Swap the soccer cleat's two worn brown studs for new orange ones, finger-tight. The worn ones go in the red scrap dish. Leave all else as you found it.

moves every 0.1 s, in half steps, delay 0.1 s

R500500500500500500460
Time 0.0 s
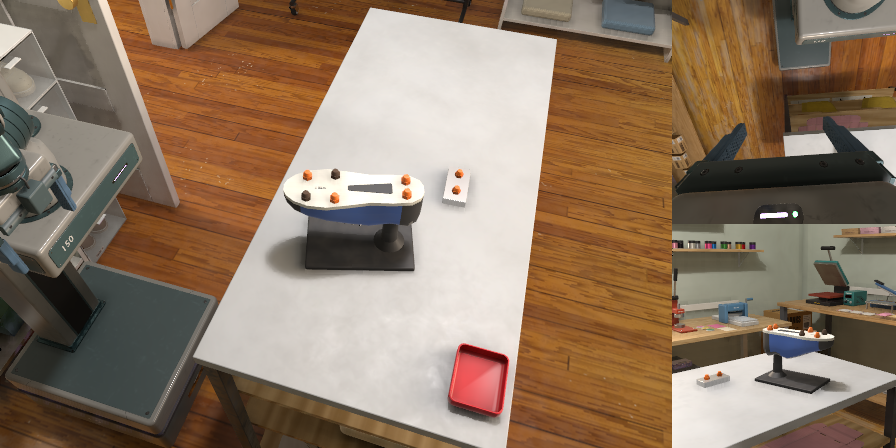C553 R394668367500600500528500596110e332578422

R505500506500506500460
R512500518500516500460
R527500540501524502460
R542500562501528502500
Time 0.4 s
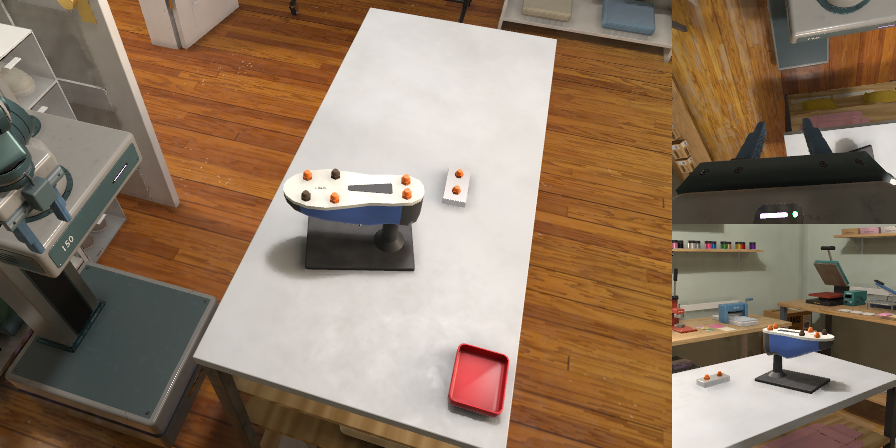C553 R395668369500600500533500594052e332578422

R554500577500532500500
R560500588499536498500
R562500591500536500500
R564500592500536500500
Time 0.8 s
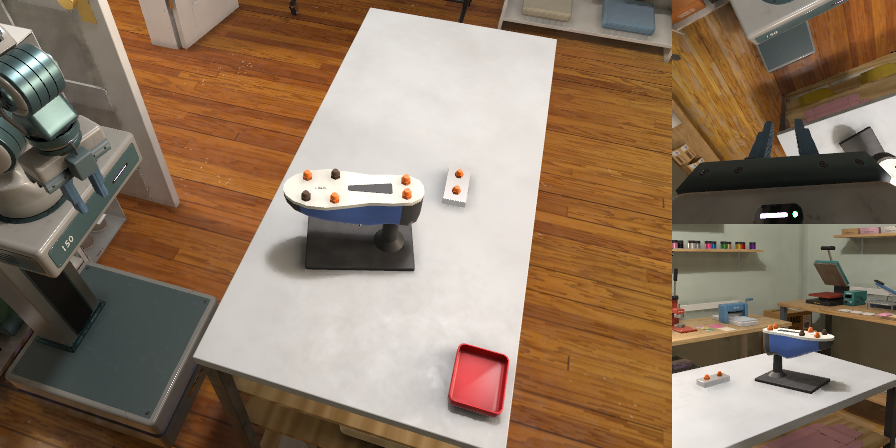C553 R408668388500600499558501582030e333578423

R564500592500536500500
R564500592502536499500
R561500589502536499500
R556500583502534499500
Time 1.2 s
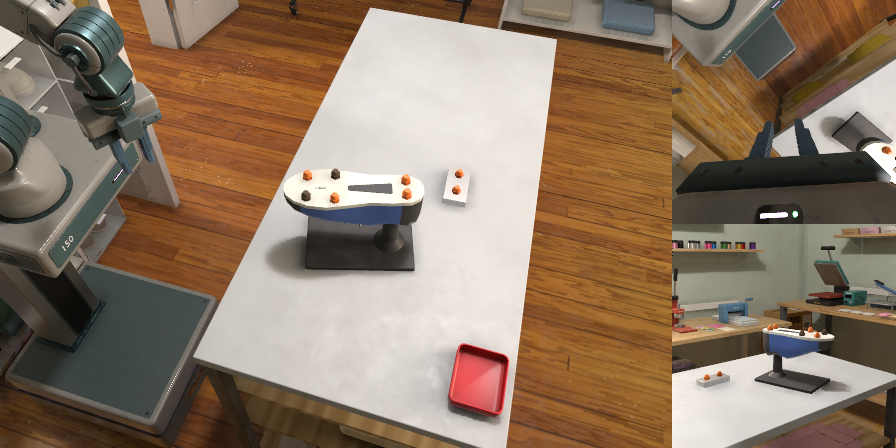C553 R421668408500600499578501563030e340577425

R544500565502530499500
R531500542502526499500
R517500522500518500500
hold
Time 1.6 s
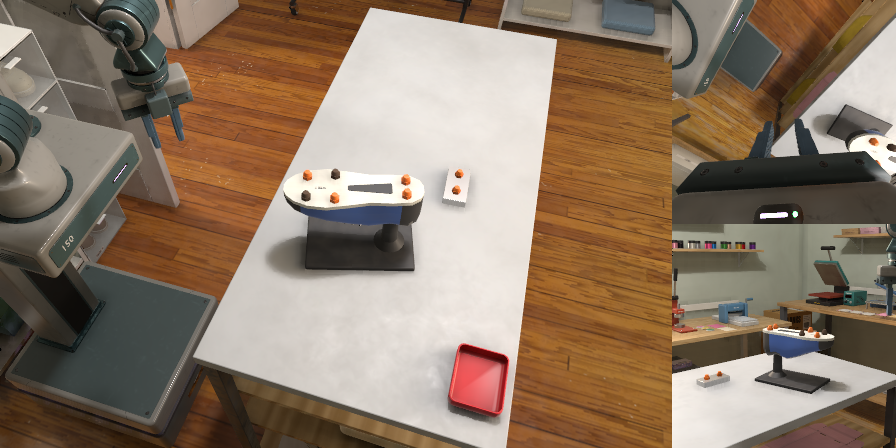C553 R430668421500600500589500545030e348577426

hold
hold
hold
hold
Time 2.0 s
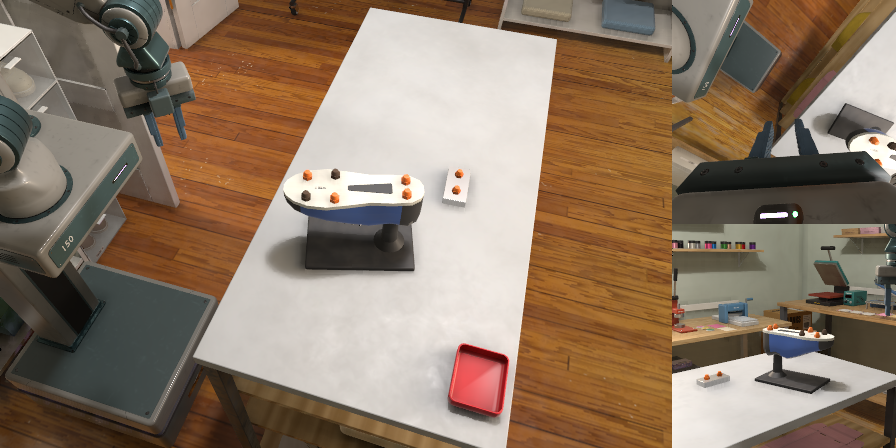C553 R430668421500600500590501544030e349577427

B504500500
B514500500
B528500500
B541500500
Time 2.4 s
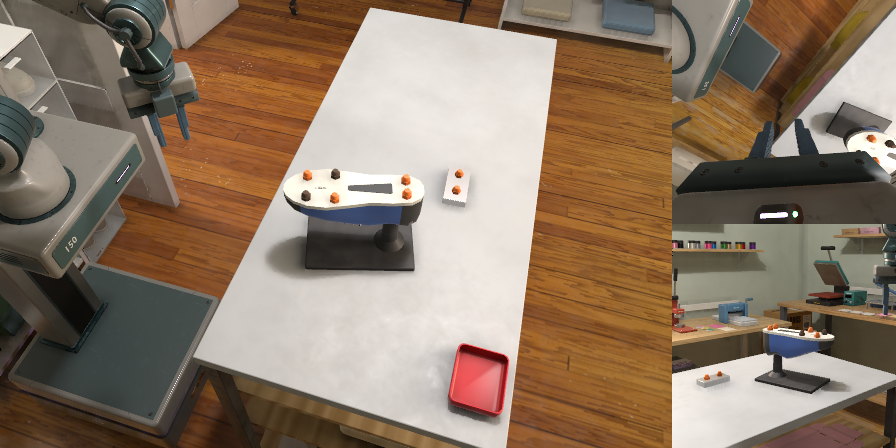C553 R433668420500600500590500544030e351577426

B551500500
B557500500
B561500500
B561500500
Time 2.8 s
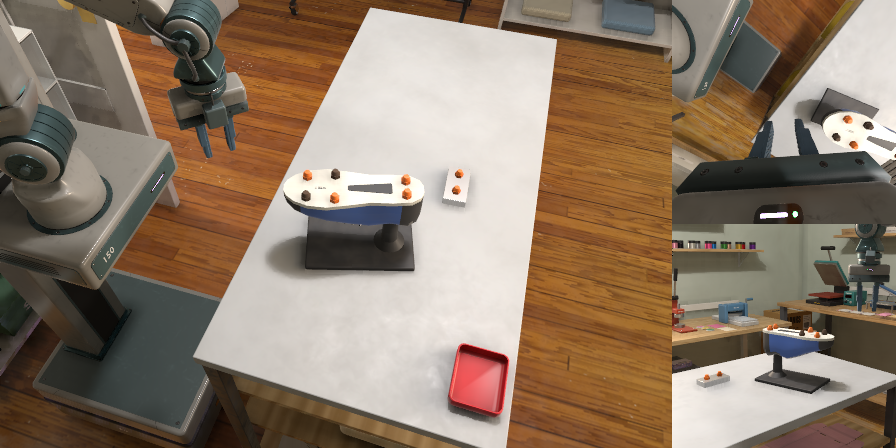C553 R456668414500600500590500544030e371577420

B557500501
B550500501
B540500500
B528500500
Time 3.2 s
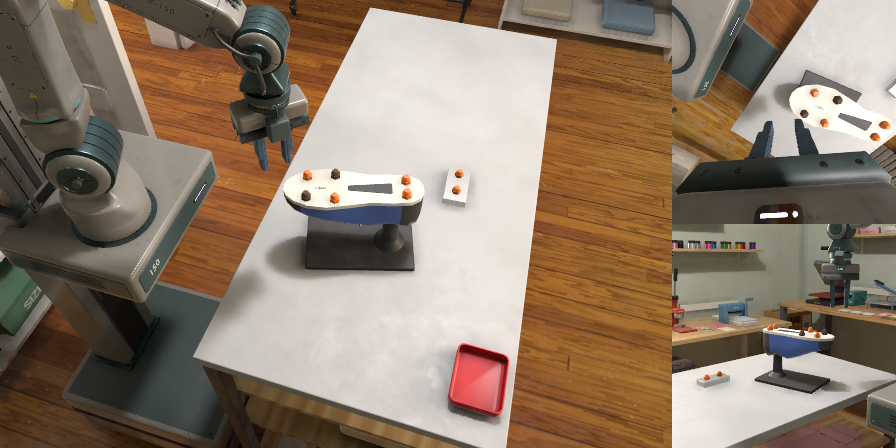C553 R479668407499600500590501544030e395577413

B515500500
hold
hold
hold
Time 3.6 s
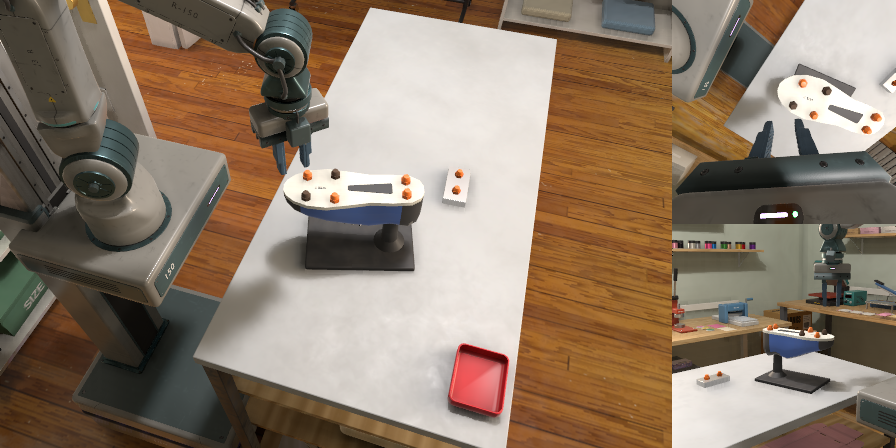C553 R484668405499600500590501544030e403577411

hold
R502502499500506500500
R503508500500536500500
R507516502500570500500
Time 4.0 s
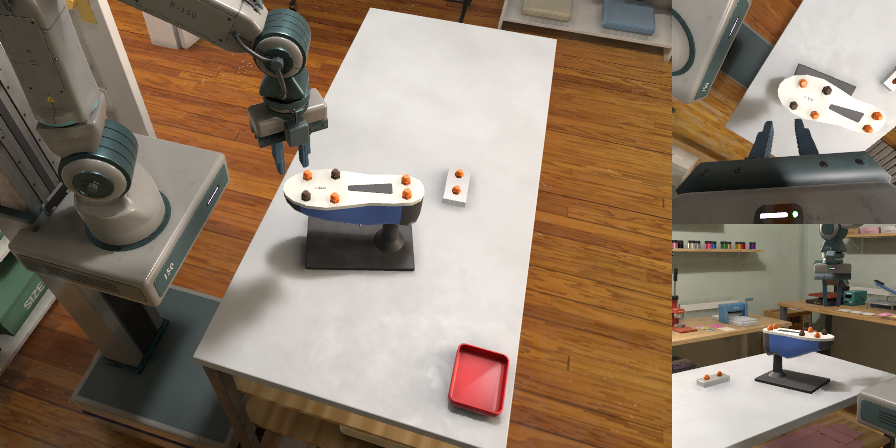C553 R484668405500600500592500539030e403577411

R512532503500594500500
R515546503499608498500
R514552504499614498500
R511552504500612500500
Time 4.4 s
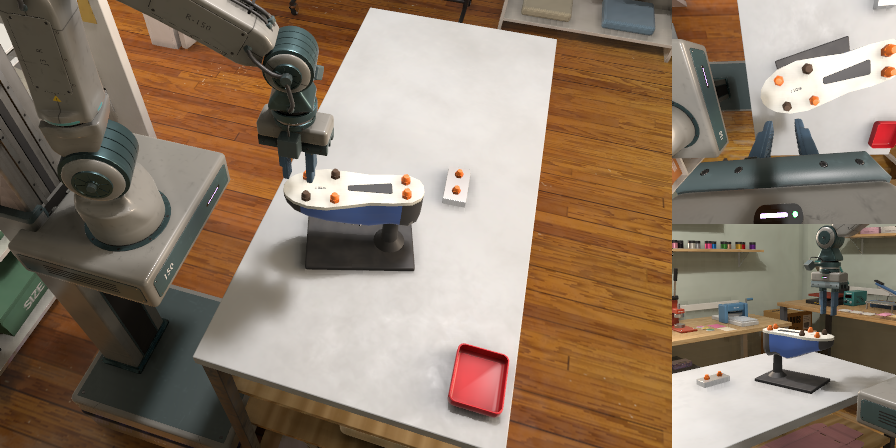C553 R487676406500600500595500467030e408577411

R506538501500602500500
R500524500499586498500
R498510501499550498500
hold
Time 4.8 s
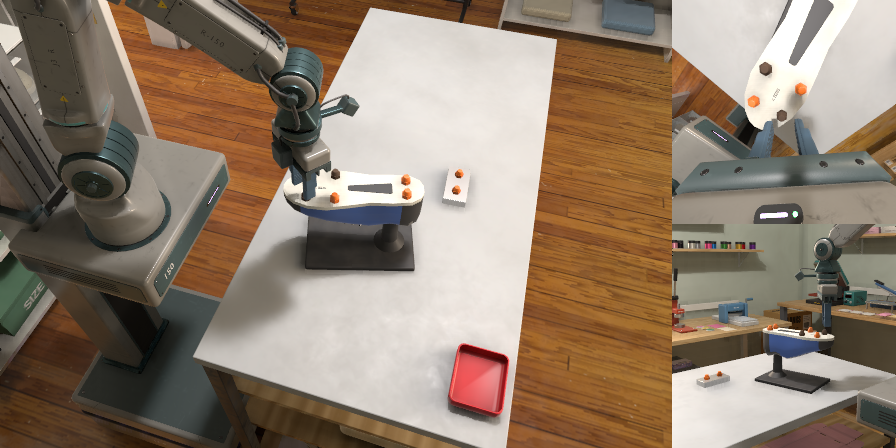C553 R488684406500600500551500414030e414578411

R502500499500502500500
hold
R500502500
R501510504
R503518507
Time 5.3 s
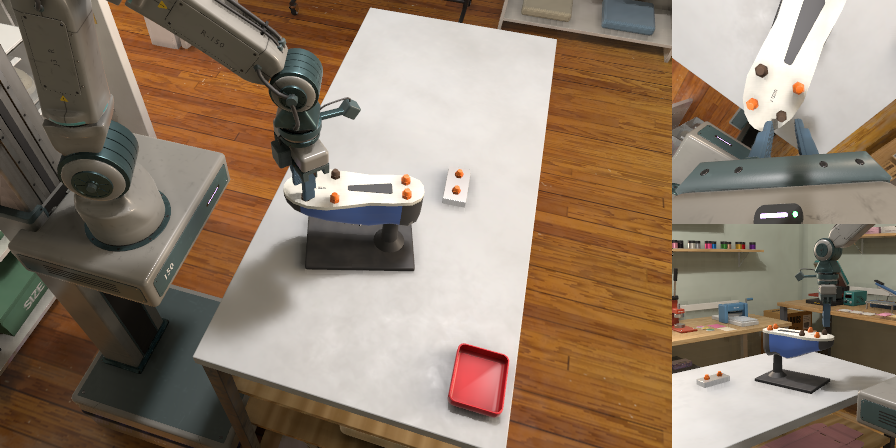C553 R488684406500600500549500413030e414578411

R502522506
R500524503
R500520500
R502514499
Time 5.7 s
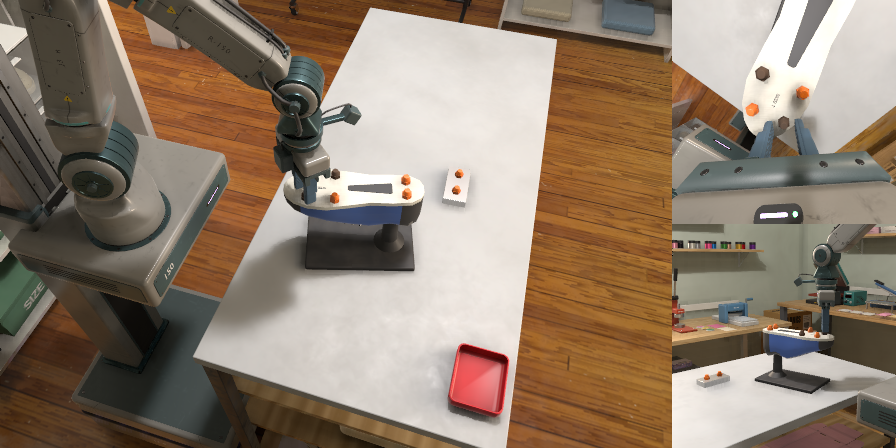C553 R488689407500600500549500413030e417578412

hold
R500502500
hold
hold
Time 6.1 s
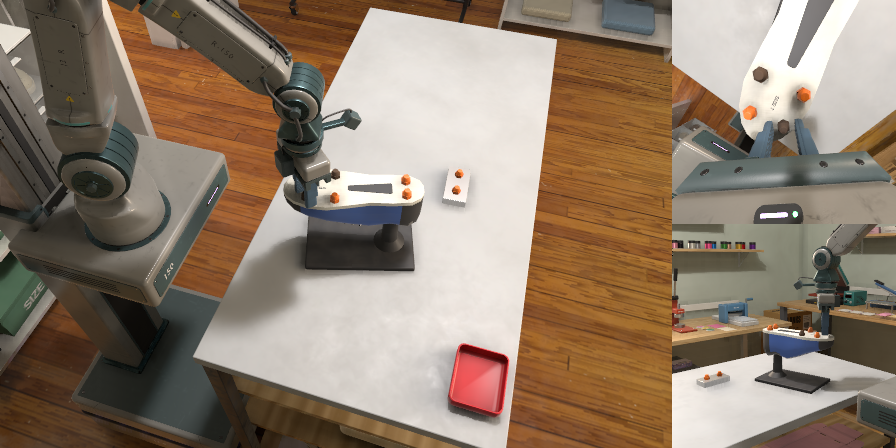C553 R488690407500600500549500413030e418579412

R500500500500500500470
hold
hold
hold
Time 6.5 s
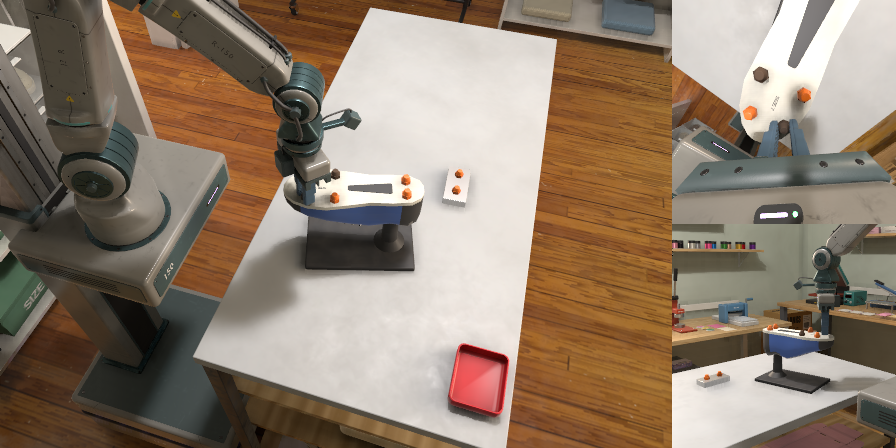C553 R488691408500600500549500413015e418579412

R500500500500474500500
R500500500500426500500
R500500500500394500500
R500500500500386500500
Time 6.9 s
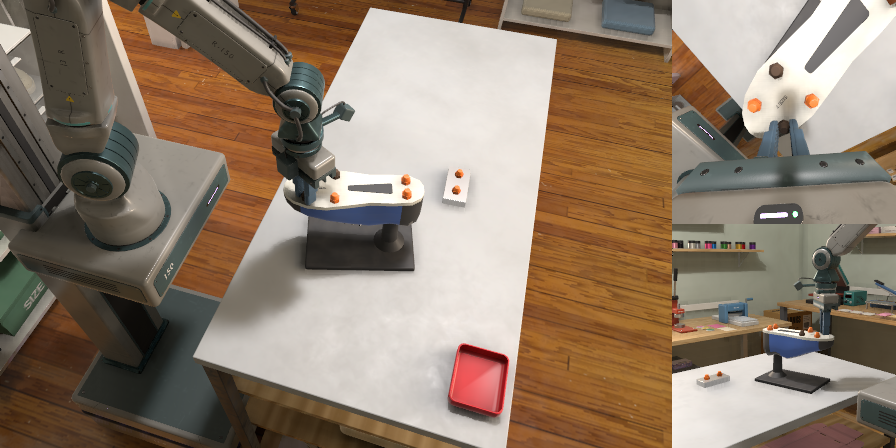C553 R488690407500600500569500428015e418579412

R500500500503386500500
R500500500501384502500
R498500501501384502500
R498500501501384502500
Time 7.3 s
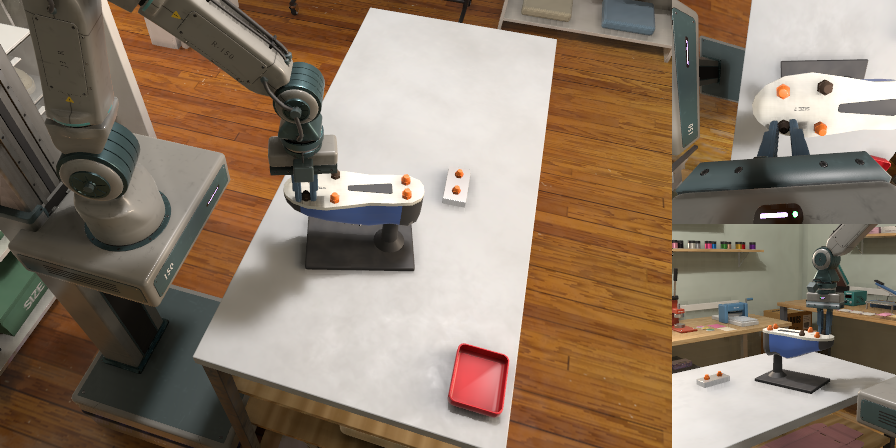C553 R488690407500600500598500517015e418579411

R498500501501386502500
R498498501501386502500
R498498501501384502500
R498498501501384502500
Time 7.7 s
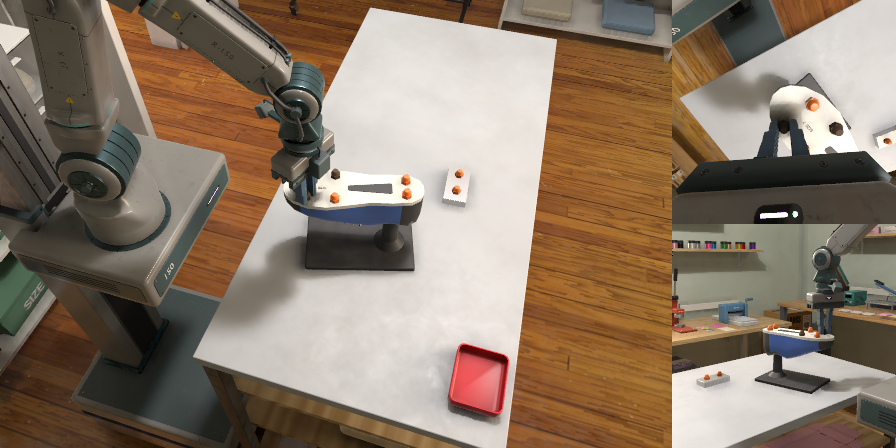C553 R488690408500600500550500586015e418579411

R498498501501384502500
R498498501501384502500
R497498500500384500500
R497498500500386500500
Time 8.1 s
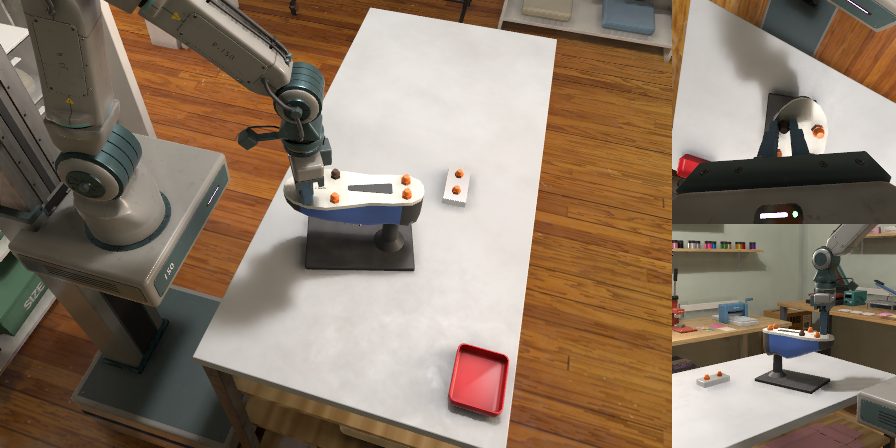C553 R489690408500600500466500594015e418579410

R497498500501386502500
R497498500501384502500
R499498498500384500500
R499498498500384500500
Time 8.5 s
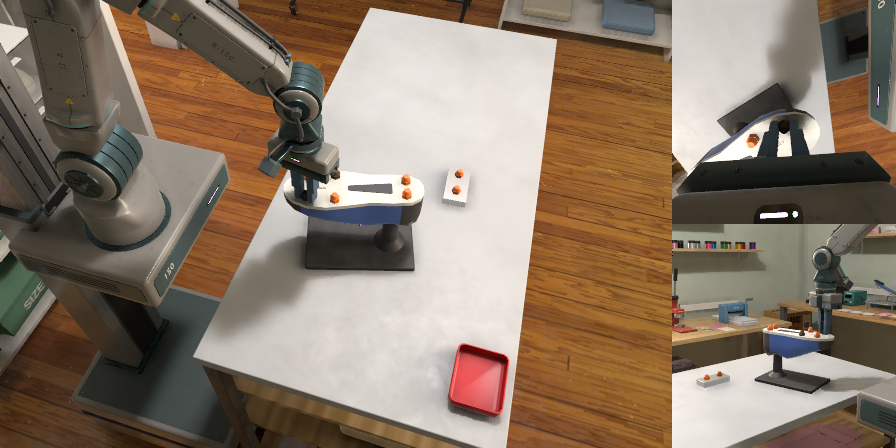C553 R488690408500600500406500534015e418579410

R499498498500384500500
R500498500500386500500
R500498500500386500500
R500498500500384500500
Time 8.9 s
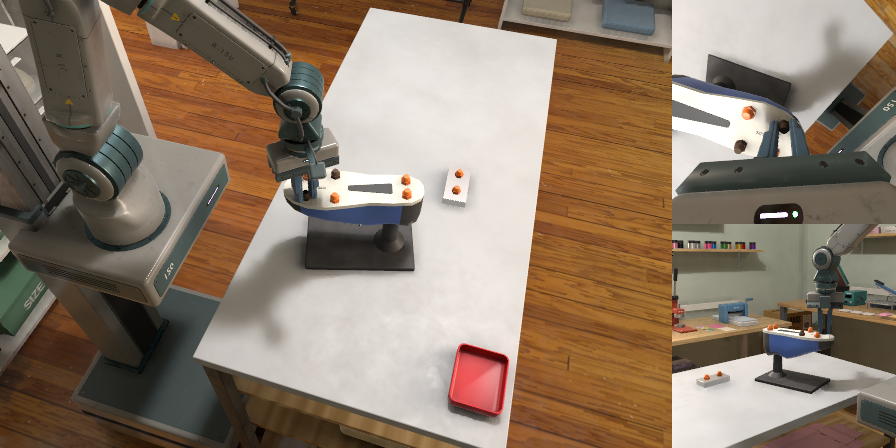C553 R488690408500600500413500450015e418579409

R500498500500410500500
R500498500500458500500
hold
R500498500500498500500
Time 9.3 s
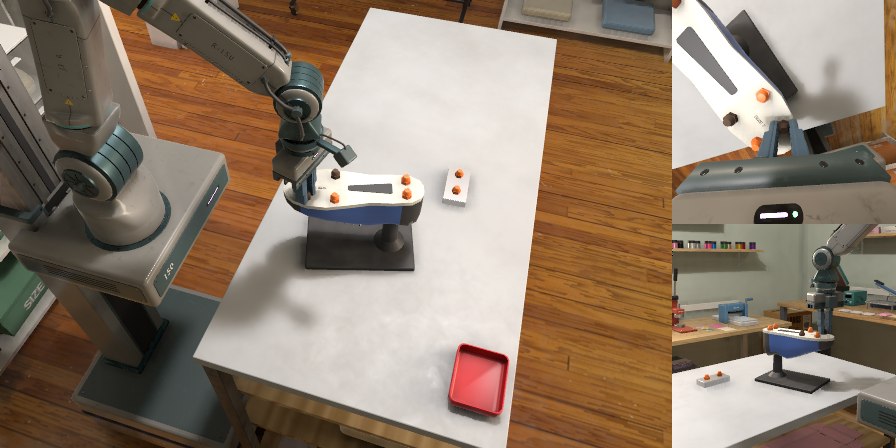C553 R488690408500600500449500414015e418579409

hold
hold
R500498500500502500515
R500498500500500500509
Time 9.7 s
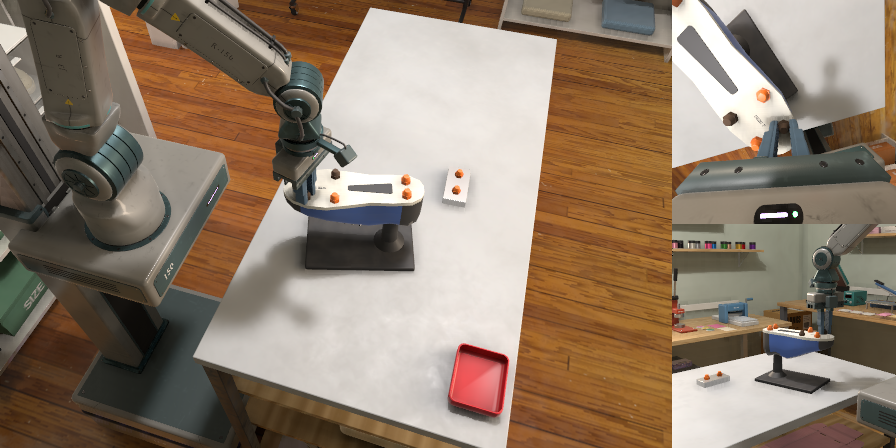C553 R488690408500600500450500414018e418579409

hold
hold
R500500500500526500500
R500500500500574500500
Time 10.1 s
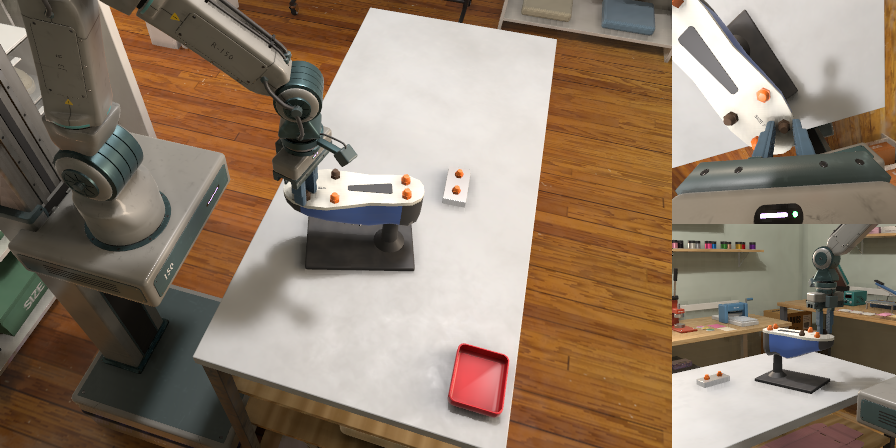C553 R488690408500600500448500415024e418579409

R500500500500606500500
R500500500500614500500
R500500500500614500500
R500500500500614500500
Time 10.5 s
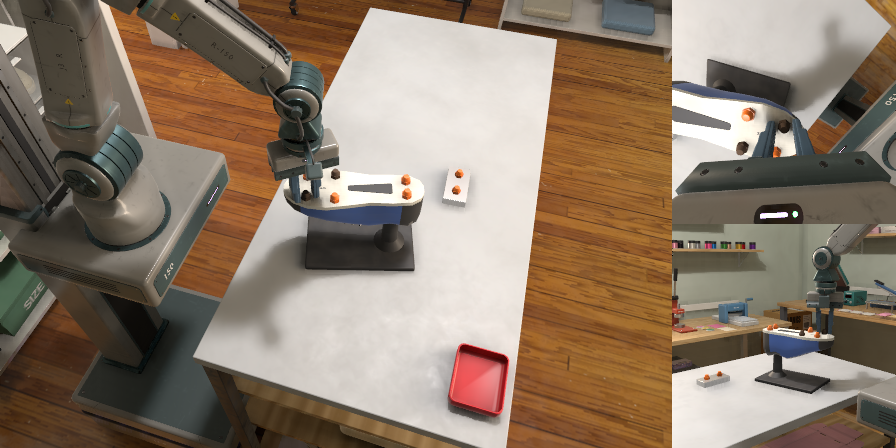C553 R488690408500600500403500476024e418579409

R499500498498616501500
R499500498498616501500
R500500500500616500500
R500500500500616500500
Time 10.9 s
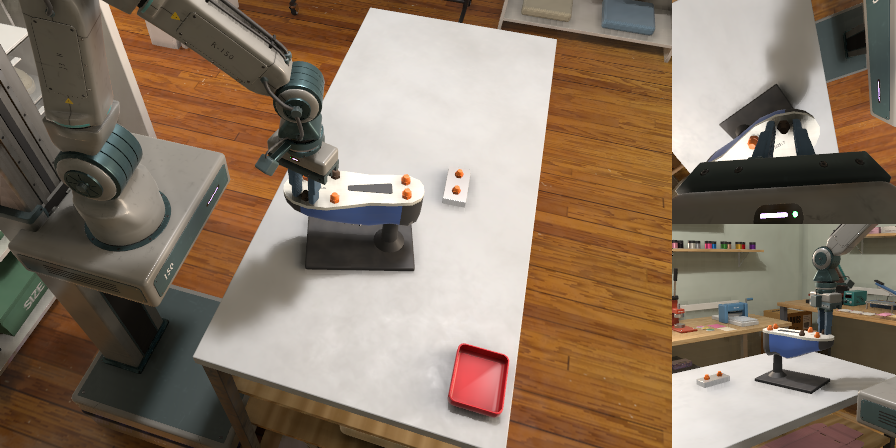C553 R488690408500600500419500559024e418579410

R500500500498614501500
R500500500498614501500
R500500500499616498500
R500500500499616498500
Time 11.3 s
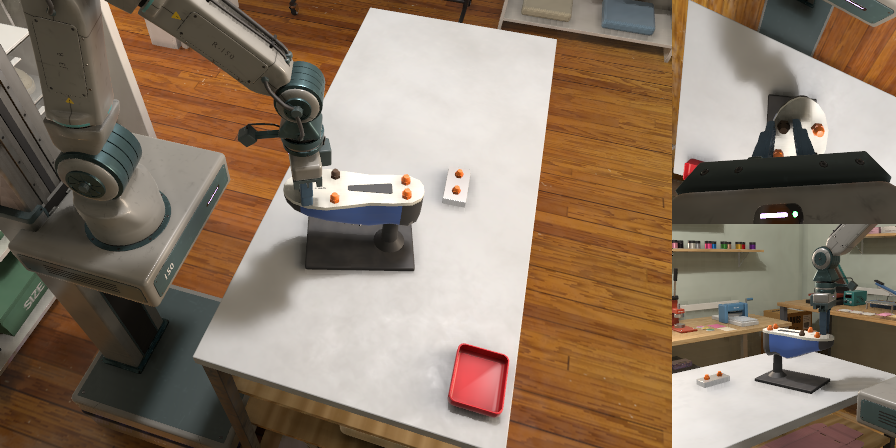C553 R488690408500600500493500600024e418579410

R500500500500614500500
R500500500500614500500
R500500500500616500500
R500500500500616500500
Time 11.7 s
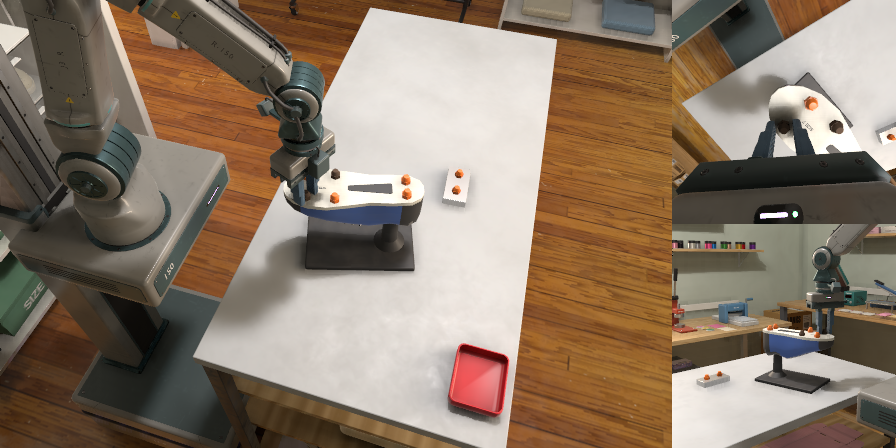C553 R488690408500600500572500570024e418579411

R500500500500614500500
R500500500500616500500
R500500500500616500500
R500500500497614500500
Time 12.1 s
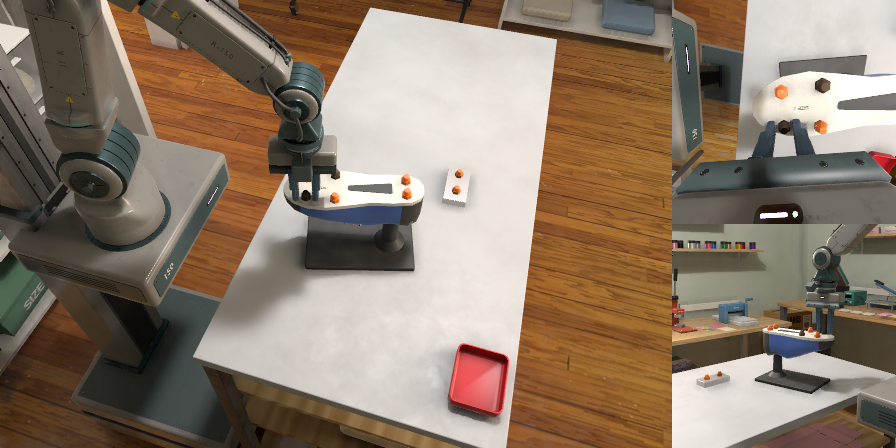C553 R488690408500600501599500490024e418579411

R500500500497614500500
R500498500500616500500
R499498498500590500500
R500500500500542500500
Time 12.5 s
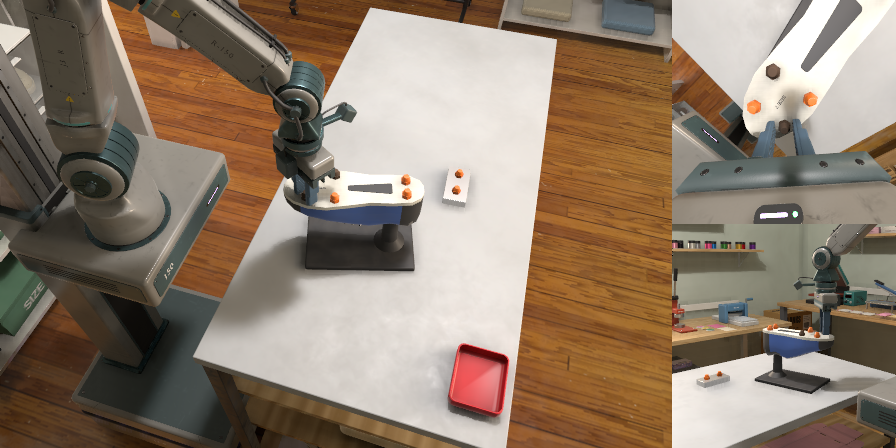C553 R488690408500600500558500419024e418579412

hold
hold
R499500498500500500500
R500500500500500500476
hold
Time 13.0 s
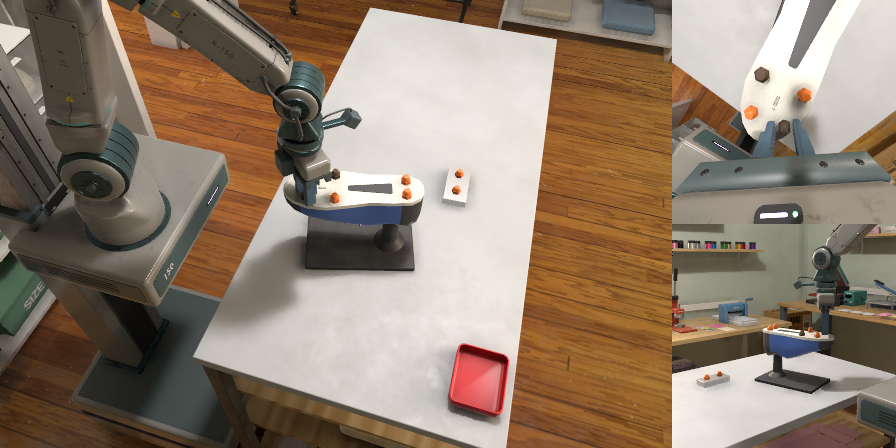C553 R488690408500600500549500413024e418579412

hold
hold
R500500500500474500500
R500500500500428500500
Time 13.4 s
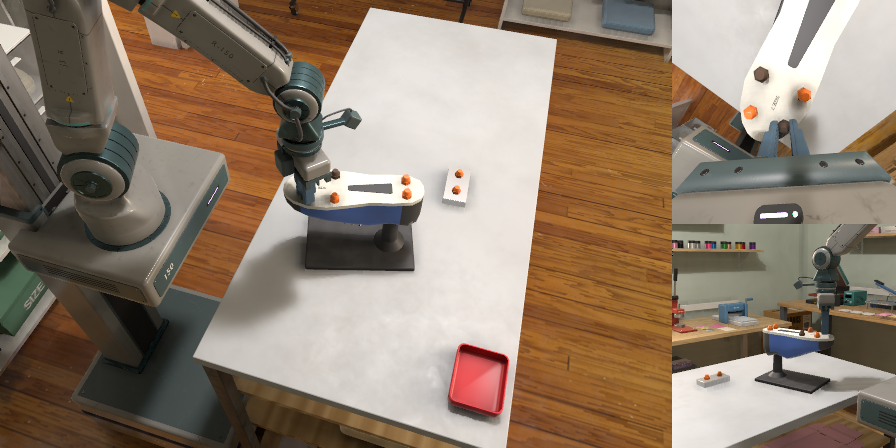C553 R488690408500600500549500413015e418579412

R500500500500396500500
R500500500502386499500
R500500500502384499500
R500500500500384500500
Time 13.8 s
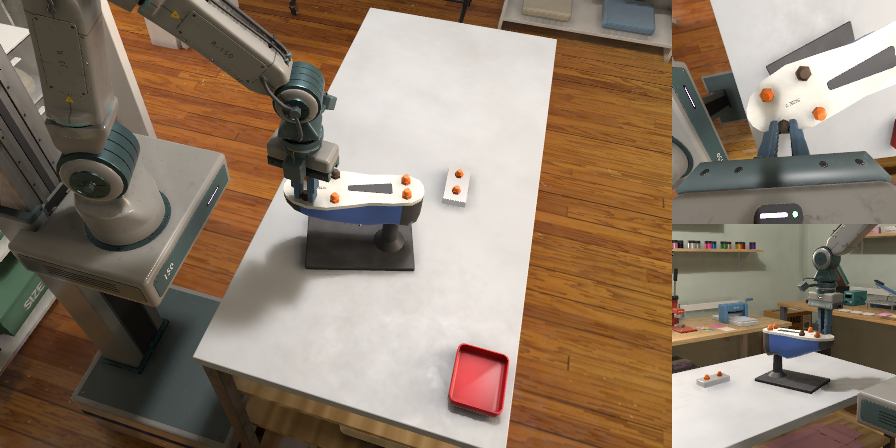C553 R488690407500600500597500474015e418579411

R500500500501386502500
R500500500501386502500
R498500501500384500500
R498500501500384500500
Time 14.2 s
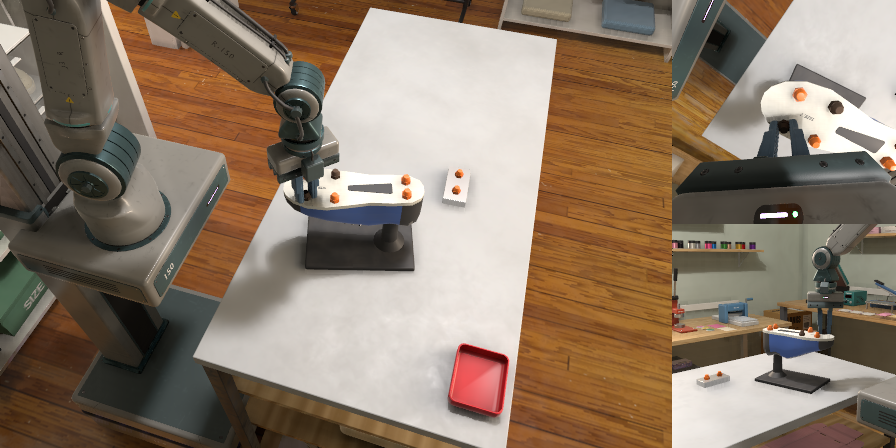C553 R488690407500600500582500557015e418579411

R498500501501384502500
R497500500501386502500
R497500500501386502500
R499500498501384502500
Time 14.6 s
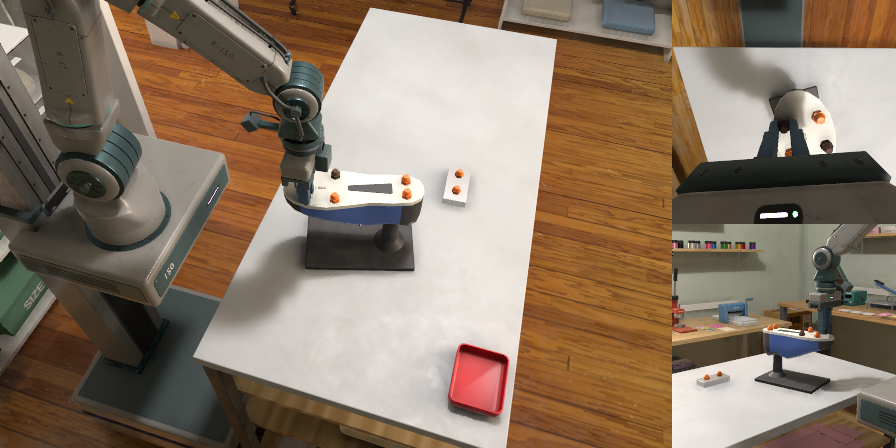C553 R489690408500600500520500598015e418579410

R499500498501384502500
R499500498500384500500
R499500498500384500500
R499500498500386500500
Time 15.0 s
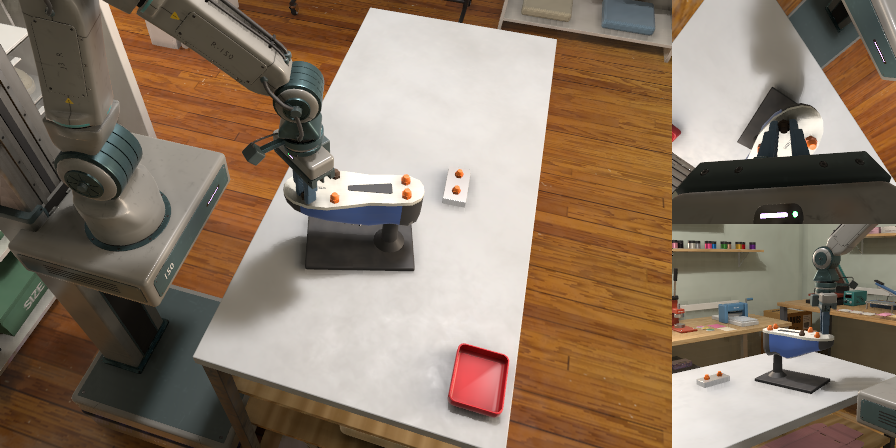C553 R488690408500600500429500571015e418579410

R499500498500386500500
R499500498500384500500
R499500498500384500500
R499500498500386500500
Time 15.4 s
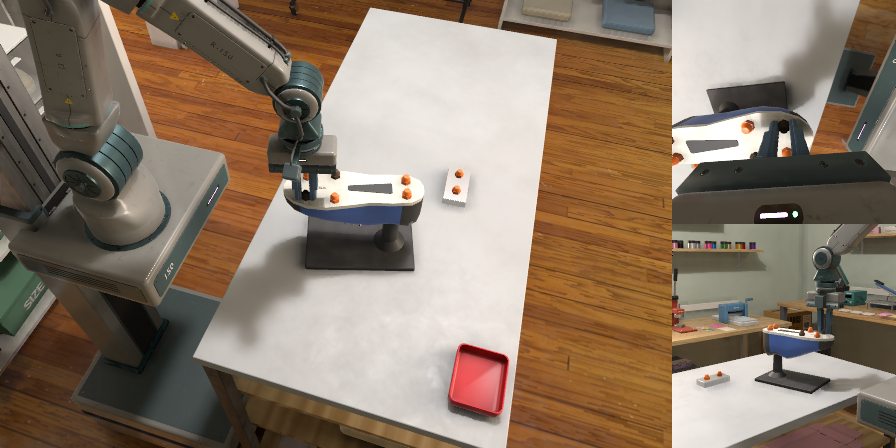C553 R488690408500600500400500491015e418579409

R499500498500386500500
R499498498500384500500
R499498498500410500500
R500500497498458501500
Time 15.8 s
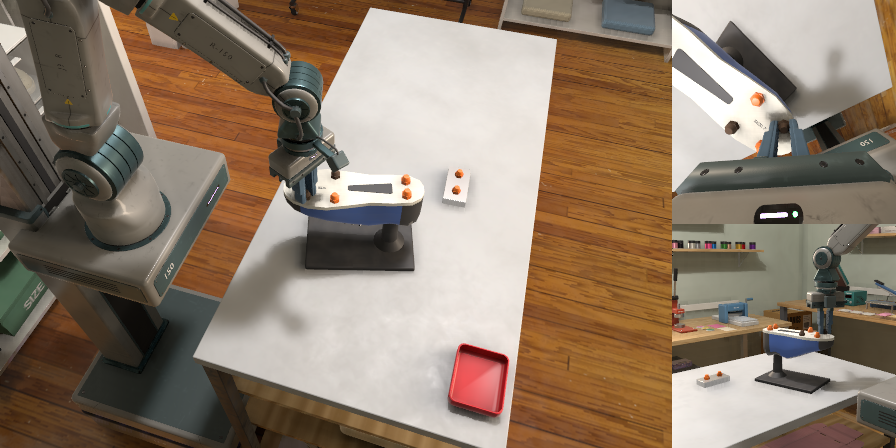C553 R488690408500600500441500420015e418579409

R500500497498490501500
hold
R500500497500500500500
hold
hold
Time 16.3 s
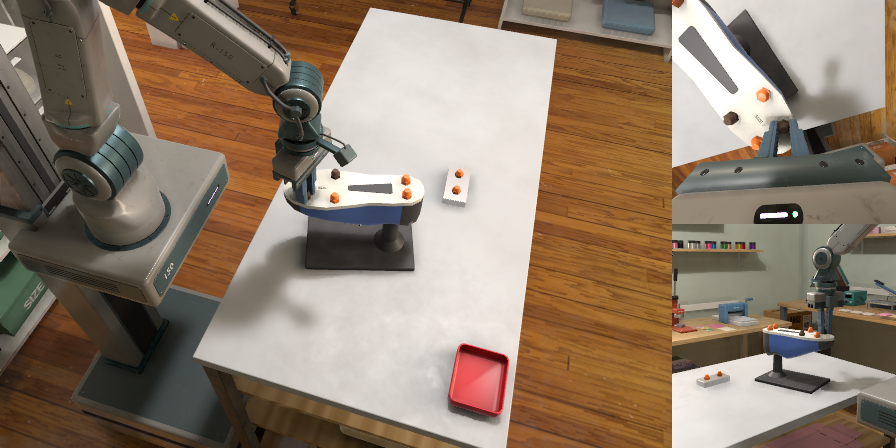C553 R488690408500600500450500414015e418579409

R500500497500502500515
R502500499500502500509
R500498500
hold
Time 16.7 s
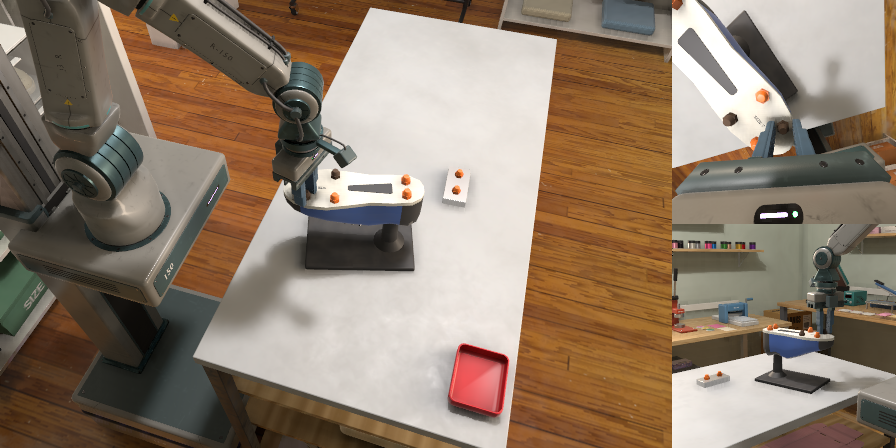C553 R488690407500600500449500414024e418579408

R500500500500526500500
R500500500498572501500
R500500500498604501500
R500500500500614500500
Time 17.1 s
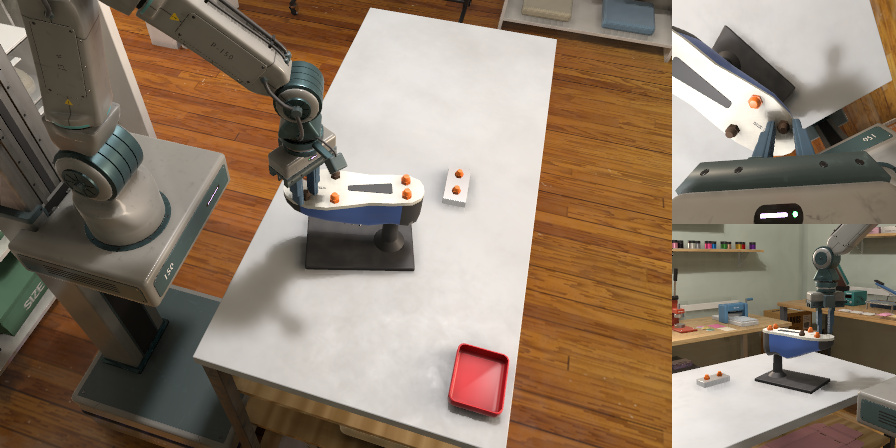C553 R488690407500600500422500437024e418579409

R500500500500616500500
R500500500500616500500
R500500500497614500500
R500500500497614500500
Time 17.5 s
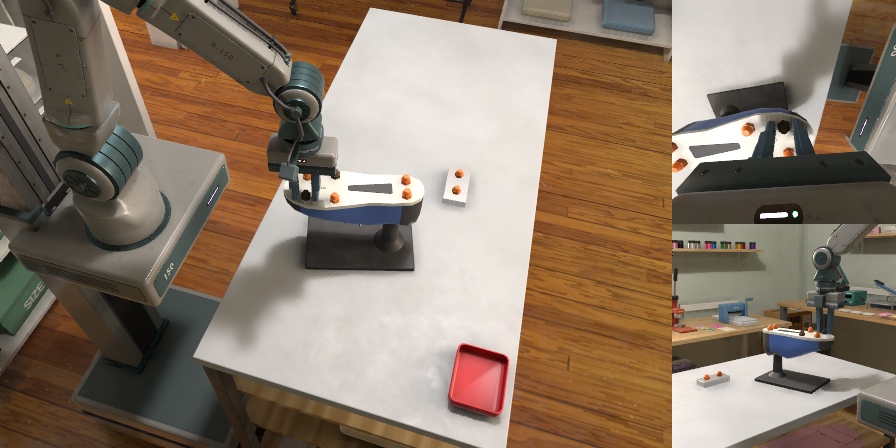C553 R488690407500600500402500519024e418579409

R500500500500616500500
R500500500500616500500
R500500500500616500500
R500500500500614500500
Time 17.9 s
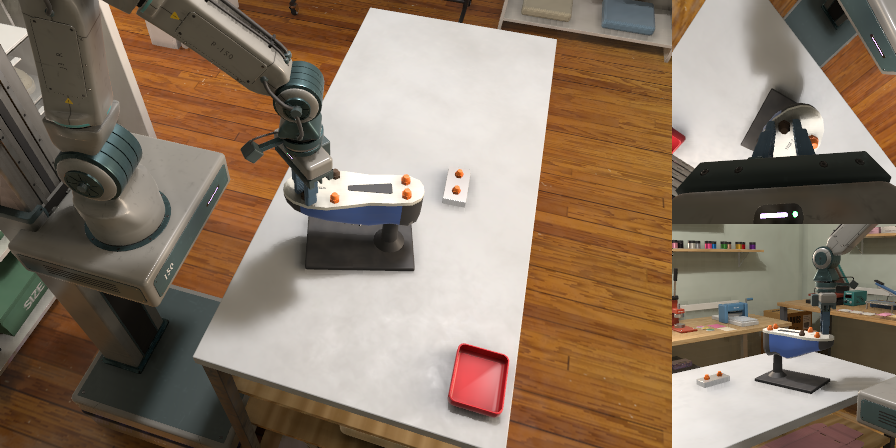C553 R488690407500600500451500587024e418579410

R500500500500614500500
R500500500500616500500
R500500500500616500500
R500500500498614501500
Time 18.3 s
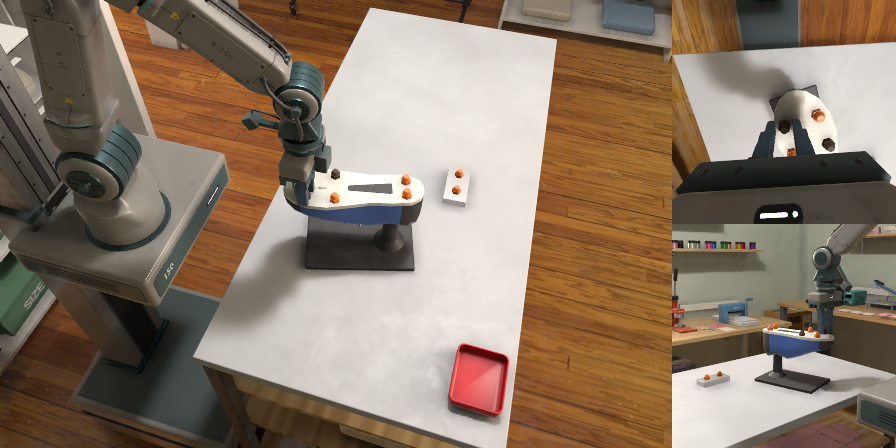C553 R488690407500600500536500593024e418579410

R500500500498616501500
R500500500499616498500
R499498498499616498500
R500498500500614500500
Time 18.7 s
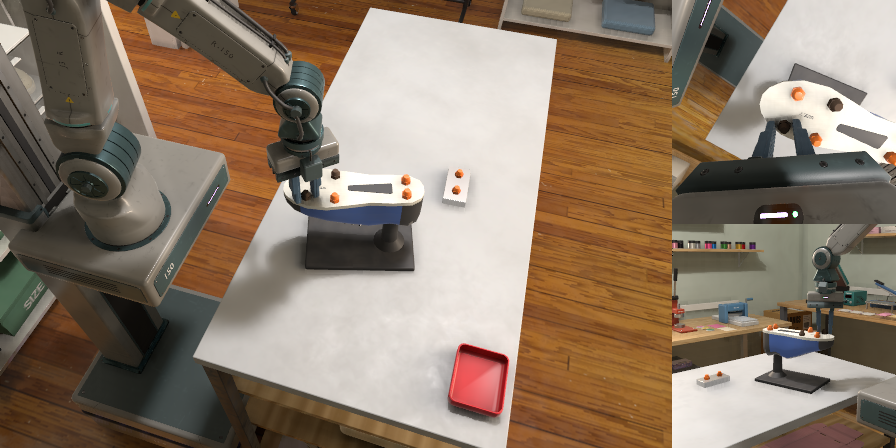C553 R488690407500600500595500533024e418579411

R500500500500614500500
R500500500500616500500
R500500500499616498500
R500500500499614498500
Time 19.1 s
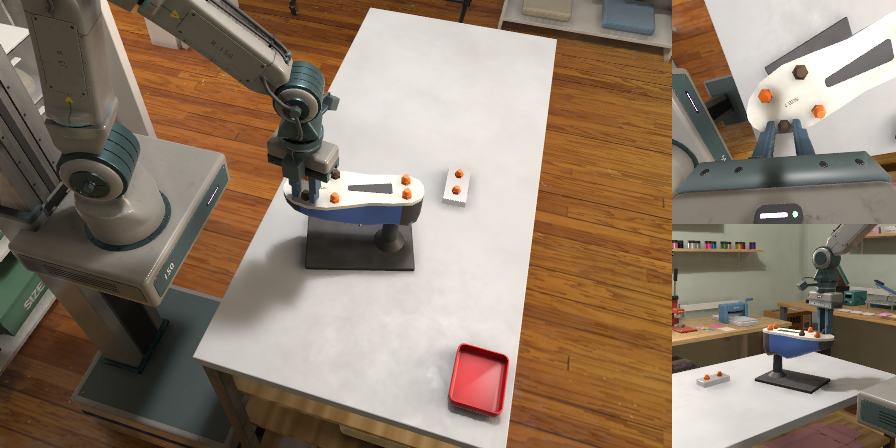C553 R488690407500600500586500448024e418579411

R500500500500588500500
R500500500500544500500
R500500500
hold
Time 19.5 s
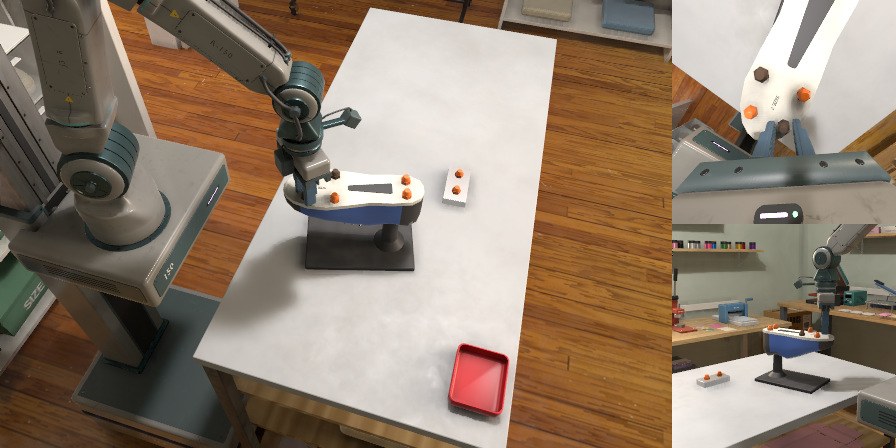C553 R488690407500600500549500413024e418579412

hold
R500500500500500500476
hold
hold
hold
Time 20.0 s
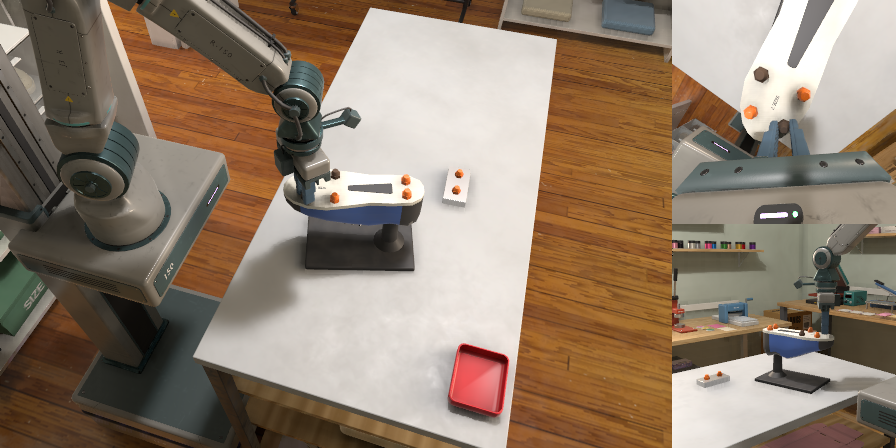C553 R488690408500600500549500413015e418579412

R500500500500474500500
R500500500500426500500
R500500500501394502500
R500500500501386502500
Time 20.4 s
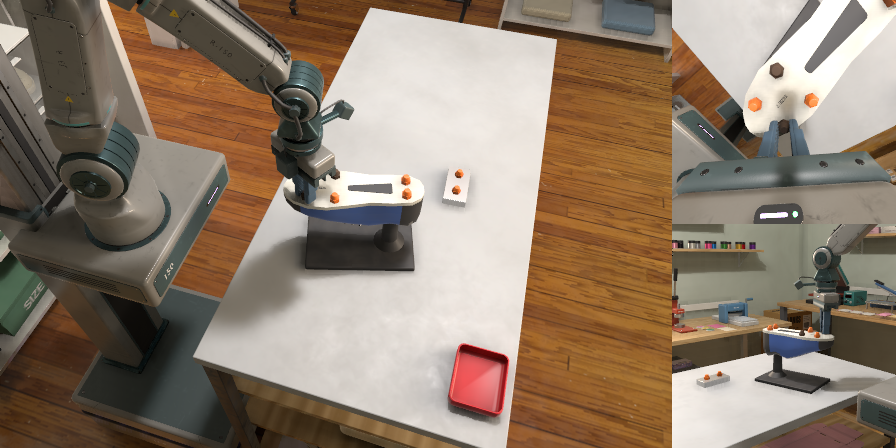C553 R488690407500600500577500436015e418579411

R500500500500386500500
R500500500500386500500
R500500500501384502500
R500500500501384502500
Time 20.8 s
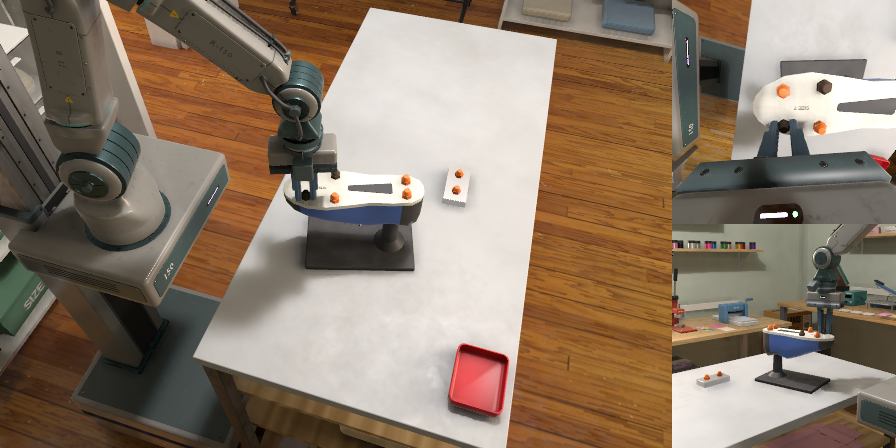C553 R488690407500600500600500506015e418579411

R500500500501386502500
R500500500500386500500
R497500500500384500500
R497500500501384502500
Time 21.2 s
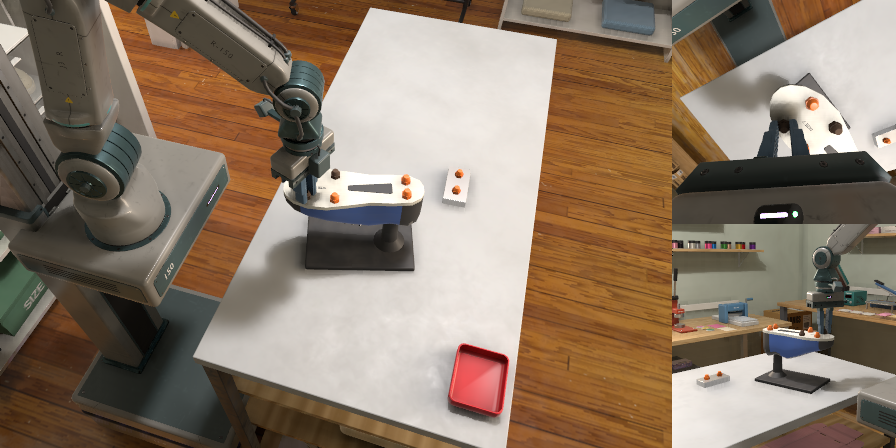C553 R489690408501600500550500586015e418579410

R497500500501384502500
R497500500500384500500
R499500498500386500500
R499500498500386503500
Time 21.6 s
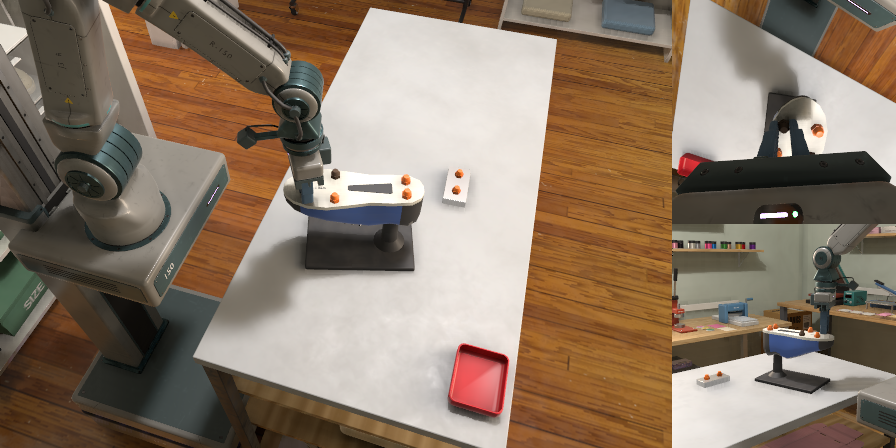C553 R489690408501600500466500594015e418579410

R499500498498384501500
R499500498500384500500
R499500498500384500500
R499500498500384500500
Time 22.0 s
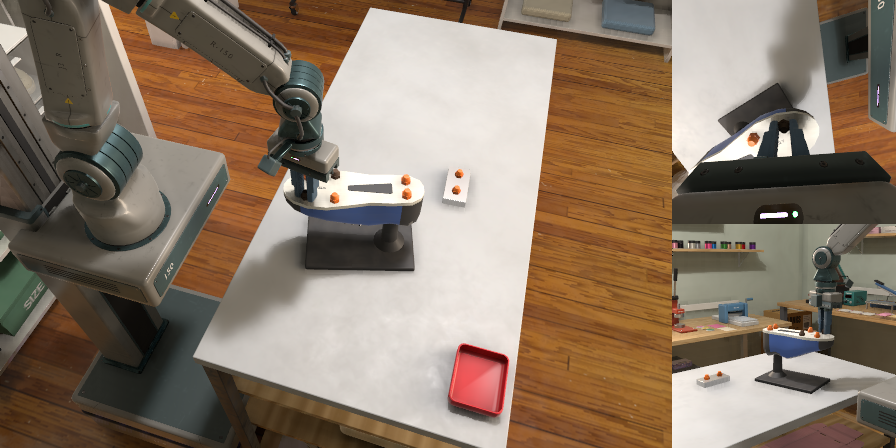C553 R488690408500600500406500534015e418579409

R499500498500386500500
R499500498500386500500
R499500498500384500500
R499500498500384500500
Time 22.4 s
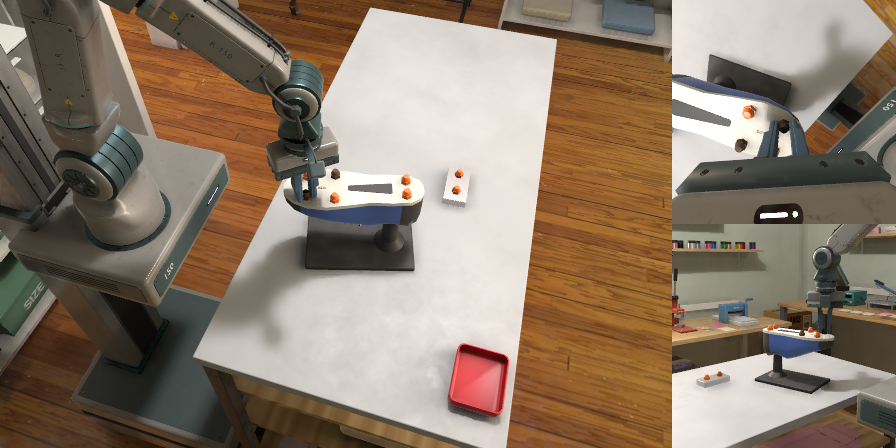C553 R488690408500600500413500450015e417579409

R500500497500412500500
R500500497498458501500
hold
hold
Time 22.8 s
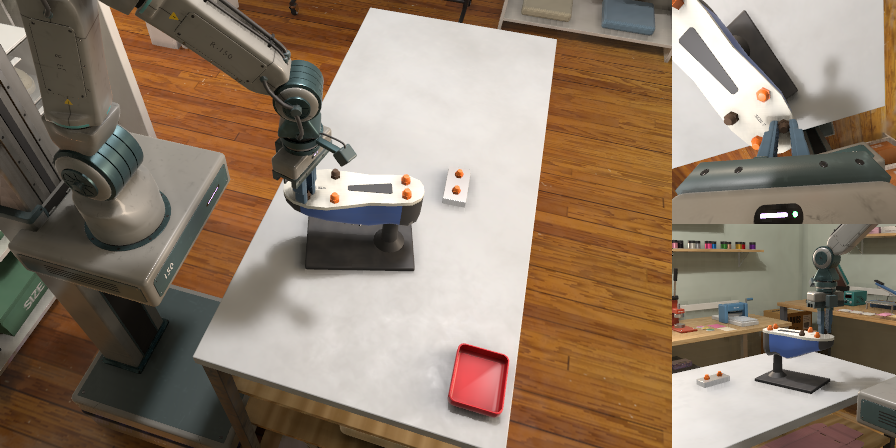C553 R488690408500600500449500414015e418579409

R502500499500500500514
R502500499500500500509
R500500500500508500500
R498498501500550500500
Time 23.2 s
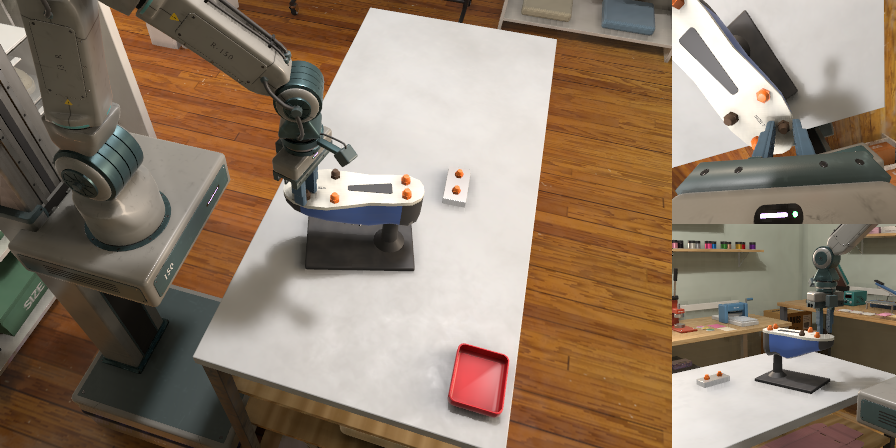C553 R488690407500600500449500414024e418579409

R500498500500592500500
R500500500500612500500
R500500500498616501500
R500500500498616501500
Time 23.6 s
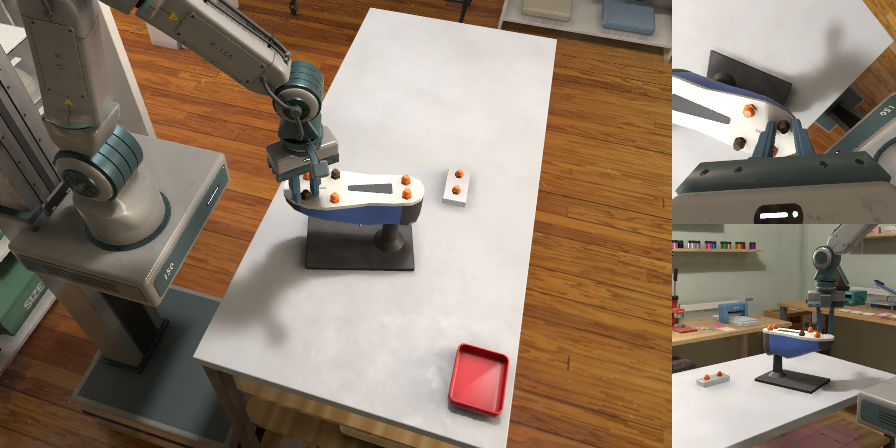C553 R488690407500600500406500465024e418579409

R500500500500614500500
R500500500500614500500
R500500500498616501500
R500500500498616501500
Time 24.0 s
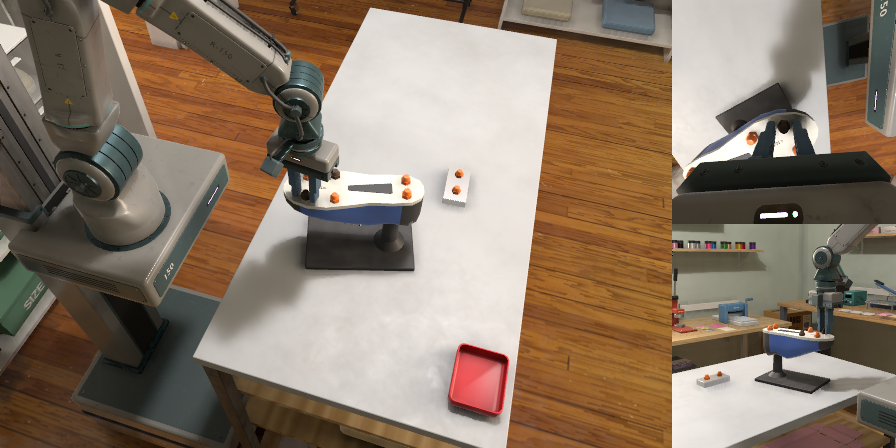C553 R488690408500600500413500549024e418579409

R500500500499616498500
R499500498499614498500
R500500500500614500500
R500500500500616500500
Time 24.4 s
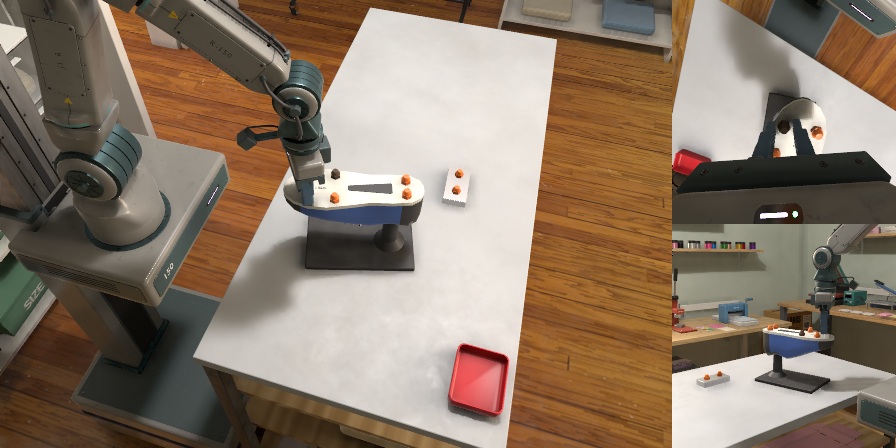C553 R488690407500600500482500598024e418579410

R500500500500616500500
R499500498500616500500
R500500500500614500500
R500500500500614500500
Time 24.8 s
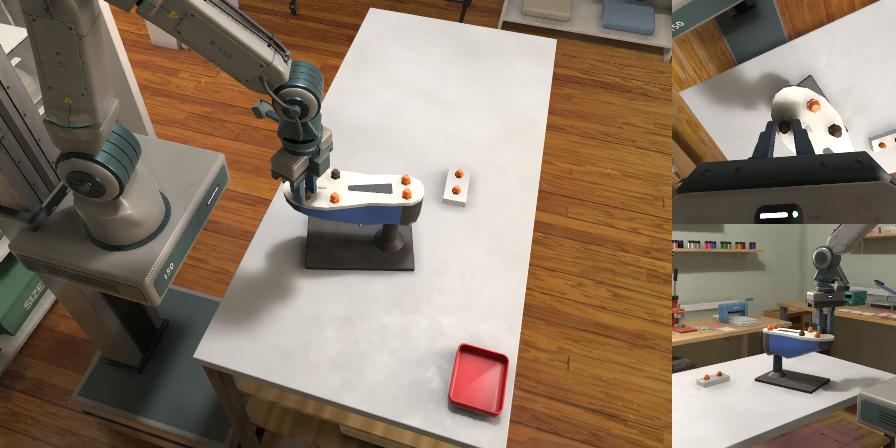C553 R488690407500600500564500577024e418579410

R500500500500616500500
R500500500498616501500
R500500500498614501500
R500498500499614498500
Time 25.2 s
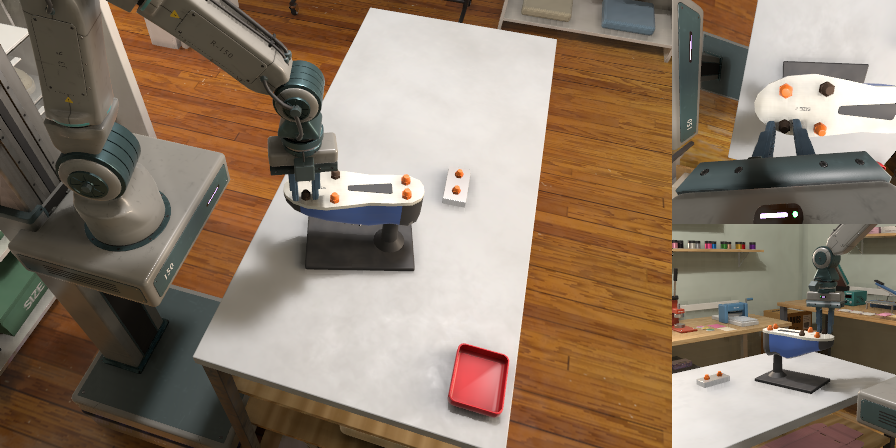C553 R488690408499600500600501501024e418579411

R500498500499616498500
R500500500500616500500
R502502499500608500500
R500500500500566500500
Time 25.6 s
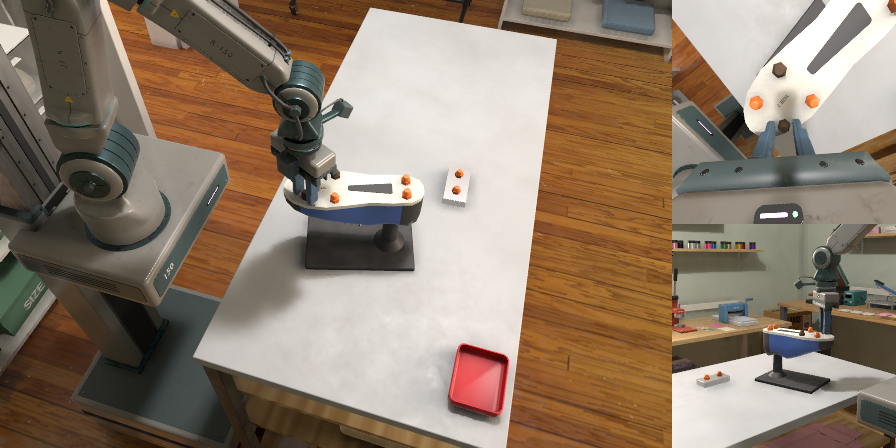C553 R488690407500600500565500424024e418579411

R500498500500524500500
R500500500
hold
hold
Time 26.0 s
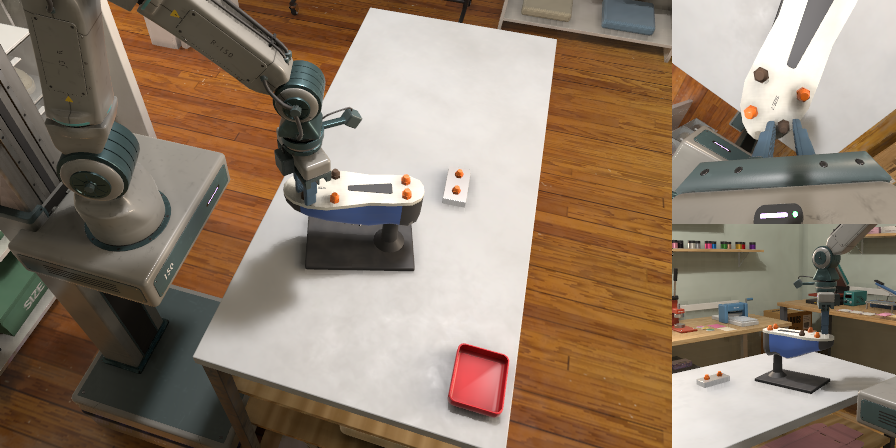C553 R488690408500600500549500413024e418579411

hold
R500500500500500500476
hold
hold
hold
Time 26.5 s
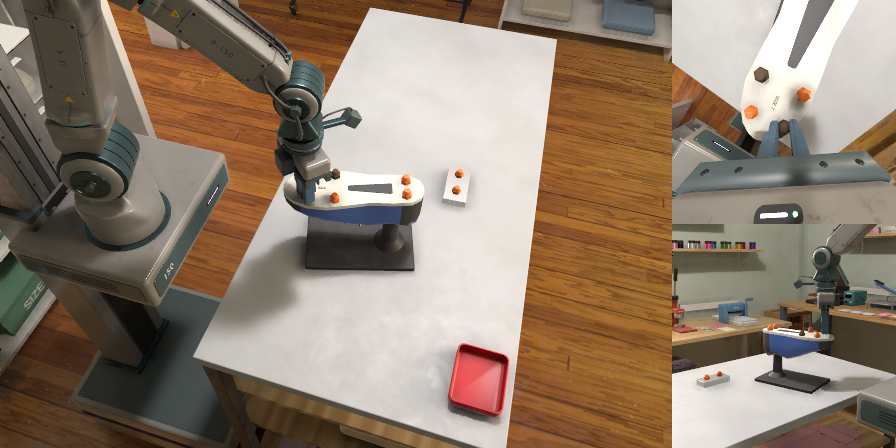C553 R488690408500600500549500413015e418579411

R500498500500472500500
R500498500500426500500
R500498500500396500500
R500498500502386499500
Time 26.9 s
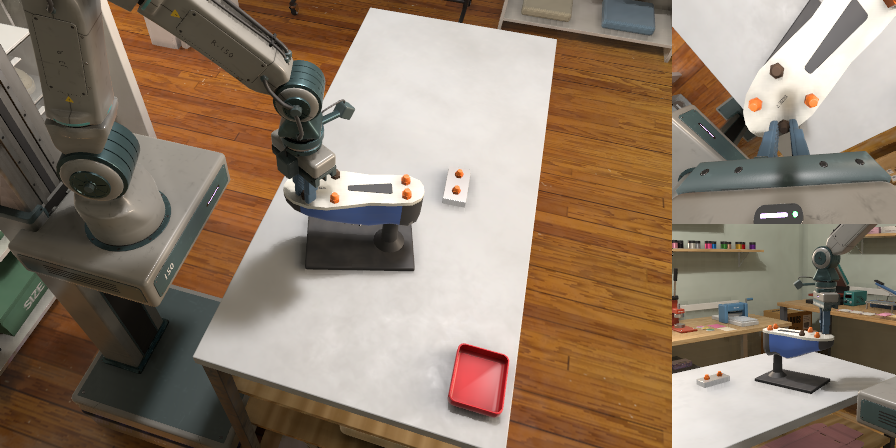C553 R488690408500600500577500436015e418579411

R500498500502386499500
R500498500500386500500
R500498500500384500500
R500498500501384502500
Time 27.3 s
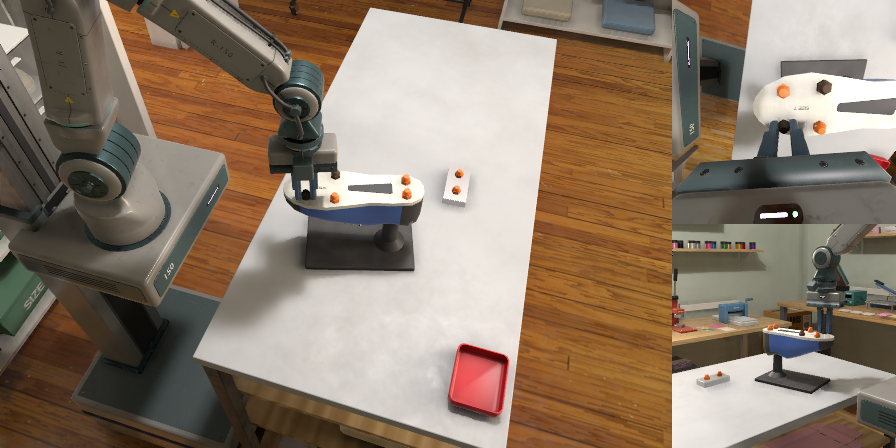C553 R488690408500600500599500517015e418579411

R500498500501384502500
R500498500501386502500
R499498498502386499500
R499498498501384502500
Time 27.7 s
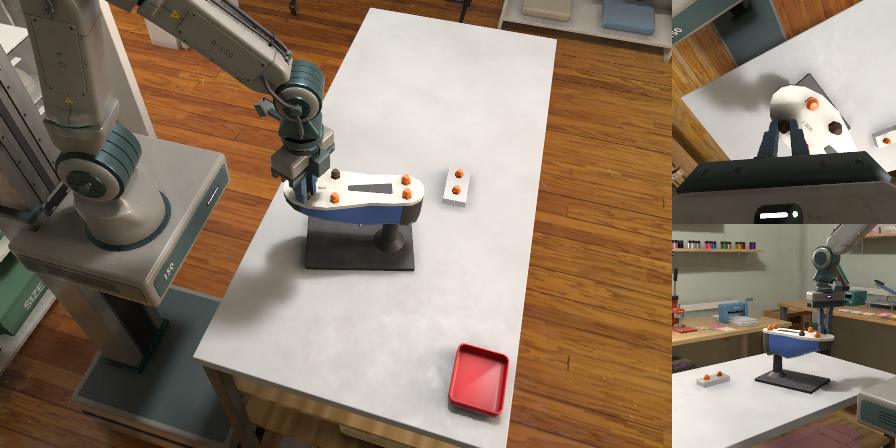C553 R488690408500600500550500586015e418579410

R499498498501384502500
R499498498501384502500
R499498498500384500500
R499498498500386500500
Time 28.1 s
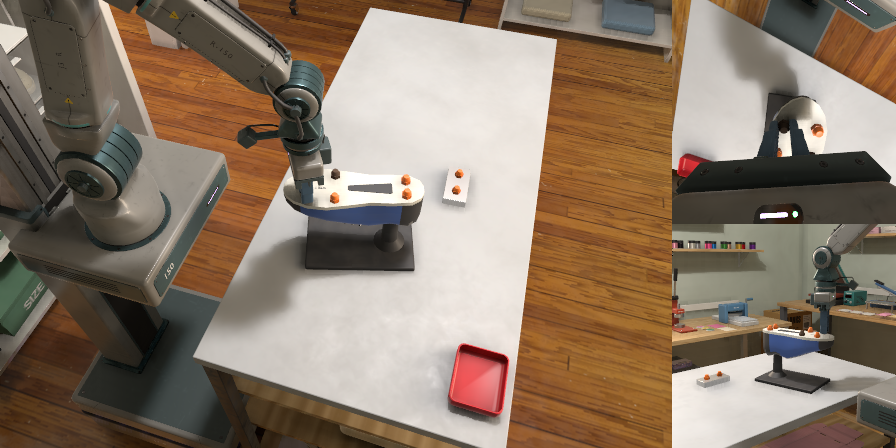C553 R488690408500600500466500594015e418579410

R499498498500386500500
R499498498500384500500
R499498498500384500500
R499498498500384500500
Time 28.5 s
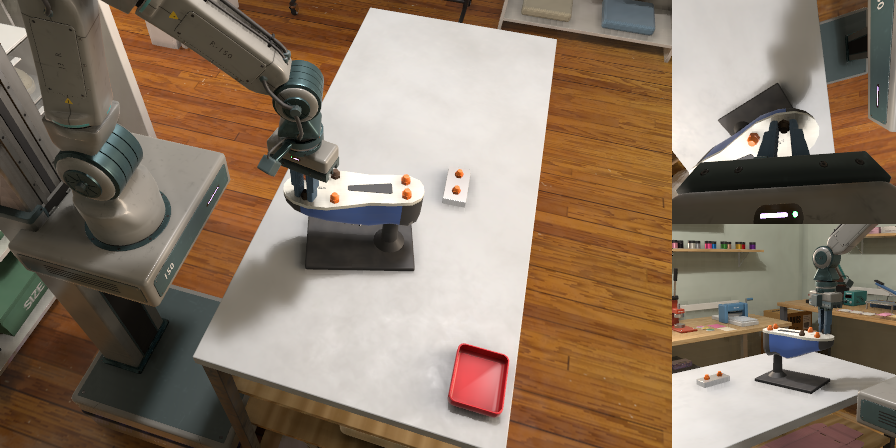C553 R488689408500600500410500544015e417579409

R499498498500384500500
R499498498500386500500
R499498498500386500500
R499498498500384500500
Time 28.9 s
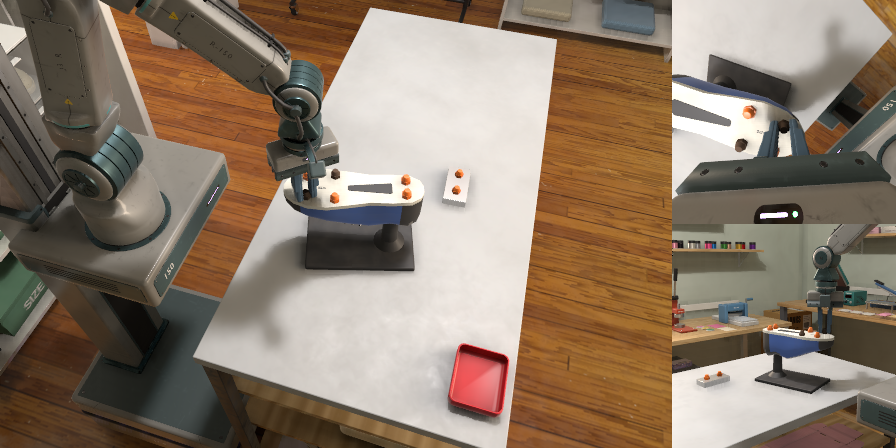C553 R488689408500600500413500450015e417579409

R499498498500410500500
R500498500500458500500
hold
hold
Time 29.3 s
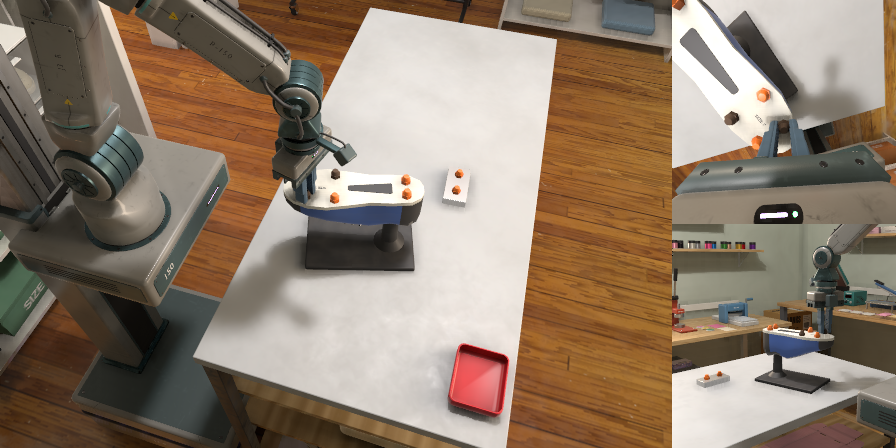C553 R488689408500600500449500414015e417579409

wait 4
R499496498
hold
hold
R500496500500500500515
R500496500500500500509
hold
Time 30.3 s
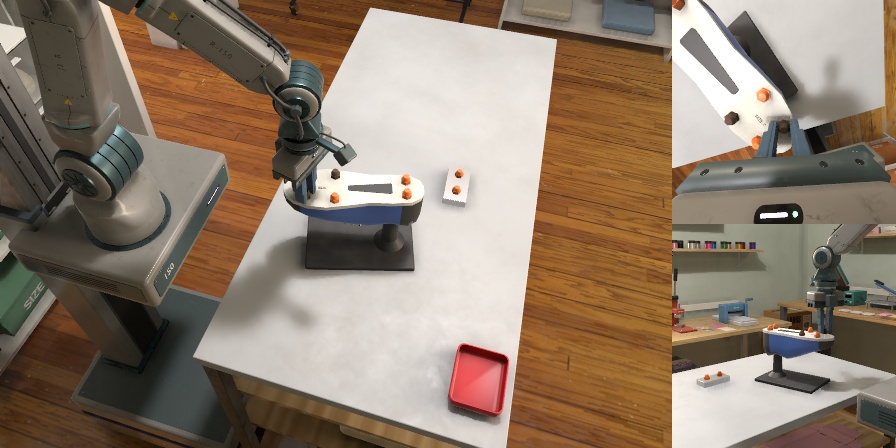C553 R488689408500600500449500414030e417579409

hold
R500502500498526501500
R499500498498572501500
R500500500500604500500
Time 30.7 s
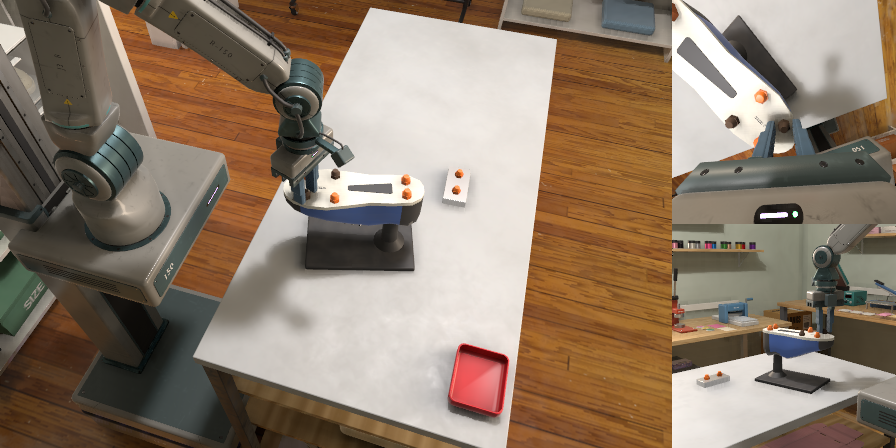C553 R488689408500600500436500423024e417579409

R500500500500614500500
R500500500500614500500
R500500500500614500500
R500500500500616500500
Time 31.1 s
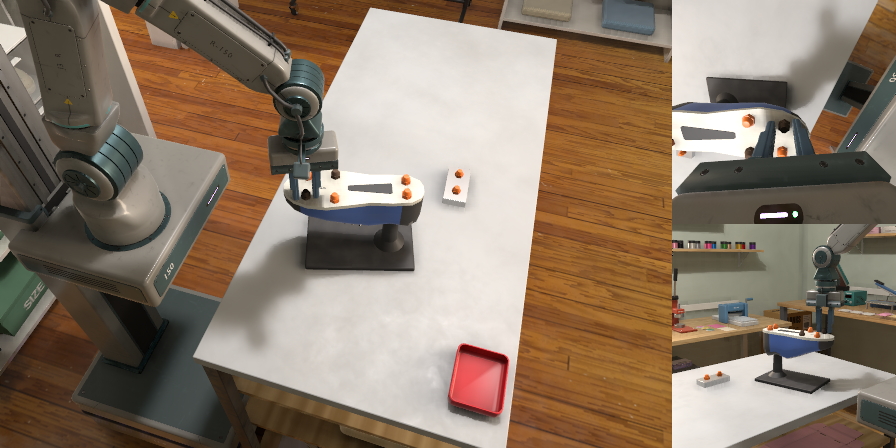C553 R488689408500600500400500497024e417579409

R500500500498616501500
R500500500498614501500
R500500500500614500500
R499500498499616498500
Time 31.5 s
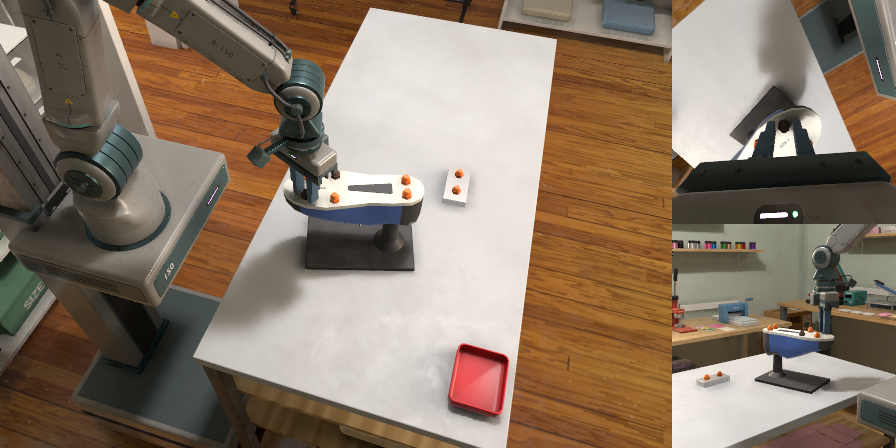C553 R488689408500600500433500574024e418579410

R499500498499616498500
R500500500500616500500
R500500500500616500500
R500500500500614500500
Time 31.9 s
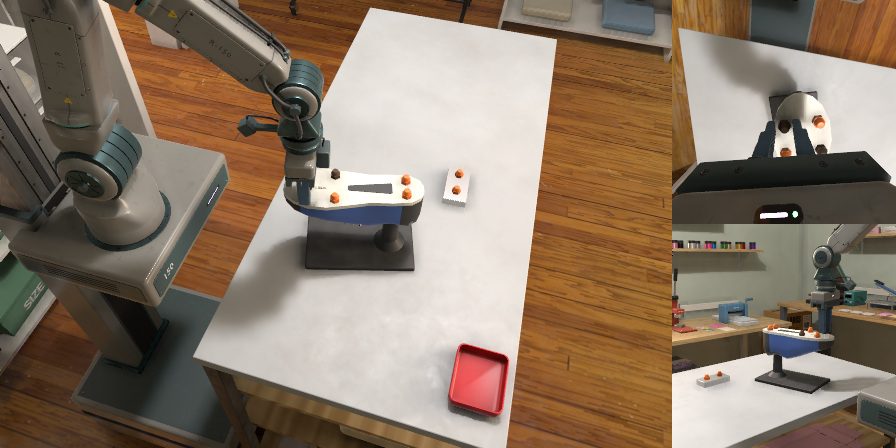C553 R488689407500600500515500599024e417579410

R500498500500614500500
R500498500500616500500
R500500500500616500500
R500500500500614500500
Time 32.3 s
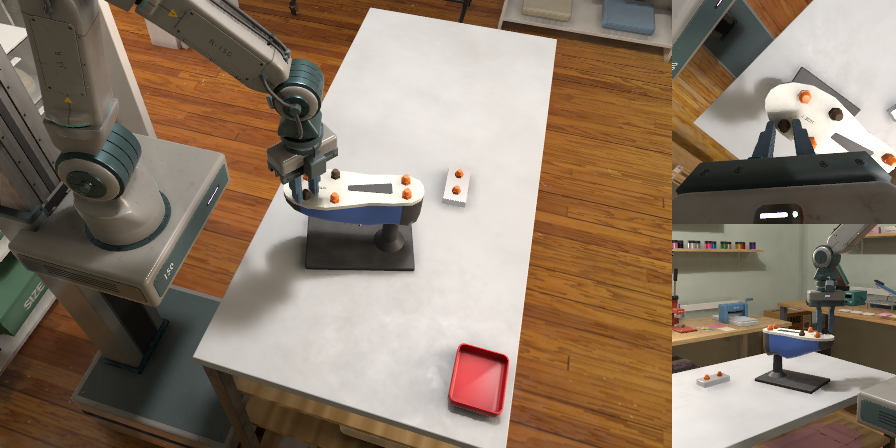C553 R488689407500600500585500552024e417579410

R500500500500614500500
R500500500500616500500
R500500500498616501500
R500500500498616501500
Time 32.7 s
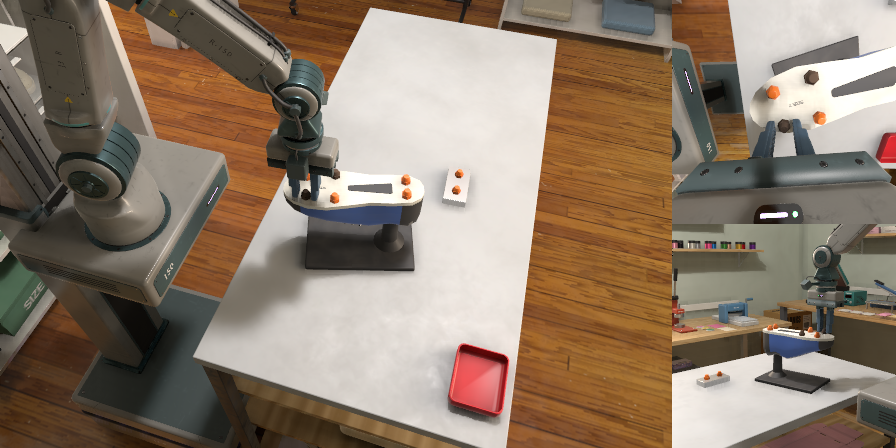C553 R488689408500600500595500468024e417579411

R500500500499614498500
R500500500499588498500
R500500500500544500500
R500500500
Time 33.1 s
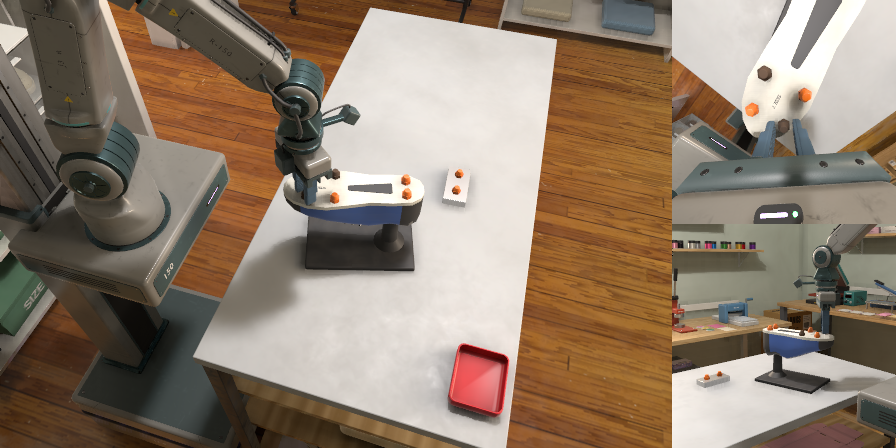C553 R488689408500600500551500414024e417579411

hold
hold
hold
hold
R500502500
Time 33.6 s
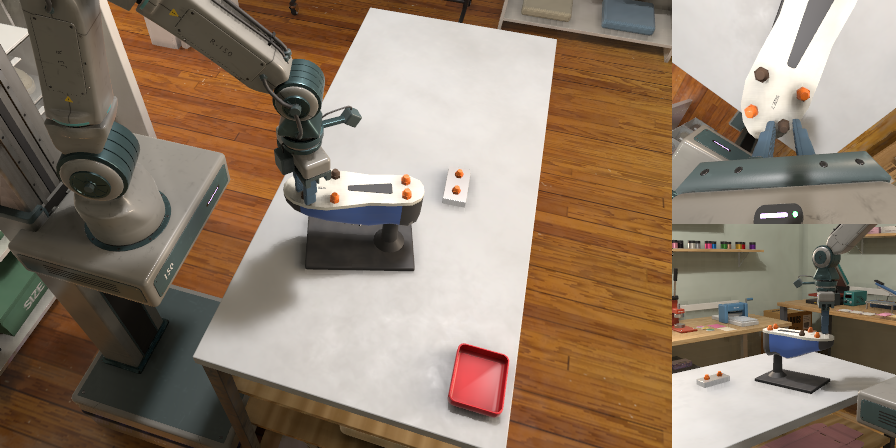C553 R488689407500600500549500413024e418579411

hold
hold
hold
R500500500500500500476
hold
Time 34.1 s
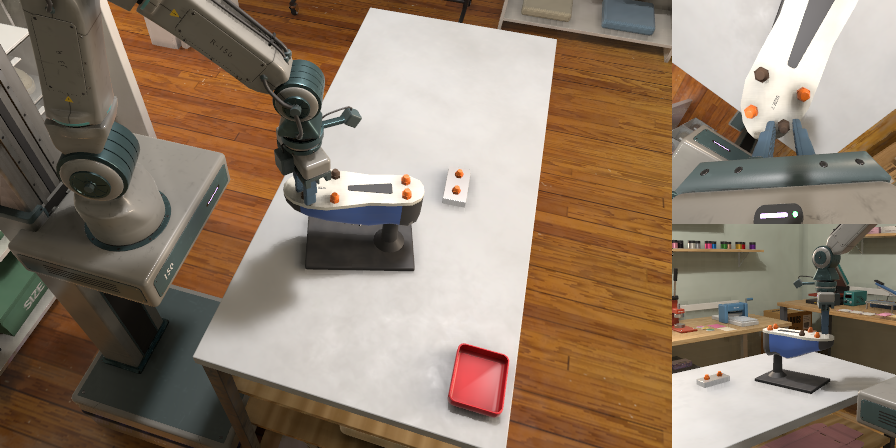C553 R488689408500600500549500413024e418579411

hold
hold
R500500500500474500500
R500498500500430500500
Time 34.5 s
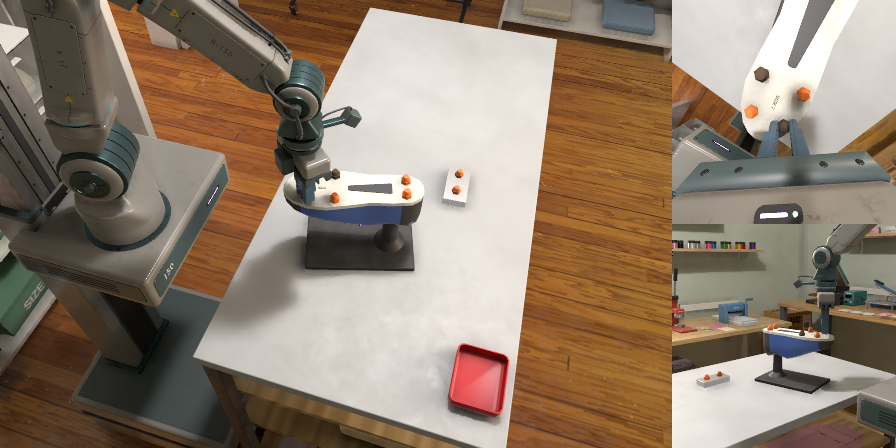C553 R488689408500600500551500414015e418579411

R500498500500402500500
R500498500502392499500
R500498500503390500500
R500498500501390502500
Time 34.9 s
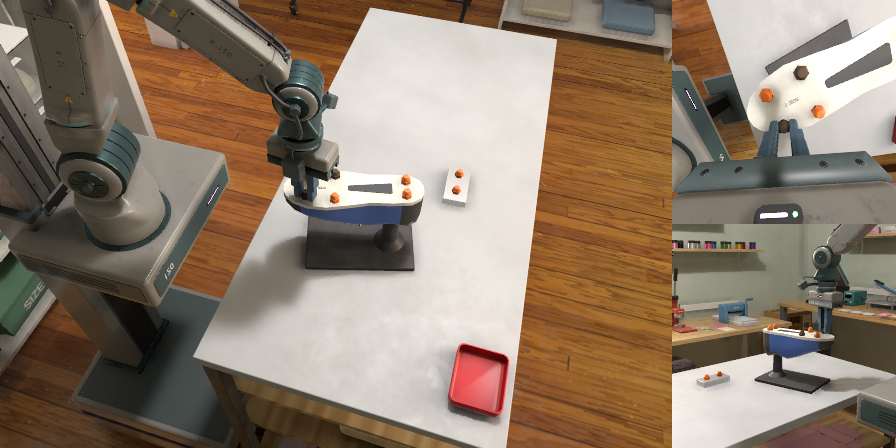C553 R488689407500600500596500470015e417579411

R500498500500390500500
R500498500500390500500
R500498500501390502500
R500498500501390502500
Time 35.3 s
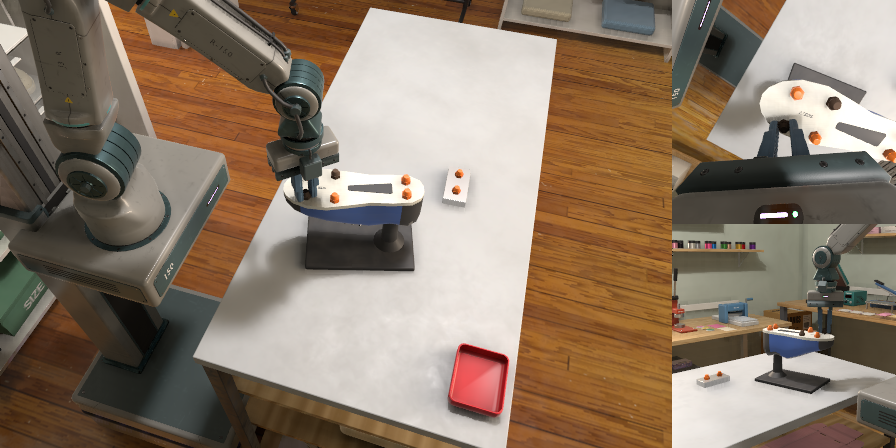C553 R488689407500600500586500551015e417579411

R498498501500390500500
R498498501501390502500
R498498501501390502500
R498498501501392502500
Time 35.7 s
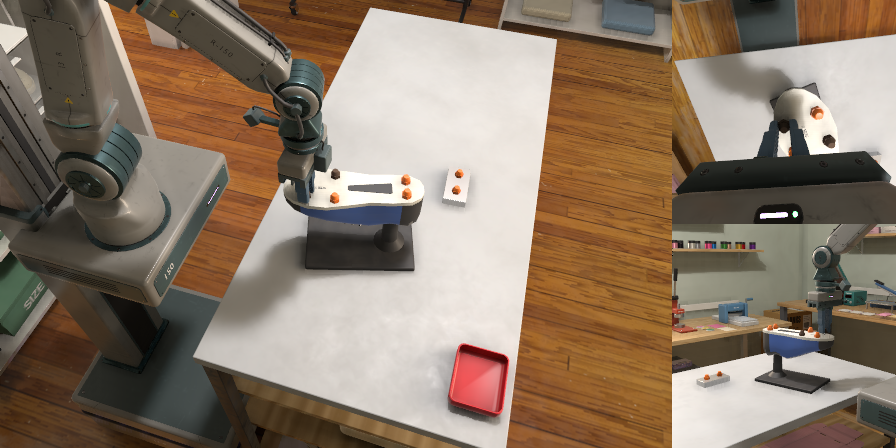C553 R488689408500600500520500598015e417579410

R499498498501392502500
R499498498501390502500
R499498498500390500500
R499498498500390500500
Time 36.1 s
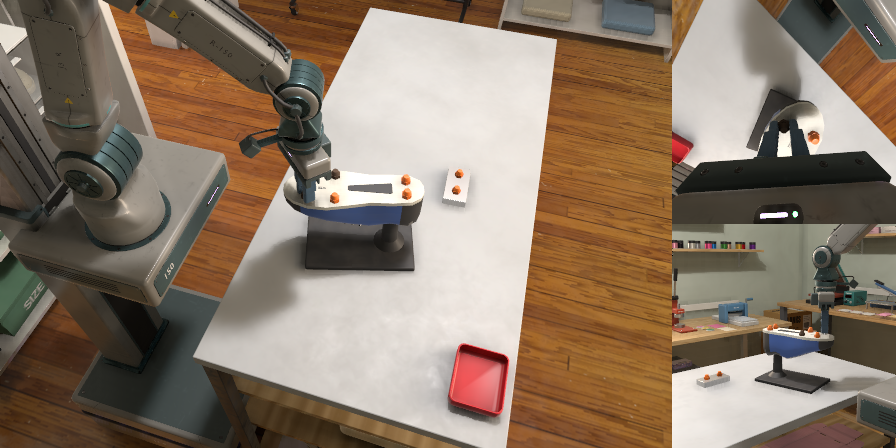C553 R488689408500600500442500581015e417579410

R499498498501390502500
R499498498501390502500
R499496498500390500500
R499494498500390500500
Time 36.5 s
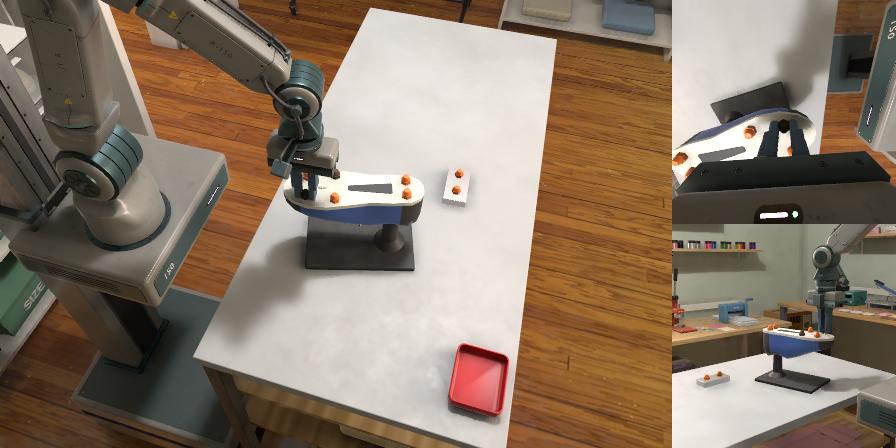C553 R488689408500600501401500512015e417579409

R499494498500414500500
R500496500500460500500
R501498502500490500500
R500498500
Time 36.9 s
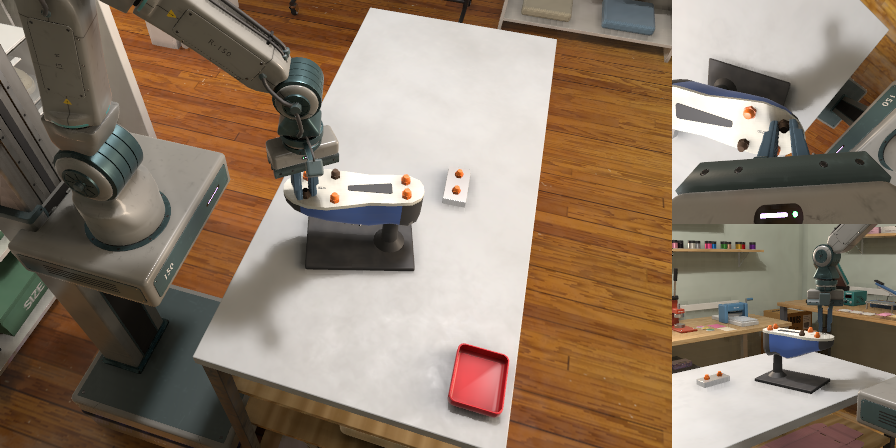C553 R488688407500600500407500463015e417578409

hold
hold
hold
R500484500
R505470496
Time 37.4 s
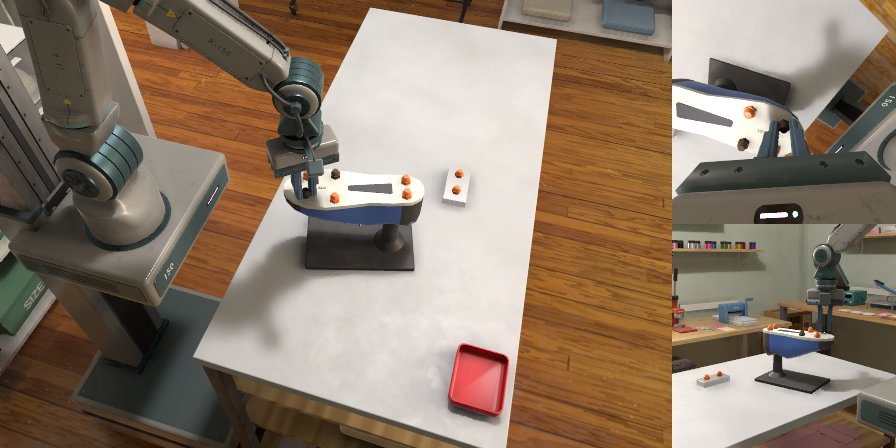C553 R488688407500600500407500463015e417578409

R527466479
R553472455
R575488437e563514480
R586504428
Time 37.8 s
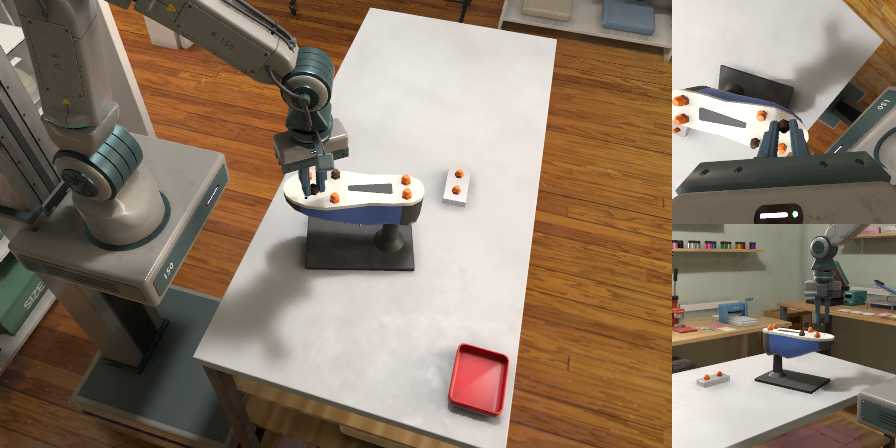C553 R494681403500600500407500463015e418579408

R588518427
R588526424
R587534426499500498500
R585540430
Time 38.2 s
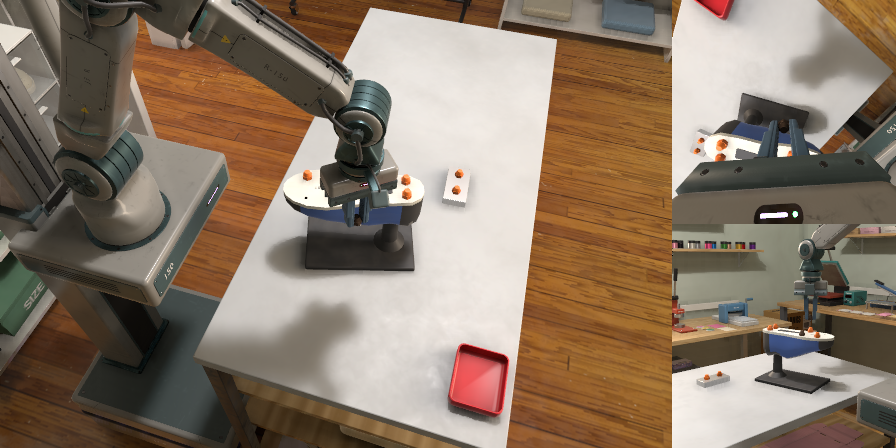C553 R513684387499600501407500463015e437585401

R583546431
R583548431
R583550431
R583550431
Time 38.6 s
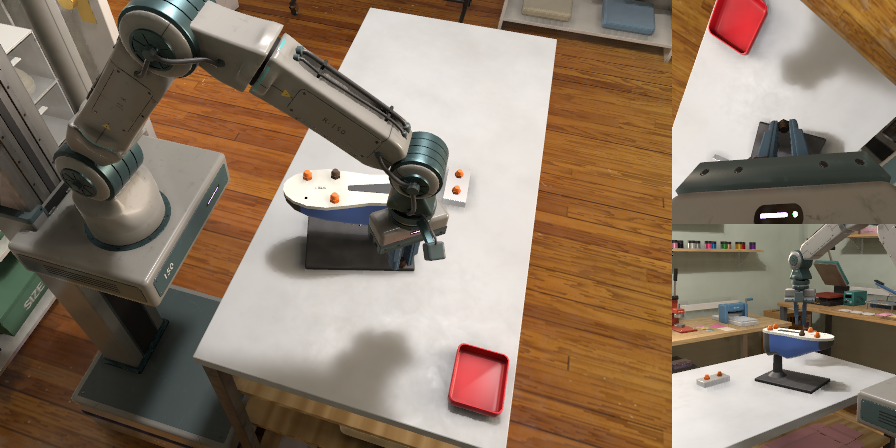C553 R532693372499600500407499463015e455597392

R583550431
R583550431
R582548432
R580548436
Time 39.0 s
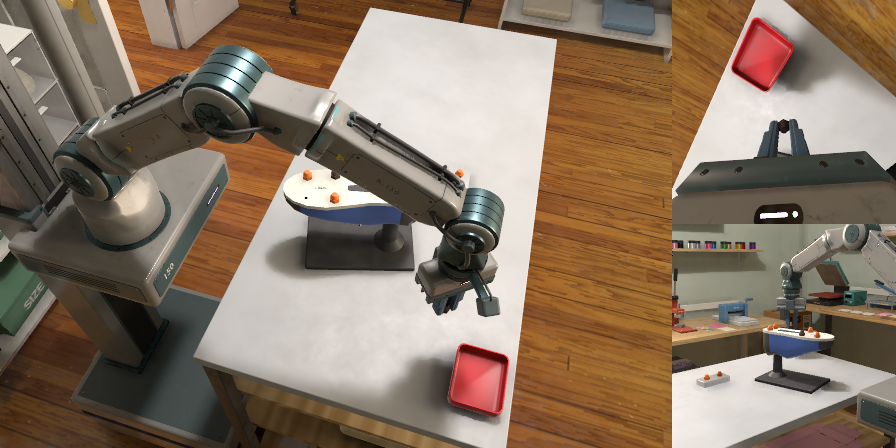C553 R550704357499600501407500463015e471617382

R567560446499500498500
R552572459
R528564478
R509546493
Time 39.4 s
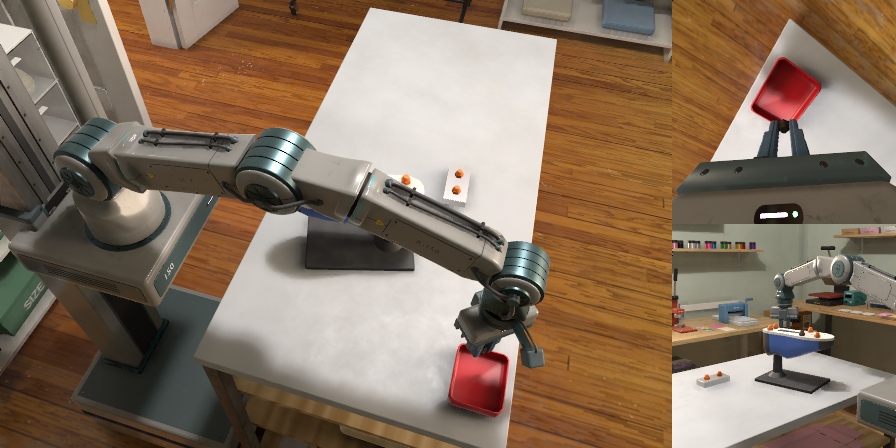C553 R563715346499600500407499463015e483644376

R500522500
hold
hold
hold
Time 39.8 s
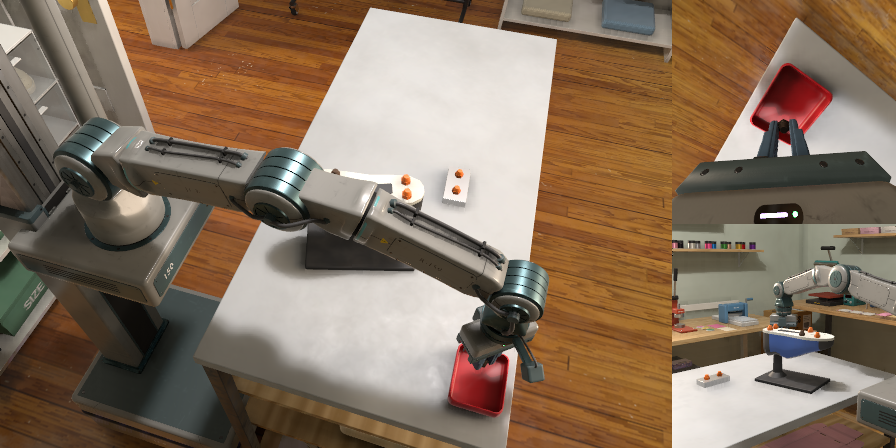C553 R565723344500600500407500463015e484649375

R501516502
R503532500
R503536500
R503528500
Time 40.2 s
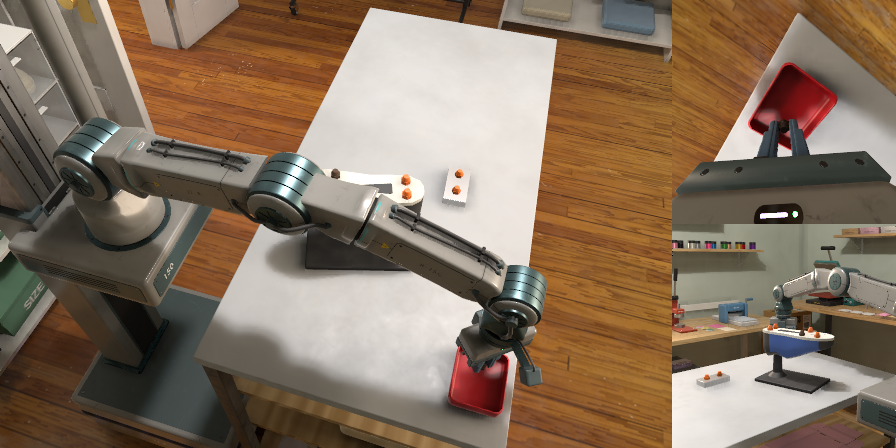C553 R566727344500600500407500463015e485651375

R500516500
R500506500500500500514
R500500500500500500507
hold
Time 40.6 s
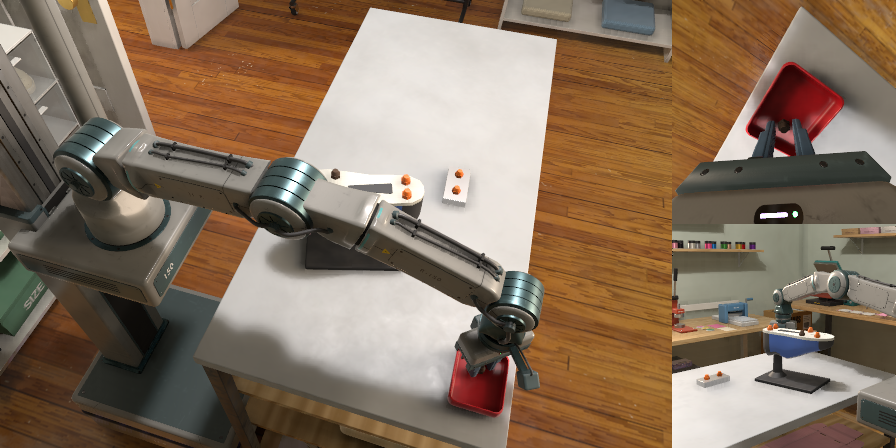C553 R566731344500600500407500463029e485654375

hold
hold
hold
R500482500
R501464504
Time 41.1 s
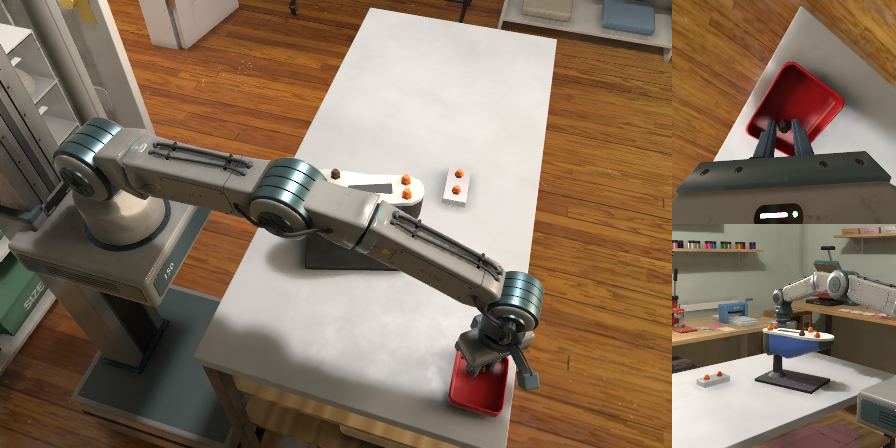C553 R566731344500600500407500463022e485654375

R506452533
R512452567
R519468595
R522488611500500500508
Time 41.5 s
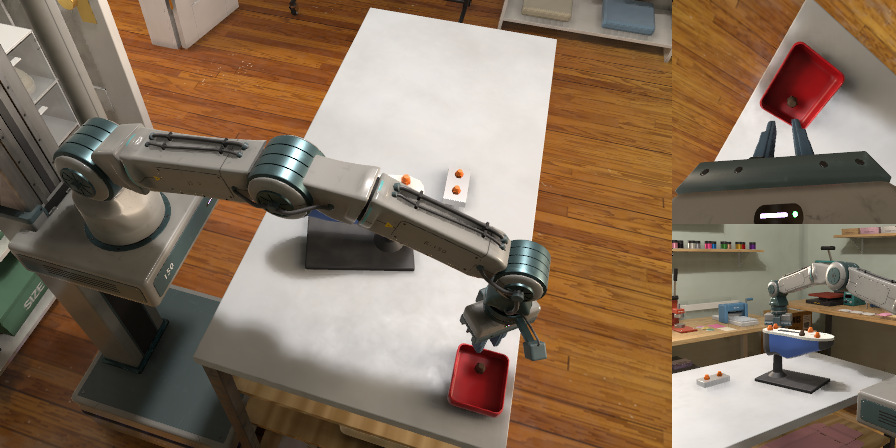C553 R567722351500600500407500463022e485647379

R522500618500502500500
R522500621
R519500620500504500500e512492570
R515500621
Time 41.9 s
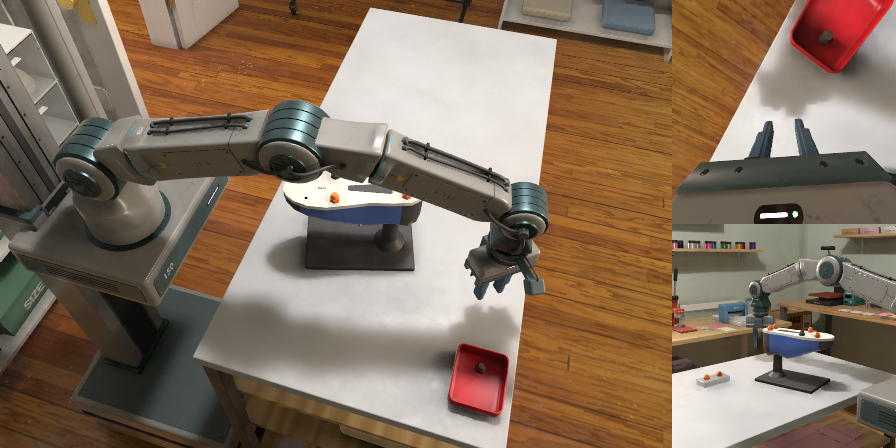C553 R572720377500600500407500464030e488642391

R511500622500504500500
R507498620
R504500620500504500500
R501500622
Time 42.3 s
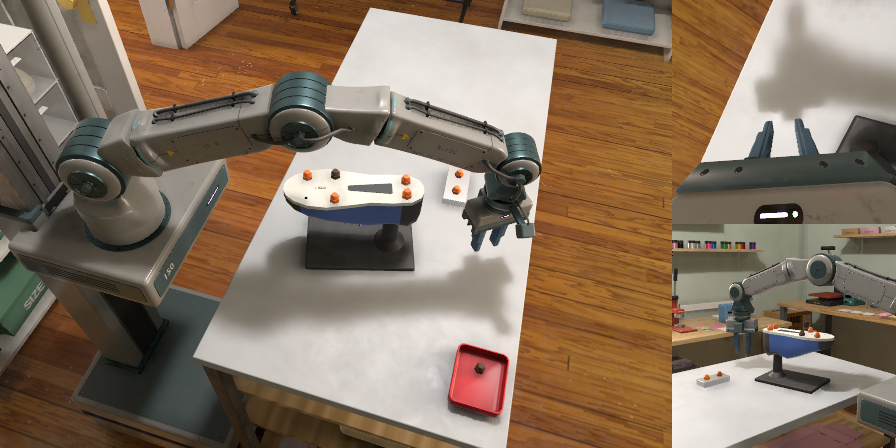C553 R575720407500600500406500467030e489640406

R496500623500502500500
R494498620500504500500
R494500615
R494506602
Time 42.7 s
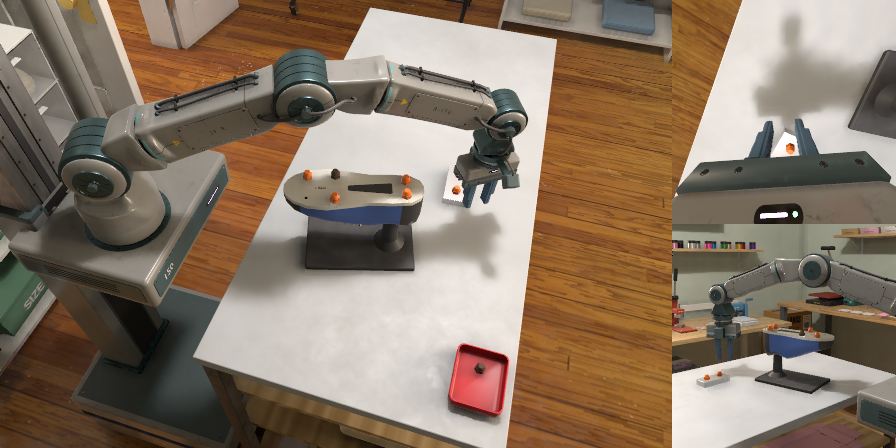C553 R573720434500600500405500470030e489640420

R497520564
R498528527
R501520507
hold
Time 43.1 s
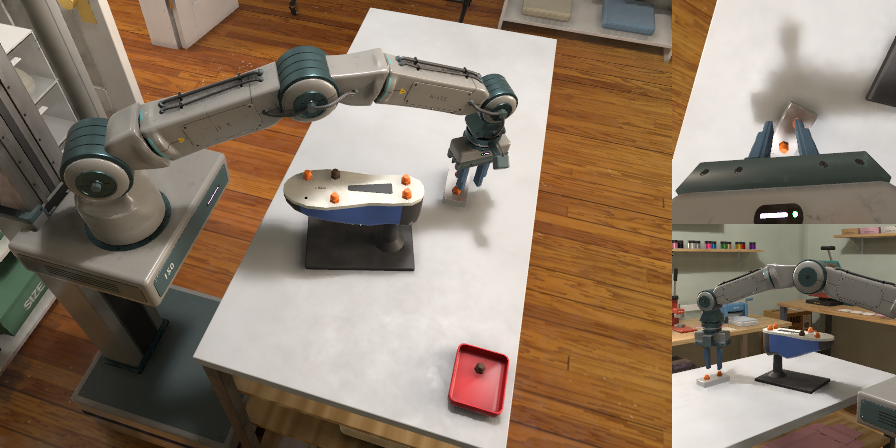C553 R573724445500600499405499470030e489644428

R500500500
hold
hold
hold
R496500511
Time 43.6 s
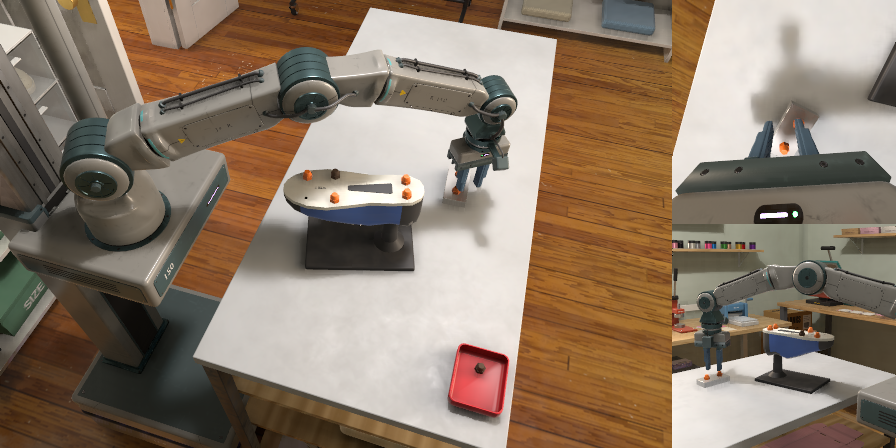C553 R573725446500600500405500470030e490645428

R494500525
R489498544
R487498557
R489498550
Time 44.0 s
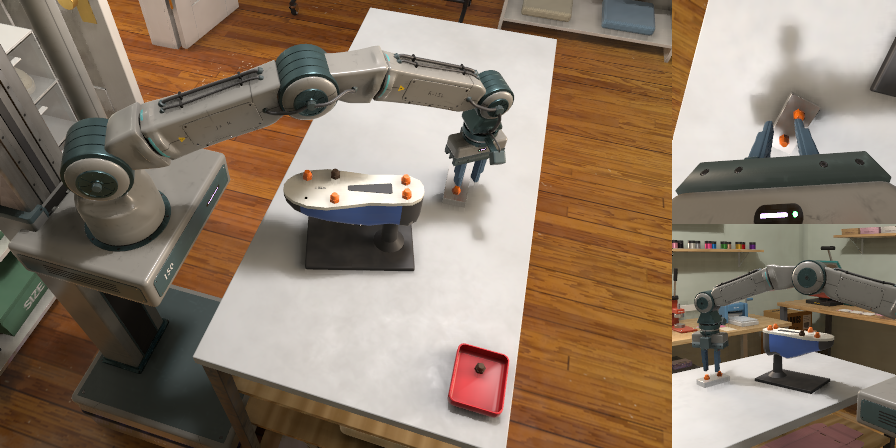C553 R572725451500600500405500470030e489645430

R492500532
R496500514
hold
hold
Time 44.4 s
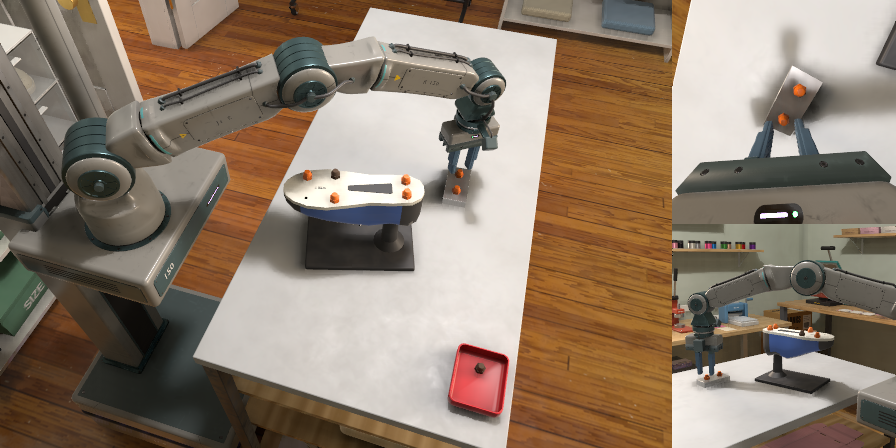C553 R570725459500600500405500470030e488645434

hold
R502510496500504500500
R504520492500506500500
R502522493
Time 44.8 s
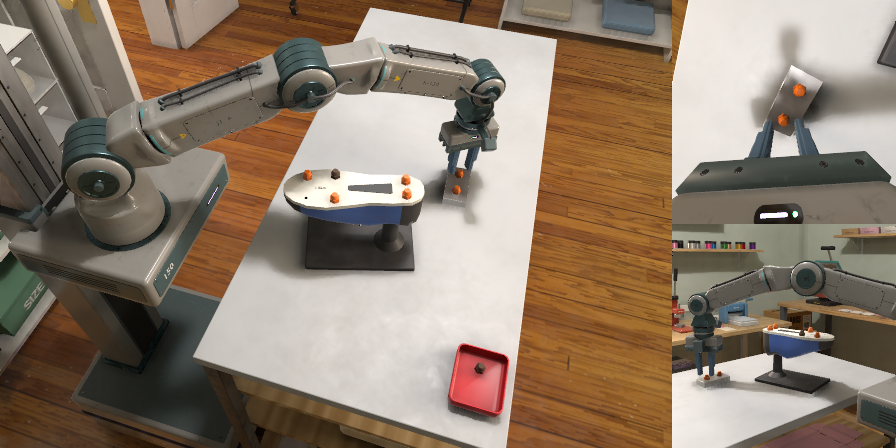C553 R570726458500600500404500472030e488645434

R500516497502502499500
R499508498
hold
R500500500
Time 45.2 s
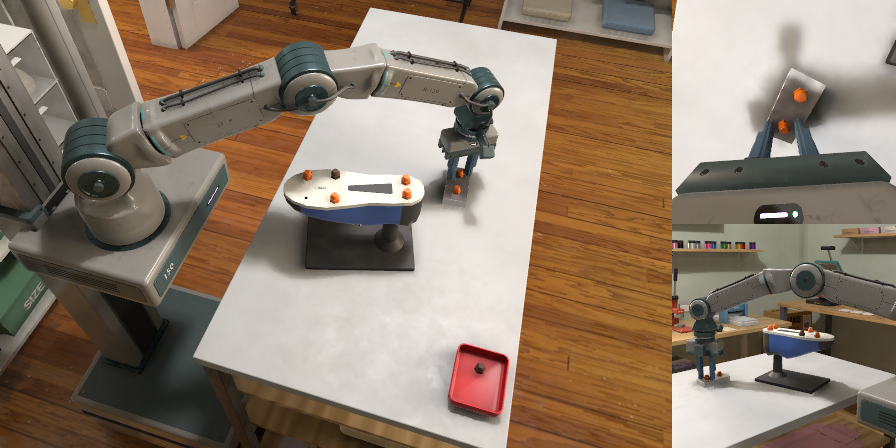C553 R570729458500600500404500473030e489646434

R500500500500500500470
hold
hold
hold
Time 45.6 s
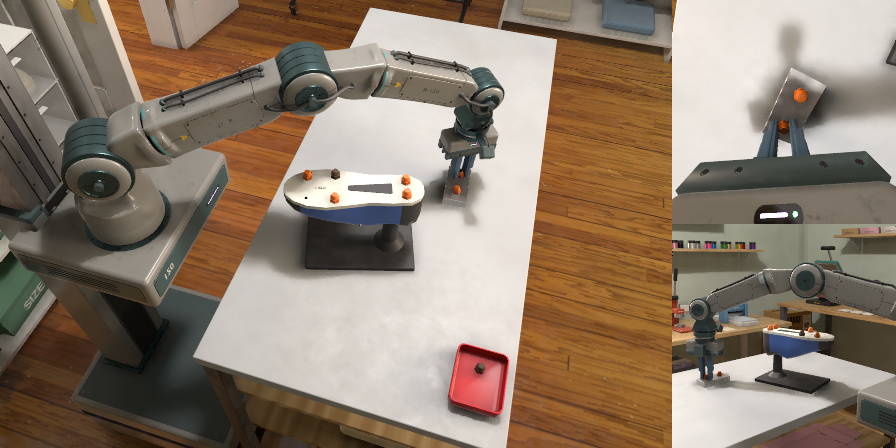C553 R570729458500600500404500473015e489647434

R500498500
R500492500
R500484500
R500472500
R500464500
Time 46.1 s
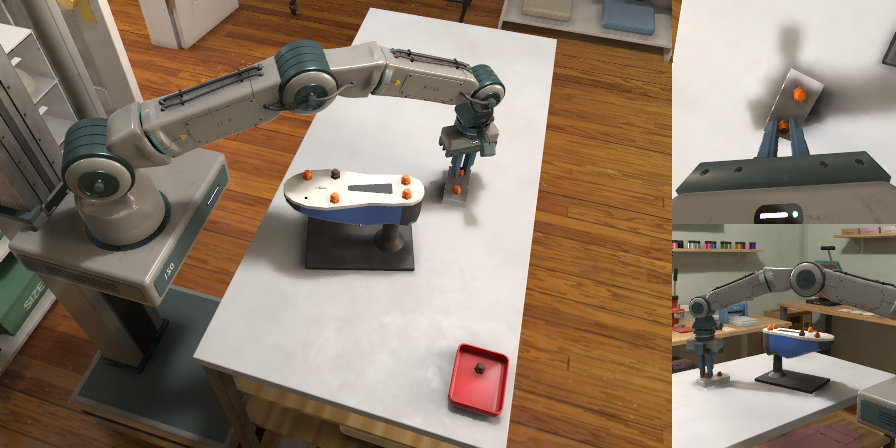C553 R570727458500600500404500473015e489646434

R500476500
hold
R500500500
hold
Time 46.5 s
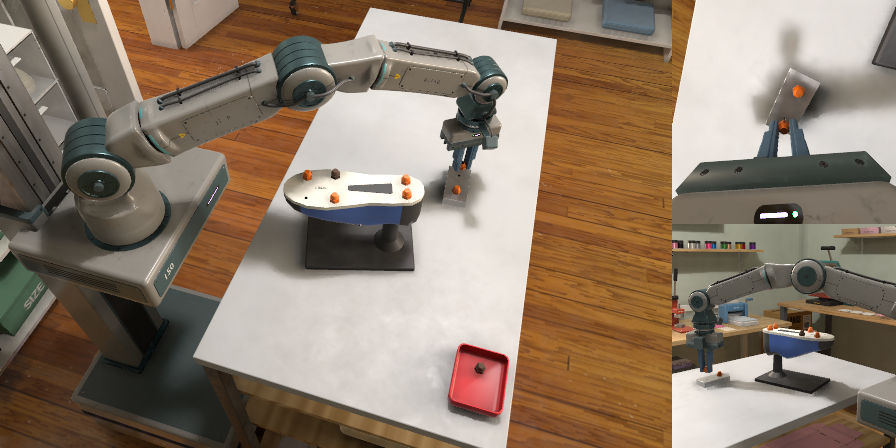C553 R570723458500600500404500473015e488644434

hold
hold
R499484498500496500500
R495466497500490500500
R479444486500486500500
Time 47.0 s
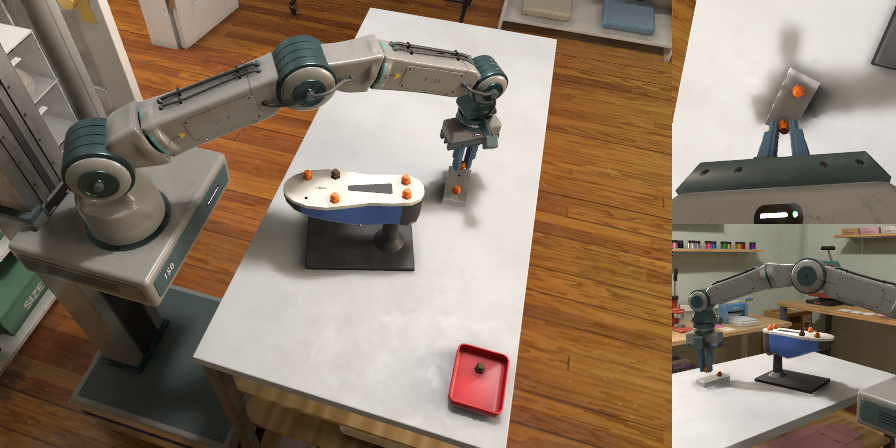C553 R570722458500600500404500472015e488643433

R459430474498484501500
R443420464500482500500
R431420458501482502500e440390473
R428420455500482503500e435398473
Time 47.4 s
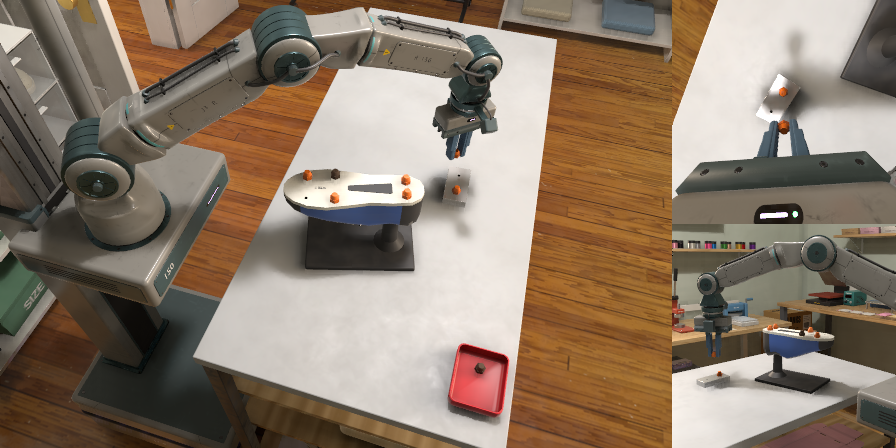C553 R562707453501600500408501460015e481625429

R429420457498480501500
R425424455500480503500
R420430451501480502500
R416444449501478502500
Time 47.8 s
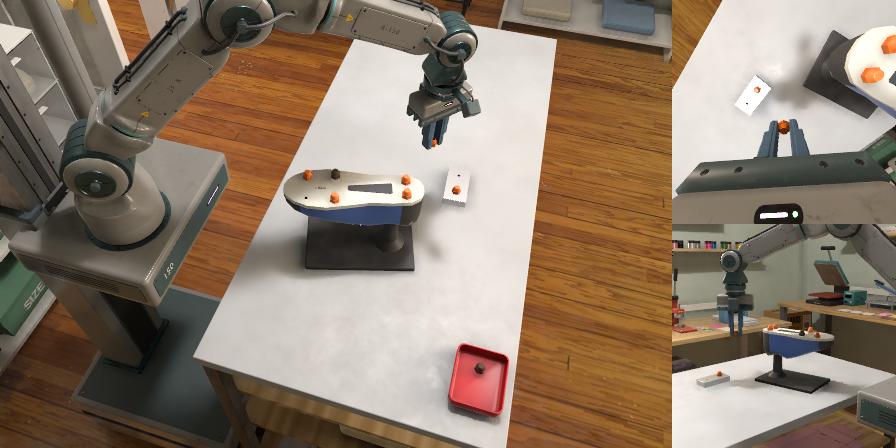C553 R549692444501600500414500449015e466604422

R411458446498478501500
R405474443498478501500
R401486441501478502500
R403494439501480502500
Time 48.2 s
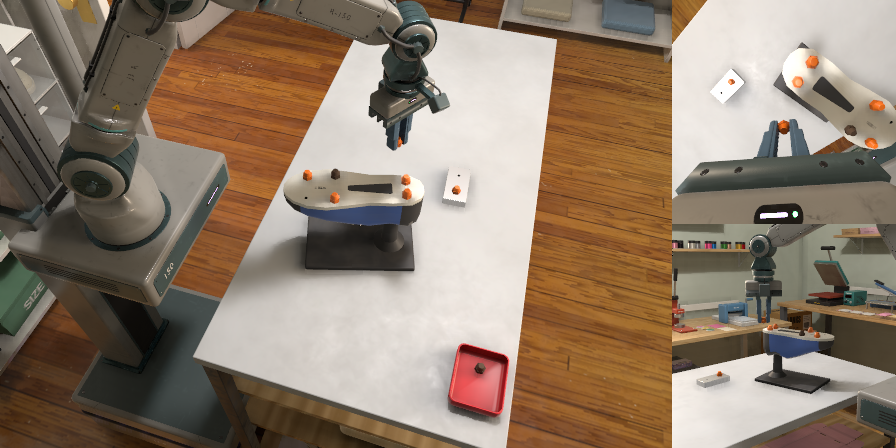C553 R527681431501600500425500434015e447589415

R403498439500480503500
R401500441500480503500
R403500442500482500500
R408502446500484500500
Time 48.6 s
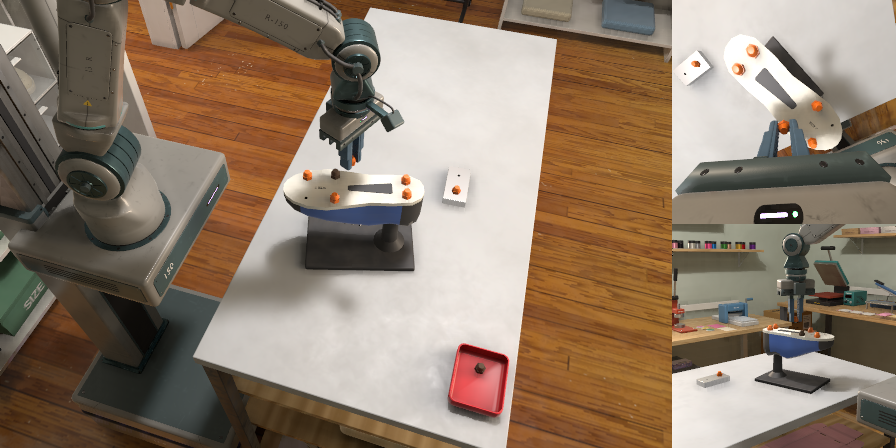C553 R508680420500600500435500424015e428581410

R418506453500484503500
R449516469500486503500
R479524486500488500500
R498518497500492500500
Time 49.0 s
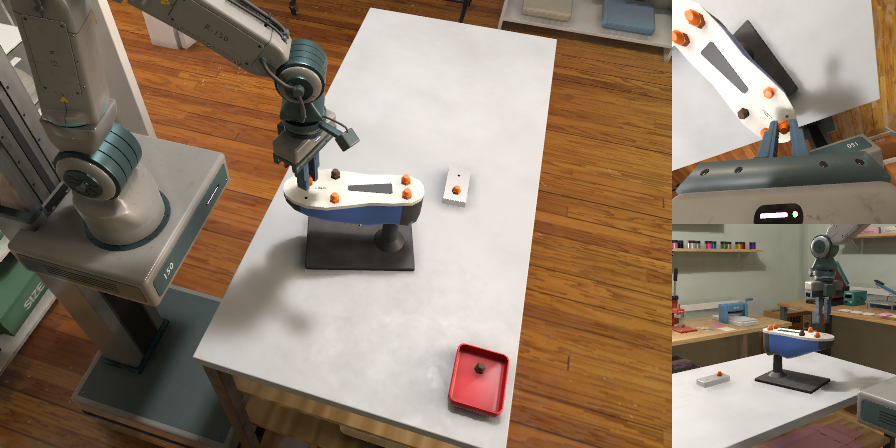C553 R489682408500600500446500416015e414578410

R500506500
hold
hold
R502512499
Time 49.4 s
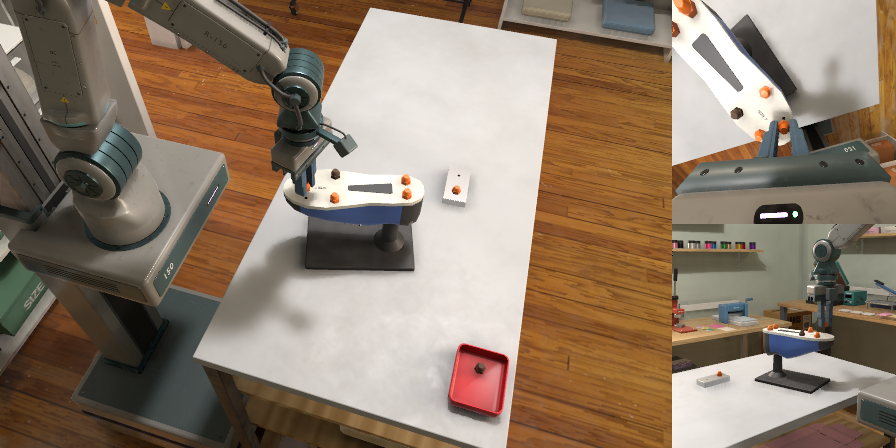C553 R488684408500600500449500414015e415578410

R502522499
R500522500
R498516501
R500512500
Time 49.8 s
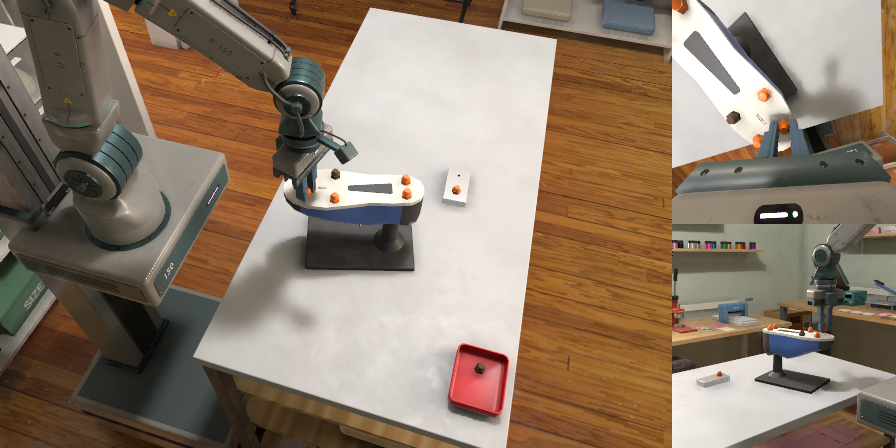C553 R488688407500600500449500414015e417578410

R500508500
hold
R502500499
hold
hold
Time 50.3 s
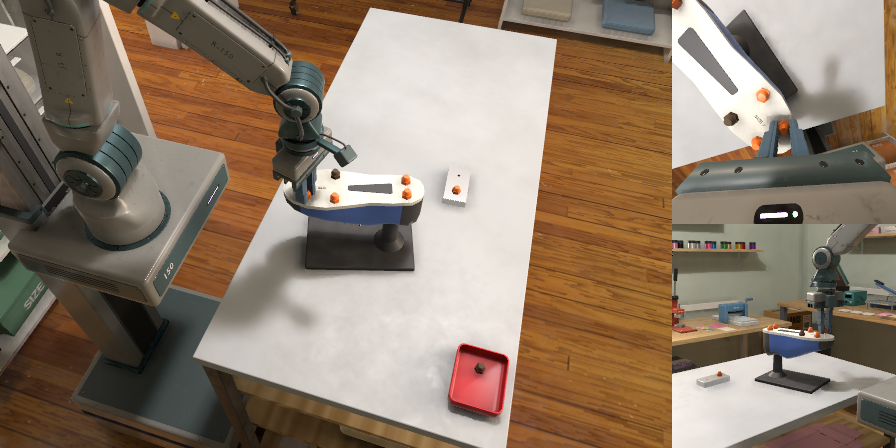C553 R488690408500600500449500414015e418579410

R502500499500548500500
R502500499499596498500
R502500499499614498500
R502500499498616501500
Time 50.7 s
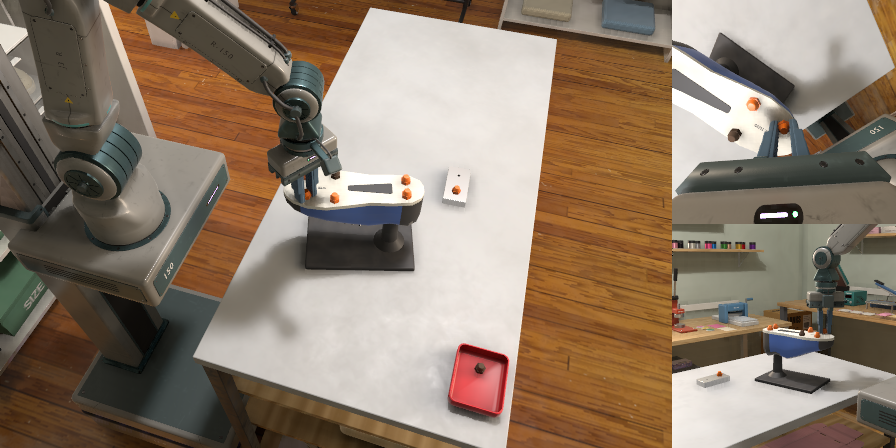C553 R488690408500600500416500446015e418578410

R502500499498616501500
R502500499497616500500
R502500499497616500500
R502500499498616501500
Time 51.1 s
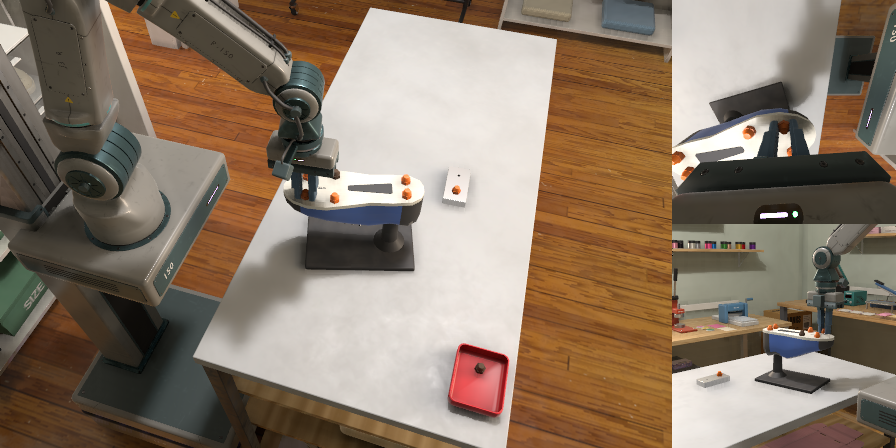C553 R488690408500600500405500530015e418578410

R500500500500616500500
R500500500499614498500
R500500500498614501500
R500500500498616501500
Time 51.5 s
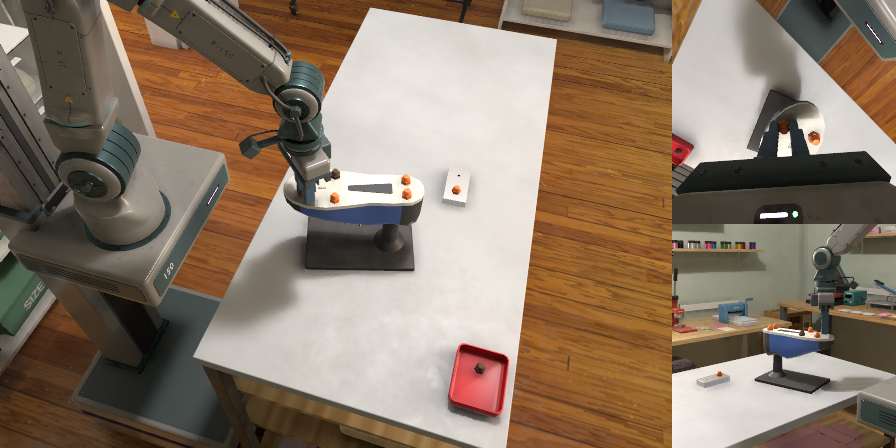C553 R488690408500600500461500592015e418578411

R500500500500616500500
R500500500499614498500
R500500500497614500500
R500500500498616501500
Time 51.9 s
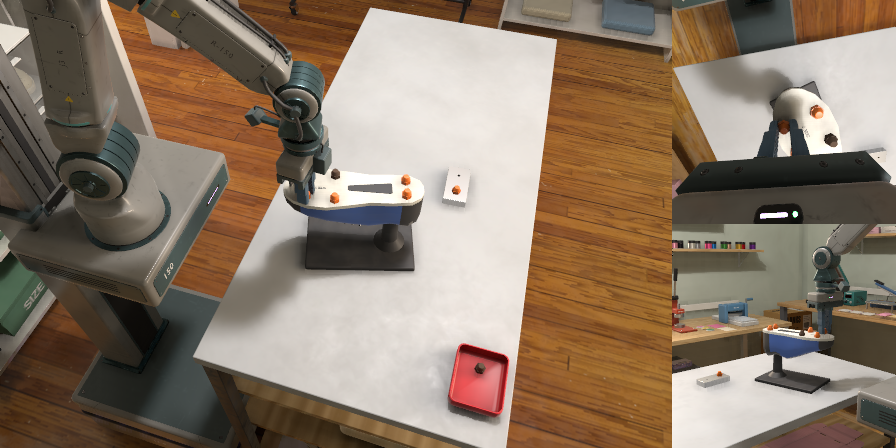C553 R488690408500600500546500589015e418578411

R500500500500616500500
R500500500499616498500
R500500500498614501500
R500500500500614500500
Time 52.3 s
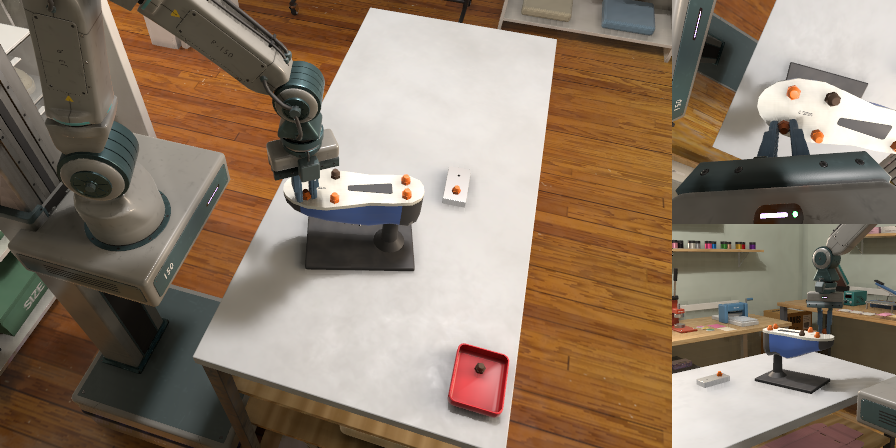C553 R488690407500600500595500532015e418578412

R500498500499616498500
R500496500498616501500
R500496500498616501500
R502494499499608498500
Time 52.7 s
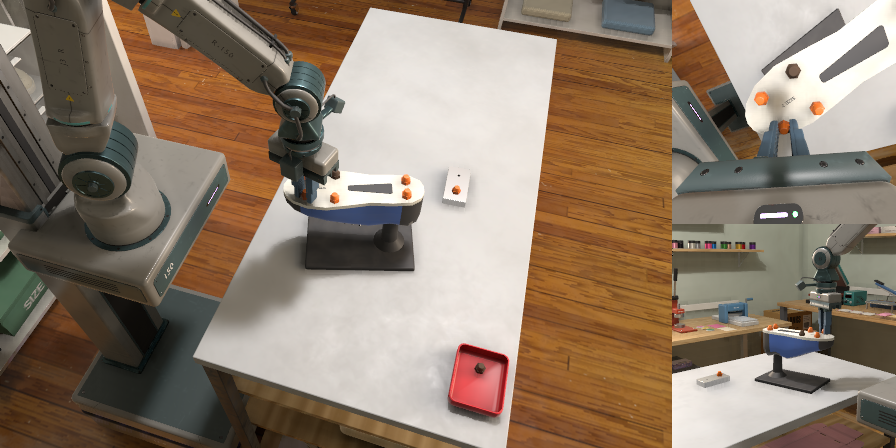C553 R488690408499600500579500439015e418579412

R503494500499566498500
R503494500500522500500
R503494500500504500500
hold
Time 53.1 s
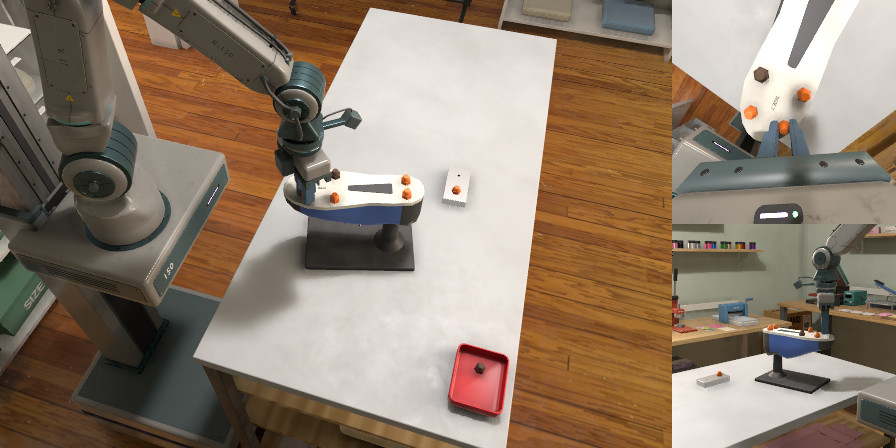C553 R488690408500600500549500413015e418579412

hold
R502494499500500500515
R502494499500500500509
R500496500
R498500501500498500500
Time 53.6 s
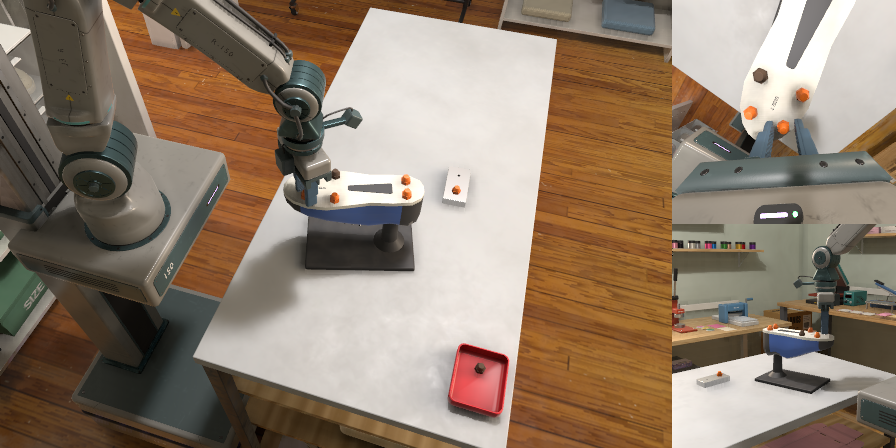C553 R489689407500600500548500412024e418578412

R500500500500490500500
R500500500500452500500
R500500500500408500500
R500500500500388500500
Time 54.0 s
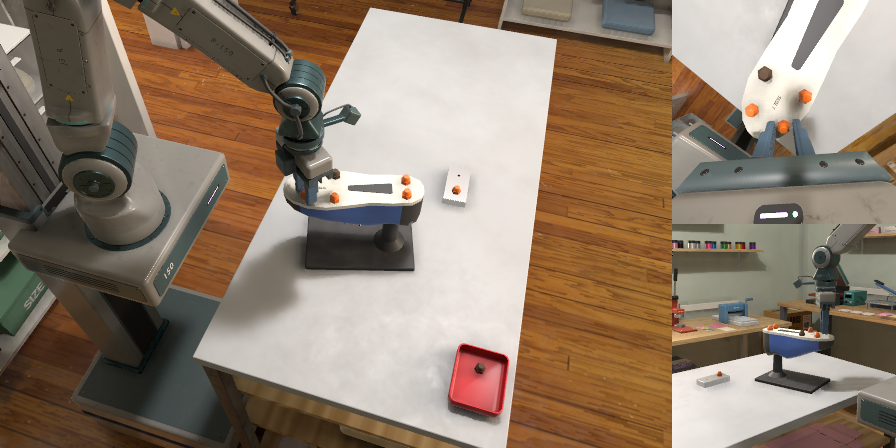C553 R489689408500600500561500421024e418578412

R499500498500386500500
R499500498501384502500
R500500500501384502500
R500500500502386499500
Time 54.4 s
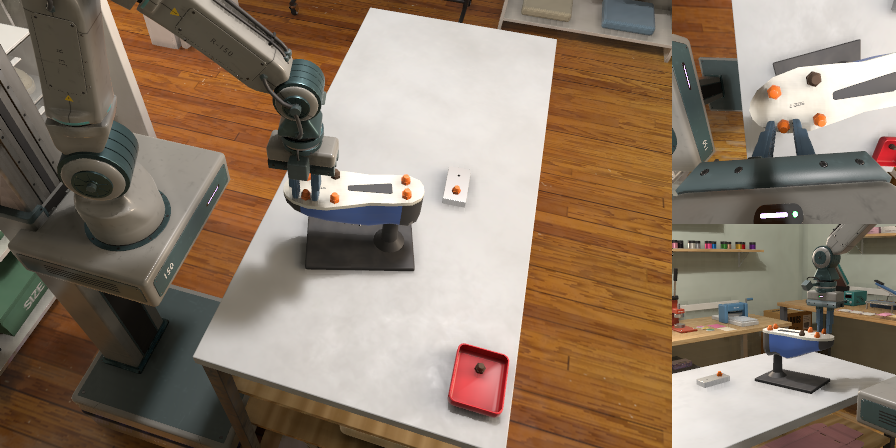C553 R488689407500600500600500495024e418578412

R500500500502386499500
R500500500500384500500
R500500500500384500500
R500500500501384502500
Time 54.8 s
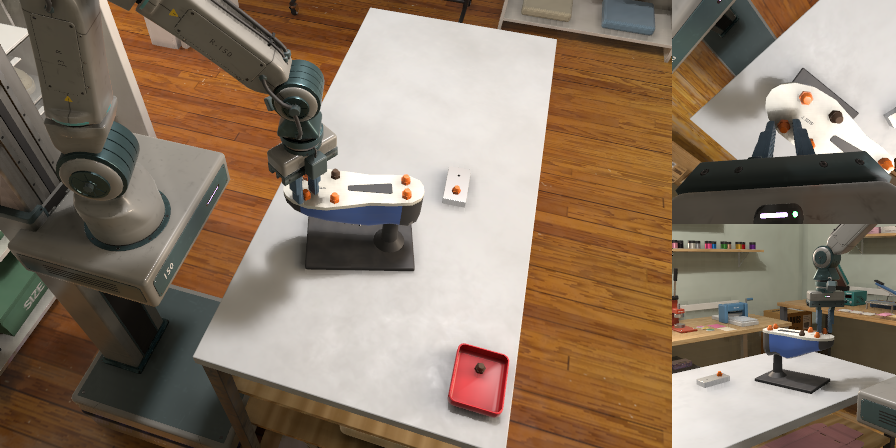C553 R488689408500600500576500565024e418578411

R499500498500386500500
R500502500500386500500
R500500500500384500500
R500500500500384500500
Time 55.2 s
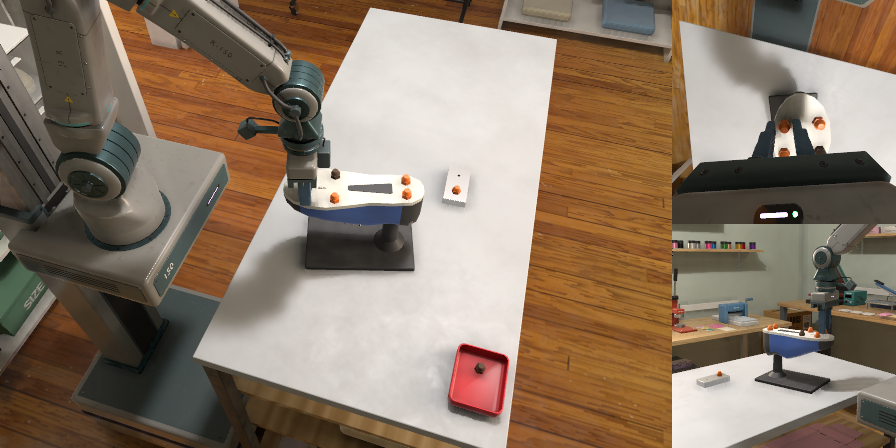C553 R488689407500600500499500600024e418578411

R500500500500386500500
R500500500500384500500
R500500500500384500500
R500500500501386502500
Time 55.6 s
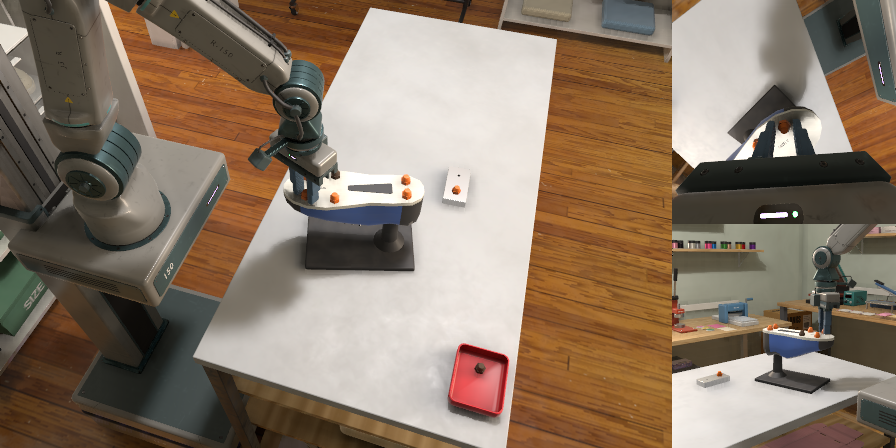C553 R488690408500600500423500563024e418578410

R499500498501386502500
R500500500500384500500
R500500500500384500500
R500500500502384499500
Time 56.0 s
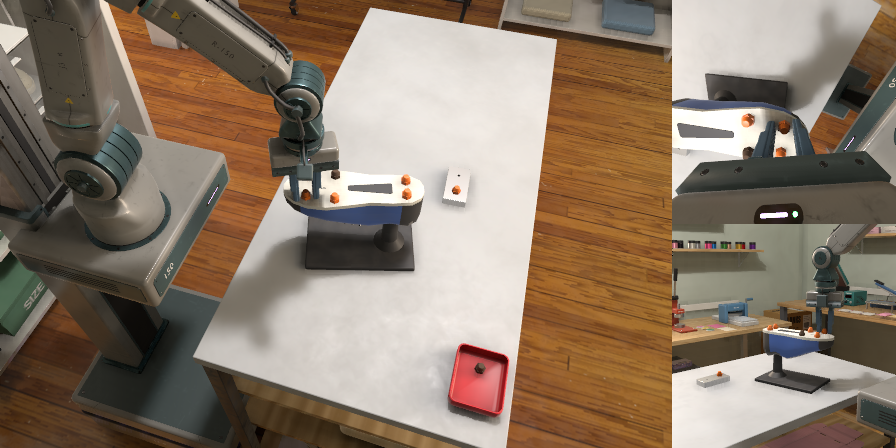C553 R488690407500600500404500471024e418579410

R500500500502394499500
R500500500500434500500
R500500500500476500500
hold
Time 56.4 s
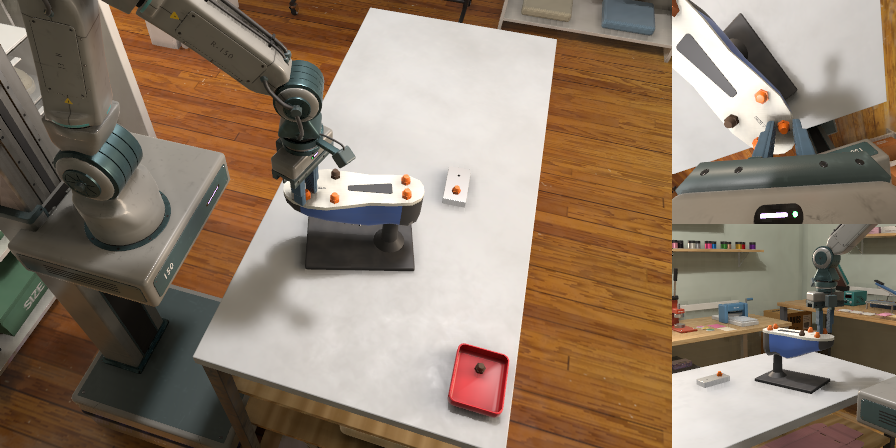C553 R488690407500600500447500415024e418578409

hold
R500500500500500500476
R500500500
hold
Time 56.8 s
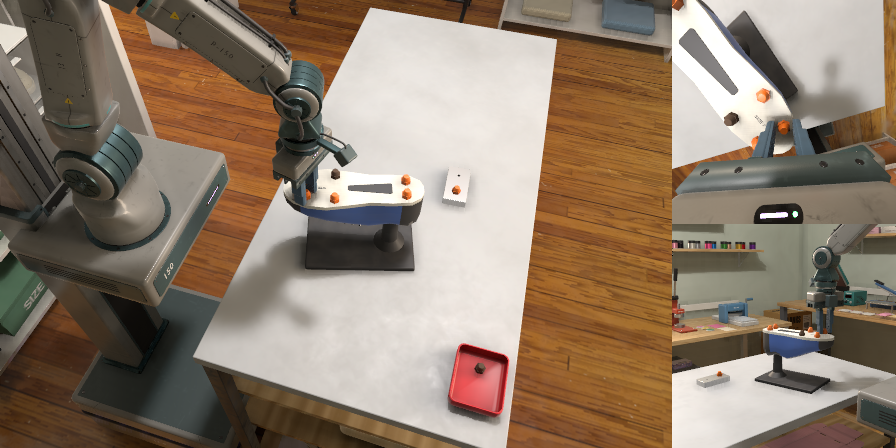C553 R488690408500600500449500414022e418578409

hold
R500500500500510500500
R500500500500550500500
R500500500500592500500
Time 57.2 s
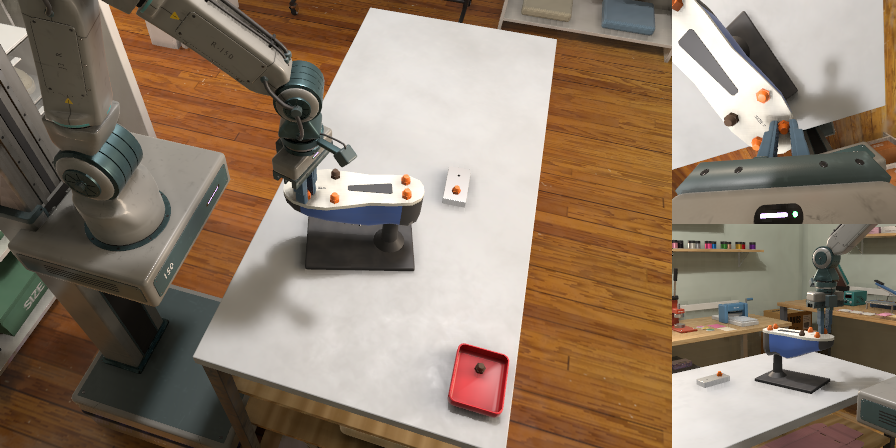C553 R488690408500600500447500415015e418578409

R500500500498610501500
R500500500498614501500
R500500500500616500500
R500500500500616500500
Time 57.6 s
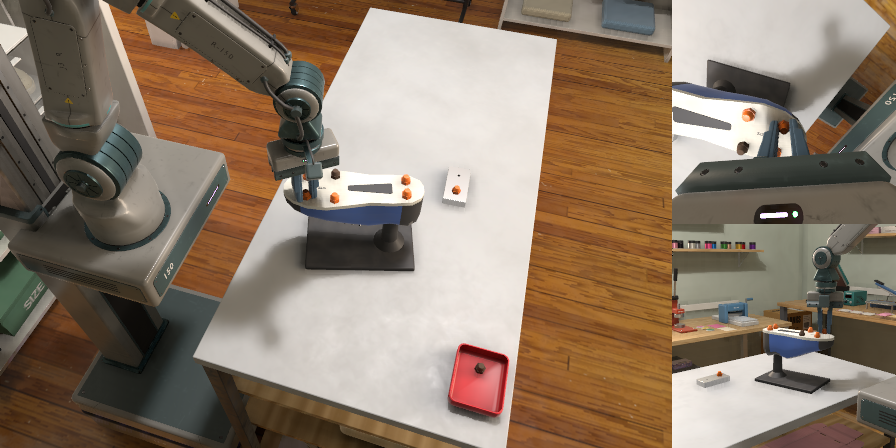C553 R488690407500600500406500466015e418578410

R500500500498614501500
R500500500498614501500
R500500500498616501500
R500500500498616501500
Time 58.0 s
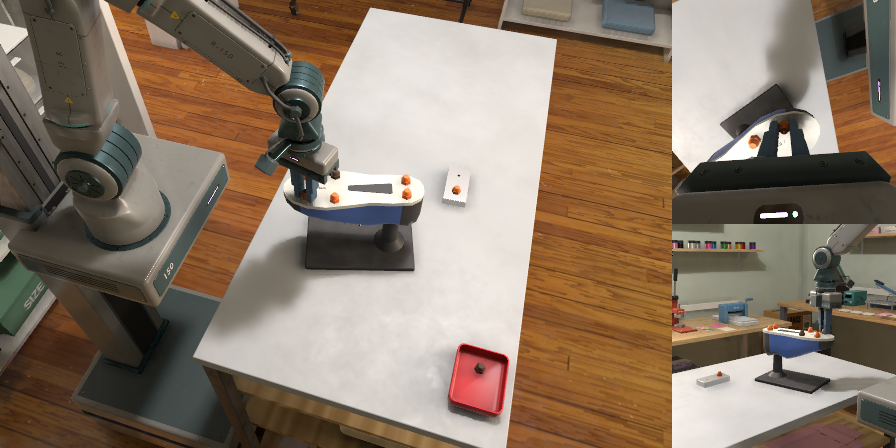C553 R488690407500600500419500559015e418578410

R500500500498616501500
R500500500499616498500
R500500500499614498500
R500500500498614501500
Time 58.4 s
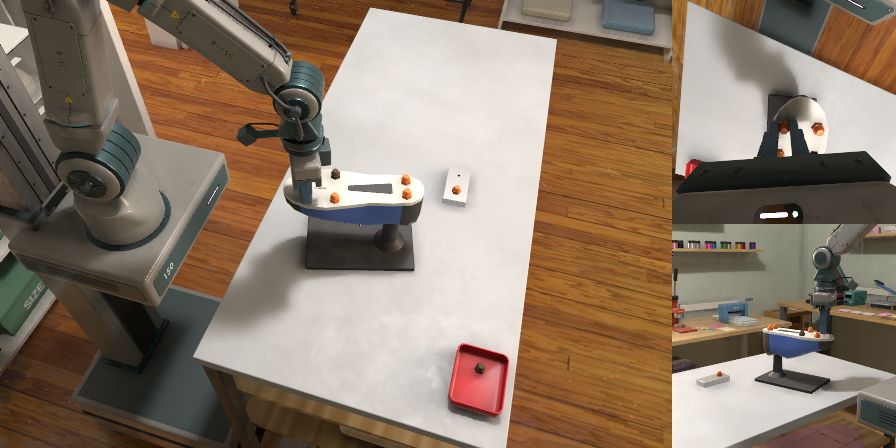C553 R488690408500600500494500600015e418578411

R499500498498616501500
R499500498500616500500
R499500498499616498500
R499500498497614500500
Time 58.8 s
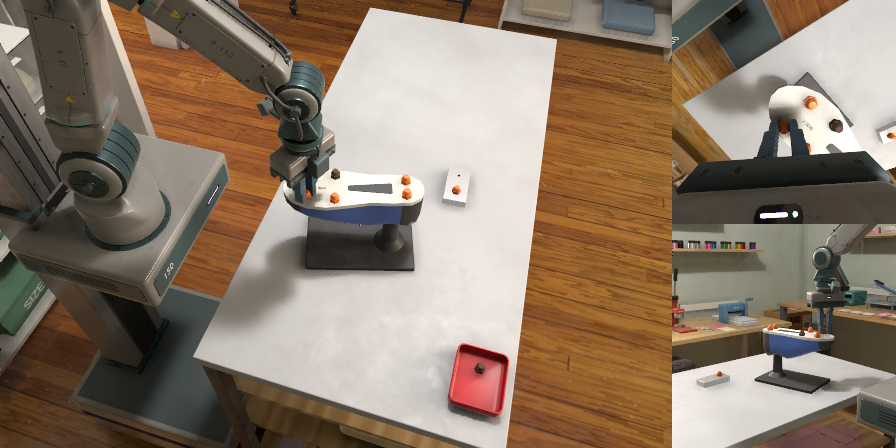C553 R488690408500600501572500569015e418578411

R499500498498614501500
R499500498498616501500
R499500498498616501500
R499500498500616500500
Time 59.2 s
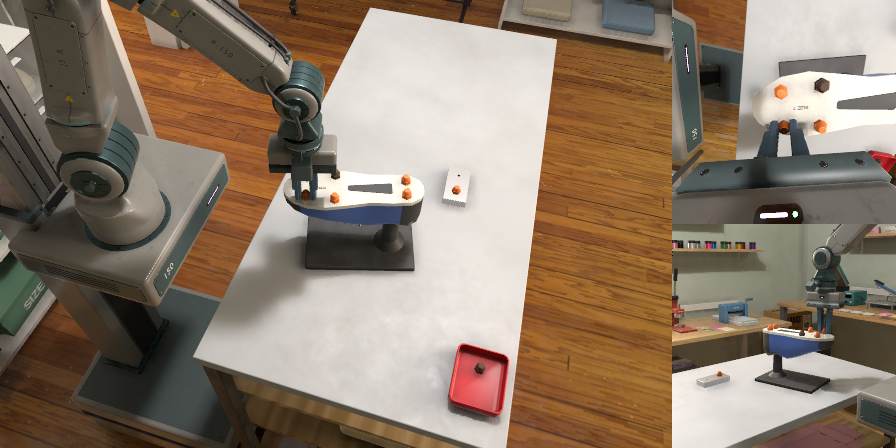C553 R488690408500600500599500489015e418578412

R499500498500616500500
R499500498498606501500
R499500498498566501500
R499500498498524501500
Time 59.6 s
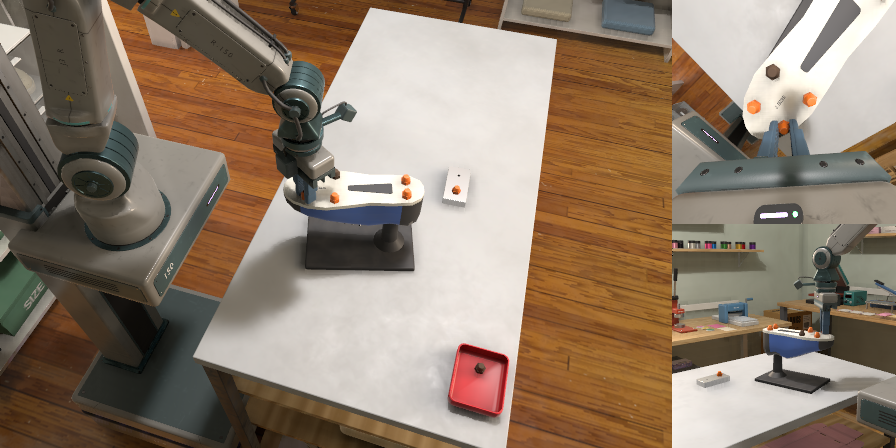C553 R488690408500600500558500418015e418578412

hold
hold
R499500498500500500514
R499500498500500500509
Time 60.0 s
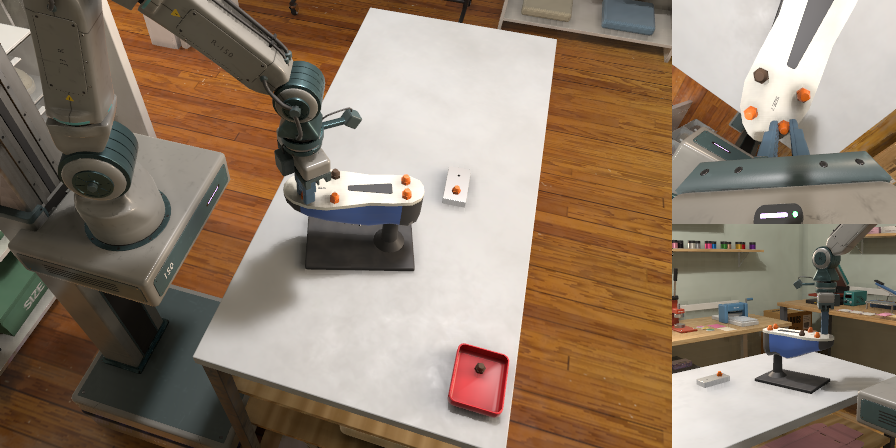C553 R488690408500600500548500413015e418578412

hold
hold
R500500500500490500500
R500500500500450500500
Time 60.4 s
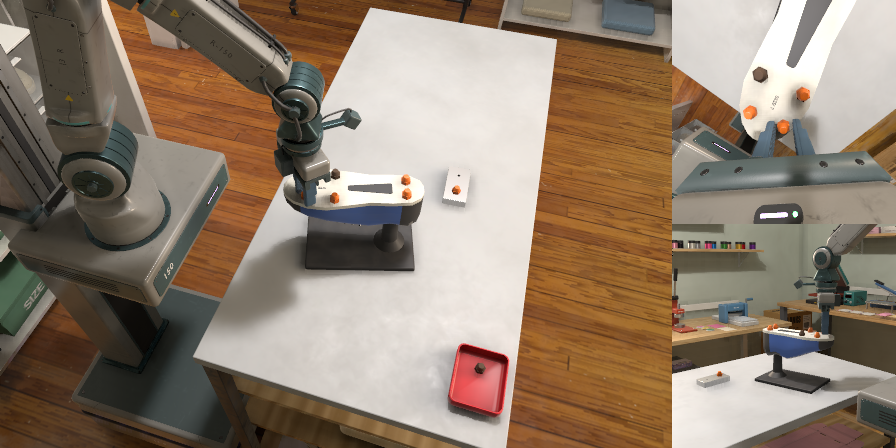C553 R488690407500600500548500412024e418578412

R500500500500408500500
R500500500500390500500
R500500500500386500500
R500498500500384500500
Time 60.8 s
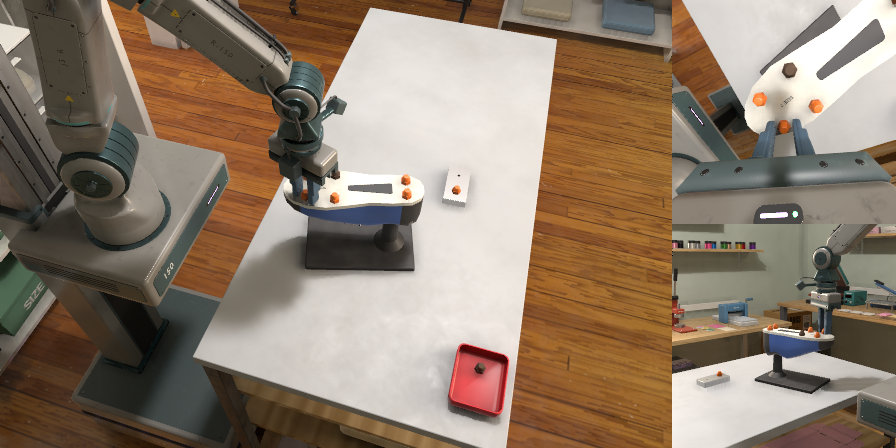C553 R488690407500600500588500453024e418578412

R500498500501384502500
R500500500501386502500
R500502500500386500500
R500500500500384500500
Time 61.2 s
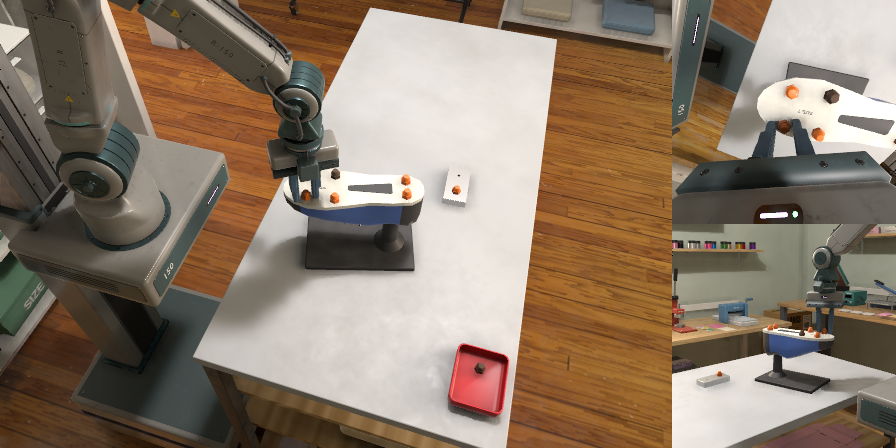C553 R488690407500600500593500537024e418578411

R499498498501384502500
R500500500501384502500
R500500500502386499500
R500500500502386499500
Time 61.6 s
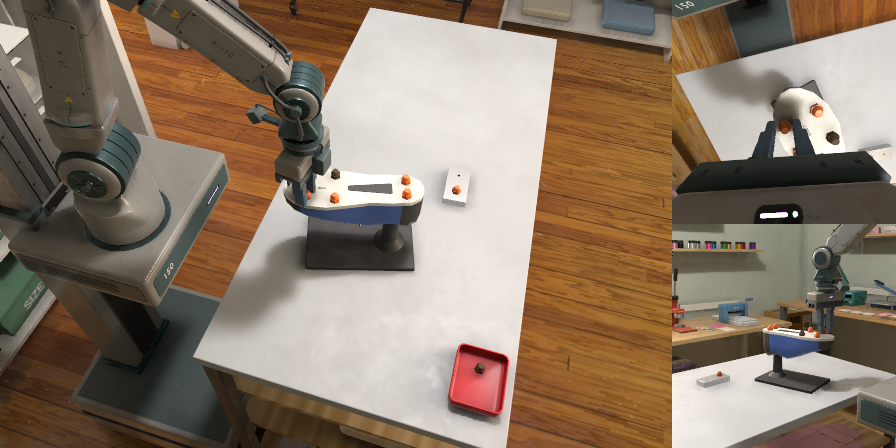C553 R488690407500600500541500591024e418579411

R500500500500384500500
R500500500500384500500e502502506
R500500500500386500500
R500500500500384500500
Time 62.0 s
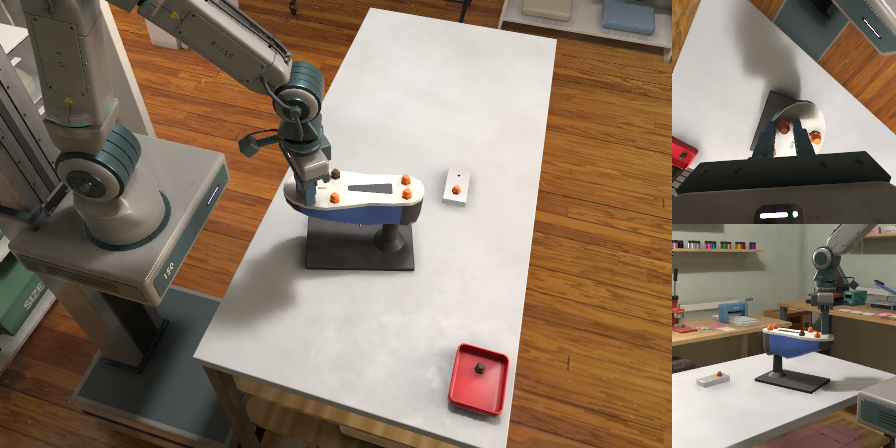C553 R488690407500600500456500590024e418579411

R500500497500384500500
R500500500500384500500
R500500500500386500500
R500500500500386500500
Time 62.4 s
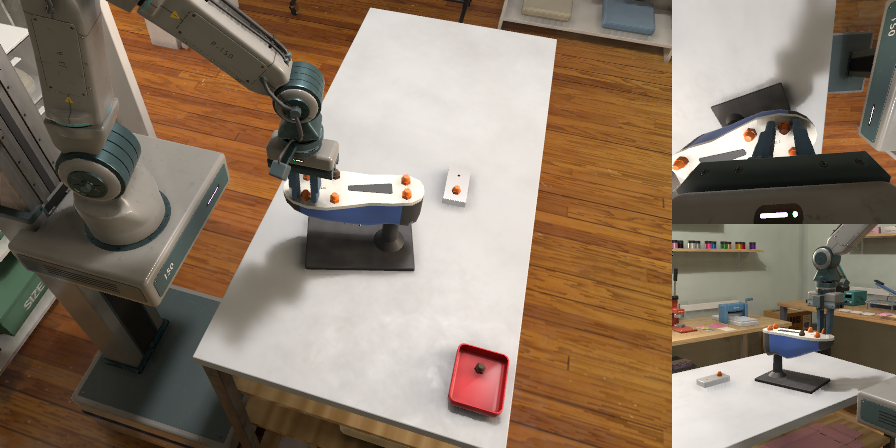C553 R488690407500600500401500514024e418579411

R500500500501384502500
R500500500501384502500
R500500500500392500500
R499500498502434499500
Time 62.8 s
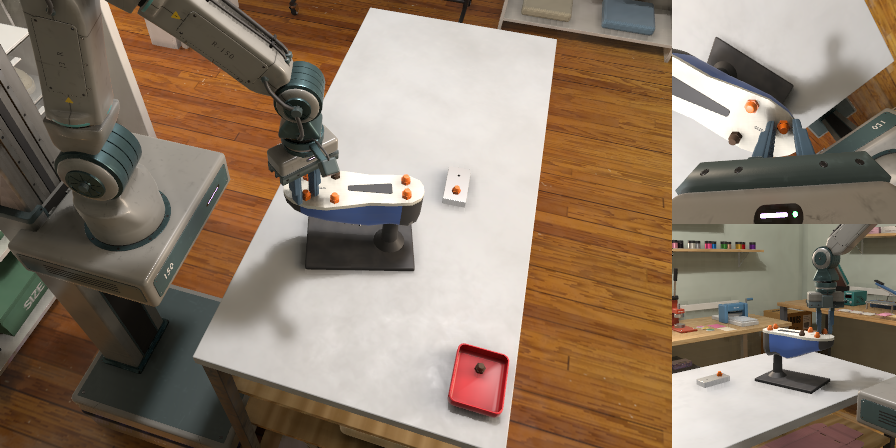C553 R488690408499600500426500433024e418579410

R500500500502478499500
hold
R500500500
R500498500500500500476
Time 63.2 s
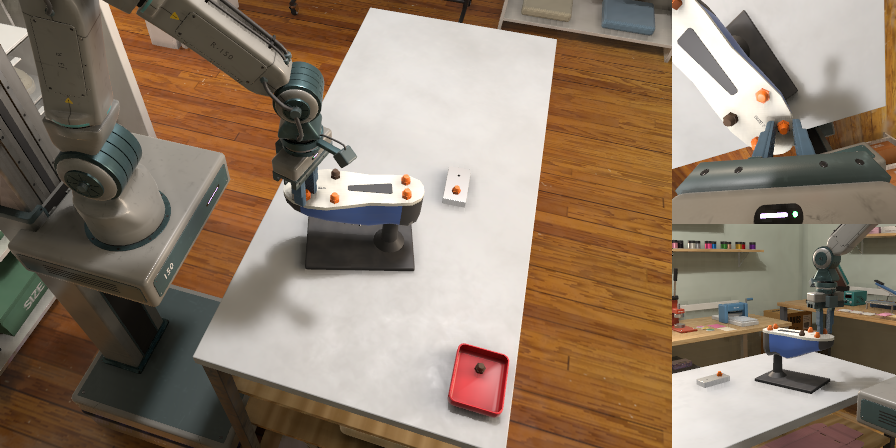C553 R488690407500600500449500414024e418579410

hold
R500500500
hold
R499500498500508500500
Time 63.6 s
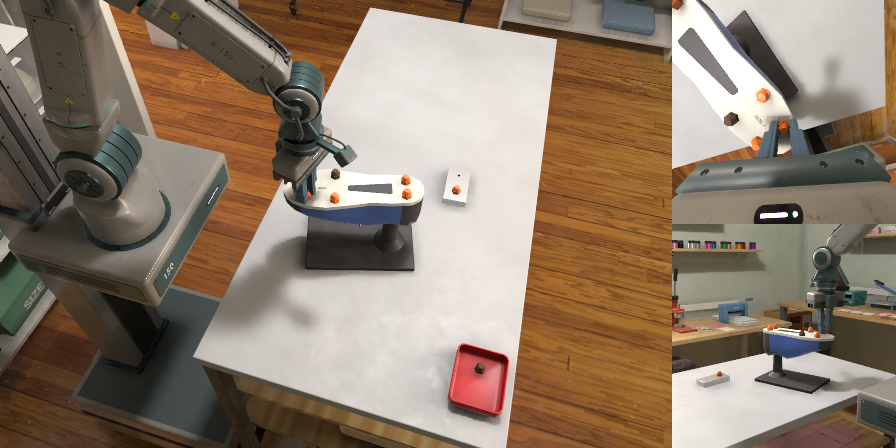C553 R488690408500600500449500414015e418579410

R499500498498548501500
R500500500498592501500
R500500500500612500500
R500500500498614501500
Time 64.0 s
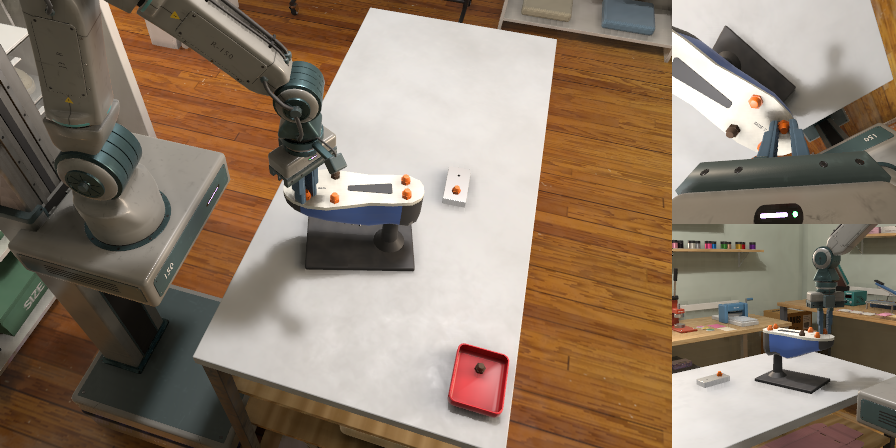C553 R488690408500600500422500438015e418579410

R500500500498614501500
R500500500500616500500
R500500500498616501500
R500500500498616501500
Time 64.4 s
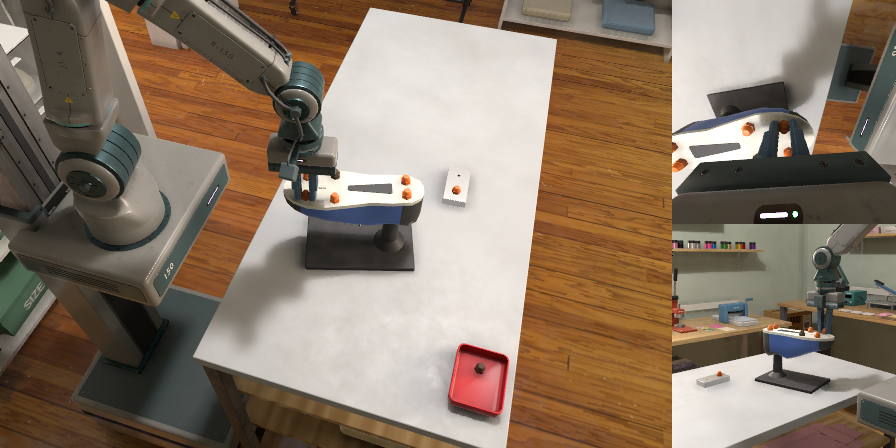C553 R488690408500600500402500520015e418579410

R500500500500616500500
R500500500500614500500
R500500500498614501500
R500500500498616501500
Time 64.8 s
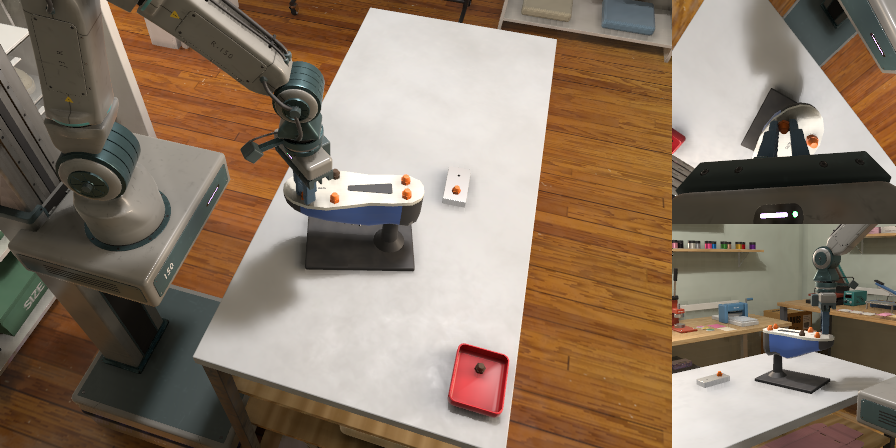C553 R488690408500600500452500588015e418579411

R500500500500616500500
R500500500499616498500
R500500500497614500500
R500500500498614501500
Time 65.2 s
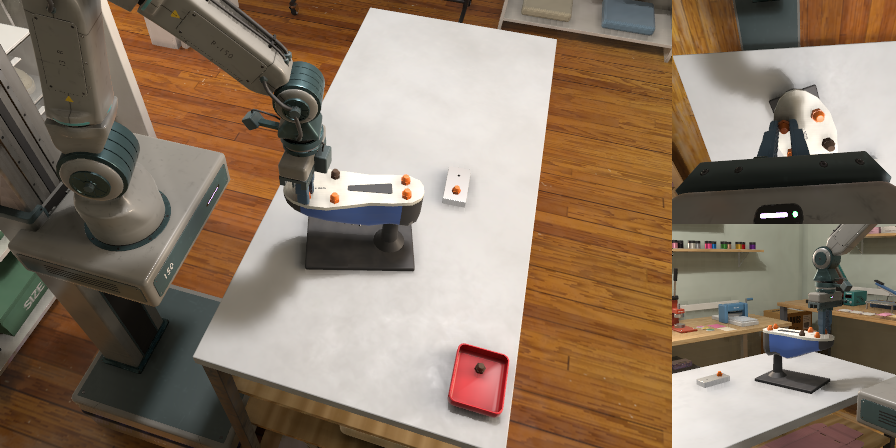C553 R488690408500600500536500593015e418579411

R500500500500616500500
R500500500500616500500
R500500500498616501500
R500500500498616501500
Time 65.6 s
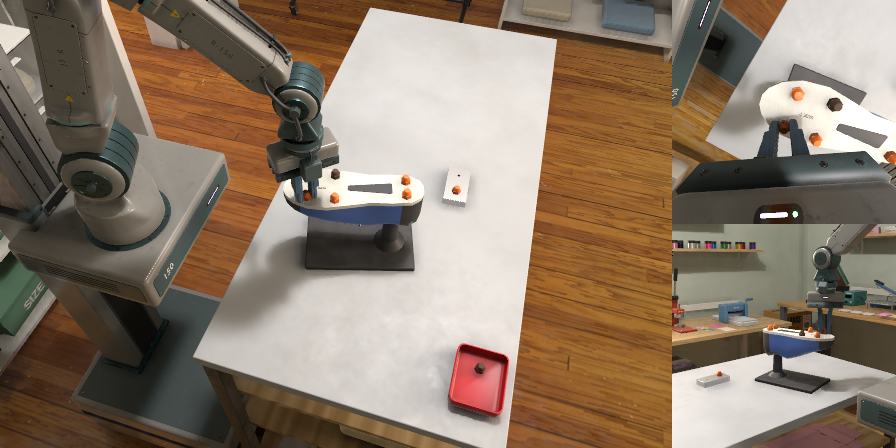C553 R488690408500600500591500542015e418579412

R500500500498614501500
R500500500498614501500
R500500500498616501500
R500500500498608501500
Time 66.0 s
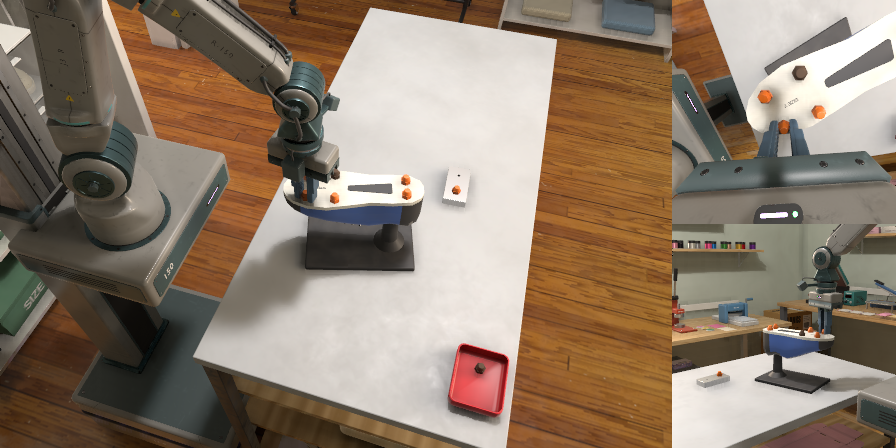C553 R488690408500600500591500458015e418579412

R500500500500568500500
hold
hold
hold
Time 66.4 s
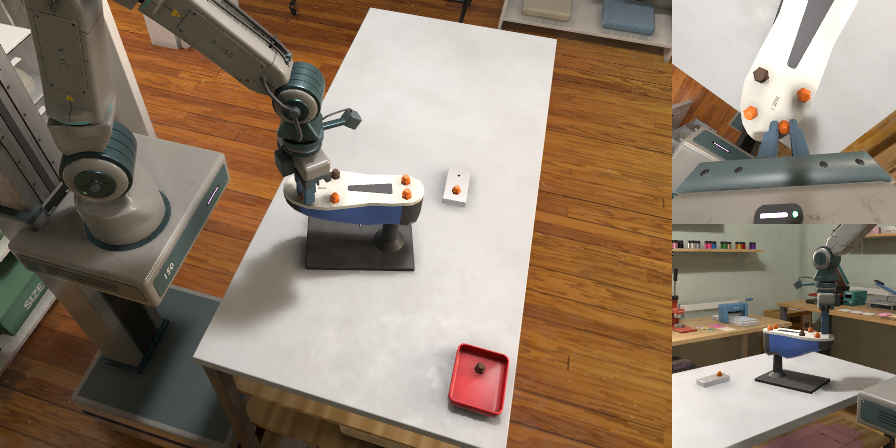C553 R488690408500600500549500413015e418579413

R500500500500500500514
R500500500500500500509
hold
hold
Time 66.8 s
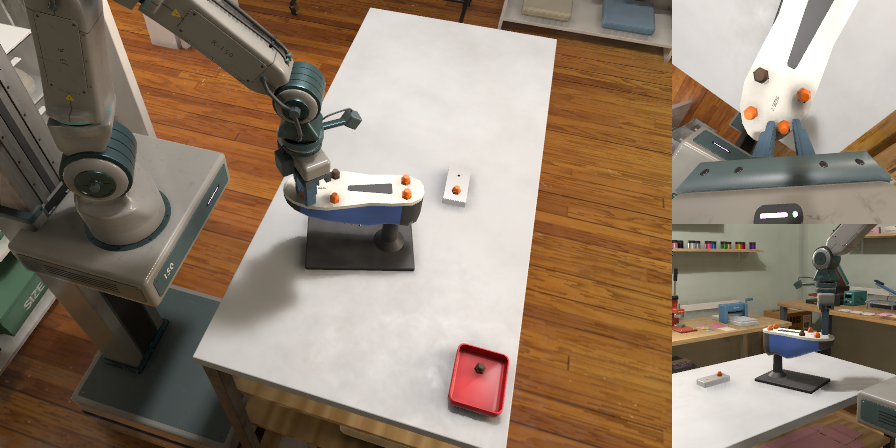C553 R488690408500600500549500413024e418579413

R500500500500474500500
R500500500500428500500
R500500500500396500500
R499500498500386500500
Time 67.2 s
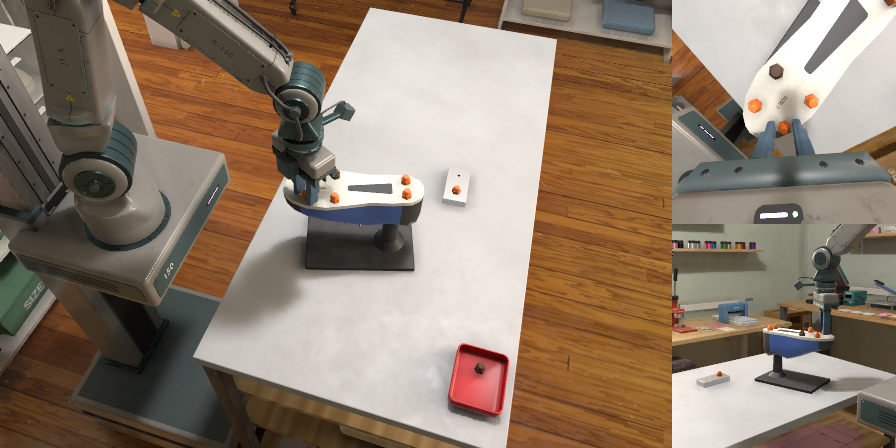C553 R488690408500600500576500435024e418579412

R499500498500384500500
R500500500500384500500
R500500500501384502500
R500500500501386502500
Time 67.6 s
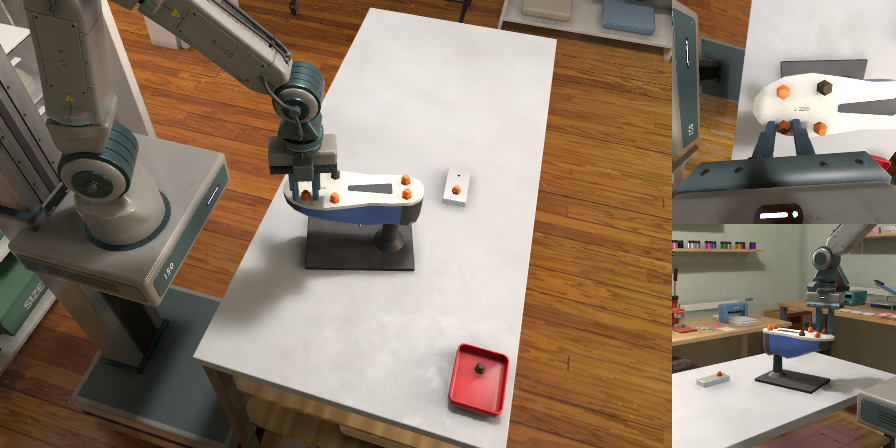C553 R488690408500600500599500517024e418579412

R500500500500386500500
R500498500502384499500
R500498500501384502500
R502500499501386502500
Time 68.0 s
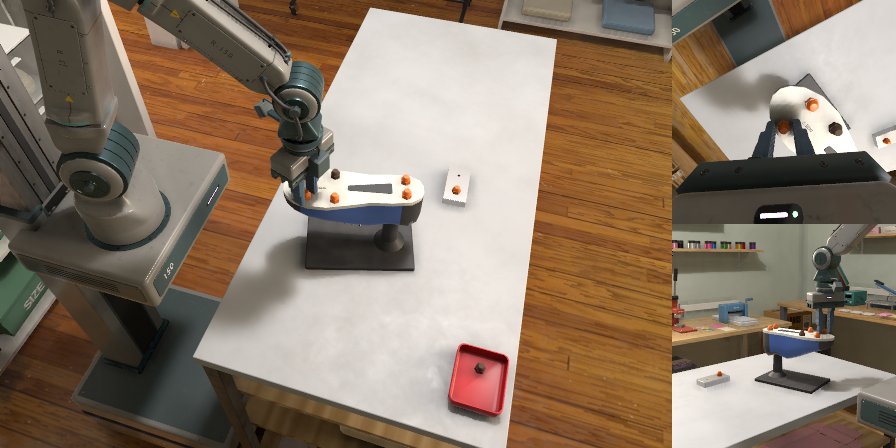C553 R488690408500600500560500580024e418579411

R500500500500386500500
R500500500500384500500
R500500500500384500500
R500500500501386502500
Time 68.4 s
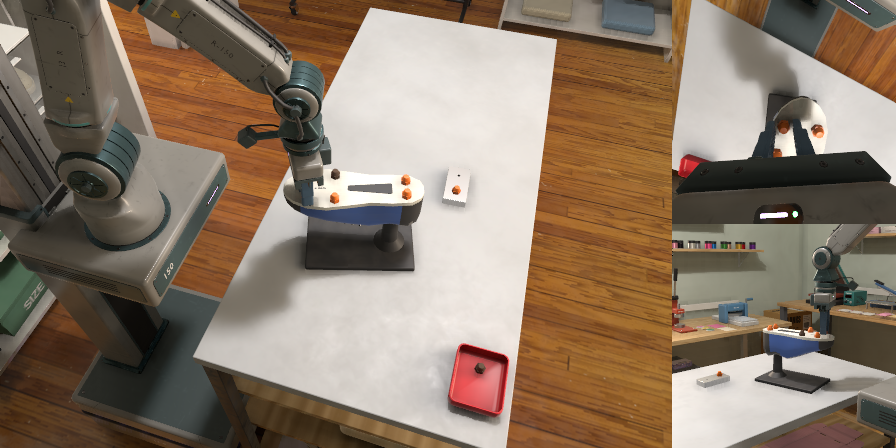C553 R488690408500600500466500594024e418579411

R500500500501386502500
R500500500502384499500
R500500500502384499500
R499498498500384500500
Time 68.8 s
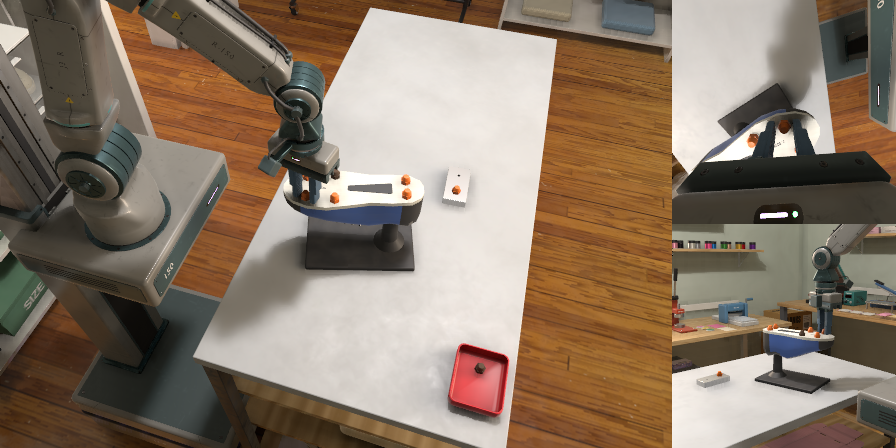C553 R488690408500600500406500535024e418579410

R499498498500384500500
R500500500500386500500
R500500500500386500500
R500500500500384500500
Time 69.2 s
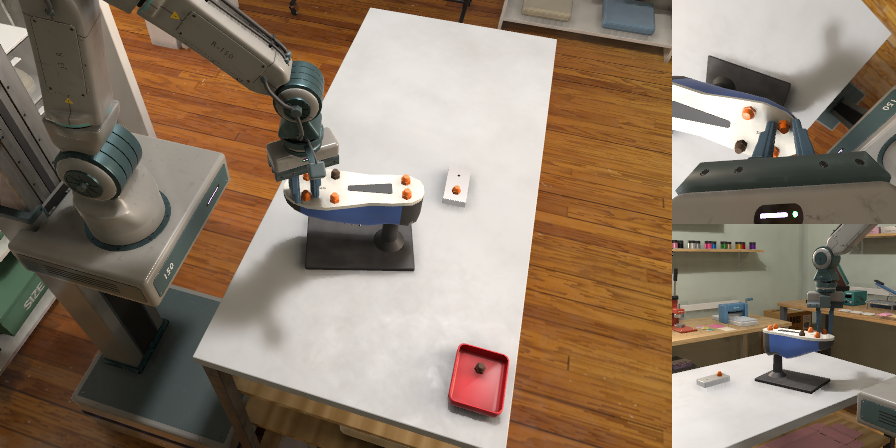C553 R488690408500600500413500451024e418579410

R500500500503410500500
R500500500501458502500
R500500500500490500500
hold
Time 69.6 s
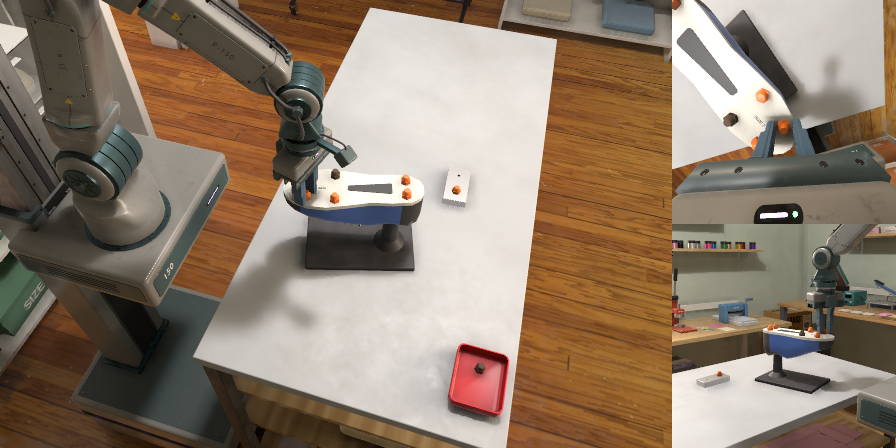C553 R488690407499600500449500414024e418579409

hold
R502500499500500500476
hold
R500500500
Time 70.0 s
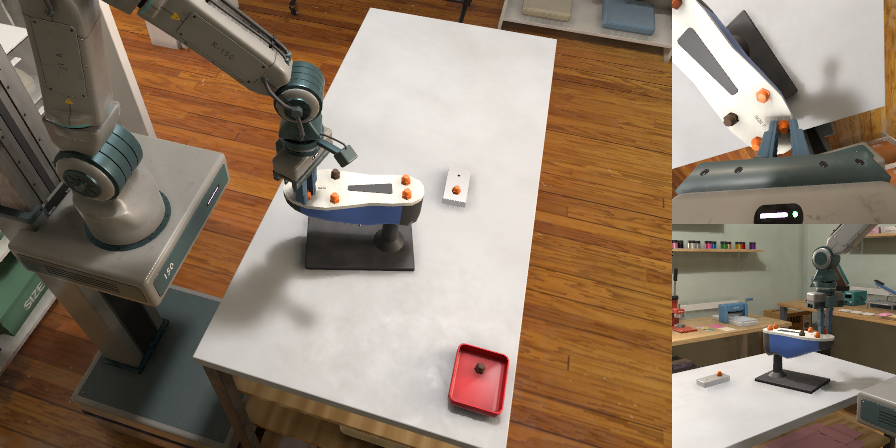C553 R488690407500600500449500414016e418579409

hold
R500500500500526500500
R500500500500574500500
R500500500500604500500
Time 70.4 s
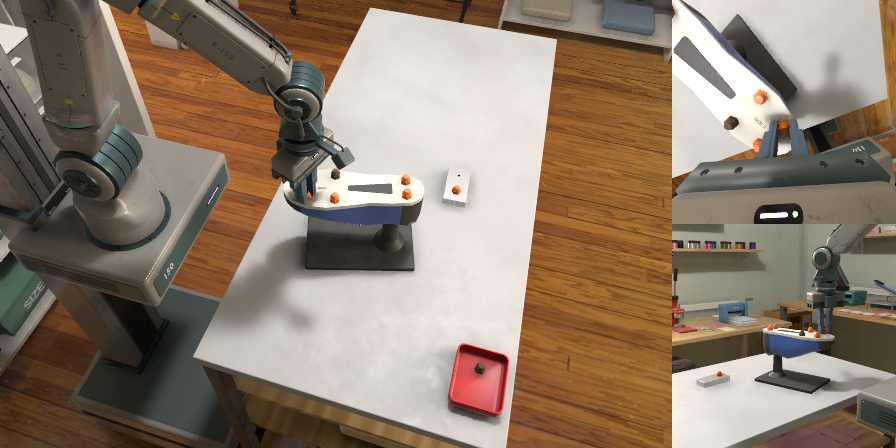C553 R488690407500600500436500423015e418579409

R500500500499614498500
R500500500499616498500
R500500500500614500500
R500500500500614500500
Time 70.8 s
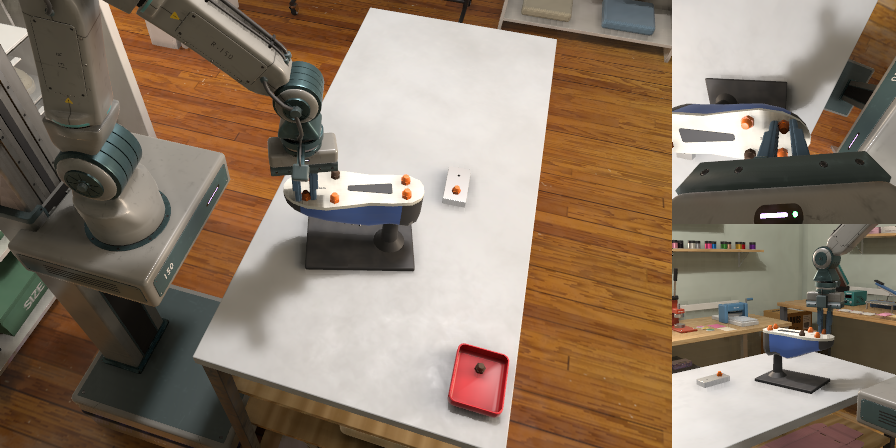C553 R488690407500600500400500498015e418579410

R500500500498616501500
R500500500498616501500
R500500500498616501500
R500500500500614500500
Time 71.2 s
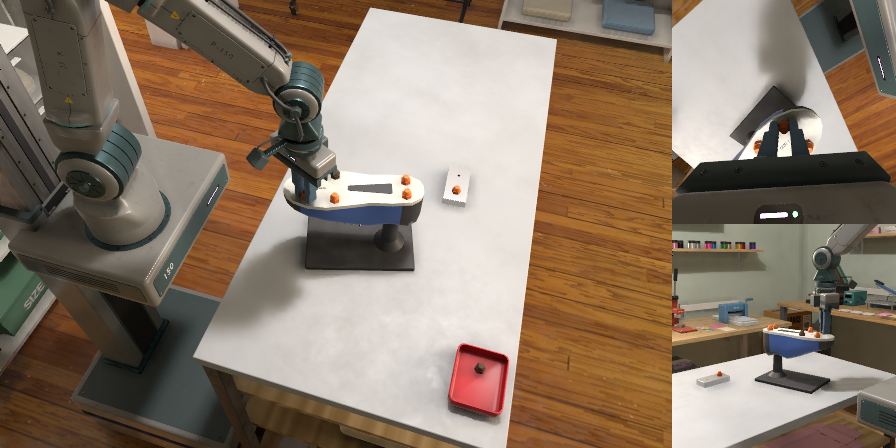C553 R488690407500600500434500575015e418579410

R500500500500614500500
R500500500498616501500
R500500500498616501500
R500500500498616501500
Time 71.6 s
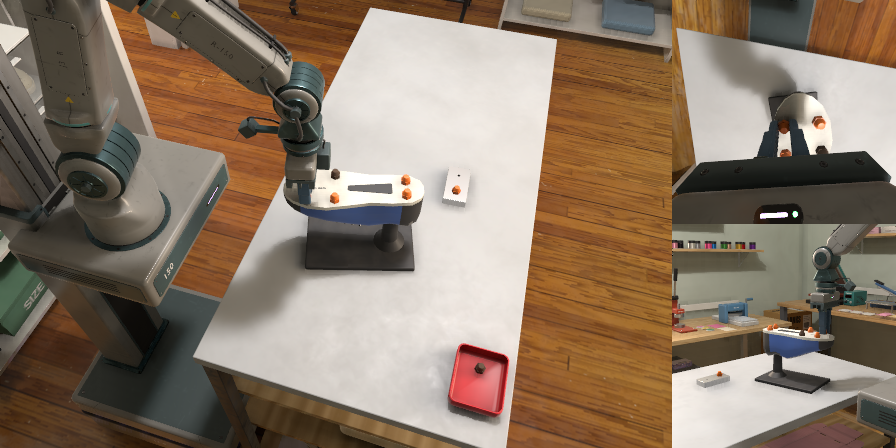C553 R488690408500600500504500600015e418579411

R500500500497616500500
R500500500497614500500
R500500500500614500500
R500500500500616500500
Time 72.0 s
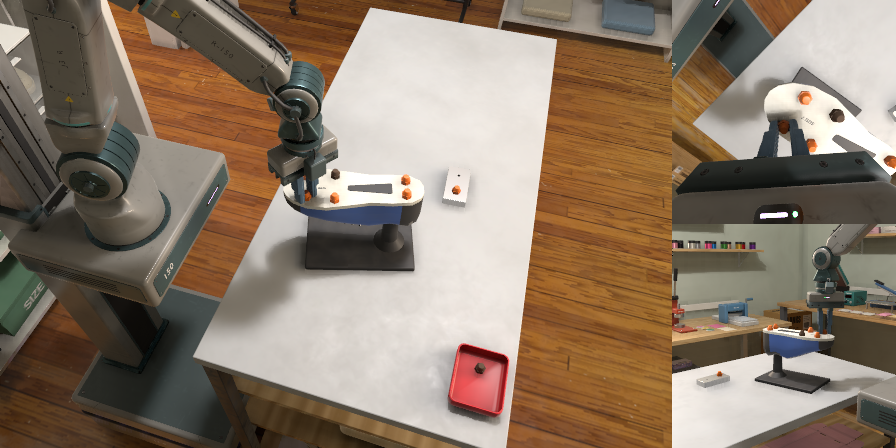C553 R488690408500600500585500552015e418579411

R500500500498616501500
R500500500500616500500
R500500500499614498500
R500500500498614501500
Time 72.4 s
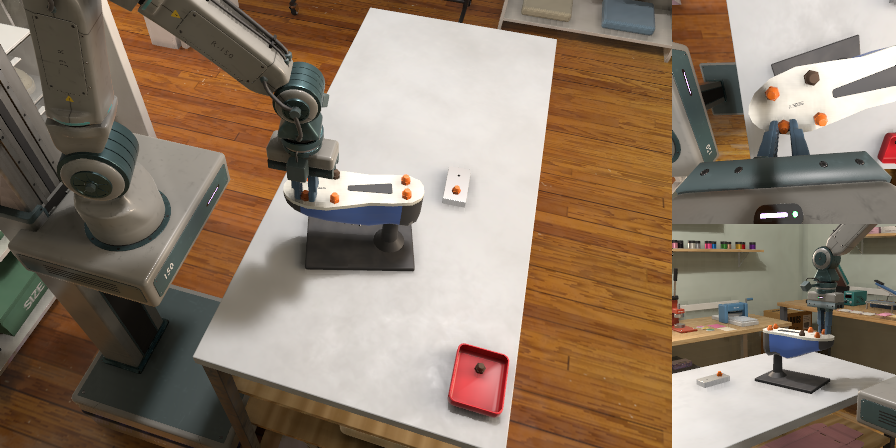C553 R488690408500600500598500478015e418579412

R500500500498616501500
R500500500499590498500
R500500500499542498500
hold
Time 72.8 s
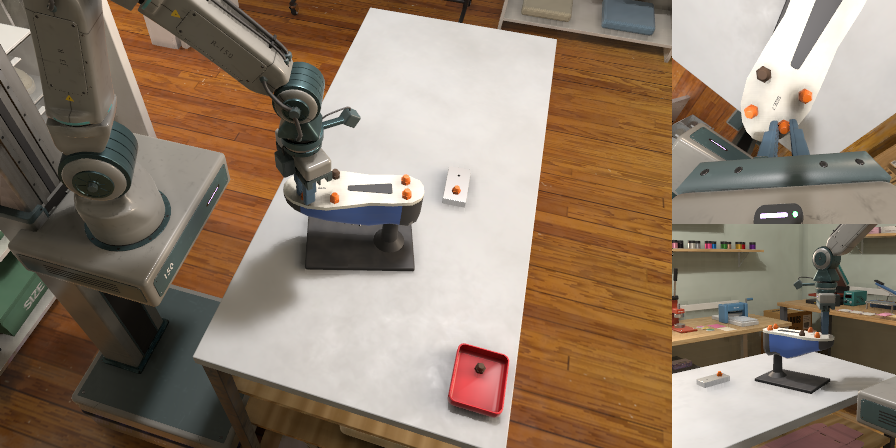C553 R488690408500600500550500413015e418579412

R500500500500502500500
hold
hold
R500500500500500500515
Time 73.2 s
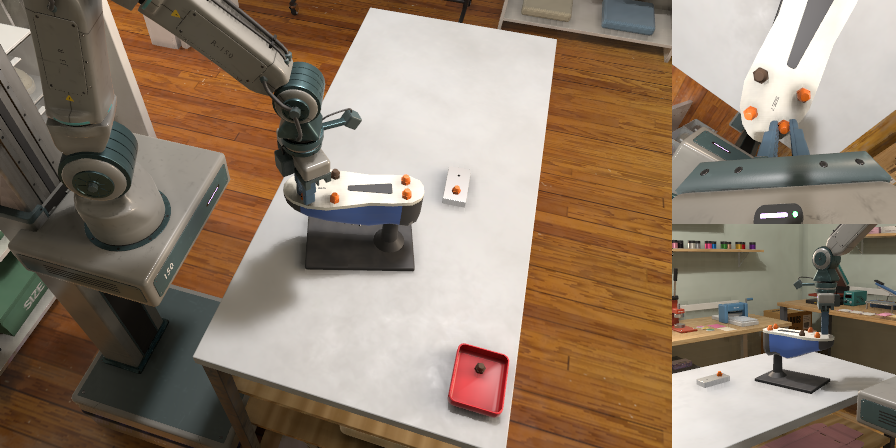C553 R488690408500600500548500412015e418579412

R500500500500500500509
hold
hold
R499500498500474500500
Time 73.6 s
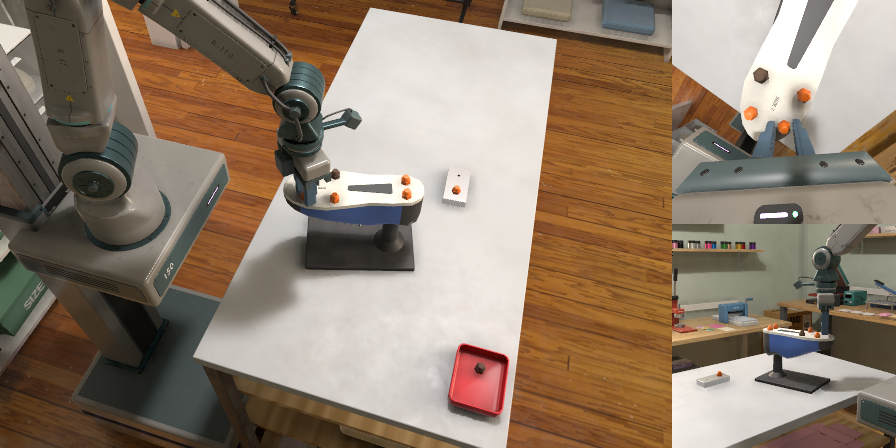C553 R488690408500600500548500412024e418579412

R500500500500426500500
R500500500500396500500
R500500500500386500500
R499500498500384500500
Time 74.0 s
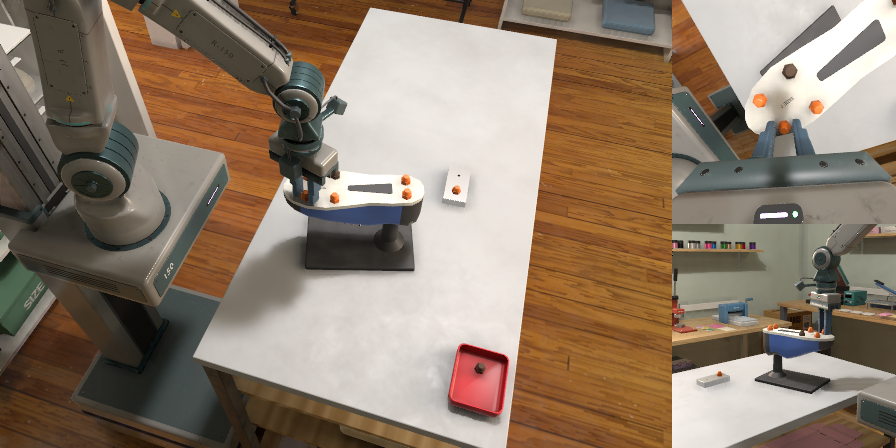C553 R488690408500600500588500453024e418579412

R500500500500384500500
R500500500501386502500
R500500500501386502500
R500500500500384500500
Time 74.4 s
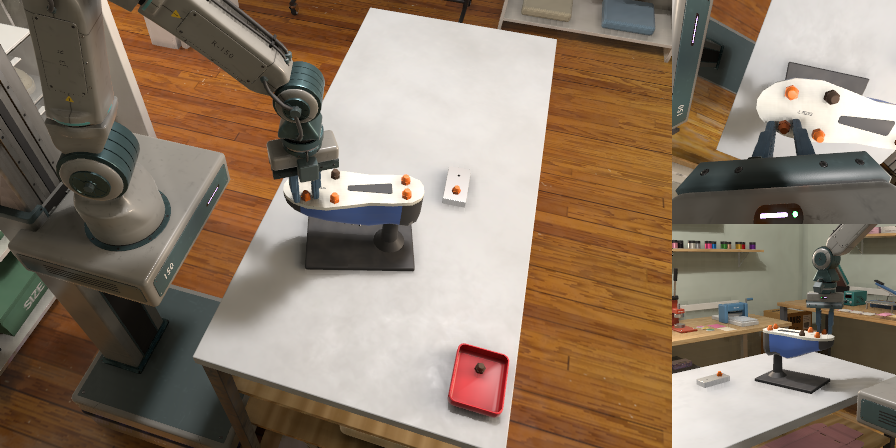C553 R488690408500600500593500537024e418579411

R500500500500384500500
R500500500501386502500
R500500500501384502500
R500500500500384500500
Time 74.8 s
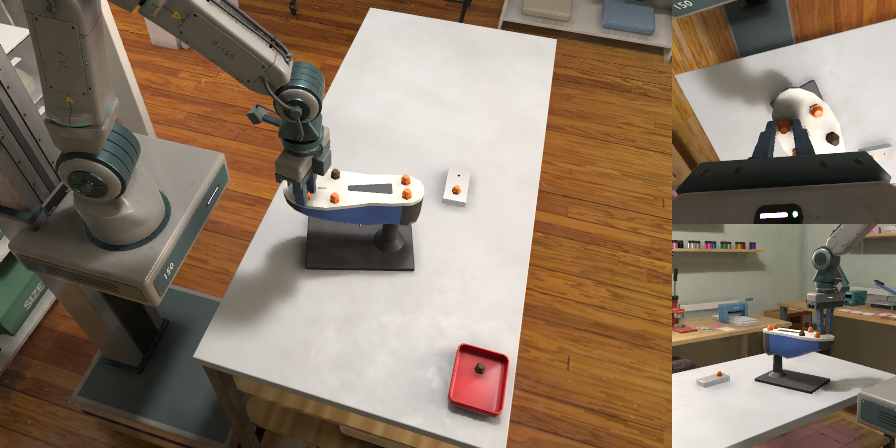C553 R488690408500600500531500595024e418579411

R500498500502386499500
R500498500501386502500
R500500500500384500500
R500502500500384500500
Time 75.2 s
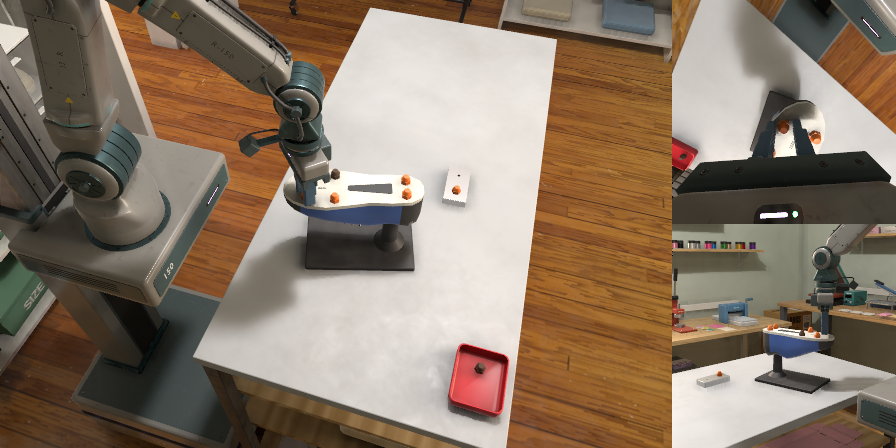C553 R488690408500600500447500585024e418579410

R499500498500384500500
R500500500500384500500
R500500500500386500500e499500506
R500500500501386502500
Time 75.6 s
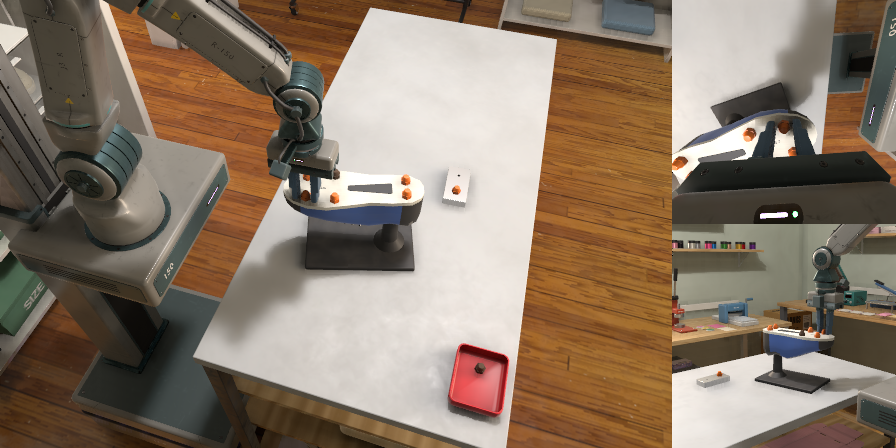C553 R488690408500600500401500514024e418579410

R500500500501384502500
R500500497502384499500
R500500500502386499500
R500498500500412500500
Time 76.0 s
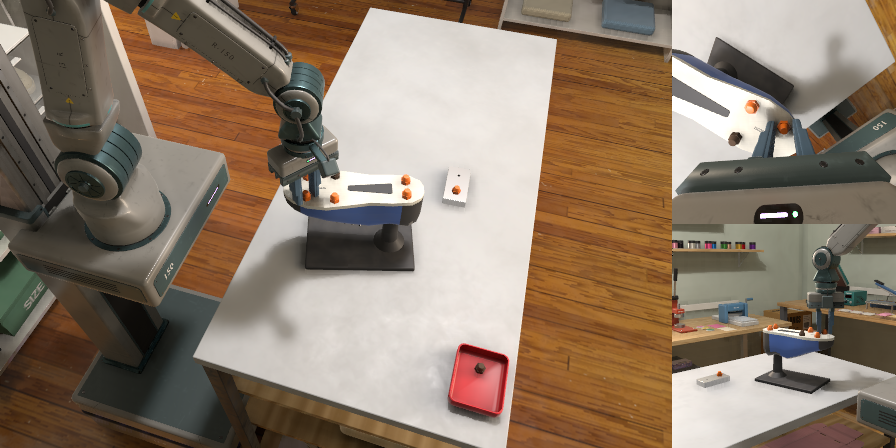C553 R488690407500600500426500433024e418579410

R500500500500456500500
hold
hold
hold
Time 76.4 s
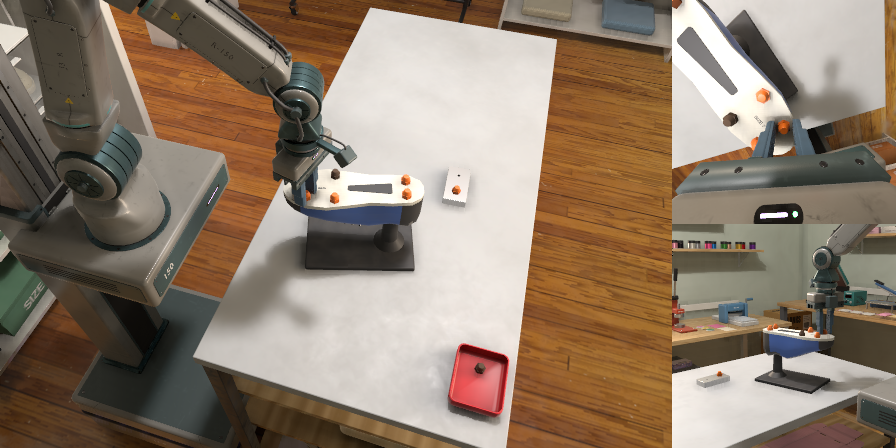C553 R488690408500600500449500414024e418579410

R500500500500500500476
hold
hold
hold
R500500500500528500500
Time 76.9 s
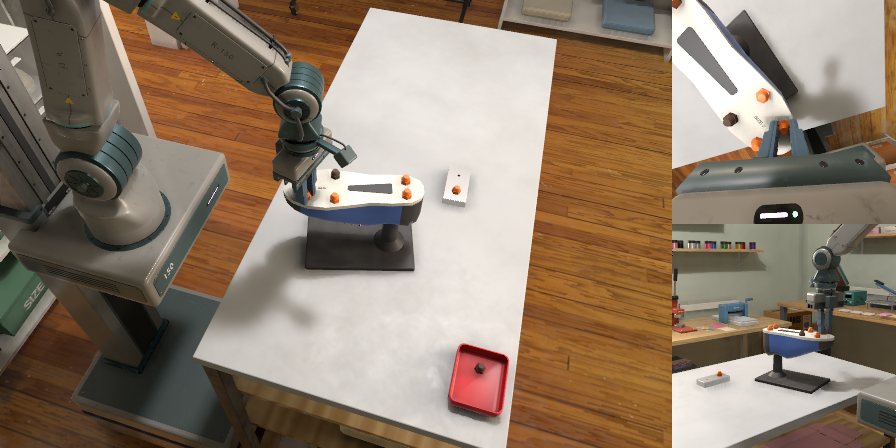C553 R488690408500600500449500414015e418579410

R500500500500574500500
R500500500500604500500
R500500500500614500500
R500500500500616500500
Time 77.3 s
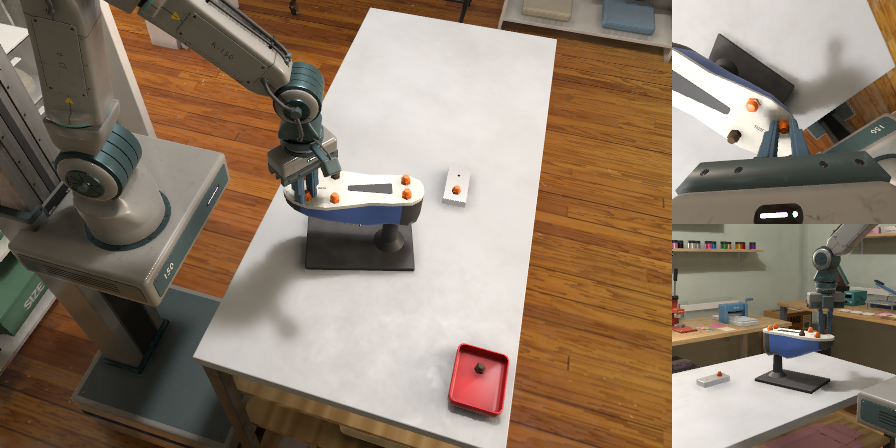C553 R488690408500600500416500446015e418579410

R500500500498616501500
R500500500498616501500
R500500500498618501500
R500500500500616500500
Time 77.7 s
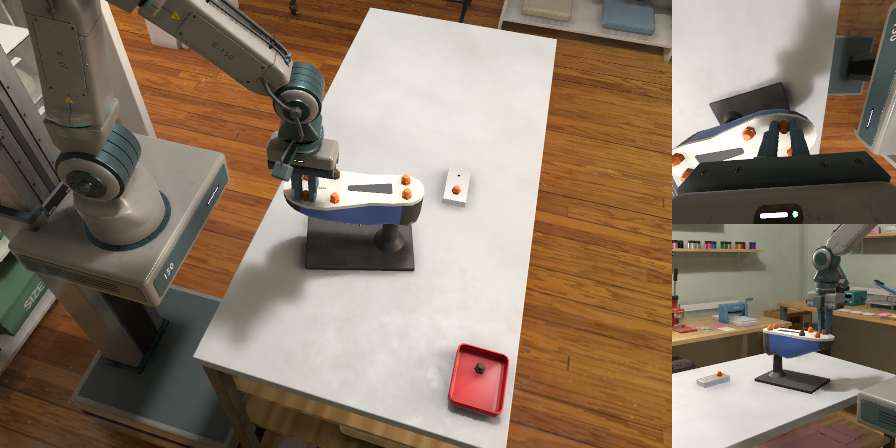C553 R488690408500600500405500531015e418579410

R500500500500616500500
R500500500498616501500
R500500500498616501500
R500500500498616501500
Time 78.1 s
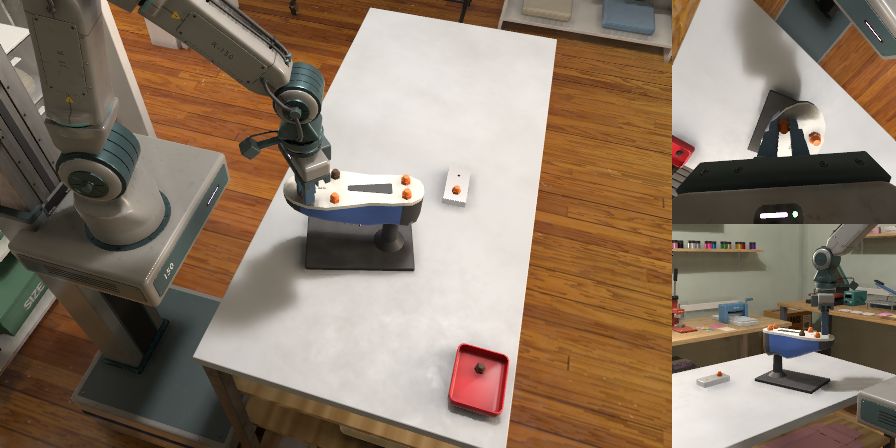C553 R488690408500600500463500593015e418579411

R500500500500618500500
R500500500499618498500
R500500500498616501500
R500500500498616501500
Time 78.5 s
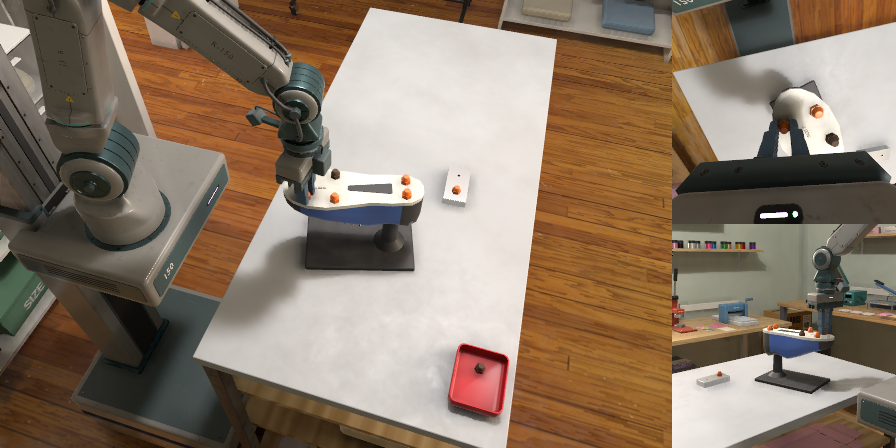C553 R488690408500600500549500587015e418579411

R500500500498616501500
R500500500499604498500
R500500500499584498500
R500500500500562500500
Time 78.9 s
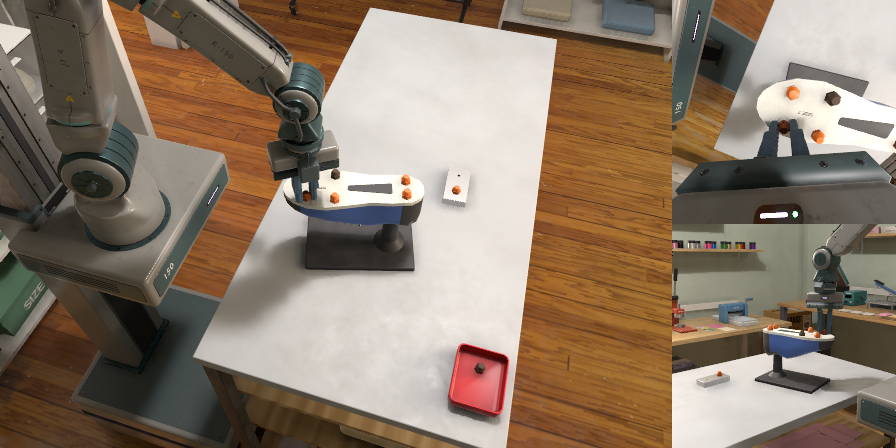C553 R488690408500600500595500530015e418579412

R500500500500546500500
R500500500500532500500
R500500500500524500500
R500500500500516500500
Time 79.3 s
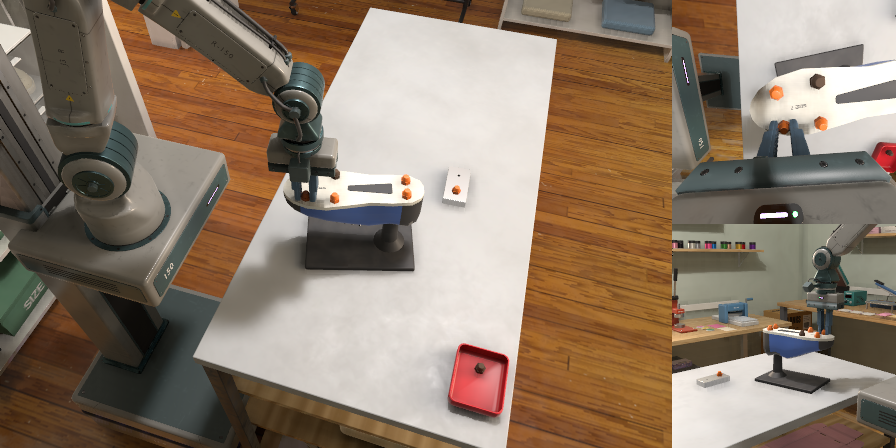C553 R488690408500600500599500487016e418579412

R500500500498510501500
hold
hold
R499500498501504502515
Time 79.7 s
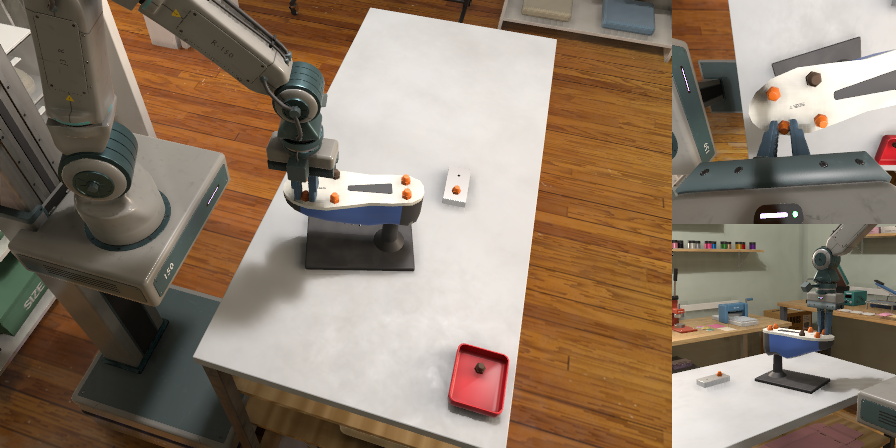C553 R488690408500600500598500481016e418579412

R499500498501504502507
R502500499500502500500
hold
R500498500
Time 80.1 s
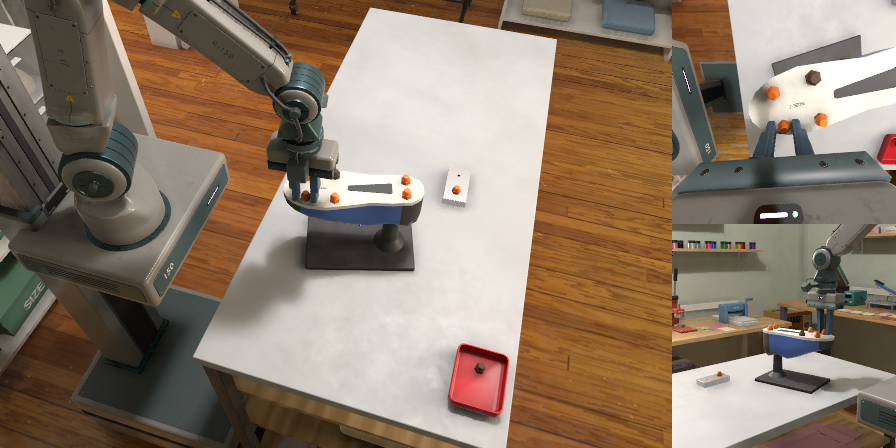C553 R488690407500600500598500480023e419579412

R500486500
R502472503500504500507
R518464519500524500500
R536466535500548500500
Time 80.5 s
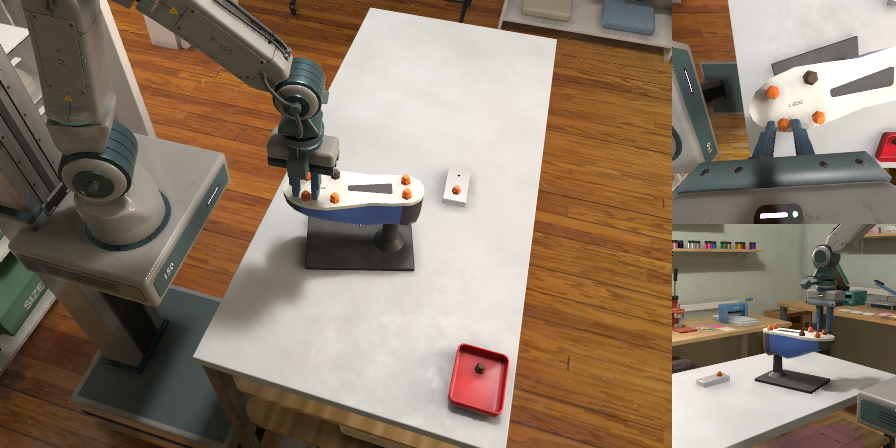C553 R489687408500600500598500478030e417578412

R553480550500570500500
R555496556500584500500
R542508543500584500500
R524512524500572500500
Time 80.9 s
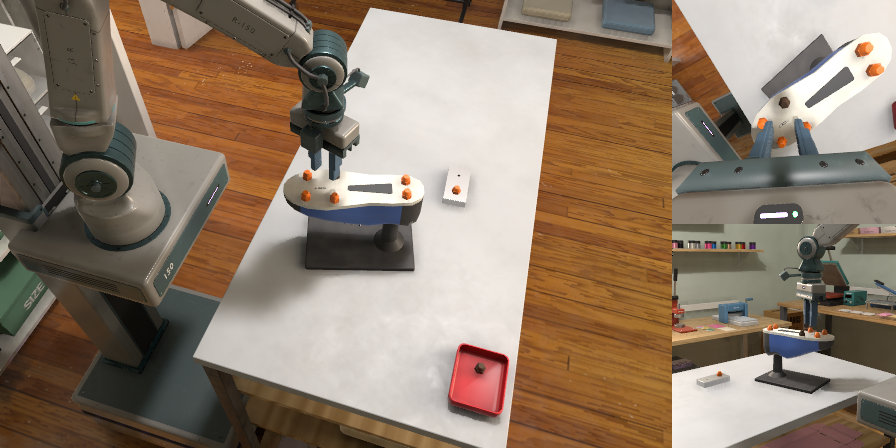C553 R498683418500600500576500435030e423580415

R509508508500544500500
R501502502
hold
hold
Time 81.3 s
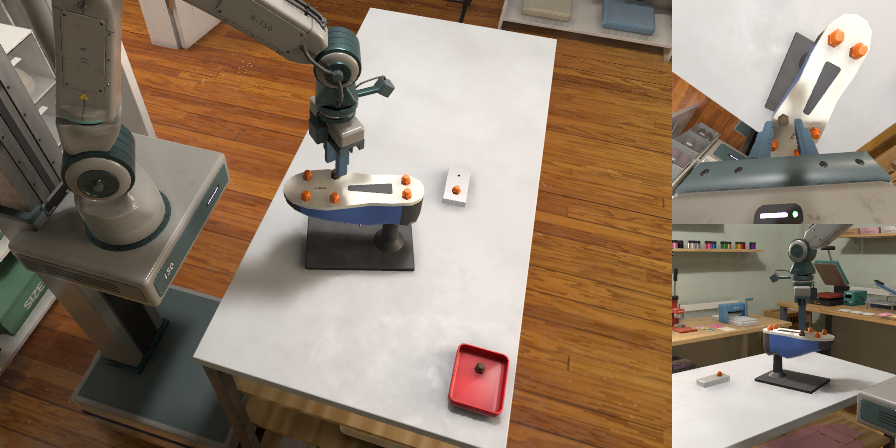C553 R502685421499600500549500413030e427581417

R500508500
R500518500
R500522500
R498520501
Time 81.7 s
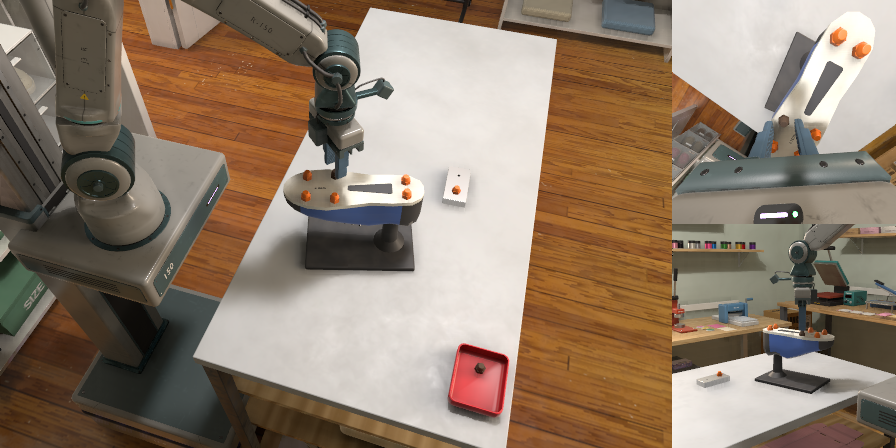C553 R501686421500600500549500413030e427581417

R497516500
R499512498
R500506500
hold
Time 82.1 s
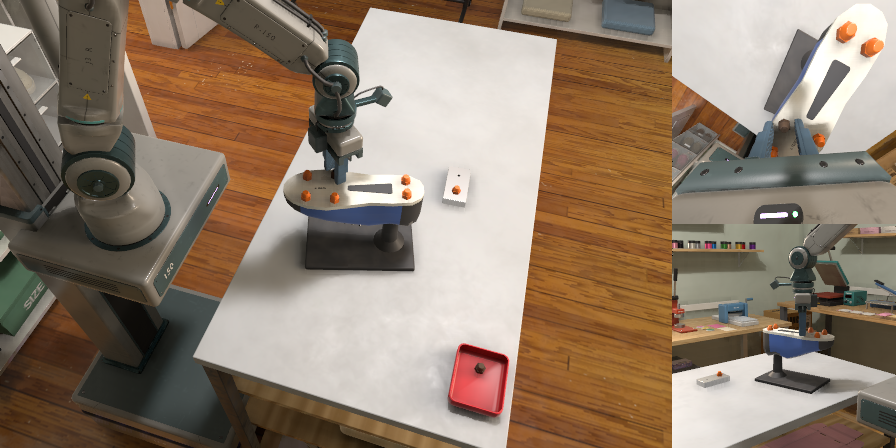C553 R501690421499600500550500413030e429582417

hold
hold
R502500499499500498470
hold
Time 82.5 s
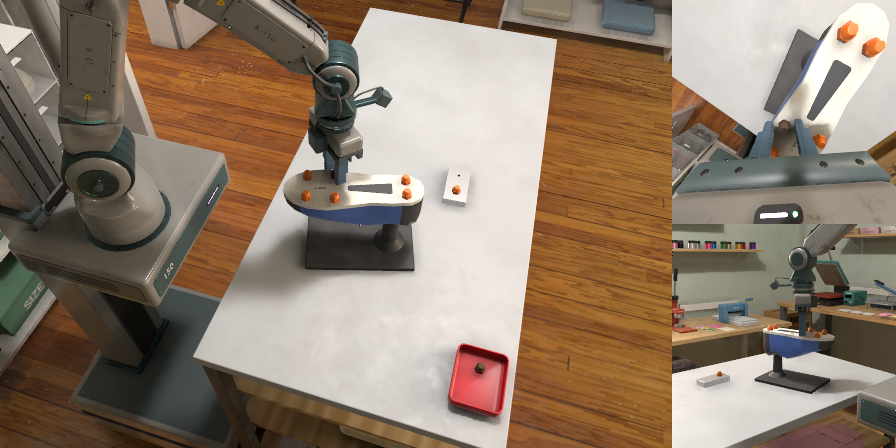C553 R501690421500600500549500413030e429582417

R500500500500500500500
hold
R500500500500474500500
R500500500500428500500
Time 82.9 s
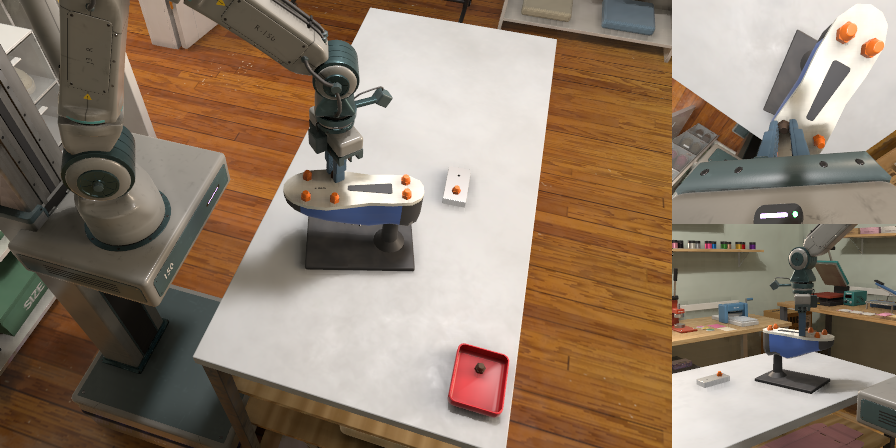C553 R501690421500600500552500414015e429582417

R499500498501396502500
R499500498501386502500
R500500500501384502500
R500500500501384502500
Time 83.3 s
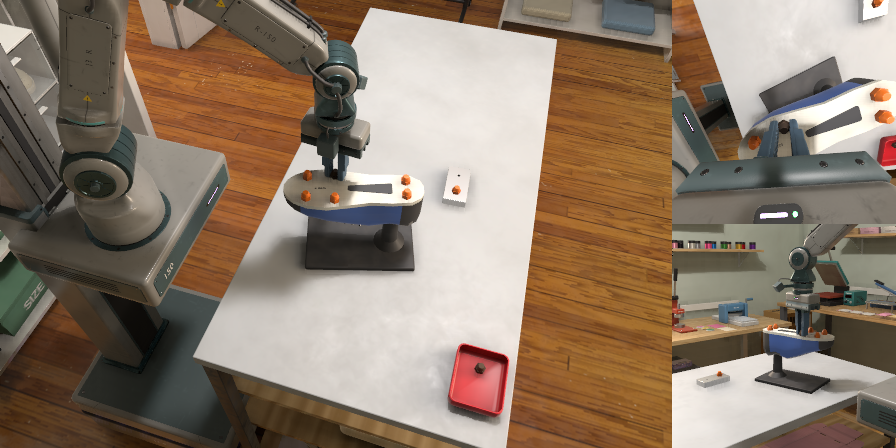C553 R501690421500600500597500474015e429582416

R500500500501384502500
R500500500500384500500
R500500500500386500500
R500500500501386502500
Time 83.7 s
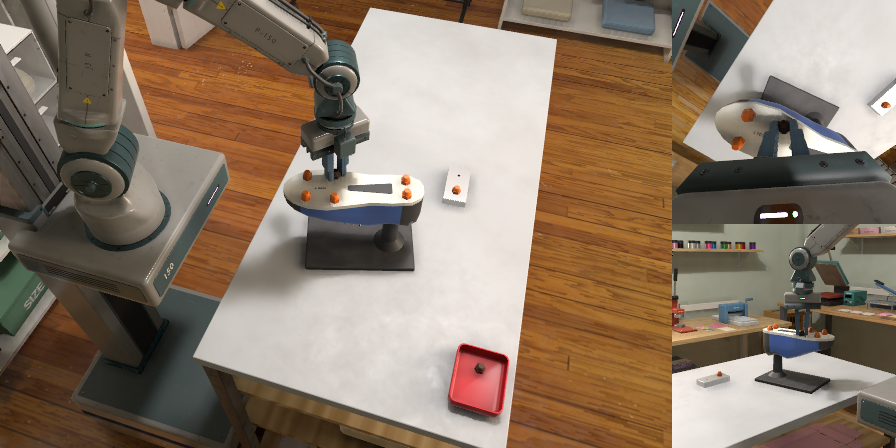C553 R501690421500600500582500558015e429582413

R500500500501384502500
R500500500500384500500
R500500500500384500500
R500500500501386502500
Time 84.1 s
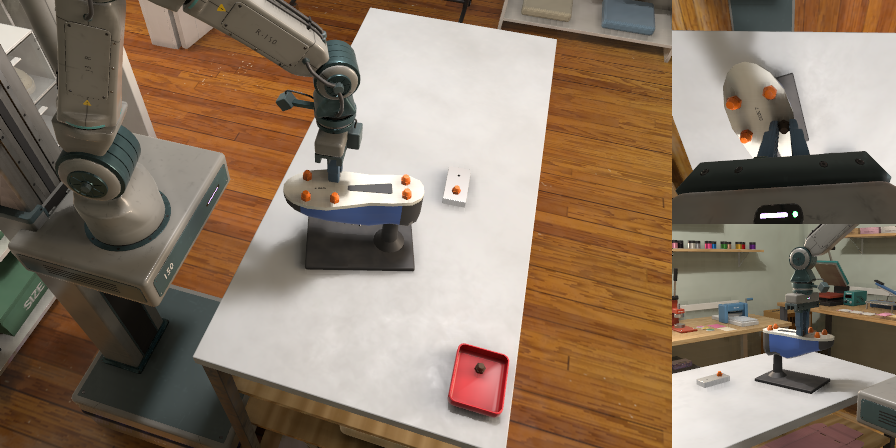C553 R501690421500600500508500600015e430582411

R500500500501386502500
R500500500500384500500
R500500500500384500500
R500500500501386502500
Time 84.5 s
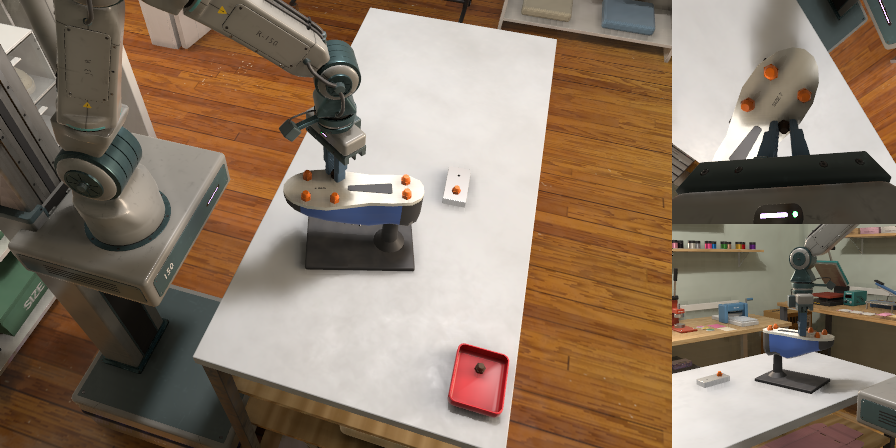C553 R501690421500600500429500571015e430582409

R500500500501386502500
R500500500500384500500
R500500500500384500500e499500496
R500500500501384502500
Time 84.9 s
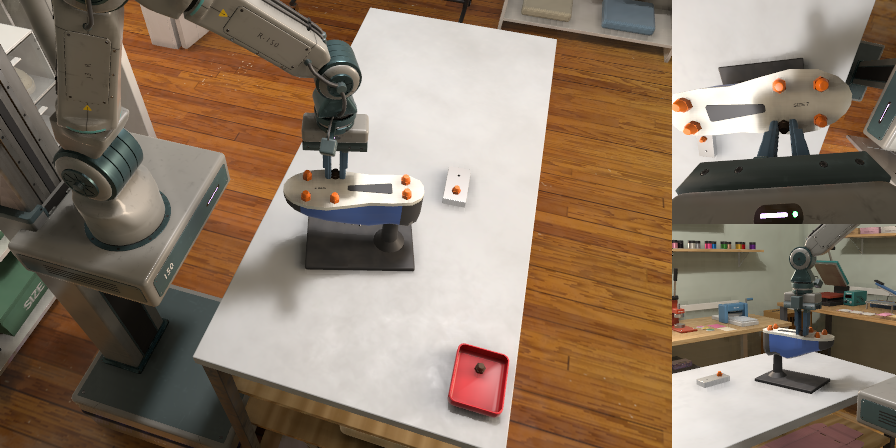C553 R501690421500600500400500502015e430582406

R500500500501384502500
R500500500500386500500
R500500500500412500500
R500500500501456502500
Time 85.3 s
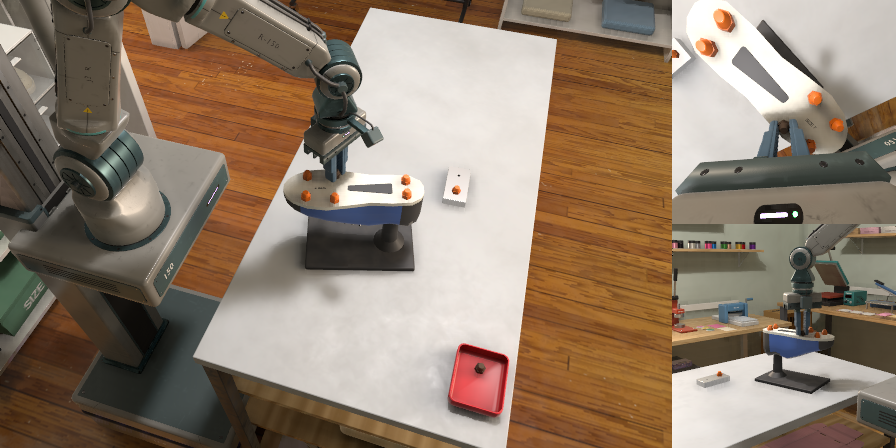C553 R501690421500600500440500420015e430582405

hold
R500500500500500500500
hold
R500500500500500500514
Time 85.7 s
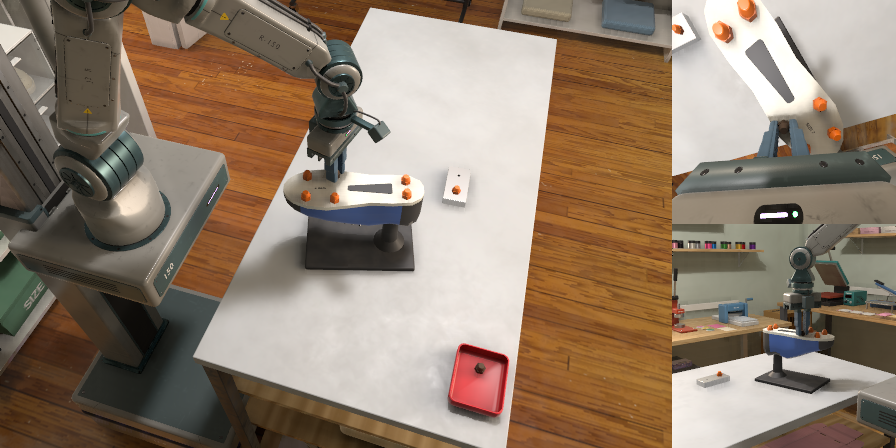C553 R501690421500600500450500414015e431582404

R500500500500500500509
hold
hold
R499500498500526500500
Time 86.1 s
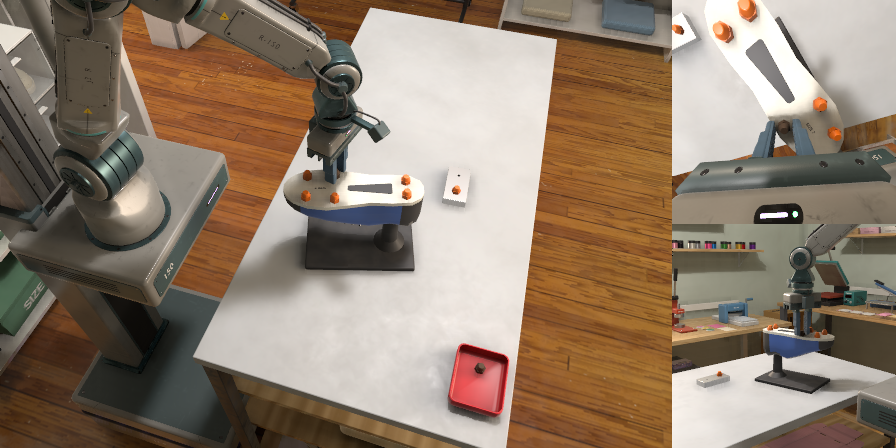C553 R501690421500600500450500414024e430582404

R499500498500572500500
R500498500500604500500
R501498502500614500500
R500500500500616500500
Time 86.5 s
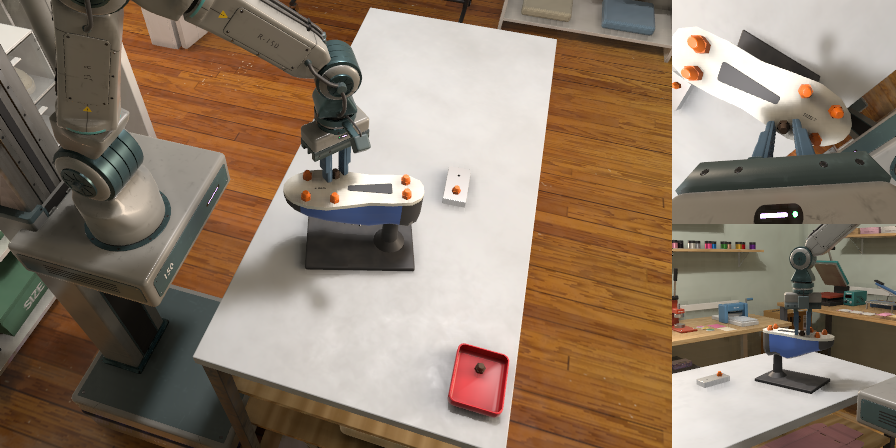C553 R501690421500600500411500455024e430582405

R500500500498616501500
R498500501498616501500
R500500500499614498500
R499500498499614498500
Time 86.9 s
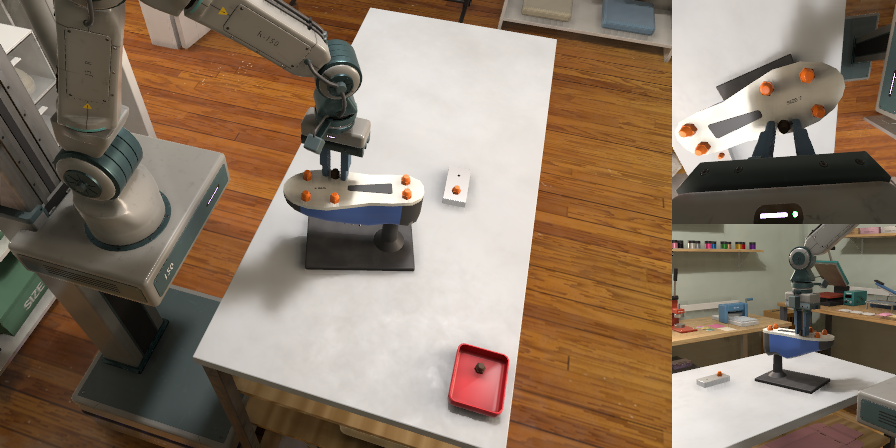C553 R501690421500600500408500540024e430582408

R500500500500616500500
R500500500500616500500
R500500500500614500500
R500500500500614500500
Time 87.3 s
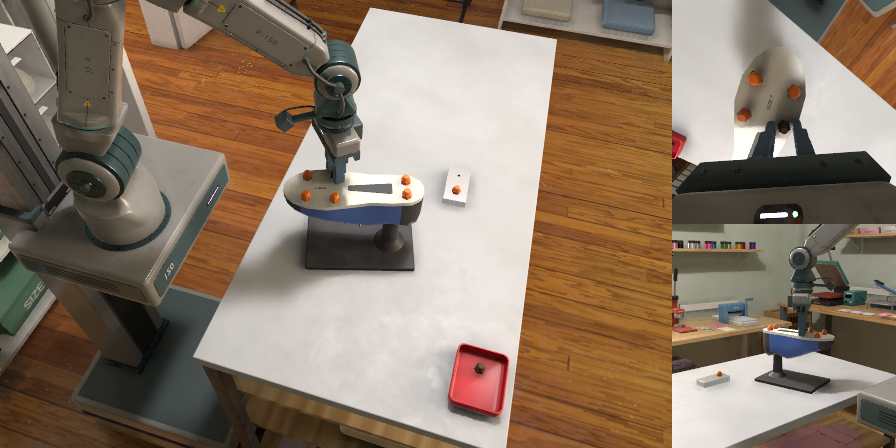C553 R501690421500600500461500592024e430582411

R500500500500616500500
R500500500498616501500
R500498500498614501500
R500500500499614498500
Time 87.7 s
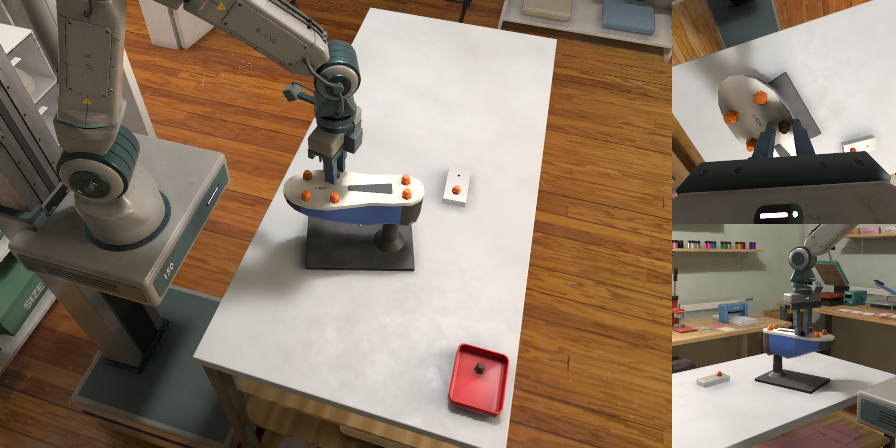C553 R501690421499600500555500584024e430582413

R500500500499616498500
R500500500500616500500
R500500500500614500500
R500500500499614498500
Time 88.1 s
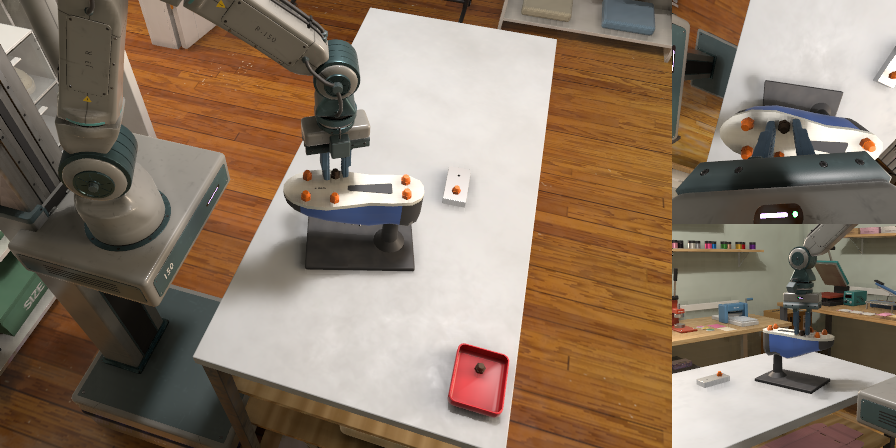C553 R501690421500600500599500512024e429582415

R500498500499616498500
R500498500500616500500
R500500500500614500500
R500500500500588500500
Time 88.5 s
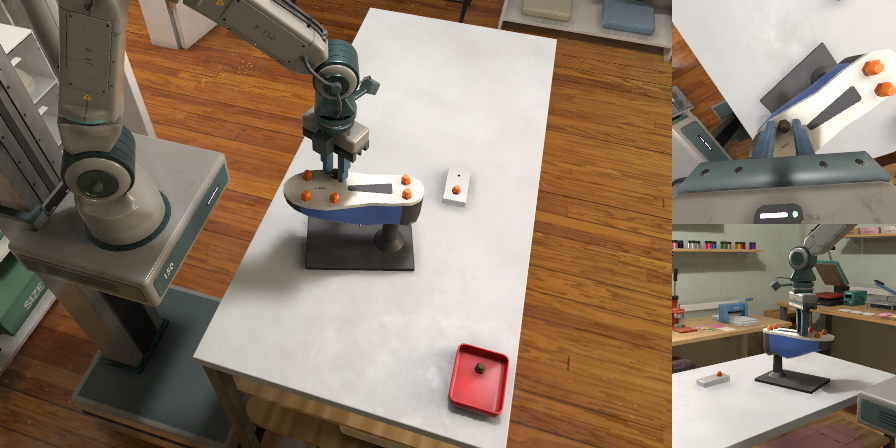C553 R501690421500600500573500431024e429582417

R500500500500542500500
hold
hold
R498500501500500500476
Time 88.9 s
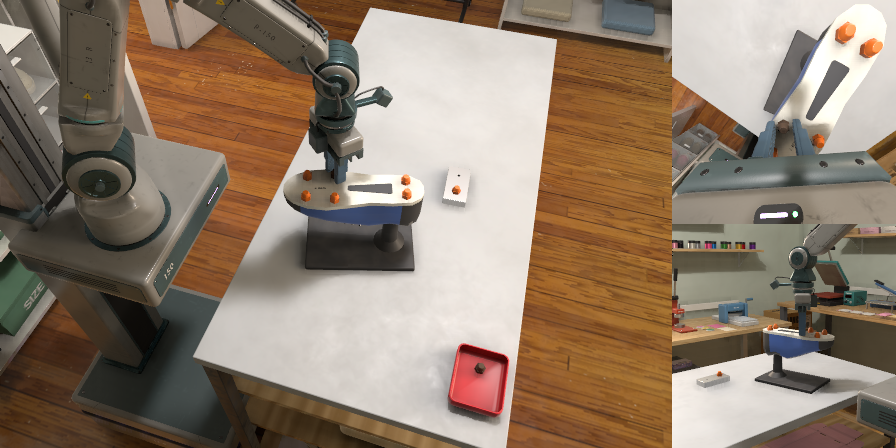C553 R501690421500600500550500413024e429582418

hold
hold
hold
R500500500500492500500
R500500500500452500500
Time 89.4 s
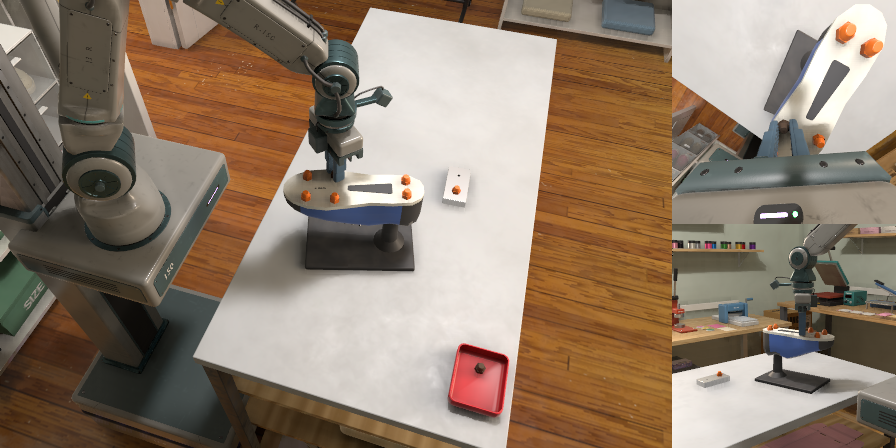C553 R501690421500600500549500413015e429582418

R500500500500408500500
R500500500500388500500
R500500500500386500500
R500500500501386502500
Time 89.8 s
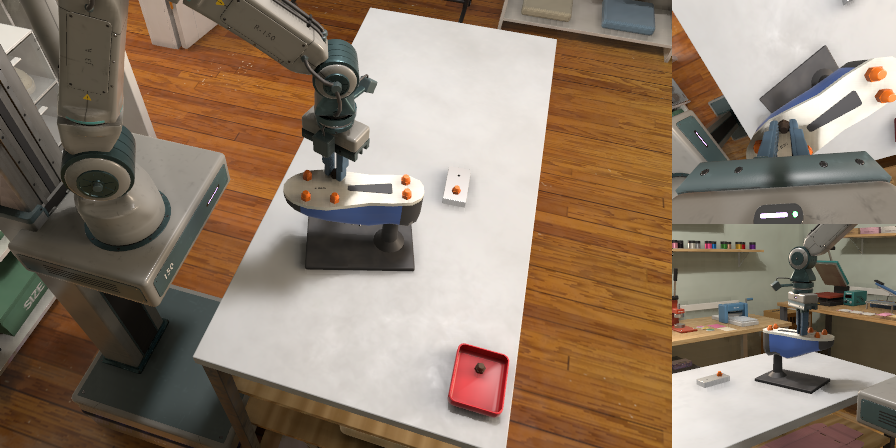C553 R501690421500600500583500445015e429582417

R500500500501384502500
R498500501501384502500
R498500501501386502500
R498500501501386502500
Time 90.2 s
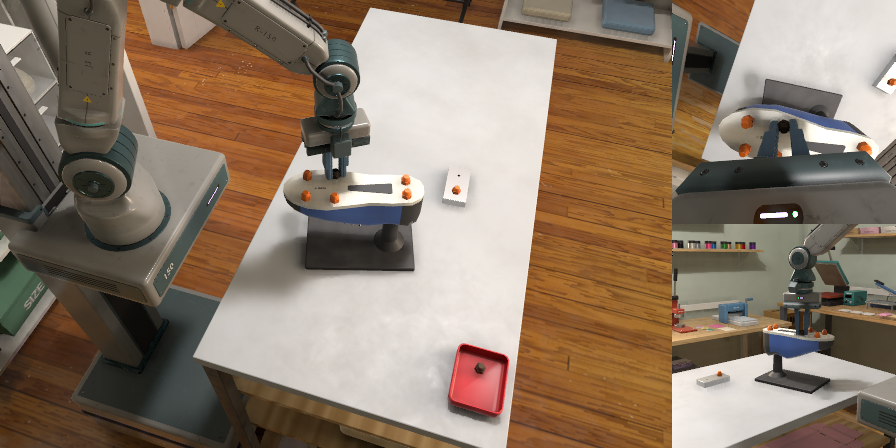C553 R501690421500600500592500538015e429582414

R498500501501384502500
R498500501501384502500
R498500501501384502500
R498500501501384502500
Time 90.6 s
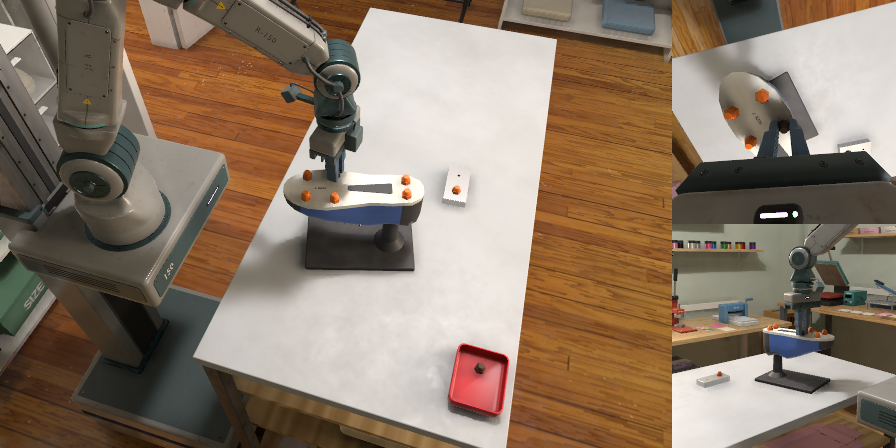C553 R501690421500600500530500595015e429582412

R498500501501386502500
R497500500501386502500
R497500500501384502500
R498500501501384502500
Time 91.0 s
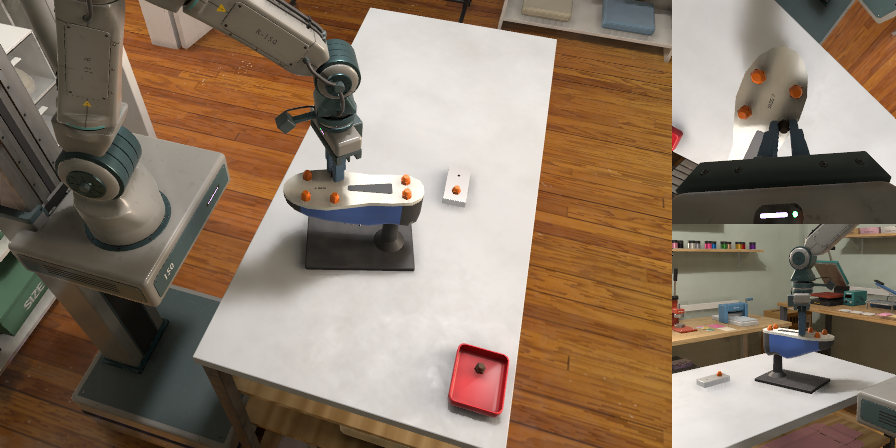C553 R501690421500600500447500584015e429582410

R498500501501384502500
R498500501500386500500
R498500501500386500500
R498500501501384502500
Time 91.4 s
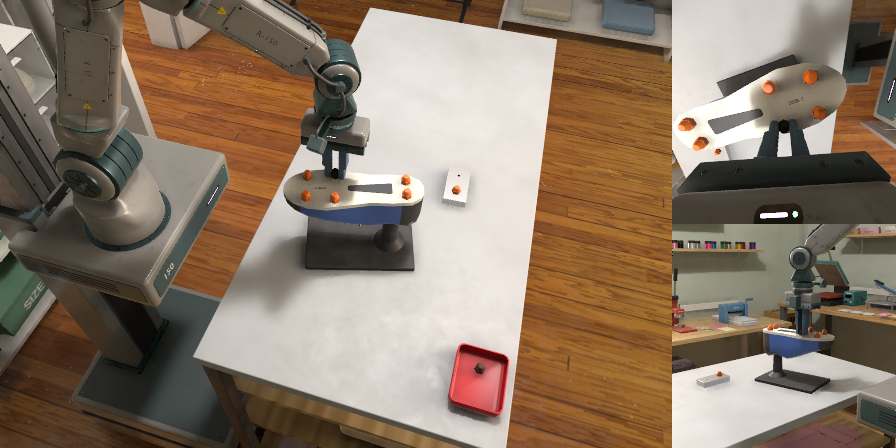C553 R501690421500600500401500513015e430582408

R498500501501384502500
R498500501501384502500
R498500501501392502500
R498500501500434500500
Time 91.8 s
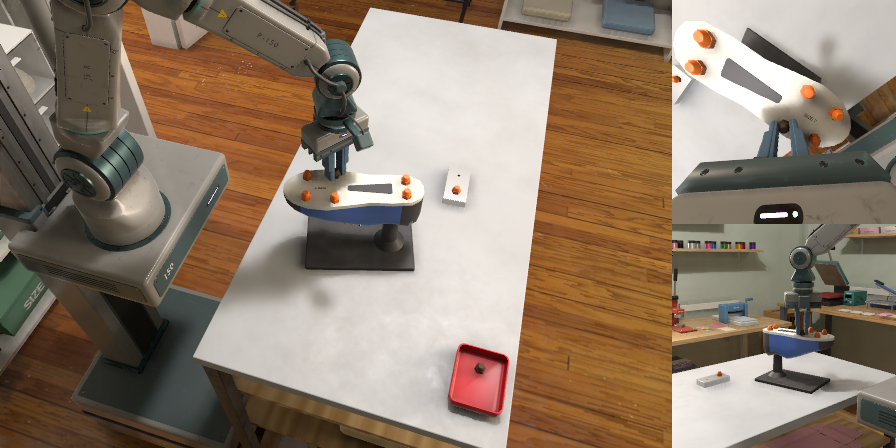C553 R501690421500600500426500432015e430582405

R498500501500478500500
hold
hold
R498500501500500500514
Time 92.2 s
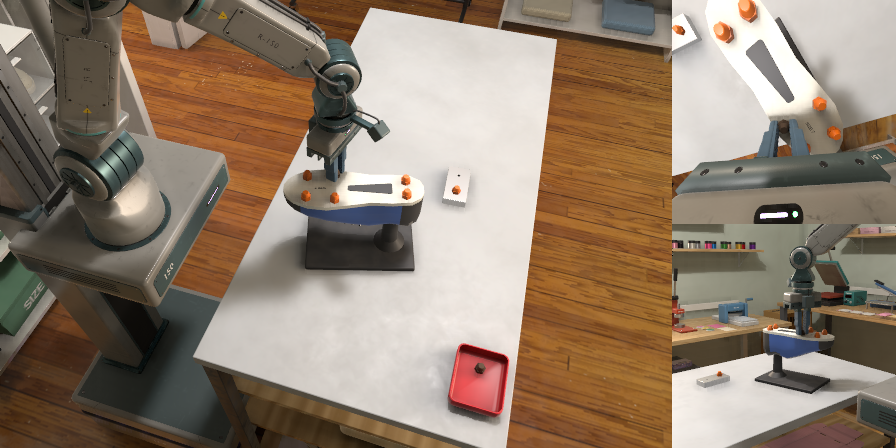C553 R501690421500600500450500414015e430582404

R498500501500500500509
hold
hold
R500500497501510502500
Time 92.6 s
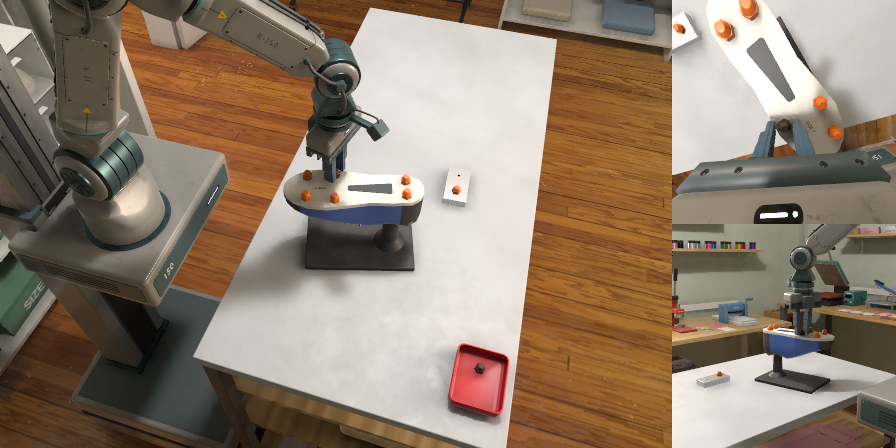C553 R501690421500600500450500413024e430582404

R500500497500550500500
R500500500500592500500
R498500501500610500500
R500500500498614501500
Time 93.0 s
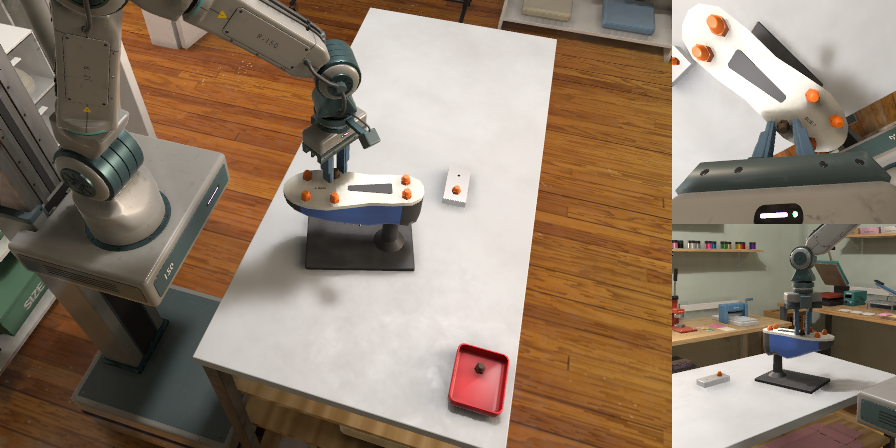C553 R501690421500600500422500437024e430582405

R502500499498616501500
R500500500500616500500
R500500500499614498500
R500500500497614500500
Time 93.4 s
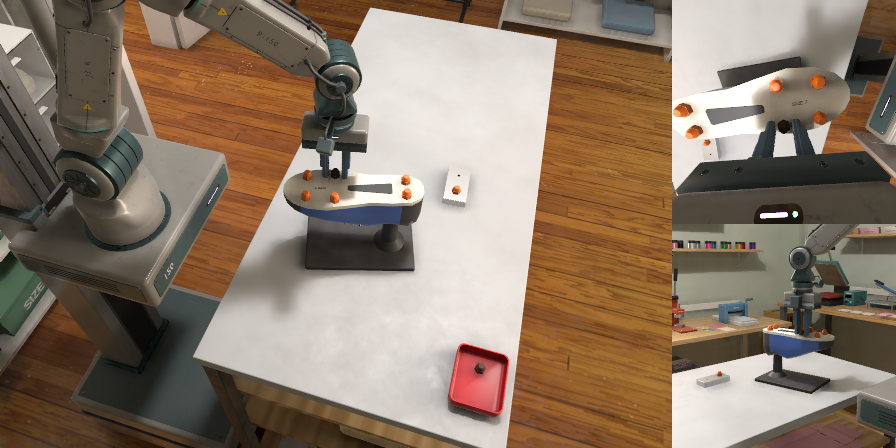C553 R501690421500600500402500519024e430582408

R500500500500616500500
R500500500500616500500
R499500498500616500500
R500500500500614500500
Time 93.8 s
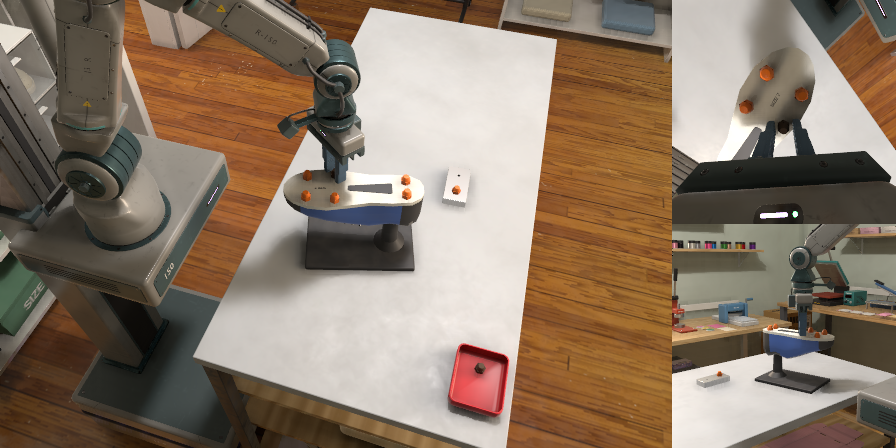C553 R501690421500600500451500587024e429582410

R500500500500614500500
R500498500500616500500
R500500500500616500500
R500500500497614500500
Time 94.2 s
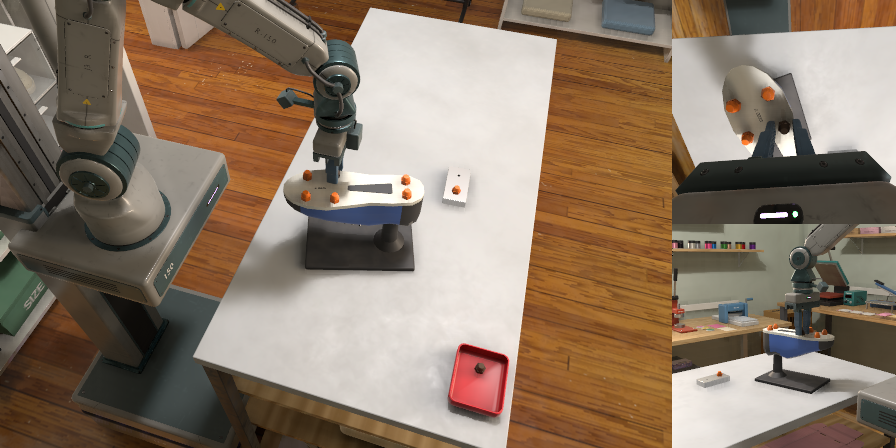C553 R501690421500600500525500597024e429582412

R500500500497614500500
R500500500500616500500
R499500498500616500500
R500500500500614500500
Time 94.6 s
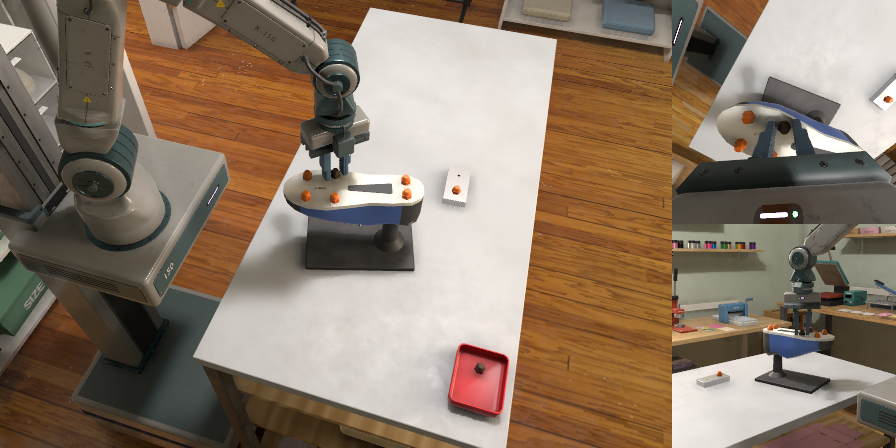C553 R501690421500600500594500533024e429582415

R500500500499614498500
R500500500499616498500
R500500500500616500500
R500500500500608500500
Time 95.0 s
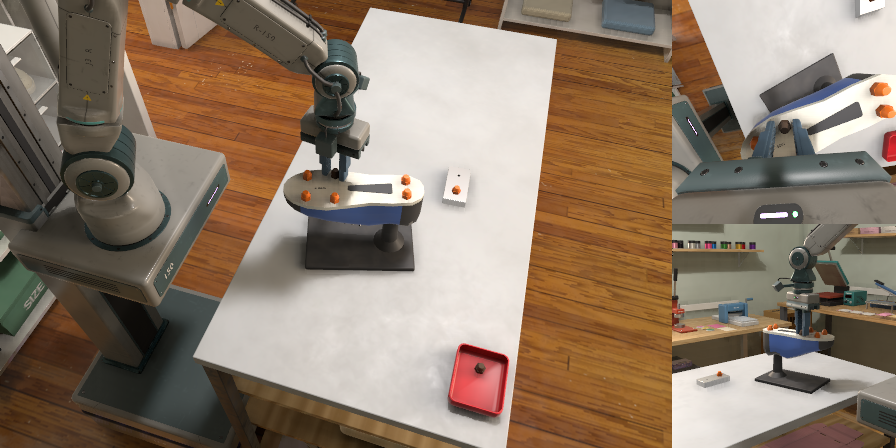C553 R501690421500600500586500449024e429582417

R502500499499566498500
R500500500500522500500
R499500498500504500500
hold
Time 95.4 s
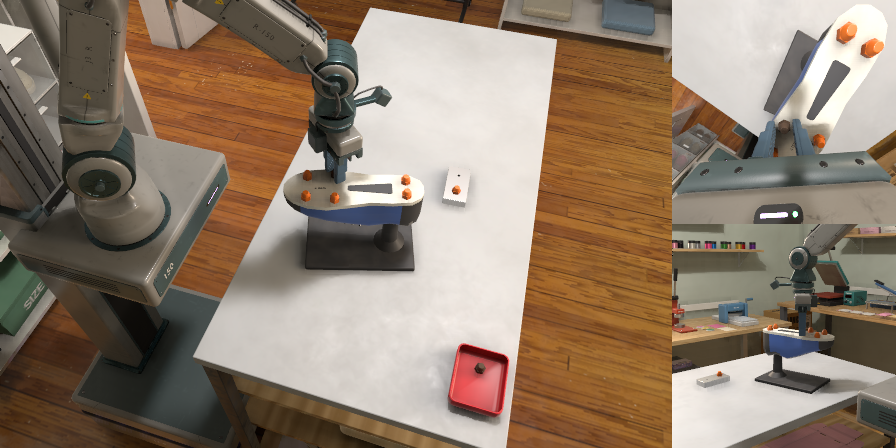C553 R501690421500600500549500413024e429582418

hold
R500500500500498500476
hold
hold
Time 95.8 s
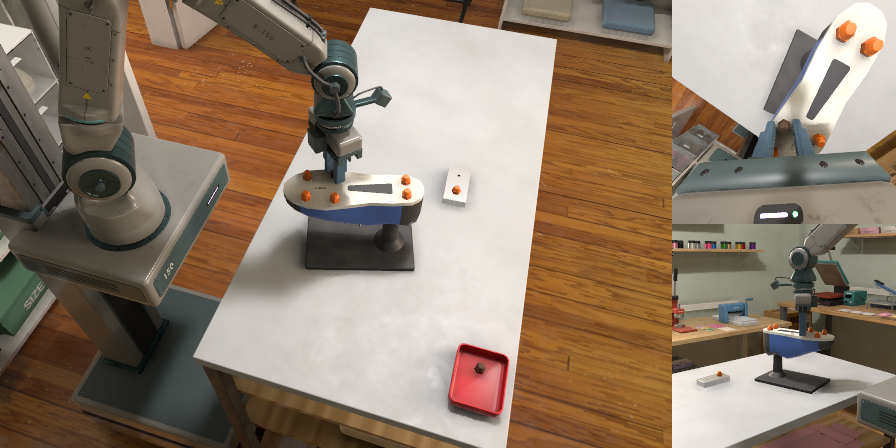C553 R501690421500600500549500413016e429582418

hold
R500500500500492500500
R501500502500452500500
R501500502500408500500
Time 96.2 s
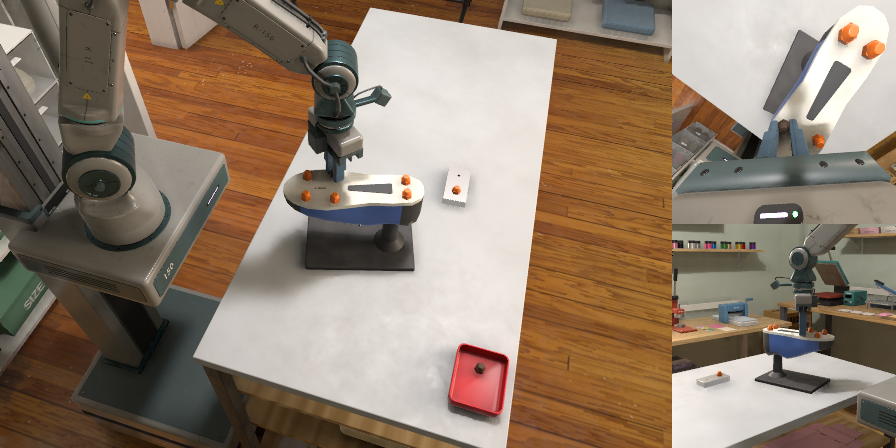C553 R501690421500600500556500417015e429582418

R501500502501388502500
R500500503501386502500
R500500503500386500500
R500500503503384500500
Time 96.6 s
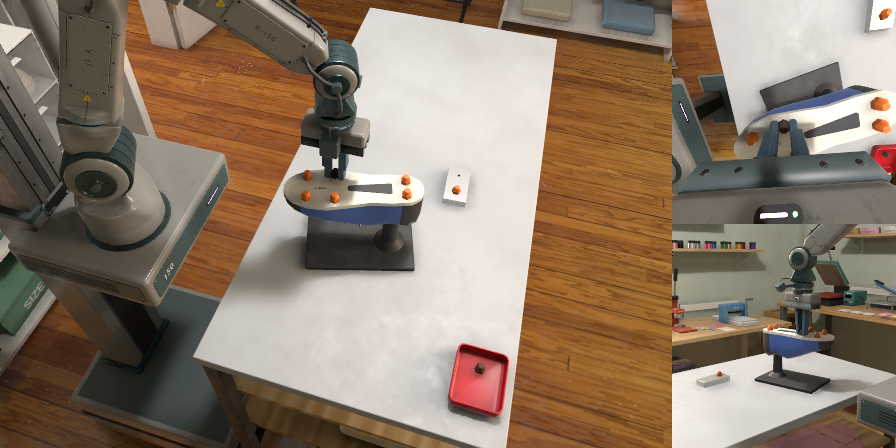C553 R501690421500600500599500484015e429582416

R500500503501384502500
R498500501501384502500
R498500501501384502500
R498500501501386502500
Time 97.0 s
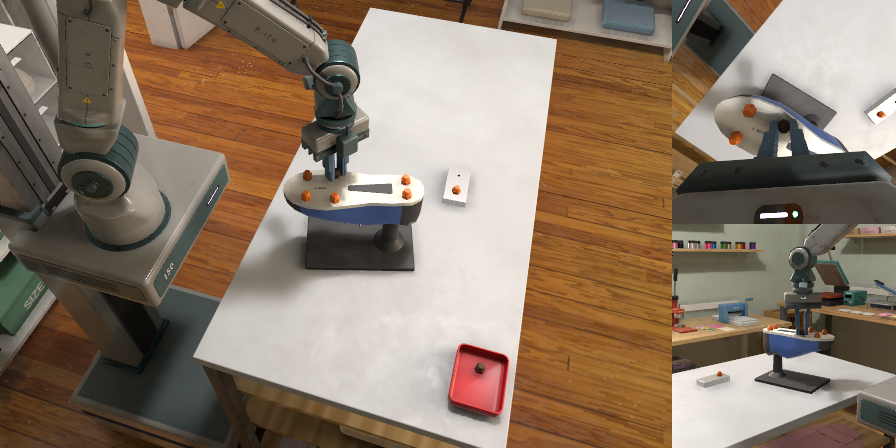C553 R502690421500600500575500566015e429582414

R498500501501386502500
R498498501501384502500
R498498501501384502500
R498498501501384502500
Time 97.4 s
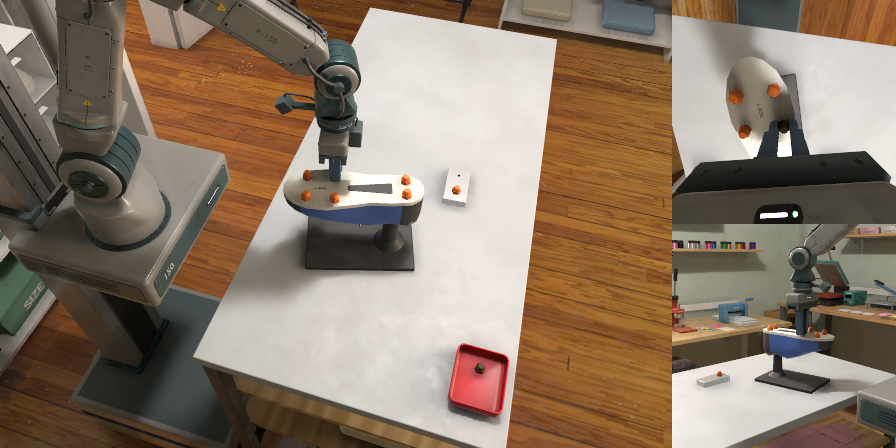C553 R502690421500600500498500600015e429582412

R498498501500384500500
R497498500500386500500
R497500500501386502500
R497500500500384503500
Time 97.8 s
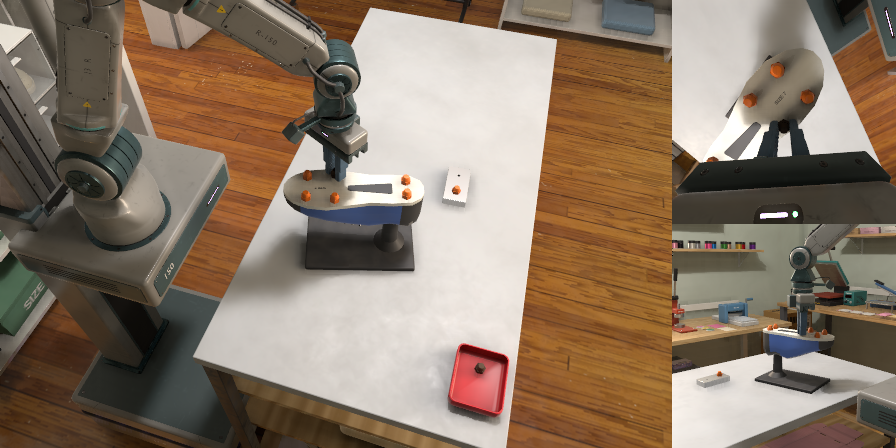C553 R502690421500600500422500563015e429582410

R497498500500384500500
R499498498500386500500
R500498500500386500500
R500498500500384500500
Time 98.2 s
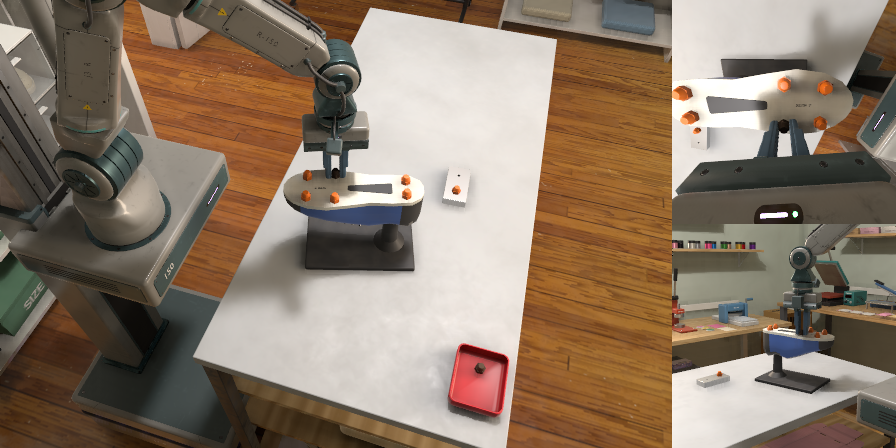C553 R501690421500600500400500491015e430582407

R500498500500384500500
R500498500500392500500
R500498500500434500500
R500500500500478500500
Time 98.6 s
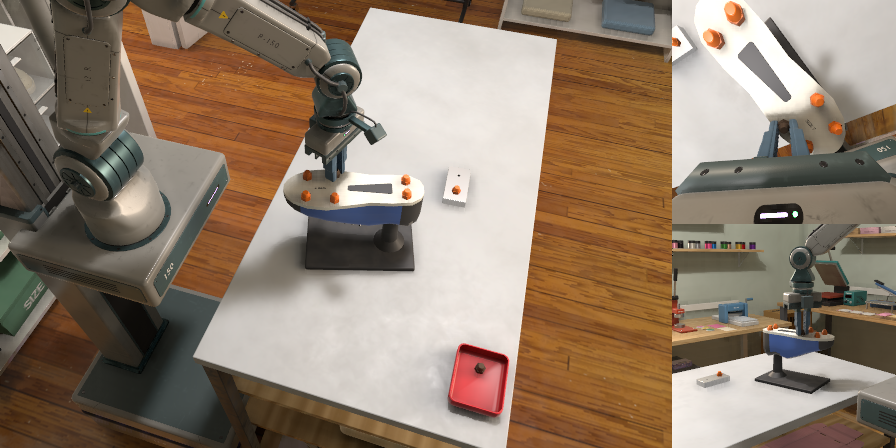C553 R501690421500600500446500416015e430582404

R500500500500496500500
hold
hold
R500500500500500500515
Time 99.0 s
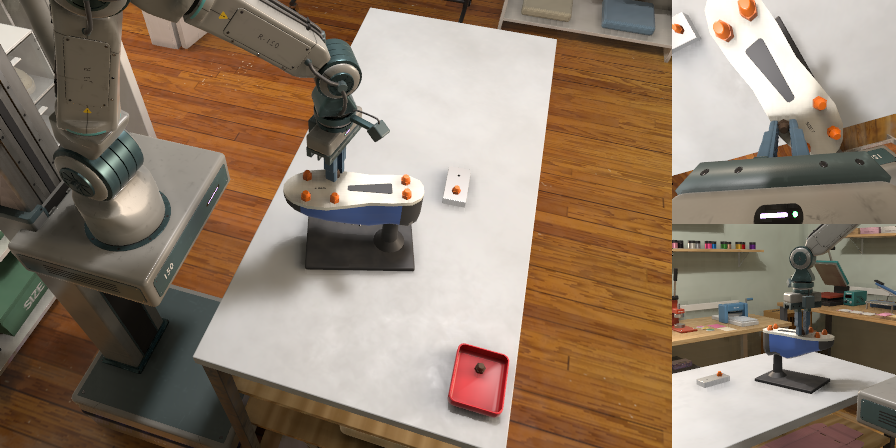C553 R501690421500600500450500414015e430582404

R500500500500500500509
R500500500500508500500
R500498500500550500500
R500498500500592500500
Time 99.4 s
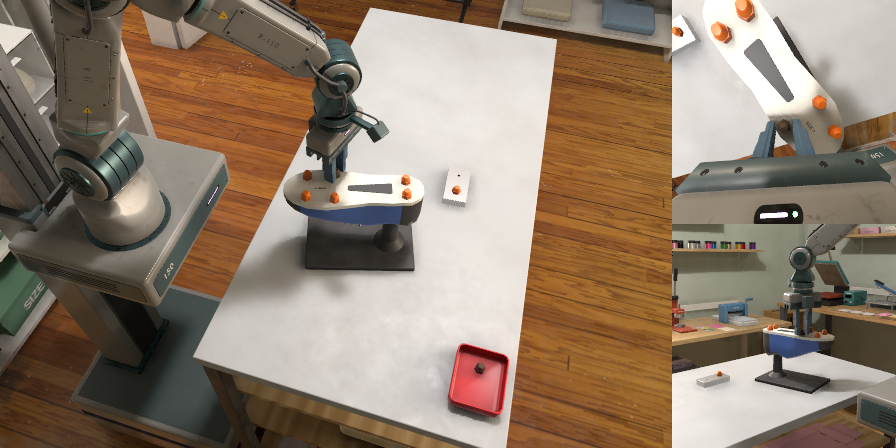C553 R501690421500600500444500417024e430582404

R500500500500612500500
R500500500500614500500
R500500500500614500500
R500500500498616501500
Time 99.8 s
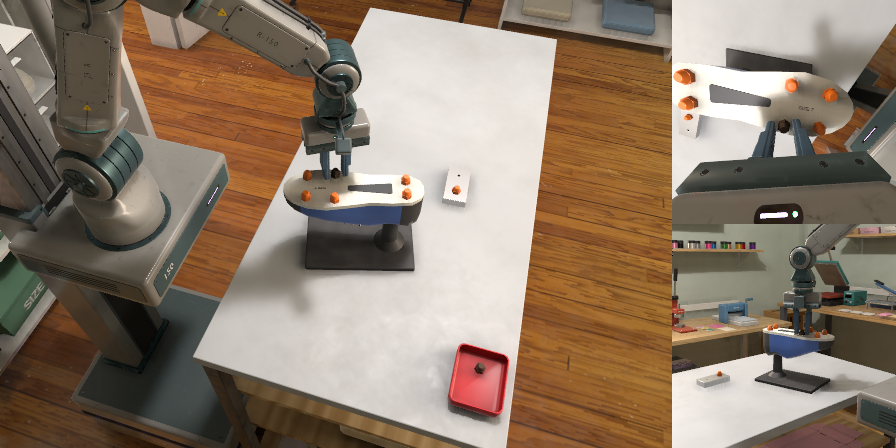C553 R501690421500600500401500486024e430582407

R500500500498616501500
R500500500499616498500
R499500498499616498500
R499500498500614500500
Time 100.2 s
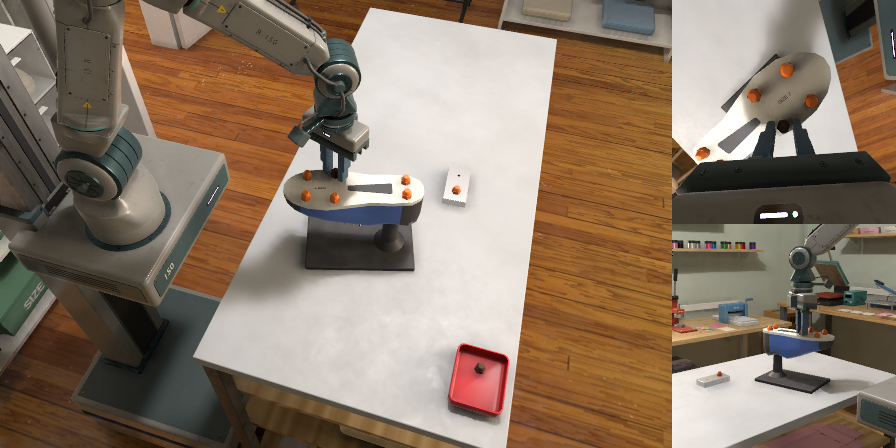C553 R501690421500600500426500567024e429582409

R502500499500614500500
R501500502500616500500
R500498500500616500500
R500498500500614500500
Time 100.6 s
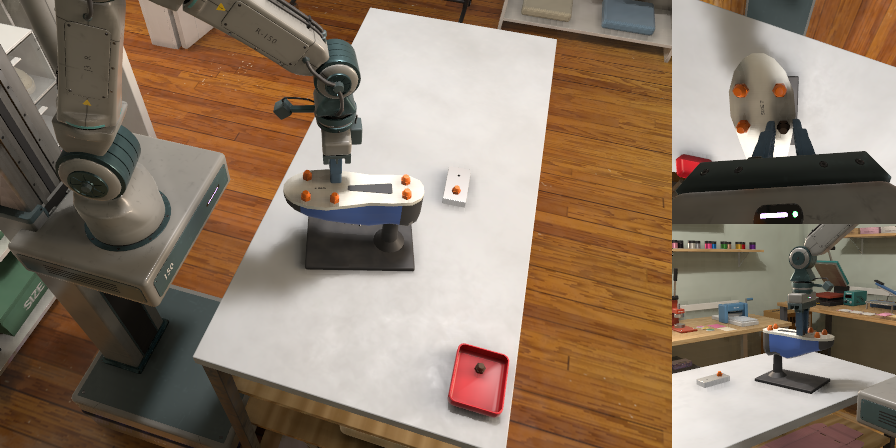C553 R501690421500600500493500600024e429582411

R500500500500614500500
R500500500498616501500
R500500500498616501500
R500500500499614498500
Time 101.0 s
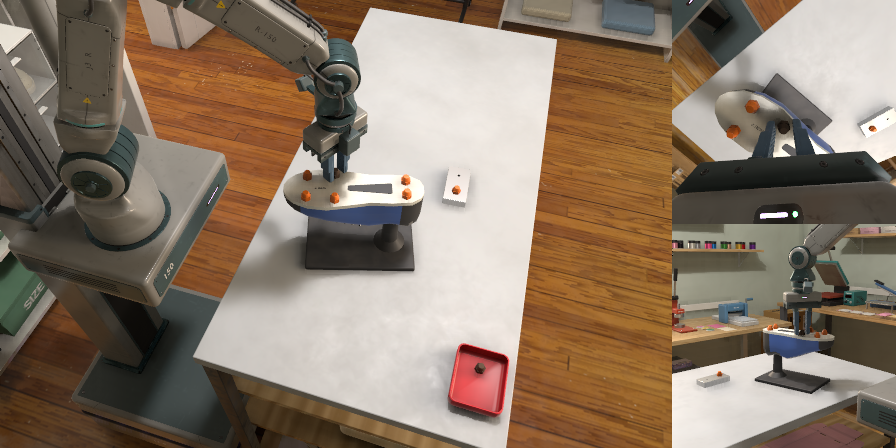C553 R501690421499600500579500561024e429582414

R499500498499614498500
R499500498500616500500
R500500500500616500500
R500500500499614498500
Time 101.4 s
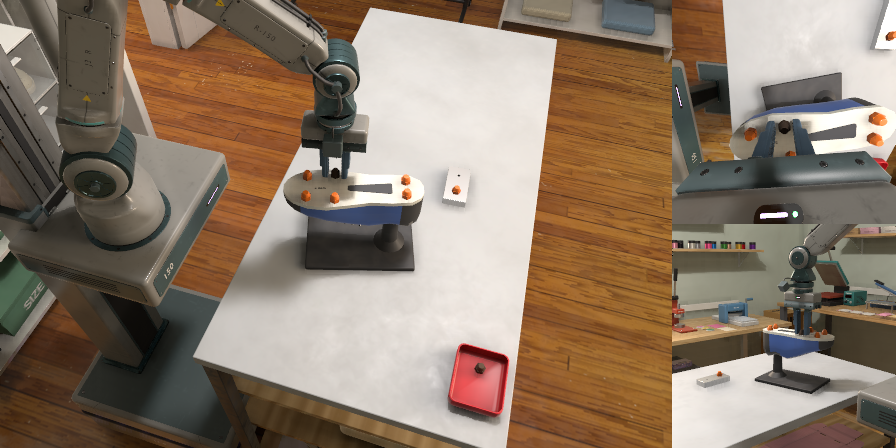C553 R501690421500600500598500479024e429582416

R500500500499614498500
R500500500500608500500
R500500500500568500500
hold
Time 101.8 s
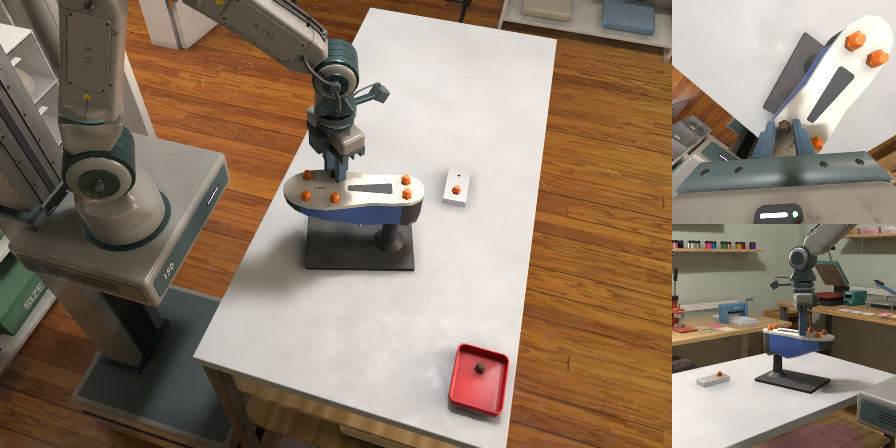C553 R501690421500600500553500415024e429582418

hold
R500500500500500500500
hold
R500500500500500500476
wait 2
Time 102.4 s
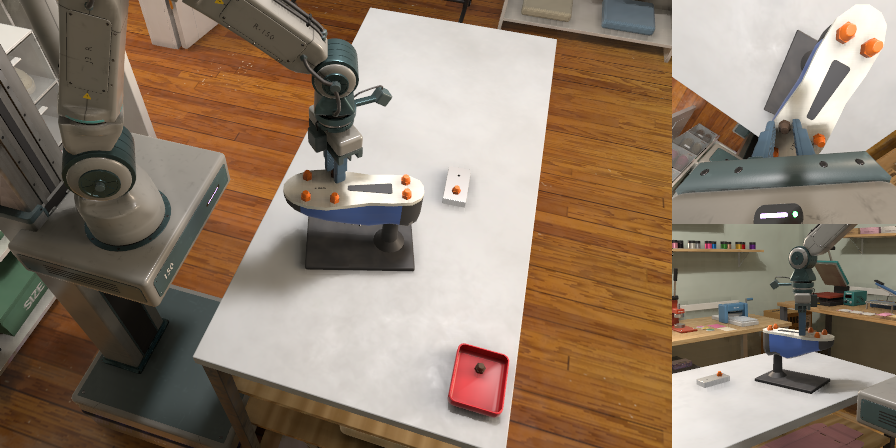C553 R501690421500600500549500413016e429582418

hold
R500500500500492500500
R500500500500452500500
R500500500500408500500
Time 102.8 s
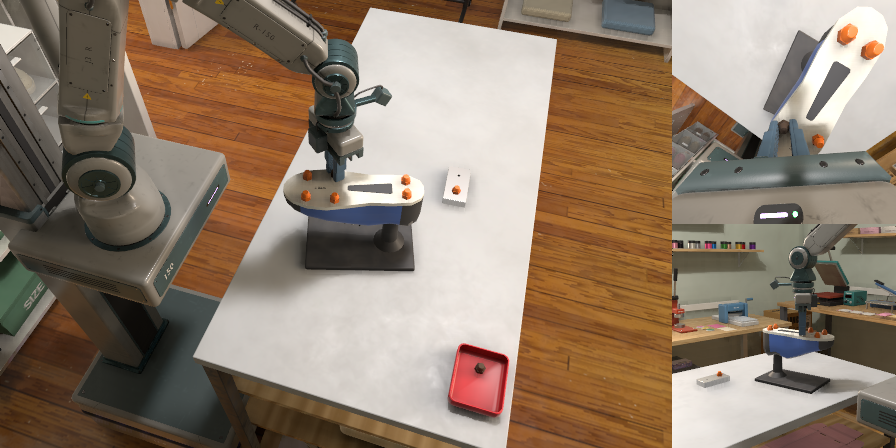C553 R501690421500600500555500417015e429582418

R500500500500388500500
R500500500500384500500
R500500500501384502500
R500500500501386502500
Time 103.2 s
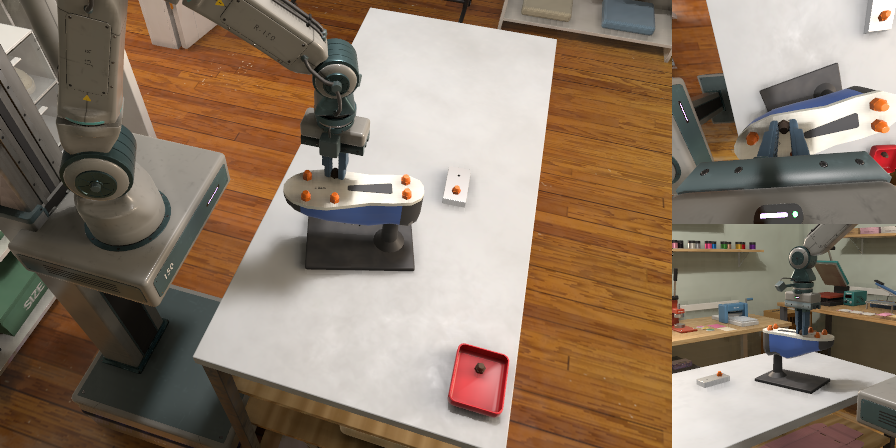C553 R501690421500600500597500474015e429582416

R500500500500386500500
R500500500500384500500
R500500500501384502500
R500500500501386502500
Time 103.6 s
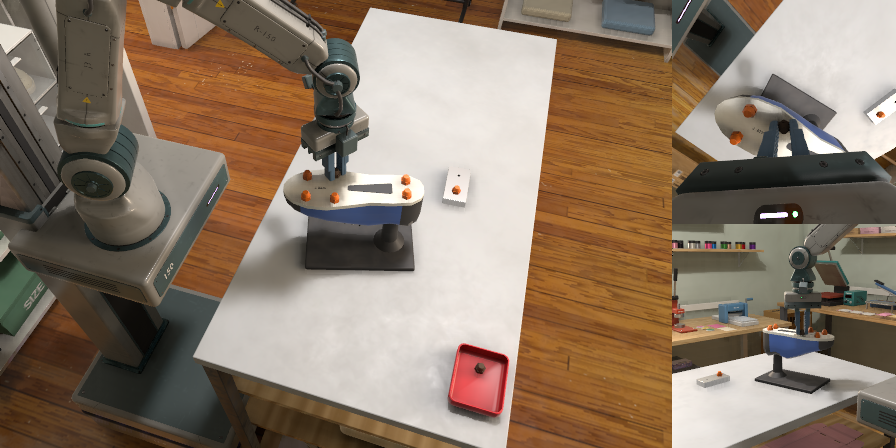C553 R501690421500600500582500558015e429581414

R500500500501386502500
R500500500501384502500
R500500500501384502500
R500500500500384500500
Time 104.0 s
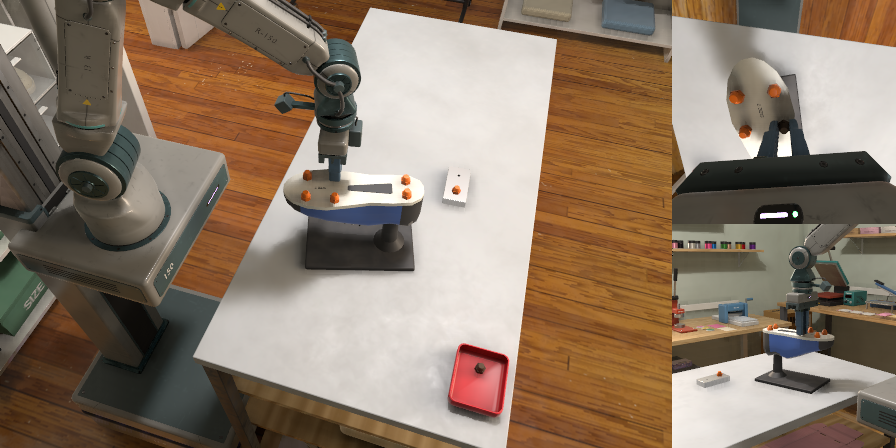C553 R501690421500600500498500600015e429582412

R500498500500386500500
R500498500501386502500
R500498500501384502500
R500498500500384500500
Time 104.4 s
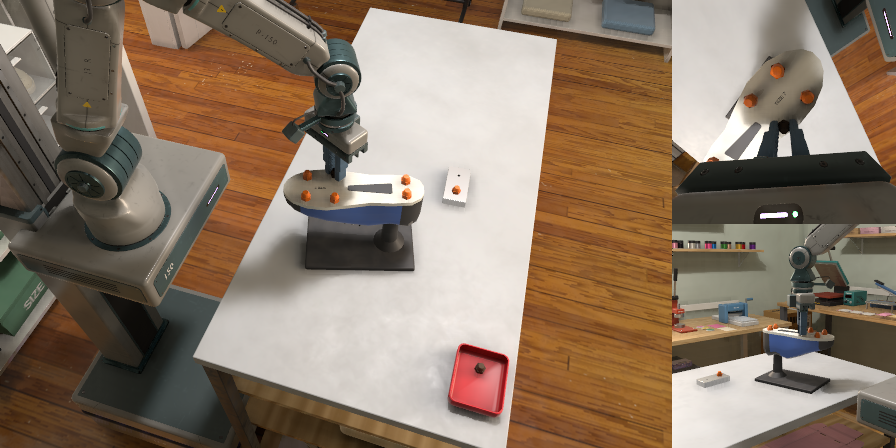C553 R501690421500600500422500563015e429582410

R500498500500384500500
R500498500500386500500
R500498500500386500500
R500498500501384502500
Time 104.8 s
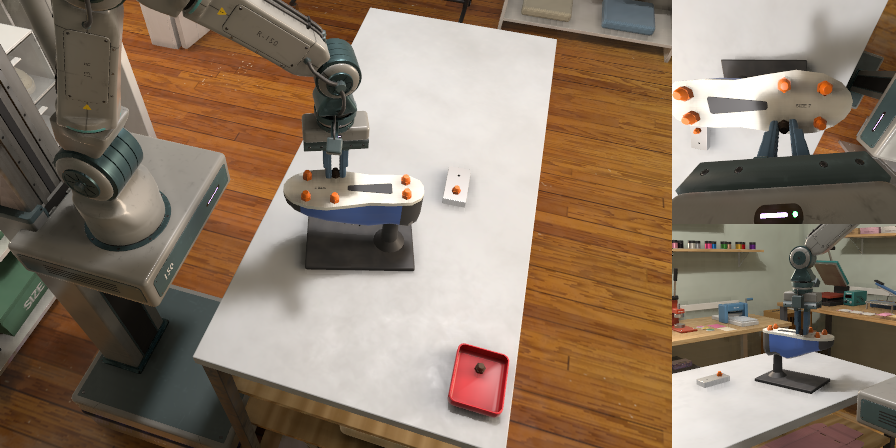C553 R501690421500600500402500481015e430582407

R500498500501384502500
R500498500500392500500
R500500500500434500500
R500500500500478500500
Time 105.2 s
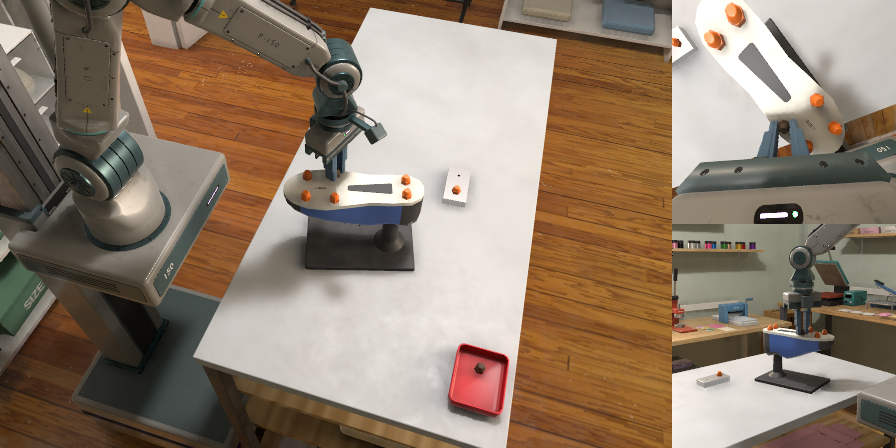C553 R501689421500600500446500416015e430582405

R500500500500496500500
hold
hold
R500500500500500500514
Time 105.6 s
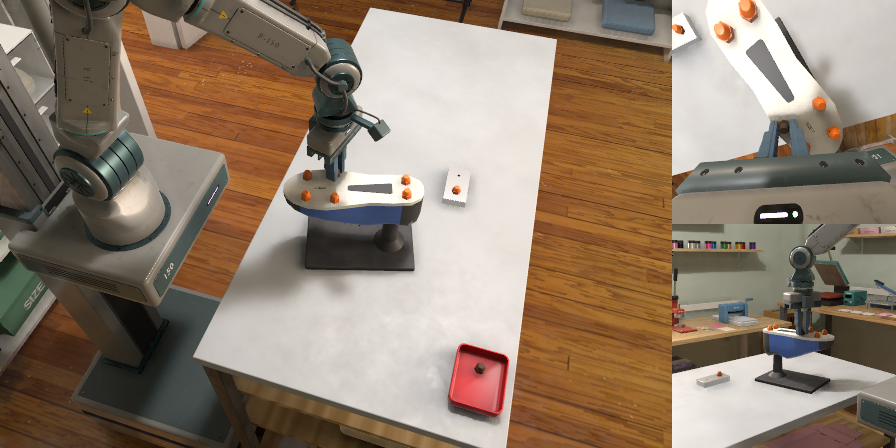C553 R501689421500600500450500414015e430582404

R500500500500500500509
R500500500500508500500
R500498500500550500500
R500498500500592500500
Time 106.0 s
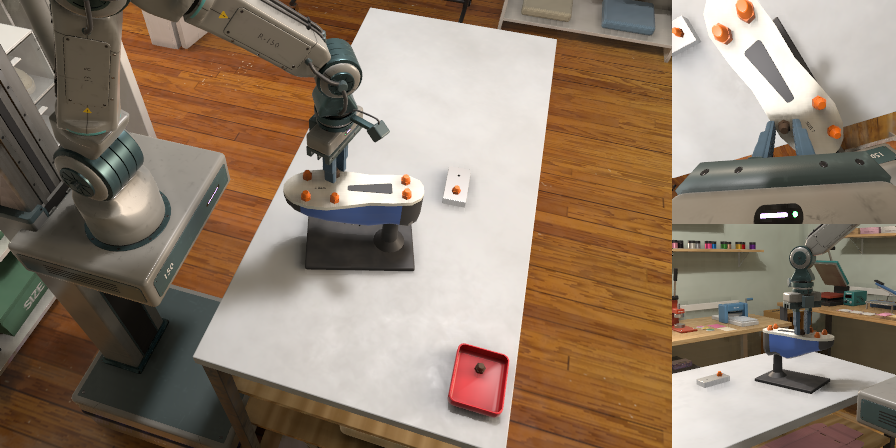C553 R501690421500600500444500417024e430582404

R500500500500612500500
R500500500500614500500
R499500498500614500500
R499500498498616501500
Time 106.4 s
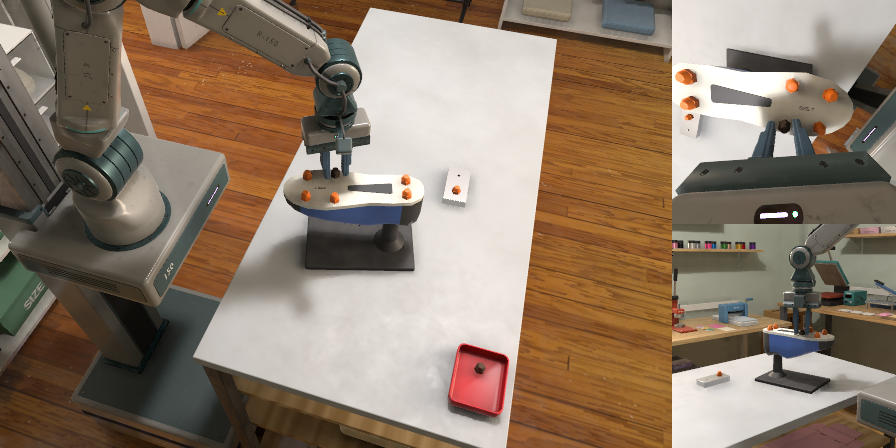C553 R502689421500600500401500486024e430582407

R500500500498616501500
R500500500499616498500
R500500500499616498500
R500500500500614500500
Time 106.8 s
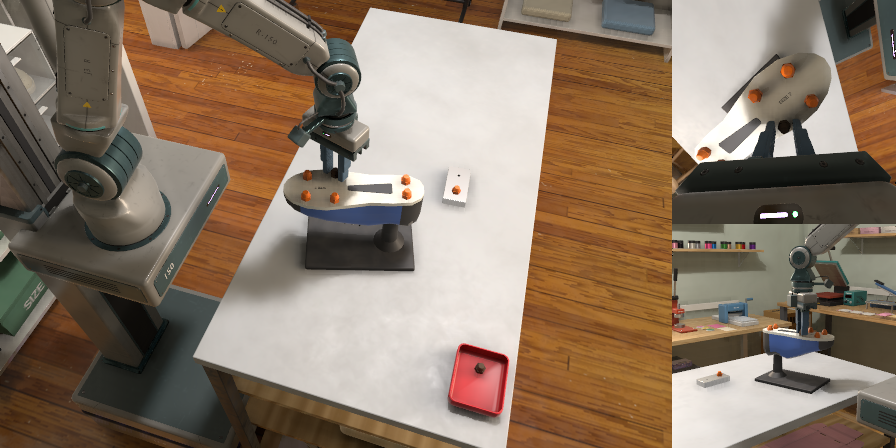C553 R501689421500600500426500567024e429582409

R500500500500614500500
R500500500500616500500
R500498500500616500500
R500500500500614500500
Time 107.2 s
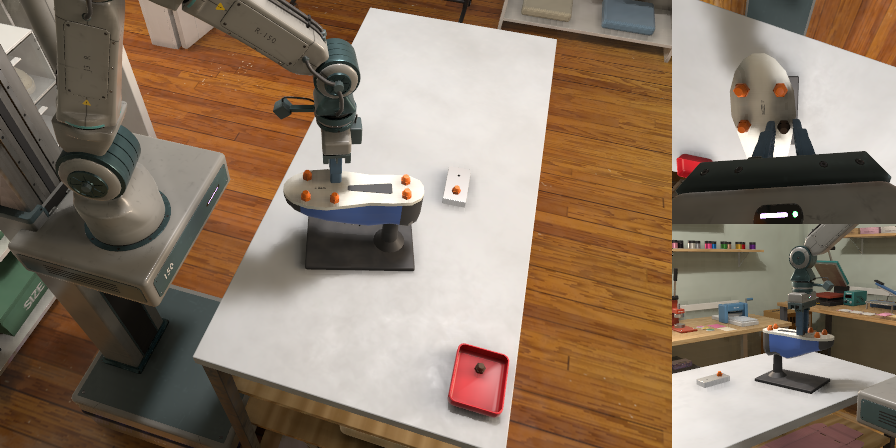C553 R501689421500600500504500600024e429582411

R500500500500614500500
R500500500500616500500
R500500500498616501500
R500500500498614501500
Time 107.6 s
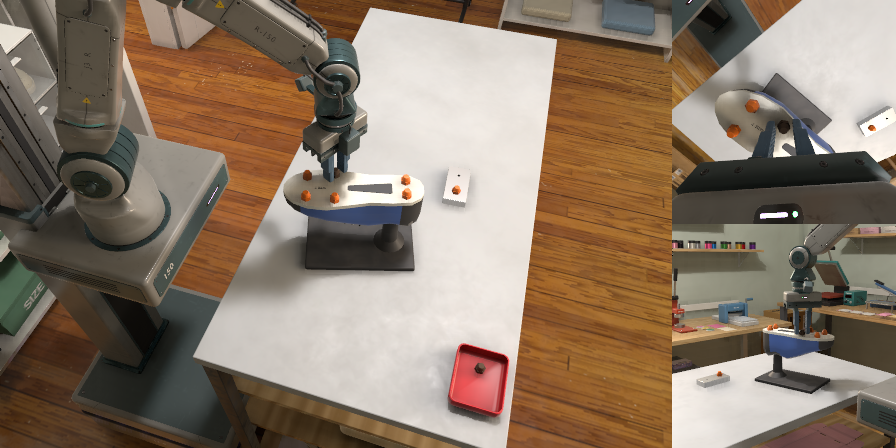C553 R501689421500600500579500561024e429581413

R500500500499614498500
R499500498499616498500
R499498498500616500500
R500500500500614500500
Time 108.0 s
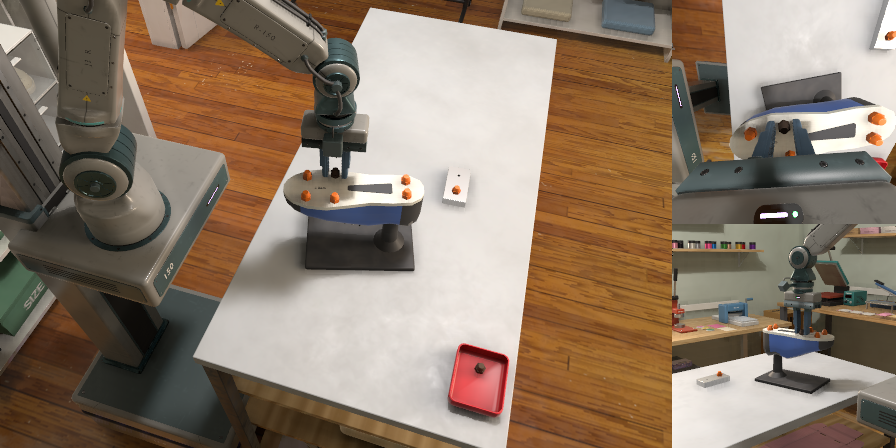C553 R501689421500600500598500479024e429582416

R500500500499614498500
R500500500499608498500
R500498500500568500500
hold
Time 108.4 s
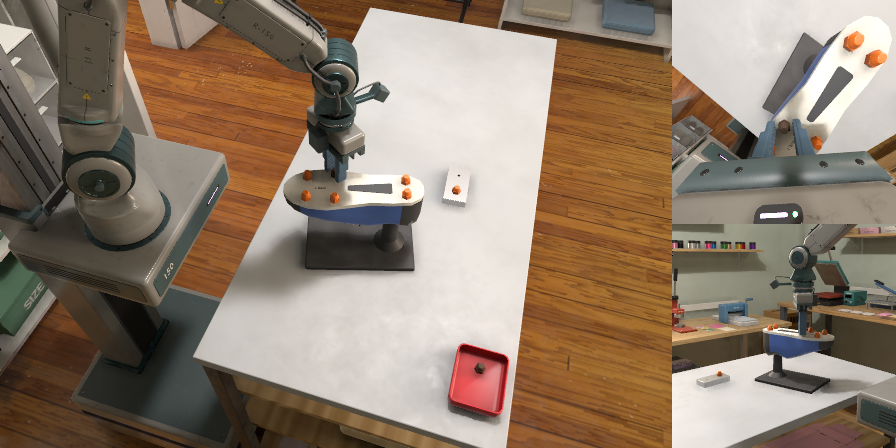C553 R501689421500600500553500415024e429581418

hold
R500500500500500500500
hold
R500500500500500500476
hold
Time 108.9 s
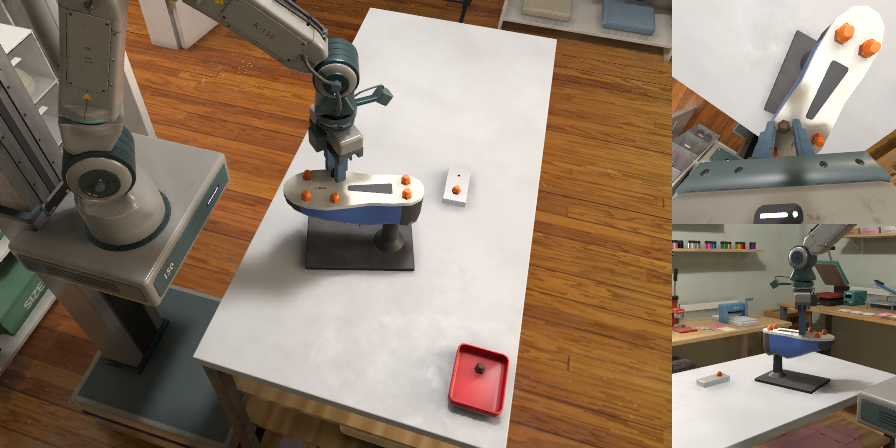C553 R501689421500600500549500413024e429582418

hold
hold
R500500500500492500500
R500500500500454500500
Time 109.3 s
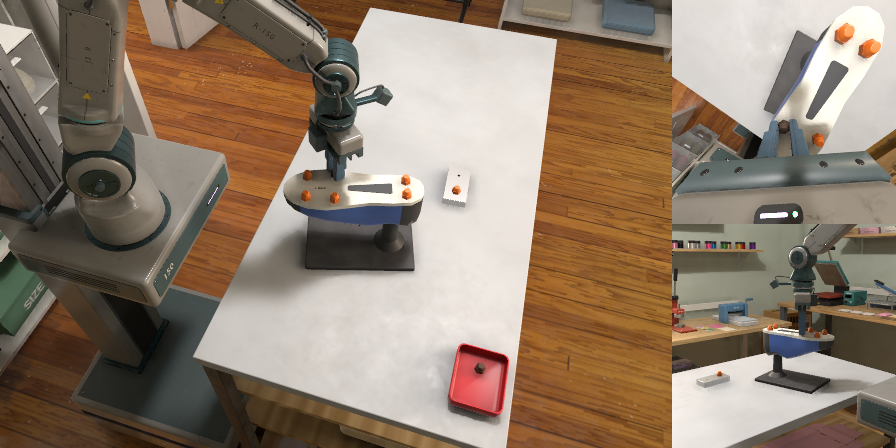C553 R501689421500600500550500413015e429582418

R500500500500412500500
R500500500500394500500
R500500500500390500500
R500500500501390502500
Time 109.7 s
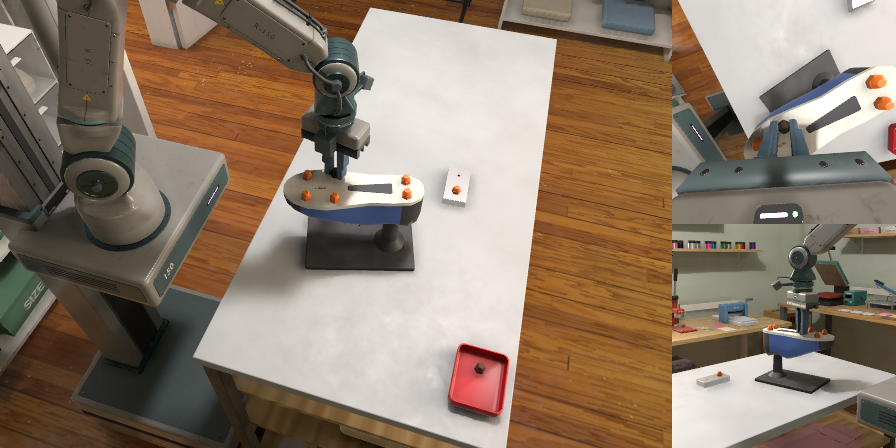C553 R501689421500600500592500461015e429581417

R500500500501390502500
R500500500500390500500
R500500500500390500500
R500500500501392502500
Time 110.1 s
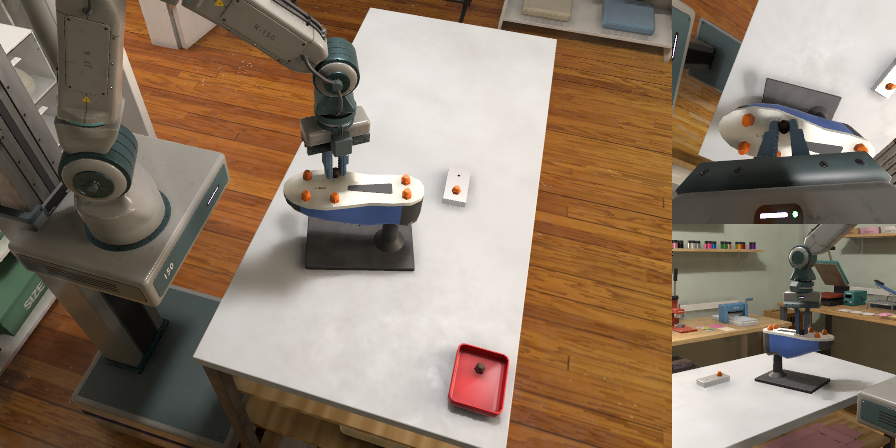C553 R501689421500600500595500532015e429581415

R500500500501392502500
R500500500501390502500
R500500500501390502500
R500500500500390500500
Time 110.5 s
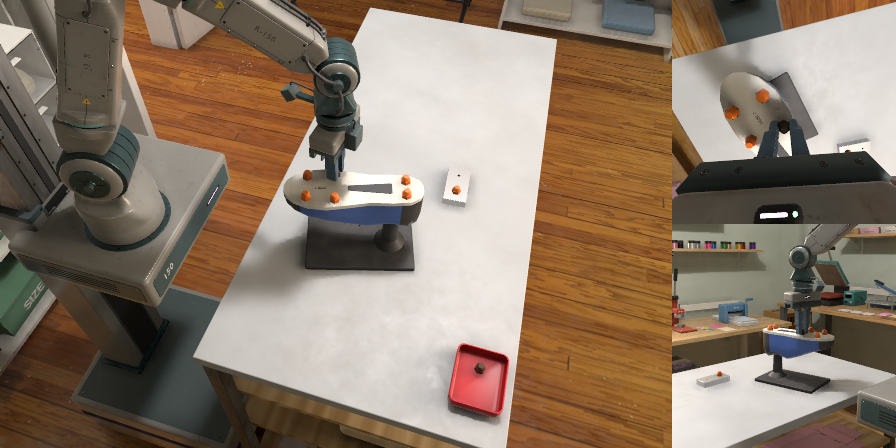C553 R501689421500600500531500595015e429581413

R500500500500390500500
R500500500501390502500
R500500500501390502500
R500500500500390500500
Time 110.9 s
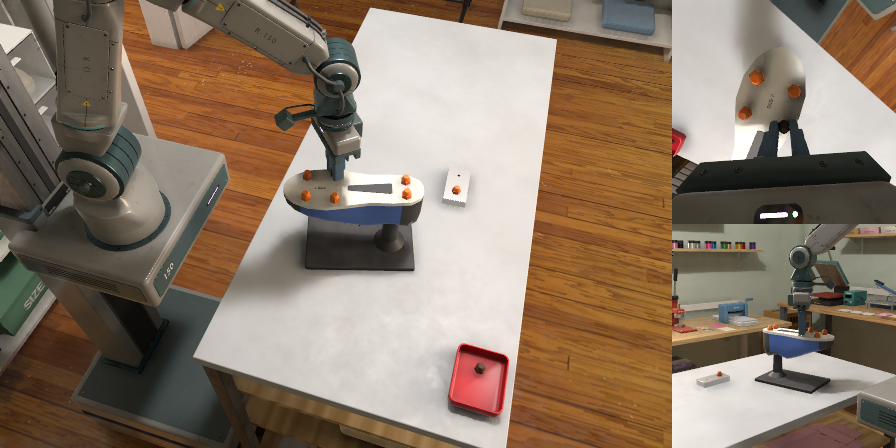C553 R501689421500600500450500587015e429581411

R500500500500390500500
R500500500501390502500
R500498500501390502500
R500498500500390500500
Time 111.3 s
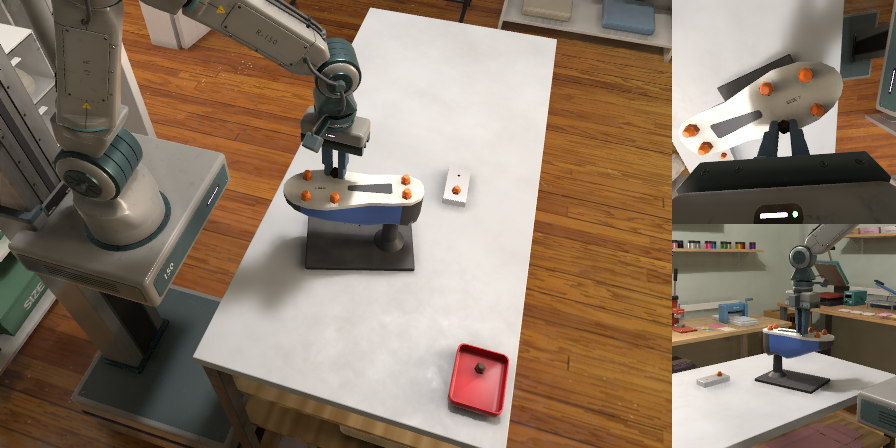C553 R501689421500600500402500521015e429582408

R500496500500398500500
R500496500500438500500
R500496500500478500500
hold
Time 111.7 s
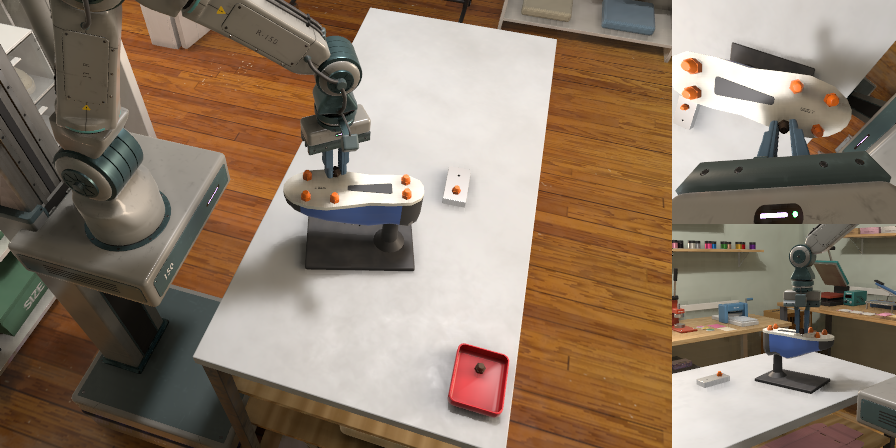C553 R501688421500600500407500463015e429582407

hold
hold
R500484500
R503468495
R522464467
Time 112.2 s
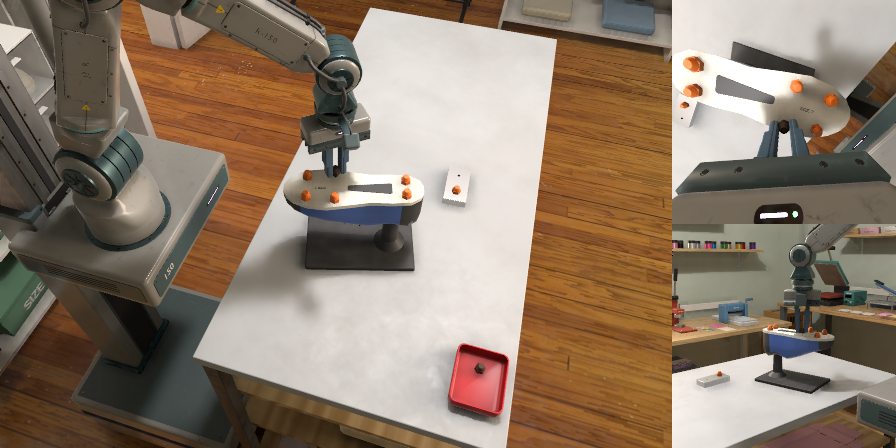C553 R502687421500600500407500463015e428581407

R547472437
R564488413
R569500404
R569510401
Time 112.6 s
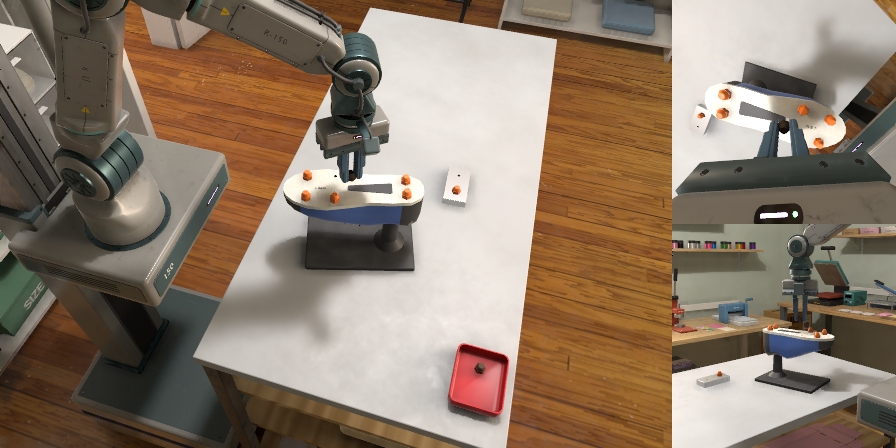C553 R510681409500600500407500463015e432583403

R571516400
R569524401
R569532404
R567542408
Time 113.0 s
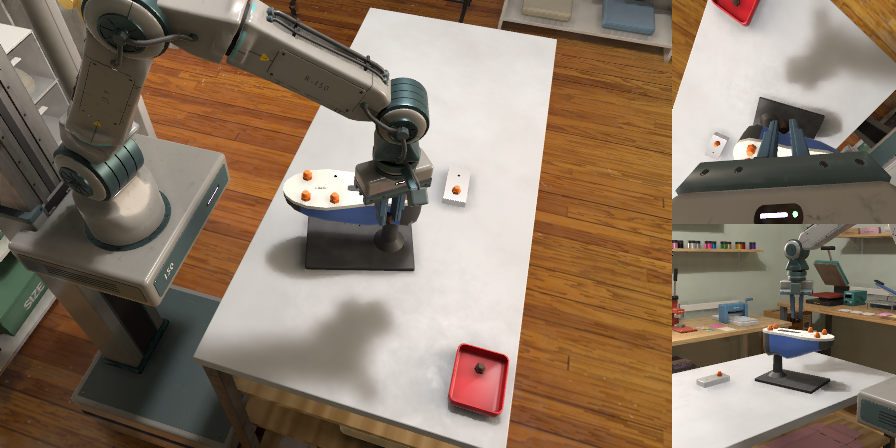C553 R524683390499600500407500463015e446591393

R566550409
R566554409
R566554409
R564554410
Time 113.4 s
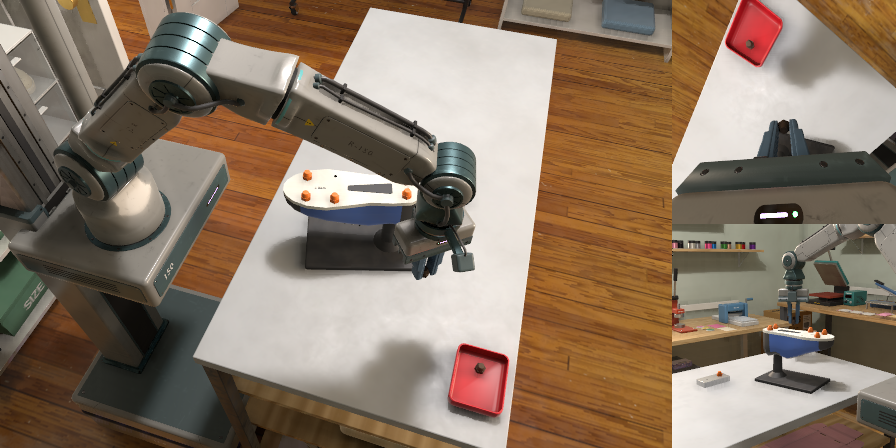C553 R539693370499600500407499463015e460605382

R564554413
R563552416
R562552420
R552558433
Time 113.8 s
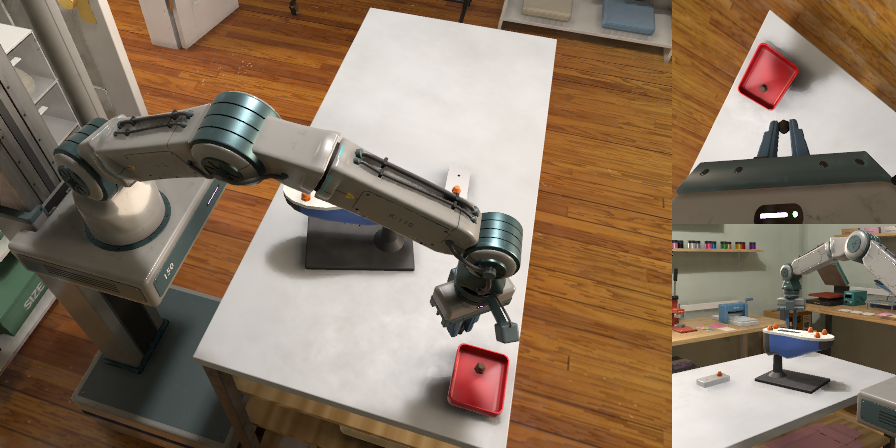C553 R555706348500600500407500463015e473626372

R542566446
R528564465
R513554484
R503532498
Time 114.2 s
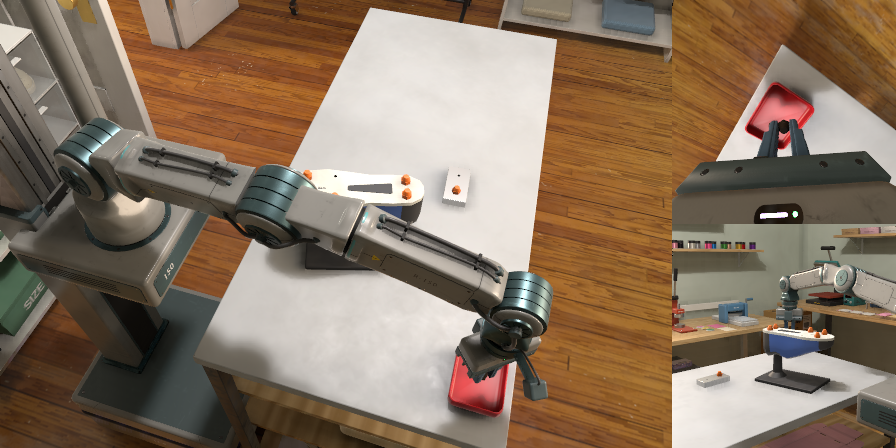C553 R563719335500600500407500464015e482653369

R501512502
hold
hold
hold
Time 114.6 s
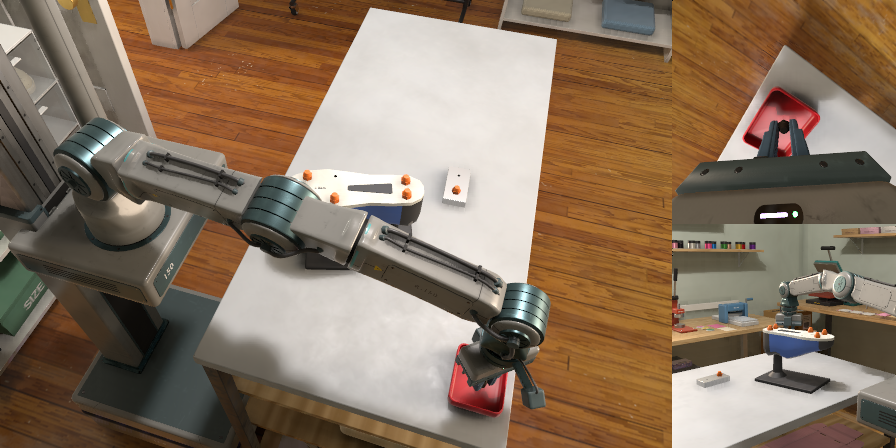C553 R564724335500600500407500463015e483656369

R499516498
R500532497
R500536497
R502526499
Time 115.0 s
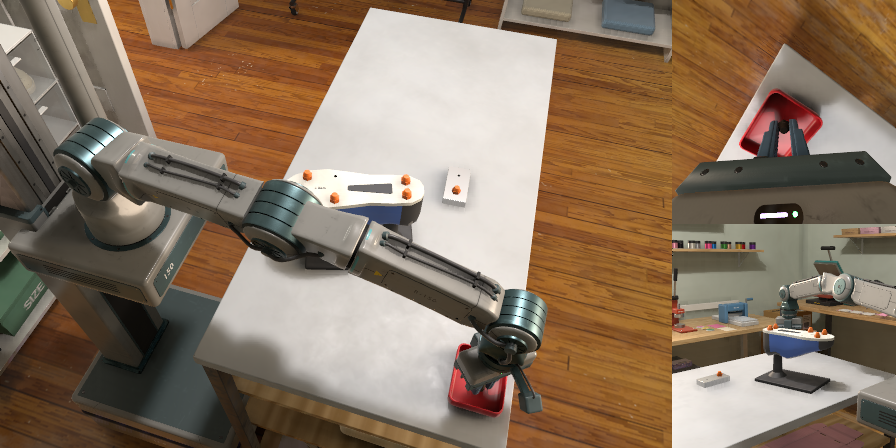C553 R564727335500600500407500464015e483658368

R500514500
R500504500500498500514
R500502500500498500507
R500502500500500500500
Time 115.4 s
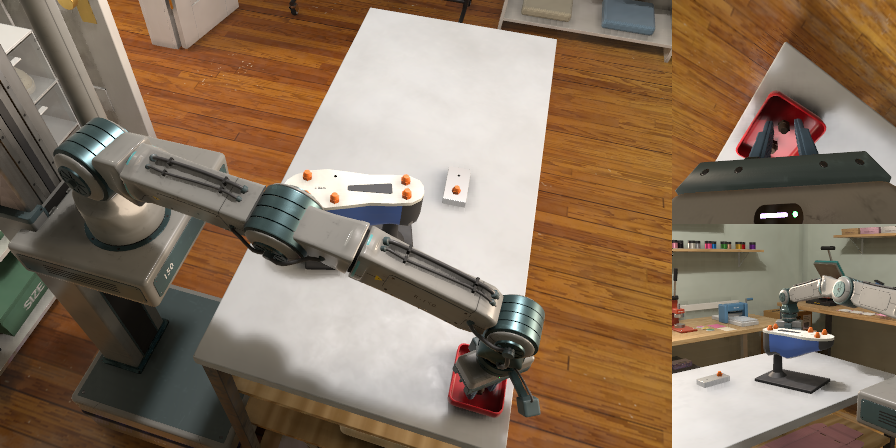C553 R564731335500600500407500463029e484660368

hold
hold
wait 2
R500482500
R501462504
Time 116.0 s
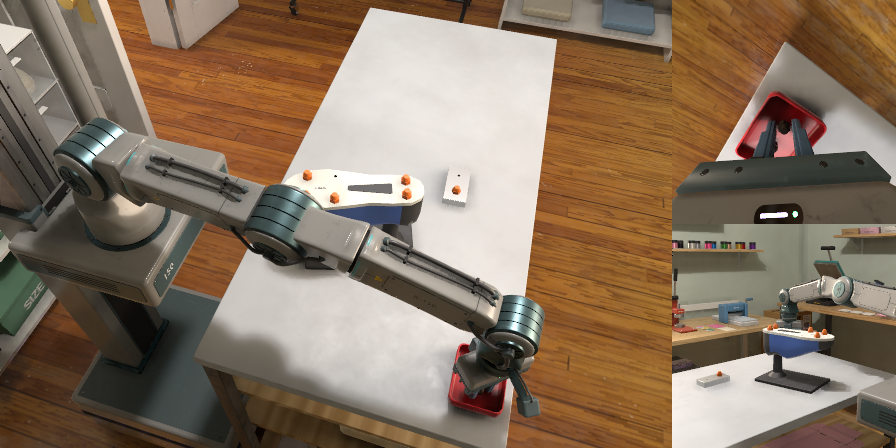C553 R564731335500600500407500463022e484660368

R507444528
R514442556
R523460584
R528484606
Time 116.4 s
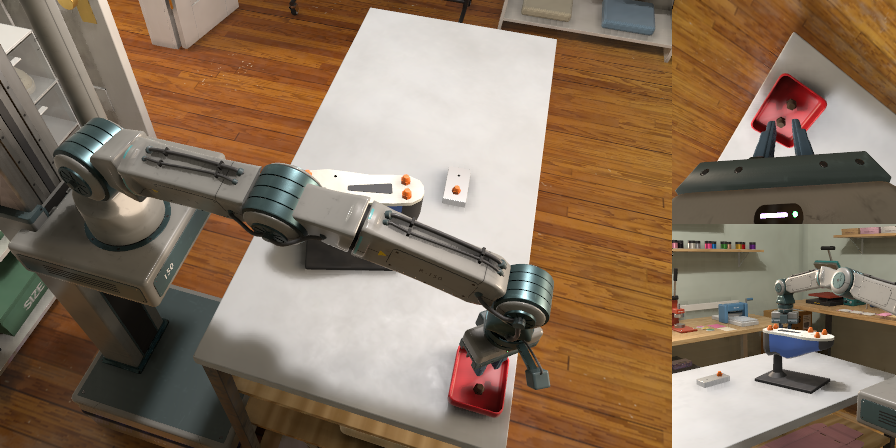C553 R566719343500600500407500463022e484653371

R530498614500502500500
R530500617500504500508
R525500618500504500500
R521500619500504500500
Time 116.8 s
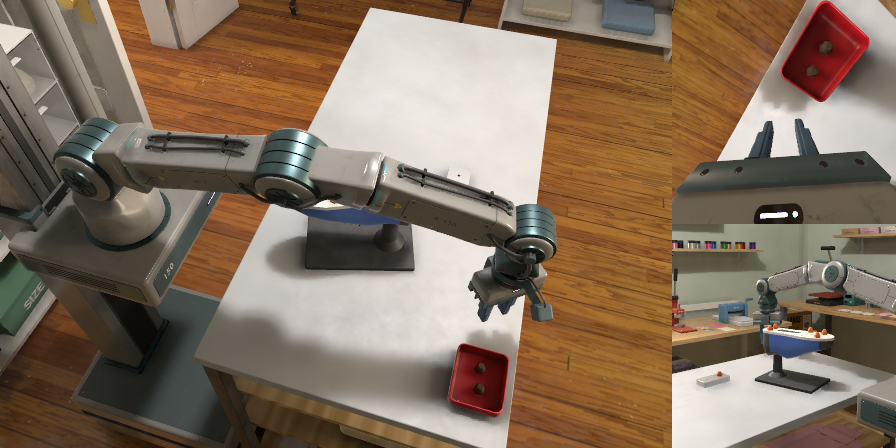C553 R573719368500600500406500465030e487647383

R514498620500504500500
R508498619500504500500
R501500620500506500500
R495500619
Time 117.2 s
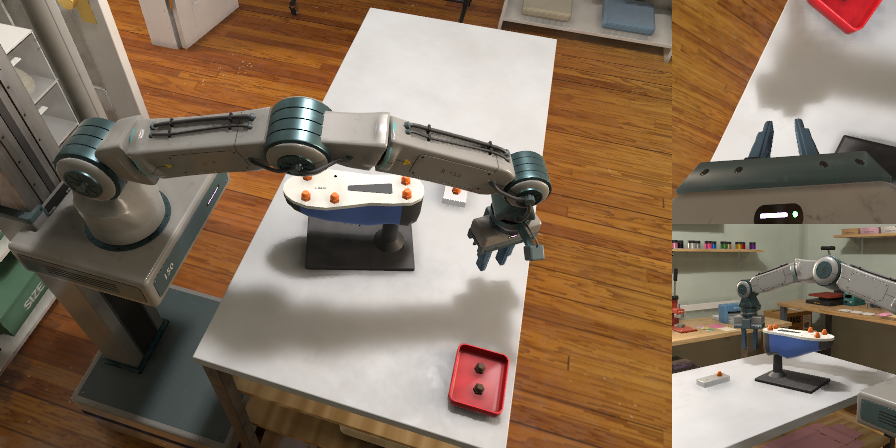C553 R575719395500600499405500468030e489643395

R490498618502504499500
R484500618502506499500
R480500619
R477500618500504500500
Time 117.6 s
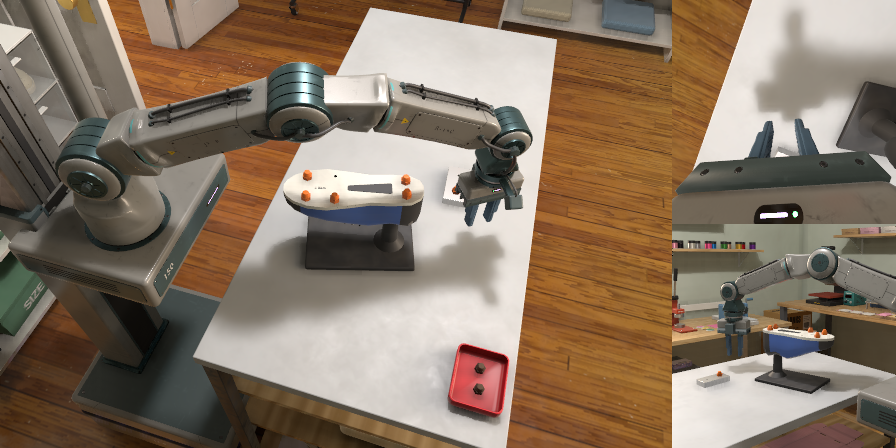C553 R572719421500600500404500471030e488637408

R479500612
R481506597501502502500
R489518563
R494528528
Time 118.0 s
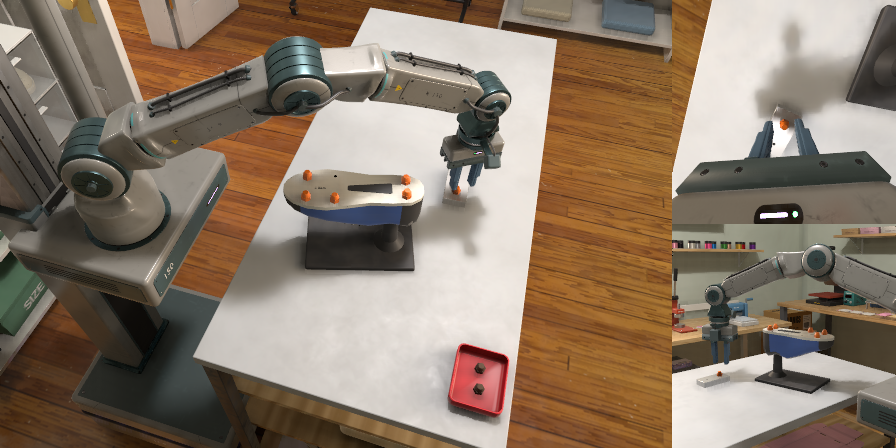C553 R568720444500600500404500473030e487635419

R499520506
hold
hold
R498508501
R498518501
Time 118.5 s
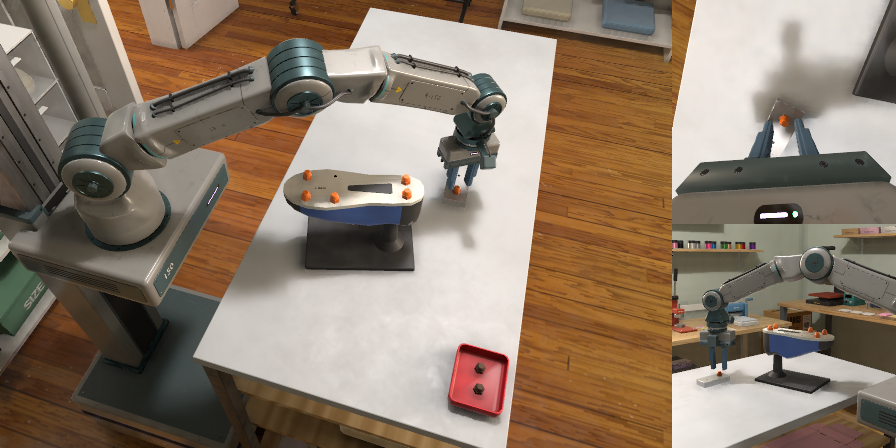C553 R567723445500600500404500473030e488637421

R498522501
R498518501
R497516500
R497512500
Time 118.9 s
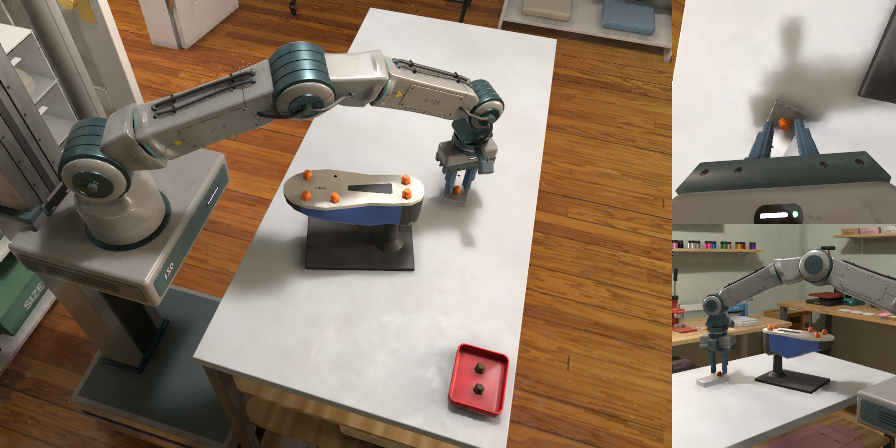C553 R567727446500600500404500473030e488638422

R500508500
R500502500
hold
hold
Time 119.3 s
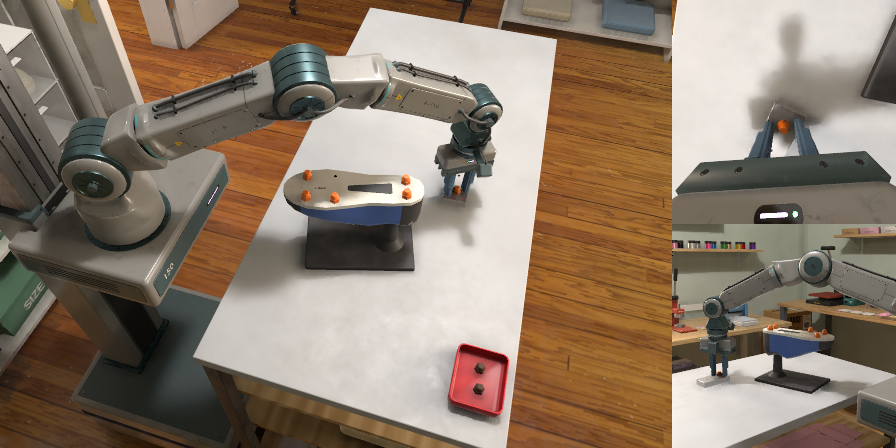C553 R567729446500600500404500473030e488639422

R500500500500502500470
hold
hold
hold
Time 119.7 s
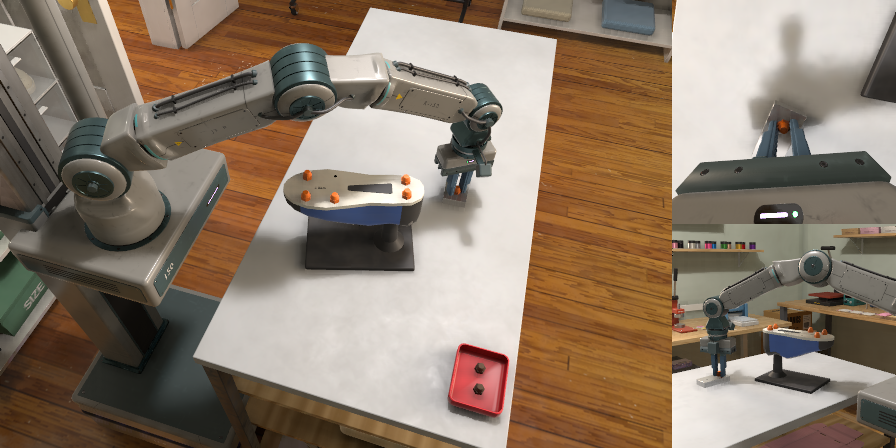C553 R567729446500600500403500474015e488639422

R500498500
R500492500
R500482500
R499472498
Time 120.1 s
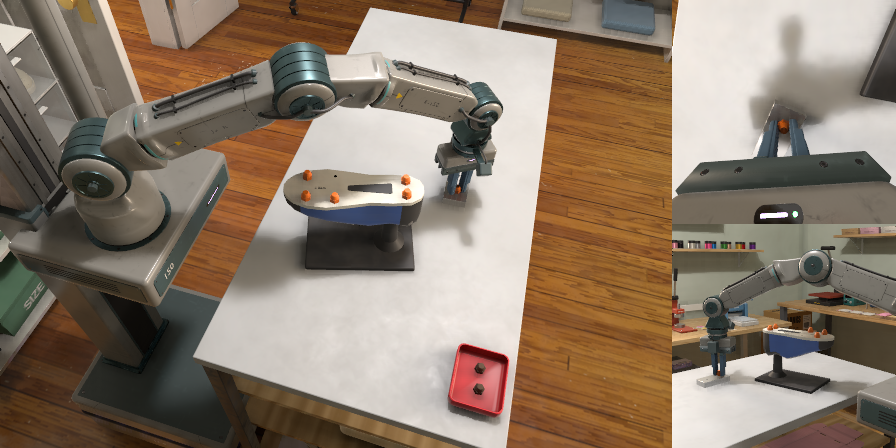C553 R567728446500600500403500474015e488639422

R499466498
R500476500
hold
hold
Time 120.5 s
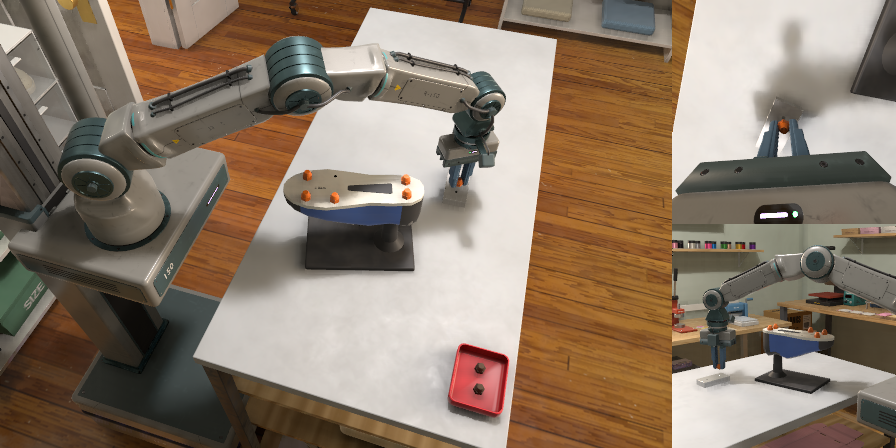C553 R567722446500600500403500474015e487636421

hold
R499482498
R496462498
R479438493
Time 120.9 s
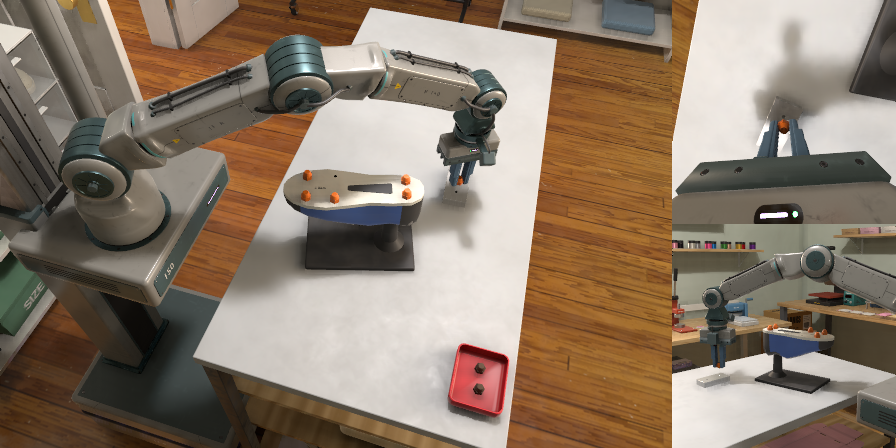C553 R567721446500600500403500474015e487635421

R462420487
R447406478
R439402475
R433404474498494501500
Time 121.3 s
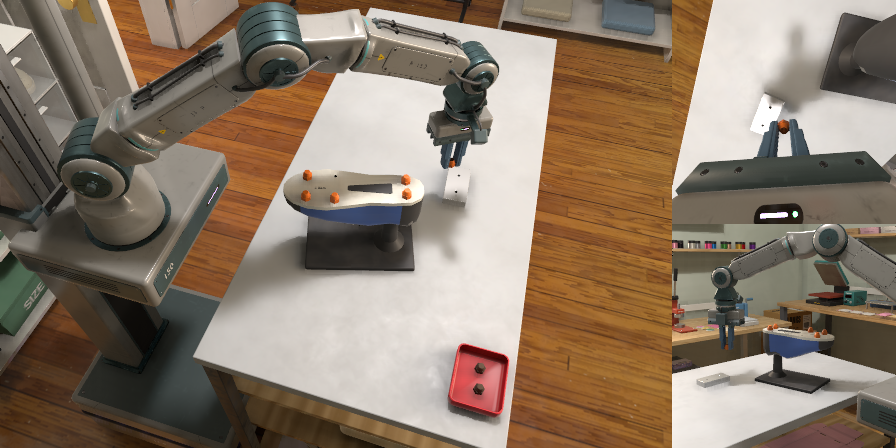C553 R558702442500600500403500474015e479620418

R429410472498486501500
R419422470501474502500
R408438466501462502500
R398460462501452502500
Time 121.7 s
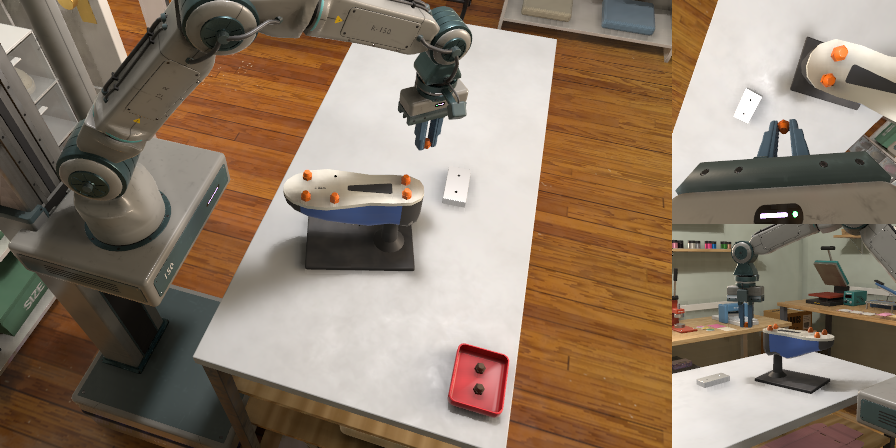C553 R541684436501600500408501460015e463601412

R391478459500446503500
R388492459500444503500
R388498459501444502500
R395502461501446502500
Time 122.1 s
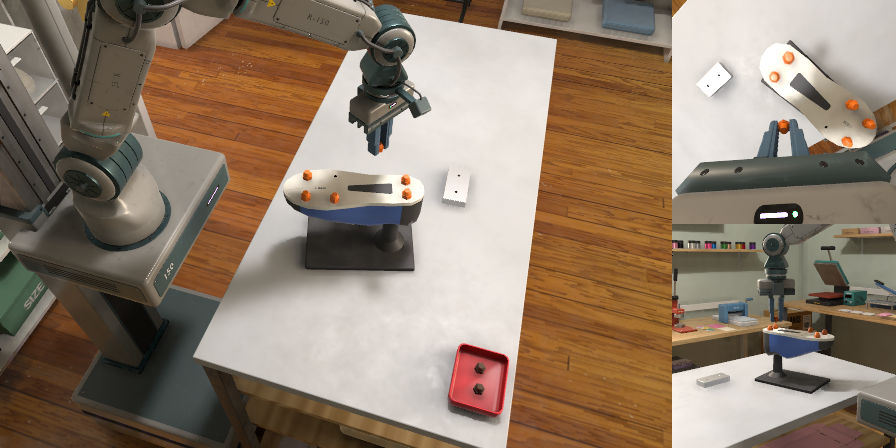C553 R518680427500600500431500428015e443587406

R407504464500448503500
R441516478498454501500
R474526490500462500500
R495520497501478502500
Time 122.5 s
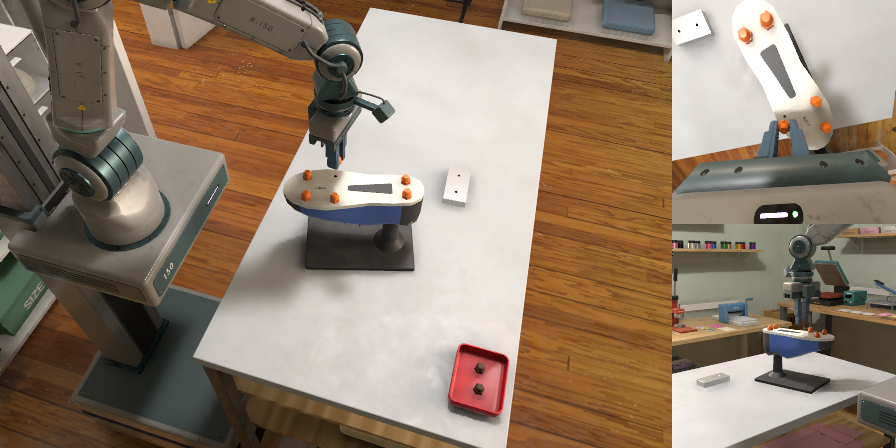C553 R501682421500600500462500408015e426581406

R500508500501492502500
hold
hold
R500510500
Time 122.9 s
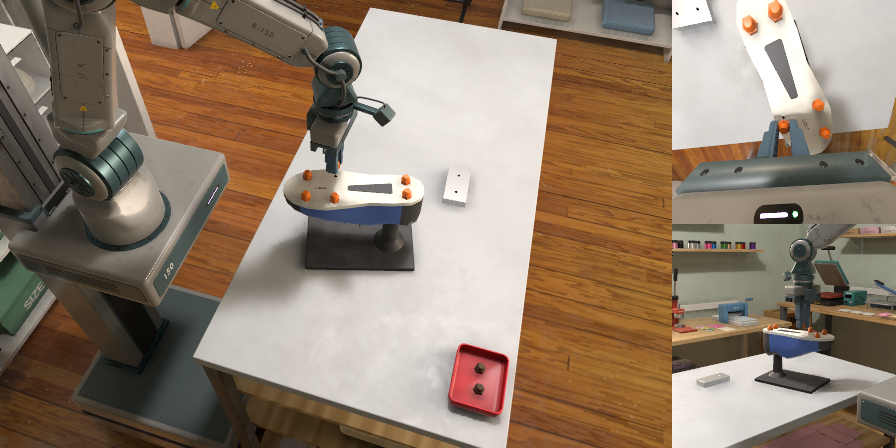C553 R501684421500600500468500405015e427581405

R500522500
R500522500
R500516500
R500512500
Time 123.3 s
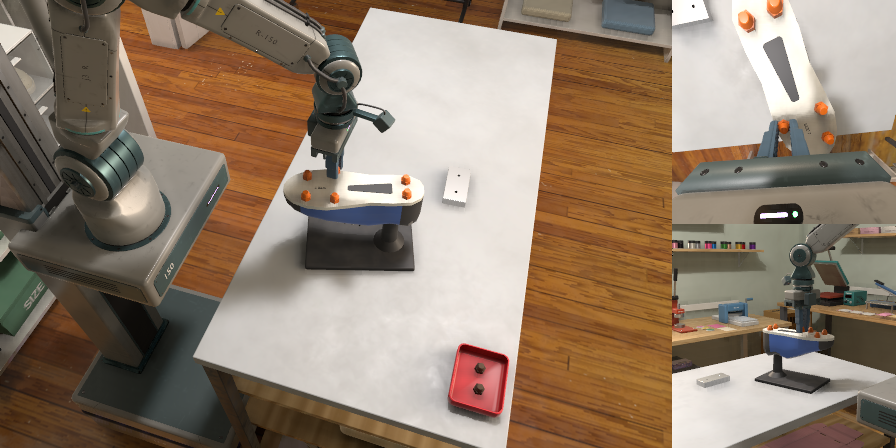C553 R501688421499600500468500405015e429582405

R502508499
R502504499
R500500500
hold
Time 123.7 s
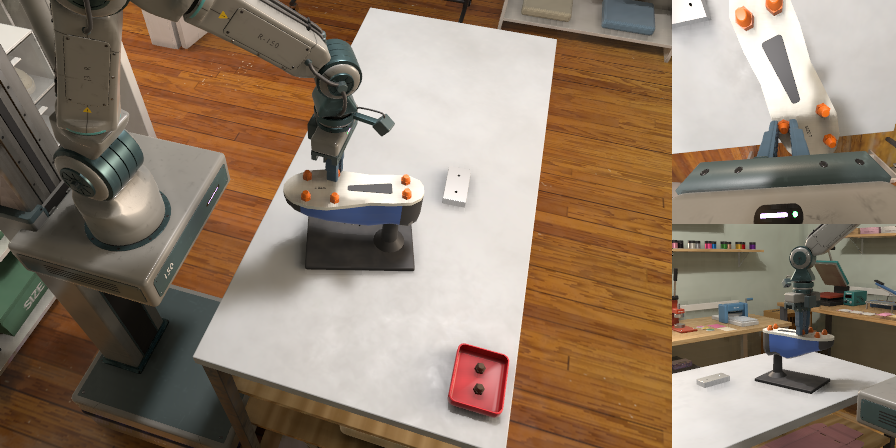C553 R501690421500600500468500405015e430582404

hold
R500500500499548498500
R500500500499596498500
R500500500499614498500
R500500500497614500500
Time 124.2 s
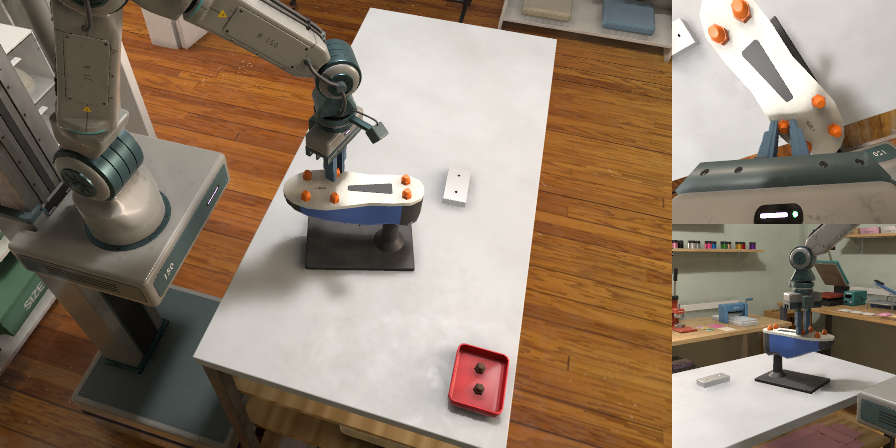C553 R501690421500600500437500422015e430582406

R500500500497614500500
R500500500497616500500
R500500500497616500500
R499500498497614500500
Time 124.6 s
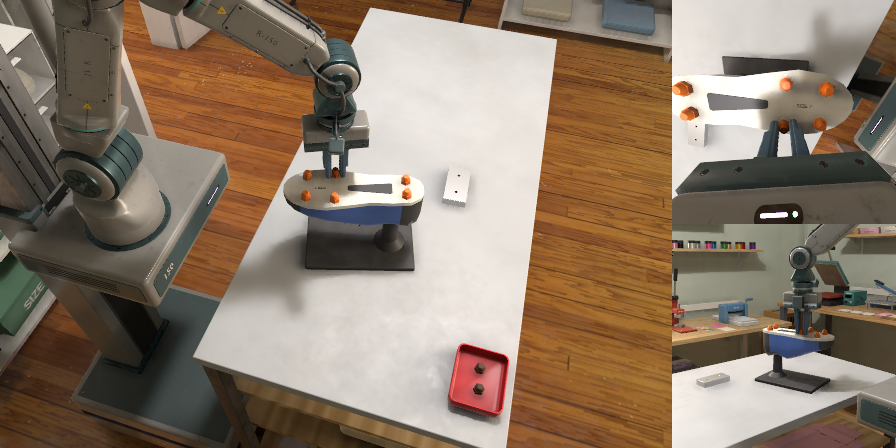C553 R501690421500600500401500487015e430582408

R499500498500614500500
R499500498500616500500
R499500498499616498500
R499500498499616498500
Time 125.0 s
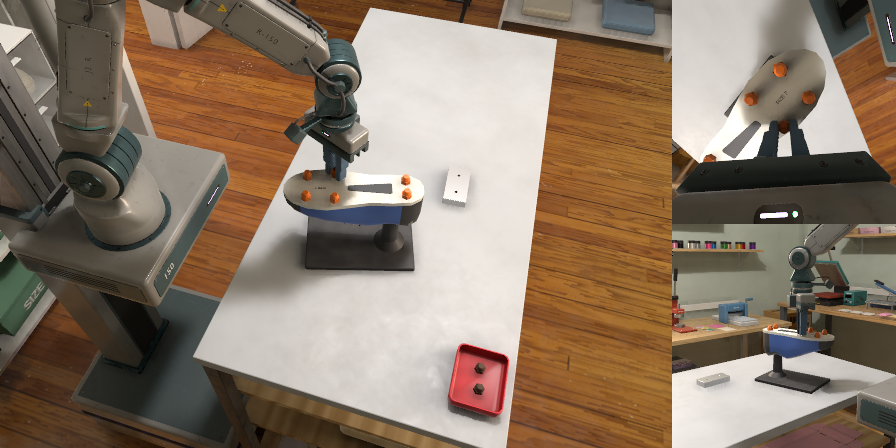C553 R502690421500600500426500568015e430582411

R499500498500616500500
R499500498498614501500
R499500498497614500500
R497500500499616498500
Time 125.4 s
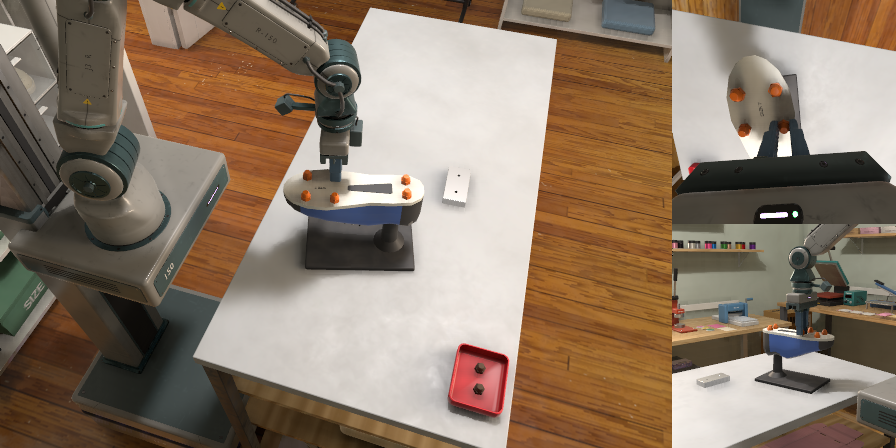C553 R502690421500600500515500599015e430582413

R497500500499616498500
R497500500499614498500
R497500500499614498500
R497500500500616500500
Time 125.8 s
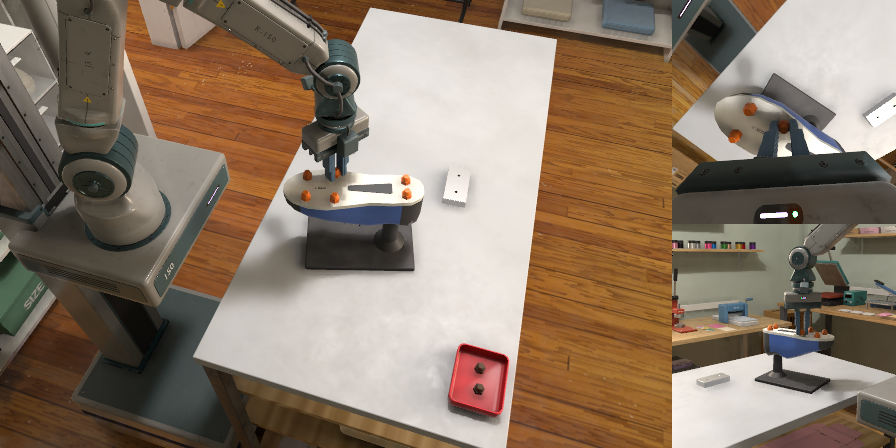C553 R502690421500600500586500552015e429582415

R497498500500616500500
R498496501499614498500
R498494501499614498500
R498494501499608498500
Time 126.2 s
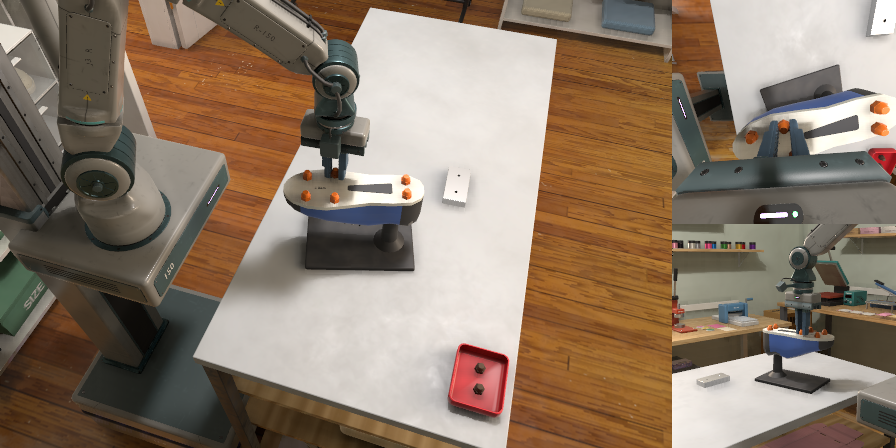C553 R501690421500600500595500468015e429582417

R498494501499568498500
hold
R500492500500502500500
hold
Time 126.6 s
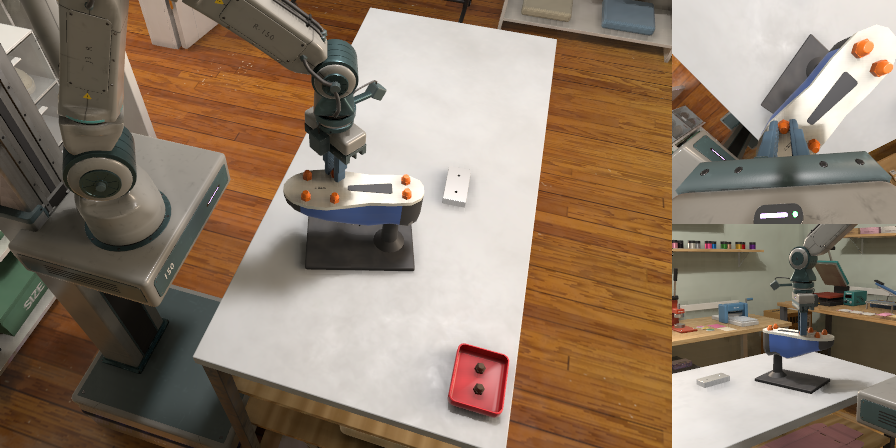C553 R501690421500600500566500425015e429582418

R500492500500500500500
hold
R500494500500500500515
R500494500500500500509
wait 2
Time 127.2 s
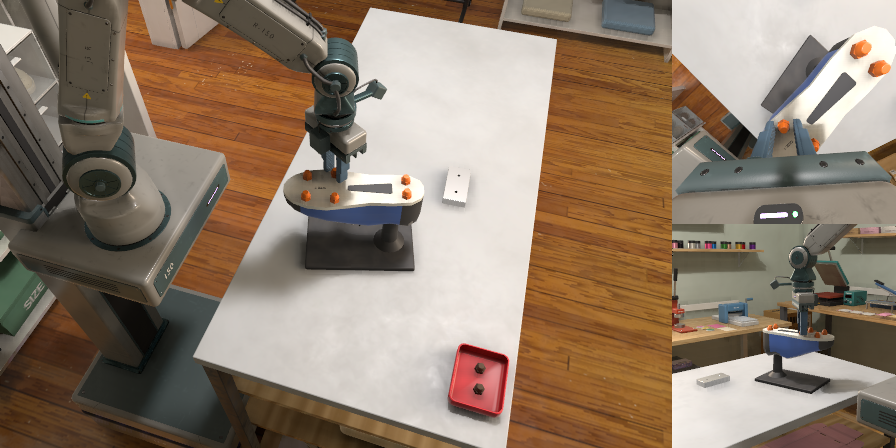C553 R501689421500600500566500425024e428581418

R500500500501492502500
R497500500501452502500
R497500500500408500500
R500500500500388500500
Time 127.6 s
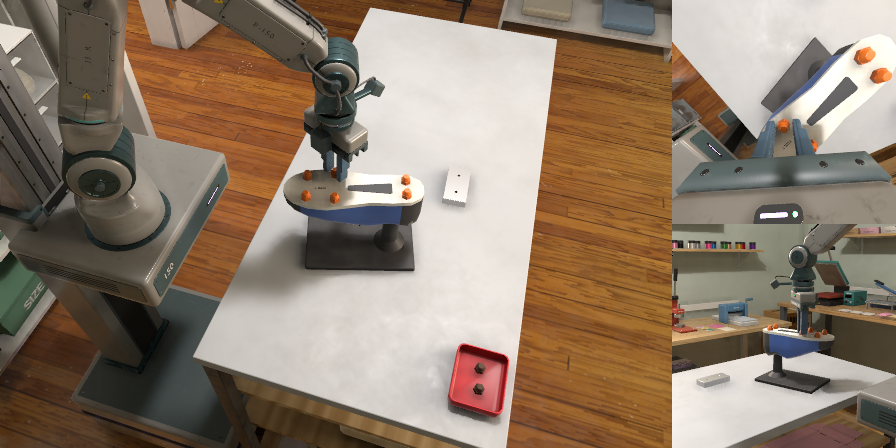C553 R501689421500600500577500436024e428581418

R500500500500386500500
R500502500501386502500
R500500500501384502500
R500500500501384502500
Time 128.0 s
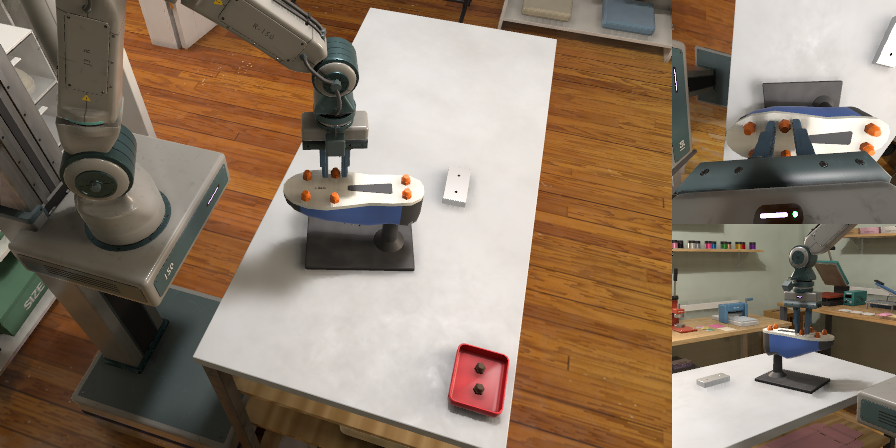C553 R501689421500600500599500516024e428581416

R500500500500384500500
R500500500502386499500
R500500500501386502500
R500500500501384502500
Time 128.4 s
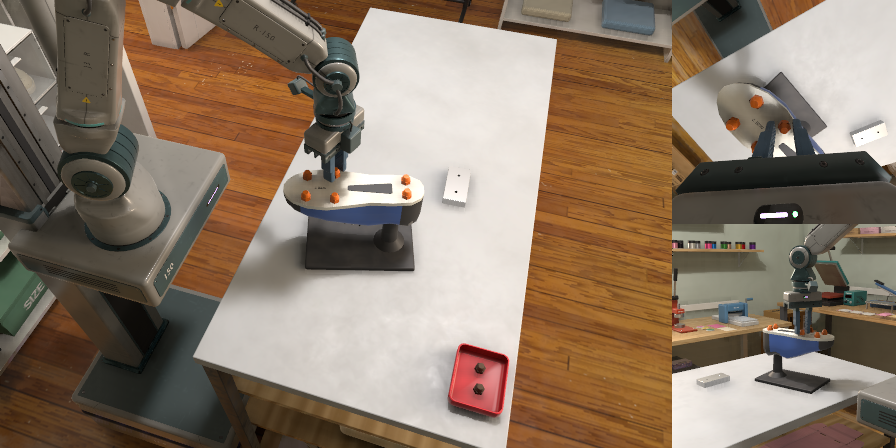C553 R501689421500600500551500586024e429581414

R500500500500384500500
R500500500500386500500
R500500500500386500500
R502502499501384502500
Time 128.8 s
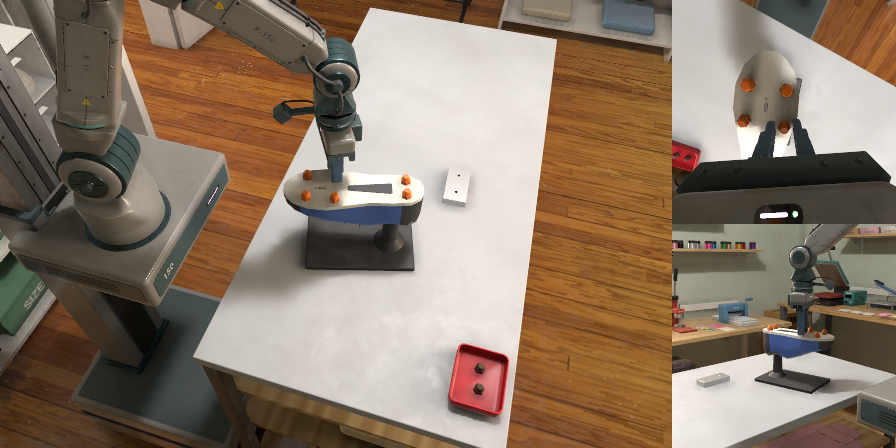C553 R501689421500600500467500594024e429581412

R500500500501384502500e500500497
R500500500500386500500
R498500501502386499500
R499500498500384500500
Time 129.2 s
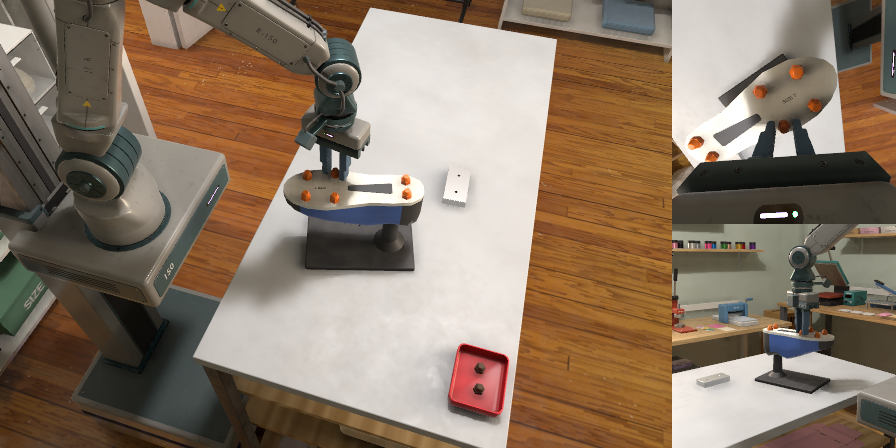C553 R501689421500600500411500545024e429582410

R500500497500384500500
R500500500501386502500
R500500500501386502500
R500500500502384499500
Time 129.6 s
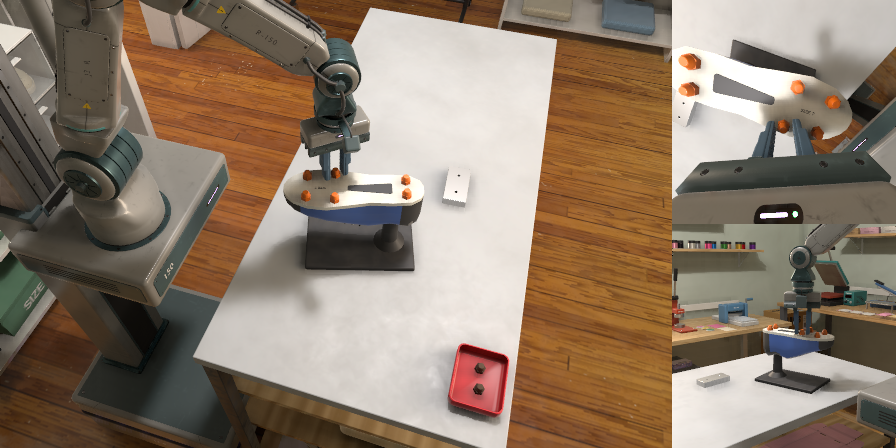C553 R501689421500600500413500452024e430582408

R500500500502392499500
R500500500500434500500
R500500500500476500500
hold
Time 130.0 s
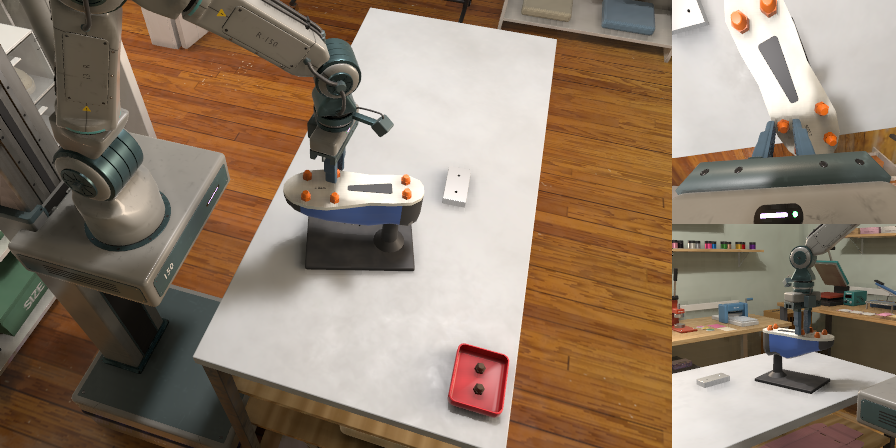C553 R501689421500600500466500406024e430582406

hold
R500500500500502500476
hold
hold
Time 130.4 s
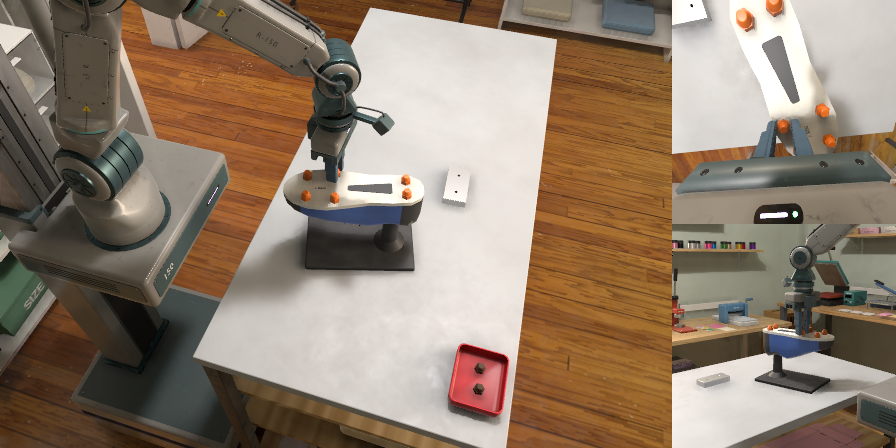C553 R501689421500600500468500405016e430582406

hold
R500500500500508500500
R500500500500548500500
R500500500500590500500
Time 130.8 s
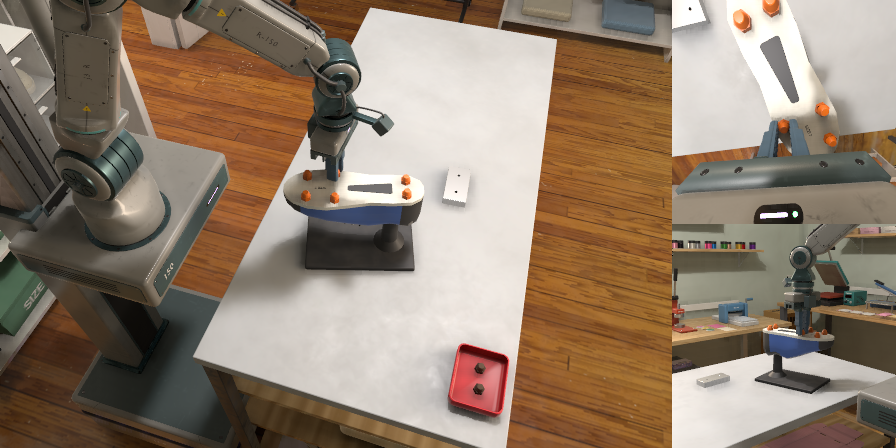C553 R501689421500600500461500408015e430582406

R500500500500610500500
R500500500500616500500
R499500498498616501500
R499500498498616501500
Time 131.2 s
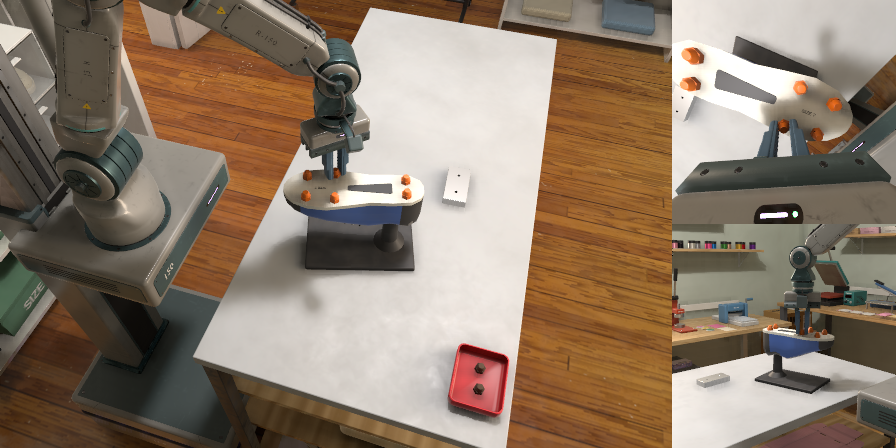C553 R501689421500600500406500466015e429582408

R499500498498616501500
R499500498498614501500
R499500498498614501500
R499500498497616500500
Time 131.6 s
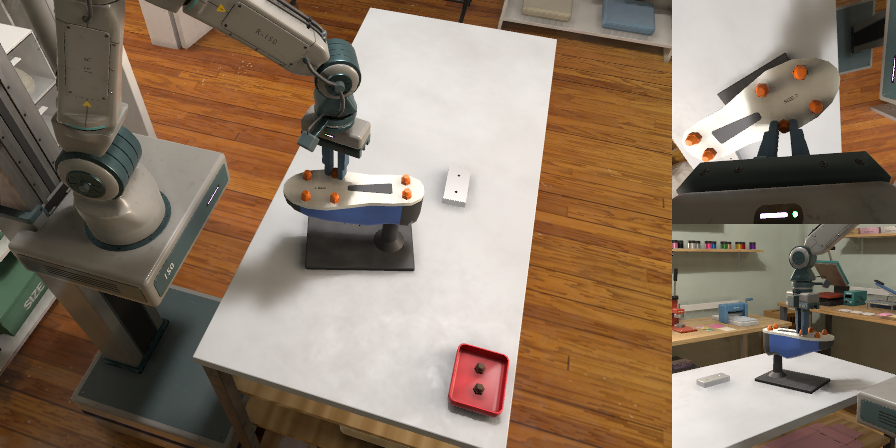C553 R501690421500600500414500550015e429582410

R499500498497616500500
R497500500498614501500
R497500500500614500500
R497500500500616500500
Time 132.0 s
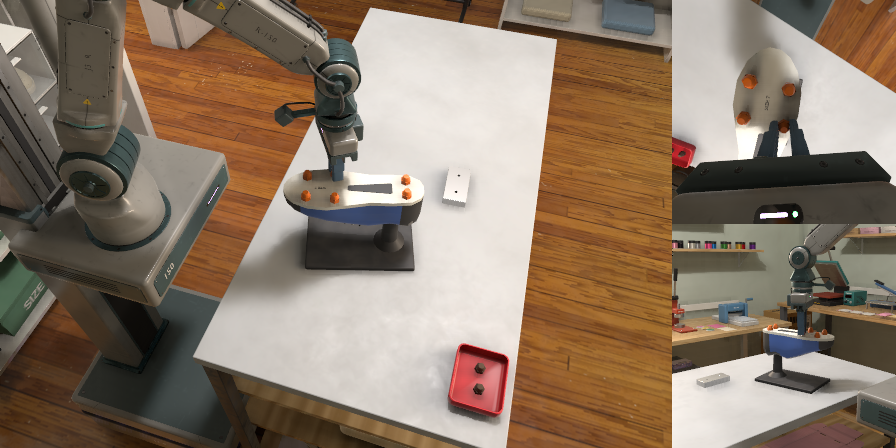C553 R502690421500600500483500599015e429582412

R497500500498616501500
R497500500498614501500
R497500500500614500500
R497500500500616500500
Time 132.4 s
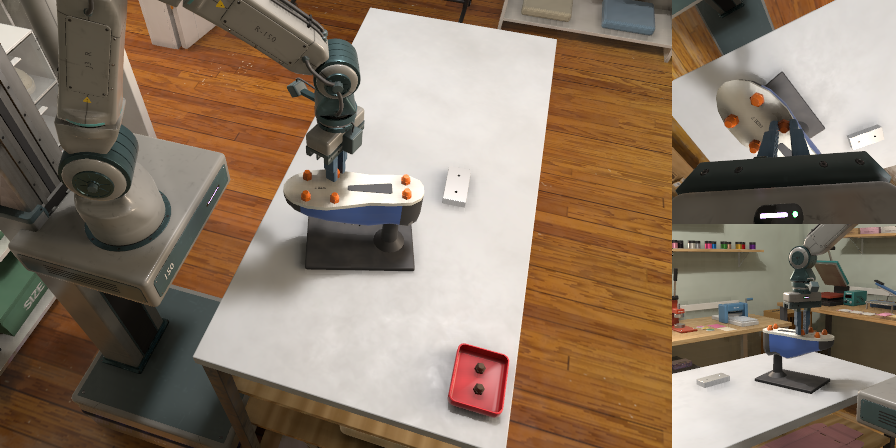C553 R502690421500600500565500576015e429582414

R498500501498616501500
R498500501498614501500
R498500501498614501500
R498500501500616500500
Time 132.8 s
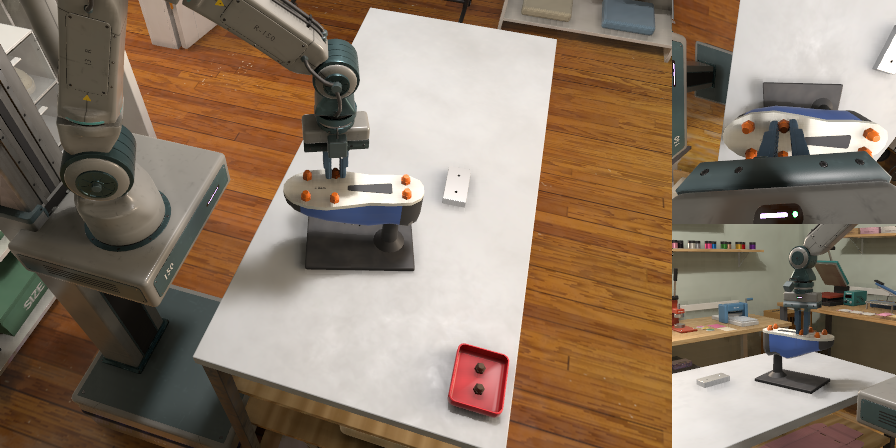C553 R501690421500600500600500500015e429582416

R498500501499616498500
R498500501498608501500
R500500500500566500500
R500500500500522500500
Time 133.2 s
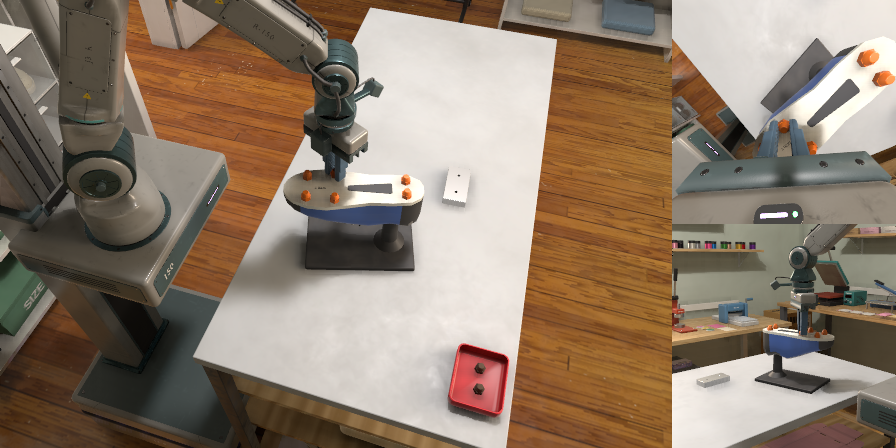C553 R501690421500600500569500427015e429582418

hold
hold
R500500500500500500514
R500500500500500500509
hold
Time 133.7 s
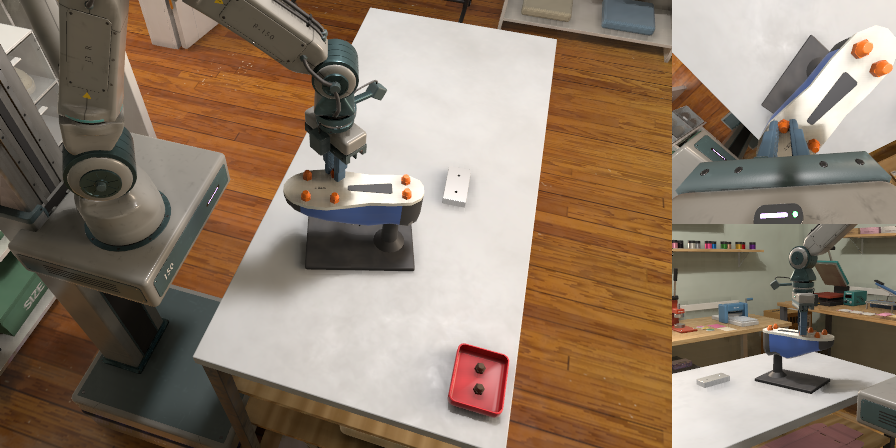C553 R501690421500600500566500425021e429582419

hold
R500500500500474500500
R500500500500428500500
R500500500500396500500
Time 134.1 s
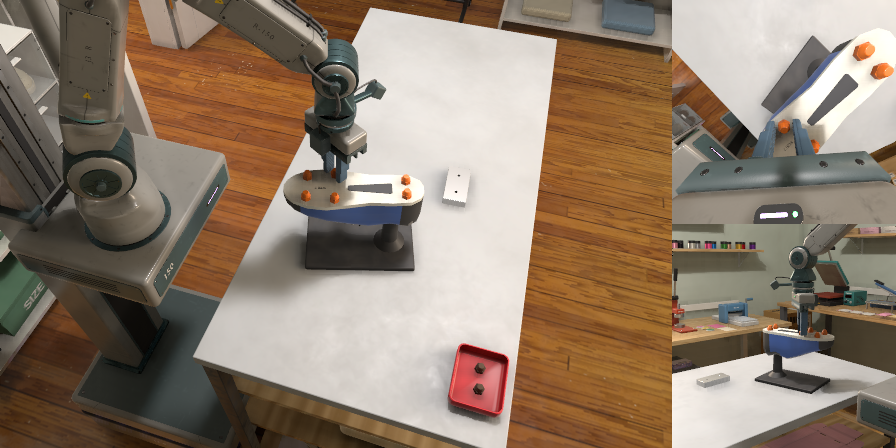C553 R501690421500600500572500430024e429582418

R500500500500386500500
R500500500500384500500
R500500500501386502500
R499500498501386502500
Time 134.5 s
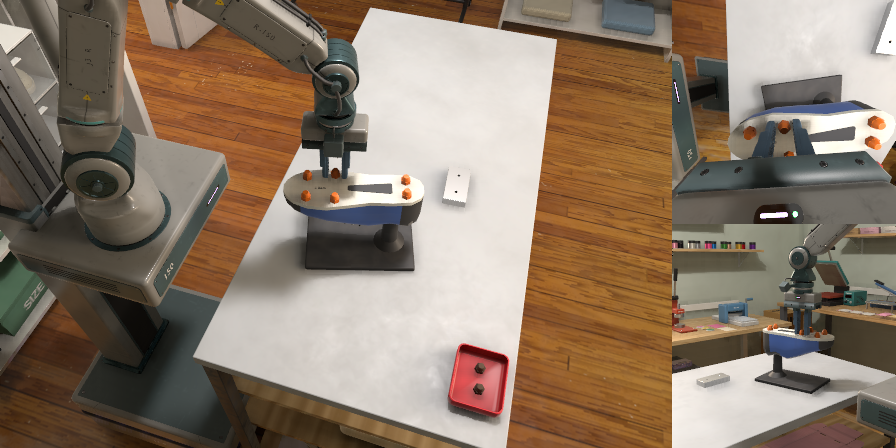C553 R501690421500600500600500505024e429582416

R499500498500384500500
R500498500500384500500
R500500500501386502500
R502500499501386502500
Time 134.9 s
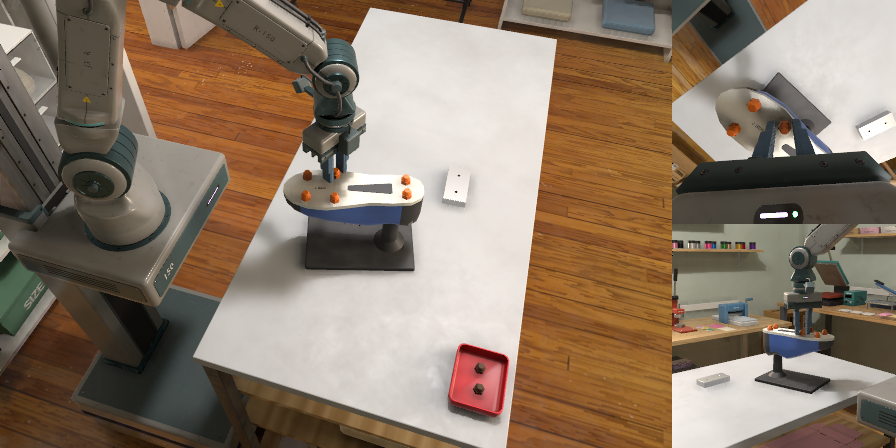C553 R501690421500600500560500580024e429581414

R502500499501384502500
R500500500500384500500
R500500500502386499500
R499500498501386502500
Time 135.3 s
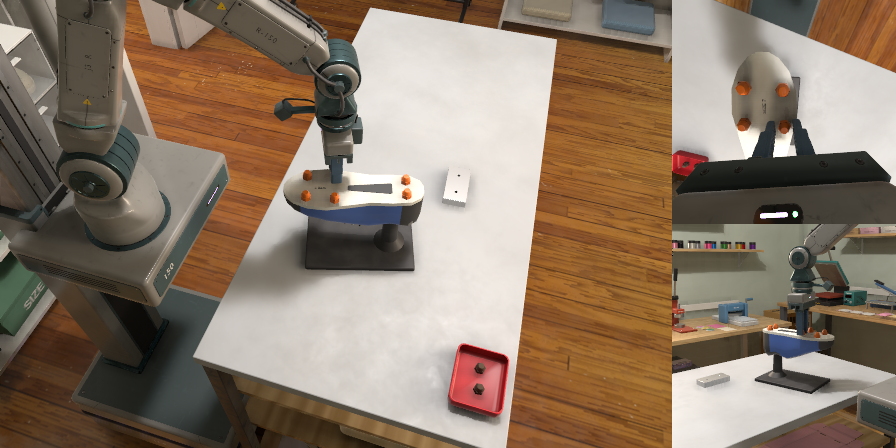C553 R501690421500600500477500597024e429582412

R499500498500384500500
R500500500500384500500
R498500501500386500500
R500500500501386502500
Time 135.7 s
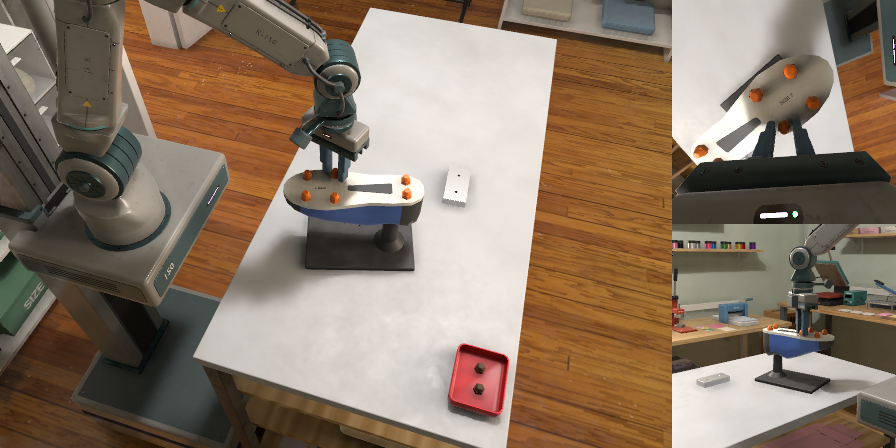C553 R501690421500600500411500545024e429582410

R500500500501384502500
R500500500502384499500
R500500500502386499500
R500500500500386500500
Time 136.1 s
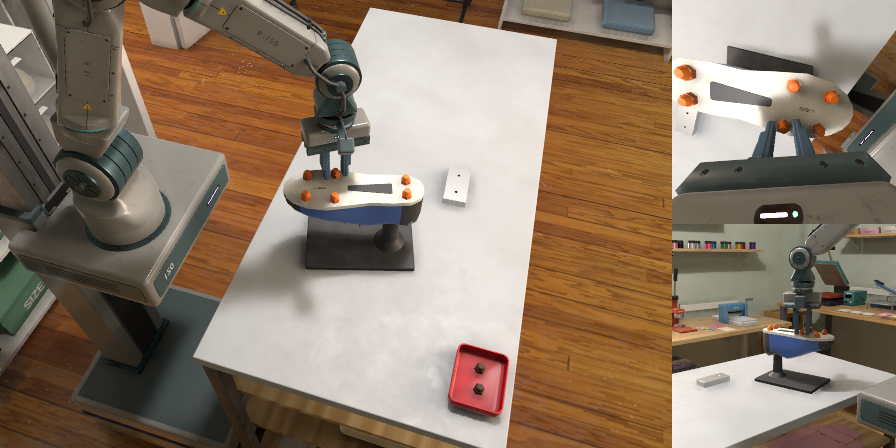C553 R501690421500600500408500461024e430582408

R500500500500384500500e502500496
R499500498500410500500
R500500500500458500500
R500500500500490500500
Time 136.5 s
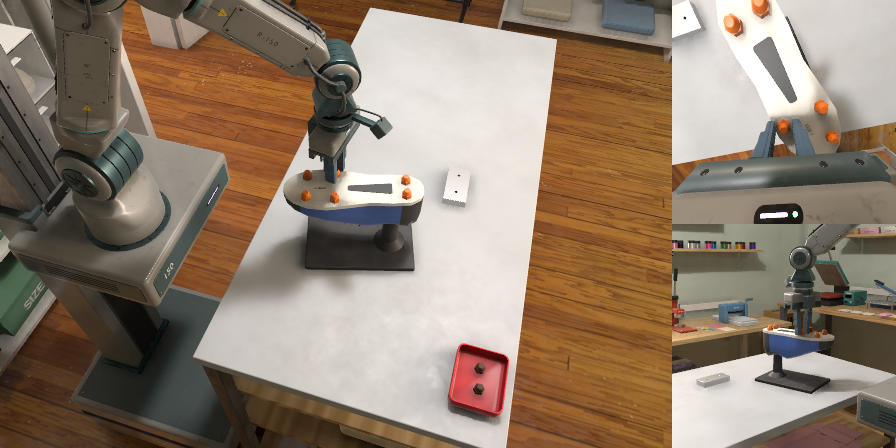C553 R501690421500600500464500407024e430582406

hold
hold
R500500500500500500476
hold
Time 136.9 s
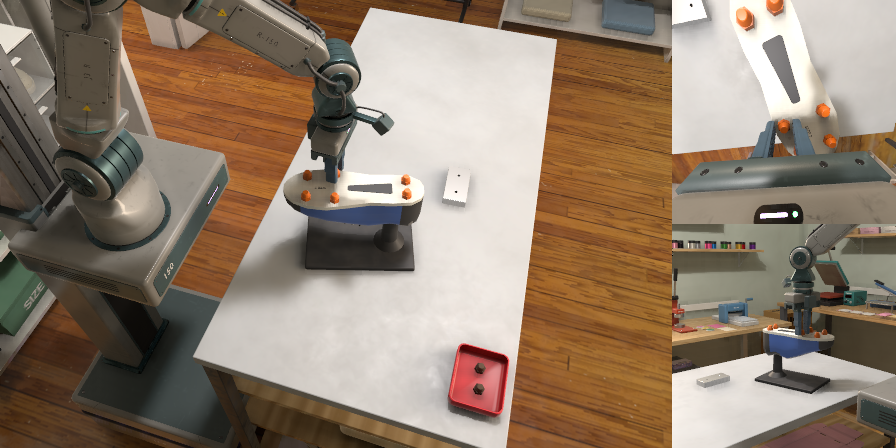C553 R501690421500600500468500405024e430582406

hold
hold
R500500500500526500500
R500500500500574500500
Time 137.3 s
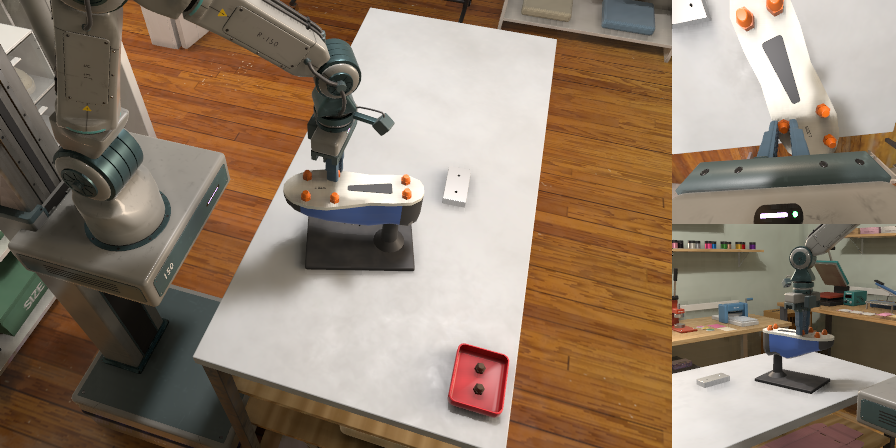C553 R501690421500600500468500405015e430582406

R500500500500604500500
R502500499500614500500
R500500497500616500500
R500500497500616500500
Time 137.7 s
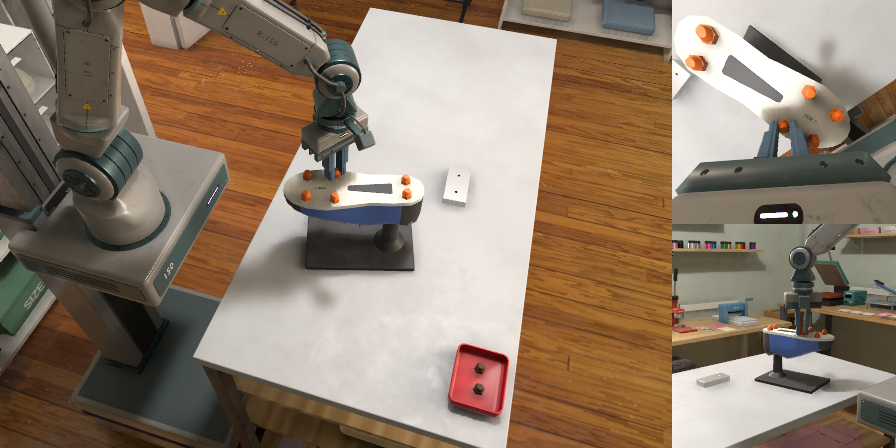C553 R501690421500600500415500447015e430582408

R499500498499614498500
R499500498497614500500
R499500498498616501500
R499500498500616500500
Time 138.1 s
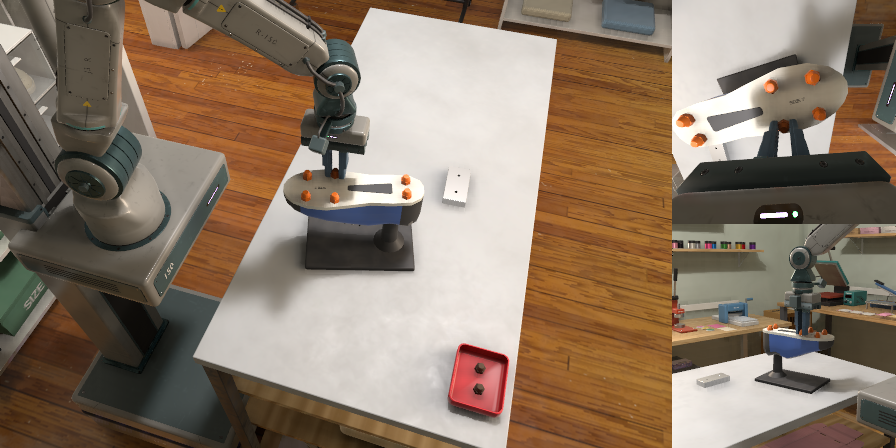C553 R501690421500600500405500530015e429582410

R499500498498616501500
R499500498498614501500
R499500498500614500500
R497500500500616500500
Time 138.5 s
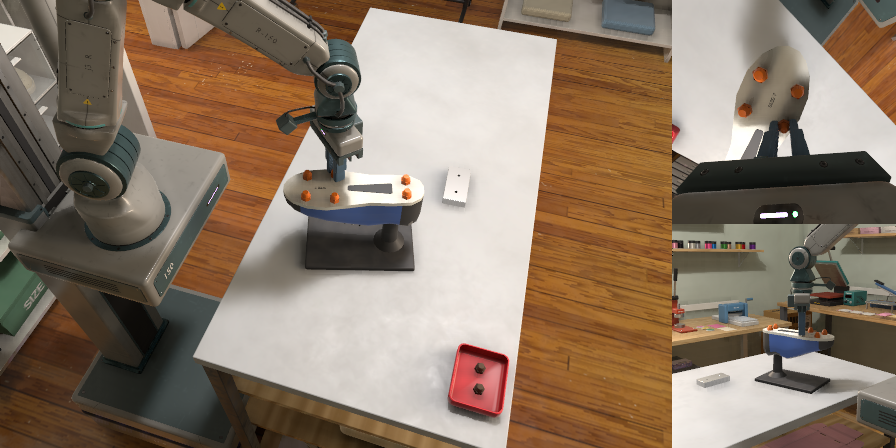C553 R502690421500600500462500593015e429582412

R497500500498616501500
R497500500498614501500
R497500500498614501500
R497500500498616501500
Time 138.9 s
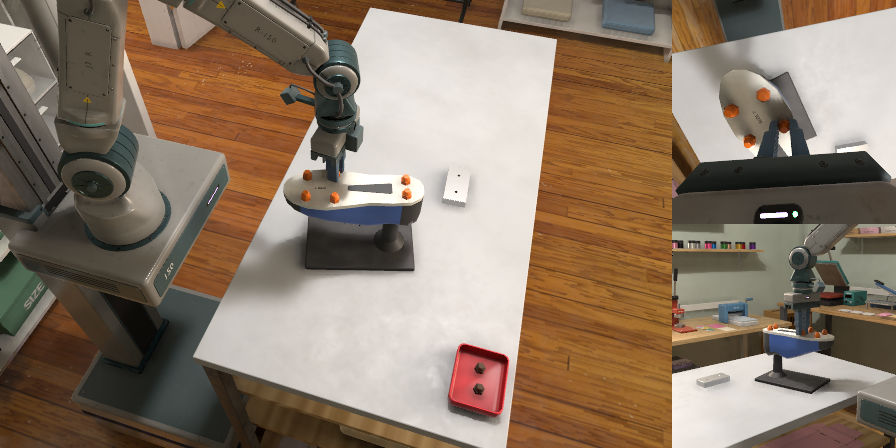C553 R502690421500600500547500589015e429581414

R497500500498616501500
R497500500498616501500
R498500501498614501500
R498500501498614501500
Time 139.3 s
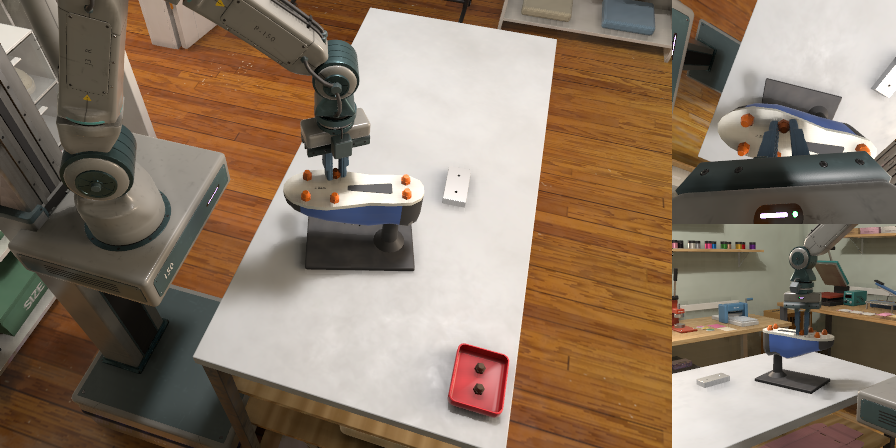C553 R501690421500600500598500521015e429581416

R498500501498616501500
R500500500500616500500
R500500500500588500500
R500500500500542500500
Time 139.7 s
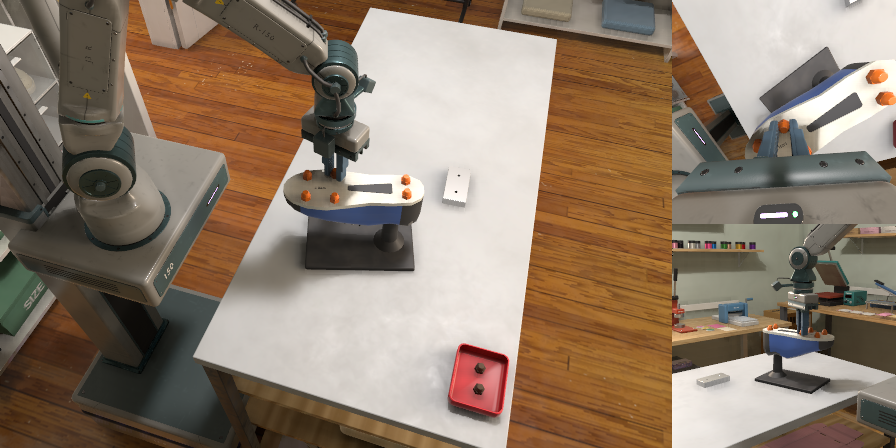C553 R501690421500600500585500447015e429582418

hold
hold
R500500500500500500514
R500500500500500500509
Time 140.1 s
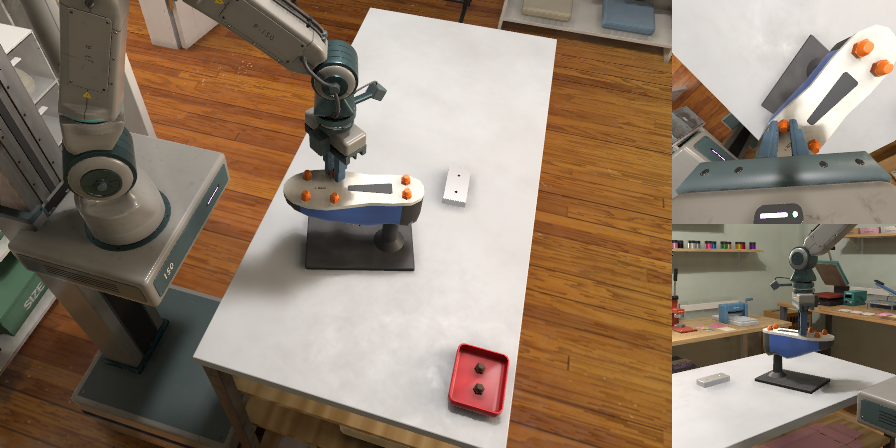C553 R501690421500600500566500425015e429582419

R500500500500492500500
R500500500500452500500
R500500500500408500500
R500500500500388500500
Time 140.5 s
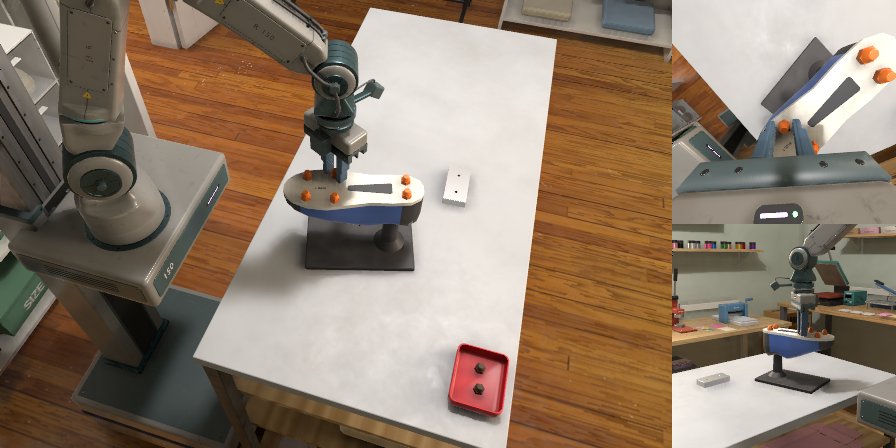C553 R501690421500600500571500430024e429582419

R500500500500386500500
R500500500500386500500
R500498500501384502500
R499498498501384502500
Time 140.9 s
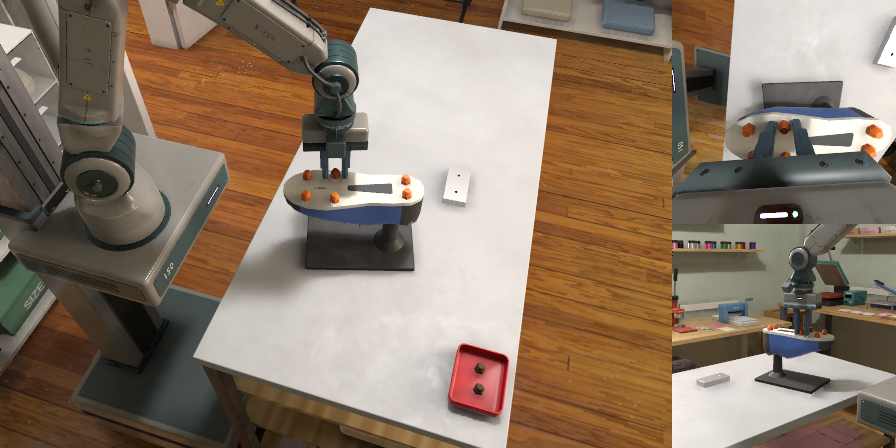C553 R501690421500600500599500516024e429581416

R500500497500384500500
R500500500500386500500
R500500500501386502500
R500500500501384502500
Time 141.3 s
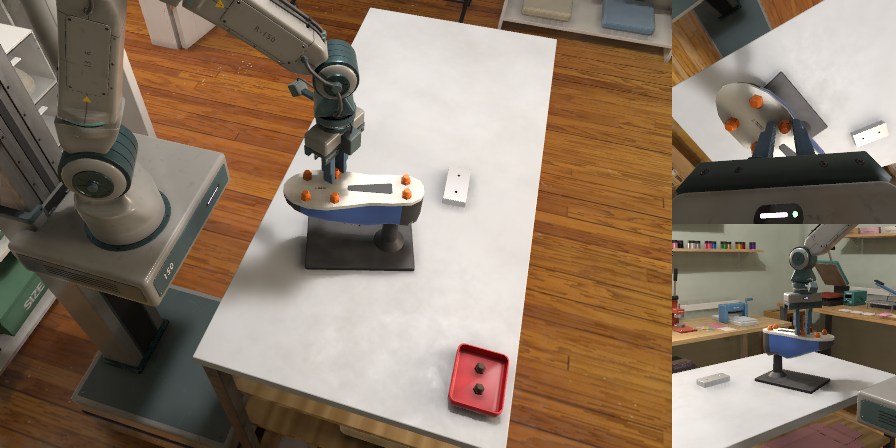C553 R501690421500600500551500586024e429581414

R500500500500384500500
R500500500500386500500
R500500500501386502500
R502500499501384502500
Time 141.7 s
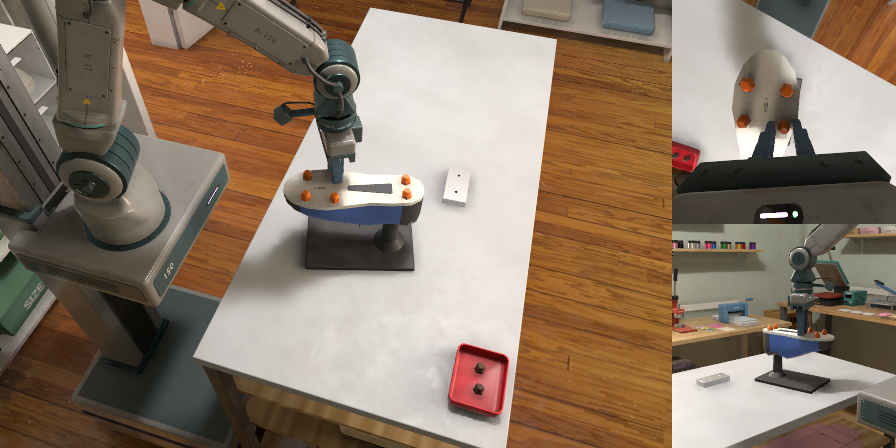C553 R501690421500600500467500594024e429581412

R500500500500384500500
R499500498502386499500
R499500498500386500500
R500500500500384500500
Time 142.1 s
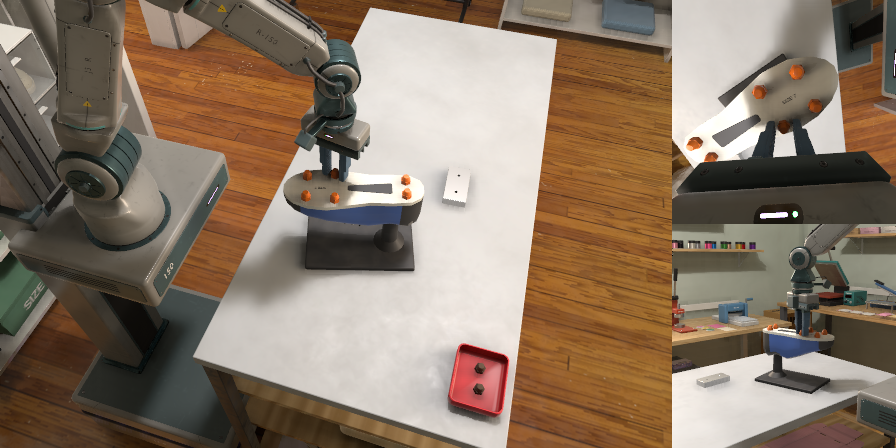C553 R501690421500600500407500536024e430582410

R501500502501384502500
R500500500501386502500
R499500498500386500500
R499500498502384499500
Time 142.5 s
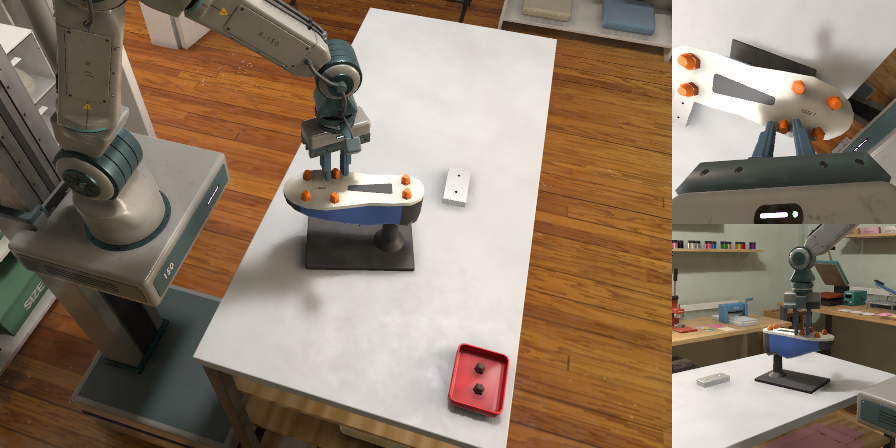C553 R501690421500600500413500451024e430582407

R500500500503392500500
R500500500500434500500
R500500500500476500500
hold
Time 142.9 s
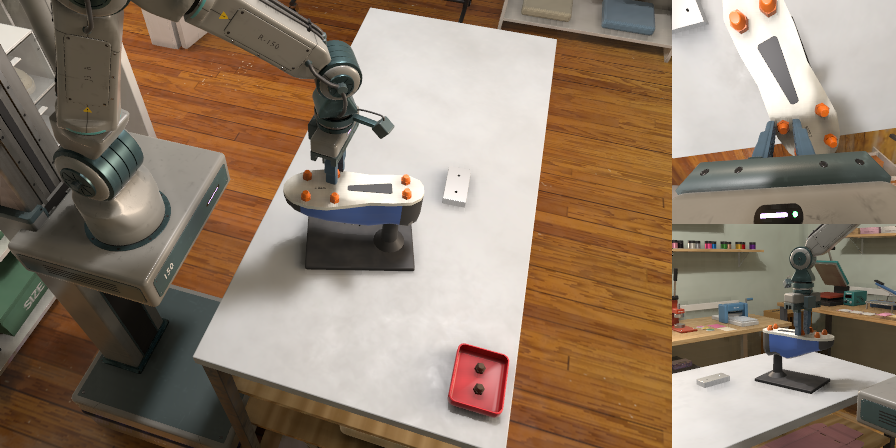C553 R501690421500600500464500407024e430582405

R500500500
R500500500500502500476
hold
hold
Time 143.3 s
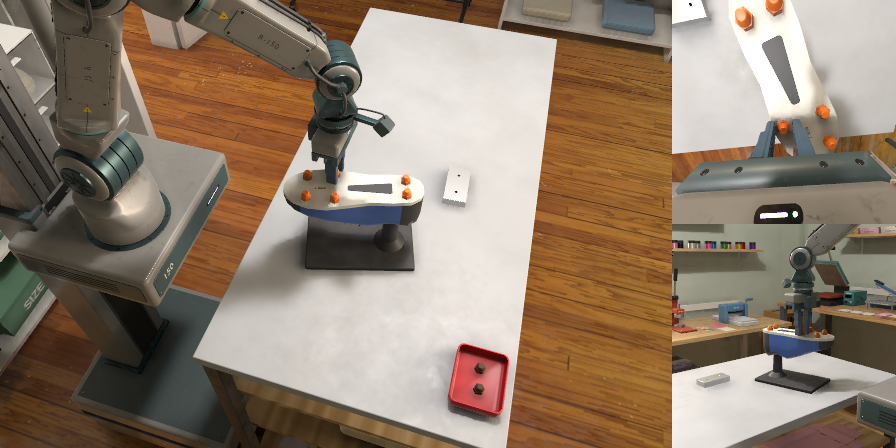C553 R501690421500600500468500405022e430582405

hold
R500500500500508500500
R500500500500548500500
R500500500500592500500
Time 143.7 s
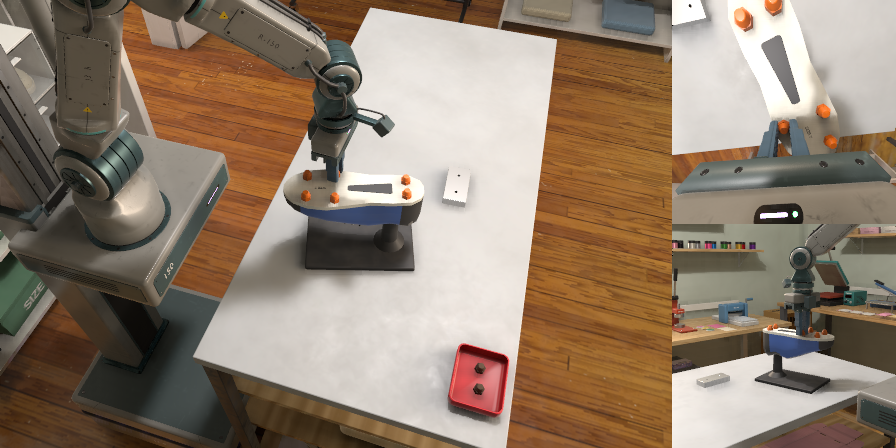C553 R501690421500600500466500406015e430582405

R500500500497612500500
R500500500497614500500
R500500500500614500500
R500500500500616500500
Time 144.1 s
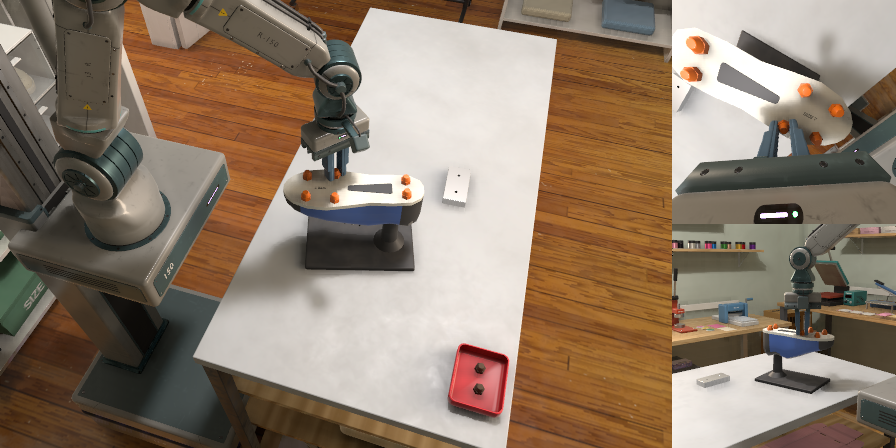C553 R501690421500600500410500456015e430582407

R499500498498616501500
R499500498498614501500
R499500498498614501500
R499500498498616501500
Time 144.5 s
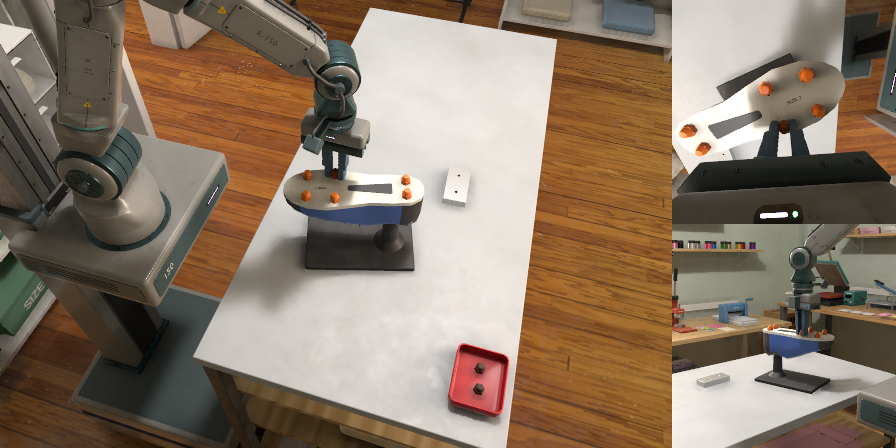C553 R501690421500600500409500541015e430582410

R499500498498616501500
R500500500498614501500
R500500500498614501500
R500500500498616501500
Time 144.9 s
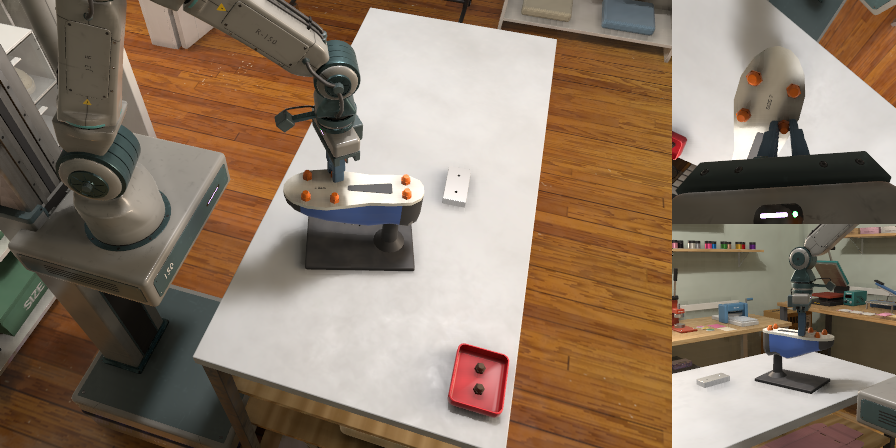C553 R501690421500600500462500593015e430582412

R500500500500616500500
R500500500500616500500
R500500500498616501500
R500500500497614500500
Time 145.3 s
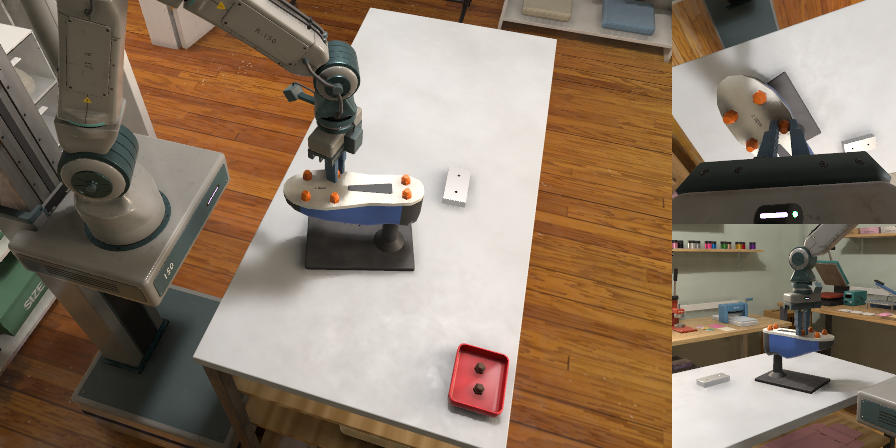C553 R501690421500600500547500588015e430582414

R500500500497614500500
R500500500500616500500
R500500500500616500500
R500500500499614498500
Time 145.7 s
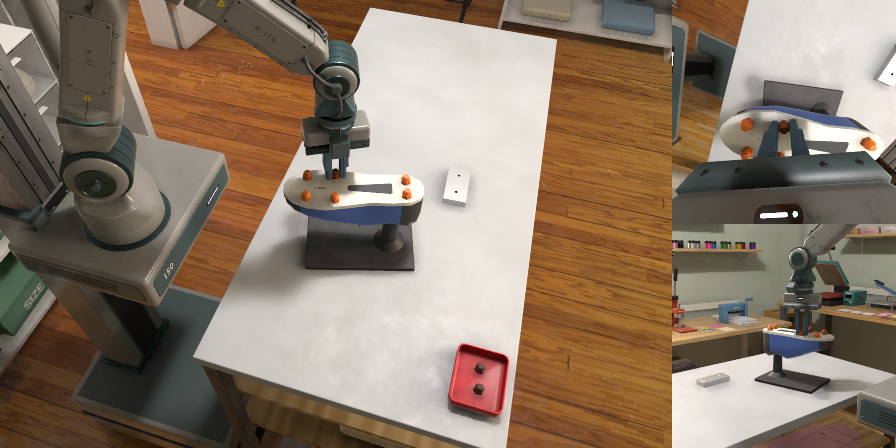C553 R501690421500600500599500510015e429582416

R500500500499614498500
R500500500498608501500
R500500500500568500500
hold
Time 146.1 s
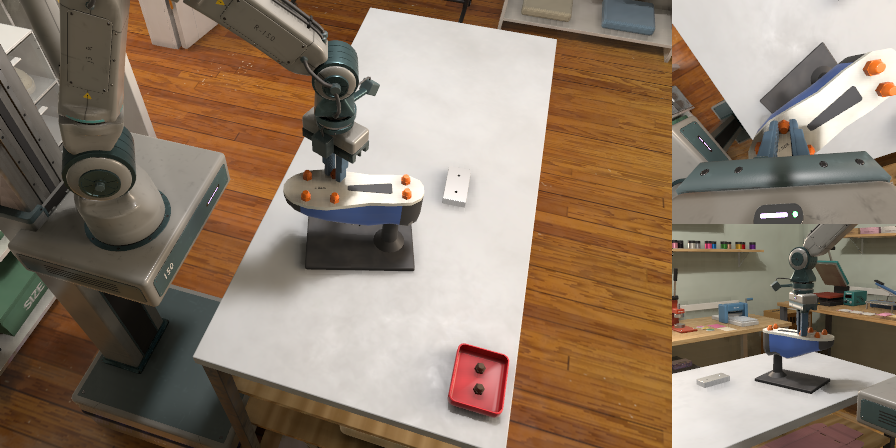C553 R501690421500600500573500432015e429582418

hold
R500500500500500500500
hold
R500500500500500500514
R500500500500500500509
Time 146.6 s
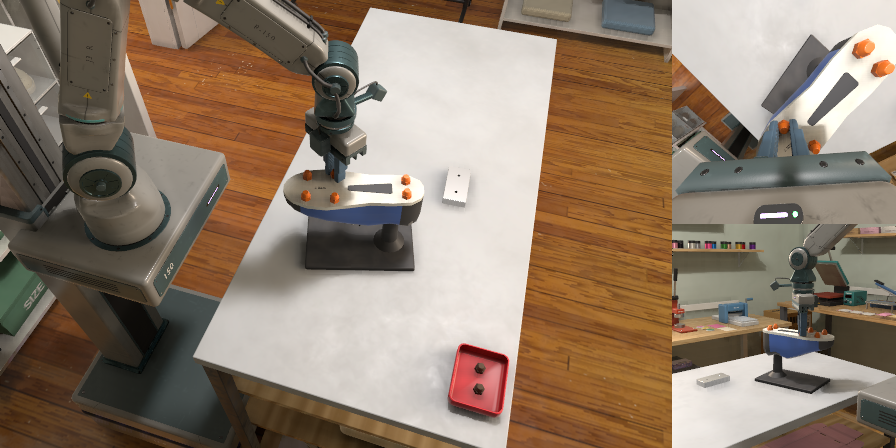C553 R501690421500600500566500425015e429582419

hold
hold
R500500500500492500500
R500500500500452500500
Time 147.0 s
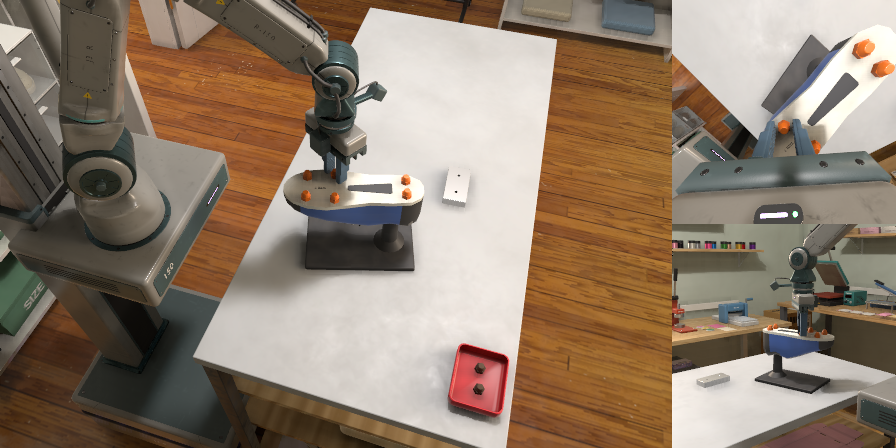C553 R501690421500600500566500425024e429582419

R500500500500408500500
R500498500500388500500
R500500500500386500500
R500500500501386502500
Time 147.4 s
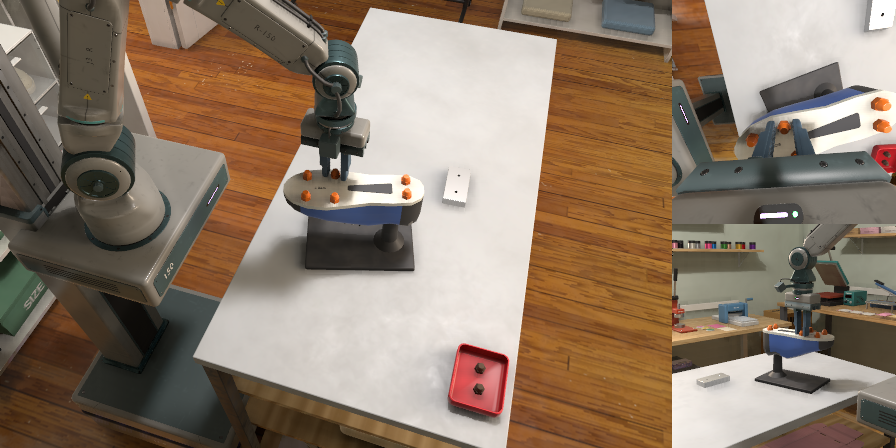C553 R501690421500600500599500484024e429582417

R500500500501384502500
R500500500500384500500
R499500498500384500500
R500500500501386502500
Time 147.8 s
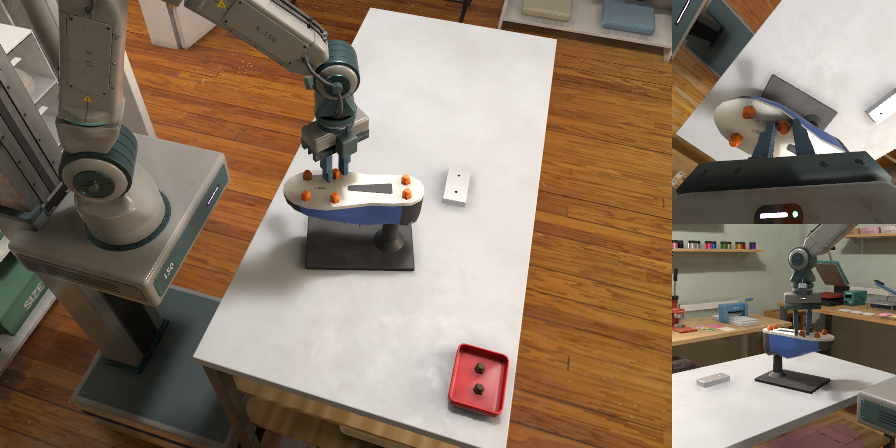C553 R501690421500600500576500565024e429582415

R500500500501386502500
R500500500501384502500
R500500500500384500500
R500500500502386499500
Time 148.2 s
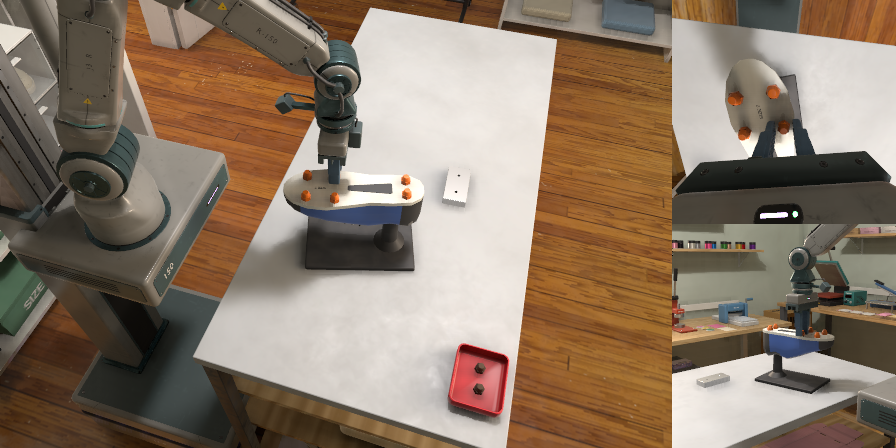C553 R501690421500600500499500600024e430582413

R499500498501386502500
R499498498501384502500
R500500500500384500500e500502497
R500500500500386500500
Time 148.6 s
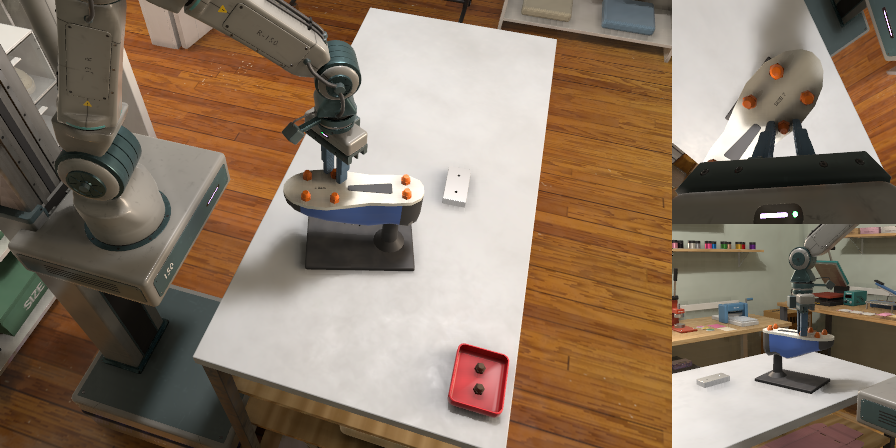C553 R501690421500600500423500564024e430582410

R500500500500386500500
R502500499503384500500
R500500500501384502500
R500500500500386500500
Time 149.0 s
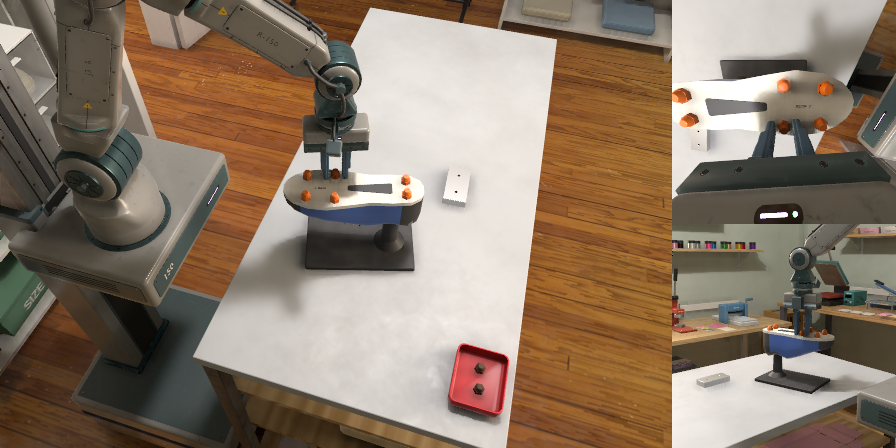C553 R501690421500600500402500482024e430582409

R500500500502386499500
R500500500502384499500
R500500500500392500500
R500500500500434500500
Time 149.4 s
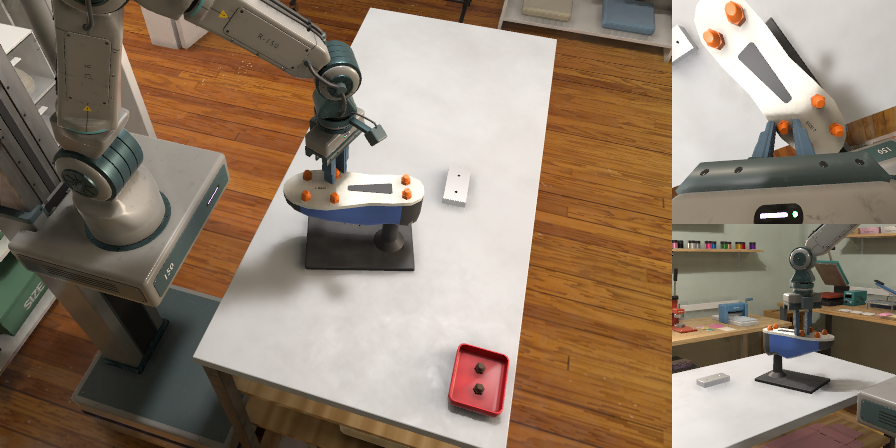C553 R501690421500600500450500413024e430582406

R500500500500476500500
hold
hold
R500500500500502500476
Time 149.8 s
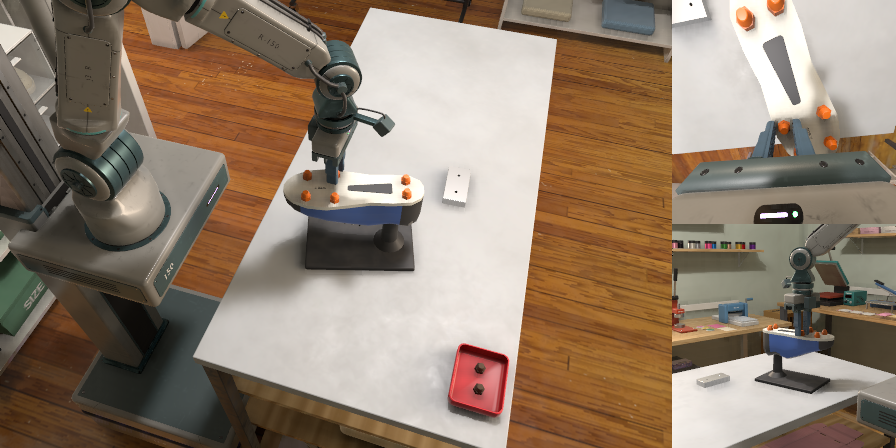C553 R501690421500600500469500405024e430582405

hold
hold
hold
R500500500500508500500
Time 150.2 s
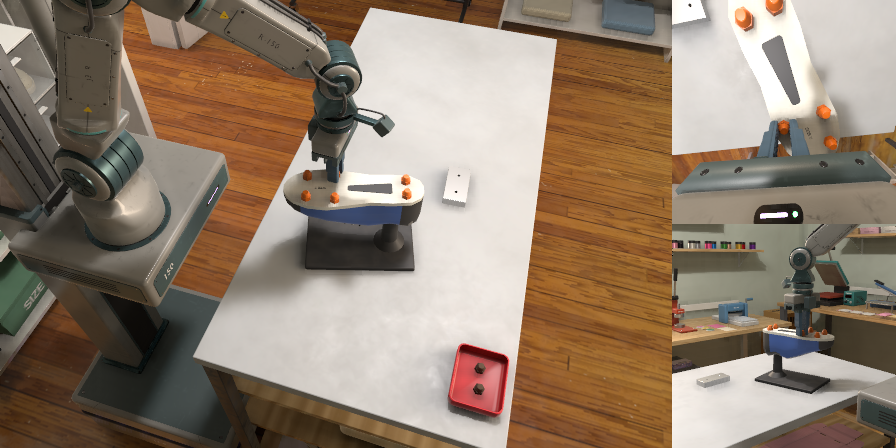C553 R501690421500600500468500405015e430582405

R500500500500548500500
R500500500500592500500
R500500500500612500500
R500500500500616500500
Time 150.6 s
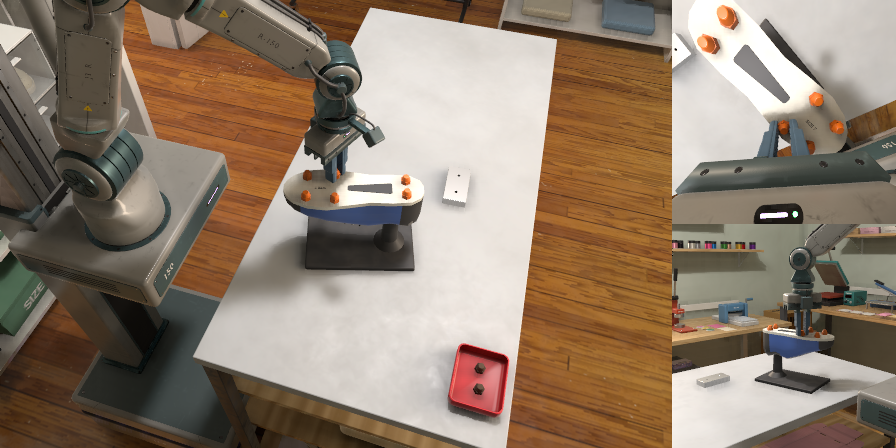C553 R501690421500600500429500430015e430582406

R500500500500616500500
R500500500500616500500
R500500500497616500500
R500500500497616500500
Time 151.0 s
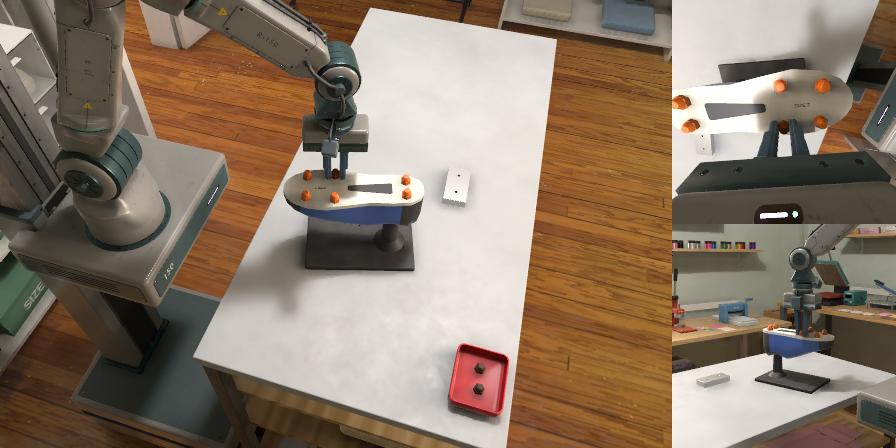C553 R501690421500600500401500510015e430582409

R500500500500616500500
R500500500500616500500
R500500500500618500500
R500500500500618500500
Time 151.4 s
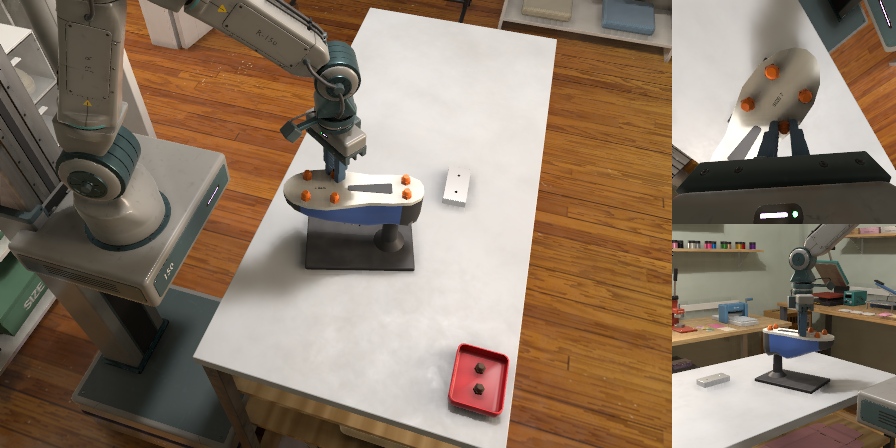C553 R501691421500600500445500583015e430582411

R500500500497616500500
R500500500497616500500
R500500500500616500500
R500500500500616500500
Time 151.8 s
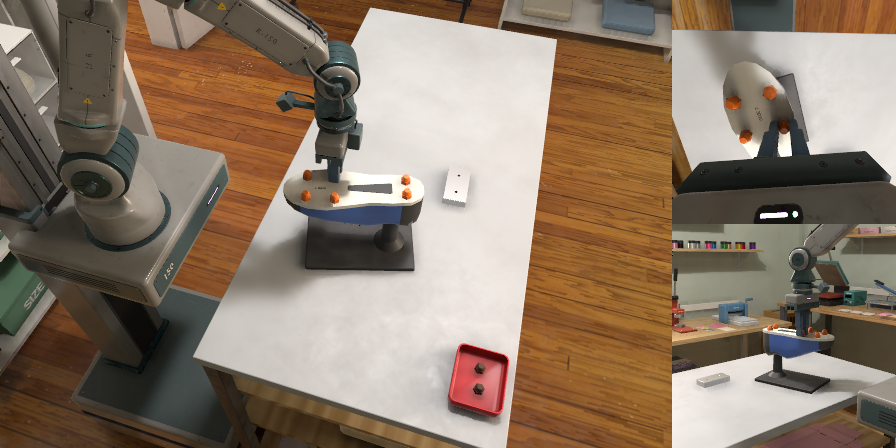C553 R501691421500600500529500596015e430582414

R500500500499616498500
R500500500499612498500
R500500500500594500500
R500500500500574500500
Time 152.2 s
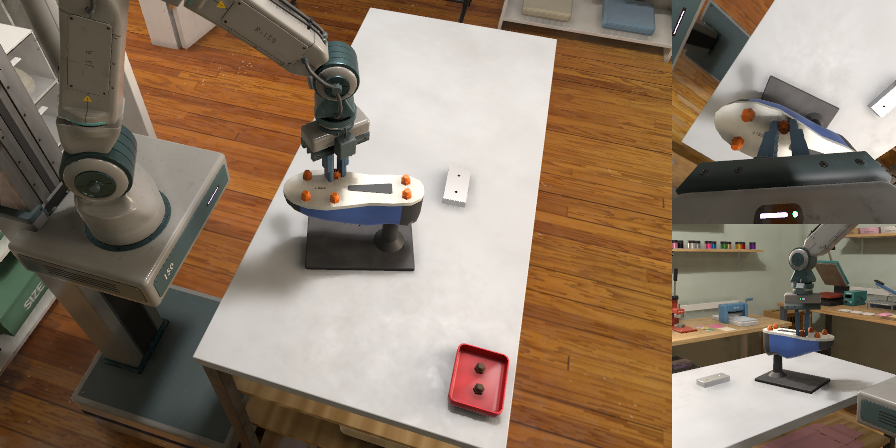C553 R501691421500600500591500542015e429582416

R500500500500554500500
R500500500500538500500
R500500500500528500500
R500500500500522500500
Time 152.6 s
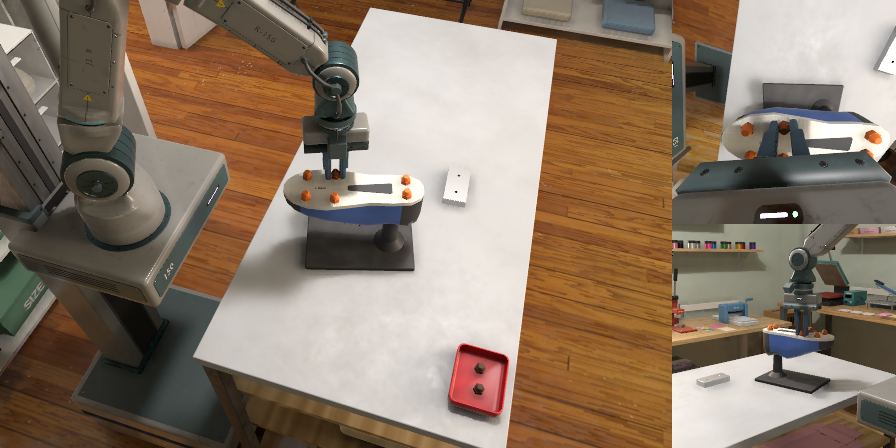C553 R501691421500600501600500508016e429582417

R500500497498512501500
hold
hold
R500498497498504501515
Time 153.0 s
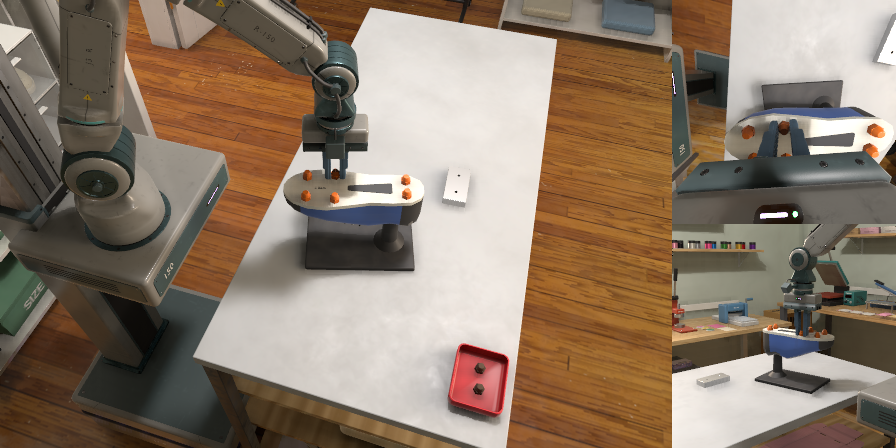C553 R501691421500600500600500502016e429582417

R500498497498504501507
R500500500
hold
R500492500500500500500
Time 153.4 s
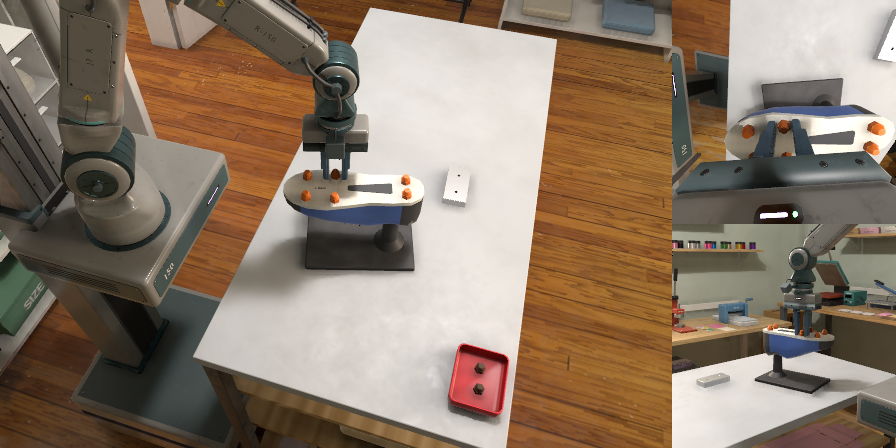C553 R501691421500600500600500500023e429582417

R500474500
R492450499
R480424501
R458416498500500500537
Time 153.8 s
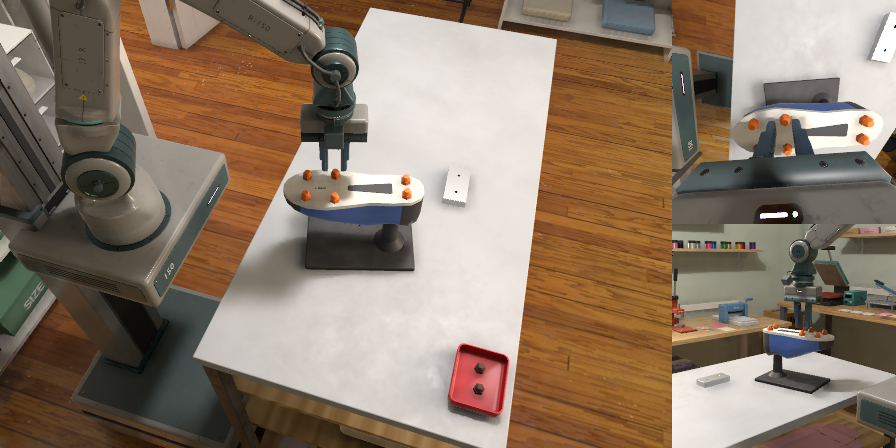C553 R500683421500600500600500500023e426581416

R429430498
R423454497
R442472498
R470486498
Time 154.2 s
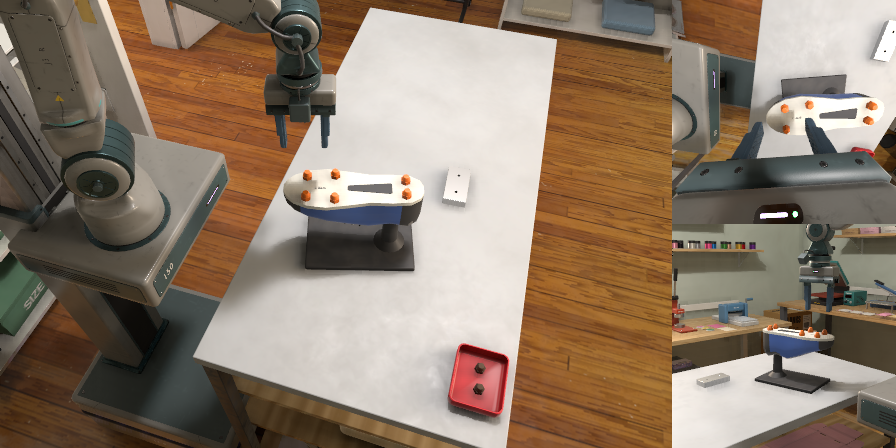C553 R486669420501600500600499501060e407577412

R489496499
hold
hold
hold
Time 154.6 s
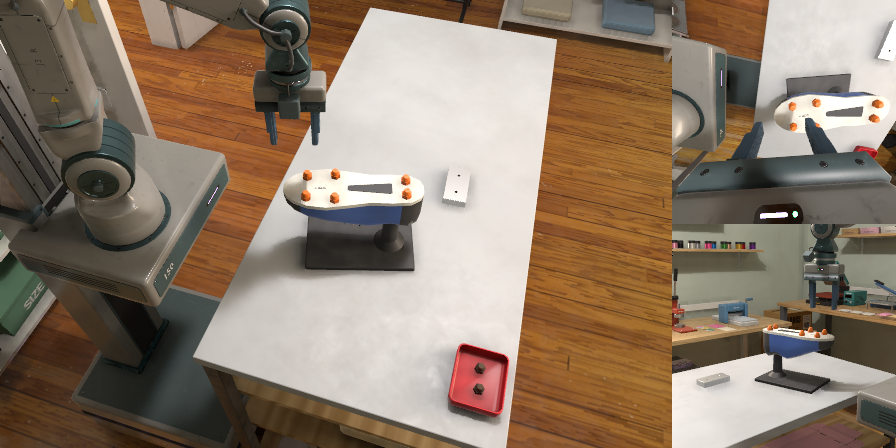C553 R484668420500600500600500501060e403577411

hold
hold
hold
hold
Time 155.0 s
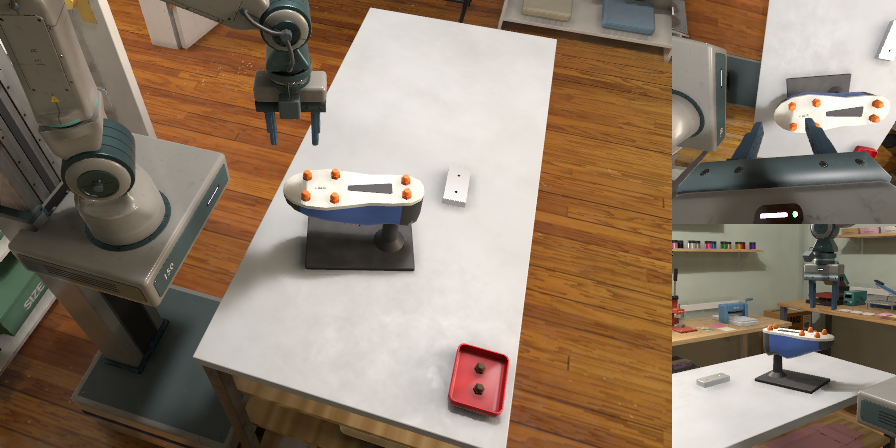C553 R484668420500600500600500501060e403577411

hold
hold
hold
hold
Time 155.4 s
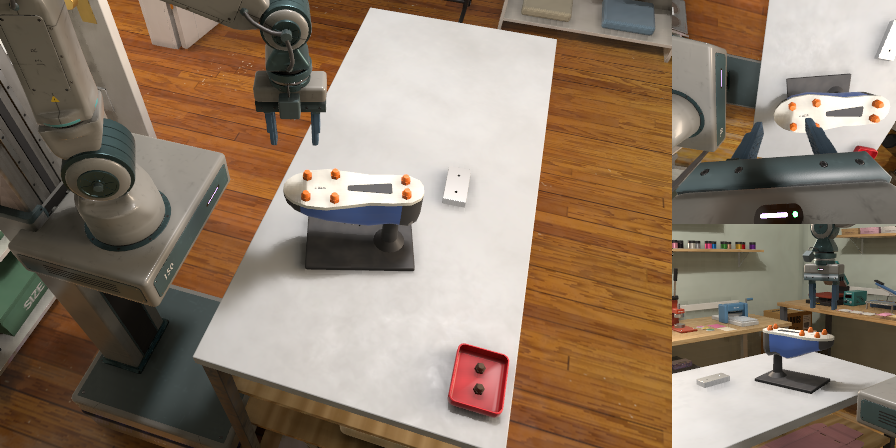C553 R484668420500600500600500501060e403577411

done
